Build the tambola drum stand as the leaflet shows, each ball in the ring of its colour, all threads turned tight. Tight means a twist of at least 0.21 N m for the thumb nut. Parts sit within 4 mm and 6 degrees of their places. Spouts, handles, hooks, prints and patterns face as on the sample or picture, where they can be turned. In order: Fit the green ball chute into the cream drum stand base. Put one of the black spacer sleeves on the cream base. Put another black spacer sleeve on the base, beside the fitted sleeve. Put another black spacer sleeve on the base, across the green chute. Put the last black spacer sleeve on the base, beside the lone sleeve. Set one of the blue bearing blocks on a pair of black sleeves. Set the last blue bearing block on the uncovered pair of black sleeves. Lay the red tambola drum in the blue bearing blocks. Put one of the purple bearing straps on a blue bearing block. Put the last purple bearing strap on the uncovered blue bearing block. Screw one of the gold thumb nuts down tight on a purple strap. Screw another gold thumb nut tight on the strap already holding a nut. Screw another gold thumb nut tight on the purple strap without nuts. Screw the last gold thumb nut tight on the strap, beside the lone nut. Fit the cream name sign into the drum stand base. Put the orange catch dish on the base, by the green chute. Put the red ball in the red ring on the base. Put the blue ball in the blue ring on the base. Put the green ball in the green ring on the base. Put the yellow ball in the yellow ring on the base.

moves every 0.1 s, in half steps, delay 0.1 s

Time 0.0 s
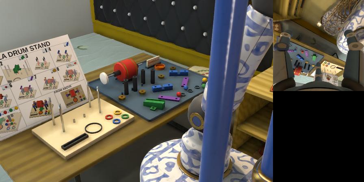C528 R578607490500600500427500432142t500418647i571541647m429541647e566535410

hold
B503496500
B511485501
B520474502
B526467502
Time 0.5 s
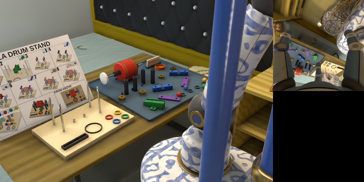C528 R579607494500600501427500432142t500418647i571541647m429541647e567535413

B525468502
B519475501
B509488501
hold
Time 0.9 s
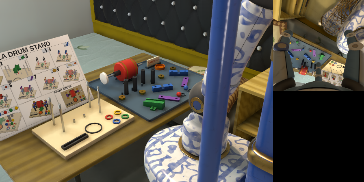C528 R581607511500600500427500432142t500418647i571541647m429541647e570535429

hold
hold
hold
hold
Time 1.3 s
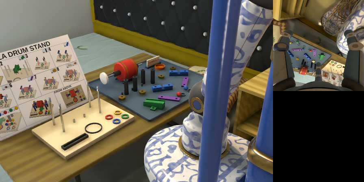C528 R581607510500600500427500432142t500418647i571541647m429541647e570535430

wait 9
R500498500t500502500i498499500m502499500
R500496500t500508500i493496500m507496500
Rt500512500i490494500m510494500
Rt500511500i491495500m509495500
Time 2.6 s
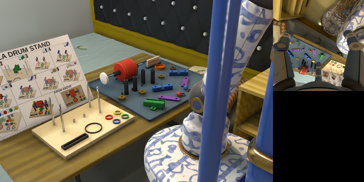C528 R581607510500600500427500432141t500422647i568539647m432539647e570535430

Rt500508500i491495500m509495500
Rt500506500i491495500m509495500
Rt500505500i491495500m509495500
Rt500506500i491495500m509495500
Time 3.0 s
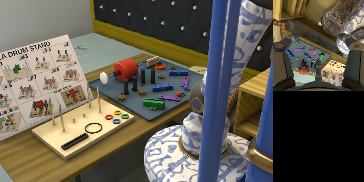C528 R581607510500600500427500432113t500434647i555532647m445532647e570535430

Rt500507500i491495500m509495500
R494500504t500507500i491495500m509495500
R477500515503496497500t500508500i490494500m510494500e486494510
R452500534505492493500t500508500i490494500m510494500e470488519
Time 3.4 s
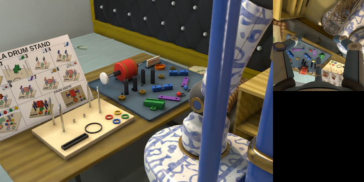C528 R581607511500600500427500432091t500443647i545526647m455526647e570535430

R421506548508488490500t500508500i490494500m510494500e455484531
R393520559508484490500t500508500i495497500m505497500e441482540
R372540560507480492500t500510500i496498500m504498500e432484552
R355562554506478496500t500502499i497498499m503498499e429488561
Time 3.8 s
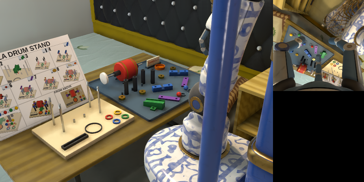C528 R565609520506600505434508426068t500453647i534520647m466520647e560532437

R345580540503478499500t500510497i484491495m516491495e431494567
R346594521499478504500t500504500i499500500m501500500
R355602501495480509500t500504501i503502501m497502501
R372596484492484510500t500501501e454510562
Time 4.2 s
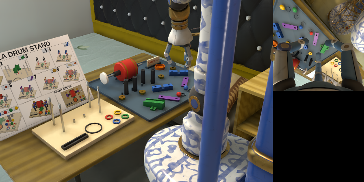C528 R532625529508599507447510416048t500462645i525514645m475514645e545531452

R396582475492488510500e468512552
R424562475494492511500t500501500e479510539
R452538480495494509500
R478516490
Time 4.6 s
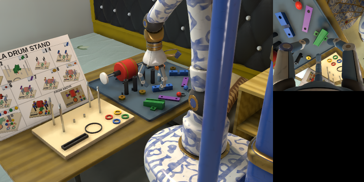C528 R509643524502600502455502411057t500463647i531518647m469518647e537533464

hold
hold
R503510499
R503522497499502502500
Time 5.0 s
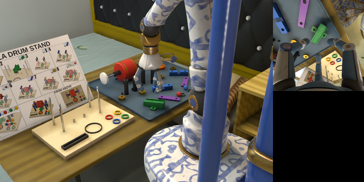C528 R506646523500600500456500410057t500463647i531518647m469518647e536533465

R503536497
R503546497
R503550499
R503548499
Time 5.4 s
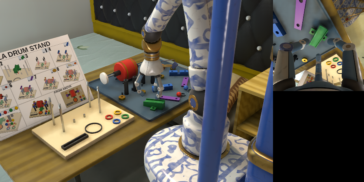C528 R507653522499600500455500411057t500463647i531518647m469518647e534535469

R500540500
R500528500
R500512500
hold
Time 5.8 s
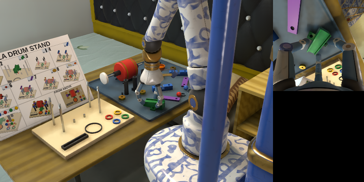C528 R507662522499600500455500411057t500463647i531518647m469518647e531537475

R500500500
hold
Rt500503500i498498500m502498500
Rt500505500i496497500m504497500
Rt500505500i496497500m504497500
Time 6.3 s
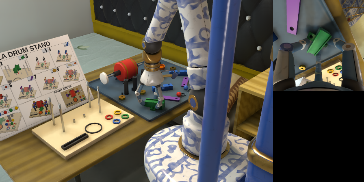C528 R507662522499600500455500411054t500465647i530517647m470517647e531537476

Rt500505500i495498500m505498500
Rt500505500i495498500m505498500
Rt500505500i495498500m505498500
Rt500500499i496497500m504497500
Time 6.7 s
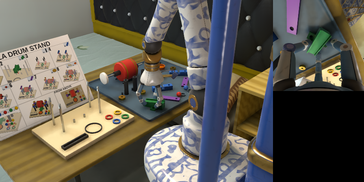C528 R507662522499600500455500411042t500471647i525515647m475515647e531537476

Rt500499500i500499500m504497500
Rm505496500
Rt500504499i497497499m502498499
Rt500509498i492495497m505496497
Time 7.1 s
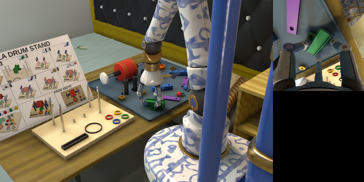C528 R507662522499600500455500411039t500469647i524514647m479513647e531537476

Rt500512496i488493495m508494495
Ri491493496
Ri496493498m506493497
Rt500509497i495494497m506494497
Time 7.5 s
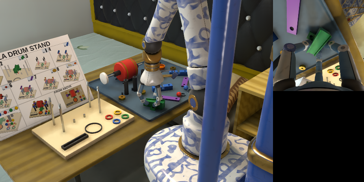C528 R507662522499600500455500411031t500471646i517513645m483513645e531537476

Rm505494497
hold
R500496500
R500482500499504502500
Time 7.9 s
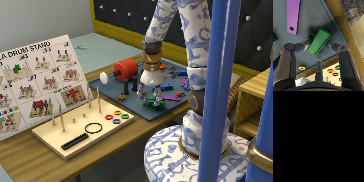C528 R507662522499600500455500411030t500471647i516513644m484513644e531537476

R498464499499512502500
R492440497500532500500
R486422493500552500500
R472416488500568500500
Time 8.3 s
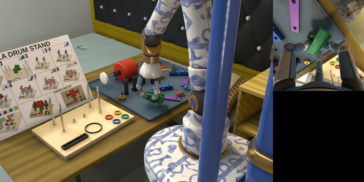C528 R506652522499600500440499420030t500471647i515513644m485513644e533535470

R459418485498578499500
R449432482497584501500
R444446478497586501500
R440458476497584501500
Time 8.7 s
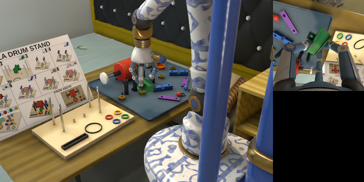C528 R497636518498600500405499468030t500471647i515513644m485513644e536532460

R437466475497584501500
R437474475497586501500
R437478475497586501500i497493498
R435484474497586501500
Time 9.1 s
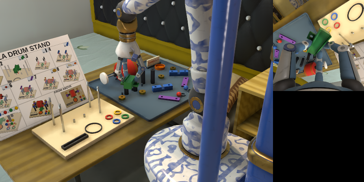C528 R483629512498600500405498531030t500471647i515513644m485513644e535532458

R435488474497586501500
R434490476497586501500i496494498
R434492476497586501500
R435496474497584501500
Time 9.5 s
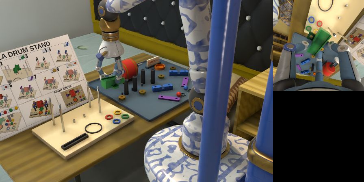C528 R469626507498600499443500582030t500471647i515512644m485513644e529533459

R435498474497584501500
R435500474497586501500
R435504474497586501500
R437512475497586501500
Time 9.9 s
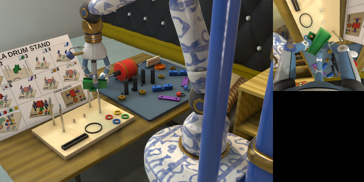C528 R454626501498600499504501600030t500471647i515513644m485513644e522535461

R439524476497584501500
R448546479497578501500
R461568484498568499500
R479584493500542500500
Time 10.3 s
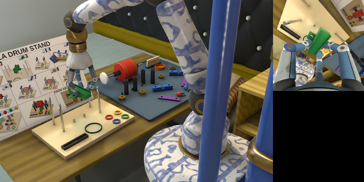C528 R442634496497600498560503580030t500471647i515513644m485513644e511539462

R492588497
R500570500
R502548501
R502522501
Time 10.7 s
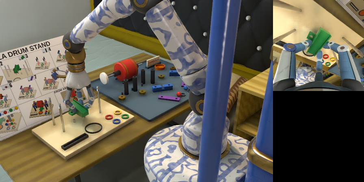C528 R440651495498600498570503572030t500471647i515513644m485513644e503544464

R502506501
hold
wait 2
R503502499499500502500
R505506498499500504500
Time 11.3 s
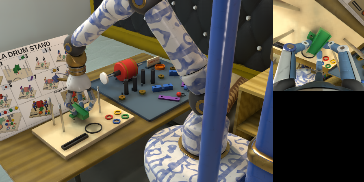C528 R440653495497600498570503572030t500471647i515513644m485513644e502545465

R504508499499500504500
R503510499
R501510498499500502500
R501510498
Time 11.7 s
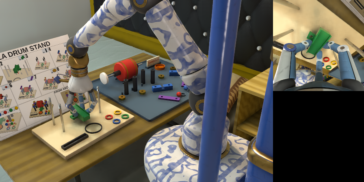C528 R441654495495600498570505572030t500471647i515513644m485513644e503545465

R500510500
R500510500
R500508500
R500508500
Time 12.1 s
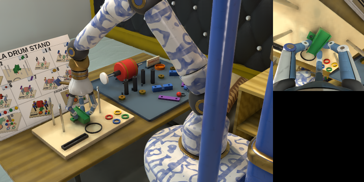C528 R441657495495600497569506572030t500471647i515513644m485513644e502546466

R500510500
R500508500
R500504500
R500498500
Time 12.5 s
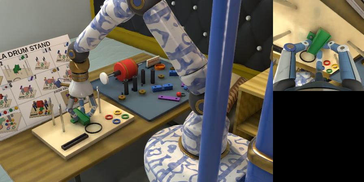C528 R441658495494600497569506572029t500471647i515512644m485512644e501546466

hold
hold
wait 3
R500502500
R501506498
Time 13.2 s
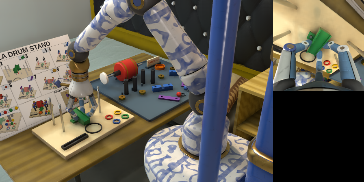C528 R441658495494600497569506572029t500471647i515512644m485512644e501546466

R501508498
R500500500
hold
hold
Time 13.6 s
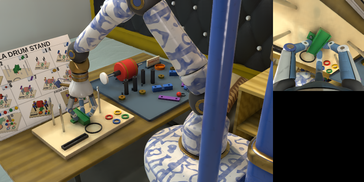C528 R441658495495600498569505572029t500471647i515512644m485512644e501546466

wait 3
Rt500508497i497495498m503495498
R501500498t500503499i499498499m501498499
Rt500499500i501500500m499500500
Ri501501500m499501500
Rt500499500i502501500m498501500
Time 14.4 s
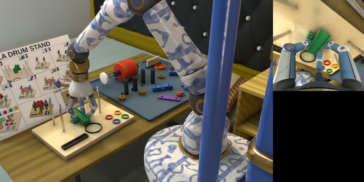C528 R441659495495600497569506572031t500470647i515513644m485513644e501546466

Rt500498499i503501500m498501500
Rt500496500i506502501m495502501
Ri512504502m491503502
Rt500499500i514504503m491502502
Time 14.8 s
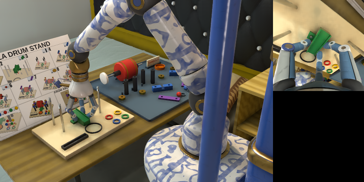C528 R441659495495600497569506572036t500467646i517514644m482514644e501546466

Rt500501500i515503503m493501502
Ri505501501m496501501
Ri500499500
Ri497499500m498500500
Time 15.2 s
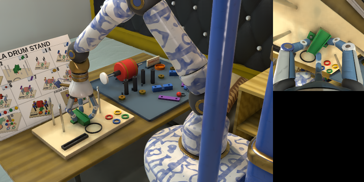C528 R441659495494600497569506572051t500467647i531517647m473516647e501546466

R502498501m499500500
hold
hold
hold
R500486500
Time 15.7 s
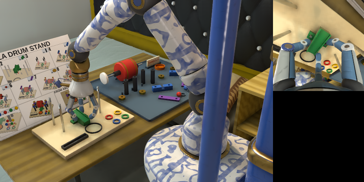C528 R441658495494600497569506572050t500467647i529516647m472516647e501546466

R500468500
R500442500
R500420500
R505406508
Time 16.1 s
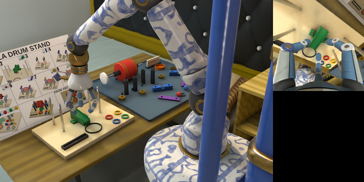C528 R441649495494600498569506572050t500467647i529516647m472516647e504544465

R514404520
R531424543499502497500
R548450566499504496500
R558472581
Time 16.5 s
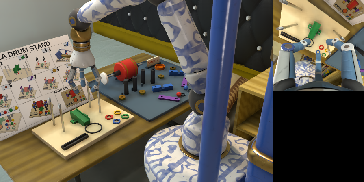C528 R446631501495600497570505571050t500467647i529516647m472516647e512539463

R560484586501504498500
R560492586
R562498588501502496500
R562504586501504496500
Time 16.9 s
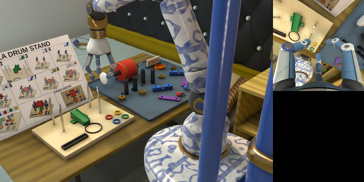C528 R459628520496600498572505569050t500467647i529516647m472516647e516539467

R562508586
R560516586503502499500
R559524585503504497500
R552540574
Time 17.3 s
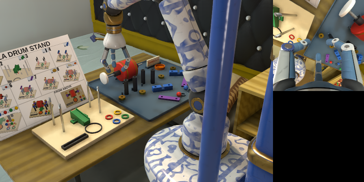C528 R472630539498600498573503568050t500467647i529516647m472516647e517541475

R544554561503502499500
R529554538503502499500
R511546517
R502528505
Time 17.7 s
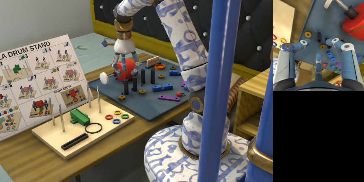C528 R480641551499600499575502566050t500467647i529516647m472516647e515546484

R500510500
hold
hold
R500508500t500502500i498499500m501499500
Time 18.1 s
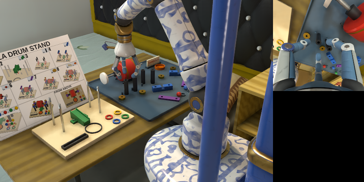C528 R480644551499600500575501566050t500467647i529516647m472516647e514547485

R498518499501500498500t500507500i495497500m504498500
R497530501t500505500
R497536501t500505500i495497500m504498500
R500532500t500505500i495497500m504497500
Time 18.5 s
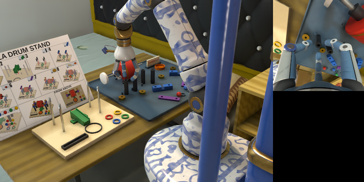C528 R480649551500600500575500566041t500472647i524514647m475515647e513549486

R500522500m504497500
R501512498t500502499i497499499m502499499
Rt500505498i493496497m507496497
Rt500501500i499500500m502499500
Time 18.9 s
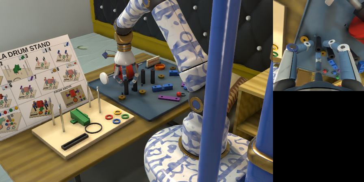C528 R480653551500600500575500566031t500477646i520512646m479512646e512550488

Rt500499501i501501501m500500501
Rt500500501i501500501m499501501
Rt500504501i497498501m503498501
hold
Rt500505500i496498500m504498500
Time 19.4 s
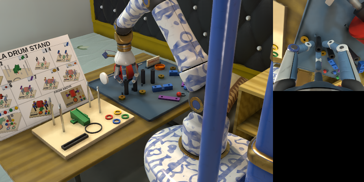C528 R480653551500600500575500566025t500480647i517510647m482510647e512550488

Rt500506500i495497500m505497500
Rt500506500i495497500m505497500
Rt500501500i497498500m505497500
Rt500503498i495497497m504498498
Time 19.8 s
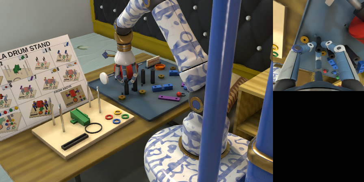C528 R480653551500600500575500566016t500485648i514508648m486508648e512550488

Rt500507496i491495494m508496495
Rt500510495i488493493m511494493
R500496500
R500482500
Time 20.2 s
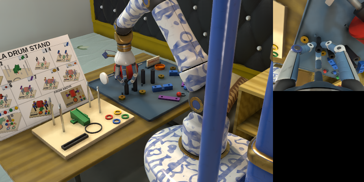C528 R480653551500600500575500566014t500486647i513508647m487507646e512550488

R500462500
R495436496
R488416487
R475408474
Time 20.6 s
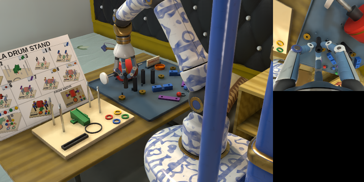C528 R479642550499600500575500567014t500486647i513508647m487507646e513548485

R460412462498498499500
R446424451
R438436442500498500500
R432450435500498500500
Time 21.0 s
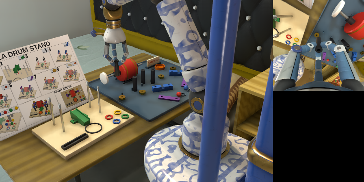C528 R469624541500600500574500567014t500486647i513508647m487507646e515543477

R427460431
R424468428499498502500
R425474426499496502500
R424482428
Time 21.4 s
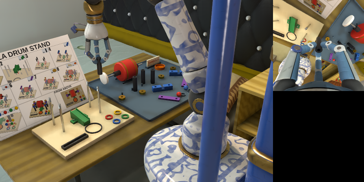C528 R453616525499600500573500569014t500486647i513508647m487507646e513541470

R422488427
R421490425500498500500
R423492425
R422496427499498502500
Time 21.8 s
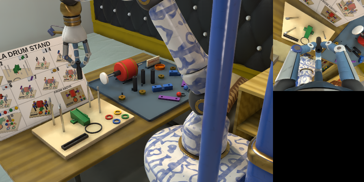C528 R437613509500600501572500570014t500486647i513508647m487507646e506543466

R422500427499496502500
R424504428
R431508432
R451518453499498502500
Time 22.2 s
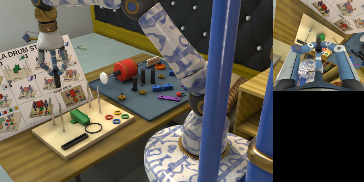C528 R420613493499600500570500571014t500486647i513508647m487507646e497548462

R473524473
R489516490
hold
hold
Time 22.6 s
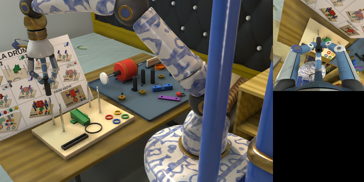C528 R414617488499600500570501572014t500486647i513508647m487507646e492551461

hold
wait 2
R500502500
R500508500499500497500
R500510500
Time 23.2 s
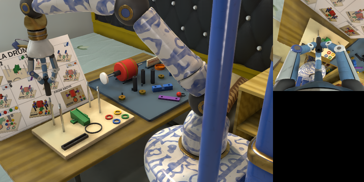C528 R414617488499600500570501572014t500486647i513508647m487507646e492551461

R500510500
R502508501
R500508500
R500508500
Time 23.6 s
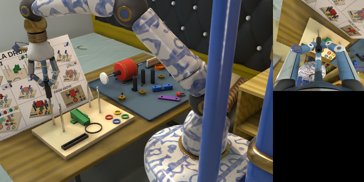C528 R414620488500600500570500572014t500486647i513508647m487507646e491552461

R500508500
R500504500
R500502500
hold
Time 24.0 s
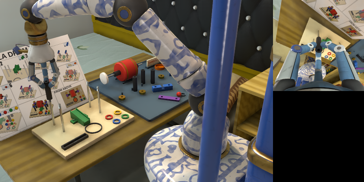C528 R414621488500600500570501572014t500486647i513508647m487507646e491552461

hold
R500508500
R500518500
R500530500
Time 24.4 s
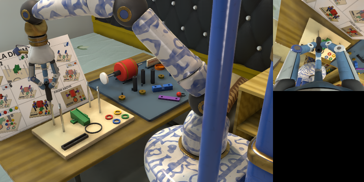C528 R414623488500600500570500572014t500486647i513508647m487507646e491552461

R500542500
R502552501
R500558500
R500560500
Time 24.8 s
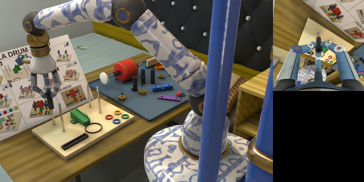C528 R414633488500600500570500571014t500486647i513508647m487507646e490553461

R500558500
R500552500
R500546500
R502534501
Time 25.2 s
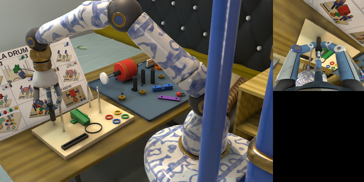C528 R414645488500600499570500571014t500486647i513508647m487507646e487556462

R502522501
R500512500
hold
Rm510496495
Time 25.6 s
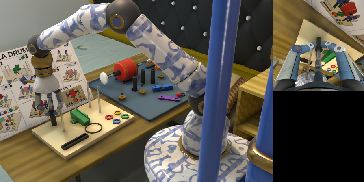C528 R414649488500600500570500571014t500486646i513508647m487507646e486557462

hold
Rt500506497i491495495m508497496
Rt500502499i497498499m503499499
Rt500499500i501500500m499500500
Rt500499500i501501500
Rt500498500i501501500m499500500
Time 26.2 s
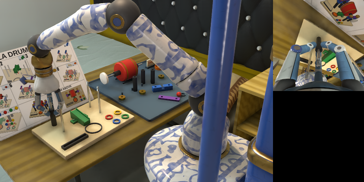C528 R414649488500600500570500571017t500484647i515508647m485508647e486557462

Rt500498500i502501500m498501500
Rt500494500i505503500m495503500
Rt500494500m495503500
Rm497502500
hold
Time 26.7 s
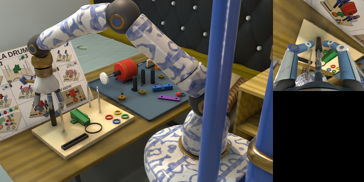C528 R414649488500600500570501571028t500478647i519511647m481511647e486557462

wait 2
R500496500
R500484500
R502466501
R503442503
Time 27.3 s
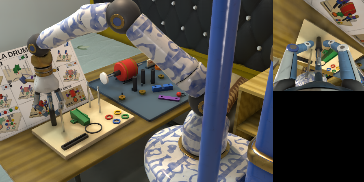C528 R414648488500600500570501571030t500477647i520512647m480511647e486557462

R508422507
R526420522
R545430542500502500500
R561446556
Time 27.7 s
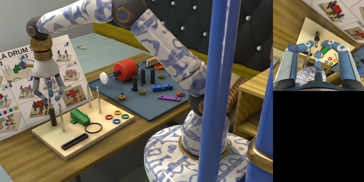C528 R417633490499600500570501572030t500477647i520512647m480511647e491552462

R571464564498502499500
R574476567
R575484570501502498500
R575490570501502498500
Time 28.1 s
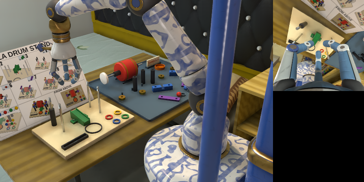C528 R431624503499600499571502571030t500477647i520512647m480511647e501545465

R575494570
R575496570501502498500
R575498570
R575500570500502500500
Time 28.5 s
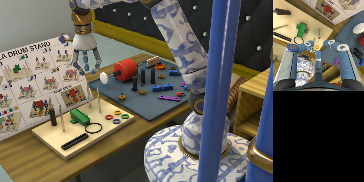C528 R448623519499600499572501570030t500477647i520512647m480511647e509542468

R577504570
R575506570501502498500
R575510570501504498500
R575516570
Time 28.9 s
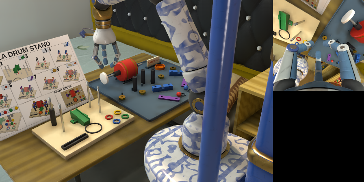C528 R464623534499600499573501569030t500477647i520512647m480511647e514542473

R574522567e519508537
R571530564500502500500
R567538562
R556554552
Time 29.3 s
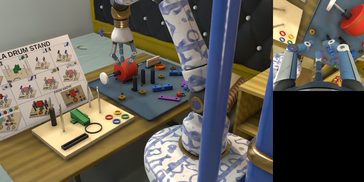C528 R480628549499600499574501567030t500477647i520512647m480511647e518543481

R543564539
R524558521501502498500
R510544508
R502524501
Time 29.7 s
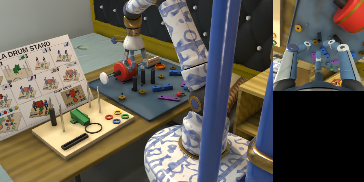C528 R490641558500600499575501566030t500477647i520512647m480511647e518548489

hold
hold
hold
R498508499502500501500
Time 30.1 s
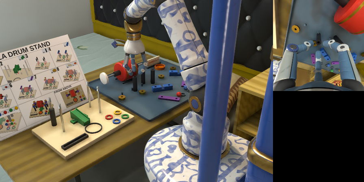C528 R490644558500600499575501566030t500477647i520512647m480511647e517549490

R497518501501498503500
R497528501
R500536500
R500532500
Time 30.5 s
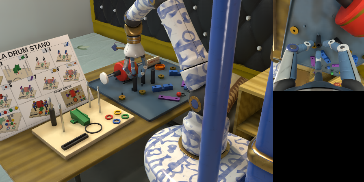C528 R489649559499600499574501567030t500477647i520512647m480511647e517550491

R500522500
R500512500
hold
hold
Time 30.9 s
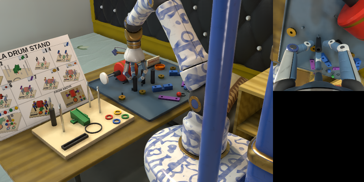C528 R489653559499600500574501567030t500477647i520512647m480511647e516551492

hold
Rt500505500i495497500m505498500
hold
Rt500505500i495497500m505497500
Rt500505500i494497500m505497500
Rt500505500i495497500m505497500
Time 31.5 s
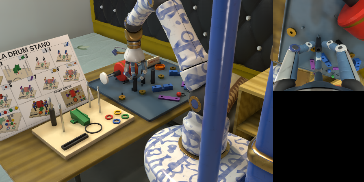C528 R489653559499600500574501567020t500482647i516509647m485509647e516551492

Rt500501500i498499499m501499500
Rt500503498i494497496m505497497
Rt500507496i490494494m509495494
Rt500509495i488493493m512493493
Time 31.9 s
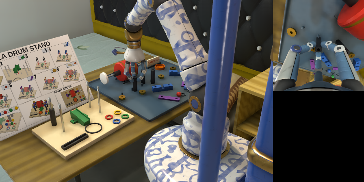C528 R489653559499600500574501567016t500483647i514508647m486508647e516551492

Rm511494494
R500490500
R500472500
R498448495
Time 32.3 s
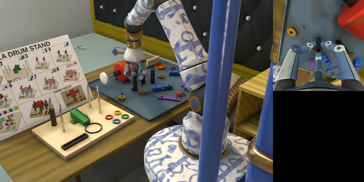C528 R489652559499600500574501567014t500485646i513508647m487507646e516551492

R491424488
R483412477
R471412462
R458420446500498500500
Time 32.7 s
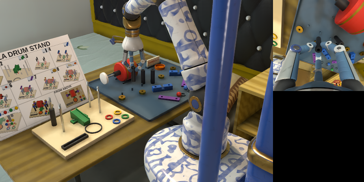C528 R487637556499600500574501567014t500485646i513508647m487507646e518546486

R447432436
R443446428
R441456423498498499500
R437466420
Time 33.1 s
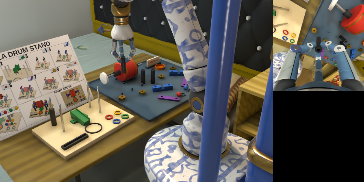C528 R477622542499600501574501568014t500485646i513508647m487507646e519540475

R436472419500498500500
R434478417500498500500
R435482415498498499500
R433486416
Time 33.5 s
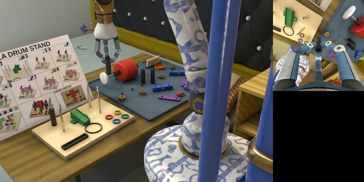C528 R463616524499600501573500569014t500485646i513508647m487507646e519537467

R432490418500498500500
R433494416
R433496414497498501500
R433498414497498501500
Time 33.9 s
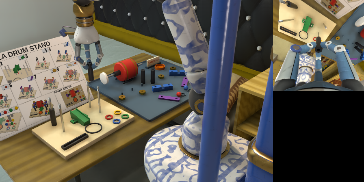C528 R448613506500600501572500570014t500485646i513508647m487507646e516537462

R433498416499498502500
R434502417t500508497i489493494m511495494
R437506422500498500500
R448512437
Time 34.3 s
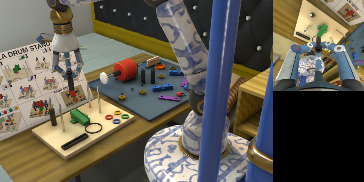C528 R434613487499600500571500571014t500485646i513507647m487507646e509539458

R468520459499498502500
R486520480
R496510494
hold
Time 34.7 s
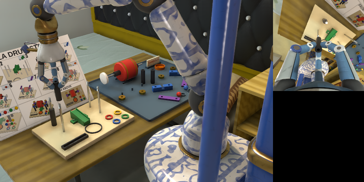C528 R426617477499600500570500572014t500484646i513507647m487507646e504542456

hold
hold
hold
R500502500499500502500
R502506501499500504500
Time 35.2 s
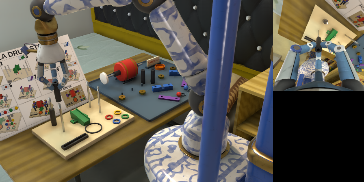C528 R426617476499600500570501572014t500484646i513507647m487507646e504542456

R504508501
R502508501497500501500
R500510500
R502510501499500502500
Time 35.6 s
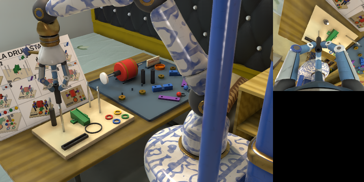C528 R426619477497600499570503572014t500484646i513507647m487507646e505541456

R503508499
R500508500
R498508499
hold
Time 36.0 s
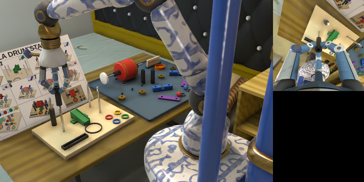C528 R426621477496600498570504572014t500484646i513507647m487507646e505541456

hold
hold
R500508500
R502518501
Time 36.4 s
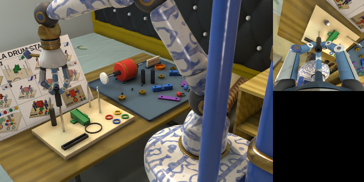C528 R426622476496600498570504572014t500484646i513507647m487507646e505542456

R500530500
R500542500
R500552500
R500556500
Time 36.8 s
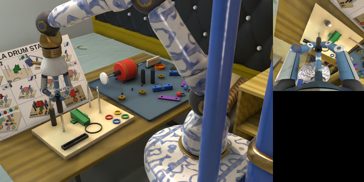C528 R426630476497600498570504572014t500484646i513507647m487507646e503542457

R500560500
R500560500
R500552500
R502546501
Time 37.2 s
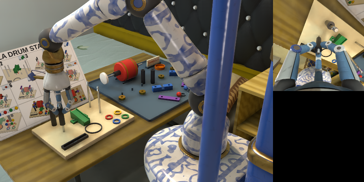C528 R426643476497600498570504572014t500484646i513507647m487507646e499545458

R500534500
R500524500
hold
hold
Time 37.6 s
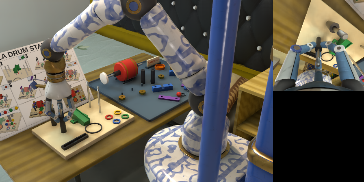C528 R426650476497600498570504572014t500484646i513507647m487507646e497547458

hold
Rt500507497i491496496m508496497
Rt500502499i497499499m503499499
Rt500499500i501500500m499500500
Rt500498500i501500500m499500500
Rt500498500i501501500m499501500
Rt500498500i502501500m498501500
Rt500495500i505503500m495503500
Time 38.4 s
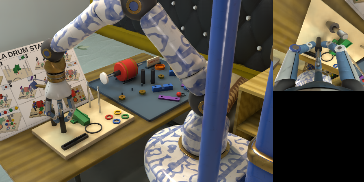C528 R426649476496600498570504572019t500482647i515508647m485508647e497547458

hold
hold
hold
Rm499501500
hold
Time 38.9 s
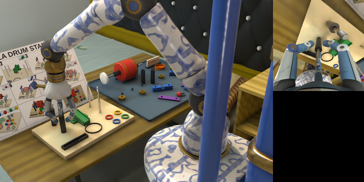C528 R426649476496600498570504572029t500477647i520511647m481511647e497547458

R500498500
R500482500
R502462501
R502436501
R504416506
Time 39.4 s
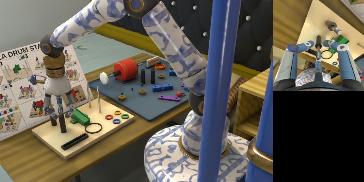C528 R426644476496600499570504572030t500477647i520511647m480512647e498546458

R521418529501504498500
R540432555501508498500
R553452572499510497500
R562472582499510497500
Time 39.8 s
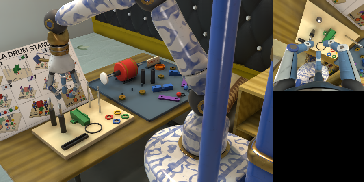C528 R432627485496600499572503569030t500477647i520511647m480512647e506541458

R564484587501510498500
R564490587501510498500
R564494587501510498500
R564496587501510498500
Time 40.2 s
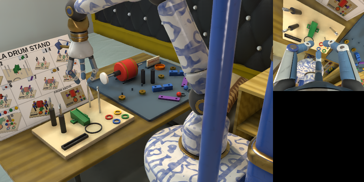C528 R446624504497600499578503563030t500477647i520511647m480512647e513539462

R564498587501510498500
R564500587501510498500
R564500587501510498500
R565500585500510500500
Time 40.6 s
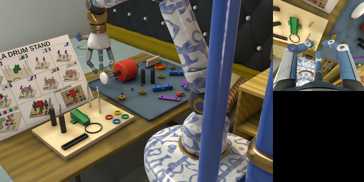C528 R460624523498600499582502557030t500477647i520511647m480512647e516539467

R565502585501510498500
R564504587501510498500
R564506587501510498500
R564508587501510498500
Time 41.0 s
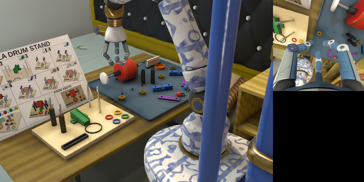C528 R474624542499600499586502550030t500477647i520511647m480512647e517541475

R563514584503510499500
R563518584503510499500
R563524584501510498500
R560534581500510500500
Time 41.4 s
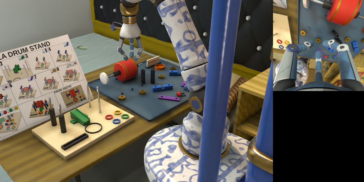C528 R488627561499600499590501544030t500477647i520511647m480512647e517547486

R551550570502510501500
R542560555503508499500
R526558535503504499500
R512546515
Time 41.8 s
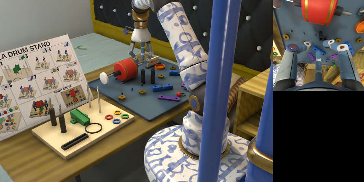C528 R498639576500600499593501538030t500477647i520511647m480512647e517556499

R501524503
hold
R499500497500502500500
hold
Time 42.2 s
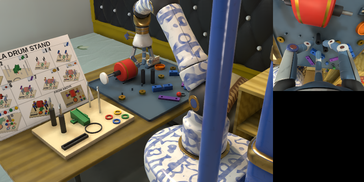C528 R499643577500600499593501537030t500477647i520511647m480512647e517558501

R500500500500500500500
hold
R500508500
R498518499502500501500
R497530501e504504506
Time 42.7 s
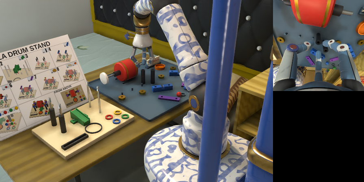C528 R499644577500600499593501537030t500477647i520511647m480512647e517558501

R500538500
R502534501
R500524500
hold
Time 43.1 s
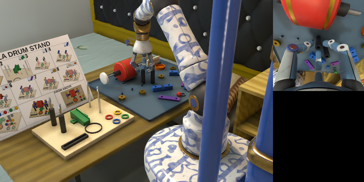C528 R499652577499600500593501537030t500477647i520511647m480512647e517560503

R500502500
R500500500
hold
Rt500503500i496498500m502498500
Rt500505500i494497500m504497500
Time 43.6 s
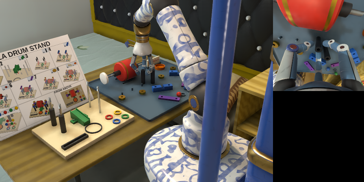C528 R499653577499600500593501537030t500477647i520511647m480512647e517560503

Rt500505500m504497500
Rt500505500i494497499m505498500
Rt500505500i494497499m505498500
Rt500505500m505498500
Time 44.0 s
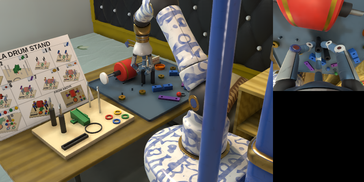C528 R499653577499600500593500537017t500483647i514508647m485509647e517560503

Rt500502499i496498498m503498498
Rt500505497i492495495m507495495
Rt500508495i488493493m511493493
hold
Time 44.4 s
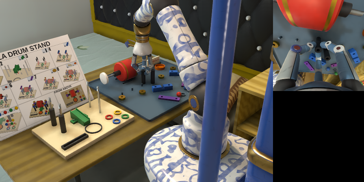C528 R499653577499600500593500537015t500484647i512507647m486508646e517560503

R500496500i489495494
R500484500
R500468500
R497444497
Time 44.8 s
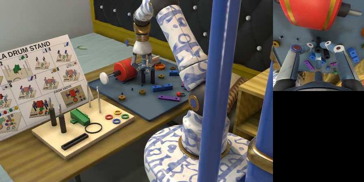C528 R499651577499600500593500537014t500485646i512507646m486508646e517560503

R493422491500498500500
R482414479
R472412471
R459420460
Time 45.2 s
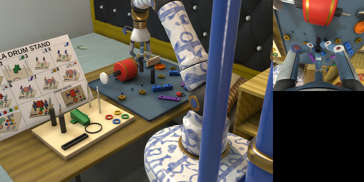C528 R496634574499600501593500538014t500485646i512507646m486508646e518555498

R453432449498498499500
R445444440
R440454436499498502500
R436464435499498502500
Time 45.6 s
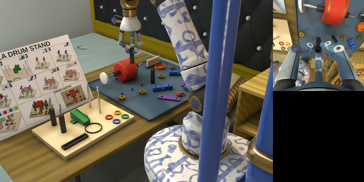C528 R485620562499600500592500539014t500485646i512507646m486508646e517548489

R435472432498498499500
R432480429498498499500
R430486428500496500500
R432490429
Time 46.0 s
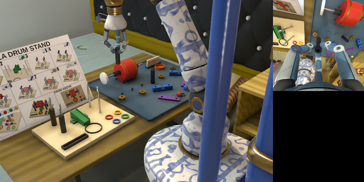C528 R470614546499600500591501541014t500485646i512507646m486508646e515544479

R432492429
R432496429497498501500
R432500429
R433504431500498500500
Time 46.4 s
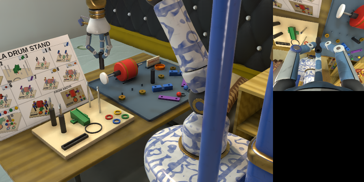C528 R456613530499600500591501542014t500485646i512507646m486508646e512542472

R440510438500498500500
R460518458499498502500
R480522478
R493514491
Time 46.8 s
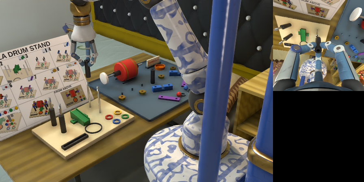C528 R445616519499600500590501543014t500485646i512506646m486508646e508543468

hold
R500500500
hold
hold
R499502502499500497500
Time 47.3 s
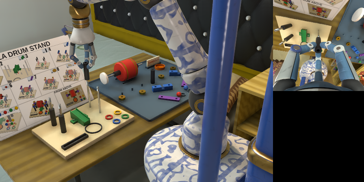C528 R444617518499600500590501543014t500485646i512506646m486508646e508543468

R497506503i489496494m511494494
R497510503499500497500
R497510501
R500508500
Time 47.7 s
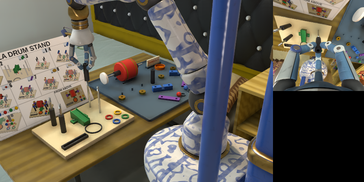C528 R444619519501600499590500543014t500485646i512507646m486508646e506544469

R500508500
R500508500
R500508500
hold
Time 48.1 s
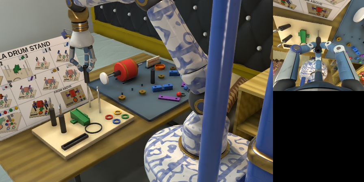C528 R443621519501600499590500543014t500485646i512507646m486508646e506544469

R500502500
hold
hold
R502508501
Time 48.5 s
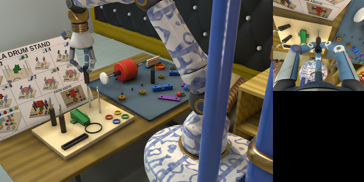C528 R443621519501600499590500543014t500485646i512507646m486508646e505544469

R502518501
R500530500
R500542500
R501554498
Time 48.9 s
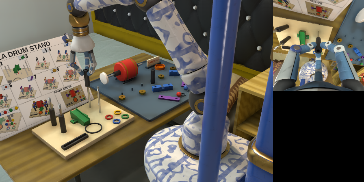C528 R444626519501600499590500543014t500485646i512507646m486508646e505545469

R500558500
R500558500
R500558500
R500554500
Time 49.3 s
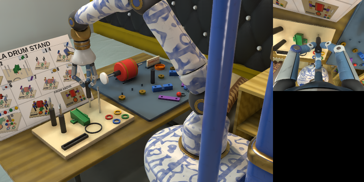C528 R443639519501600499590500543014t500485646i512507646m486508646e502547471

R500546500
R500534500
R502522501
R500510500i490496495m512494494
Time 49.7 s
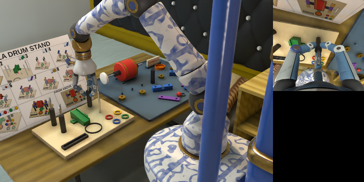C528 R444649519501600499590500543014t500485646i512507646m486508646e499550473

R500502500
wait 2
Rt500504499i495498498m506497498
Rt500499500i499500500m500499500
Ri501500500m499500500
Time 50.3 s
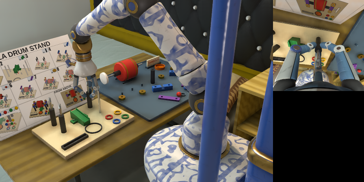C528 R444649519501600499590500543014t500485646i512507646m486508646e499550473

Rt500499499i501501499m499501499
Rt500498499i502501499m499501499
Rt500497500i502502500m498502500
Rt500495500i506503500m496503500
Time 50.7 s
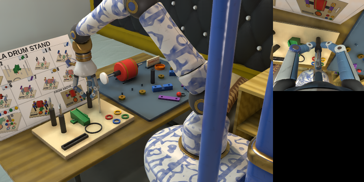C528 R444649519501600499590500543018t500483646i514508646m484509646e499550473

Rt500496501i505503501m497502501
Rt500497501
Rm499500500
Ri501501500
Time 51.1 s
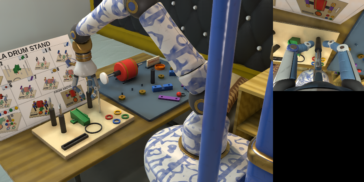C528 R444649519501600499590500543029t500478647i519511647m480511647e499550473

hold
R500492500i501500500
R500478500
R502456501
R502432501
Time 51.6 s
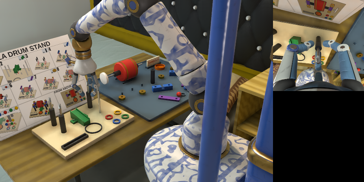C528 R444646519501600499590500543030t500477647i520511647m480511646e499549472

R513418511
R532422529
R552436544500502500500
R563452555
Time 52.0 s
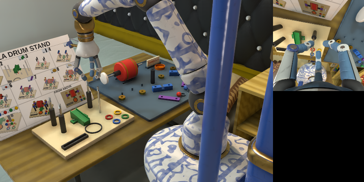C528 R448630523500600499590500543030t500477647i520511647m480511646e505545471

R572468560501502498500
R575480563499502497500
R577488564498502499500
R576492566500502500500
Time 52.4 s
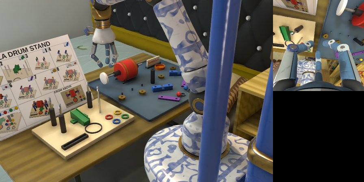C528 R464623536500600499591500542030t500477647i520511647m480511646e512543474

R576496566502502501500
R577500564500504500500
R577502564
R576506566
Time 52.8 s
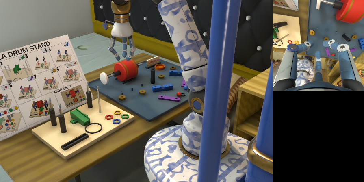C528 R481623551500600499592501540030t500477647i520511647m480511646e516543479

R574510565503502499500
R575516563
R574526561500502500500
R572536560500502500500
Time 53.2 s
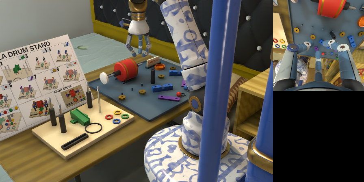C528 R497625565500600499592500539030t500477647i520511647m480511646e519547488

R562550552
R547562540502502501500
R531562526
R515552512
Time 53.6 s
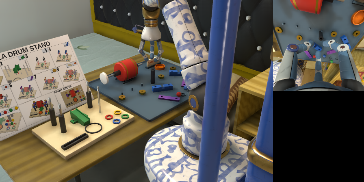C528 R509637576499600499593501537030t500477647i520511647m480511646e522553498

R503532503
R500514500
hold
hold
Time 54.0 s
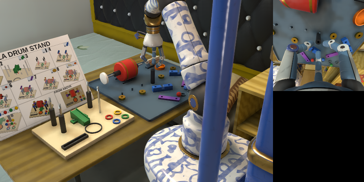C528 R510643576499600499593501537030t500477647i520511647m480511646e522555501

hold
hold
R498508499
R497518501500502500500
R497532501
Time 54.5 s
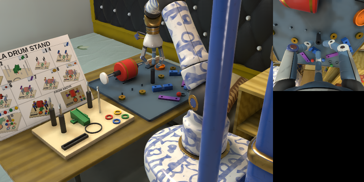C528 R510645576499600500593501537030t500477647i520511647m480511646e522555501

R497538501
R500534500
R500524500
R500512500
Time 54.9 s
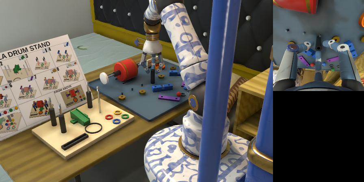C528 R510652577500600499593501536030t500477647i520511647m480511646e521558503

hold
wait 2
Rt500505500i496498500m504498500
hold
Rt500506500i495498500m504498500
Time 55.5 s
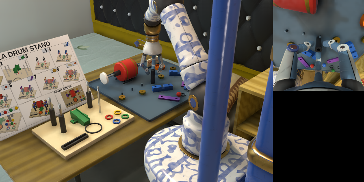C528 R510653577499600500593501536028t500479647i519511647m481511646e521558503

Rt500505500i495497500m504498500
Rt500505500i496497500m504498500
Rt500506500i495497500m504498500
Rt500503498i497498498m503498498
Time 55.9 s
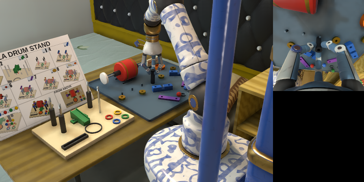C528 R510653577499600500593501536017t500485647i514508647m485509647e521558503

Rt500505497i492496496m507496496
Rt500508495i489493493m511493493
hold
R501490498i489494494
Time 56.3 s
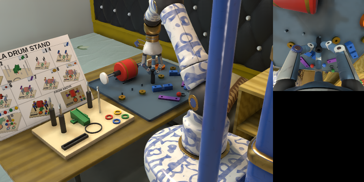C528 R510653577499600500593501536014t500486647i513508647m486508646e521558503

R500474500
R499450497
R495426492
R484412479500498500500
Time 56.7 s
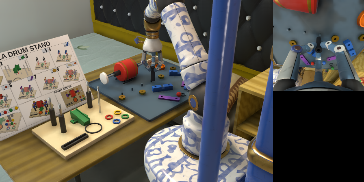C528 R510647576499600500593501537014t500486646i513507646m486508646e521556501

R474410467
R461418454500498500500
R452430440
R446442432498498499500
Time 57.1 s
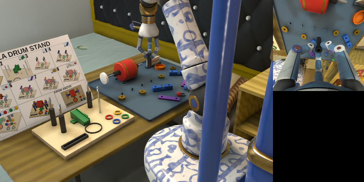C528 R504628570499600500593500538014t500486646i513507646m486508646e522548492

R442452426
R438464424500498500500
R436472419
R436478419497498501500
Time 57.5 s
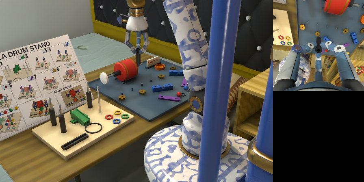C528 R492618554500600501592500539014t500486646i513507646m486508646e521541479

R436484419497496501500
R434490419
R433492416
R434496419500498500500
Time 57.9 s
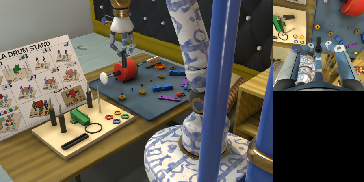C528 R477614535499600500591501541014t500486646i513507646m486508646e522537468

R434498419500496500500
R436502419
R439506423497498501500i489496495
R450512437
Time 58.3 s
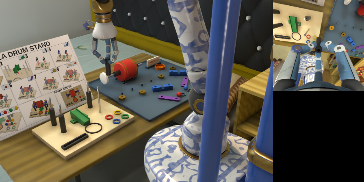C528 R463614517500600501590500543014t500486646i513507646m486508646e521535462

R467522461
R485520482t500506497i491496496m509496496
R496510494t500505498i493496497m508497497
hold
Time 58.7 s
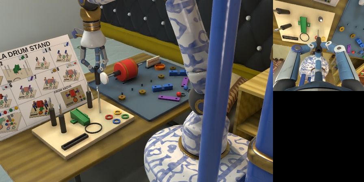C528 R455617507500600500590500543014t500487646i512508646m485508646e519536460

Ri493496496m508496496
hold
R499502502501498498500
R497506501501498496500
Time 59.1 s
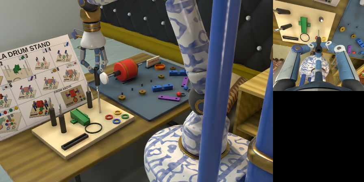C528 R455618507499600500590501543014t500486646i513508646m485508646e519536460

R496508501499500496500
R497510501
R499510502
R502510501
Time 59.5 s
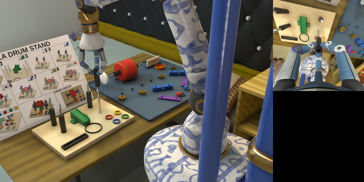C528 R455620507502600500590499544014t500486646i513508646m485508646e517537461

R500508500
R500504500
hold
hold
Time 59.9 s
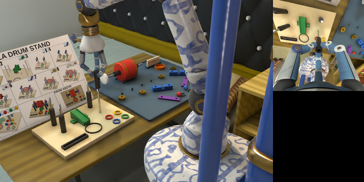C528 R455621507502600500590499544014t500486646i513508646m485508646e517537461

R500508500
R500518500
R500530500
R500542500e494506511
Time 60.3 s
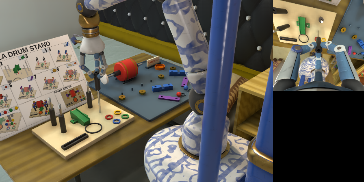C528 R455623507502600500590499544014t500486646i513508646m485508646e516537461

R500554500e491508514
R500564500t500506497i491498497m510494496
R500566500t500507497i490498496m511493495
R500562500502500501500m512492494
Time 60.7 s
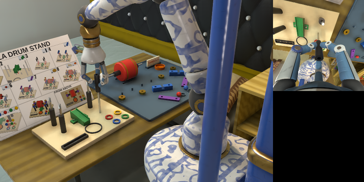C528 R455634507502600500590498544014t500487646i513507646m485509646e514539464

R502554501i490497495
R500544500m512493494
R500534500t499506497i492498496m510494495
R502522501t499504498i494500498m508495496
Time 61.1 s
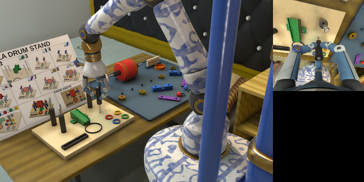C528 R455646507502600500590498544014t500487646i512507646m485509646e510541466

R502510501
Rm510494495
R500500500
hold
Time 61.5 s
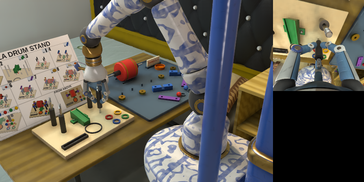C528 R455649507502600500590498544014t500487646i512507646m485508646e509542467

R500500500
R500504500
R500508500
R500510500
R500510500
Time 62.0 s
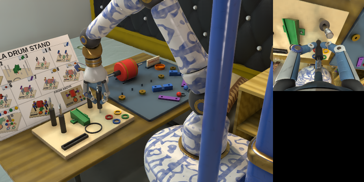C528 R455650507502600500590498544014t500487646i512507646m485508646e508542467

R500510500
R500510500
R500512500
R500512500
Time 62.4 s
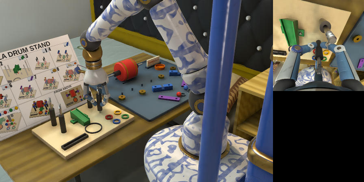C528 R455653507502600500590498544014t500487646i512507646m485508646e507543468

R502510501
R502510501
hold
Rt499504498i494500498m511494494
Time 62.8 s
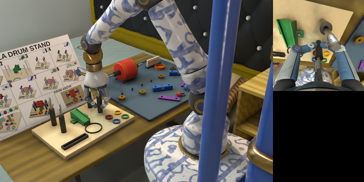C528 R455655507502600500590498544014t500487646i512507646m485508646e506544468

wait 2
Rt500502499i497500499m505497498
Rt500501500i499500500m500500501
Rt500499500i501501500m499501500
Rt500498500i502501500m499501500
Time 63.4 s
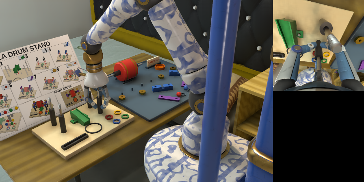C528 R455655507502600500590498544016t500486647i513508646m484509647e506544468

Rt500498499m499501499
Rt500497500i502502500m498501500
Rt500491500i507504500m493504500
Rt500489500i509505500m493505500
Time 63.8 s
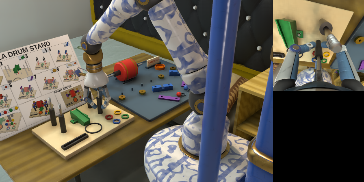C528 R455655507502600500590498544021t500482646i515509646m482510647e506544468

Rt500492500m495503500
Rm498501500
hold
hold
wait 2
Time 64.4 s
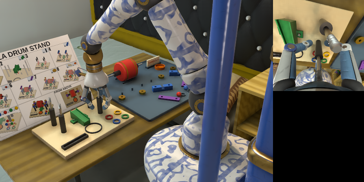C528 R455655507502600500590498544039t500473647i523514646m476513647e506544468

R500490500
R500474500
R501450498
R500424500
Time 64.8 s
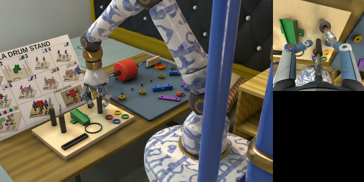C528 R455651507502600500590498544039t500473647i523514646m476513647e507543468

R507408505
R517404512498502499500
R536422530498504499500
R560452551500508500500
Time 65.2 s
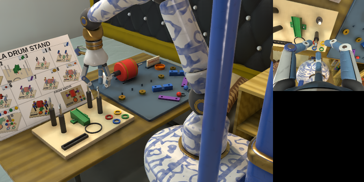C528 R457632509501600500590499543039t500473647i523514646m476513647e515538464

R578478566500508500500
R583492570500508500500
R584500569500508500500
R582504568500508500500
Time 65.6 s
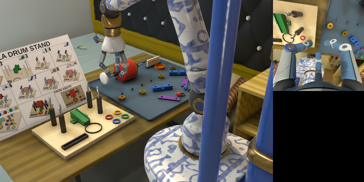C528 R474627524501600500593500537039t500473647i523514646m476513647e522536465

R581508570500508500500
R581512570501508498500
R582520568501508498500
R581528565500508500500
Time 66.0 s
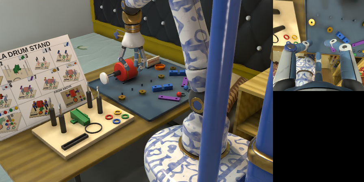C528 R492630539500600500595500532039t500473647i523514646m476513647e524537470

R576540561502508501500
R571552557502508501500
R559566549500506500500
R542580536500506500500
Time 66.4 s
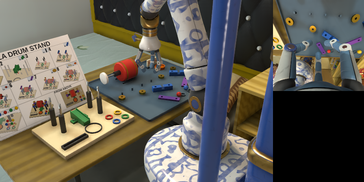C528 R508640552500600499597500526039t500473647i523514646m476513647e525541480

R526578522
R512560509502502501500
R504536501
R501516498
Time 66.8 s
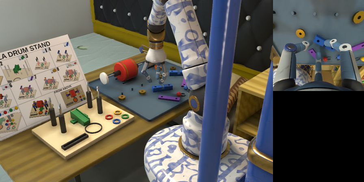C528 R513655557499600499597501523039t500473647i523514646m476513647e523547490

hold
R498498499
hold
hold
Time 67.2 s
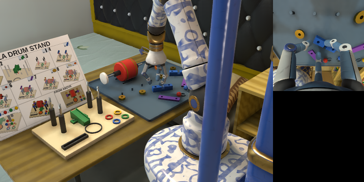C528 R513656557499600500597501523039t500473647i523514646m476513647e523547490

R497508501
R497516503501502498500
R497526503
R499532502
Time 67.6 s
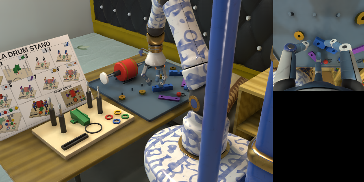C528 R512658557500600500597500523039t500473647i523514646m476513647e522548491

R500528500
R500520500
R500510500
hold
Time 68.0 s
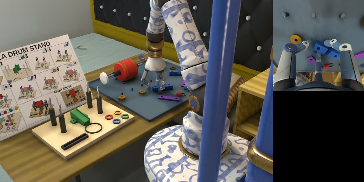C528 R512664557500600500597500523039t500473647i523514646m476513647e521550494

hold
Rt500503500i498499500m503499500
Rt500505500i496498500m505498500
Rt500505500m505498500
Rt500505500i496498500m505497500
Rt500505500i496498500m505497500
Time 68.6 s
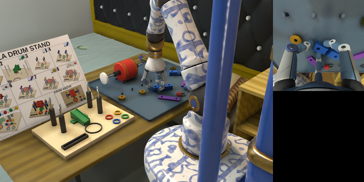C528 R512664557500600500597500523031t500477647i521512646m480512647e520551494

Rt500505500i496497500m505497500
Rt500502499i497498499m504498498
Rt500504497i493496496m508496495
Rt500507496i488494494m512494493
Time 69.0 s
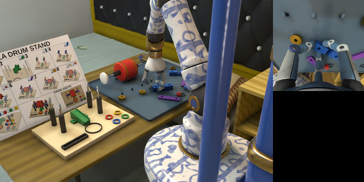C528 R512664557500600500597500522025t500481647i519511647m482510648e520551494

hold
hold
Ri489496495
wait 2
R501482498500498500500
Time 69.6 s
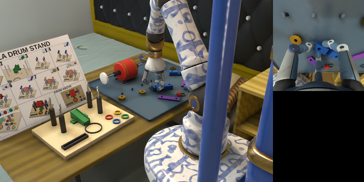C528 R512664557500600500597500523023t500482645i518510646m483509646e520551494

R499462497500494500500i489496495m511496496
R491436490500484500500
R481418482500474500500
R467414469499466502500
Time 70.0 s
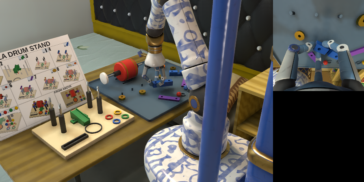C528 R511656556500600500596500528023t500482645i518510646m483509646e522547490

R452420455499458502500
R441432445500454500500t500505498i488496495m512496494
R431442439498452499500
R426454435497450501500
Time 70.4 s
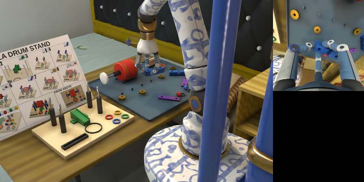C528 R502638547499600501583500556023t500482645i518510646m483509646e526539478

R425462432499450502500
R423470430499448502500
R421476429499448502500
R421482429499448502500
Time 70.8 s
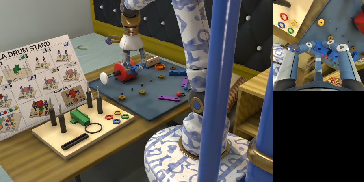C528 R485630532498600500556500583023t500482645i518510646m483509646e527536468

R422484427499448502500
R422486427499448502500t500504499m512497495
R420490428499448502500
R420492428500448500500
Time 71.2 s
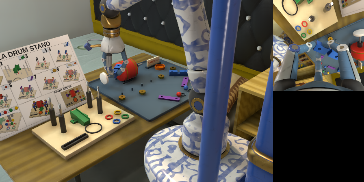C528 R468626516498600500519500598023t500482645i518510646m483509646e525535464

R420494428500448500500
R420496427501448503500
R420498427501448504500
R420500427499446502500
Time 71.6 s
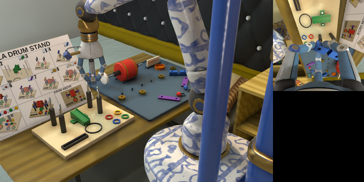C528 R451625500498600500479499598023t500482646i518510646m483509646e520536462

R420500428499448502500
R423504430501450503500
R429508436501454503500
R451518454501466503500
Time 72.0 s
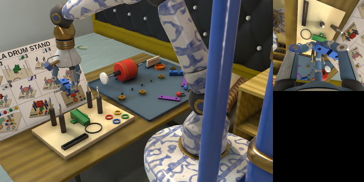C528 R433625484497600499442499582023t500482646i518510646m483509646e510540462

R473524475501480503500i487497494
R491516490499492502500
R497504497m512498495
Rt500503498i488497495
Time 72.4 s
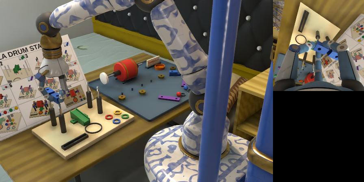C528 R426629477496600499429498570023t500482646i518510646m483510646e505543462

hold
R502500501500500500500
R504502499501498498500t500503499m513497495
R505504498501496496500
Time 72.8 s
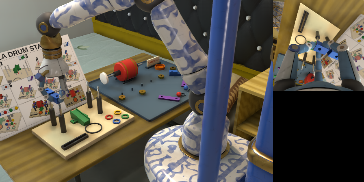C528 R426629477496600499429498570023t500482645i518510646m483510646e505543462

R503506497501498496500
R503508499
R502510501501500498500
R499510502i487497495
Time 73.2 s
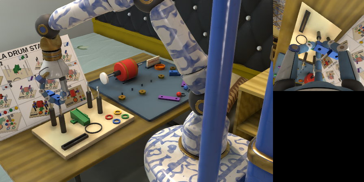C528 R427630476498600500428499569023t500482645i518510646m483510646e504543462

R500510500
R500510500
R500508500t500502499
R500508500e501502509
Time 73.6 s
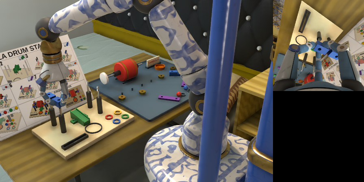C528 R427633476499600500428499569023t500483645i518511646m483510646e503544462

R500508500
R499510502i487497494m514498494
R500510500
R502508501m513498494
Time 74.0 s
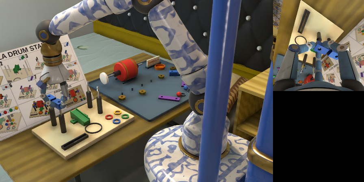C528 R427635476499600500428499569023t500482645i518511646m483510646e503544464

R502504501m513498495
Ri487497495
hold
hold
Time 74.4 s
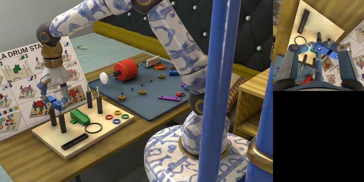C528 R427636476499600500428499569023t500482645i518511646m483510646e503544464

R500506500
R500514500m513497494
R500522500
R500524500
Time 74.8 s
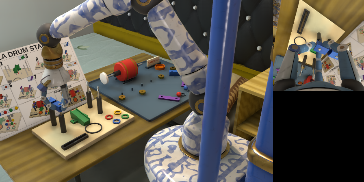C528 R427638476499600500428499569023t500482645i518511646m483510646e502545464

R500522500
R500516500
R501508498
hold
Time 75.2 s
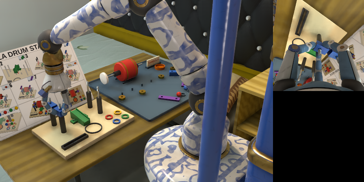C528 R427642476499600500428499569023t500482645i518511646m483510646e501546465

Rt500502500
hold
Rt500501499i490498496m510498496
Rt500500499i497499499m503499499
Ri501500500m499500500
Rt500499500i501501500m499501500
Rt500498500i501501500m499501500
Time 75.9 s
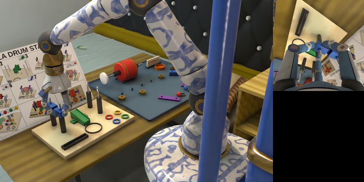C528 R427643476499600500428499569026t500481645i520511646m481511646e501546465

Rt500497500i502502500m499502500
Rt500494501i504503500m496503500
Rt500494501
Rt500495501i502501500m496502500
hold
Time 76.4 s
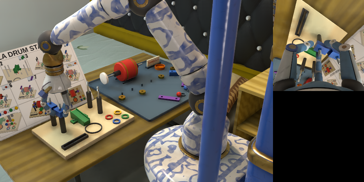C528 R427643476499600500428499569035t500476646i523514646m478513646e501546465

Rm499500500
Rt500499500
R500496500
R500482500
R503464503500498500500
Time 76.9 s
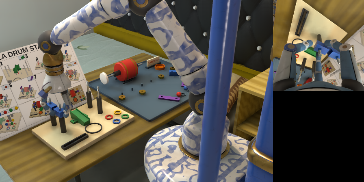C528 R427642476499600500428499569039t500473646i524514646m476514646e501546465

R516444514500496500500
R530434530500494500500
R550444550500492500500
R566462564500488500500
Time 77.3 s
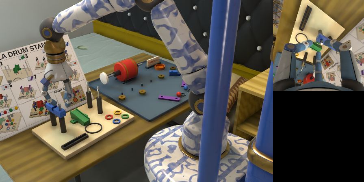C528 R430631479498600500426499567039t500473646i524514646m476514646e506542464

R576476572501488498500
R578486573501488498500
R578492573499488497500
R579494575499488497500
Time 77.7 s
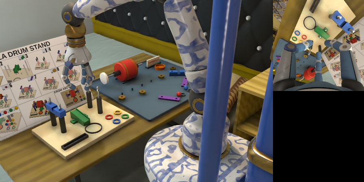C528 R445626494498600500420498560039t500473646i524514646m476514646e518537465

R579496575501488498500
R578498573501486498500
R577500575501486498500
R577500575501488498500
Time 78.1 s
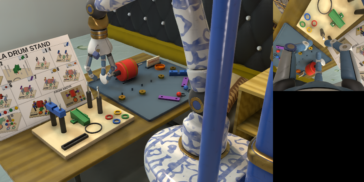C528 R463625511498600500414499552039t500473646i524514646m476514646e525535466

R577500575500488500500
R577500575500488500500
R579500575501488498500
R578500573503488499500
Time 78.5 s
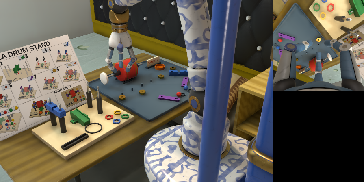C528 R479625528498600499410499543039t500473646i524514646m476514646e530535469

R578502573503488499500
R578502573501486498500
R577506575501486498500
R577506575501488498500
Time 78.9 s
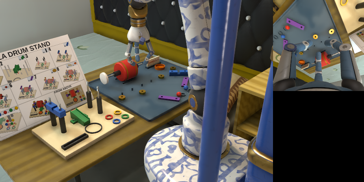C528 R497625544499600499406499534039t500473646i524514646m476514646e533537476

R578508573501488498500
R578510573502488501500
R578514573502488501500
R578516573501488498500
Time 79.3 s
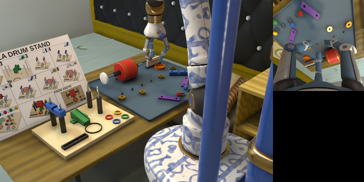C528 R513627561499600499403499525039t500473646i524514646m476514646e536541486

R576520572501488498500
R574524571503488499500
R575530570503488499500
R573536569502488501500
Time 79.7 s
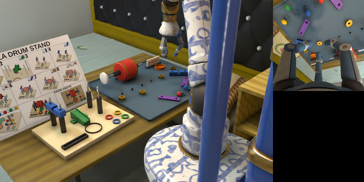C528 R530631577499600499401499516039t500473646i524514646m476514646e541550499

R569546568502488501500
R563556561503488499500
R550568550501490498500
R538576537501492498500
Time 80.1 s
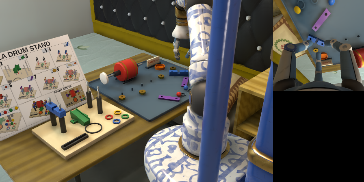C528 R546641591499600499400499506039t500473646i524514646m476514646e547563512

R520568522503494499500
R505548508
R500526500
hold
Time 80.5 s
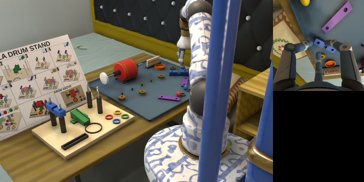C528 R551655597500600499400500502039t500473646i524514646m476514646e550572518

hold
hold
R499506502
R497514503
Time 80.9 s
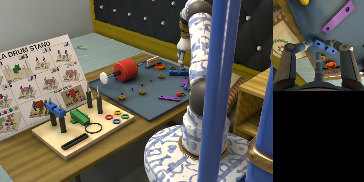C528 R551656597500600500400500502039t500473646i524514646m476514646e550572518

R497522503501500503500
R499528502
R500526500500500500500
R498518499
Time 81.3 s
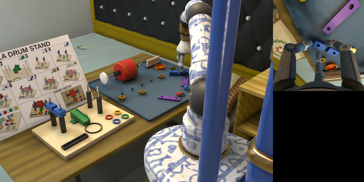C528 R551661597499600500400499502039t500473646i524514646m476514646e550574519

R500508500
hold
R500500500
hold
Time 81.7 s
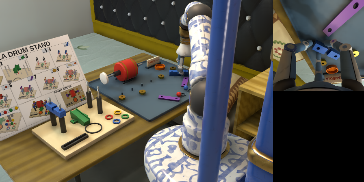C528 R550664597499600500400499502039t500473646i524514646m476514646e550576520

Rt500502500i498499500m502499500
Rt500504500i497498500m504498500
Rt500504500i497498500m504498500
Rt500504500i497498500m504498500
Rt500504500i497498500m504497500
Rt500504500i496498500m504497500
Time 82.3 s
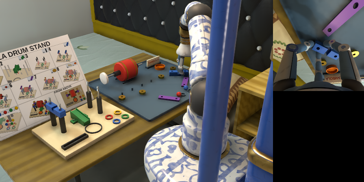C528 R550664597499600500400499502030t500477646i520512646m480512646e550575520

Rt500499500i496498500m500499500
Rt500502499i497498499m504499498
Rt500506497i494496496m508497496
Ri493496496m509496496
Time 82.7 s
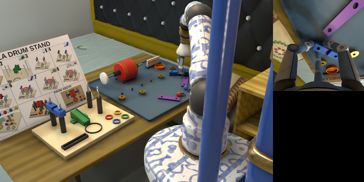C528 R550664597499600500400499502027t500478646i519511647m481510647e550575520

Rt500505498m507496497
Ri493498497m507496497
hold
hold
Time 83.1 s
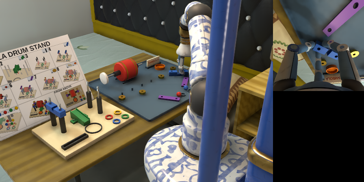C528 R550664597499600500400499502024t500481645i518510646m482509646e550575520

R500482500m508497497
R499460497500502500500
R490436488500506500500
R478420479500508500500
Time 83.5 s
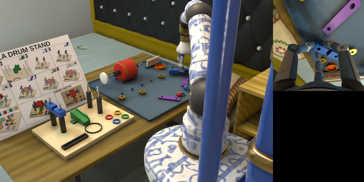C528 R550659597499600500400499503024t500481645i518510646m482509646e550574519

R464414466500512500500
R449422454499514502500
R439434444499514502500t500505499i491497497m510496496
R433446438497516501500t500504498i490497496m511496495
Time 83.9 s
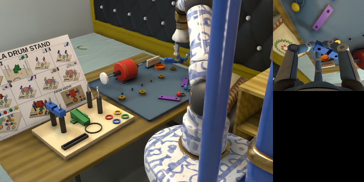C528 R543642590499600501401499511023t500482645i518510646m482509646e546561510

R429456432498516499500t500504498i489497496m512496495
R425462430500516500500
R421468429499516502500
R422476427497516501500
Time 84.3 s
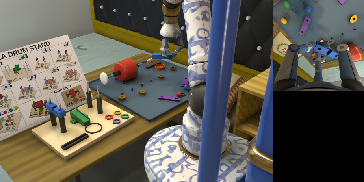C528 R527632576499600502403499523023t500482645i518510646m483509646e539548497

R420480427497518501500
R420482427497518501500i489497495m512497495
R420486428499516502500i488497495
R420490428499516502500
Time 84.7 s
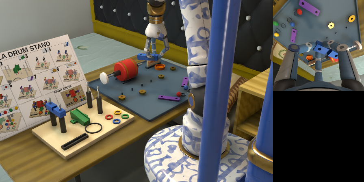C528 R510627559498600501407498535023t500482645i518510646m483509646e535541484

R420490427497516501500t500503499
R422492427497516501500
R420494428499516502500
R420496427499518502500m513497494
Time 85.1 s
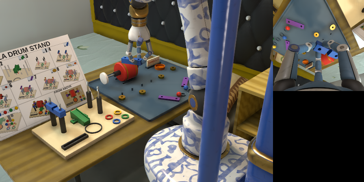C528 R493625543498600501412498547023t500482645i518510646m483509646e531537475

R420496427499518502500
R420498428499516502500i488498495
R420498428499516502500m512497495
R422500427497516501500
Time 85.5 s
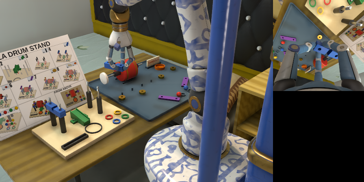C528 R475625527498600502419497558022t500482645i518510646m483509646e528536468

R423504430497516501500
R429508436499516502500
R449516454499510502500
R473522475499506502500
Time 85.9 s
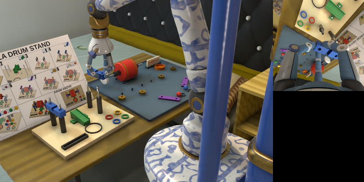C528 R459625511498600501426497568023t500483645i518510646m483509646e523536466

R488516491m513498495
R497506497t500502500
hold
hold
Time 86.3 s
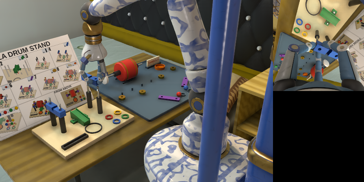C528 R455629508497600501428497570023t500483645i518510646m483510646e521537466

Rt500502499i488498496
hold
R503500499
R506502496502500501500i487498494m513497494
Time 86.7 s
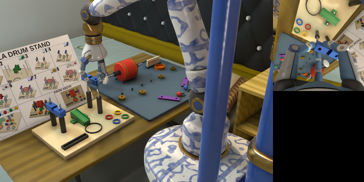C528 R455629508497600501428497570023t500483645i518511646m483510646e521537466

R506504496504500501500
R506506496i488498495m513497495
R503508497
R501508498i488499496
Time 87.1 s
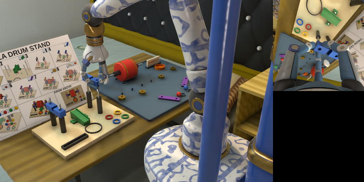C528 R456630507496600503428495569023t500483645i518511646m483510646e522536465

R500510500m513497494
R500510500i488498495
R500510500i487498495m514497494
R500510500i488498495m513497494
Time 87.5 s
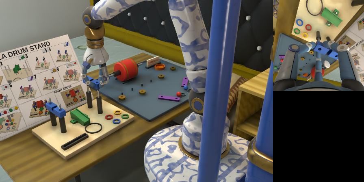C528 R456632507496600503428495569023t500483645i518511646m483510646e521536465

R500510500
R500510500
R500510500
R500510500
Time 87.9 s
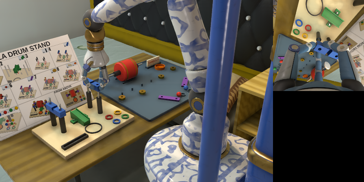C528 R456634507496600503428495570023t500483645i518511646m483510646e521537466

R500508500
Rm513498495
hold
hold
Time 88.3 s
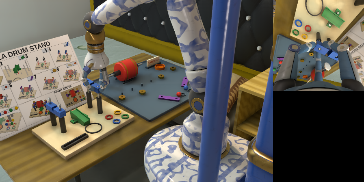C528 R456636507496600503428495570023t500482645i518511646m483510646e520537466

R500498500498500499500
R500494500493498495500
R500496500492498493500
R499504502t501501500
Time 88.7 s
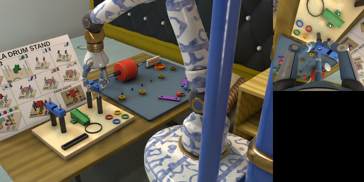C528 R456635506498600500428499569023t500483645i518511646m483510646e520537467

R500506500m513497495
hold
hold
hold
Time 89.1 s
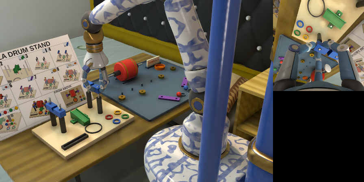C528 R456636506500600499428500569023t500482646i518511646m483510646e518538468

R500506500
R500514500
R500522500
R502524501
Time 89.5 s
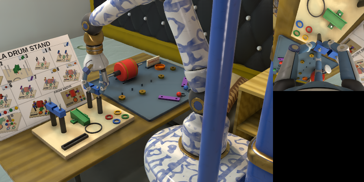C528 R456638506500600499428500569023t500482646i518511646m483510646e518539469

R502522501
R500516500
R500508500t501501499
R500502500
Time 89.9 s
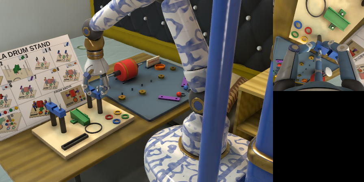C528 R456643507500600499428500569023t500482646i518511646m483510646e516540470

Rt501501499
hold
Ri491499497m510498496
Rt500501500i497500499m503499499
Rt500499500i501500500m499500500
Ri501501500m499501500
Rt500498500i501501500m499502500
Rt500497500i502502500m498502500
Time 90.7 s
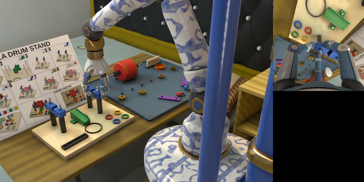C528 R456643507499600499428500569026t500481645i520511646m481510646e516540470

Rt500493500i505503500m495504500
Rt500487501i510506500m490506500
Rt500483501i514508500m486508500
Rt500481501i516509501m484509501
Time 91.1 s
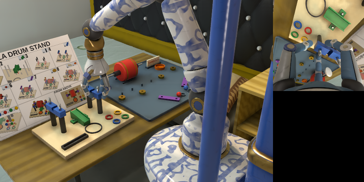C528 R456643507500600499428500569044t500471646i526516646m474515646e516540470

Rt500482500i517509500m484509500
Rt500482500i517509500m484509500
Rt500482500i516509500m484509500
Rt500487500m488507500
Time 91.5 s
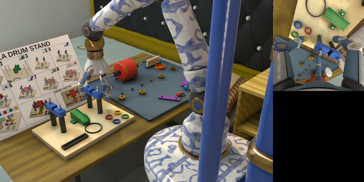C528 R456643507500600499428500569090t500447647i547527647m455526647e516540470

hold
hold
hold
hold
hold
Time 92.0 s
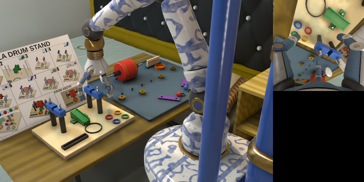C528 R456643507500600499428500569110t500437646i555531647m446531647e516540470

hold
R500496500
R500484500
R502470507
R508460531
R517458559500502500500
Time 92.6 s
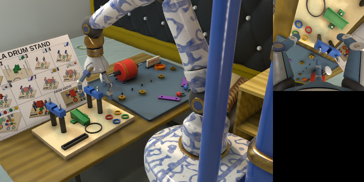C528 R456639507499600499428500569110t500437646i555531647m446531647e517539469

R523468583
R525482594500502500500
R526492599500504500500
R528494604i495501500
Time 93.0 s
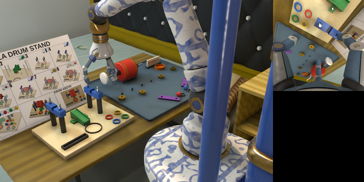C528 R460633523499600498428501569112t500437646i561528646m446531647e518541475

R528498604503504499500i493504501
R526500599503504499500i497501500
R526500599502504501500
R528500599
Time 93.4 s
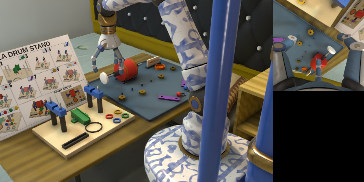C528 R466632546500600499430501571110t500437646i555531647m446531647e516547486

R526502599502502501500
R526504599503504499500
R526510599i501500500
R525516596502502501500
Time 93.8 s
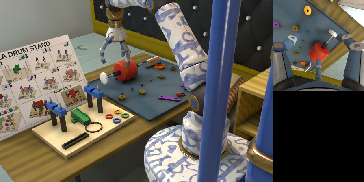C528 R472632568500600499432501573109t500437646i554531646m446531647e515558500

R523526589504502501500
R521536578504502501500
R512540549
R504538523502502501500
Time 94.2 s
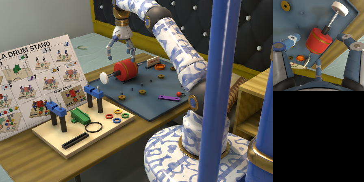C528 R477638587499600500433500574110t500437646i554531647m446531647e514578514

R500520506
hold
hold
hold
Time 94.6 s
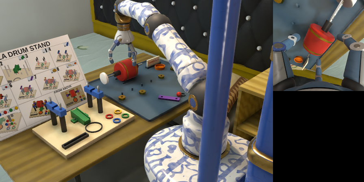C528 R478643590499600500433499575110t500437646i554531647m446531647e513583517

hold
hold
R502512501
R502526501499500497500
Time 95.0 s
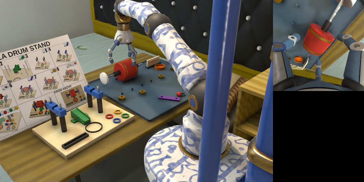C528 R478643590499600501433499575110t500437646i554531647m446531647e513582516

R502540501
R500548500
R500544500
R500532500
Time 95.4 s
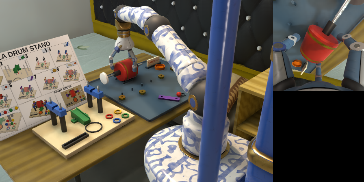C528 R478652590500600500433500575110t500437646i554531647m446531647e513584517

R500516500
hold
hold
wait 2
Rt500505500i495498500m504498500
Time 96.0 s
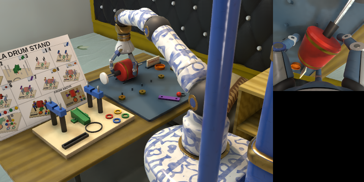C528 R478655590500600500433500575110t500437646i554531647m446531647e513585517

hold
Ri495498500m504498500
R500500500t500502500i496497500m504498500
Ri496497500m504498500
Rt500502500i496497500m504498500
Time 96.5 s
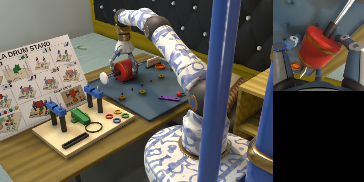C528 R478655590500600500433500575099t500442646i549529646m450529647e513585517

Rt500503500i495497500m504497500
Rt500504500i499500500m504497500
Rt500499500i499500500m501500500
Rt500506500i490495499m509495499
Rt500513500i480489498m518490498
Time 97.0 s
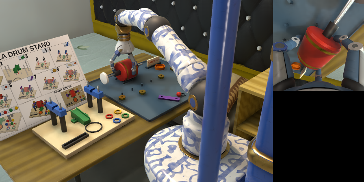C528 R478655590500600500433500575094t500444646i547527646m453527647e513585517

Rt500519498i475486495m525486495
Rm525487496
hold
Ri476489496
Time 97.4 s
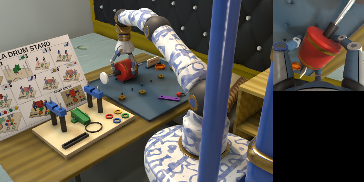C528 R478655590500600500433500575087t500448646i545524646m454524646e513585517

Rm525489496
Ri475490496
R500490500500498500500
R500474500500494500500
R498450493500482500500
R493426483500466500500
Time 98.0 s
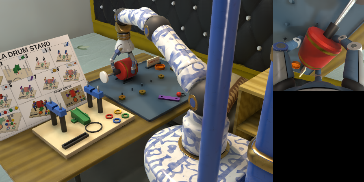C528 R478653590500600500432500573087t500449646i545524646m454524646e513584517

R486416469500450500500
R477416451500438500500i474490495m526490496
R470424436498428499500
R466436424498422499500
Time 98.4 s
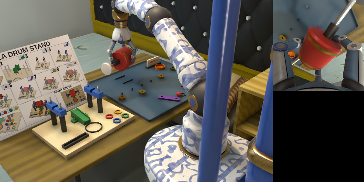C528 R475636584500600501411500545087t500449646i544525646m454525647e514573512

R462450418497420501500
R459458413497416501500m527490495
R458468410500414500500
R458474410500414500500
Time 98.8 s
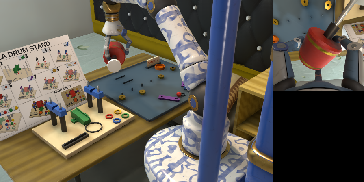C528 R467625566499600500401499484087t500449646i544525646m454525647e516559501

R456478410498416499500
R458484410498416499500
R457488408497416501500t500513499i474490495m527491495e512474472
R457488408497414501500
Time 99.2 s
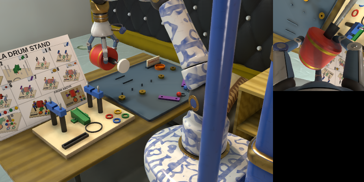C528 R457621546500600500431500428087t500449646i544525646m454525647e517550491

R458492410500414500500
R456496410500416500500
R456496410498416499500
R456498410498416499500i473491495m528491495
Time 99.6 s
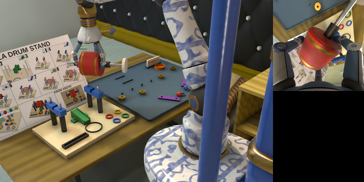C528 R448619525499600501490501401087t500450646i544525646m455526647e518545485

R456506410499416502500
R456514410499414502500
R464532428500426500500i473491495m527492495
R476560453498450499500
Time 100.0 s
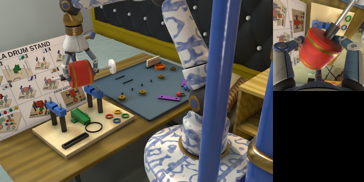C528 R438621505499600500552501415087t500450646i545526647m455526647e516545482

R489568477497472501500
R496556492499490502500
R501532498
R500512500
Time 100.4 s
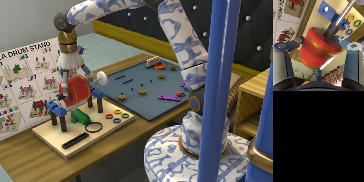C528 R435634499499600500572500431087t500450647i545526647m455526647e512548485

hold
Rt500511499i473492495
hold
R499500502
R499502504
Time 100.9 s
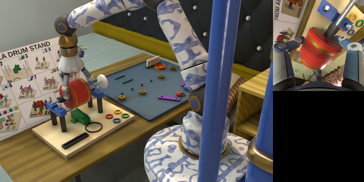C528 R435636499499600500572501431087t500450647i545526647m455526647e512548485

R497506503
R497508501
R500508500
R502508501
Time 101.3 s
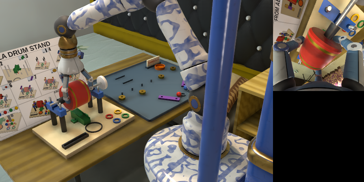C528 R434638499499600500572500430087t500450647i545526647m455526647e511549486

R502508501t500510499m527493496
R501508498
R501508498
R500508500t500509499i472492495m528492495
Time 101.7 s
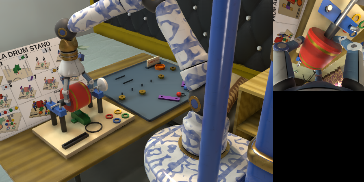C528 R435640499499600500572500430087t500450647i545526647m455527647e511549486

R500508500
R500508500
R500504500m528493495
hold
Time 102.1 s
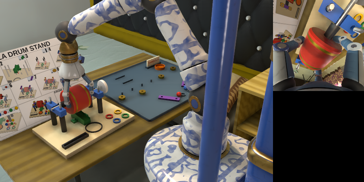C528 R435642499499600500572501430087t500450647i544526647m455527647e510550487

Ri472493494
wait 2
R500500500t500504500i486496499m514496499
Rt500499500i500499500m500499500
Ri501500500m499500500
Rt500498500i501501500m499501500
Rt500498500i501501500m499501500
Rt500497500i501501500m498502500
Rt500494500i504502500m496503500
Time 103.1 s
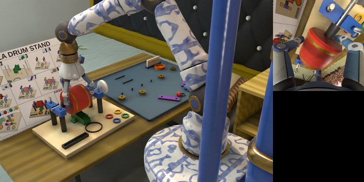C528 R434642499499600500572501430092t500448647i547528647m452528647e510550487

Ri503502500m497502500
Rt500497500i501501500m499500500
Rm501499500
hold
Ri500499500
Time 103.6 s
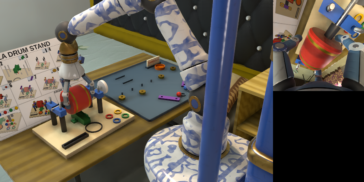C528 R434642499499600500572501430099t500443647i550529647m450529647e510550487

R502494501
R502484501
R500468500
R499452497
R501444498
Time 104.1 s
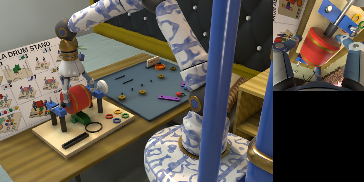C528 R435639499499600500572501430099t500443647i550529647m450529647e511549486

R504444501499504497500
R504460501
R502482501500502500500
hold
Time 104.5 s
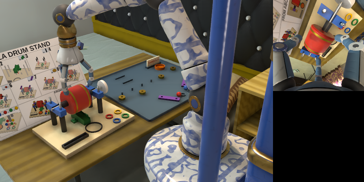C528 R435628499500600499571500429099t500443647i550529647m450529647e513547484

R500500500
hold
R517494506500512500500t500505500i495497500m504497500
R549486518500536500500t500511500i490495500m509494500
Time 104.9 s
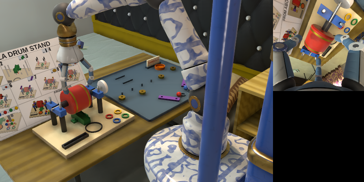C528 R435627499499600499570500428099t500443647i550528647m450529647e513546483

R577484528500556500500t500511500i490494500m510494500
R594488534498568499500i490494500m510494500
R600494536498574499500t500507500i490494500m510494500
R602498537501574498500t500511500i490494500m511494500
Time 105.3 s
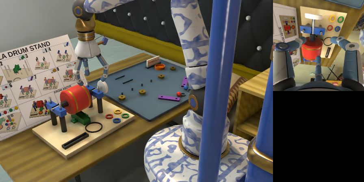C528 R453625506499600499532500405073t500454647i538522647m461522647e524540477

R602502537499574497500t500512500i489494500m511494500
R602504537499574497500t500512500i489494500m511494500
R603506537499574497500t500512500i491495500m509495500
R602508537501574498500t500505499i494497498m506496498
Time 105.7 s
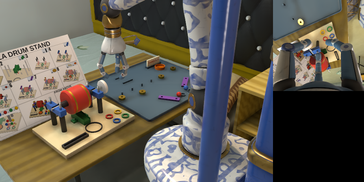C528 R475625514499600499476499403044t500469647i525515647m474515647e534534468

R600510536501574498500t500502500i498499500m502499500
R600514536499572497500t500502499i498499499m502499499
R600518536498572499500t500509497i490494496m510495496
R600524536501572498500t500501500i499500500m501500500
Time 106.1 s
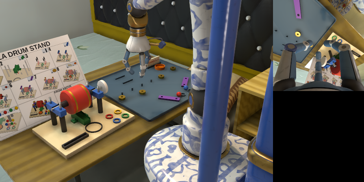C528 R497628522499600499428499431034t500474646i521512646m479512646e539532462

R598530533501572498500t500502500i497498500m503498500
R594538534501570498500t500497502i505503503m496502503
R588548532499568497500t500499501
R583560530499566497500
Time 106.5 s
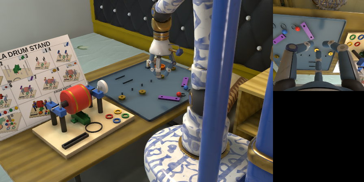C528 R518636530499600499402499479030t500476646i519511646m481511646e542532463

R568572524501560498500
R551582518501552498500
R532578512501538498500
R513560505503522499500
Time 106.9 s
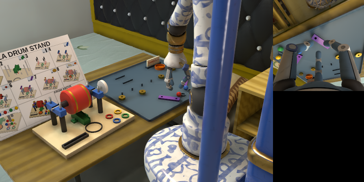C528 R532652535499600499402499522033t500476646i521512647m479512647e544535474

R503536499503512499500
R500514500
hold
hold
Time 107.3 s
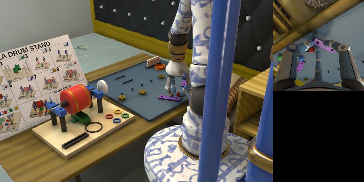C528 R533659535499600500405500530033t500476646i521512647m479512647e544538480

hold
R501510498
R501522498
R500526500
R500522500
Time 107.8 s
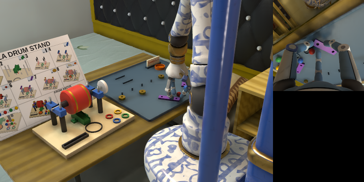C528 R533662535500600500405500530033t500476646i521512647m479512647e544538482

R500514500
hold
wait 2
Rt500505500i495497499m505497499
hold
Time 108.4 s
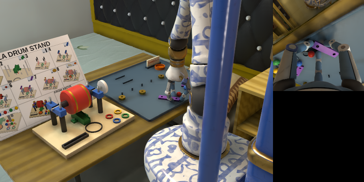C528 R533665535499600500405500530033t500476646i521512647m479512647e544540484

Rt500505500i495497500m505497500
Rt500501500i499499500m501499500
Rt500504498i495497497m505497497
Rt500507497i490495495m510495495
Rt500505497i493497496m507497496
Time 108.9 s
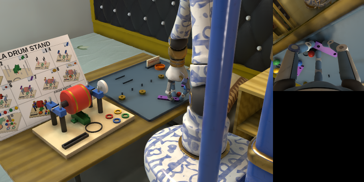C528 R533665535499600500405500530024t500480647i518510647m483509647e544540484

Rt500503498i495499498m505499498
Ri495498498m505498498
Rt500501500
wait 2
R500484500
R499464497i494498498m506498498
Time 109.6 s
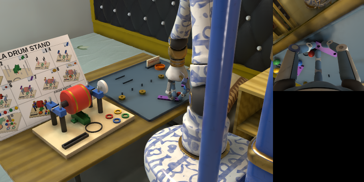C528 R533664535500600500405500530019t500484645i516508645m484508645e544540484

R491438495500502500500t500502499i493498497m507498497
R482420491500506500500t500502499i492497497m508498497
R466414481500508500500t500503499i491497496m509497496
R452414474500508500500
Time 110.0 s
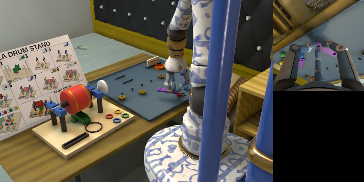C528 R531652534500600500405500532017t500485644i516507645m484507645e543535474

R438422467499508502500
R429434462499510502500
R421446459498510499500
R416454457498510499500
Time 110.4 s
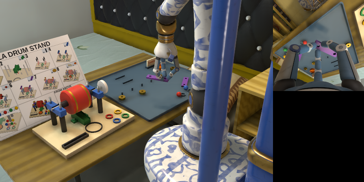C528 R518635527499600501407499538017t500485644i516507645m484506645e542532460

R412462455499510502500
R411470453499510502500
R409476452499510502500
R407480451499510502500
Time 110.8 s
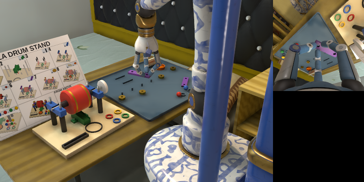C528 R500626517500600501411499545017t500485644i516507645m484506645e540531454

R407482451499510502500
R408486450499510502500
R407490451499512502500
R407492451499512502500
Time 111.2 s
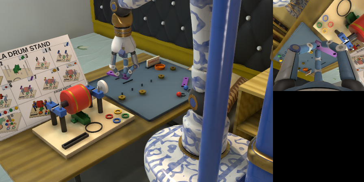C528 R479622506500600501414499552017t500485644i516507645m484506645e537531455

R407494451499510502500
R407494451499510502500e464514536
R407496451499510502500
R407500451499510502500
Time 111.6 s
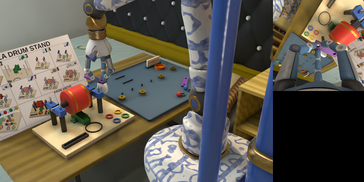C528 R459621495500600501419499559017t500485644i516507645m484506645e529533462

R407504451501510503500
R409506452501512503500
R413514454499510502500
R421526459499508502500
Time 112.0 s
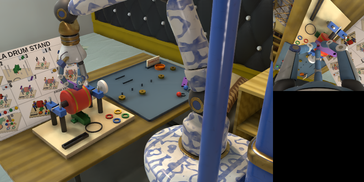C528 R439621484500600501424499566017t500485644i516507645m484506645e516539468

R447534475501506503500
R476534489501504503500
R494520498
R500506500499500502500
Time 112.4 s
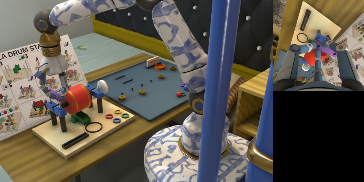C528 R427628477499600501428499569017t500485644i516507645m484506645e506545470

hold
hold
R499500502
hold
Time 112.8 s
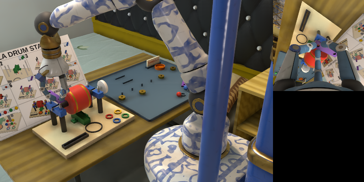C528 R427629477499600501428498569017t500485644i516507645m484506645e506545470

R499502502497500501500
R499504504494500500500
R499508504492500499500
R497510503
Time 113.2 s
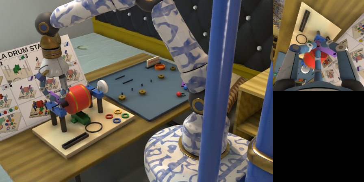C528 R426629478498600499428500569017t500485644i516507645m484506645e505545471

R499510502498500499500
R500510500
R500510500
R500510500
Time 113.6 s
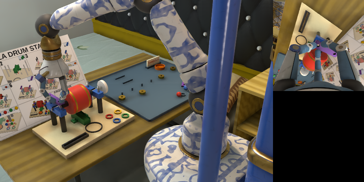C528 R426631478499600496428502569017t500485644i516507645m484506645e504546473

R500508500
R500508500
R500510500
R502510501
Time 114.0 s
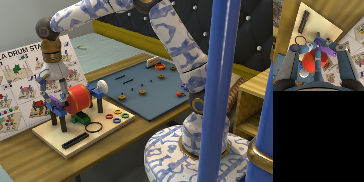C528 R426633478499600496428502569017t500485644i516507645m484506645e504547473

R502510501
R500510500
R498510499
R500510500
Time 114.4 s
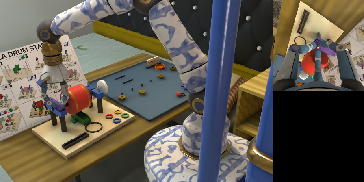C528 R426636478499600497428502569017t500485644i516507645m484506645e503547473

R500508500
hold
hold
Rt500501499i493498497m507498497
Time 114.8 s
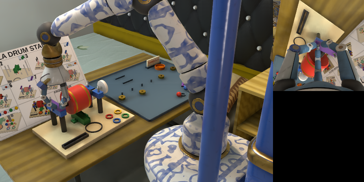C528 R426637478499600497428502569017t500485644i516507645m484506645e503548474

Rt500496501i498502499m501502499
Rt500490502i505505501m494506501
Rt500488502i508507501m492508501
Rt500489502m491507502
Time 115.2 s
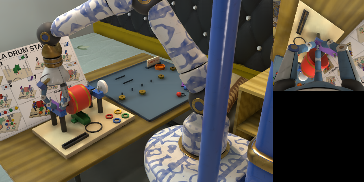C528 R426637478499600497428502569025t500479645i518510646m483509645e503548474

R502500501t500495501m492505502
Rt500499500
Rm493503501
Rm493502501
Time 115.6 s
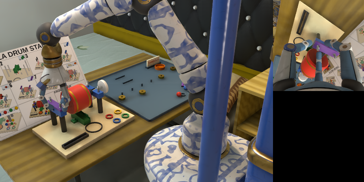C528 R426637478499600497428502569038t500472646i524514646m479514646e503548473

hold
R501490503m493501501
R503476503
R510456508500498500500m493500500
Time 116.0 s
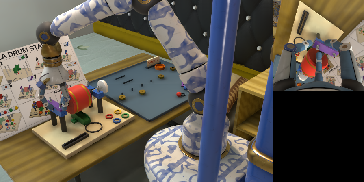C528 R426636478499600497428502569040t500473646i524514646m476515647e503547473

R523438519500488500500m495500500
R541436534499478502500m500499500
R560452551499470502500m504499500
R574470561500466500500m505499500
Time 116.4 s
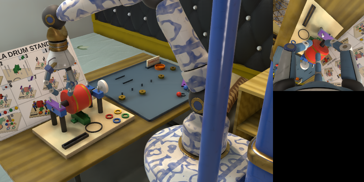C528 R432624484498600497420501560042t500473646i524514646m472515647e510543472

R579482565501466498500e558478504
R581488565501464498500
R580494567500464500500
R578496566500464500500
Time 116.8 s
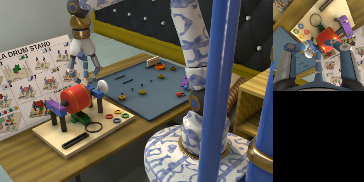C528 R450620498499600497407500536040t500473646i524514646m476514647e523538472

R578498566500464500500
R581500565502464501500
R581500565503464499500
R579500565501464498500
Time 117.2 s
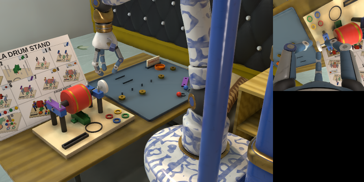C528 R467620513498600497400498510040t500473646i524514646m476514647e532535470

R579504565501464498500
R581504565502464501500
R581504565502464501500
R579506565503464499500
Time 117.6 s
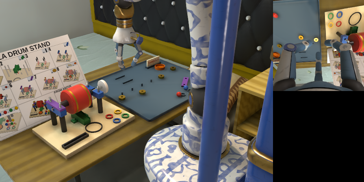C528 R484621527498600497402498483039t500473646i524514646m476514647e537535471

R579508565501464498500
R581510565500464500500
R581512565502464501500e531512532
R579514565503464499500
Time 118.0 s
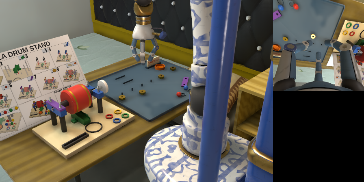C528 R502623542499600497410498457039t500473646i524514646m476514647e542536476

R579516565503464499500
R577518564502464501500
R579522563502464501500
R579526563503464499500
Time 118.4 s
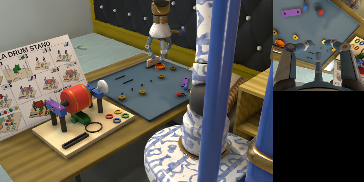C528 R519627556499600498425498434039t500473646i524514646m476514647e549540484

R577530564503464499500
R574536561500466500500
R573544558500466500500
R567554556503466499500
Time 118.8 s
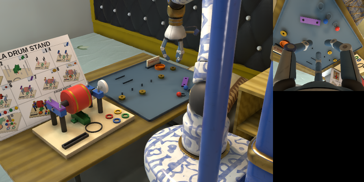C528 R536634570499600497446497416039t500473646i524514646m476514647e557547495

R560564551504468499500
R550572544503470499500
R538580531502474501500
R523574519502482501500
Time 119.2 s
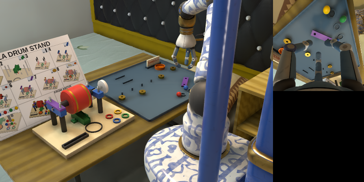C528 R548649580500600498467498406039t500473646i524514646m476514647e564558505

R509558510503490499500
R499536502503494499500
R498514499
R500502500
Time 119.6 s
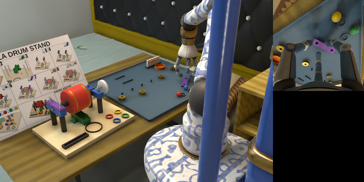C528 R550660582500600499475499403039t500473646i524514646m476514647e566564510

hold
hold
R497508501
R494518504498500499500
R496522505
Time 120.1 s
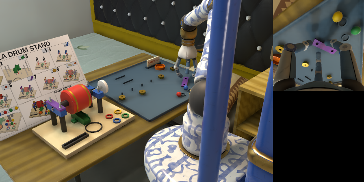C528 R550661583500600499474499403039t500473646i524514646m476514647e566565510

R497522501
R498514499
R500504500
hold
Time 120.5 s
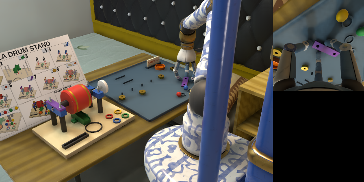C528 R549665583500600498474498403039t500473646i524514646m476514647e566567512

hold
Rt500502500i498499500m503498500
Rt500504500i496498500m504497500
Rt500504500m505497500
Rt500504500i496498500m505497500
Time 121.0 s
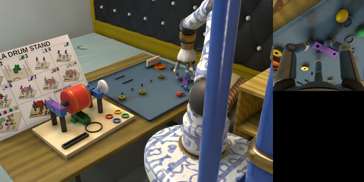C528 R550665583500600499474499403034t500475646i522513646m479512647e566567512

Rt500504500i496498500m505497500
Rt500504500i496498500m505497500
Rt500499500i499500500m501499499
Rt500503499i496498498m505497497
Rt500506497i491495496m509495495
Rt500509496i489494494m512494494
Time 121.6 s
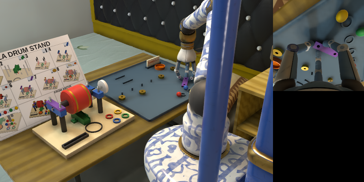C528 R550665583500600499474499403026t500478646i519511647m483509647e566567512

Rt500506497i491495496m510496496
Rt500501500i495499499m505499499
Rt500499501i495499498m506499498
Rm505499498
Ri495499498
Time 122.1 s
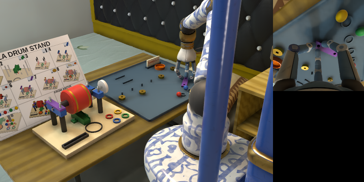C528 R550664583500600499474499403018t500485644i517508645m485506645e566567512

R500502500i494498497m506498497
R500488500500502500500t500501500i493498497m508498497
R498468499500506500500i492497496m509497496
R492442493500514500500t500502499i491497496
R483424488500522500500
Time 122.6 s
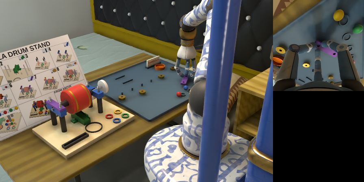C528 R549659583500600499471499404017t500485644i517507645m486505645e565565511

R468418476500528500500
R455420467500534500500
R444428456500540500500e473452456
R435440451500542500500
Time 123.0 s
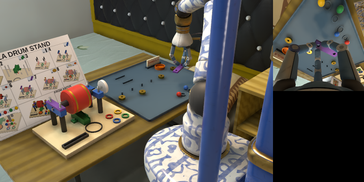C528 R541642577500600500450500414017t500485644i517507645m486505645e561555503

R430450447497544501500
R425458443497546501500
R424466441500546500500
R422472440500546500500
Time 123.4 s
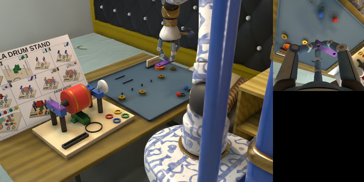C528 R526632565500600500424500435017t500485644i517507645m486505645e553545493

R422476440497546501500
R422480440497548501500
R420484439499548502500
R418486438499546502500
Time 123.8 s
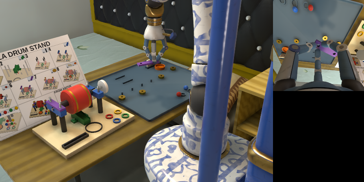C528 R509627551500600500406500467017t500485644i517507645m486505645e545539483

R418490438499546502500
R420492439499548502500
R418494438497548501500
R418494438497548501500
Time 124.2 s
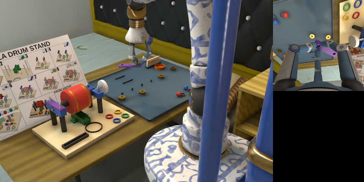C528 R491625537499600500400499502017t500485644i517507645m486505645e539536476

R419496441499548502500
R420498439500548500500
R418500438499548502500
R420502439499548502500
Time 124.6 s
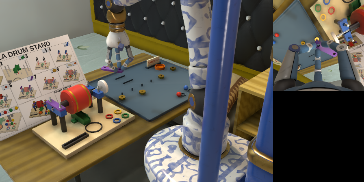C528 R473624523499600500407499537017t500485644i517507645m486505645e533536473

R423504442499546502500
R429508449499542502500
R450516463499530502500
R473522480499516502500
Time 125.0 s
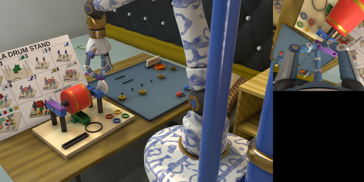C528 R457626511499600500424499565017t500485644i517507645m486505645e526537472

R490516492
R499506497499502502500
hold
hold
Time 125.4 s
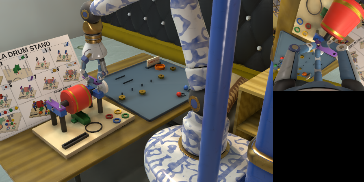C528 R455628509498600500428498569017t500485644i517507645m486505645e524538473

hold
R503502499498498499500
R503506497498496499500
R503510497498496499500
R501510498
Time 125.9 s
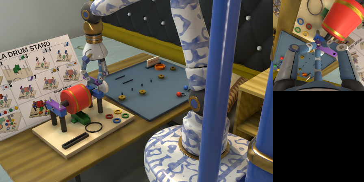C528 R455629509498600499427499568017t500485644i517507645m486505645e524538473

R500510500500498500500
R500510500e503502510
R500510500
R501510503
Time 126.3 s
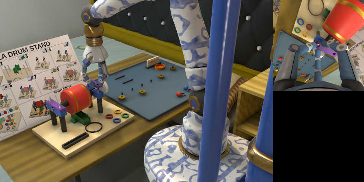C528 R455632509498600499425500567017t500485644i517507645m486505645e524539475

R500510500
R500510500
R500510500
R500510500
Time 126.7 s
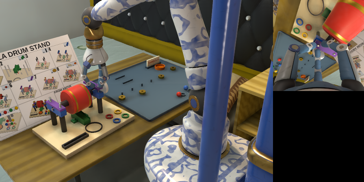C528 R456634509498600499425499567017t500485644i517507645m486505645e523539476

R500510500
R500510500
R500510500
R500508500
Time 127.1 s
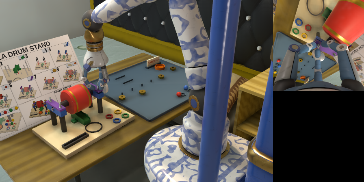C528 R456636509498600499426499567017t500485644i517507645m486505645e523540476

R500506500i491498497
R500500500
hold
hold
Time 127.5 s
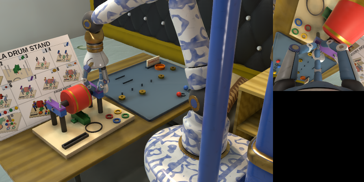C528 R455637509498600499426499567016t500486643i517506645m485504645e522540477

hold
hold
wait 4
R500502500
R502506501
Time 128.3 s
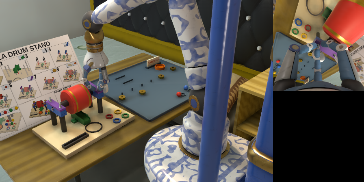C528 R455637509498600499426499567016t500486643i517506645m485504645e522540477

hold
R500498500
hold
hold
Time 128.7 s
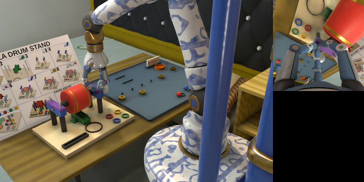C528 R456637509498600499426499567015t500487643i517506645m486504645e522540477

hold
hold
R500500500
Ri492499497m508499497
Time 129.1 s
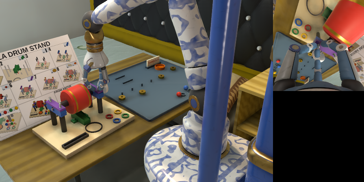C528 R456637509498600499426499567015t500487643i517507645m486504645e522540477

Rt500496502i496501499m503502499
Rt500491503i502504500m496506501
Rt500489503i504506501m493508502
Ri505506502m492508502
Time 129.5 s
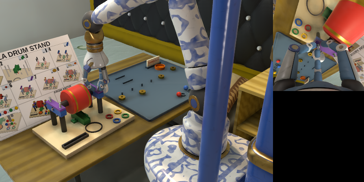C528 R456637509498600499426499567019t500483645i517508645m485506645e522540477

Ri503503501m495504501
hold
Ri502500500
R500492500
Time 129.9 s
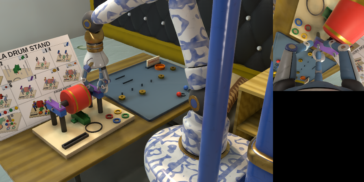C528 R456637509498600499426499567034t500475646i520512646m478513647e522540477

R500478500
R504464508500490500500
R518456526500466500500
R534462546500442500500
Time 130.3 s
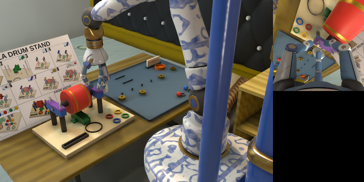C528 R456632510498600499423499564035t500475646i522512646m478513647e524539475

R545482565503426499500
R547506575503416499500i499500500
R549526575501412498500
R549544571501414498500
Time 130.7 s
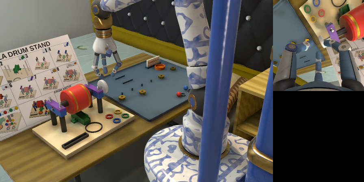C528 R464628523499600500401499517035t500475646i522512646m478513647e529539479

R543566562503418499500
R533582550502426501500
R523590532503438499500
R513586517503452499500e504534548
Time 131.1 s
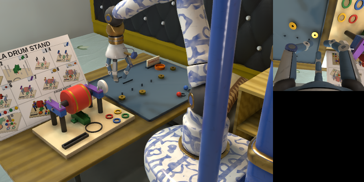C528 R473642537499600499410499457034t500475646i521512646m478513647e532545491

R504568506500470500500
R501544503500486500500
R498518499
R499504497502498501500
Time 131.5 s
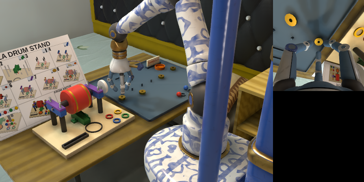C528 R475657539500600499423499436034t500475646i521512646m478513647e532551500

hold
hold
R502512501
R503524499501502498500
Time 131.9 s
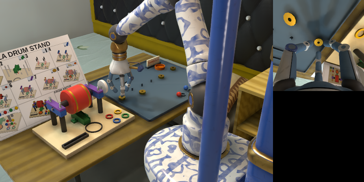C528 R475657539499600500424499435034t500475646i521512646m478513647e532551499

R503530499
R500528500500500500500
R500518500
hold
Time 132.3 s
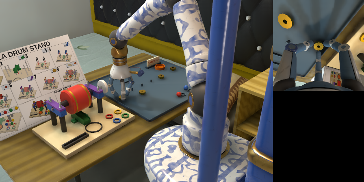C528 R475663539500600500423500436034t500475646i521512646m478513647e530554502

hold
hold
Rt500504500i496498500m504497500
hold
Rt500504500i496498500m505497500
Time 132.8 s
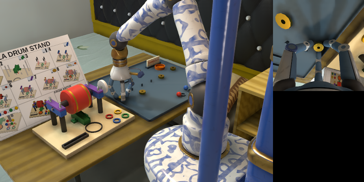C528 R475664539500600500423500436033t500476646i521512646m479512647e530554502

Rt500504500i496498500m505497500
Rt500504500i500499500m501500499
Rt500502499i496498498m505498498
Rt500505497i492495496m509495495
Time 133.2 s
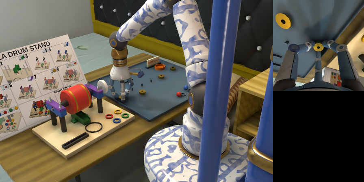C528 R475664539500600500423500436026t500480647i518511647m481511647e530554502

Rt500506497i489494495m511493495
R500490500t500505498i492496496m508495496
R500474500500496500500
R497452497500490500500
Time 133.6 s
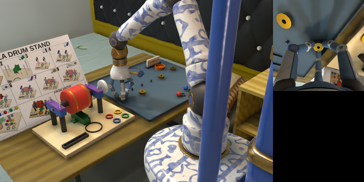C528 R475663539500600500424500435024t500480646i517510646m482510646e530553501

R493430495500484500500
R485414488500476500500t500506497i491496496m509495496
R476408479498468499500t500507497i490495496m510495496
R464412470498462499500t500508497i489494495m511494495
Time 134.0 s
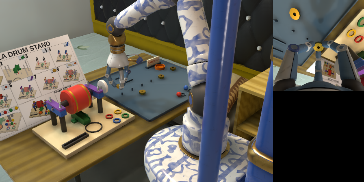C528 R473647537500600500434500425024t500480646i517510646m482510646e533548496

R452420461500458500500
R442432454500454500500
R436442447498450499500
R431454445498448499500
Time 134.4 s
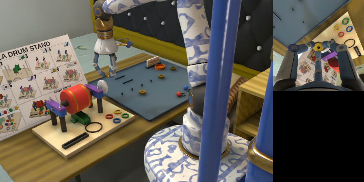C528 R462630527500600500463500407024t500480646i517510646m482510646e531545490

R426464441499448502500
R422472438499448502500
R423478436500446500500e455522512
R421486437500446500500
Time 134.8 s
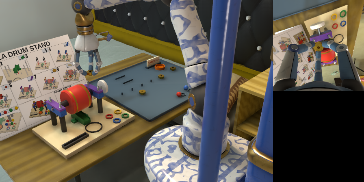C528 R446622514500600500502500400024t500480646i517510646m482510646e524546490

R421492437499446502500
R419496435499446502500
R421498435500446500500
R425508437500446500500
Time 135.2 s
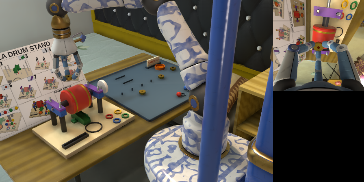C528 R428621500500600500543500410024t500480646i517510646m482510646e511553492

R429522443499450502500
R445530457499462502500
R472536477499478502500
R492528493501490503500t500506497i491495496m509495496
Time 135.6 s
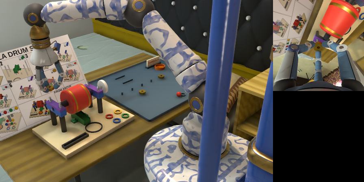C528 R415626489500600500570499429024t500480646i517510646m482510646e497561489

R500512500t500507497i490495496m510495496
R500502500t500506497i491495496m509495496
R500500500500500500500t500505498i493496497m507496497
hold
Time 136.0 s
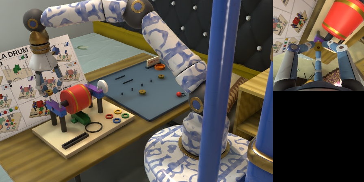C528 R415629488500600500572500430024t500480646i517510646m482510646e496562490

hold
R500500500
R500504500
R500508500
R502510501
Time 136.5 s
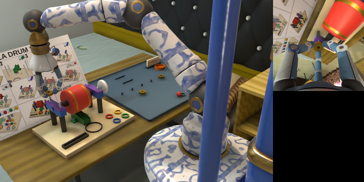C528 R414630488500600500572500430024t500480646i517510646m482510647e496563490

R502510501
R500510500
R500510500
R500510500
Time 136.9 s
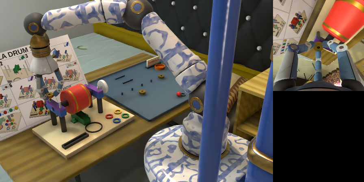C528 R415632488500600500572500430024t500480646i517510646m482510647e496563490

R500508500
R500510500
R500510500
R500510500
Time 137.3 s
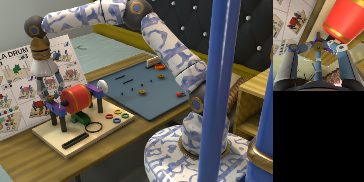C528 R415634488500600500572500430024t500480646i517510646m482510647e496564491

R500506500
R500498500t500507497i491496496m509496496
Ri490496496m510495496
hold
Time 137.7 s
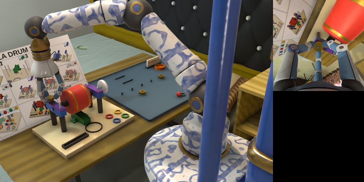C528 R415635488500600500572500430024t500480646i517510646m482510646e496564491

Ri490495496
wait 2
R500500500500528500500t500505498i492496497m507496497
R500500500498558499500
R500500500498582499500
R500500500500600500500
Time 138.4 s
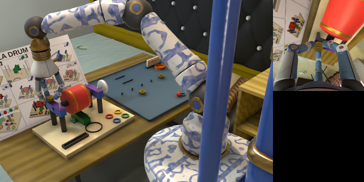C528 R414635488500600499555500417024t500480646i518510646m483510646e496563490

R500500500500608500500t500506498i490496496m508495497
R502500501497610501500t500507497i489496495m509495496
R502502501498610499500t500508496m510494495
R501500498498610499500t500508497i489495495
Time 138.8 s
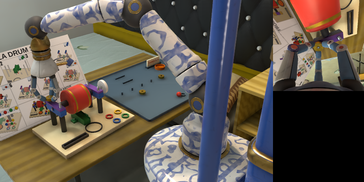C528 R414635489499600498480498402024t500480646i517510646m482510647e495560485

R501500498499608497500
R501500498499608497500
R500500500499610497500e497494486
R501500498501610498500
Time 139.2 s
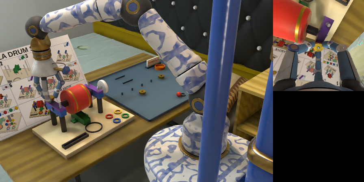C528 R415635489499600498414498449024t500480646i517510646m482510646e494557481

R501500498501608498500
R501500498498608499500
R501500498498610499500
R501500498499610497500
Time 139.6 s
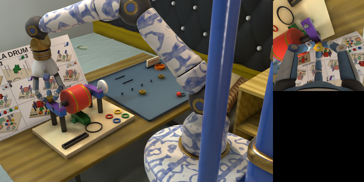C528 R415635489499600498404500529024t500480646i517510646m482510646e494556477

R501500498501608498500
R500500500501608498500
R500500500499610497500
R498500499499610497500
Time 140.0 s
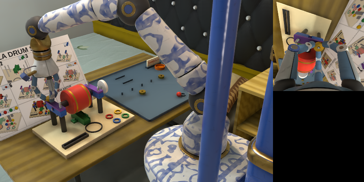C528 R415635489499600498456502590024t500481646i517510646m482510646e492554472

R499500497501610498500
R501500498501608498500
R501500498501608498500
R500500500501610498500e497500486
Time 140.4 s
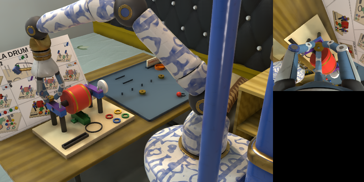C528 R415635489500600498537502593024t500481646i517510646m482510646e491554467

R500500500500610500500
R500500500498604499500
R501498498499578497500
R501500498501550498500
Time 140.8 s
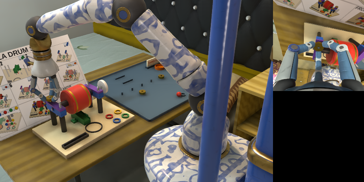C528 R415635489499600497593502536024t500481646i518510646m483510646e490554464

R501500498500524500500
hold
R500500500500500500500i487496495
hold
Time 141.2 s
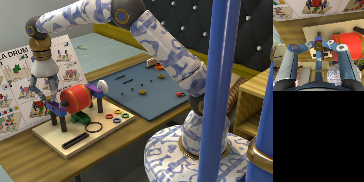C528 R415635489499600498599501514024t500481646i518510646m483510646e489554462

Rt500505498i490497496m507495497
Rt500502499i497498499m502498499
R500500500500498500500t500499500i501500500m500501500
R500500500500496500500t500499500i501500500m499501500
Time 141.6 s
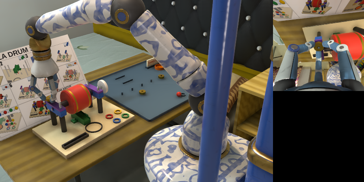C528 R415635489499600498599501514025t500480646i518510647m482511647e489554462

R500500500500492500500t500498500i501501500m499501500
R502498501500474500500t500497500i502501500m498501500
R501498503500448500500i502501500m498501500
R500498500499420502500m498501500
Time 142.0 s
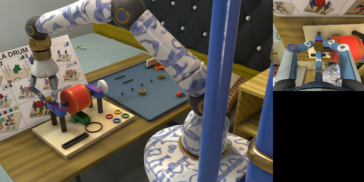C528 R415635489500600498596501529030t500477646i520512647m481512647e489554463

R500496500499402502500t500499500m498501500
R500496500501394503500t500499500
R500496500501390503500
R500498500499390502500t500499501m499500500
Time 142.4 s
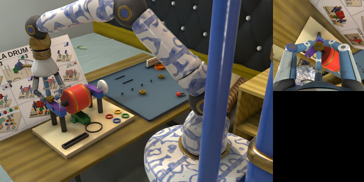C528 R415634488499600498550502586033t500476646i522512647m479513647e491554466

R500498500499392502500i500501500
R500500500499392502500t500499500
R502500501499390502500
R502500501501390503500
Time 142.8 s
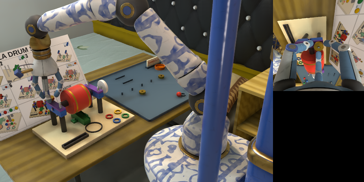C528 R414634488499600498470502595035t500475647i522513647m478513647e492554470

R500500500501392503500e508506526
R500500500499392502500
R499500502500392500500
R500500500501390503500
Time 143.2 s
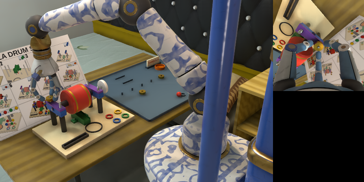C528 R415634489499600497410500543035t500474646i522513647m478513647e494555475

R501500498501390503500
R500500500499392502500
R500500500500392500500
R502500501501390503500
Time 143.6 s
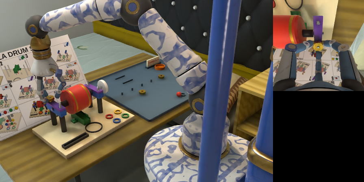C528 R414634489499600497407498462035t500474646i522513647m478513647e495557480

R500500500501390503500
R500500500499392502500
R500500500499392502500
R500500500501390503500e503516527
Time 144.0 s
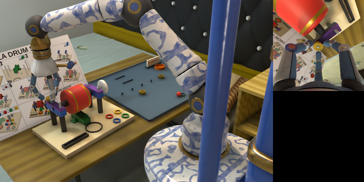C528 R414634488499600497465497406035t500474646i522513647m478513647e495559484

R500502500501390503500
R500502500501392503500
R502502501501392503500
R500504500500390500500
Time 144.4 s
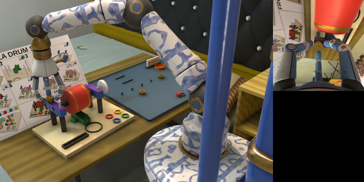C528 R415634488499600498546499411035t500474646i522513647m478513647e496562489

R500504500500396500500
R501502498499426502500
R501500498501458503500
R500500500500482500500i501500500
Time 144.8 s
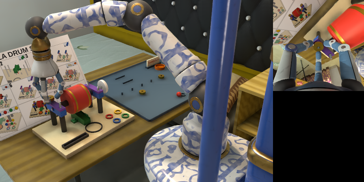C528 R415635488499600498591499458035t500474646i521513647m478513647e496565493

hold
R499500502500500500500
hold
Rt500502500i497498500m503498500
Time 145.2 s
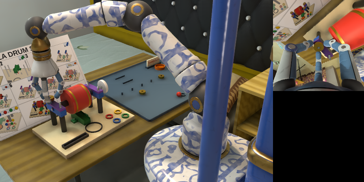C528 R414635488500600498593499462035t500474646i522513647m478513647e496566493

R502498501500502500500t500505500i496497500m505497500
R501496503i495497500
R501498503500502500500t500505500i495497500m505497500
R500500500500508500500t500505500i499499499m501499499
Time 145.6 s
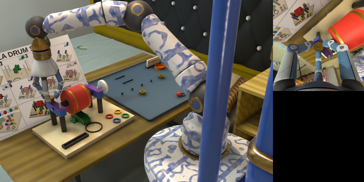C528 R415635489500600498592500461027t500479647i518511647m481511647e496566493

R500500500500528500500t500501500i498498499m503498499
R500500500500552500500t500504498i493496497m507495497e501494496
R500498500500578500500t500507497i488494495m511492495
R499498502501600498500t500509496i487494494m512491494
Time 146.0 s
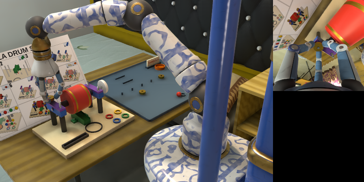C528 R415635489499600498577499437025t500480647i518510647m483511647e496565492

R500498500499608497500
R500498500499608497500
R499498502501610498500m511491494
R499498502501610498500
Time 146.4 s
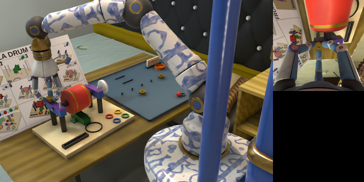C528 R415635489500600497507498400024t500481646i517510647m483511647e496561488

R499498502501610498500
R501498503499610497500
R501498503499608497500e499492485
R499498502501608498500
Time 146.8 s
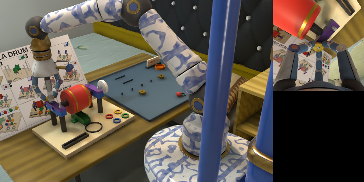C528 R415635489500600497431498428024t500481646i517510647m484511647e495559483

R499498502501610498500i487494494m510490494
R502498501501610498500
R502498501501610498500
R501498503499610497500
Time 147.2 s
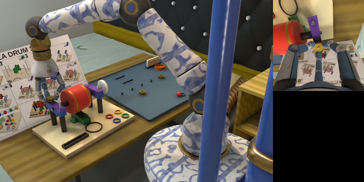C528 R415635489499600498400500502024t500480646i518510647m484511647e494557478

R501498503498608499500
R502498501501608498500i487495494m509490495
R502496501501610498500
R502496501499610497500
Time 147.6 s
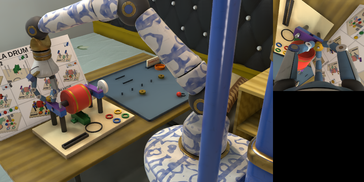C528 R414635489499600498434501575024t500480647i517510647m483510647e493555474

R502498501499608497500
R502498501501608498500e497498486
R502496501501610498500
R500496500501610498500i489495495m509492495
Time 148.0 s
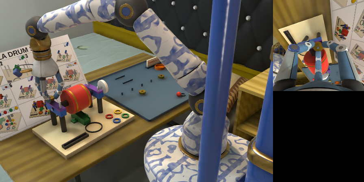C528 R415635489499600498510502599023t500479647i516510646m483509647e492555470

R501498498501610498500
R501498498500610500500
R500496500498608499500t500510495i491494495m510492494
R500496500499604497500
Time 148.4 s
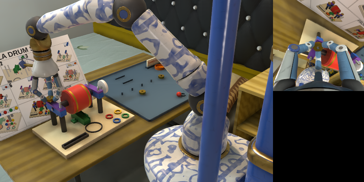C528 R415635489499600498581502559024t500479647i516510646m482509647e490554465

R500498500501578498500
R500496500500546500500
R500496500500520500500
R500496500500506500500
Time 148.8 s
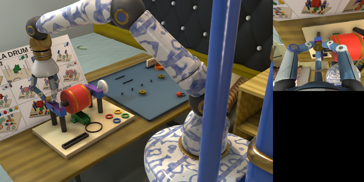C528 R415635489499600497599501513024t500480646i516510646m482510647e489554462

Rt500509496i492493495
hold
Rt500507497i494494497m508494496
Rt500502499i498498499m503498499
R500496500500498500500t500499500i500501500m499500500
R500496500500496500500t500499500i501501500m499500500
R500498500500492500500t500498500i501501500m499501500
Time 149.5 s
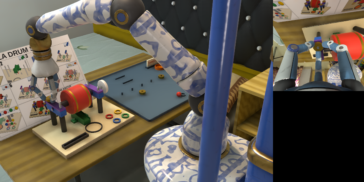C528 R415635489499600497599501513026t500479646i517511647m481511647e489554462

R501500498500474500500t500498500i502501500m498501500
R501500498500448500500t500497500i503501500m497501500
R502498501501420503500t500499500
R502496501501402503500t500499500i503501500
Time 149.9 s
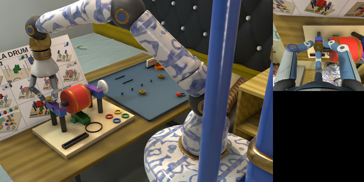C528 R415635489500600498594501533031t500476646i519513647m479512647e489554463

R502496501499394502500i502500500m499501499
R500496500499390502500t500499500m500501499
R499498502499390502500
R500498500501392503500
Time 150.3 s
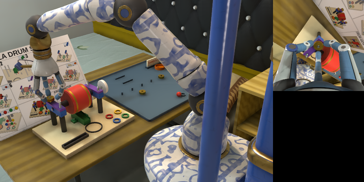C528 R415634489499600498543502590034t500475647i521513647m478512647e491554467

R500500500501392503500e508502526
R500500500499390502500
R499500502499390502500
R500500500501392503500
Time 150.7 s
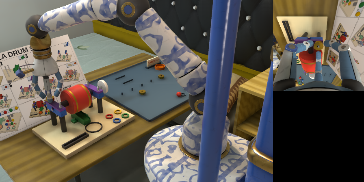C528 R415634489499600498462502593035t500475647i522513647m478513647e493555472

R503500499502392501500
R500500500500390500500
R499500502499390502500
R500500500499392502500
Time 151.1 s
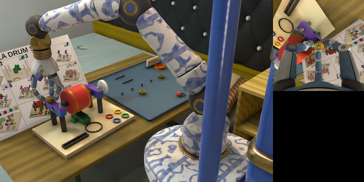C528 R415634489499600498406500535035t500475647i522513647m478513647e494556476

R501500498499392502500
R500500500501392503500
R502500501501392503500
R500498500499390502500e503514527
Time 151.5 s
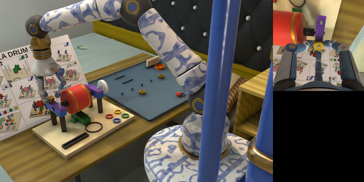C528 R415634489499600498411498455035t500475647i522513647m478513647e495557480

R498500499500390500500
R500500500501392503500
R501500498501392503500
R500502500501390503500
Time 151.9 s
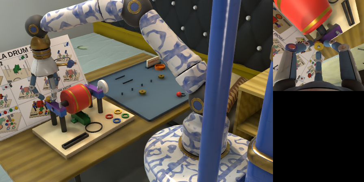C528 R415634489499600498473498404035t500475647i522513647m478513647e496560485

R499504502499390502500
R502504501499392502500e503520527
R500502500501392503500
R500502500501396503500
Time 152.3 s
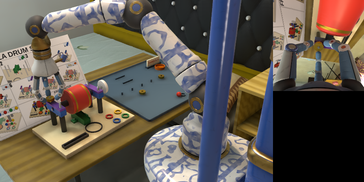C528 R415635489499600497553498415035t500475647i522513647m478513647e496563490

R501502498500424500500
R500502500500456500500
R500500500500480500500i501500500
hold
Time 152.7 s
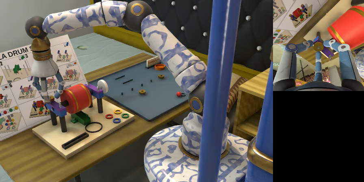C528 R414635489500600498591499459035t500475647i521513647m478513647e496566493

hold
Rt500503500i497498500m502499500
R500500500499502502500t500505500i496498500m504498500
R500500500499504502500i495498500m504498500
R502500501500508500500t500505500i495497500m504497500
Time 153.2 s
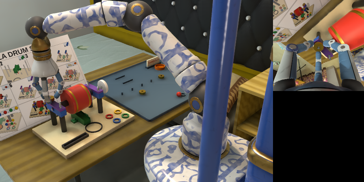C528 R415635489499600498592500461030t500477647i520511647m479512647e496566493

R500500500501528498500t500501500i498499500m504497500
R500498500501552498500t500502499i498499499m502499499
R500498500500578500500t500505498i493497497m506496497
R500500500500598500500t500508496i488495494m510493494
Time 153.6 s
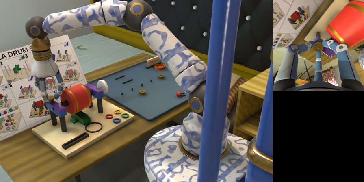C528 R415635489500600498581499442026t500479647i518510647m482511647e496565492

R500500500499608497500e497488484
R500498500499610497500t500508496i488495494m510492494
R500498500501610498500t500507497m510492495
R498498499501610498500
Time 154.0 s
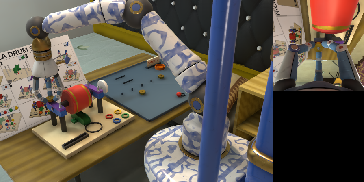C528 R415635489499600497516498401024t500481646i517509646m483511646e496561488

R498498499499608497500i487496495
R499498502499608497500
R499498502501610498500
R499496502501610498500
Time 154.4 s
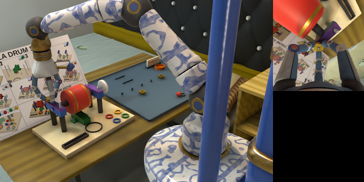C528 R415635489500600497439498421024t500481646i518509647m483511646e495559483

R499498502501610498500
R499498502501610498500i486497494m509492495e497494486
R499496502501608498500
R501498503498608499500
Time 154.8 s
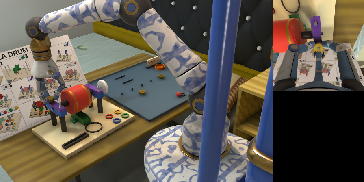C528 R415635488500600498400499493024t500481646i517509647m483511646e494557478

R501498503500610500500
R501496503501610498500
R501496503499610497500
R503498503499610497500
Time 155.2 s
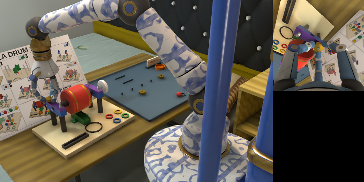C528 R414635488499600498427501568024t500481646i517509647m482510646e493555474

R503498503501610498500
R504496501501608498500
R504496501499608497500
R504496501499610497500
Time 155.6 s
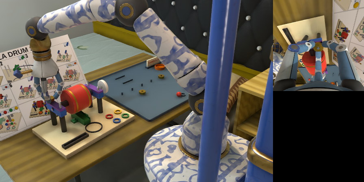C528 R414636489499600498501502600024t500480646i517509647m482510646e492554469

R504496501501610498500
R503496499501610498500
R503496499499610497500
R503496499499604497500
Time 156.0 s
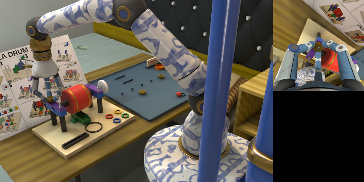C528 R414636489499600498575502566024t500480646i516509647m482510646e490554465

R503496499499576497500
R503496499501544498500
R501496498500520500500
hold
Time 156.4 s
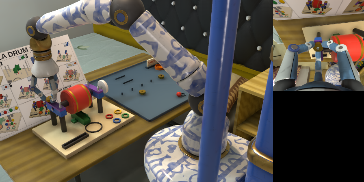C528 R415636489499600498599501514024t500480646i516509647m482510646e489554462

hold
R501496498500498500500t500506498i491498496m508495496
R501496498500496500500t500502499i497499499m503498499
Rt500499500i501500500m499500500
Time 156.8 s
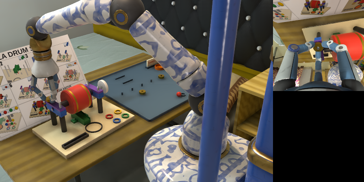C528 R415636489499600498599501512024t500480646i517509647m481510646e489554462

R503496499500492500500t500499500i501501500m499501500
R502498501500472500500t500498500i501501500m498501500
R500498500500448500500t500498500i501501500m498501500
R500498500500420500500t500497500i502501500m498501500
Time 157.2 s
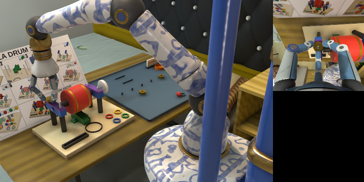C528 R415635489499600498596501527029t500477647i518511647m480511647e489554462

R502496501501400503500e510498525
R500496500501394503500i503502500m499501500
R500496500499392502500
R500498500499390502500
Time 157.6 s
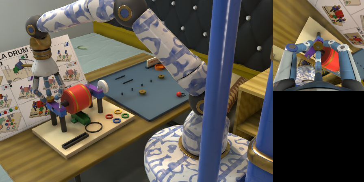C528 R415634489499600498553502585034t500475647i521512647m478512647e491554466

R501500503499390502500
R500500500499392502500
R500500500499392502500
R502500501501392503500
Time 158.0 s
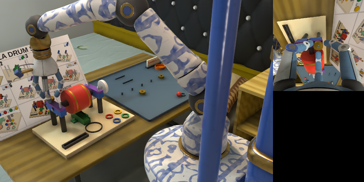C528 R415634489499600498473502596035t500475647i522513647m478512647e492555470

R500500500501390503500
R500498500499390502500
R500500500500392500500
R500500500501392503500
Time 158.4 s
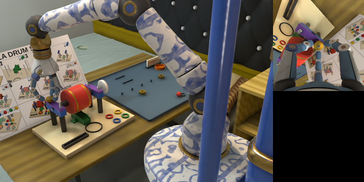C528 R415634489499600497411501545035t500475647i522513647m478512647e493555475

R501500498501390503500
R500500500499390502500e505510527
R500500500499392502500
R500500500499392502500
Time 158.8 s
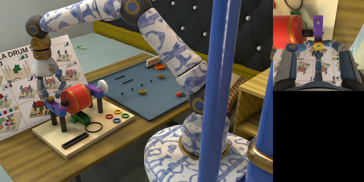C528 R415634489499600497407498464035t500475647i522513647m478512647e494557479

R501500498502392501500
R500500500501392503500
R500500500499390502500
R502500501499390502500
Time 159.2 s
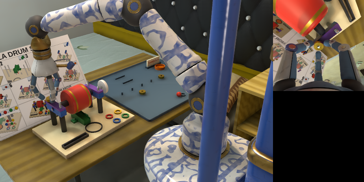C528 R415634489499600498463497407035t500475647i522513647m478512647e495559484

R500502500501392503500e503518527
R500504500501392503500
R500504500499394502500
R500502500499406502500
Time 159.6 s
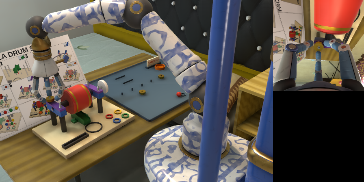C528 R415635489499600498544498410035t500475647i522513647m478512647e496562489

R500502500501424503500
R501502498502456501500
R500500500500484500500
hold
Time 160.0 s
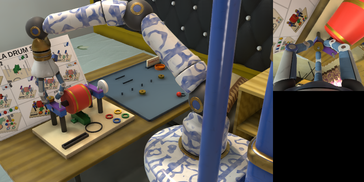C528 R415635489499600498579499439035t500475647i522513647m478512647e496565492

hold
R502500501500502500500t500503500i497498500m503499500
R502500501500504500500t500505500i495497500m505498500
R500500500500504500500t500505500i495497500
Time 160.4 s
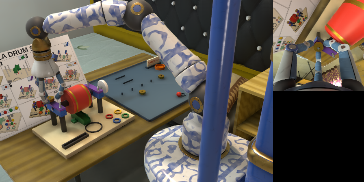C528 R415635489499600498579499439032t500476647i521512647m479512647e496565492

R501500498500508500500t500505500i495497500m505497500
R501500498500526500500t500501499i498499499m501499499
R500500500501552498500t500506497i490495495m508495496
R500500500501580498500t500513494i483491490m516490491
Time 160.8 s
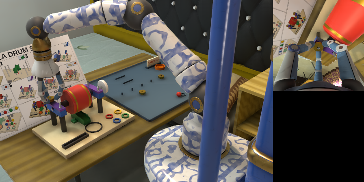C528 R415635489499600498569499428026t500479647i518510647m482511647e496564492

R500498500501600498500t500517492i478489487m521487488
R500498500498606499500
R500498500498608499500t500515493i479490488
R500496500501610498500i478491488m519486488e495490483
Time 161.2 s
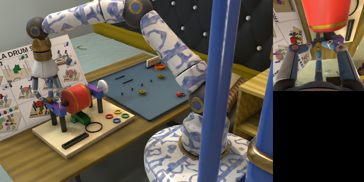C528 R415636489499600497502497400023t500482646i517508646m483511646e496561487

R500496500501610496500
R499498502499610497500
R499498502498610499500
R499496502501608498500
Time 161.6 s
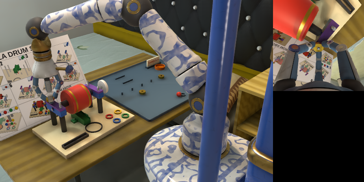C528 R415636489499600497427498432023t500482646i517509646m483511646e495559483

R499496502501608498500
R499496502501610498500
R501496503499610497500i477492488
R501496503499610497500
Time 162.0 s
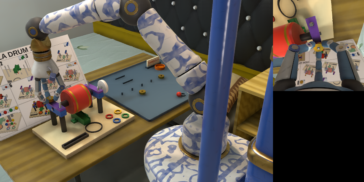C528 R415636488500600498400500507023t500481646i517508646m483511646e494556478

R501496503501610498500
R501496503501610498500m518485489
R501496503501606498500
R501496503500590500500i476493488m516484489
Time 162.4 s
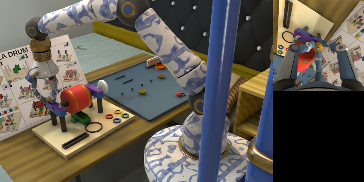C528 R415636489500600498438502578023t500481646i518508647m485512646e493555473

R502496501500574500500
R502496501501568498500m512482490
R500496500501564498500
R500498500500548500500
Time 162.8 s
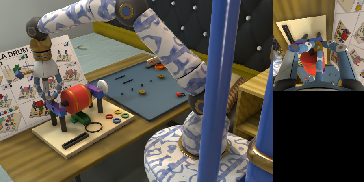C528 R415636489500600498490502599022t500480647i516509646m487512646e492554470

R500496500500532500500i478493488m511481490
R502496501500524500500
R500498500500522500500
R503498499500524500500
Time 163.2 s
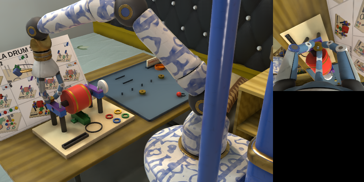C528 R415636489499600498513502599022t500480647i516509646m486512646e491554468

R500496500500524500500t501517492i480492489m511480490
R500500500500494500500i479493489m510478490
hold
hold
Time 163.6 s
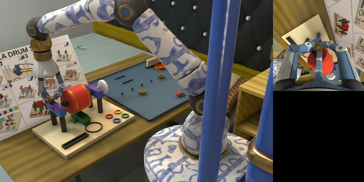C528 R415636489499600498517503599022t500479647i515509646m485511646e491554468

hold
hold
R501500498500510500500i481492490m511478489
R501500498500518500500
R501498498500522500500
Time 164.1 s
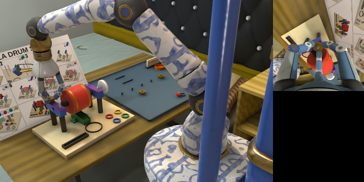C528 R415636489499600498519503598022t500479647i515509646m485511646e491554468

R500500500500500500500
hold
Rt501518491i481493490
hold
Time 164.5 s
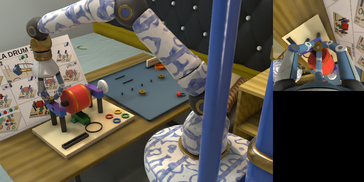C528 R415636489499600498522503598022t500479647i515509646m485511646e491554468

hold
Rt501517492i483494492m512482490
Rt500508497i492497497m505491497
Rt500499500i501500500m499500500
Rt500499500m499500500
Rt500498500i501501500m498500500
Rt500498500i501501500m498500500
Rt500496500i503502500m496501500
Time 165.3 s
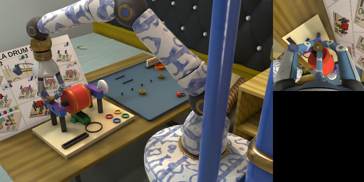C528 R415636489499600498522503597027t500476647i518509647m484513647e491554468

Rt500495500i506504500m492502500
Rt500497500m493501500
R500498500i504503500
hold
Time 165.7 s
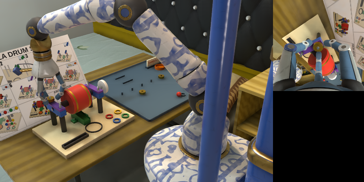C528 R414636489499600498522503597038t500472647i523513647m478513646e491554468

Rm498501500
Rm498501500
R502488501
R502474501500498500500m498502501
R515456512500494500500
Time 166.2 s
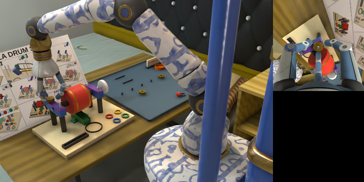C528 R415635489499600498522503597040t500472647i524514647m476513646e491554468

R534444525500488500500m500500501
R556450539500484500500m501499500
R571464551500482500500
R579478558500480500500
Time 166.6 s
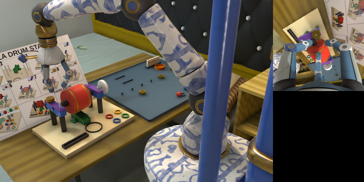C528 R421625494499600498514502599041t500472647i524514647m475514647e498549468

R583488560500478500500
R583496560501478498500
R583500560501478498500
R583502560500478500500
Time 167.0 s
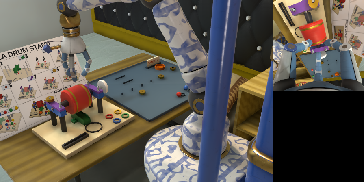C528 R439622507498600498498502600040t500472647i524514647m476514647e510542470

R583504560500480500500
R583508560501480498500
R581512559501478498500
R581516559500478500500
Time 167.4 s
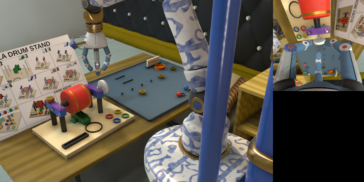C528 R457623521498600498482502598040t500472647i524514647m476514647e519539472

R581518559500478500500
R579524558501480498500
R578532556501480498500
R576540553500480500500
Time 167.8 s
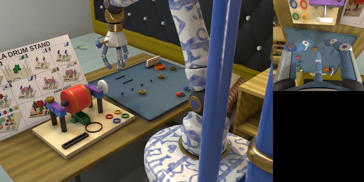C528 R475627534498600498466502594040t500472647i524514647m476514647e524539475

R573550550500480500500
R564562547500480500500
R553572541503482499500
R542580530503486499500
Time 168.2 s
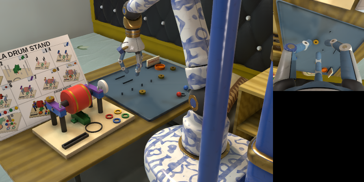C528 R490638545498600497452502588040t500472647i524514647m476514647e527541483

R527584518500488500500
R516572510500490500500
R507552505
R502530501502498501500
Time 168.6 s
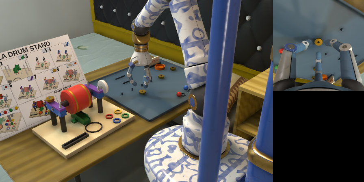C528 R497656550499600497444502583040t500472647i524514647m476514647e527547492

hold
hold
hold
hold
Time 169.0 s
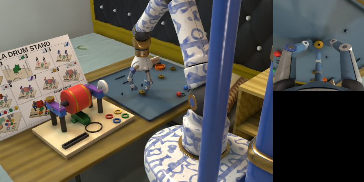C528 R497659550499600498443501582040t500472647i524514647m476514647e527548493

R499508502501500498500
R501518504
R499522504
R499520502
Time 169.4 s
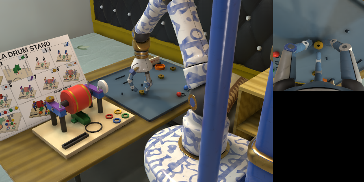C528 R497662551499600498443501582040t500472647i524514647m476514647e526549494

R500512500
hold
hold
Rt500504500i497499500m503498500
Rt500506500i496497500m505497500
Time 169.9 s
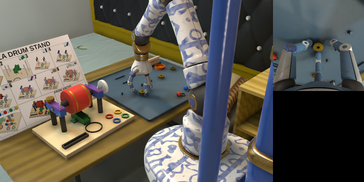C528 R497664551499600498443501582040t500472647i524514647m476514647e525550496

Rt500506500i496497500m505497500
Rt500506500i496497500m505497500
Rt500506500i495498500m505497500
Rt500501499i495498500m501500499
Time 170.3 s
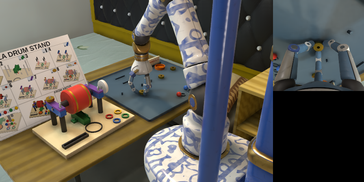C528 R497664551499600498443501582027t500479647i519511647m481511647e525550496

Rt500503499i499499500m503498499
Rt500506497i495497497m507496496
Rt500510496i491495495m512493495
Rt500508497i492495496m510494496
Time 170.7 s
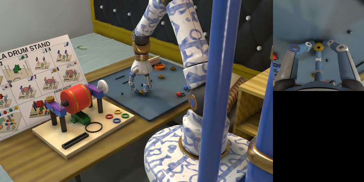C528 R497664551499600498443501582025t500480647i518510647m482511647e525550495

R500496500m509494496
R500482500500496500500
R499462497500490500500
R496436494500476500500
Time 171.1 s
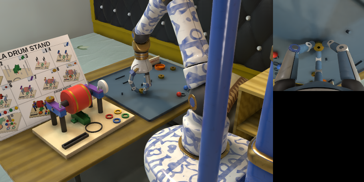C528 R497662551499600498441501581024t500481647i518510647m482510647e526549495

R490416488500460500500
R477408477499444502500
R465410466499434502500t500509496i490495495m510493495
R455418454499426502500t500510496i489494495m511492495
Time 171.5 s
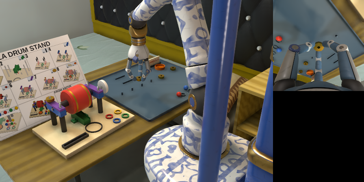C528 R493644547499600498417500556024t500481647i518510647m482510647e529543487

R448426445499420502500m512492494
R441440440500416500500i489493495
R436452436500414500500
R435460434499414502500
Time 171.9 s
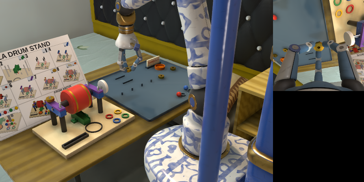C528 R482629534500600499400500498024t500481647i517510646m482510647e531538477

R435466434499412502500
R433474433499412502500
R431480432497414501500
R433484431499414502500
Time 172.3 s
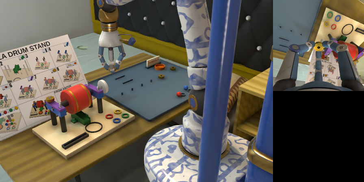C528 R467622520499600499423499436024t500481647i517510646m482510647e529537473

R433488431499412502500
R432490431499412502500e483508511
R431492432499414502500
R433494433499414504500
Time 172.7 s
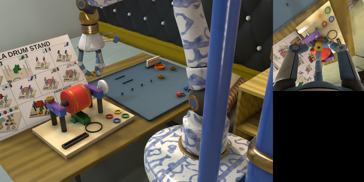C528 R452619504500600498479498402024t500481647i517510646m482510647e526538473

R432498431499414504500
R432502431501414503500
R431504432501414503500
R436514436499416502500
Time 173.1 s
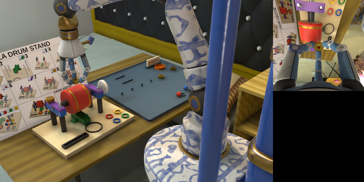C528 R437619489500600499544499410024t500481647i517510646m482510647e518541476

R442524443499422502500
R461532460499446502500
R482534481499470502500
R496522494
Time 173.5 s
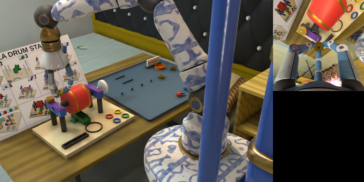C528 R427625478500600498581499442024t500481647i517510646m482510647e508548480

R501508498499498502500t500508497i491494495m511494495
R502500501t500507497i493494496m509495496
hold
Ri492495496
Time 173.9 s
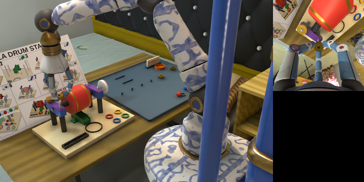C528 R427627478499600498583499444024t500481647i518510646m483510647e507548481

hold
R500500500502500501500
R498504499
R496508499504500501500
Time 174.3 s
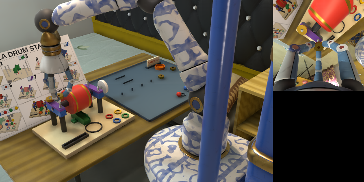C528 R426627478499600498583500444024t500481647i518510646m483511647e507548480

R498510499
R501510498502500501500
R501510498
R499508497
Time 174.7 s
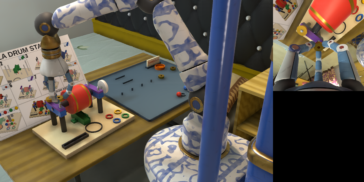C528 R426629478498600500583501444024t500481647i518510646m483511647e507548480

R500508500
R500510500
R500510500
R500508500m508493496
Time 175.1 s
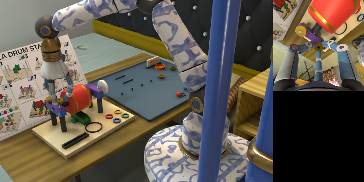C528 R426632477498600500583501444024t500481647i518510646m483511647e506549480

R500508500
R500510500
R500510500
R500510500
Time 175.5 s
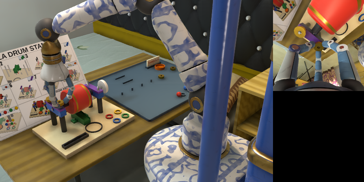C528 R426634477498600500583501444024t500481647i518510646m482510647e506549481

R500510500
R500506500
R500498500t500508497i490494495m510493495
hold
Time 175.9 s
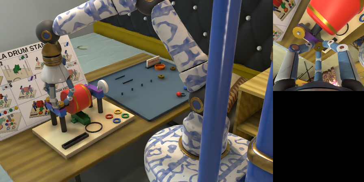C528 R426635477498600500583502444024t500481647i518510646m482510647e505550481

hold
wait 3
R499500502500528500500t500507497i492495496m508495496
R499500502500558500500
R500500500500584500500
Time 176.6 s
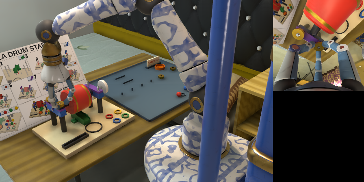C528 R426635477498600500574501432024t500481647i518510646m482510647e505549480

R500500500498600499500i490495496m509493496
R500500500498608499500t500508497i489494495m510492495
R500500500499608497500t500509496i488494494m511492494
R500500500499608497500m511492495
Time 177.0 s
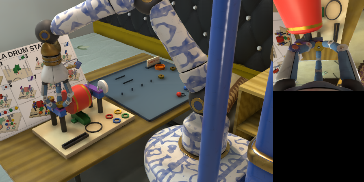C528 R426635478499600500507500400024t500481647i518510646m483510647e504548476

R500500500499610497500
R500500500500610500500i488494495
R500500500502608501500
R500500500500608500500
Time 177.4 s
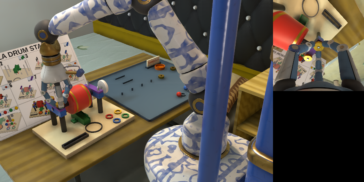C528 R426635478500600499432500427024t500481647i519509646m483510647e503547471

R500500500500610500500
R500500500500610500500
R499500497500610500500
R499500497500610500500
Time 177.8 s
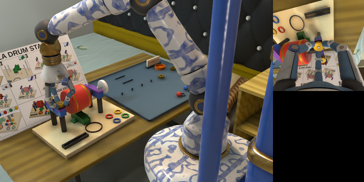C528 R426635478500600499400500501024t500480647i518509646m483509647e502546466

R498500499503608499500
R498500499503608499500
R498500499500610500500
R498500499499610502500
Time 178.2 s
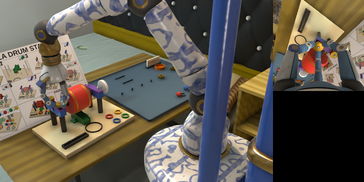C528 R426635478501600500433501575024t500480647i518509646m482509647e500545462

R498500499502608501500
R498500499502608501500
R498500499502610501500
R498500499500610500500
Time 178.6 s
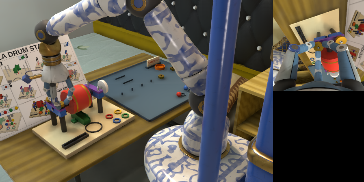C528 R426635478500600499510501599024t500480647i517510646m482509647e500545458

R497500501500610500500
R499500502502608501500
R499500502503606499500
R499500502501600498500m513493493
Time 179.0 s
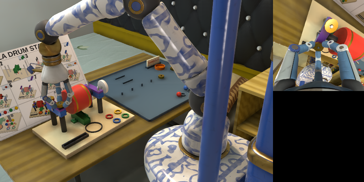C528 R426635478500600499580500560024t500481647i517510646m482509647e498545453

R499500502500586500500
R499500502502552501500
hold
hold
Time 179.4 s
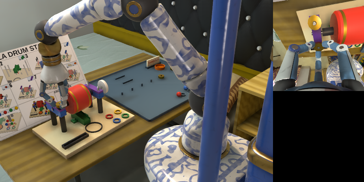C528 R426635478501600499599500513024t500481646i518510646m482510647e497546450

hold
Rt500505498i494497497m506496497
R499500502500496500500t500501500i499500500m501500500
Rt500499500i501500500m499500500
R502500501500492500500t500498500i501500500m499500500
R502500501500472500500t500498500i502501500m499501500
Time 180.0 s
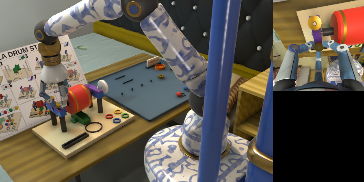C528 R426635478500600499599500514026t500480647i518511647m481511647e497546450

R500498500500448500500t500497500i503501500m498501500
R500496500500422500500t500497500i503501500m497502500
R500496500500400500500t500497500
R500496500498392499500i501501500m499501499
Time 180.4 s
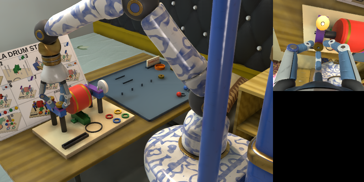C528 R426635478501600500587500549032t500477647i521512646m479512647e498545452

R500496500498392499500
R500498500497392501500
R500500500497390501500
R500500500500390500500
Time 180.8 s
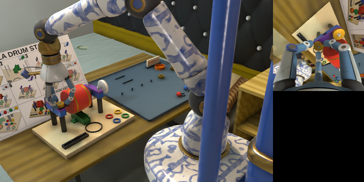C528 R426634478500600499523501597035t500475647i522513647m478513646e499545456

R500500500500392500500
R502500501498392499500
R502500501498390499500
R500500500500390500500
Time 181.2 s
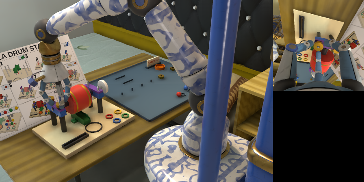C528 R426634478501600499444501583035t500475647i522513647m478513646e501545460

R500500500500392500500
R500500500498392499500
R500500500498390499500
R500500500497390501500
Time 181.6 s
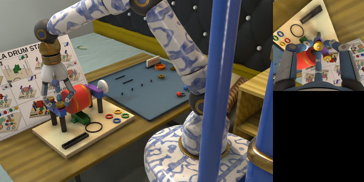C528 R426634478501600500401501514035t500475647i522513647m478513646e501545464

R500498500498392499500
R500498500500392500500
R500500500500390500500
R500500500500390500500
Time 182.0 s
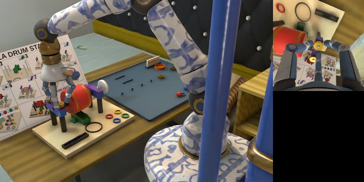C528 R426634478501600499423500437035t500475647i522513647m478513646e502546469

R500500500498392499500
R500500500498392499500
R500502500499390502500
R500504500499390502500
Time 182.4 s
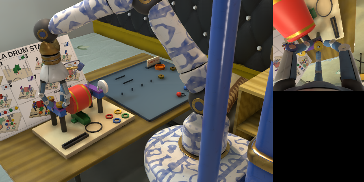C528 R426634478501600499495499400035t500475647i522513647m478513646e503547474

R500502500498392499500
R500502500498392499500
R500504500500396500500
R500502500499426502500
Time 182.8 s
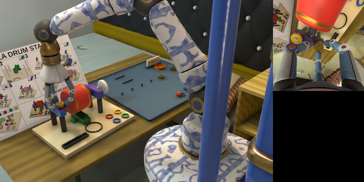C528 R426635477501600499570499429035t500475647i522513647m478513646e504550479

R500502500500460500500
R500500500500482500500
hold
hold
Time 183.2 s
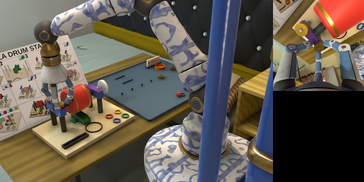C528 R426635477501600500592499460035t500475647i522513647m478513646e504551482

R502498501500502500500t500504500i498499500m502499500
Rt500506500i496498500m504498500
R502498501500502500500t500506500i496498500
R502498501500508500500t500506500i496498500m504498500
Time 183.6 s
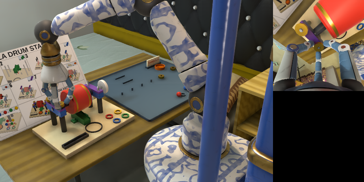C528 R426635478500600499592499460030t500478647i520512647m479512646e504551482

R502498501500528500500t500501499i499500500m504498500
R502500501500552500500t500504498i497498498m503498498
R500500500500580500500t500507496i493496496m506495496
R500500500500600500500t500508497i492496497m507494496
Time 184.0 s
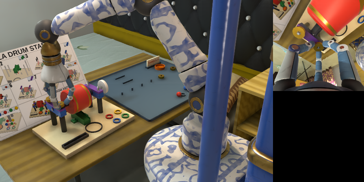C528 R426635478500600499581499442026t500480647i518511647m482512647e504550480

R500498500503608499500t500508497i492495497
R500498500503608499500t500509497m508492496
R500498500500608500500t500510496i491494495m509491495
R502498501500610500500
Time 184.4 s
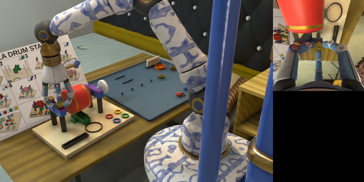C528 R426635478501600500516500401024t500481647i517510646m483512646e503548475

R502498501500610500500
R500498500502608501500
R500498500503608499500
R500498500500610500500
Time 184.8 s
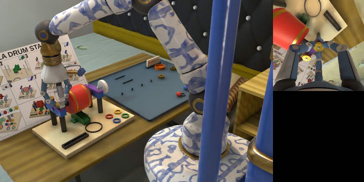C528 R426635478500600499438500422024t500481647i517510646m483511646e503546470

R500498500500610500500
R502498501500610500500
R502498501500608500500
R502498501502608501500
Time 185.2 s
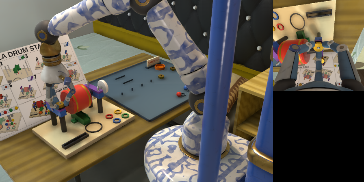C528 R426635478500600499400500493024t500481647i517510646m483511646e502545465

R502498501503610499500i491494496m508490495
R502498501501610498500
R502498501500610500500
R502498501502610501500
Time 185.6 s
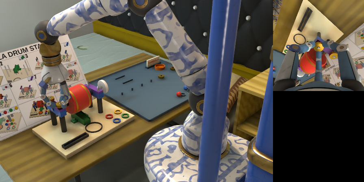C528 R426635478501600499428501569024t500481647i517510646m483511646e500545461

R502498501502608501500
R502498501500608500500
R502498501500610500500
R502498501501610498500
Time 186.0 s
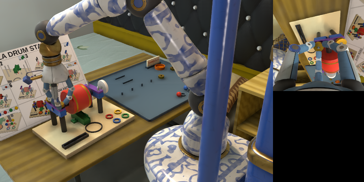C528 R426635478500600499502501600024t500481647i518510646m483511646e500545457

R502498501501608498500
R502498501502608501500
R503498499502610501500
R503498499501604498500
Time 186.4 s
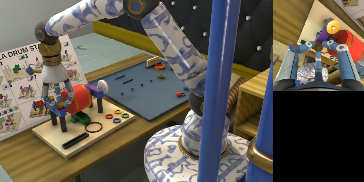C528 R426635478500600499575500566024t500480647i517510646m483510646e498545453

R502498501501576498500i491495496m507491495
R502496501500546500500
R503496499500520500500t500510496i494496497m506492496
Ri493495497m507492496
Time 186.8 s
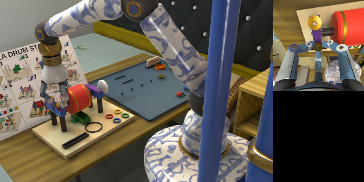C528 R426635478500600499599500514024t500480647i517510646m482510646e497546450

Rt500511495m508491495
R502498501500500500500i492495496
Rt500508496i494496497m506493496
R500498500500498500500t500503499i498499499m502498499
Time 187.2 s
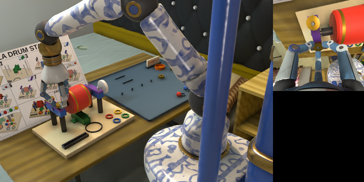C528 R426635478500600499599500511024t500480647i517510646m482509646e497546450

Rt500499500i501500500m500501500
R500498500500498500500t500499500i501501500m499501500
R500498500500492500500t500498500i502501500m498501500
R500498500500472500500t500498500i502501500m498501500
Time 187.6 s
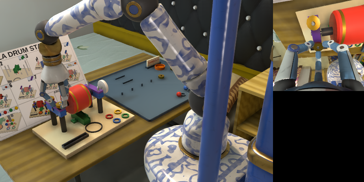C528 R426635478500600499599500513028t500478647i518511646m481511646e497546450

R500496500500448500500t500497500i503502500m497501500
R500496500500420500500t500496500i502501500m498501500
R500496500500400500500t500498499i502501500
R500496500498394499500
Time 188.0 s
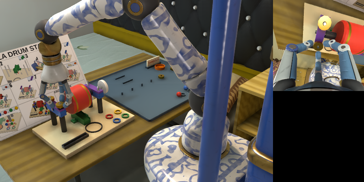C528 R426635478501600500582500557034t500474647i521512646m478512646e498545452

R500496500498392499500
R500498500499390502500
R500500500499390502500
R500500500498392499500
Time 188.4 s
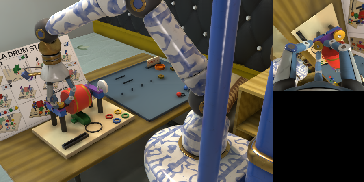C528 R426634478500600500514500599035t500474646i522513646m478512646e500545456

R500500500498392499500
R500500500500390500500
R500500500500390500500
R500500500498392499500
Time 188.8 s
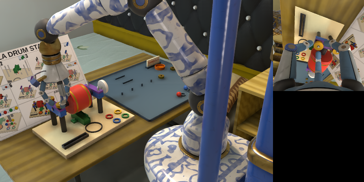C528 R426634478500600500436500577035t500474646i522513646m478512646e501545460

R501500503498392499500
R501500503500392500500
R500500500500392500500
R500500500498390499500
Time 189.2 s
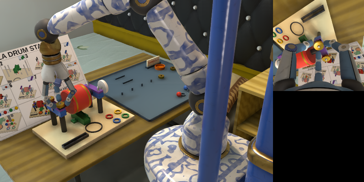C528 R426634478500600500400500506035t500474646i522513646m478512646e502545464

R500498500498390499500
R500498500498392499500
R501500498500392500500
R500500500499390502500
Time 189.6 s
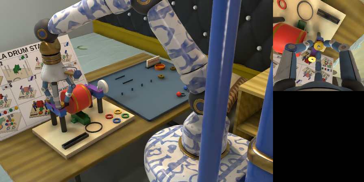C528 R426634478501600499428500430035t500474646i522513646m478512646e502546468

R500500500497390501500e506508530
R500500500498392499500
R500502500500392500500
R500502500500390500500
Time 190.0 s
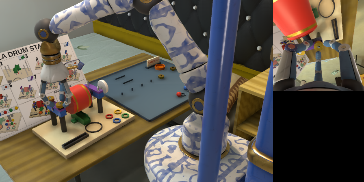C528 R426634478501600499503499400035t500474646i522513646m478512646e504547474

R500502500500390500500
R500504500498392499500
R501504498498398499500
R500502500499426502500
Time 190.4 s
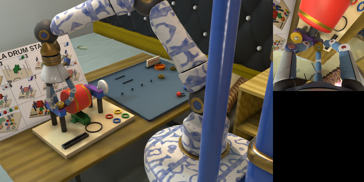C528 R426635478501600499576499435035t500474646i522513646m478512646e504550479

R502500501499458502500
R500500500500482500500
R500500500
hold
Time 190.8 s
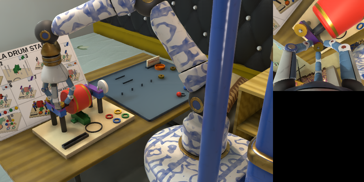C528 R426635478501600500591499459035t500474646i522513646m478512646e504551482

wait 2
Rt500502500i498499500m502499500
R500500500500502500500t500505500i496498500m504498500
hold
R500500500500508500500t500505500i496498500m504498500
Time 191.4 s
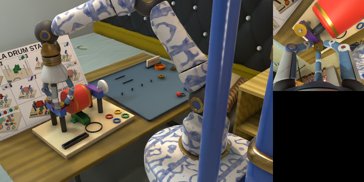C528 R426635478501600500591499458031t500476646i520512646m479511646e504551482

R500500500500528500500t500505500i496497500m504498500
R500500500500552500500t500501499i498499499m502499499
R500500500500578500500t500503498i494497497m505496497
R500500500500598500500t500507497i490496495m509493495
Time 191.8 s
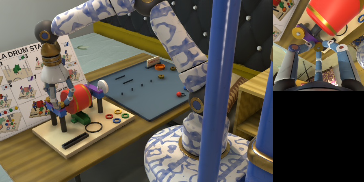C528 R426635478501600499580499440026t500480647i519510647m482511647e504550480

R500498500502608501500t500508497i489495495m509493495
R500498500502610501500i488496495m510493495
R500498500500610500500m510492495
R500498500501610498500m509492495
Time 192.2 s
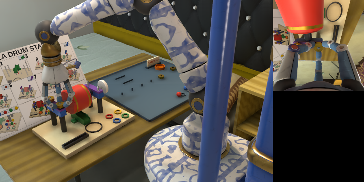C528 R426635478500600499514499401024t500481646i518510646m483511646e504548475

R500498500501608498500
R499498502502608501500
R499498502502610501500
R499498502500610500500
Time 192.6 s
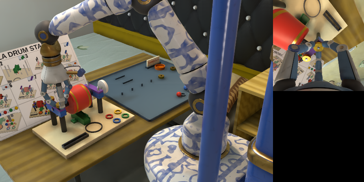C528 R426635477500600499437500423024t500481646i518510646m483510646e503546470

R499498502500610500500
R499498502502610501500
R499498502503608499500
R501498503501608498500
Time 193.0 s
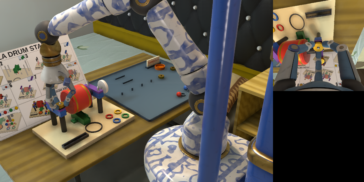C528 R426636477500600499400500495024t500480646i518510646m483510646e502546465

R501498503500610500500
R501498503502610501500
R502498501502608501500
R502498501500608500500
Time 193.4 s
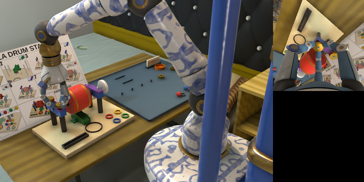C528 R426636478500600499429501570024t500480646i518510646m483510646e500545461

R502498501500610500500
R502498501503610499500
R502498501503610499500
R502498501500610500500i488497495m508492495
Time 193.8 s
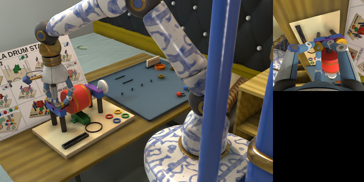C528 R426636478500600499504501600024t500480646i517510646m483510646e499545457

R502498501500608500500
R502498501500608500500
R501498498503610499500
R501498498503604499500
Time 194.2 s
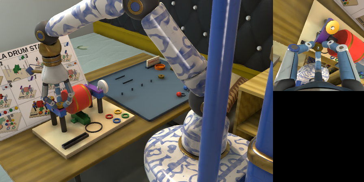C528 R426636478500600499576501565024t500480646i516510646m482509646e498545453

R501496498500574500500
R501496498500540500500i490496495m510493495
R500498500500516500500
Rt500507497i492496496m509494496
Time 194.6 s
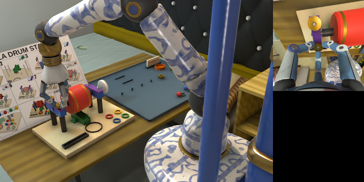C528 R426636478501600499599500514024t500480646i516511646m481509646e497546450

R500496500500500500500t500508496i490495495m510493495
Rt500505498i494498498m507495497
R501498498t500504499i495498498m505496498
Rt500501499i498499499m502499499
R500498500500498500500t500499500i500500499m499500500
Rt500499500i501500500m499500500
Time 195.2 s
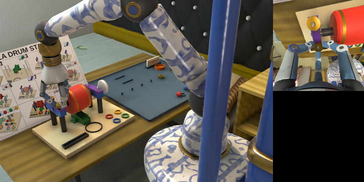C528 R426636478500600499599500512025t500480646i517511646m481510646e497546450

R502498501500494500500t500498500i501501500m498501500
R502498501500472500500t500498500i502501500m498501500
R500498500500448500500t500498500
R500496500500422500500
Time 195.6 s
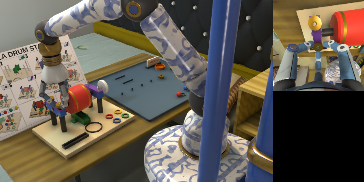C528 R426635478500600499598500522030t500477646i519512646m479511647e497546450

R500496500500400500500t500499500i501501500
R500496500498392499500t500499500i501501500m500501500
R500496500498392499500t500499500i502500500
R500498500497392501500t500499500
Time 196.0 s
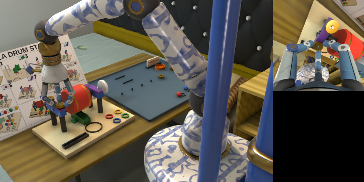C528 R426635478501600500561500579033t500476647i520513646m478512647e498545454

R500498500499390502500i501500500
R500500500500390500500
R502500501498390499500
R502500501498392499500
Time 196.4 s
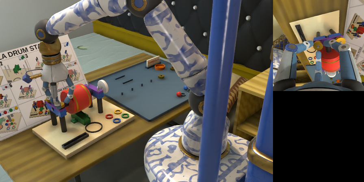C528 R426634478500600500483500599034t500475647i522513646m478512647e500545458

R500500500500392500500
R500500500500390500500
R500500500498390499500
R500500500498392499500
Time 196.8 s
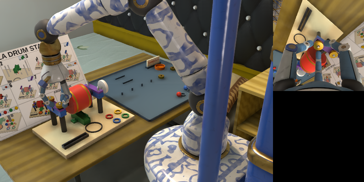C528 R426634478500600500416500554034t500475647i522513646m478512647e501545462

R500500500498392499500
R500500500500392500500
R500498500499390502500
R500498500498390499500
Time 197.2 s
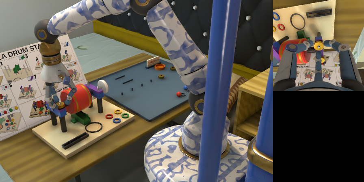C528 R426635478501600500403501474034t500475647i522513646m478512647e502546466

R500500500498392499500
R500502500500392500500
R502502501500390500500
R501502498498390499500
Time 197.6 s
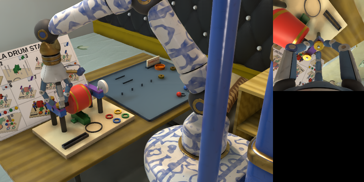C528 R426635478501600500454500411034t500475647i522513646m478512647e503546471

R500502500498392499500
R500502500499392502500
R500502500499396502500
R500502500500424500500
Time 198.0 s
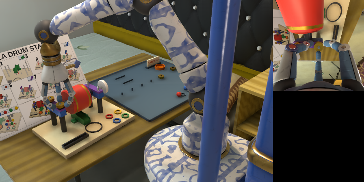C528 R426635478500600499534499406034t500475647i522513646m478512647e504548476

R500502500500458500500
R500500500500482500500
hold
R500500500
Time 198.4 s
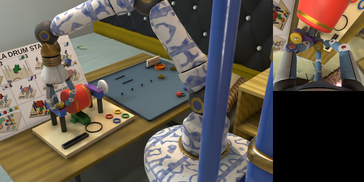C528 R426635478500600500568499426034t500475647i522513646m478512647e504549478

hold
Rt500503500i498499500m503499500
Rt500505500i496498500m505497500
R502500501500502500500t500505500i496498500
Rt500505500i496498500m505497500
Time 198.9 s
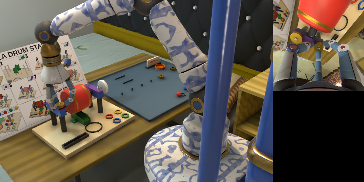C528 R426635478500600500567499426028t500479647i519511646m481511647e504549478

R500500500500508500500t500501500i496497500m500500499
R500500500500528500500t500503498i497498498m505497497
R500500500500552500500t500509495i489494494m513492493
R500500500500578500500t500513494i486493492m517489491
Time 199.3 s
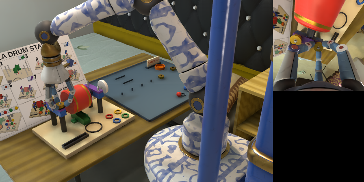C528 R426635478500600500555499417025t500480647i518510646m482511647e504549477

R500500500500600500500t500512495m515489492
R500498500500608500500t500513495i485492492m516488491
R502498501500608500500t500514494i483491491m518487490
R502498501501610498500t500516492i481490489m520486488
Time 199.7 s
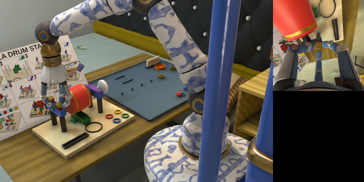C528 R426636478500600499484499401023t500481646i517510646m483511646e503547473

R500498500501610498500
R500498500502608501500m520485488
R502498501502608501500m519485488
R502498501500610500500
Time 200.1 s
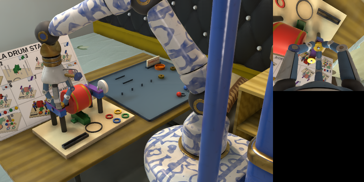C528 R426636478500600499417500445023t500481646i517510646m484511646e502546468

R502498501501610498500
R502498501501610498500
R502498501500610500500
R502498501502608501500
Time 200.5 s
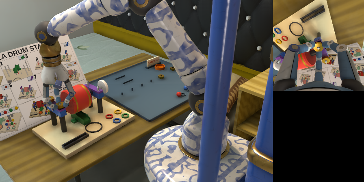C528 R426636478501600499403501525023t500481646i517510646m484511646e501546464

R502498501502608501500
R502498501500610500500
R502498501500608500500m518484488
R500498500500592500500t500514494i481493491m515484490
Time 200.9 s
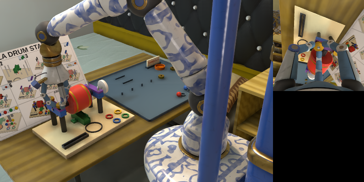C528 R426636478500600499453501588023t500481646i518508646m484511646e500545460

R500498500500574500500t500513494i482496492m512485492
R499498502502566501500t500514493i479495490m514485490
R497498501503564499500t500516492i476494488m516487489
R497498501500548500500i476495488m516488490
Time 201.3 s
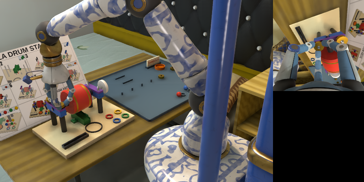C528 R427636478500600499507501600022t500481646i520507646m484508646e500545457

R499498502500532500500i476496488
R499498504500524500500
R499500502500490500500
Ri475498488m515485489
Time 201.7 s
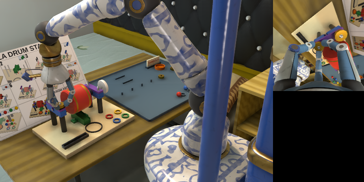C528 R426636477501600499528501596023t500481646i519506646m484510646e499545455

hold
hold
hold
R502500501500508500500
R502500501500518500500i475498488m517486489
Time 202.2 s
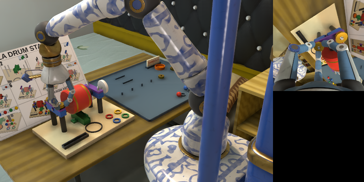C528 R426636477501600499521501598023t500481646i519507646m484509646e499545456

R501500503500522500500
R501500503500522500500
R504500501500520500500i475499489m516483489
R504500501500520500500
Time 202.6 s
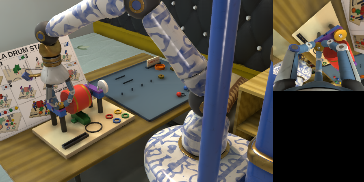C528 R426636477500600499535501594022t500482646i518507645m484511646e499545455

R504500501501522498500
R504500501501520498500t501515493i474501489m515481489
R500500500500496500500
Rt501515493i473503488
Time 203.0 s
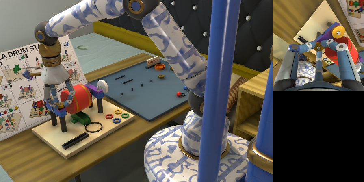C528 R426636477501600499548500588022t500482646i519506645m485512646e498545454

hold
Rt501514493m515479488
hold
Rt501511495i479500491m515484491
Rt500504498i492499497m505493497
Rt500499500i500501500m500501500
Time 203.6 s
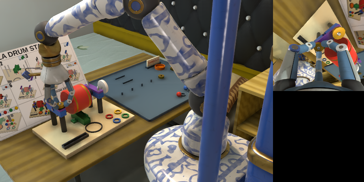C528 R426636477501600499543501590022t500482646i518507646m483511647e498545454

Rt500499500i501501500m499501500
R502500501t500499500i501502500m498501500
Rt500498500i501502500m498500500
Rt500495500i503504500m495502500
Rt500493500i505506500m494502500
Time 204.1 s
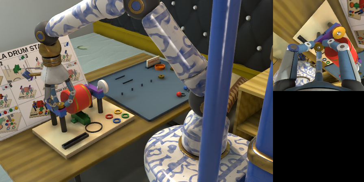C528 R426636478501600499544501590029t500479646i521508646m481513647e498545454

Ri503505500
Rm498500500
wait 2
R500498500
Ri500500501
R500496500
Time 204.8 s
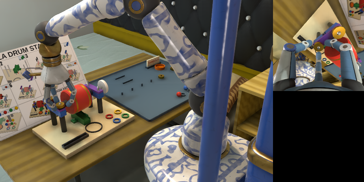C528 R426636478501600499544501590040t500472646i524514646m476514647e498545455

R502484501
R503470503
R518456521500494500500
R538448541500488500500
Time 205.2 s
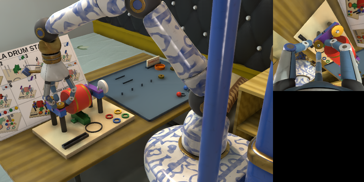C528 R426632478500600499544501590040t500472646i524514647m476514647e500545454

R555454560500482500500
R563468574500480500500
R567482579498480499500
R569488580498480499500
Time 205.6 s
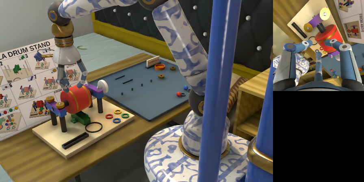C528 R437623490500600499532501595040t500472646i524514647m476514647e508540457

R571494579500480500500
R570496578501480498500
R569498580501480498500
R569500580500480500500
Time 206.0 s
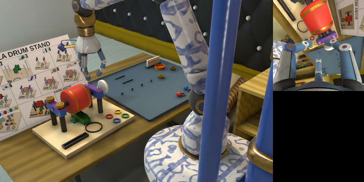C528 R452621508500600498517502598040t500472646i524514647m476514647e515538462

R571500579500480500500
R570502578501478498500
R569504580501478498500
R569506580500480500500
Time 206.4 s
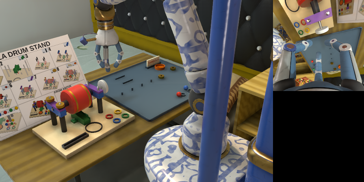C528 R467622525500600498502502600040t500472646i524514647m476514647e519538467

R570508578502480501500
R570510578502480501500
R570510578500480500500
R570514578500480500500
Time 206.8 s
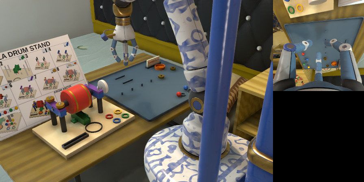C528 R482623543500600498486501599040t500472646i524514647m476514647e521540475

R570518578501480498500
R568520578503480499500
R566526577502480501500
R566530575500480500500
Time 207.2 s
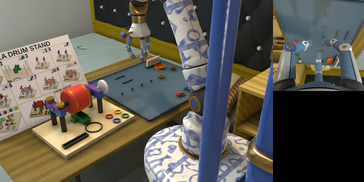C528 R498627561500600498471502596040t500472646i524514647m476514647e522545487

R565538572500480500500
R563544572502480501500
R559554566502480501500
R553564560502482501500
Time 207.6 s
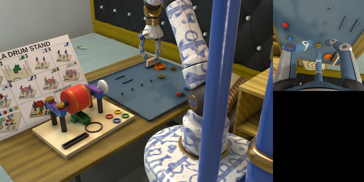C528 R512635577500600498457502590040t500472646i524514647m476514647e526554501

R541576547503484499500
R528582534503488499500
R517570519502492501500
R506550506502494501500
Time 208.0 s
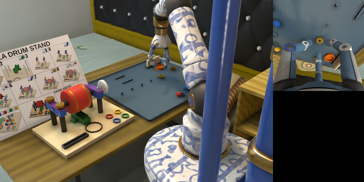C528 R521651588500600498446502584040t500472646i524514647m476514647e529565512

R500526500
hold
hold
hold
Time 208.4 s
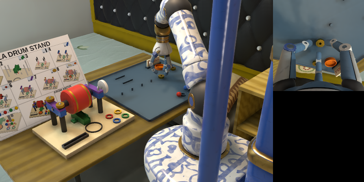C528 R522658589500600499444501583040t500472646i524514647m476514647e530568514

hold
R497510503
R492522505
R492528505
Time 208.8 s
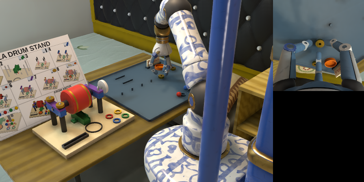C528 R521660589500600499444501583040t500472646i524514647m476514647e530568514

R497526503
R500516500502500501500
hold
hold
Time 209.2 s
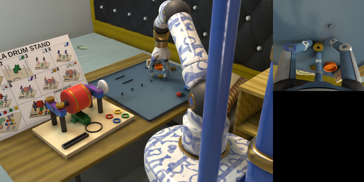C528 R521664589500600499444500583040t500472646i524514647m476514647e529571515

hold
Rt500502501i497498500m503498500
Rt500504501i495497500m505497500
Ri495497500m505497500
Rt500506500i495497500m505497500
R500500500t500506500i495497500m505497500
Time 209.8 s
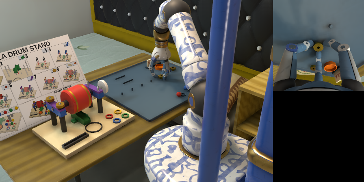C528 R521664589499600499444500583032t500475647i520511647m480512647e529570515

Rt500506500i494497500m505496500
Rt500502499i496498498m503498498
Rt500505497i492496496m507495496
Rt500509495i489494493m512493493
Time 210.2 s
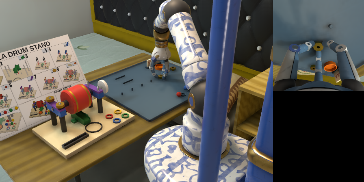C528 R521664589499600499444500583025t500479648i518510648m482511648e529570515

Rt500510496i489493494
R500496500
R500482500500496500500
R498462499500490500500
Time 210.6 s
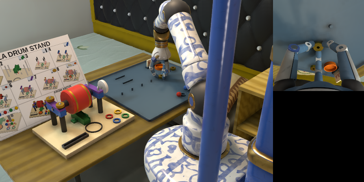C528 R521664589499600499444500583024t500480647i517510646m483510647e529570515

R492436493500476500500
R485418484500460500500
R470412470500446500500
R455416460498434499500
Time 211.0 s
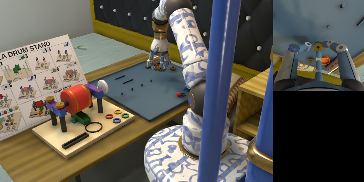C528 R519651588499600500430500571023t500479647i516510646m484510646e530564511

R441426451498426499500
R434440442500422500500
R428450436499418502500
R426460435497416501500
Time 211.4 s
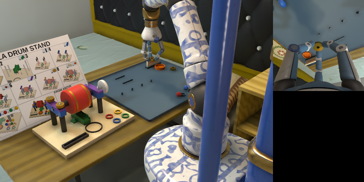C528 R507635577500600500403500524023t500479647i516510646m484510646e529554501

R422468434498416499500
R421474431500416500500
R421480431499414502500t500510496i491492495m509493495
R421484431497414501500
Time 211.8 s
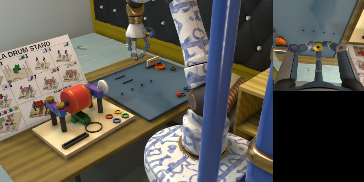C528 R490628562500600500408500461023t500479647i516510646m484510646e528547492

R419488430498414499500
R419490430500414500500
R419494430499414502500
R419496430499412502500
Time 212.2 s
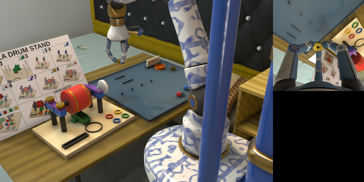C528 R472625547500600500451500413023t500479647i517509646m484510646e525544487

R420498428499412502500
R420500428500414500500
R422504434500416500500
R428508440497424501500m508492496
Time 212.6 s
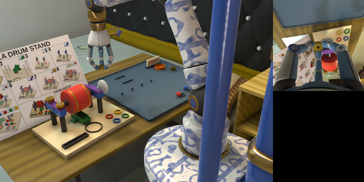C528 R455625531500600500516500401023t500479647i517509646m484510646e520545485

R450516456499446502500
R473522475499468502500
R489516490500484500500t500509496i492493496m507493496
R496506499500496500500
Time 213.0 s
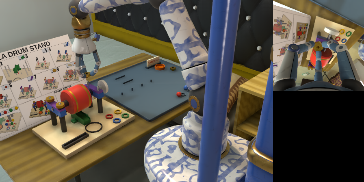C528 R443628521500600499556500417023t500479647i517509646m484510646e515548486

hold
R502498501i493493496
hold
hold
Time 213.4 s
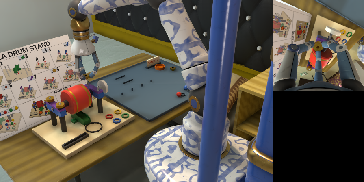C528 R443629521500600499558500418024t500479647i517509646m483509646e515548487

R501500498
R504502495501500503500
R507502492503500503500
R507504492
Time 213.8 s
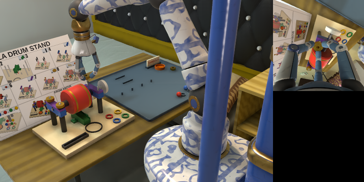C528 R443629520499600500558501418024t500479647i517509646m483509646e515547486

R504506495502500501500
R503508499
R503508499
R500510500
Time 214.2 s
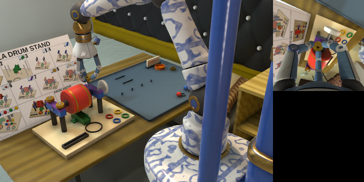C528 R444631519498600501558502418024t500479647i517509646m483509646e516546485

R500510500
R500510500
R500508500
R500508500m507494497
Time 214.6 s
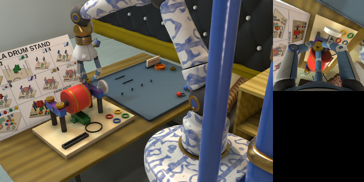C528 R444633519498600501558502418024t500479647i517509646m483509646e516547485

R500510500
R500510500
R500508500t500508496i495494497m505495497
R500498500t500510496i494493497m506494497
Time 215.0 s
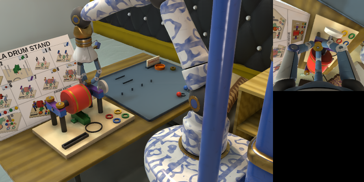C528 R444635519498600501558502418023t500479647i517509646m483510646e516547486

hold
Rt500510496
Ri493493496
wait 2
R500500500500528500500t500508497i495494498m505495498
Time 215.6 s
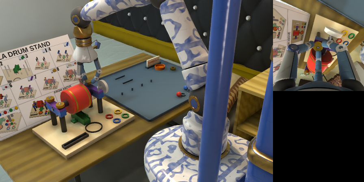C528 R444635519498600501558502418024t500479647i517509646m483510646e516547486

R500500500500558500500
R500500500497582501500t500509496i495494497
R502500501497600501500t500510496i494494497
R502500501498608499500i493494496m506493497
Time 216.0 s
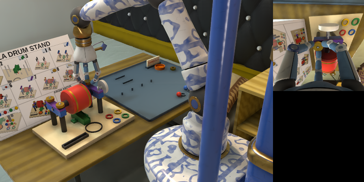C528 R444635519498600501513501401024t500479647i517508647m483510647e514547484

R502500501498610499500t500511495i492493496m508492496
R502500501498610499500i492492495m509492495
R502500501498610499500t500512495
R502500501498608499500t500511495
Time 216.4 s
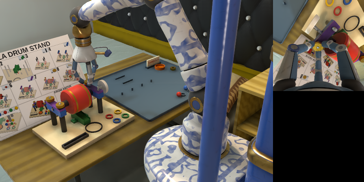C528 R444635519499600500436499424023t500479646i517509646m483510647e512546481

R504500499498608499500
R504500499501610498500
R504500499501610498500
R504500499500610500500
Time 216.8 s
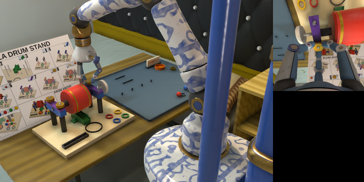C528 R444635519499600500400499496024t500480646i517509647m483511647e509546477

R504500499500610500500
R503500497498608499500
R503500497498608499500
R503498497500610500500
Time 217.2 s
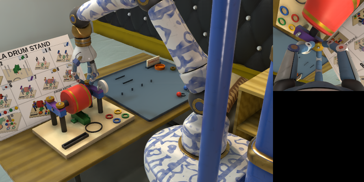C528 R444635519499600500429500571024t500480646i517509647m484511647e506546474

R503498497500610500500i490492495m507490495
R503500497500610500500
R501500496500608500500
R501498496498608499500
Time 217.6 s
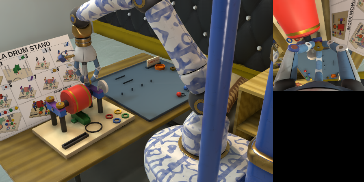C528 R444635520499600500505500600023t500480646i518509647m484511646e504546470

R501498498498610499500
R501500498500610500500
R501498498500608500500
R501498498500608500500
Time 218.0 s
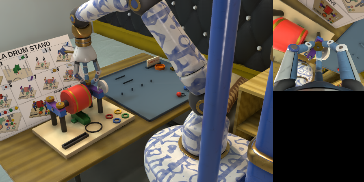C528 R444635519499600500577501564023t500480646i518509647m484511646e501547467

R501498498500610500500t500510496i490493495m506490496
R501498498500610500500
R501498498500602500500
R500498500500570500500
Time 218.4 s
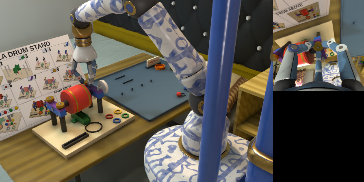C528 R444635519499600499599501487024t500479646i517509647m484510646e498547464

R500498500500534500500
R500498500500512500500
hold
hold
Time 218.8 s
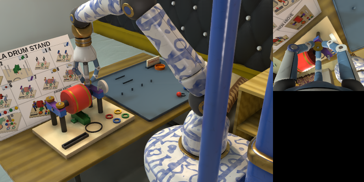C528 R444635519499600499593500463024t500479646i517509647m483509647e497548462

R500498500500498500500t500508497i493495497m506493497
Rt500503499i498498499m502498499
R500500500500498500500t500499500i501500500m499500500
R500500500500492500500t500499500i501500500m499501500
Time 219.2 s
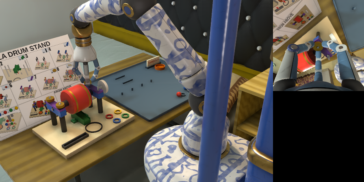C528 R444635519499600499593500464025t500478647i517509647m483510647e497548462

R500498500500472500500t500498500i502501500m498501500
R500498500500448500500t500498500i502501500m498501500
R502498501500422500500t500497500i503501500m497501500
R500496500500400500500t500499500
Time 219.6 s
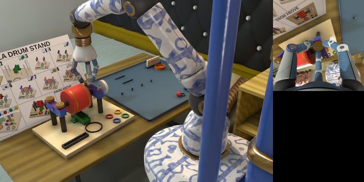C528 R444635519500600499600500492030t500476647i520511647m481511647e498548463

R500496500500392500500i502501500m498501500
R500496500500392500500
R500498500500392500500
R502498501500390500500t500499500i500501500
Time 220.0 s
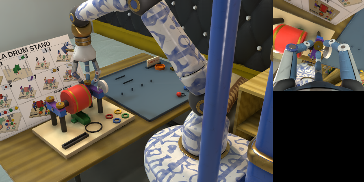C528 R444634519500600500574500567034t500475647i522512647m478512647e501546467

R502500501500390500500
R500500500500392500500
R498500499500392500500
R500500500500390500500
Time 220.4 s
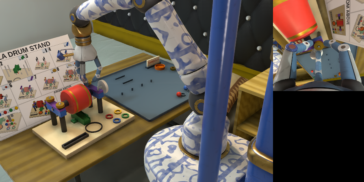C528 R444634519500600500501500600035t500474647i522513647m478512647e504546470

R501500498498390499500
R501498498498392499500
R500500500500392500500
R500500500500390500500
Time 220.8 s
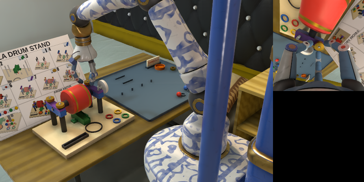C528 R444634519500600500427500568035t500474647i522513647m478512647e506545473

R500500500500390500500
R500500500500392500500
R500500500500392500500
R500500500500390500500
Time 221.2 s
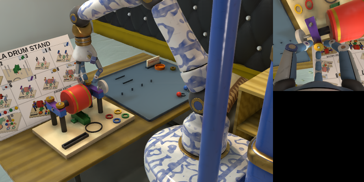C528 R444634519499600500400499492034t500474647i521513647m478512647e509545477

R500500500500390500500
R502500501500392500500
R500500500500392500500
R500500500500392500500
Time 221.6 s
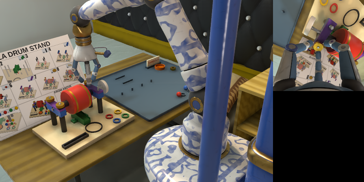C528 R444634519499600500439499421034t500474647i521513647m478512647e512546480

R500502500500390500500
R500504500500390500500
R500504500500392500500e507504511
R500502500500396500500
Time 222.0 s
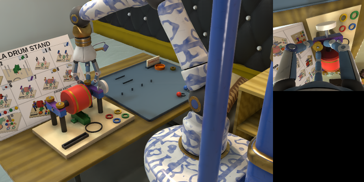C528 R444635519499600499517499401034t500474647i521513647m478512647e514547485

R501502498500422500500
R501502498500454500500m499502500
R501502498502480501500
hold
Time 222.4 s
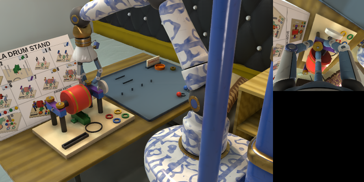C528 R444635519500600499562500422034t500474647i521513647m479512646e515548487

R500500500500500500500m498502500
hold
Rt500504500i497498500m501499501
R499498502500502500500t500506500i495497500m503498501
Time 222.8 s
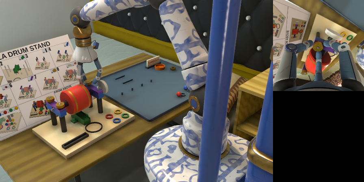C528 R444635519499600500563500422034t500474647i521513647m479513646e515548487

R497498503t500506500m503497501
R497498503500502500500t500501500i495497500m505496500
R499498502500508500500i499499499m505496499
R500500500500528500500t500503499i496497498m503498498
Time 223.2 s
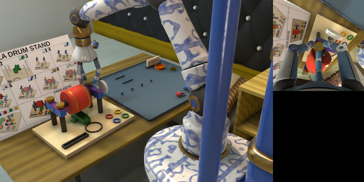C528 R444635519500600499562500421027t500478647i518511648m482511648e515548487

R500500500500552500500t500507497i492495496m507496496
R500500500500578500500t500510496i488493494m511493494
R499500502500600500500t500507497i489495495m508493495
R499498502500608500500t500508497i488495495m509492495
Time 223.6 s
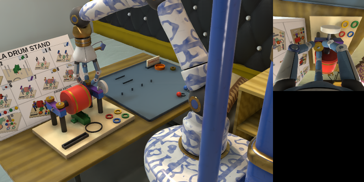C528 R444635519499600499519499402024t500480646i518509647m484511647e514548485

R500498500500608500500t500508497i487494495m510492495
R500498500501608498500t500509496i486494493m511491494
R499498502501610498500
R499498502500610500500
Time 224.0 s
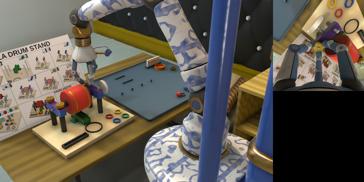C528 R444635519500600499441500419024t500481646i518510647m484511647e511547481

R499498502502610501500i487494494
R499498502502610501500
R499498502500610500500
R501498503500608500500
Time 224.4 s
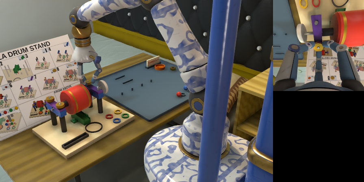C528 R444635519500600500401500490024t500480646i518510647m484511647e509546477

R501498503500608500500
R502498501500610500500
R502498501500610500500
R502498501500610500500i486495494m510491495
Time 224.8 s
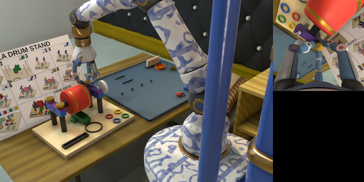C528 R444635519500600499425500566024t500480646i518510647m484511647e506546474

R500498500500610500500
R500498500500608500500
R502498501502608501500
R502498501502610501500
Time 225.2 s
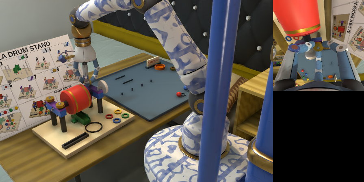C528 R444635520500600499498501600024t500480646i517510647m483510647e503546471

R502498501500610500500
R502498501500608500500
R500498500500608500500
R500498500500610500500
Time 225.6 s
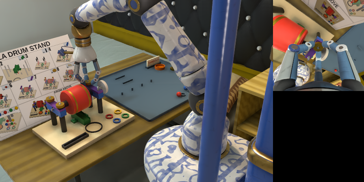C528 R444635520500600500573501569024t500480647i517510647m483510647e501547467

R500498500500610500500
R500498500500610500500
R500498500500604500500
R500496500502578501500
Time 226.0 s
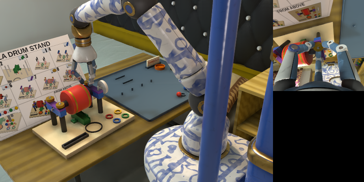C528 R444636520500600499600500493024t500480646i517510647m483510647e497548464

R500496500502548501500
R500498500500522500500
hold
Rt500508497i489495495m510494495
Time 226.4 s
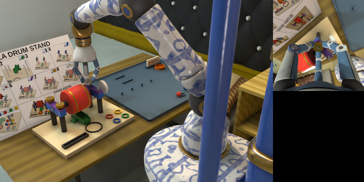C528 R444636520499600500593500462024t500480646i517510647m483510647e496549462

R500498500500500500500t500507498i491496496m509495496
Rt500505498i493497497m506496497
Rt500502499i498499499m502498499
R500498500500498500500t500499500i501500500m500499500
R500498500500496500500t500499500i501500500m499500500
R500498500500492500500t500498500i501501500m498501500
R500498500500474500500t500498500i502501500
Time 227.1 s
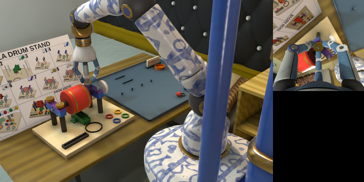C528 R444635520499600499593500463027t500479647i518511647m481511648e496549462

R500498500500448500500t500496499i504502499m496502499
R500496500500420500500
R502496501500402500500t500498500i502501500m498501500
R502496501500394500500
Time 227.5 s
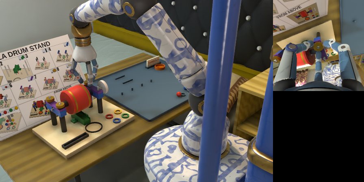C528 R444635520500600499600500500034t500475646i521513647m478513647e498548464

R500496500500390500500
R500498500500390500500m500500499
R500498500500392500500
R500500500500392500500
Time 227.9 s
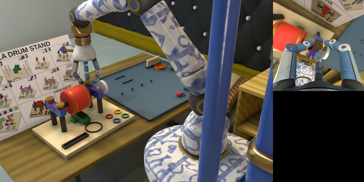C528 R444634520500600500568500574036t500474647i522513647m478513647e501547467

R500500500500390500500
R500500500500390500500
R500500500500392500500
R500500500498392499500
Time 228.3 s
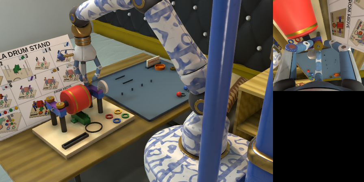C528 R444634520500600500491500600036t500474647i522513647m478513646e504546471

R500498500498392499500
R500500500500390500500
R500500500500390500500
R500500500500392500500
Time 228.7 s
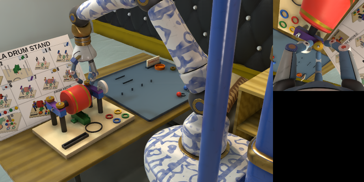C528 R444634520500600500421500561036t500474647i522513647m477513646e506546474

R500500500500392500500
R500498500500390500500
R500500500500390500500
R502500501500392500500
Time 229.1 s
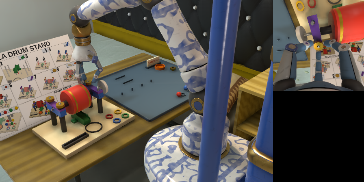C528 R444634519499600500402499483036t500474647i522513647m477513646e509546478

R500500500500392500500
R500500500500392500500
R500502500500390500500
R500502500500390500500
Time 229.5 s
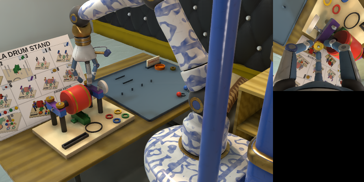C528 R444634520499600500446499416036t500474647i522513647m477513646e512546481

R500502500500392500500
R500502500500392500500e506504513
R501504498500396500500
R501502498500424500500
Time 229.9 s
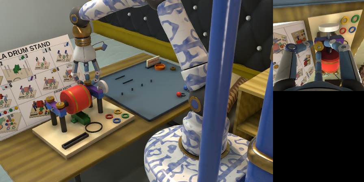C528 R444635520499600500526500403036t500474647i522513647m477513646e514548485

R500502500500456500500
R500502500500480500500m500501501
R500500500500494500500
hold
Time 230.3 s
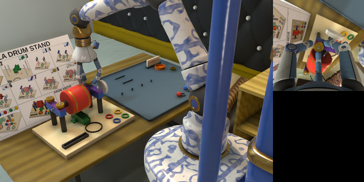C528 R444635519499600499561500421035t500474647i522513647m478512646e515548487

hold
R501498498t500505500i495497500m505497500
R501498498500502500500
Rt500505500i495497500m505497500
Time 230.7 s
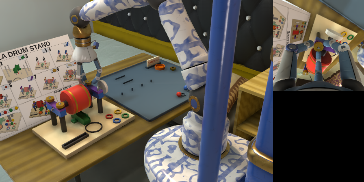C528 R444635519499600499561500421030t500477647i520512647m480512647e515548487

R500500500500506500500t500501500i495497500m505497500
R500500500500528500500t500502499i497498499m503498499
R500500500500554500500t500506497i493496496m507496496
R500500500500580500500t500509496i489495494m510493494
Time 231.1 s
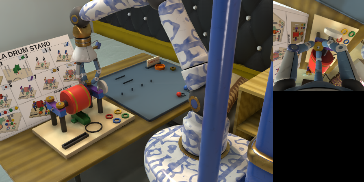C528 R444635519499600499548500413026t500479647i518510648m483511647e514548486

R500500500500598500500t500508497
R500500500500606500500t500508497i488496495m510492495
R500498500500610500500m510492494
R500498500501610498500i488496494
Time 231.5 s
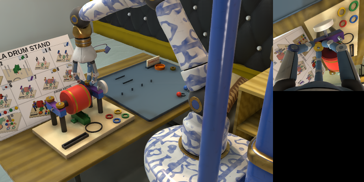C528 R444635519499600499477499403024t500480646i518509647m484511647e512547483

R500498500501610498500m510491494
R500498500500610500500
R500498500500608500500
R500498500500608500500
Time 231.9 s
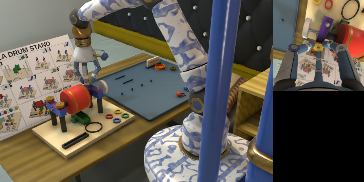C528 R444635519500600500412499452024t500480646i517509646m483510646e510546479

R502498501500610500500
R502498501500610500500i488497495
R501498503500608500500
R502498501500608500500
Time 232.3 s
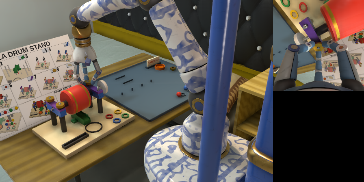C528 R444635519500600499405500532024t500480646i517509646m483510646e507546476

R502498501500610500500
R502498501500610500500
R502498501500610500500
R502498501500610500500
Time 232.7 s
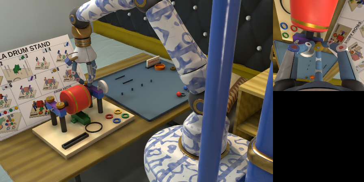C528 R444636519500600499460500592024t500480646i517510646m483510646e505546472

R502498501502608501500
R502498501502608501500
R502498501500610500500
R502498501500610500500
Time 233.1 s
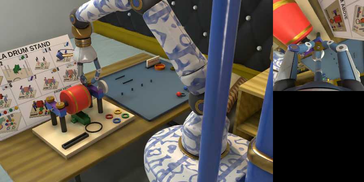C528 R444636520499600500540500592024t500480646i517509646m483510646e502546469

R502498501500610500500i487498495
R502498501500610500500
R502498501500608500500
R503498499500608500500
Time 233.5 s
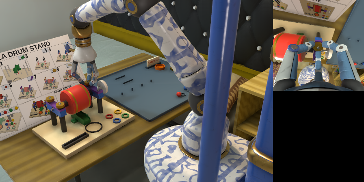C528 R444636520499600500595501532024t500480646i516510646m482510646e499547466

R503498499500604500500
R501498498501578498500
R501498498501546498500
R500498500500520500500
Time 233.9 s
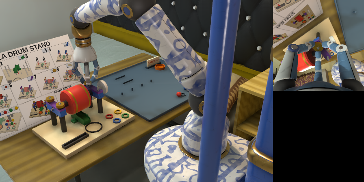C528 R444636520500600500594500467024t500480646i516510646m482509647e496548462

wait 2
Ri489496495
hold
R501496498
hold
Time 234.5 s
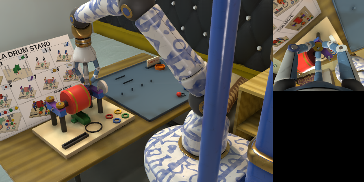C528 R444636520500600500592500462024t500480646i516510646m482509647e496549462

hold
Rt500506498i492497497m509494496
R500496500500498500500t500502499i497499499m503498499
Rt500499500i501500500m499500500
R502496501500494500500t500499500i501501500m499501500
R500496500500472500500t500498500i501501500m499501500
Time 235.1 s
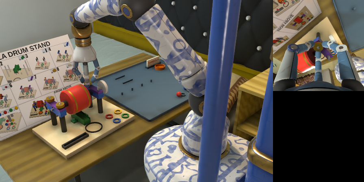C528 R444635520500600500593500463027t500478647i517511647m481510647e496549462

R500498500500448500500t500498500i502501500m498501500
R500498500500422500500t500497499i503502499m498501499
R502496501500400500500t500498499
R502494501500392500500t500499500i503501500m499501500
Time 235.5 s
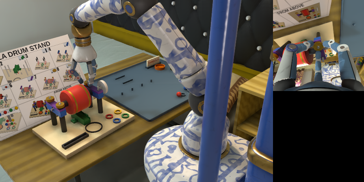C528 R444635520500600500600500509032t500475646i519512646m479511647e498548464

R500496500500392500500
R500498500500392500500
R500498500500390500500m500501500
R500500500500390500500
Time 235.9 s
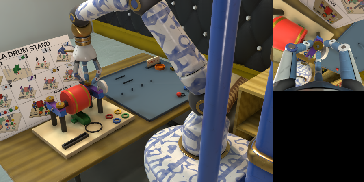C528 R444634520500600500560500580034t500475646i521513647m478512647e501546467

R500500500500392500500
R500500500500392500500
R500500500500390500500
R500500500498390499500
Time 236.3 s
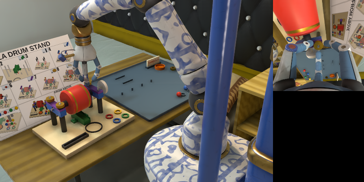C528 R444634520499600500482500598034t500475647i522513647m478513647e504546471

R500500500498392499500
R500500500500392500500
R500498500500390500500
R500498500500390500500
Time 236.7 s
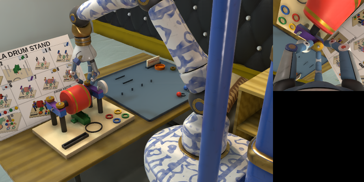C528 R444634519500600500415500553034t500475647i522513647m478513647e507546474

R500500500500392500500
R500500500500392500500
R500500500500392500500
R500502500500390500500
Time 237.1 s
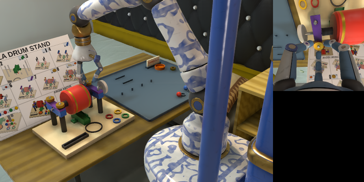C528 R444634519500600500404500473034t500475647i522513647m478513647e509546478

R501502498500390500500e507502511
R501502498500392500500
R500502500500392500500
R500504500500396500500
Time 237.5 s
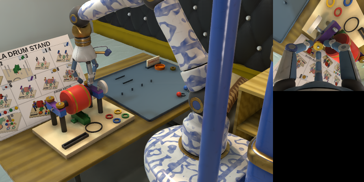C528 R444635519500600500455500411034t500475647i522513647m478513647e511546480

R500504500500408500500
R500500500500444500500
hold
hold
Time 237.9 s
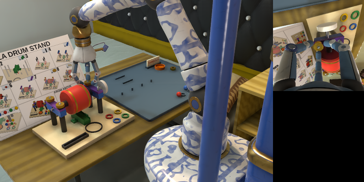C528 R444635519500600500508500400034t500475647i522513647m478513647e513547484

hold
hold
hold
R502502501
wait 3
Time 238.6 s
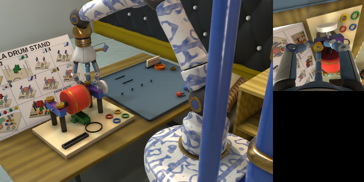C528 R444635519500600500507500400034t500475647i522513647m478513647e513547484

Rt500505500i496497500m505497500
R500500500500502500500
Rt500505500i496497500m505497500
R500500500500506500500t500505500i495498500m501500500
R500500500500528500500t500503499i496498498m505497498
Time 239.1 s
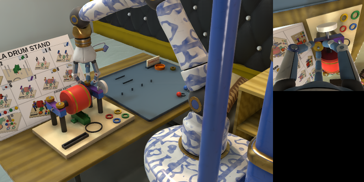C528 R444635519500600500506500400026t500479647i519510647m481511647e513547484

R500500500500552500500t500509496i488493494m513492493
R500500500500578500500t500513493i482490490m519487489
R500500500500600500500t500511495i486493493m515490492
R500500500500608500500t500512494i484492491m516488491
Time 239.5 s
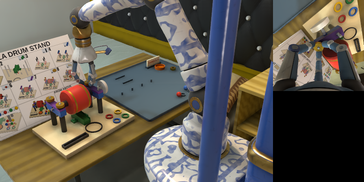C528 R444636519500600500460499408023t500481646i517510646m483511646e512547482

R500498500500608500500t500513494i482490490m517487490
R500498500500610500500t500515492i480489488m519486488
R500500500500610500500
R502498501500610500500i481490489
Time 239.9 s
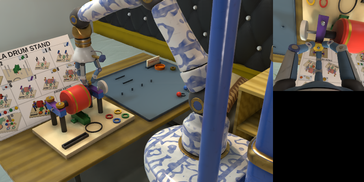C528 R444636519499600500405499468023t500481646i517509646m484511646e509546478

R501498503500610500500t500515493
R501498503500608500500
R502498501500608500500
R502498501500610500500
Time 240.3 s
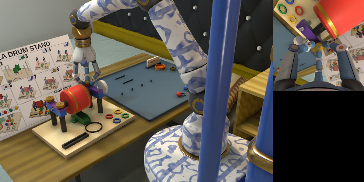C528 R444636519499600500412500548023t500481646i517509646m484511646e507546475

R502498501500610500500m517485489
R502498501500610500500
R502498501500606500500t500514493i481493490m514486490
R500498500500590500500t500512494i483494492m512487492
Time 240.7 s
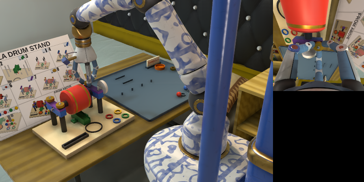C528 R444636520500600500476500597023t500480646i518508646m485511646e504546472

R500498500500576500500t500512495i484495493m511487493
R500498500500568500500t500514493i481495491m512486491
R500498500500566500500t500516493i479494490m514484490
R499498502502566501500t500516492i477495488m515484489
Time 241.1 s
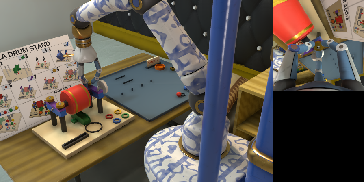C528 R444636519500600499532501595023t500480646i519506646m484509646e502547469

R499498504502564501500i476496488m515487490
R499498504500548500500
R501498503500532500500
R504498501502524501500i478499490m517484490
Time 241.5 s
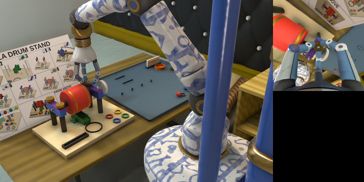C528 R444636520500600499567501574022t500481646i518504645m484511646e500547467

R502498501500522500500i477501490m516483489
R501498503500522500500
R503498503500522500500i476503490m514481489
R504498501500522500500
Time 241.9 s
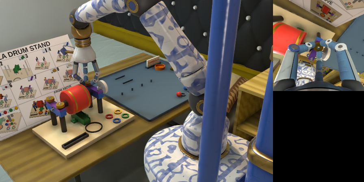C528 R444636520500600499578501562022t500481645i518503645m485512646e500547467

R502500501500500500500i475505490m514479489
hold
Ri475506490m513478489
hold
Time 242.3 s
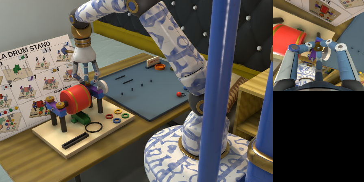C528 R444636520500600499579501561022t500481645i517505645m484511646e500547467

hold
R500500500
Rt501515493m514477488
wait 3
R500500500500500500500
hold
hold
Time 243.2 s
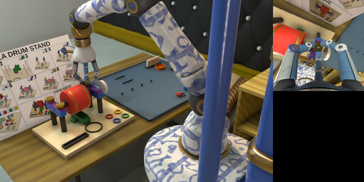C528 R444636520500600499579501562022t500481645i517506645m483511647e499548467

hold
Rt500509496i485501494m512486492
R503500499t500502499i496501499m503496499
R503498499500504500500t500499500i500501500m499500500
Rt500499500i500501500m498500500
Rt500499500i500502500m498500500
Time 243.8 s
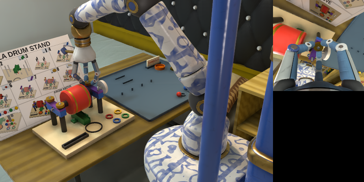C528 R444636520500600499579500561025t500480646i519505646m482512647e499547467

Rt500498500i501502500m498501500
Rt500494500i505506500m495502500
Rt500493500i505508500
R500500500t500496500
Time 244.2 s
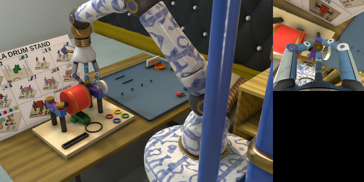C528 R444636520500600499579500561033t500475646i522509646m478513647e500547467

Ri501503501
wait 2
Rt500499501
hold
R500494500
R502480501500498500500
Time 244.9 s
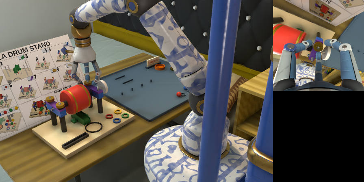C528 R444636520500600499579500561040t500472647i524513647m476514647e499547467

R508466507500490500500
R524456528499472502500
R544458548500452500500
R561472567500440500500
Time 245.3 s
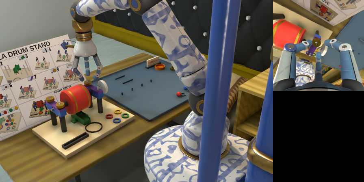C528 R446629522499600499573501569040t500472647i524513647m476514647e502546467

R567486573500434500500
R570496576500432500500
R570502576500430500500
R570508576500430500500
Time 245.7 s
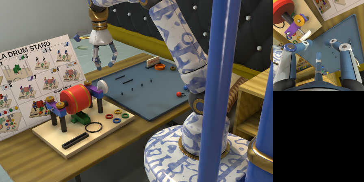C528 R460625538499600499532501595040t500472647i524513647m476514647e509545475

R570512576500432500500
R570518576500432500500
R569526574501432498500
R565534572502432501500
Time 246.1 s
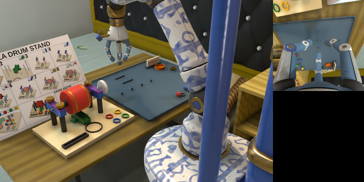C528 R475628555499600499481501598040t500472647i524513647m476514647e514548486

R560544569502434501500
R557558561500438500500
R549570554500444500500
R536580541502450501500
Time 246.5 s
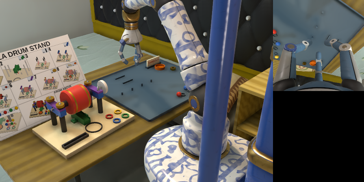C528 R489638570500600498436501577040t500472647i524513647m476514647e518555498

R525582526502458501500
R514568514502470501500
R505548504502482501500
R500524500
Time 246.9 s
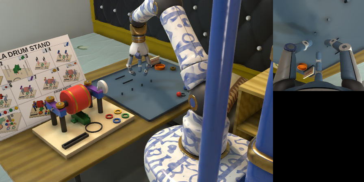C528 R495655576499600499416500553040t500472647i524513647m476514647e521562506

R500506500
hold
R500498500500500500500
B500499500
B500493500
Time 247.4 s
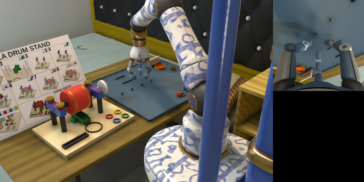C528 R495658577499600499414500551040t500472647i524513647m476514647e521563507

B499483500
B499472499
B499463499
B499457499
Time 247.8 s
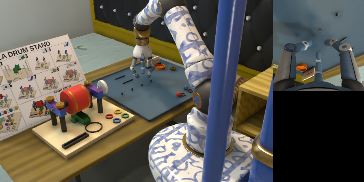C528 R500658581499600499414500551040t500472647i524513647m476514647e526563511

B498452499
B498448499
B498448499
B499450499
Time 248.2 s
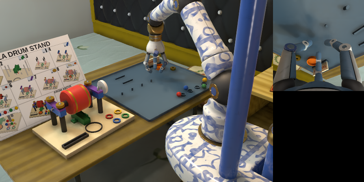C528 R516658595499600499414500551040t500472647i524513647m476514647e542563525

R499500497 B499454499
B499460499
B499468499
B499477500
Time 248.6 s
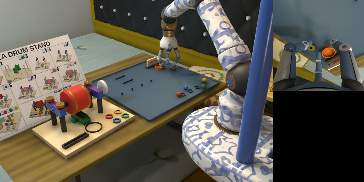C528 R532658608499600499414500551040t500472647i524513647m476514647e557563538

B499488500
hold
hold
hold
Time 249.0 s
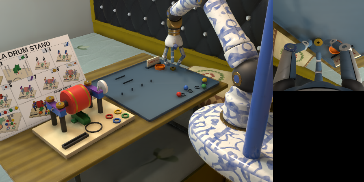C528 R537658612499600499414500551040t500472647i524513647m476514647e562563542

hold
hold
hold
R503512499
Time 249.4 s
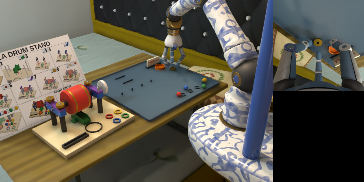C528 R537658612499600499414500551040t500472647i524513647m476514647e562563542

R503526499
R500530500
R500528500
R500516500
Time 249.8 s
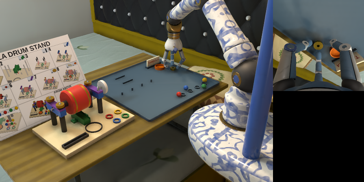C528 R537663612499600499414500552040t500472647i524513647m476514647e562564543

hold
hold
Rt500504500i497499500m503498500
Rt500506500i495498500m505497500
Rt500506500i495497500m505497500
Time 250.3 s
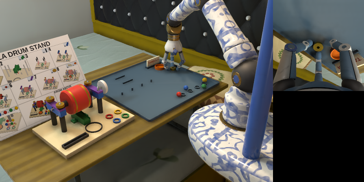C528 R537664612499600499414500552037t500474647i523513647m477514647e562565544

Rt500506500i495497500m505497500
Rt500506500i495497500m505497500
Rt500504500i495497500m505497500
Rt500503498i496498498m504497498
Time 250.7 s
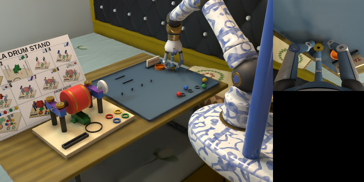C528 R537664612499600499414500552026t500480648i518511648m482511648e562565544

Rt500506496i492495495m508495495
Rt500510495i488493493m512493493
hold
R500496500500498500500i489494495
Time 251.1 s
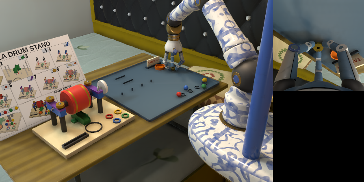C528 R537664612499600499414500552024t500480646i517509646m483510647e562565544

R500484500500496500500
R499466497500492500500
R494442492500482500500
R487422483500470500500
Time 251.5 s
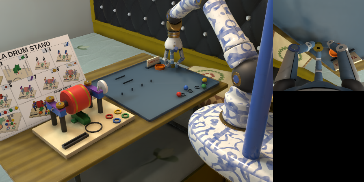C528 R537659611499600499412500547024t500481646i517509646m483510647e562563543

R475416468500460500500
R463422453500452500500
R453432441500444500500
R447442433500442500500
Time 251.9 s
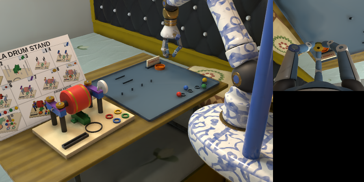C528 R531642603499600500401499516024t500481646i517509646m483510647e564554535

R444454429500440500500
R441462426498438499500
R440468424498438499500
R441472422498438499500
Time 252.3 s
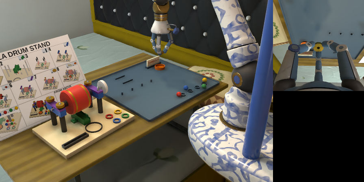C528 R518632587500600500405500470024t500481646i517509646m483510647e564547525

R439476421499436502500
R436480422499436502500
R439484421498436499500
R437486420498436499500
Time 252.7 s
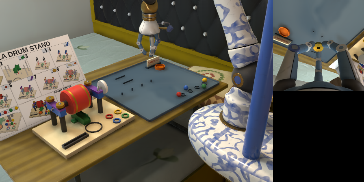C528 R505627570499600500430500428024t500481646i517509646m483510647e563543518

R437488420499436502500
R437492420499436502500
R437494420500436500500
R435494420500436500500
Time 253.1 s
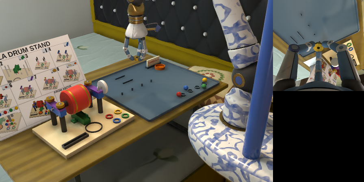C528 R491625552500600500473500404024t500481646i517509646m483510647e560542513

R435494420497436501500
R437496420497436501500
R437498420499436502500
R435498420502436501500
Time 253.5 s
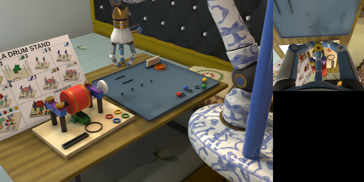C528 R477624534500600499522499402024t500481646i517509646m483510647e554543512

R434498422500436500500
R436500422499438502500
R440504424499440502500i489495495m512492494
R444508429499444502500
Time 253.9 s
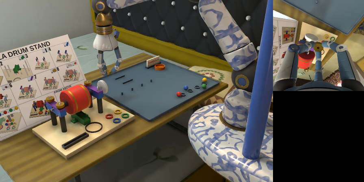C528 R463624517500600500565500424024t500481646i517510646m483510647e545548511

R460518452500460500500
R479524476499478502500
R493516489499490502500
hold
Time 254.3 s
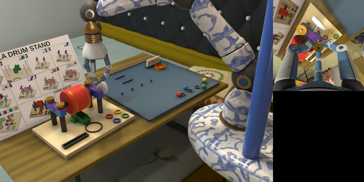C528 R456628507500600499582500443024t500481646i517510646m482510647e537553510

hold
hold
R501500503
R501504504498500499500
R500508506
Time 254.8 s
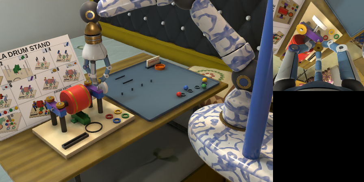C528 R456629507499600499583500444024t500481646i517510646m482510647e537553510

R501508504
R501508503
R502508501
R500510500
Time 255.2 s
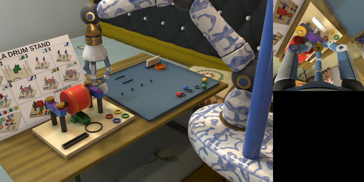C528 R456630508500600499583499444024t500481646i517510646m482510647e536554511

R500508500
R500508500
R502508501
R502510501m513493494
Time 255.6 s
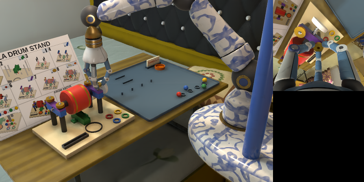C528 R456633508500600499583500444024t500481646i517510646m482510647e536555511

R500510500
R500508500
R500508500
R502506501
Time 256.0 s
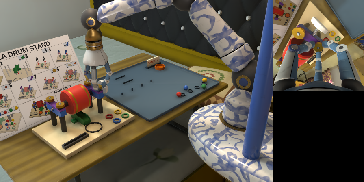C528 R456635508500600499583500444023t500481646i517510646m483510647e536555511

R500498500
hold
hold
hold
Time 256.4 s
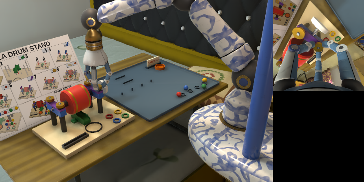C528 R456635508500600499583500444023t500481646i517510646m483510647e536555511

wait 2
R501500503500528500500
R501500503500558500500
R502500501500584500500
R500500500501600498500
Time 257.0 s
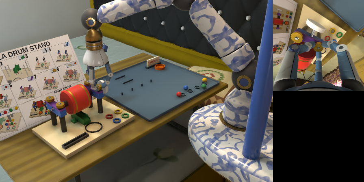C528 R456635508499600499563499422023t500481646i517510646m483511647e536554510

R499500502501608498500
R499500502501610498500
R501500503500610500500t500507497m512491493
R501500503500610500500
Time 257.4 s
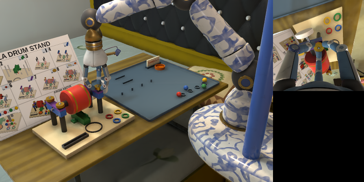C528 R456635508500600499487499401023t500481646i518510646m483511647e535553505

R501498503501608498500
R499498502501608498500
R499500502500610500500
R501498503502610501500
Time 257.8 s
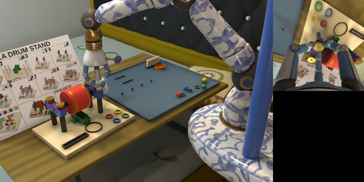C528 R456635508500600499418499443024t500481646i518510647m484511646e534552501

R501498503501610498500i487496494
R501500503500610500500
R501498504500610500500
R501498504500608500500
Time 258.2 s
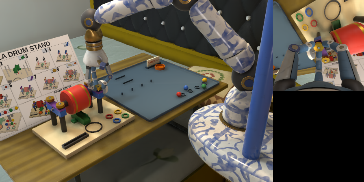C528 R456635508500600499402500522024t500481646i518510646m484511646e534551496

R501498504501608498500
R502498505503610499500
R503498503502610501500i486497495
R503498503500610500500
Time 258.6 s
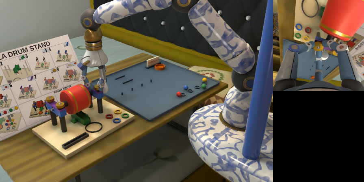C528 R456635508500600499450501587024t500480647i519509646m484510646e533551492

R502498505500610500500
R503498503501608498500
R503498503501608498500
R503498503501610498500
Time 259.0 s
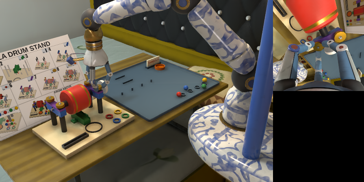C528 R456635508500600499530501595024t500479647i518509646m484509646e532551487

R503498503502610501500
R503498503502608501500
R503498503501604498500
R501498503501592498500t500510496i489499495m512493494
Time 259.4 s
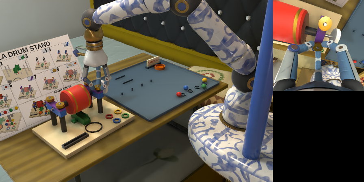C528 R456635508499600499590501543024t500479647i516509646m482509646e531552483

R501498503500556500500
hold
Ri490497496m513494494
hold
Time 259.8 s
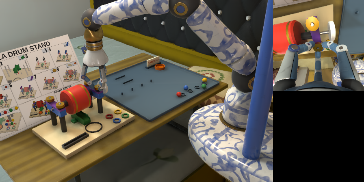C528 R456635509499600499600501509024t500480647i515510646m481509647e530553481

R500498500500500500500
Ri491496496m514494494
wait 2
R500498500500500500500
hold
Ri491494495
hold
Rm513494494
R502498501500498500500t500504498i496498498m506497497
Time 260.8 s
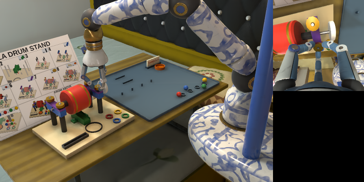C528 R456635508499600499600501509024t500481646i516510646m482510647e530553481

R504498501501496498500t500499500i500501500m500500501
Ri501501500m499501500
R502500501500498500500t500499500i501501500m499501500
R501500498500482500500t500499499i502501500m499502499
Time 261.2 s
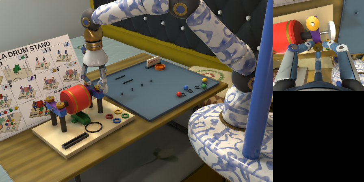C528 R456635509500600499599500511027t500478647i517511646m480510647e530553481

R501498498500458500500t500498500i503502500m497502500
R500496500500430500500t500497500i503502500
R501496503500408500500m498501500
R500496500500396500500i502501500
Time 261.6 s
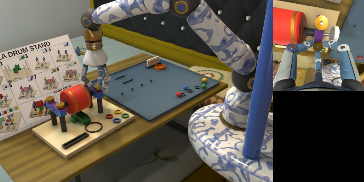C528 R456635508500600499587500549033t500475647i520513646m478512647e530552482

R500496500499390502500
R500496500499390502500
R500498500500392500500i501500500m501500500
R500500500500392500500
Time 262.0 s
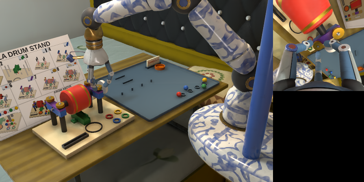C528 R456634508500600499524501597035t500474647i521513646m477512647e532551487

R500500500500390500500
R500500500500390500500
R500498500498392499500
R500498500498392499500
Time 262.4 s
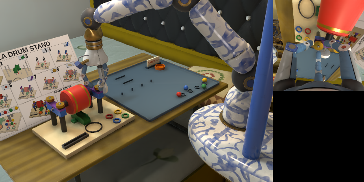C528 R456634508500600499444500583035t500474647i522513647m478512647e533551491

R500500500500390500500
R500500500500390500500
R500500500500392500500
R499500502500392500500
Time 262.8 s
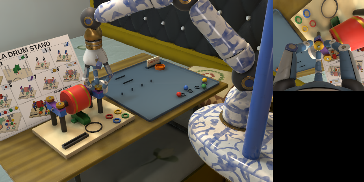C528 R456634508500600499401500515035t500474647i522513647m478512647e534551496

R502500501500390500500
R500500500498390499500
R500500500498392499500
R500500500500392500500
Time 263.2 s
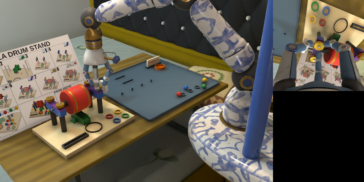C528 R456634508500600499422500437035t500474647i522513647m478512647e534552500

R501500498499390502500
R500500500499390502500
R500502500500392500500
R500502500500392500500
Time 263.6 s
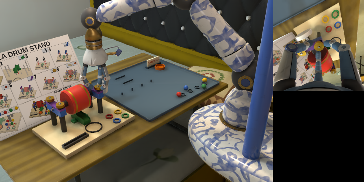C528 R456634508500600499494499400035t500474647i522513647m478512647e535553505

R500502500500392500500
R502502501500392500500
R500504500500390500500
R500502500499412502500
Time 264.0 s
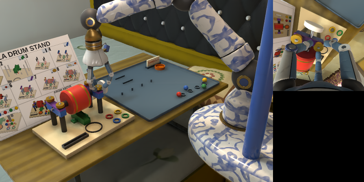C528 R456635508500600499569499428035t500474647i522513647m478512647e535555510

R500502500499444502500
R500500500500472500500
R500500500500490500500
hold
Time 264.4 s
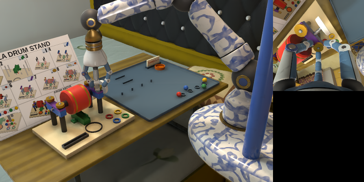C528 R456635508500600499591500459035t500474647i522513647m478512647e536556513

hold
Rt500501500i500499500m501500500
R501498498500502500500t500506500i496497500m505497500
hold
R499498497500502500500t500506500i496497500m505497500
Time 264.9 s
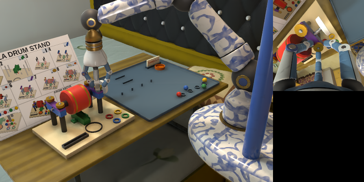C528 R456635508500600499591500458032t500476647i521512647m479512647e536556513

R500500500500508500500t500501499i496497500m501500499
R500500500500528500500t500502499i499500500m502499499
R500500500500552500500t500505498i495498498m507496497
R500500500500578500500t500509497i492496496m511493496
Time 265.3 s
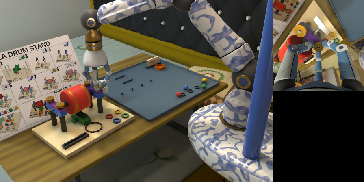C528 R456635508500600499586500450027t500479647i518510647m481511647e536556512

R503498499500598500500m509494496
R503498499500608500500t500508497i490496496m509493496
R500498500498610499500t500509496i489497495m510492495
R500498500498610499500t500510496i488496495m511492494
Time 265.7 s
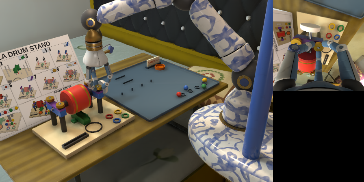C528 R456635508499600499534500406024t500480647i518509646m483511647e536554508

R500498500501608498500
R500498500501608498500m511491494
R500498500500610500500i488497494
R500498500500610500500
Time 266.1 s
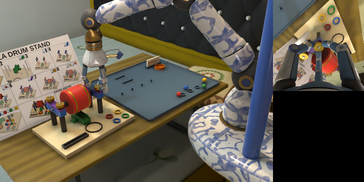C528 R456635508500600499454499411024t500481647i518509647m483511647e535552503

R500498500500610500500
R500498500500610500500
R500498500500608500500
R500498500501608498500
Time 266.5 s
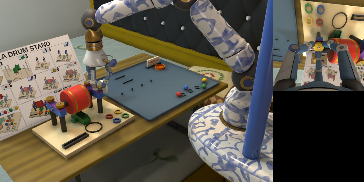C528 R456635508500600499403499475024t500481647i518509646m483510647e534551499

R500498500501610498500
R499498502500610500500
R499498502500610500500
R499498502500610500500i487498495m510491494
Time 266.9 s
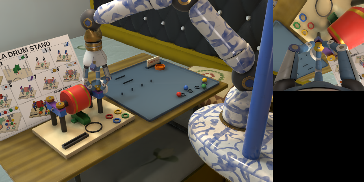C528 R456635508500600499416501554024t500481647i518509646m483510647e533551494

R502498501500608500500
R502498501502608501500
R501498503502610501500
R501498503500610500500
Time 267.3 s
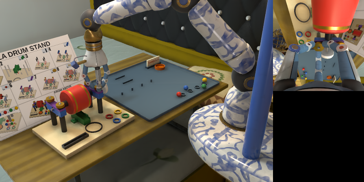C528 R456635508500600499483501599024t500480647i517510646m483510647e532551490

R502498501500608500500
R502498501501608498500
R504498501501610498500
R504498501500610500500
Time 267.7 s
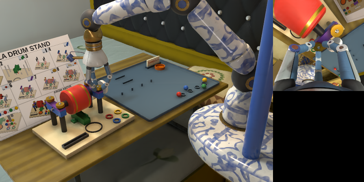C528 R456635508500600499561501579024t500480647i517510646m482510647e531552485

R504496501500604500500
R504496501501574498500
R503498499501540498500
R503498499500516500500
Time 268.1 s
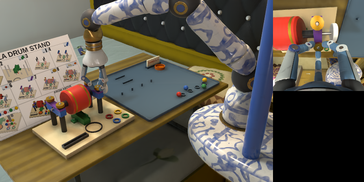C528 R456635508500600499598500519024t500480647i516510646m482509647e530553482

R503496499500504500500
hold
hold
Rt500505498i494498497m506496497
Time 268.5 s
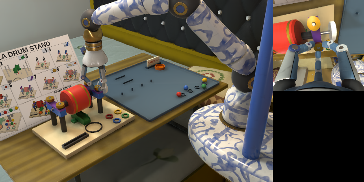C528 R456635508500600499599500512024t500480647i516510646m482509647e530553481

R503498499500498500500t500501500i499500500m501500500
R503498499500496500500t500499500i501500500m499500500
R502498501500492500500t500499500i501501500m499501500
R502498501500472500500t500498499i501501499m498501499
R500498500500448500500t500498500i502502500m498502500
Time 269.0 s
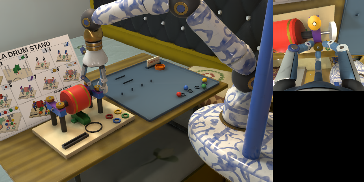C528 R456635508500600499598501517028t500478648i518511646m480510647e530552481

R500496500500422500500t500496499i503502500m497502500
R500496500500400500500
R502496501500392500500t500498500
R500496500500392500500i501500500
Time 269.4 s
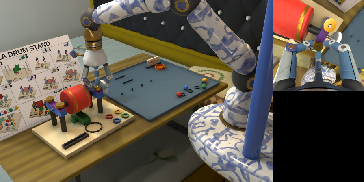C528 R456635508500600499569501573035t500474647i521512646m478512647e531552484

R500498500500392500500t500501500
R500500500500390500500m501500500
R500500500500390500500
R500498500498392499500
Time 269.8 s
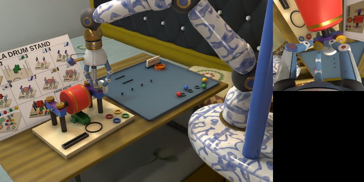C528 R456634508500600500493500600035t500474647i521512646m478512647e532551489

R500498500498392499500
R502500501499390502500
R502500501499390502500
R500500500500392500500
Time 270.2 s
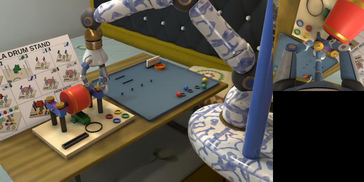C528 R456634508500600499422500562034t500475647i521512646m478512647e533551493

R498500499500392500500
R500500500500390500500
R502500501500390500500
R500500500500392500500
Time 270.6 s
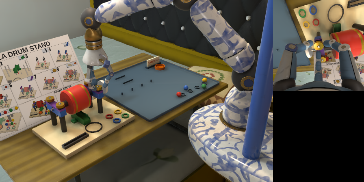C528 R456634508500600499401500484034t500475647i521512646m478512647e534551498

R500500500500392500500
R500500500500390500500
R500500500500390500500
R500500500500392500500e501504515
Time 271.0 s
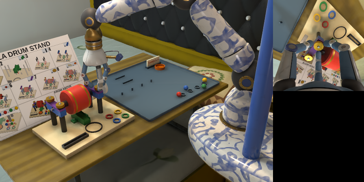C528 R456634508500600499445499416034t500475647i521512646m478512647e535552502

R500500500500392500500
R500500500500390500500
R500502500500390500500
R500502500500392500500
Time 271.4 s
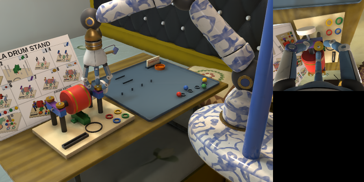C528 R456634508500600499525499403034t500475647i521512646m478512647e535553506

R500504500500392500500
R500504500500396500500
R502502501500424500500
R502500501500458500500
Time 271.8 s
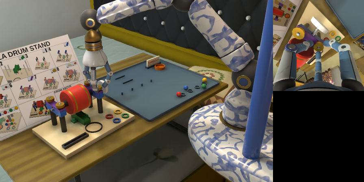C528 R456635508500600500586500449034t500475647i521512646m478512647e535555511

R500500500497482501500
hold
R500500500500500500500
hold
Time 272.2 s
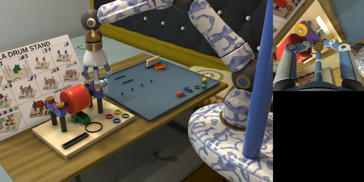C528 R456635508500600499592500460034t500475647i521512646m478512647e536556513

Rt500503500i498499500m503498500
R500498500500502500500t500505500i496498500m505497500
Rt500505500m505497500
R501500498500502500500t500505500i496498500m505497499
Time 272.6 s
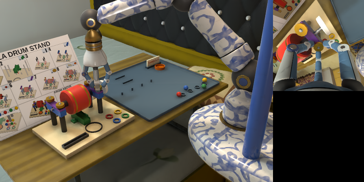C528 R456635508500600499591500459028t500478647i519511646m481511647e536556513

R500500500500508500500t500503500i496498500m501500499
R500500500500528500500t500503498i497498498m505497497
R502500501500552500500t500506497i493496496m510494495
R502500501500578500500i492496496
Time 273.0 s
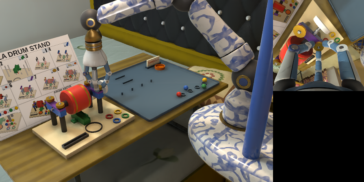C528 R456635508500600499584500446025t500480647i518510647m482510647e536556512

R502498501500600500500m508495497
R502498501501608498500t500507497i491496496m509495496
R502500501501608498500t500508497i490496496m510494496
R500498500500608500500t500509496i489495495m512494495
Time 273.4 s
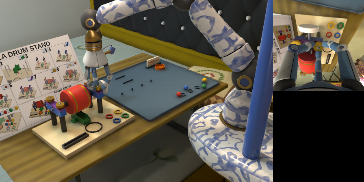C528 R456635508500600499526499403024t500480646i518510646m483510647e535554508

R502498501500610500500
R503498499501610498500m511494495
R501498498501610498500
R501498498500610500500
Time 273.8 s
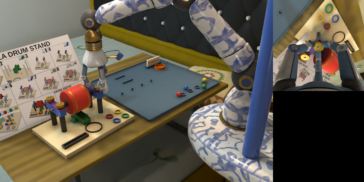C528 R456635508500600499446499416024t500481646i518510646m483510647e535552503

R501498498500608500500
R501498498500608500500
R501498498500610500500
R501498498500610500500
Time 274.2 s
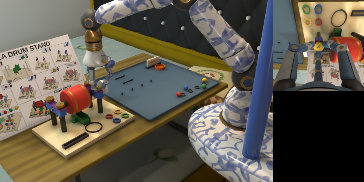C528 R456635508500600499401500483024t500480646i518510646m483510647e534551498

R500498500500608500500
R500498500500608500500
R500498500500610500500
R500498500500610500500
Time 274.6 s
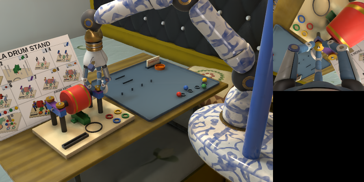C528 R456635508500600499421500561024t500480646i518510646m483509647e533551494

R500498500500610500500
R500498500500608500500
R500498500500608500500
R500498500500610500500
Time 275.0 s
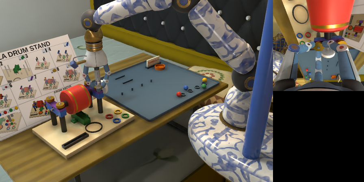C528 R456636508500600499492501600024t500480646i518510646m483510647e532551489

R500498500500610500500
R499498502500610500500
R499498502500610500500
R499498502500608500500
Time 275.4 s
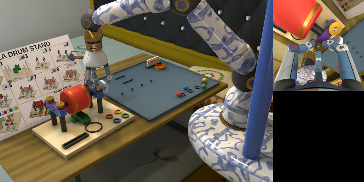C528 R456636508500600499569501573024t500480646i518510646m483509647e531552485

R499498502500602500500
R502496501500576500500
R502496501500544500500
R501498503500520500500
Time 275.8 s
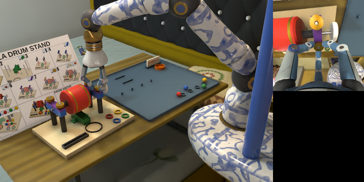C528 R456636508500600499599501516024t500480646i518510646m483510647e530552481

Rt500506498i492497497m507496497
Ri491497496m509495496
Rt500508497i490496496m510495496
Rt500506497i492496496m508496496
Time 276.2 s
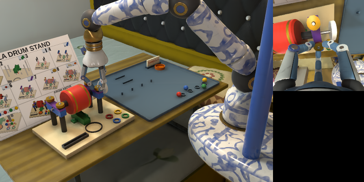C528 R456636508500600499599501511024t500480647i517510646m483509647e530553481

R500498500t500502499i497499499m503499499
R500498500501498498500t500499500i501500500m499500500
R500498500501496498500t500498500i501501500m499501500
R500498500500492500500t500498500i502501500m499501500
R503498499499472502500t500498500i502501500m498501500
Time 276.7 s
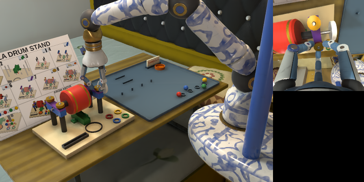C528 R456635508500600499599500513028t500478647i519511646m481510647e529553481

R502498501500448500500t500497500i503501500m497502500
R500496500500420500500i502501500
R500496500500400500500m498501499
R502496501499394502500t500499500
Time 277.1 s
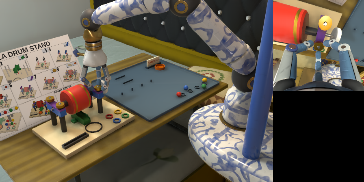C528 R456635508500600499582500557034t500475647i521512646m478512647e530552483

R500496500499392502500
R500498500500390500500m500501500
R500500500500390500500
R500500500500392500500
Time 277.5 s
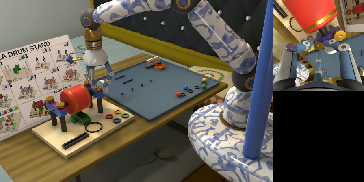C528 R456634508500600499514501599035t500475647i522512646m478513646e532551487

R500498500500392500500
R500498500500390500500
R500500500500390500500
R500500500498392499500
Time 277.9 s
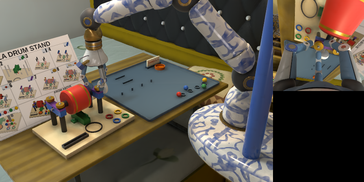C528 R456634508500600500436500577035t500475647i522512646m478513646e533551492

R500500500498392499500
R499500502499390502500
R500500500499390502500
R500500500500392500500
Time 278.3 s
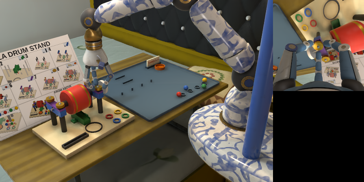C528 R456634508499600499400499505035t500475647i522512646m478513646e534551496

R500500500500392500500
R500500500500390500500
R502500501500390500500
R500500500500392500500
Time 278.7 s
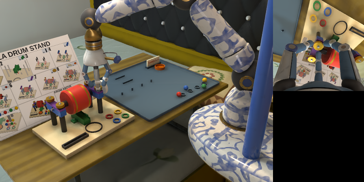C528 R456634508500600499429499430035t500475647i522512646m478513646e535552501

R500500500500392500500
R500502500500392500500e501504515
R500504500500392500500
R500504500500390500500
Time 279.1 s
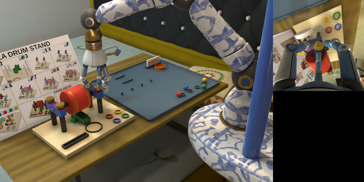C528 R456635508500600499503499400035t500475647i522512646m478513646e535553505

R500504500500396500500
R501502498499426502500
R503500499500460500500
R502500501500484500500
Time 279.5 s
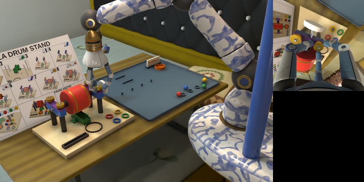C528 R456635508500600499563500422035t500475647i522512646m478513646e535554509

hold
R500498500500500500500
R500498500
Rt500503500i498499500m502499500
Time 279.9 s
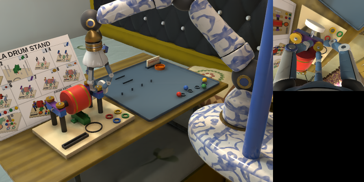C528 R456635508500600499566500425035t500475647i522512646m478513646e535554510

Rt500505500i496498500m504498500
R500498500500502500500t500505500i496498500m504497500
R500498500500504500500t500505500i496498500m504497500
R500500500500508500500t500500499i496498500m504497500
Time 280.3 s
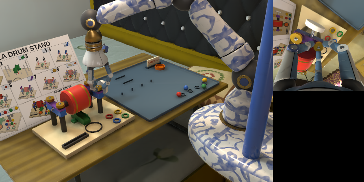C528 R456635508500600499566500424027t500478647i519511647m481511647e535554510

R500500500500526500500t500502499i498499499m501499499
R500500500500552500500t500508497i491495496m508495496
R500500500500580500500t500515494i483492491m515491491
R500500500500598500500t500517492i479490488m520487488
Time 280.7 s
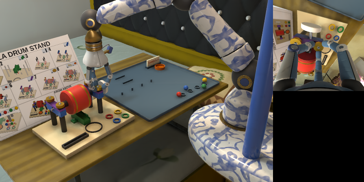C528 R456635508500600499541499409024t500480646i518509647m483511646e535554509

R500498500500606500500
R500498500500610500500t500515493
R498498499500610500500i479492489
R498498499500610500500m518487489
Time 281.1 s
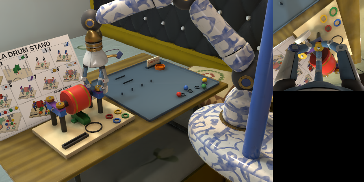C528 R456636508500600499463499407022t500481646i518508646m484511646e535552504

R498498499500608500500
R498498499500608500500
R500498500500610500500
R500498500500610500500i479493489m518487489
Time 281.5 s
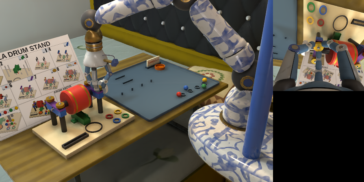C528 R456636508500600499406499465022t500481646i517508646m483510646e534551499

R499498502500610500500
R499498502500610500500
R499498502500608500500
R499498502500608500500i479494489
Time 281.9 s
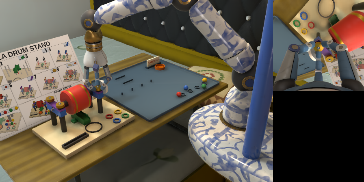C528 R456636508500600499411500546022t500481646i517508646m483510646e533551495

R500498500501610498500
R500498500501606498500
R499498502500592500500
R501496503500576500500i477495488m518485488
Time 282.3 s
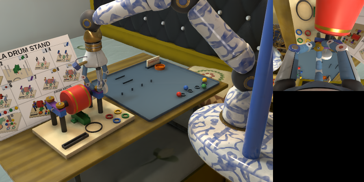C528 R456636508500600499470501595022t500482646i518507646m484512646e532551490

R502496501502568501500
R502498501502564501500i475499488m516482488
R502498501500548500500
R502496501500532500500i474501488m514479488
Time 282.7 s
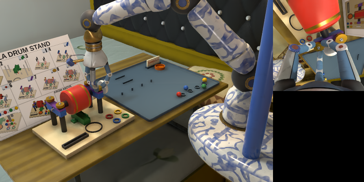C528 R456636508500600499519501598023t500482646i519506646m485514646e531551487

R502496501500524500500
R502498501500522500500i474502488m513478488
R502498501500492500500
Ri480493490m511478489
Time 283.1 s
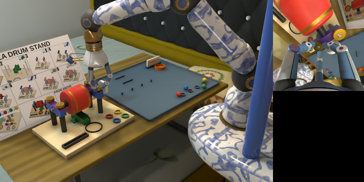C528 R456636508500600499533501594022t500481646i514513645m486513646e531551487

R501498498i482491490
Ri484490491
hold
R501498498500506500500
R501498498500514500500i484489490m512478488
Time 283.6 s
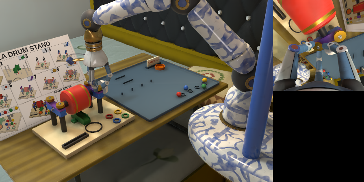C528 R456636508500600499527501596022t500480646i513513645m485512646e531551487

R501498498500520500500
R499498497500522500500i484489491
R500500500500498500500
hold
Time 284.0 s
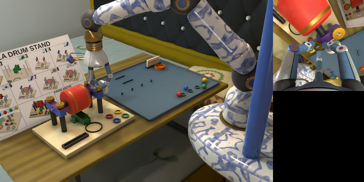C528 R456636508500600499537501593022t500480647i514511645m486512646e531551487

hold
Ri485490491m511479489
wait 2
R501500498500510500500i486489492
R501500498500518500500
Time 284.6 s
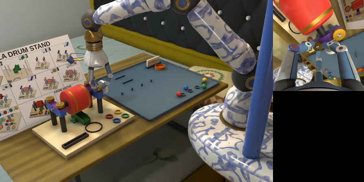C528 R456636508500600499533501594022t500479647i514511645m485511645e531551487

R499500497500522500500
R500500500500498500500
hold
hold
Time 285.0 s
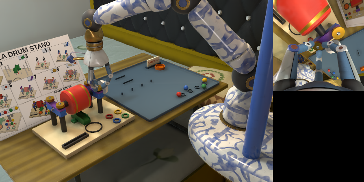C528 R456636509499600499537502593022t500479647i515510646m485510645e532551487

Rt500518491i486489491
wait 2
R499500497500510500500
R499500497500518500500t500519491i487489492m510480490
R498500499500522500500
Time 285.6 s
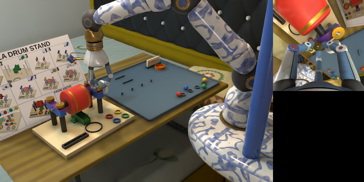C528 R456636509499600499541502591022t500478647i515509646m485510645e532551487

R498500499500522500500
R500500500500492500500
hold
hold
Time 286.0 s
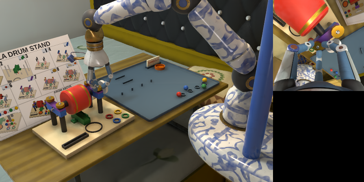C528 R456636509499600498542502591022t500478647i516509646m486510645e532551486

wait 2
Rt500511496i492494496m506490496
Rt500501500i499499500m501499500
Rt500499500i501500500m499500500
Rt500499500i501501500m498500500
Rt500498499i502501499m498500499
Rt500498500m497500500
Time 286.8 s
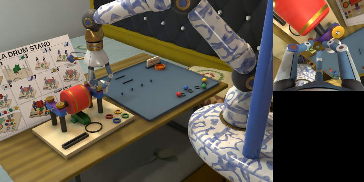C528 R456636509499600498542502591027t500476647i517510646m484512646e532551487

Rt500497500i502501500m497500500
Rt500499500
Ri502501501m498500500
R500498500i502501501m498500501
R500492500i502501501m497500501
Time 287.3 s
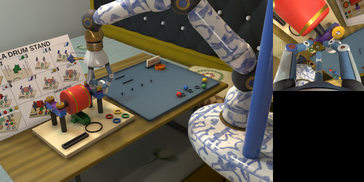C528 R456636508499600498542502591032t500474647i520512646m481512646e532551486

R501476503i502501500
R509464516500496500500t500501500
R521458543502486501500
R532462571502480501500
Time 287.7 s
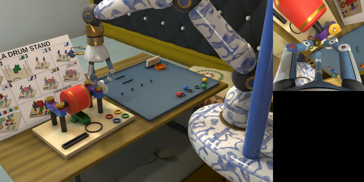C528 R458630511499600499540502592034t500474647i521513646m479512647e533550487

R542474587500476500500
R547484595500474500500
R546492597503474499500
R547496595503474499500
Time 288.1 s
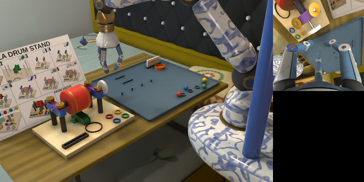C528 R467625531499600499522501597034t500475647i522513646m479512647e538547494

R547498595502474501500
R546498597502474501500
R546500597503474499500
R545500594503474499500
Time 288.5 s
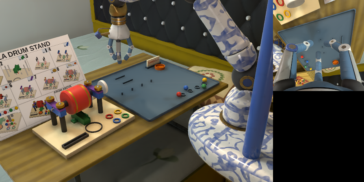C528 R477625552498600500502500600034t500475647i522513646m479512647e541547503

R547500595502476501500
R547502595502476501500
R547504595503474499500
R545506594503474499500
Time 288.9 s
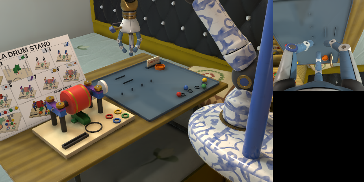C528 R487625573498600501483499599034t500475647i522513646m479512647e543550513

R547508595504474499500
R547510595504474501500
R548512593502474501500
R546518593503474499500
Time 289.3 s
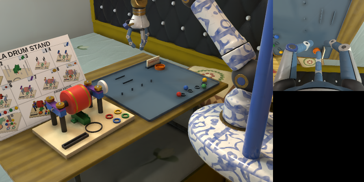C528 R497627594497600502464497593034t500475647i522513646m479512647e545556525

R546524592504474499500
R545530590503474499500
R543538587503476499500
R540552580504478499500
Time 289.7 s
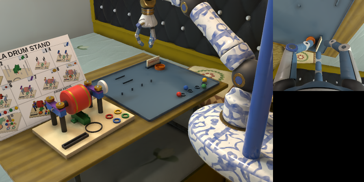C528 R507633614498600503446496584034t500475647i522513646m479512647e548569540

R532564564506480502500
R520566545506484502500
R509556522504490501500
R504538508503494499500
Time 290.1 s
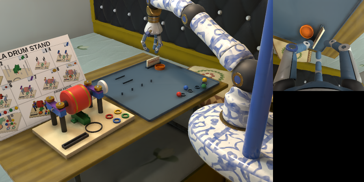C528 R513646627496600505435494576034t500475647i522513646m479512647e550583550

R502516501
R500504500500500500500
hold
hold
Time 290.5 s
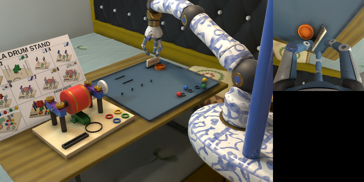C528 R513650627497600506434493575034t500475647i522513646m479512647e551584550

R497506501t500503500i497498500m503499500
R495516502501500498500t500505498i495497498m506497498
R495528502t500503500i499499500m502499500
R497532503t500504499i497498499m504498499
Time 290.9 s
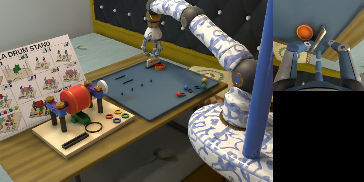C528 R512652628497600506434494575027t500478646i519511645m482511646e550585551

R499530502t500508497i491494496m510494495
R500522500t500499500i500500501m499500500
R501510498m496502502
R500502500t500495502
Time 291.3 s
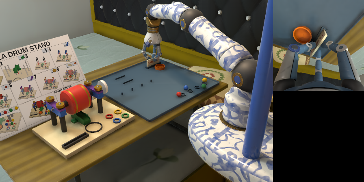C528 R512658628498600506434494575019t500482645i515509645m486508644e549588551

hold
hold
Rt500502500i498499500m502499500
Rt500505500i496498500m504498500
Rm505497500
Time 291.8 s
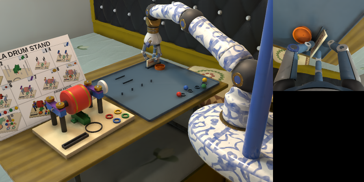C528 R512658628497600506434494575025t500480646i518510647m482510647e549588551

Rt500505500i496497500m505497500
Rt500505500i496497500m505497500
Rt500505500i496497500m505497500
Rt500505500i495498500m505497500
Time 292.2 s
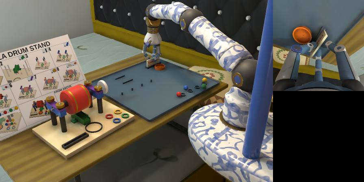C528 R512658628497600506434494575012t500486647i513507647m488507647e549588551

Rt500499500i495498500m505497500
Ri500500499m506496499
Rt500502499i499498499m503498498
Rt500507497i495496497m505496496
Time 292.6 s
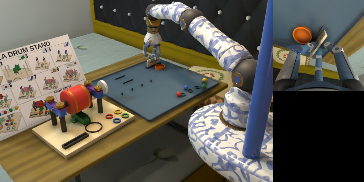C528 R512658628497600506434494575007t500485647i510506646m493505647e549588551

Rt500511496i491494495m507494494
Rt500511495i489494494m509493494
hold
Ri492494495m508492494
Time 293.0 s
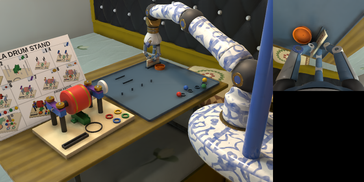C528 R512658628497600506434494575003t500488647i507505645m494505646e549588551

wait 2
R500482500
R500462500502500501500
R501434498506500502500
R499414496505500504500
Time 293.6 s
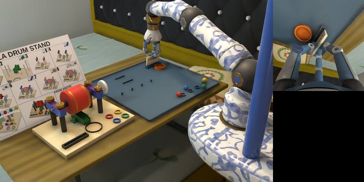C528 R512653628497600507434493575003t500488647i507505645m494505646e550586551

R493406478
R482412460498500499500i493493495m507492495
R471426437495500496500
R464444422495500496500i491494495m509493494
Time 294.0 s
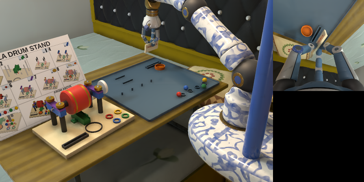C528 R509633622496600508434491575003t500488647i507505645m494505646e550575546

R462458410496498499500
R459468405
R457476404
R457482404
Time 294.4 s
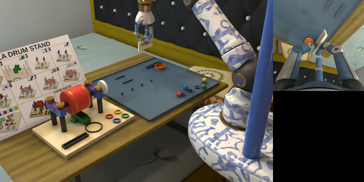C528 R501625602497600507433493574003t500488647i506505646m494505646e549560532

R457486404498498499500
R457488404
R455492404
R456494402
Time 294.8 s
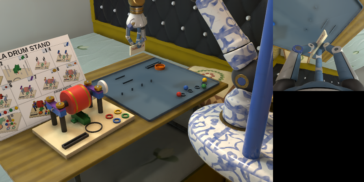C528 R491622580497600506433493573003t500488647i506505646m494505646e548550519

R458496403498498499500
R458496403
R455498404
R454500403
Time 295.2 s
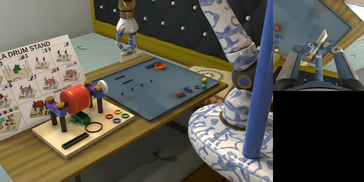C528 R482621559498600506432494573003t500488647i506505646m494505646e548545508

R455500404497498501500
R455498404
R455498404
R455502404
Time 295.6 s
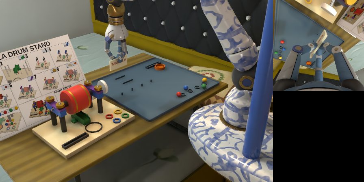C528 R472621537497600505431494572003t500488647i506505646m494505646e546543500

R455502404500498500500
R456502402
R455504404
R455506404497498501500
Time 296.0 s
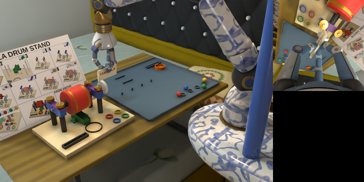C528 R463622516498600506431494572003t500488647i506505646m494505646e542544493

R455510404
R455512404
R455514404
R455518404499498502500
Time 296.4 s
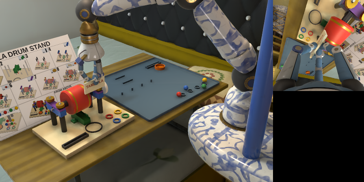C528 R453624494497600505430495571003t500488647i506505646m494505646e536548487

R457524406
R458530409
R460542414
R464556422499498502500
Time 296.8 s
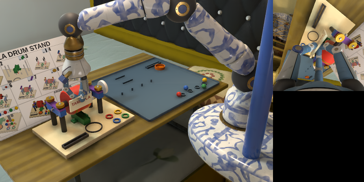C528 R444630474497600505429495571003t500488647i506505646m494505646e527555479

R473570439
R480578459
R491568482
R498548495
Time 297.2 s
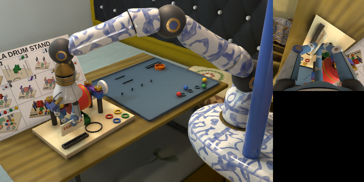C528 R438646462497600505429495570003t500488647i506505646m494505646e519565473

R502524501
hold
hold
R499498502
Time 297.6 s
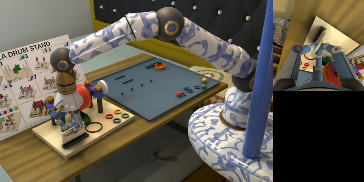C528 R438651462497600504429495570003t500488647i506505646m494505646e518567472

hold
R499500502499498497500
R501500503495498496500
R502502501494500494500
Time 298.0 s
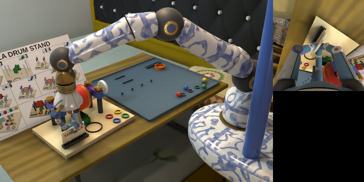C528 R438650462498600503428496570003t500488647i506505646m494505646e517567473

R504502501494498494500
R501502503495498496500
R501504503495500496500
hold
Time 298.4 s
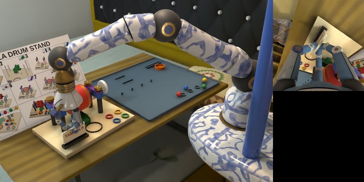C528 R439651462501600499428502569003t500488647i506505646m494505646e516569475

hold
hold
R502500501
R502504501
R503506499
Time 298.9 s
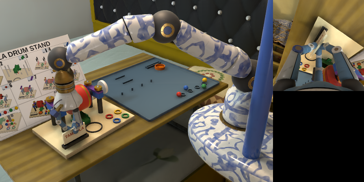C528 R439652462502600498428503569003t500488647i506505646m494505646e516570475

R503508499
R500510500
R500512500
R500510500
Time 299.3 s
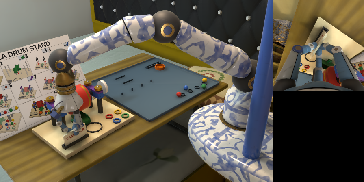C528 R439653462502600498428503569003t500488647i506505646m494505646e515570475

R500498500
hold
hold
R502500501
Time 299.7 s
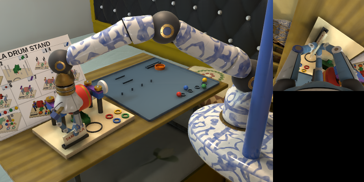C528 R439654462502600498428503569003t500488647i506505646m495505646e515570475

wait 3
R502504501
R502508501
hold
R500500500
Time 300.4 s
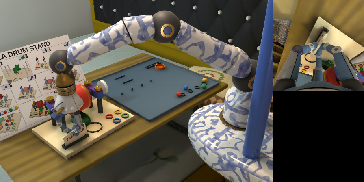C528 R439654462502600498428503569002t500488646i506505646m495505646e515570475

hold
hold
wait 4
R500498500
R498496499499500502500
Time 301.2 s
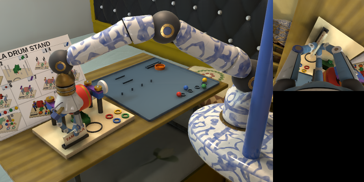C528 R439654462502600498428503569003t500488646i506505646m495505646e515570475

hold
R499498497
hold
R499500497
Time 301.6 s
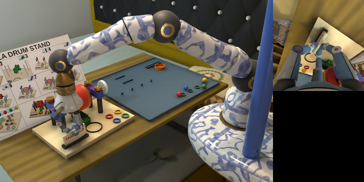C528 R439653461502600498428502569003t500488646i506505646m495505646e516570475

hold
R500498500499500502500
R500498500
hold
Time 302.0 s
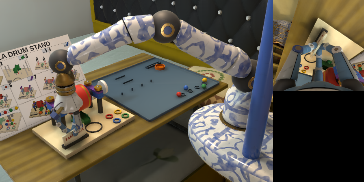C528 R439653461501600498428502569003t500488646i506505646m495505646e516570475

hold
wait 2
R499500502497500501500
hold
R502500501
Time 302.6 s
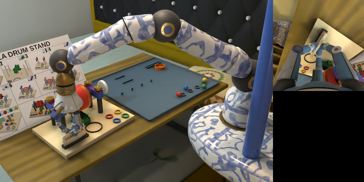C528 R438653461500600497428502569003t500488646i506505646m495505646e516569475

hold
hold
hold
R502500501499500502500
hold
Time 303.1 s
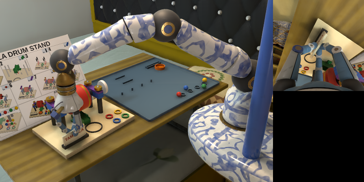C528 R439654461500600497428502569003t500488646i506505646m495505646e516569475

hold
hold
R499500502
hold
R500500500497500501500
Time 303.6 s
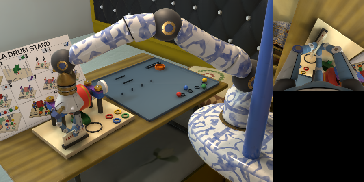C528 R439654461499600496428502569003t500488646i506505646m495505646e516568476

hold
hold
hold
hold
R502500501499500502500
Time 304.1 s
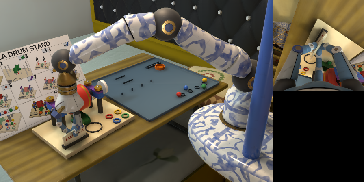C528 R439654461499600495428502569003t500488646i506505646m495505646e517568476

hold
hold
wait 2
R499500502
R499500502497500501500
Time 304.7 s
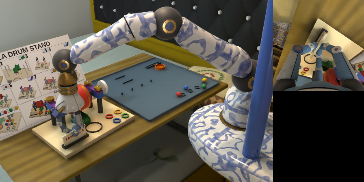C528 R439654461498600495428502569003t500488646i506505646m495505646e517567476

hold
hold
hold
R502500501
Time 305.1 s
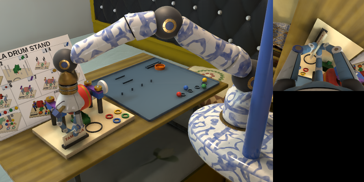C528 R439654462497600494428502569003t500488646i506505646m495505646e517567477

hold
R502500501499498502500
hold
hold
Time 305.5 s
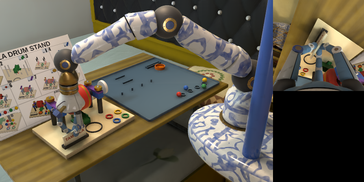C528 R439654462497600494427502569003t500488646i506505646m495505646e517567477

hold
hold
R500500500
R500500500497500501500
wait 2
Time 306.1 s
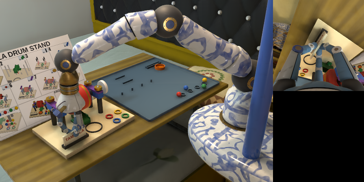C528 R439654462496600493427502568003t500488646i506505646m495505646e518566478

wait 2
R501500503
R501500503499502502500
R500500500
hold
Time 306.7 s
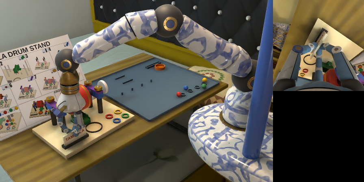C528 R439654462496600492428502569003t500488646i506505646m495505646e518566478

R500500500
hold
R502500501497498501500
hold
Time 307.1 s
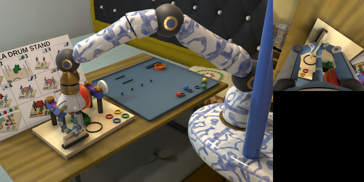C528 R439654462495600492428502569003t500488646i506505646m495505646e518566478

hold
R500500500
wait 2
R500500500499500502500
hold
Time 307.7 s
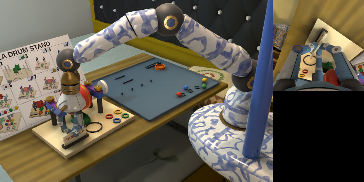C528 R439655462495599491427502568003t500488646i506505646m495505646e518565479

R502500501
R502502501
R500504500
hold
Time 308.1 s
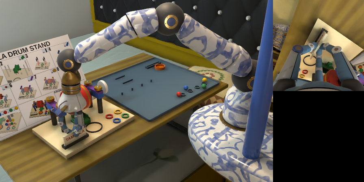C528 R439655462494599491427502568003t500488646i506505646m495505646e519565479

hold
Rt500508496i493495495m508494495
Rt500503498i497498498m503497498
Rt500499500i501500500m499500500
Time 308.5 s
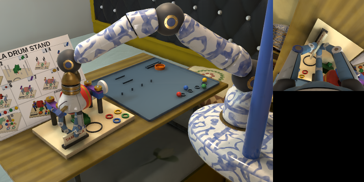C528 R439655462494599491427502568003t500488646i506505646m495505646e518565479

Rt500499500i501500500m499501500
Rt500499500i501501500m499501500
Rt500498500i502501500m498501500
Rt500496500i504502500m496502500
Rt500490499i510505500m489505500
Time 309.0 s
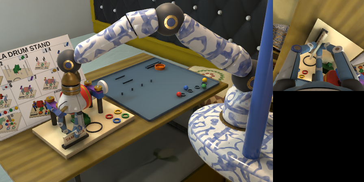C528 R439655462494599491427502568008t500485647i508507646m493507646e518565479

Rt500486500i515507501m485507501
Rt500484500i517509501m482509501
Rt500483500i517509500m482509500
Rt500489500i512507500m487507500
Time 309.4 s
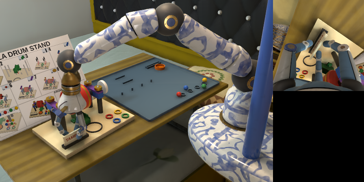C528 R439655462494599491427502568038t500471647i522513647m478513647e518565479

Rt500495500
hold
hold
Ri501500500
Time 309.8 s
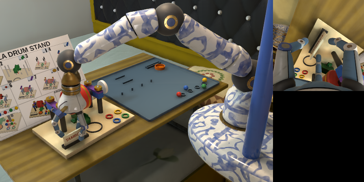C528 R439655462494599491427502568063t500460647i534520646m466520647e518565479

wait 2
R500498500
R502486501
R502468501
R504444508
R509422518500502500500
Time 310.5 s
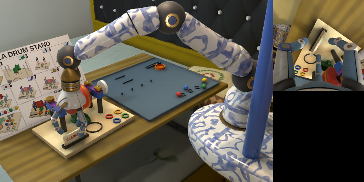C528 R439650462494599491427502568064t500460647i534520646m466520647e519564479

R520418539
R532428560501502498500
R541444576
R546458586
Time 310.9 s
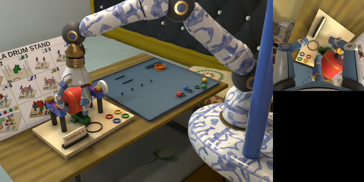C528 R444634472494599491428502569064t500460647i534520646m466520647e526556482

R548466591501502496500
R548474593503502497500
R548480593
R550484594
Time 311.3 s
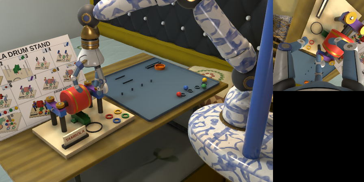C528 R455627492494600492429502570064t500460647i534520646m466520647e536548489

R550488594501502496500
R550490592
R550492592503502499500
R550494594503502499500
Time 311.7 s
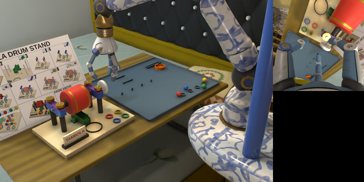C528 R466625513495600493429502571064t500460647i534520646m466520647e544544496

R549496596
R550498594503502497500
R550500594
R550500594
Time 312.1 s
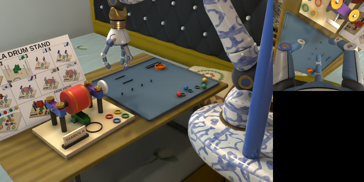C528 R476624534496600494430501572064t500460647i534520646m466520647e549542501

R552502594501502498500
R552504593503502497500
R550506592
R550506592503502499500
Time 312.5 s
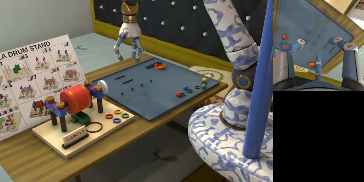C528 R487625554497600495431501572064t500460647i534520646m466520647e551543508

R552508593
R550510592503502499500
R550514592
R550518592503502499500
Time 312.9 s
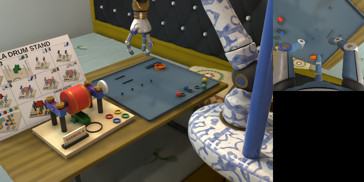C528 R498627575498600496432501573064t500460647i534520646m466520647e552547517

R550520592
R548524591503500499500
R547530589503502499500
R546536586503502499500
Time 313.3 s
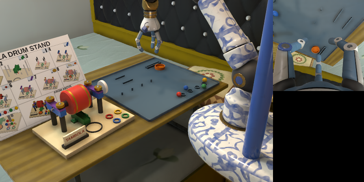C528 R509632596499600497432501574064t500460647i534520646m466520647e553554528

R545546582
R543556577503502499500
R535568563504502499500
R524578547
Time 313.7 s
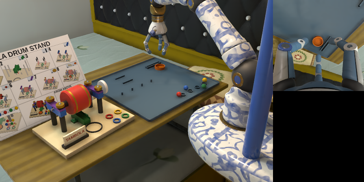C528 R519643613499600498434501575064t500460647i534520646m466520647e554566541

R514570526503500499500
R505552510
R501528503
R500510500
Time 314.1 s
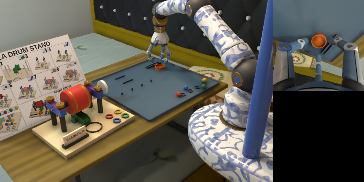C528 R521657618500600499434501575064t500460647i534520646m466520647e554574547

hold
hold
hold
R500512500
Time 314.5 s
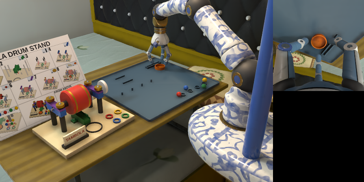C528 R521657618500600499434500575064t500460647i534520646m466520647e554574547

R497526501
R497532501
R498528499
R501516498
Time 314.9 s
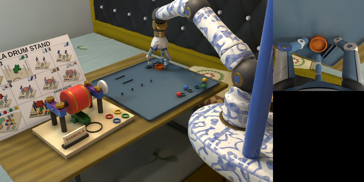C528 R521663618500600499434501575064t500460647i534520646m466520647e553576548

hold
hold
Rt500503500i498499500m503498500
R500500500t500505500i496498500m504497500
Rt500505500m504497500
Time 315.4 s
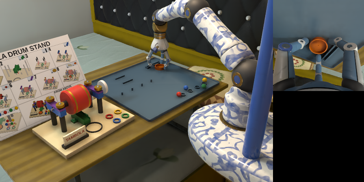C528 R521664618500600499434500575061t500462647i533519646m467519647e553577548

Rt500505500i496498500m505497500
Rt500505500i496497500m505498500
Rt500505500i496497500m505498500
Rt500501499i499499499m502499499
Rt500504498i494497498m506496497
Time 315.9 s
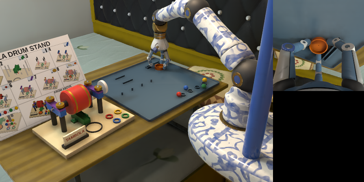C528 R521664618500600499434500575051t500467647i529517647m472517647e553577548

Rt500508497i490494496m510493496
Rt500509497i488494496m511493496
R500496500i489494497
R500482500
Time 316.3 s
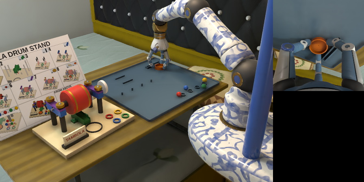C528 R521664618500600499434500575049t500468646i528517646m472516646e553577548

R499464497
R494440487
R489420477
R479416459500498500500
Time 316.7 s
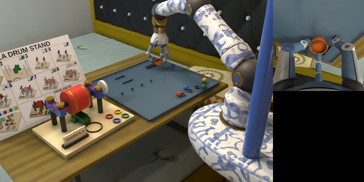C528 R520654617500600500434500575049t500468646i528517646m472516646e554573546

R470422441
R464434428
R462446421
R458456415
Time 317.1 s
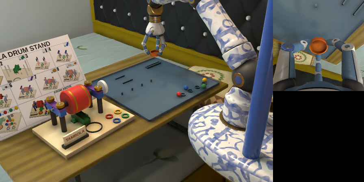C528 R513638603500600500433500574049t500468646i528517646m472516646e553560536

R455462410498498499500
R453470409
R453474409500498500500
R453478409
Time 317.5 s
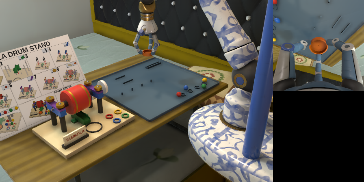C528 R504631583500600500432500574049t500468646i528517646m472516646e553550523

R454482408
R452486407498498499500
R452488407
R452490407
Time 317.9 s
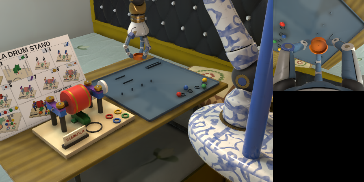C528 R494627563500600500431500573049t500468646i528517646m472516646e552544512

R453494405497498501500
R452494407
R452496407
R450496406500498500500
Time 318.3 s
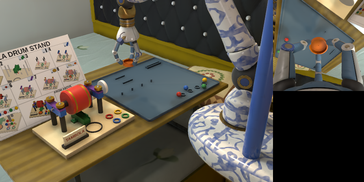C528 R483625542500600500431500572049t500468646i528517646m472516646e551542503

R450498406
R452500407
R450500406
R450502406497498501500
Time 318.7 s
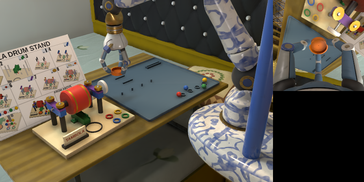C528 R473625521500600500430500572049t500468646i528517646m472516646e548542497

R452508407
R452512409500498500500
R452516409500498500500
R453524409
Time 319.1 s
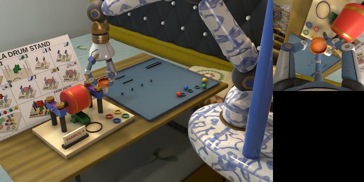C528 R462627500501600500429501571049t500468646i528517646m472516646e541545492

R456536414499498502500
R463558430
R475576451
R487588476
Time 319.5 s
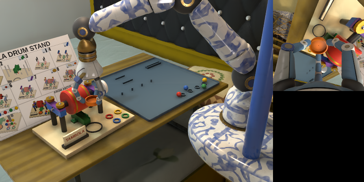C528 R453638483501600500428500570049t500468646i528517646m472516646e532551486

R496590494
R500574500
R502550501
R502524501
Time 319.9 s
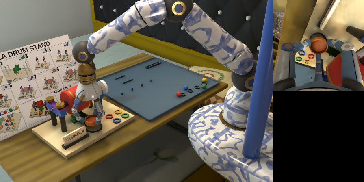C528 R452655481500600500429501570049t500468646i528517646m472516646e526557485

hold
hold
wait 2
R502500501
R502504501
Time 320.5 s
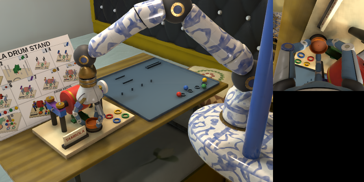C528 R452657481500600500429500570049t500468646i528517646m472516646e525557485

R502508501497500501500
R502510501
R502510501
R502510501t500508498i489494496m512495496
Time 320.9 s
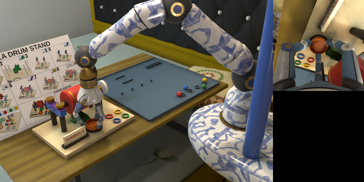C528 R453659481499600498428501570049t500468646i528517646m472516646e525558486

R502508501
R500504500
R500502500
hold
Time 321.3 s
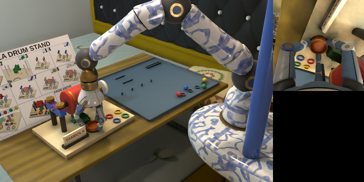C528 R453660481500600498429501570049t500468646i528516646m472516646e524558486

hold
Rt500504499i494497498m506497498
Rt500499500i499500500m500499500
Ri501500500m499500500
Rt500498500i501501500m499501500
Rt500498500i502501500m498501500
Rt500498500m498501500
Rm498501500
Rt500499500
Rt500499500m499501500
Rt500499500
R501490503i501501500
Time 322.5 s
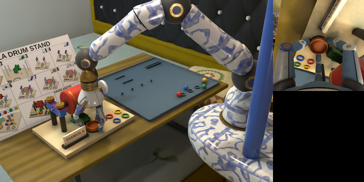C528 R453661481500600498429501570056t500464646i531518646m469518646e524558486

R505476504m499500500
R522468516500498500500t500499500
R548470534
R569476550500498500500
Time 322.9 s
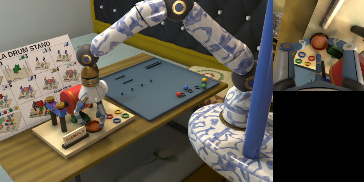C528 R455656483499600499428501569058t500463646i532519646m468518646e527555486

R581484558500498500500
R584490562501498498500
R584496562501498498500
R585498560501496498500
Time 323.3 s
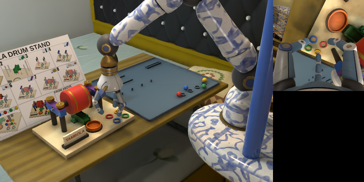C528 R471653495499600499427500568059t500463646i532519646m468518646e540545491

R587498560
R586498562501498498500
R584498562501496498500
R584498562
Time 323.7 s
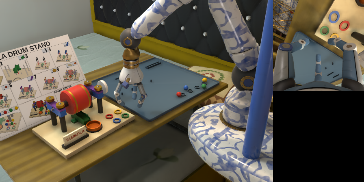C528 R490652509499600499425500567059t500463646i532519646m468518646e552539494

R584498562501498498500
R584500562501498498500
R585500560501496498500
R585500560
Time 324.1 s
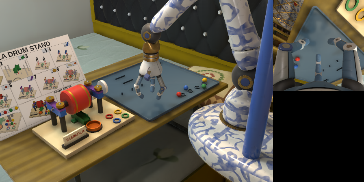C528 R509652523499600499424499565059t500463646i532519646m468518646e563535495

R585498560501498498500
R583502559501498498500
R582506556501498498500
R564512546501498498500
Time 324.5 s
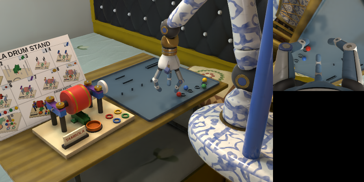C528 R527652536499600499423500563059t500463646i532519646m468518646e571533496

R539520528
R518520515
R507510505
R502502501
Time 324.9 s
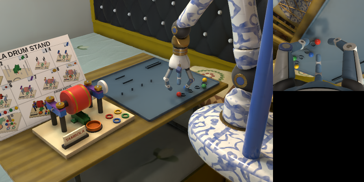C528 R537656543499600499422500562059t500463646i532519646m468518646e571534499

hold
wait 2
Rt500502500i498499500m502499500
Rt500508500i493496500m507496500
Rt500511500i490494500m510495500
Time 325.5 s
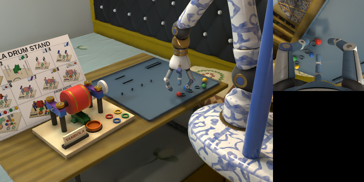C528 R537656543500600499422500563058t500463646i532519646m468518646e571534499

Rt500511500i491494500m509495500
Rt500502499i496497499m504498499
Rt500501500i499500500m501499500
Ri499500500m501499500
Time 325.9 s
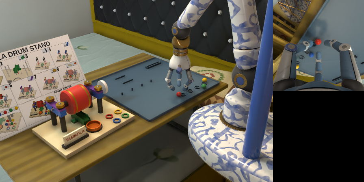C528 R537656543500600499422500563036t500474646i522513646m478513646e571534499

Rt500505500i495497499m505497499
Rt500502500i498499500m502499500
Rt500502499i497498499m503498499
Rt500499501i501501501m498501501
Rt500502499i497498499m503499499
R500500500t500506498i493496497m507496497
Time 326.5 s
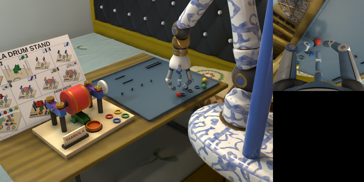C528 R537656543500600499422500563031t500476646i520512646m480511646e571534499

Rt500500501i501501501m499501501
hold
R500500500
R500502500
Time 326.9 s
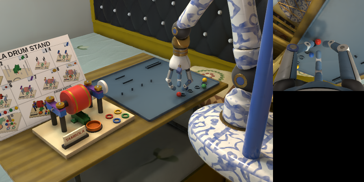C528 R537656543500600499422500563029t500477647i519512646m480511646e571534499

R500508500500498500500t500499500i501500500m499500500
R502514501
R502524501
R500532500
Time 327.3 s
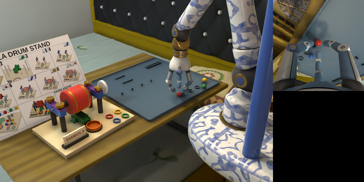C528 R537659543500600500421500562032t500476647i520512647m479512647e570534501

R500528500
R501520498
R501510498
hold
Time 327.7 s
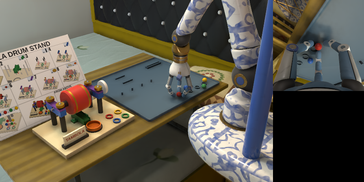C528 R537664543500600499422500562032t500476647i521512647m479512647e567536504

hold
hold
Rt500506500i496498500m504498500
hold
Rt500506500i496497500m504498500
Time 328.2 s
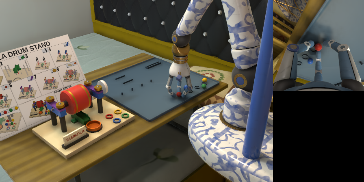C528 R537664543500600499421500562028t500479647i519511647m481511647e567536505

Rt500506500i495497500m504498500
Rt500506500m504498500
Rt500501500i499500500m502499500
Rt500503497i495497497m505497497
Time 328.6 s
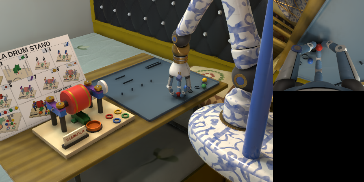C528 R537664543500600499421500562019t500484648i516509647m484510647e567536505

Rt500507496i491494495m509495495
Rt500510495i488493493m511493493
Rt500509496i489494494m510494494
R500492500m510494495
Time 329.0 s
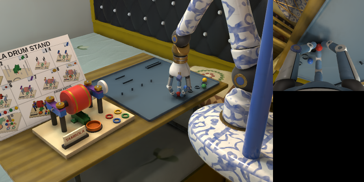C528 R537664543500600499421500562017t500485646i515508646m485509646e567536505

R498478499
R486464491
R464456477500498500500
R441462464
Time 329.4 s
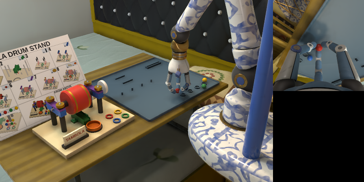C528 R535659541500600500421500562017t500485646i515508646m485509646e569535501

R426472457
R419482452500498500500
R416490449
R416496449497498501500
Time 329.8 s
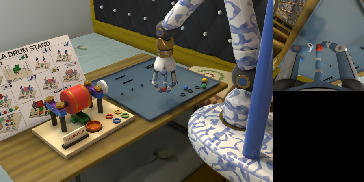C528 R519653531500600500420500561017t500485646i515508646m485509646e567534497

R416498449497496501500
R416500449
R416500449
R416500449499498502500
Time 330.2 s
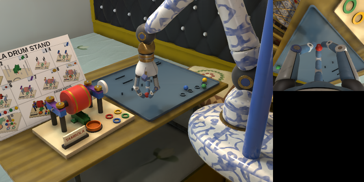C528 R500653520500600499419501559017t500485646i515508646m485509646e558537497

R416500449
R416502449502496501500
R416502449
R418504450499498502500
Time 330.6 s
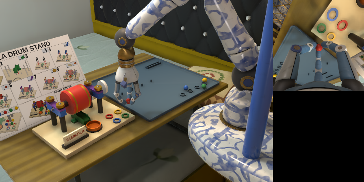C528 R482653509501600500418501557017t500485646i515508646m485509646e547542495

R423508454499498502500
R441514464
R463520478
R484518492
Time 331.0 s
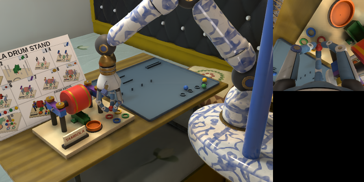C528 R467656499501600500418501557017t500485646i515508646m485509646e536548493

R496510499
R500502500
R500498500499498502500
hold
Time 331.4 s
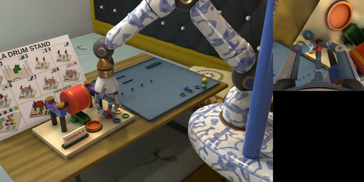C528 R466657499500600500418500557017t500485646i515508646m485509646e534550493

hold
R502502501
R501506498
R501508498
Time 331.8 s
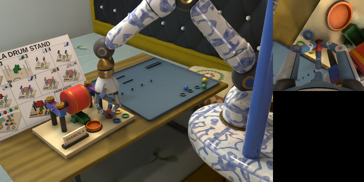C528 R466658499500600499417500556017t500485646i515508646m485509646e534550493

R500508500
R500508500
R500510500
R500508500
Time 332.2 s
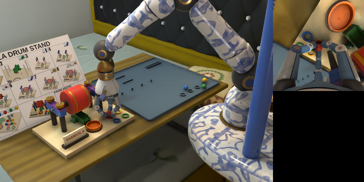C528 R466660498500600499417500556017t500485646i515508646m485509646e533551493

R500500500
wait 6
Rt500504499i495497498m505497498
Rt500499500i500500501m500500501
Ri501501500m499501500
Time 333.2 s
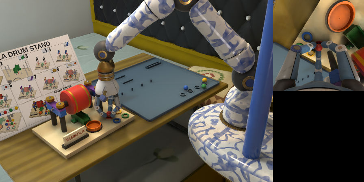C528 R466660498499600500417500556017t500485646i515508646m485509646e533551493

Rt500498499i501501499m499501499
Rt500498500i502501499m498501499
Rt500497500i503502500m497502500
Rt500494500i504502500m496502500
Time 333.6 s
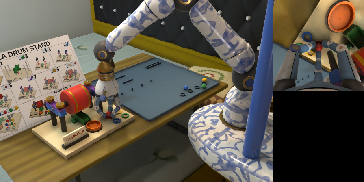C528 R466660498499600500417500556022t500482646i517510646m483510646e533551493

Rm498501500
Ri502501500
hold
hold
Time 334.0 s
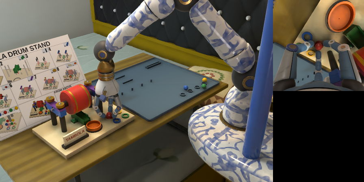C528 R466660498499600500417500556031t500476646i520512646m480512646e533551493

hold
R500490500
R502474501
R517460512500494500500
R541454529500486500500
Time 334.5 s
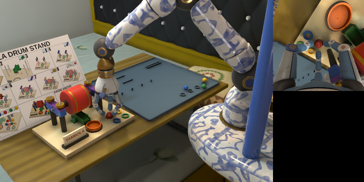C528 R466656499499600500417500555031t500476646i521512646m480512646e534550493

R562460545500478500500
R576474554501474498500
R582486561499472497500
R584492562499470497500
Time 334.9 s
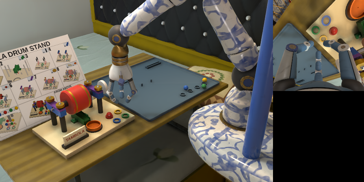C528 R480649509499600500409499540031t500476646i521512646m480512646e546542495

R586496562501470498500
R584498562501472498500
R584498562501472498500
R584498562500472500500
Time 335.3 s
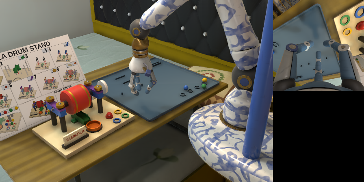C528 R499648523499600499402499519031t500476646i521512646m480512646e558537498

R586498562500472500500
R586498562501472498500
R584500562501470498500
R584500562501470498500
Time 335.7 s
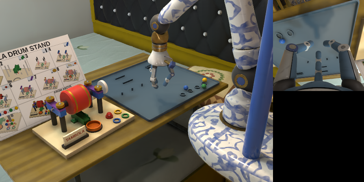C528 R518648537499600499400499498031t500476646i521512646m480512646e568534499

R584502562501472498500
R585504560501472498500
R581512558501472498500
R578522555501474498500
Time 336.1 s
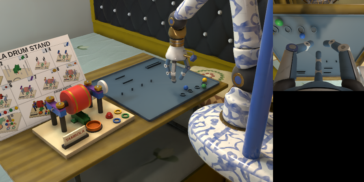C528 R536649550499600499403499476031t500476646i521512646m480512646e574534501

R557530541501480498500
R531534521501486498500
R512526508
R504512501
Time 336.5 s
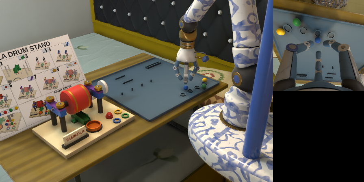C528 R546655558500600499407499463031t500476646i521512646m480512646e575535507

R501502498502500501500
hold
hold
R499504502
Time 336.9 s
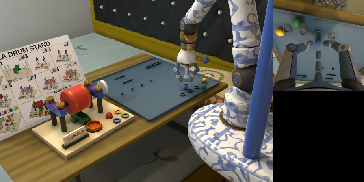C528 R547656558500600500407499463031t500476646i521512646m480512646e574536508

R502512501
R502520501
R500530500
R500530500
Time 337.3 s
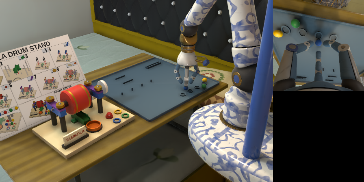C528 R547660558500600500407499463031t500476646i521512646m480512646e574536509

R501524498
R501514498
hold
hold
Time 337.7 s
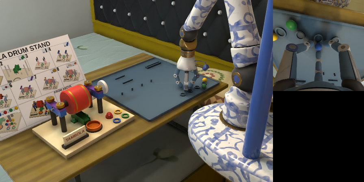C528 R547664558500600500407500463031t500476646i521512646m480512646e572538513

hold
Rt500504500i496498500m503498500
hold
Rt500504500i496498500m503498500
Rt500504500i496498500m503498500
Rt500504500i496498500m503498500
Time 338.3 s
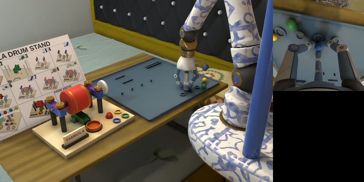C528 R547664558500600500407499463024t500480646i517510646m483510646e572538513

Rt500504500i496498500m503498500
Rt500501500i499499500m501500500
Rt500503498i495497497m505497497
Rt500506496i491494494m509495495
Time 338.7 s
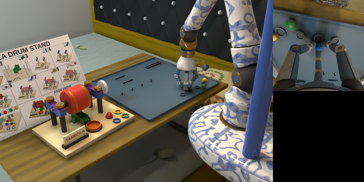C528 R547664558500600500407499463019t500483647i515509647m484509647e572538513

Rt500508496i489494494m510494495
R500490500
R498476499i491495495
R484464486500496500500
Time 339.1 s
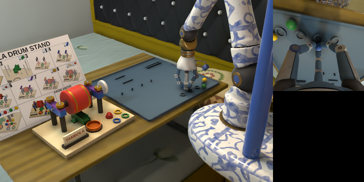C528 R547663558500600500407500463017t500484646i514508646m485508646e572538513

R461456465500492500500i491494495
R442460448500490500500
R433472438500490500500
R426484434498488499500
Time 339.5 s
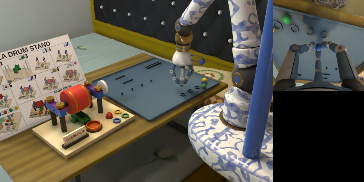C528 R539655551500600500409500459017t500484646i514508646m485508646e573535504

R424492433498488499500
R424496433499488502500
R424500433499488502500
R424500433499488502500
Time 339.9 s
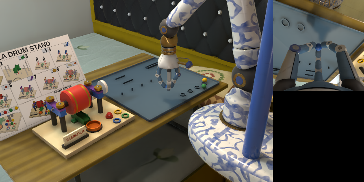C528 R523653536500600500413500451017t500484646i514508646m485508646e570534499

R424502433498486499500
R425500431498486499500
R425502431499488502500
R424500433499488502500
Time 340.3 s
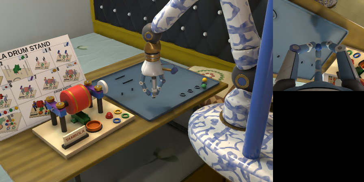C528 R507653521501600500418501442017t500484646i514508646m485508646e562536499

R424500433499488502500
R424502433499488502500
R425502431499488502500
R425502435499488502500
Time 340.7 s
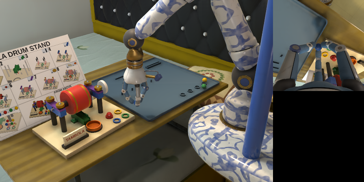C528 R490653506501600500424500435017t500484646i514508646m485508646e553539498

R430506439499488502500
R446514454499492502500
R468522472499496502500
R485520488499496502500
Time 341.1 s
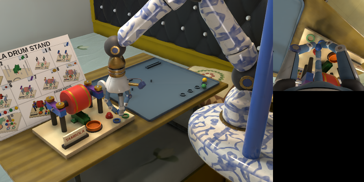C528 R475655493500600500429500429017t500484646i514508646m485508646e542545496

R495510496
hold
hold
hold
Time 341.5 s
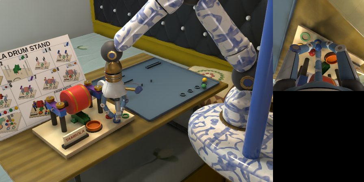C528 R473657491500600500431500428017t500484646i514508646m485508646e539547496

R502500501
R501504503
R501508503
R501508503
R500508500
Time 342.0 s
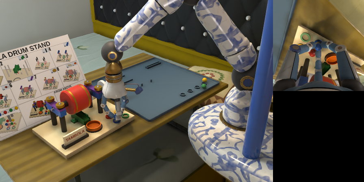C528 R473658491500600500431499428017t500484646i514508646m485508646e539547497

R500508500
R500506500
hold
hold
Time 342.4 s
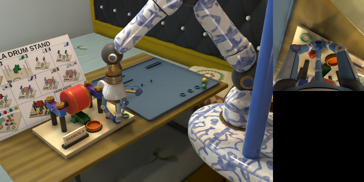C528 R473660491500600500431499428017t500484646i514508646m485508646e538548497

Ri491495496
Rt500503499i496498498m504498498
Rt500499500i500499500m499500500
Ri501500500
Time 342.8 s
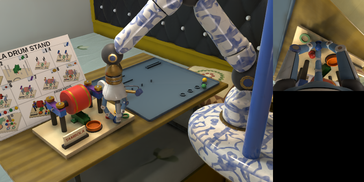C528 R473660491500600500431499428018t500483646i514508646m485508646e538548497

Rt500499500i501501500m499501500
Rt500498500i502501500m498501500
Rt500497500i503502500m497502500
Rt500493500i506504500m495504500
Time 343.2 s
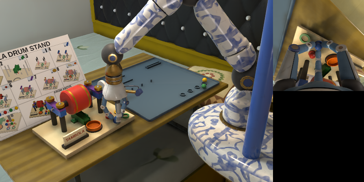C528 R473660491500600500431499428022t500481646i516509646m483509646e538548497

Ri506504500m495503500
hold
Rt500498500
Rm499501500
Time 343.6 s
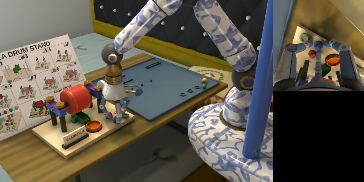C528 R473660491500600500431499428036t500474646i522513646m478513646e538548497

hold
R502488501500502500500
R502472501500504500500
R516466510500524500500
R535470527500554500500
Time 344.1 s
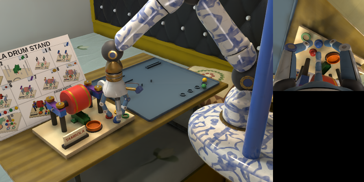C528 R474656492500600500428499431037t500474646i523513646m477513646e539547496

R550480539500576500500
R557488543500586500500
R561494545500588500500
R561496545499588497500
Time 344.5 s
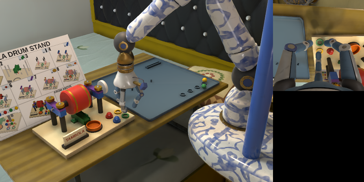C528 R485652500499600500402499482037t500474646i523513646m477513646e548541494

R561498545499588497500
R560500547501588498500
R560498547500588500500
R559498544500588500500
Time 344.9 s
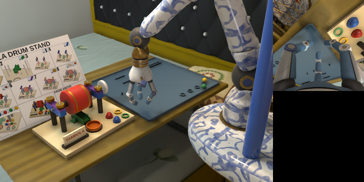C528 R498652510499600499412500547037t500474646i523513646m477513646e556537493

R561498545501588498500
R560500547501588498500
R560500547501588498500
R559498544501586498500
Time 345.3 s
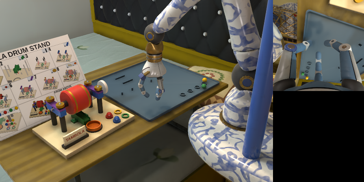C528 R511652520499600499461500592037t500474646i523513646m477513646e563534492

R559498544501586498500
R560500547500588500500
R561500545500588500500
R561498545501588498500
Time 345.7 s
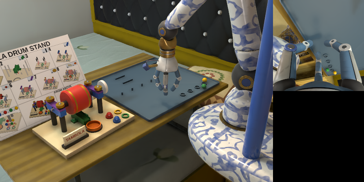C528 R524652531499600499527501596037t500474646i523513646m477513646e568533492

R561498545501588498500
R560500547501588498500
R561500545501588498500
R561500545501588498500
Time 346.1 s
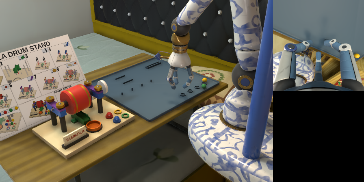C528 R538652541499600499581501558037t500474646i523513646m477513646e572533493

R561500545501588498500
R561500545501588498500
R561500545501588498500
R561500545501586498500
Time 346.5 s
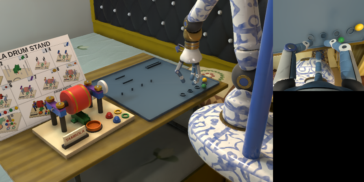C528 R551652550499600499600501495037t500474646i523513646m477513646e573533496

R559502544501586498500
R557506541501584498500
R546514533501566498500
R529522521501542498500
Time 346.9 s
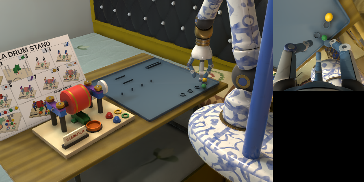C528 R564653560499600499577500436037t500474646i523513646m477513646e571534501

R513518511503522499500
R505508504
R501502498500502500500
hold
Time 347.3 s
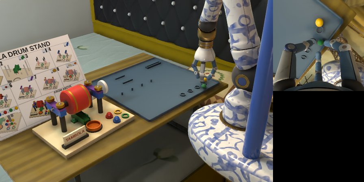C528 R566656562500600500566500425037t500474646i523513646m477513646e568536505

R500500500
R500504500
R501512503501498498500
R501522503
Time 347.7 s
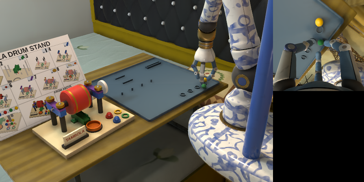C528 R566657562500600499566500425037t500474646i523513646m477513646e568536505

R500530500
R501530498
R500524500
R500514500e488508511
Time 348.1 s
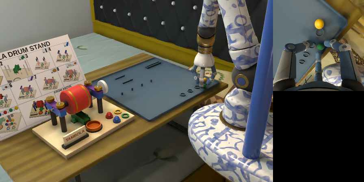C528 R567663562501600499567499425037t500474646i523513646m477513646e565538509

R500506500
hold
hold
Rt500502500i498499500m502499500
Rt500504500i496498500m503498500
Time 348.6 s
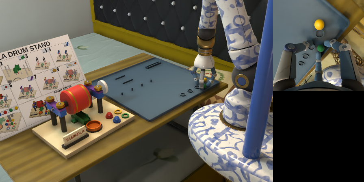C528 R567664562500600500567499426037t500474646i523513646m477513646e564539510

hold
Rt500504500i496498500m503498500
Rt500504500i496498500m503498500
Rt500504500i496497500m503498500
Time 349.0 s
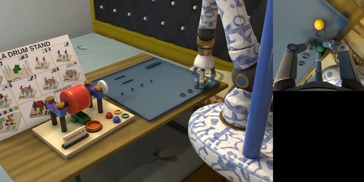C528 R567664562500600500567499426028t500478646i518511646m481511646e564539510

Rt500504500i496497500m503498500
Rt500505500i501500500m500501500
Rt500505500i501501500m499501500
Rt500506500
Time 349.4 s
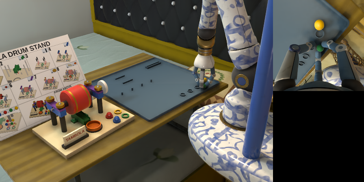C528 R567664562500600500567500425024t500482647i517509647m481510647e564539510

Rt500506499
R499500497t500507499
Rt500508499
hold
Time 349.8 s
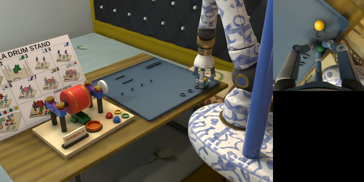C528 R567664562500600500567500425022t500486648i518510647m481511647e564539510

Rt500503498i497498499m503499499
Rt500504497i492495497m508496497
hold
Ri493497498m506497498
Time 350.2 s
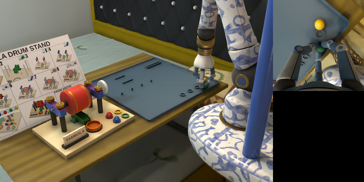C528 R566664562500600500567499426015t500492645i516508646m482510646e564539510

Rt500502499i493498497m506497498
Rt500502499i495499498m504498498
Rt500504499i495498498m505498498
Rt500504498i494498497m506498497
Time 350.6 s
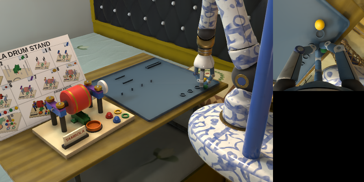C528 R566664562500600500567499426004t500495644i510505644m488506644e564539510

Rt500504498
Rt500504498i494497497m505498498
Rt500502500i497499499m502500500
Rt500498501i501501501m497503502
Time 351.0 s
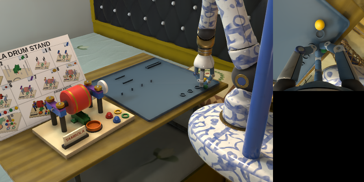C528 R566664562500600500567499426001t500496644i509505644m490505643e564539510

Rt500499503i501501503m497503504
Rt500500502i500501502m499502503
Ri498500501m501500502
Rt500499500m504499500
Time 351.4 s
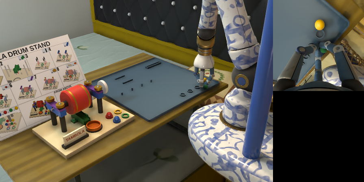C528 R566664562500600500567499426005t500495647i511505646m487506646e564539510

Rt500489500i503503500m500502500
R500500500t500484500i509507500m493506500
Rt500483500i514510500m488509500
Rt500485501i513510500m488509500
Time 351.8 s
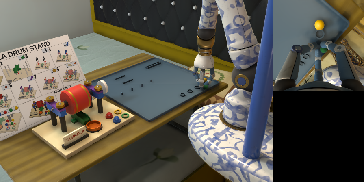C528 R567664562501600500567499425018t500485646i516508646m484508646e564539510

Ri506504500m494504500
Rt500498500i500499500m499500500
hold
Rm502499500
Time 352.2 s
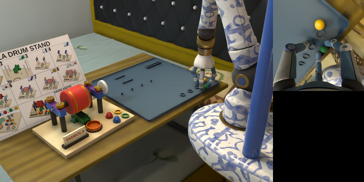C528 R566664562500600500567499426038t500474647i524514646m477514647e564539510

hold
Ri499500500
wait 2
R503498497
R506498494
R509498493
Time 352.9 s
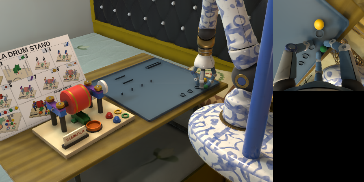C528 R567664562500600500567500426035t500474647i522513646m478513646e564539510

R508498494
hold
R501500498
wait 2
Rt500503500i498499500m502498500
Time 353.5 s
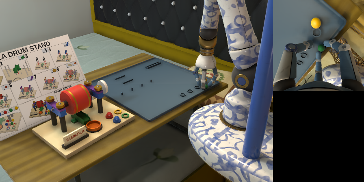C528 R568664560500600500567499426035t500474647i522513646m478513646e565538509

Rt500509500i493496500m507496500
Rt500502499i498499499m502499499
Rt500505498i493496498m507496498
Rt500504500i497498500m503498500
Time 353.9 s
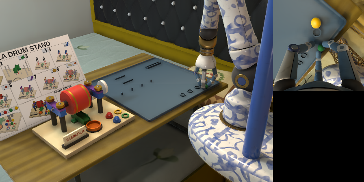C528 R568664561500600500567499426026t500479646i518511646m482511646e565538509

Rt500503501i502501501m499501501
Rt500503501
Rt500500499i496499498m504498498
Rt500505497i490495496m510494496
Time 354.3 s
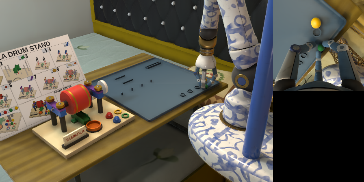C528 R568664561500600500567499426024t500484647i519511647m482511647e565538509

Rt500507496i487493494m513492494
Ri488494495
Rt500503499
Rm511497495
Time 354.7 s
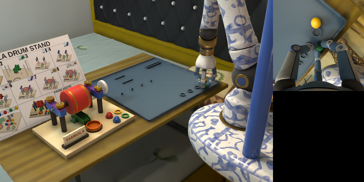C528 R568664561500600500567499426015t500488644i516507645m484506645e565538509

hold
hold
R499482497500496500500m511498496
R494466494500490500500
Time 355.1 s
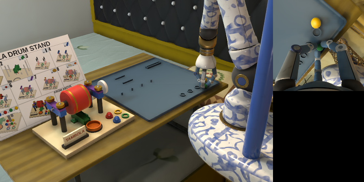C528 R568664560501600500567499426015t500488644i516507646m484506645e565538509

R469458479500474500500
R442458460500456500500
R424466446500446500500
R418480439498440499500i488497495
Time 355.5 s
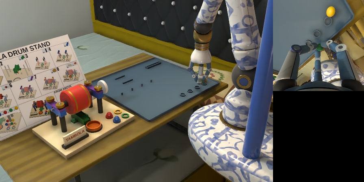C528 R559655554500600500583500445015t500488644i516507646m484506646e570534500

R413490440497438501500
R409494438497438501500m512498495
R410498436499438502500
R410500436499438502500
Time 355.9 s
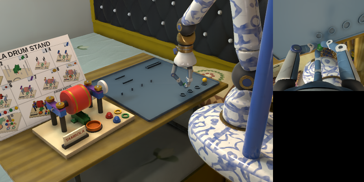C528 R540652540501600500599499488015t500488644i516507646m484506646e572532493

R412500437497438501500
R412502437497438501500
R412502437497440501500
R410500436497438501500
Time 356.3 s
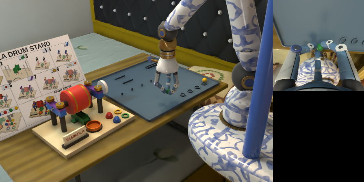C528 R521653526501600500594499535015t500488644i516507646m484506646e567533490

R410502436497438503500i488498495
R409502438499438504500
R409500438499438502500
R409502438497440501500
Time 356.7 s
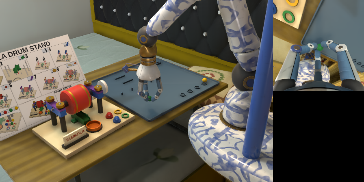C528 R502653512501600500567499574015t500488644i516507646m484506646e558535488

R412506442497442501500
R419510446499446502500
R444518461499460502500
R469524479499476502500
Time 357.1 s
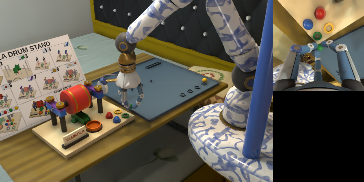C528 R484654500501600500531500595015t500488644i516507646m484506646e547540487

R487516493499490502500
R496506499
R500500500499500502500
hold
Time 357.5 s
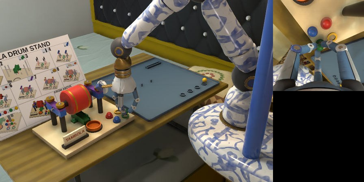C528 R481657498500600500524500597015t500488644i516507646m484506646e543543487

Rt500502499
R499502502
R499506504
R499510502
R500510500
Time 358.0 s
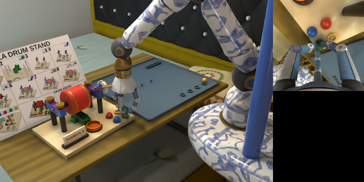C528 R481658498500600500524500597015t500488644i516507646m484506646e543543487

R500508500
R500508500
hold
hold
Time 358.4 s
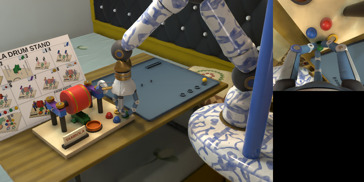C528 R481660498500600500524500597015t500488644i516507646m484506646e541544487

hold
Rt500501500i494499498m506499498
Rt500499500i499500500m501500500
Ri501500500m499501500
Rt500498500i501501500m499501500
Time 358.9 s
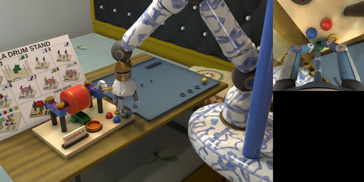C528 R481660498500600500524500597016t500488644i517507646m484506646e541544487

Rt500498500i501501500m498501500
Rt500497500i502502500m498502500
Rt500496500i503502500m497502500
Rt500494501i502502500m498503500
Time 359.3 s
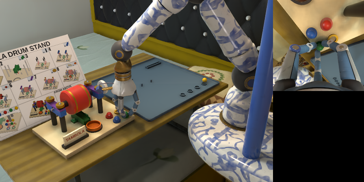C528 R481660498500600500524500597021t500485644i519508646m482507646e541544487

Rt500494502i501502500m498503500
Rt500495501i500502500m499503500
Rt500497501
hold
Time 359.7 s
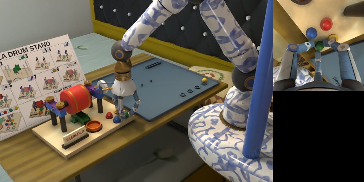C528 R481660498500600500524500597030t500478646i521511646m479511646e541544487

hold
Rt500499500
R500490500
R502474501
R518466515500494500500i500501500
R544468539500482500500
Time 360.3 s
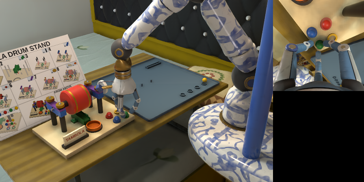C528 R481657498500600500524500597032t500476646i520511646m479512646e543543487

R567478557498474499500
R579488566498472499500
R581496571501472498500
R583498572501470498500
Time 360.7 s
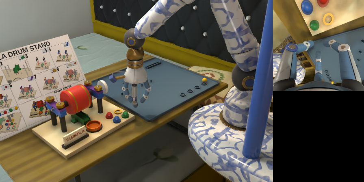C528 R494652509499600499508501600032t500476646i520512646m479512646e554538491

R584498570501470498500
R584498570501470498500
R581500571501470498500
R581500571500470500500
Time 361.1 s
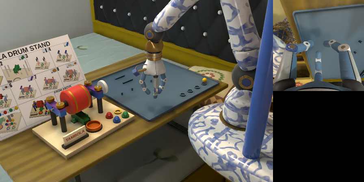C528 R512652525500600499485501599032t500476646i520512646m479512646e563535494

R581500571500470500500
R584498570501470498500
R581498571501470498500
R584500570501470498500
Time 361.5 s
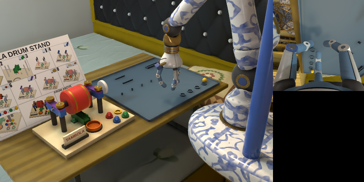C528 R530652541499600499463501593032t500476646i520512646m479512646e570534497

R584500570501470498500
R584500570501470498500
R582500569501470498500
R582500569501470498500
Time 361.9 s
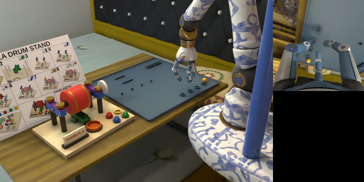C528 R548652556499600499443501582032t500476646i520512646m479512646e573534503

R582502569503470499500
R579506566503472499500
R564512552501478498500
R539522533500484500500
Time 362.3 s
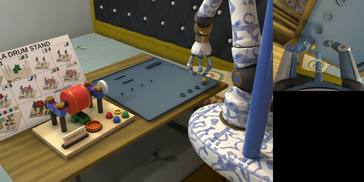C528 R566653571500600499426500568032t500476646i520512646m479512646e576537511

R517520517
R506510506
hold
hold
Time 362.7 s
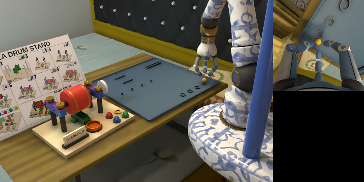C528 R571656576500600499422500562032t500476646i520512646m479512646e577539517

R500500500501498498500
hold
R498500499500500500500
hold
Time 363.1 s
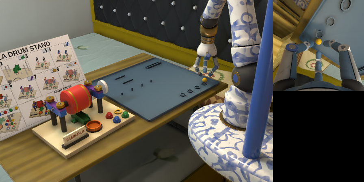C528 R571656576500600499421501562032t500476646i520512646m479512646e577539517

R500500500t500502500i498499500m502499500
R501506498t500501500i498499499
R501516498t500504499i494496498m506497498
R500526500t500500501i501500500m500501500
R500530500t500502500i498498500m503499499
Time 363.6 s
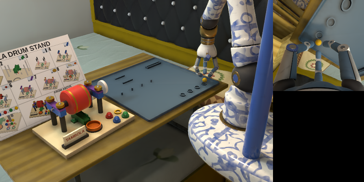C528 R571658576500600499421501562027t500478646i518511645m481510646e577540518

R500526500t500500501i501501501m499501501
R501520498t500502500i498499500m502499500
R500510500t500505498i494497498m506496498
Rt500500501i501500501m499500501
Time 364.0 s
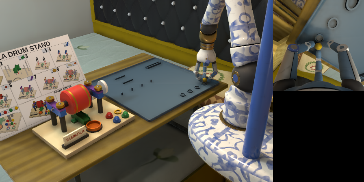C528 R571664576500600499422501562025t500479647i517510646m483510646e576542521

Rt500498500
R500500500t500498501
hold
Rt500502500i497499500m503499500
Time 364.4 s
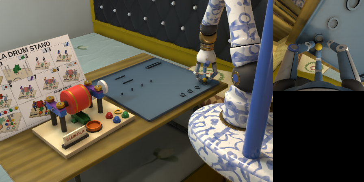C528 R571664576500600499421501562025t500479647i518510647m482510647e576542522

Rt500505500i495498500m505498500
Rt500505500m505497500
Rt500505500i495497500m505497500
Rt500503498i496497497m504497497
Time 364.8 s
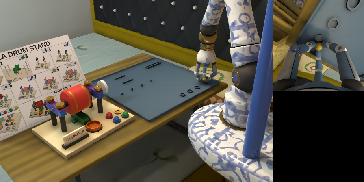C528 R571664576500600499421501562019t500482647i515509647m485509648e576542522

Rt500506497i492495495m508495495
R500498500t500509495i488493493m512493493
R498484499500502500500i489494494m511494494
R495468496502504501500t500508496
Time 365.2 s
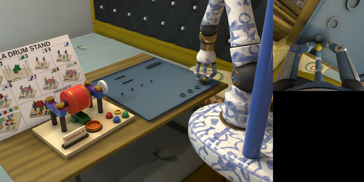C528 R571664576500600499422501562017t500483646i514508646m486508646e576542522

R474452482502508501500
R452446466500512500500
R434456453498516499500
R424468446498518499500
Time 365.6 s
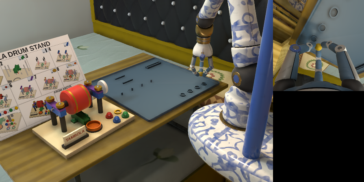C528 R564654571500600500426500568017t500483646i514508646m486508646e576537513

R416478443499520502500
R415486440499520502500
R415492440500520500500
R415496440498520499500
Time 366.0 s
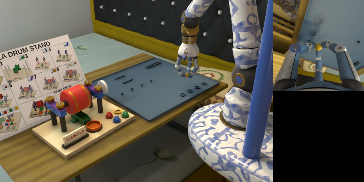C528 R546649558500600500437500578017t500483646i514508646m486508646e573534503

R413498440497520501500
R412500442499520502500
R414500442499520502500
R415500440499518502500
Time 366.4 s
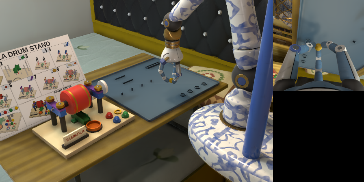C528 R527649545501600500450500586017t500483646i514508646m486508646e569534499

R415500440499518502500
R415500440499520502500
R415500440499520502500
R414500442500520500500
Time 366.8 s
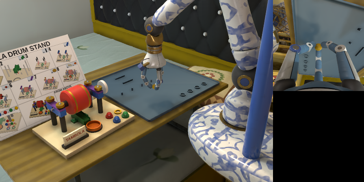C528 R508649531500600500463501593017t500483646i514508646m486508646e563535497

R414500442500520500500
R413500440499520502500
R412500442499518502500
R416502443499518502500
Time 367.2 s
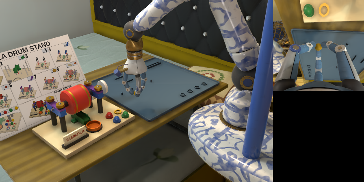C528 R489649518501600500477501597017t500483646i514508646m486508646e552539495

R421512447499518502500
R433524455499516502500
R461534473499510502500
R488536492
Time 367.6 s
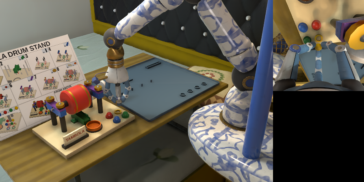C528 R474653507501600499489501599017t500483646i514508646m486508646e541545492

R500522500
R501508503
hold
hold
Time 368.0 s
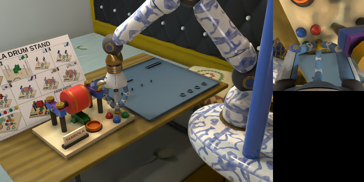C528 R473657507500600499490501600017t500483646i514508646m486508646e537547492

R502500501
R502504501
R500506500
R500508500
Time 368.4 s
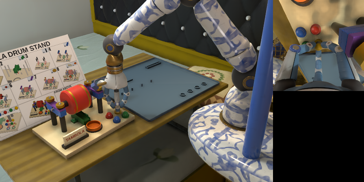C528 R473658507500600499490501599017t500483646i514508646m486508646e537547493

R500508500
R500510500
R500508500
R500504500
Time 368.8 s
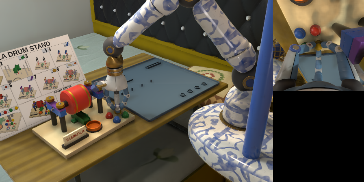C528 R473660507500600499490501599017t500483646i514508646m486508646e536548493

hold
hold
Rt500506497i493495496m508495496
Rt500502499i497498499m503498499
Rt500499500i500501500m499500500
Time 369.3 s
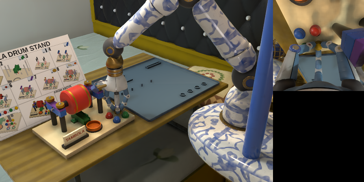C528 R473660507500600499490501599018t500483646i514508646m486508646e536548493

Rt500499500i501501500m499501500
Rt500498500i501501500m499501500
Rt500498500i502501500m498501500
Rt500495500i505503500m495503500
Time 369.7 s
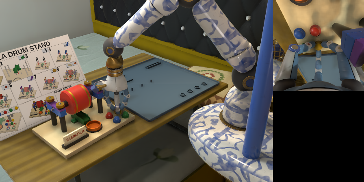C528 R473660507500600499490501599022t500480646i516509647m484509647e536548493

Rt500490500i510505500m490506500
Rt500485500i514508500m487508500
Rt500487500i513507500m488507500
Rt500492500
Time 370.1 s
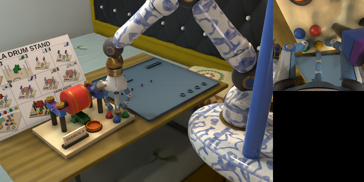C528 R473660507500600499490501599047t500468647i527516647m473516647e536548493

hold
Rm498501500
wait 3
R500498500
R500486500
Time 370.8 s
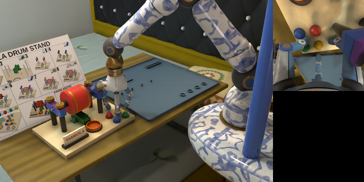C528 R473660507500600499490501599060t500462647i533519647m467519647e536548493

R500470500
R502450501
R506430500
R518418496
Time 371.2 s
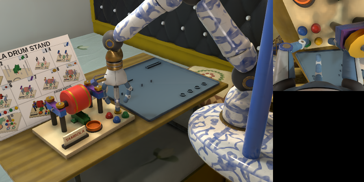C528 R473652507500600499490501599060t500462647i533519647m467519647e539546492

R532416492
R544420490
R553426489
R558436486
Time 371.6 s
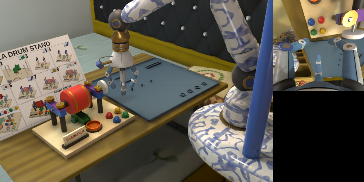C528 R481634505499600499490501599060t500462647i533519647m467519647e552538489

R556446486
R544462490
R530476494
R514488496
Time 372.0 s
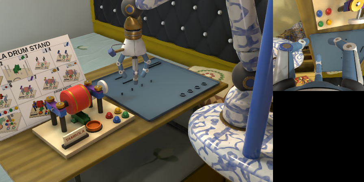C528 R492623503499600499490501599060t500462647i533519647m467519647e566533486

hold
hold
hold
hold
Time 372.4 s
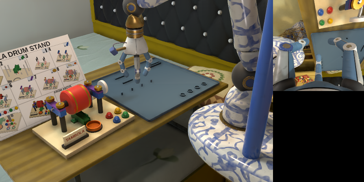C528 R493623502500600499490501599060t500462647i533519647m467519647e567533485

hold
hold
hold
hold
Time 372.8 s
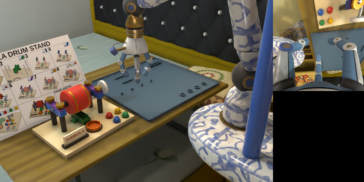C528 R493623502500600499490501599060t500462647i533519647m467519647e567533485

hold
hold
hold
hold
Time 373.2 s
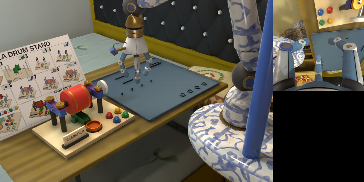C528 R493623502500600499490501599060t500462647i533519647m467519647e567533485

done
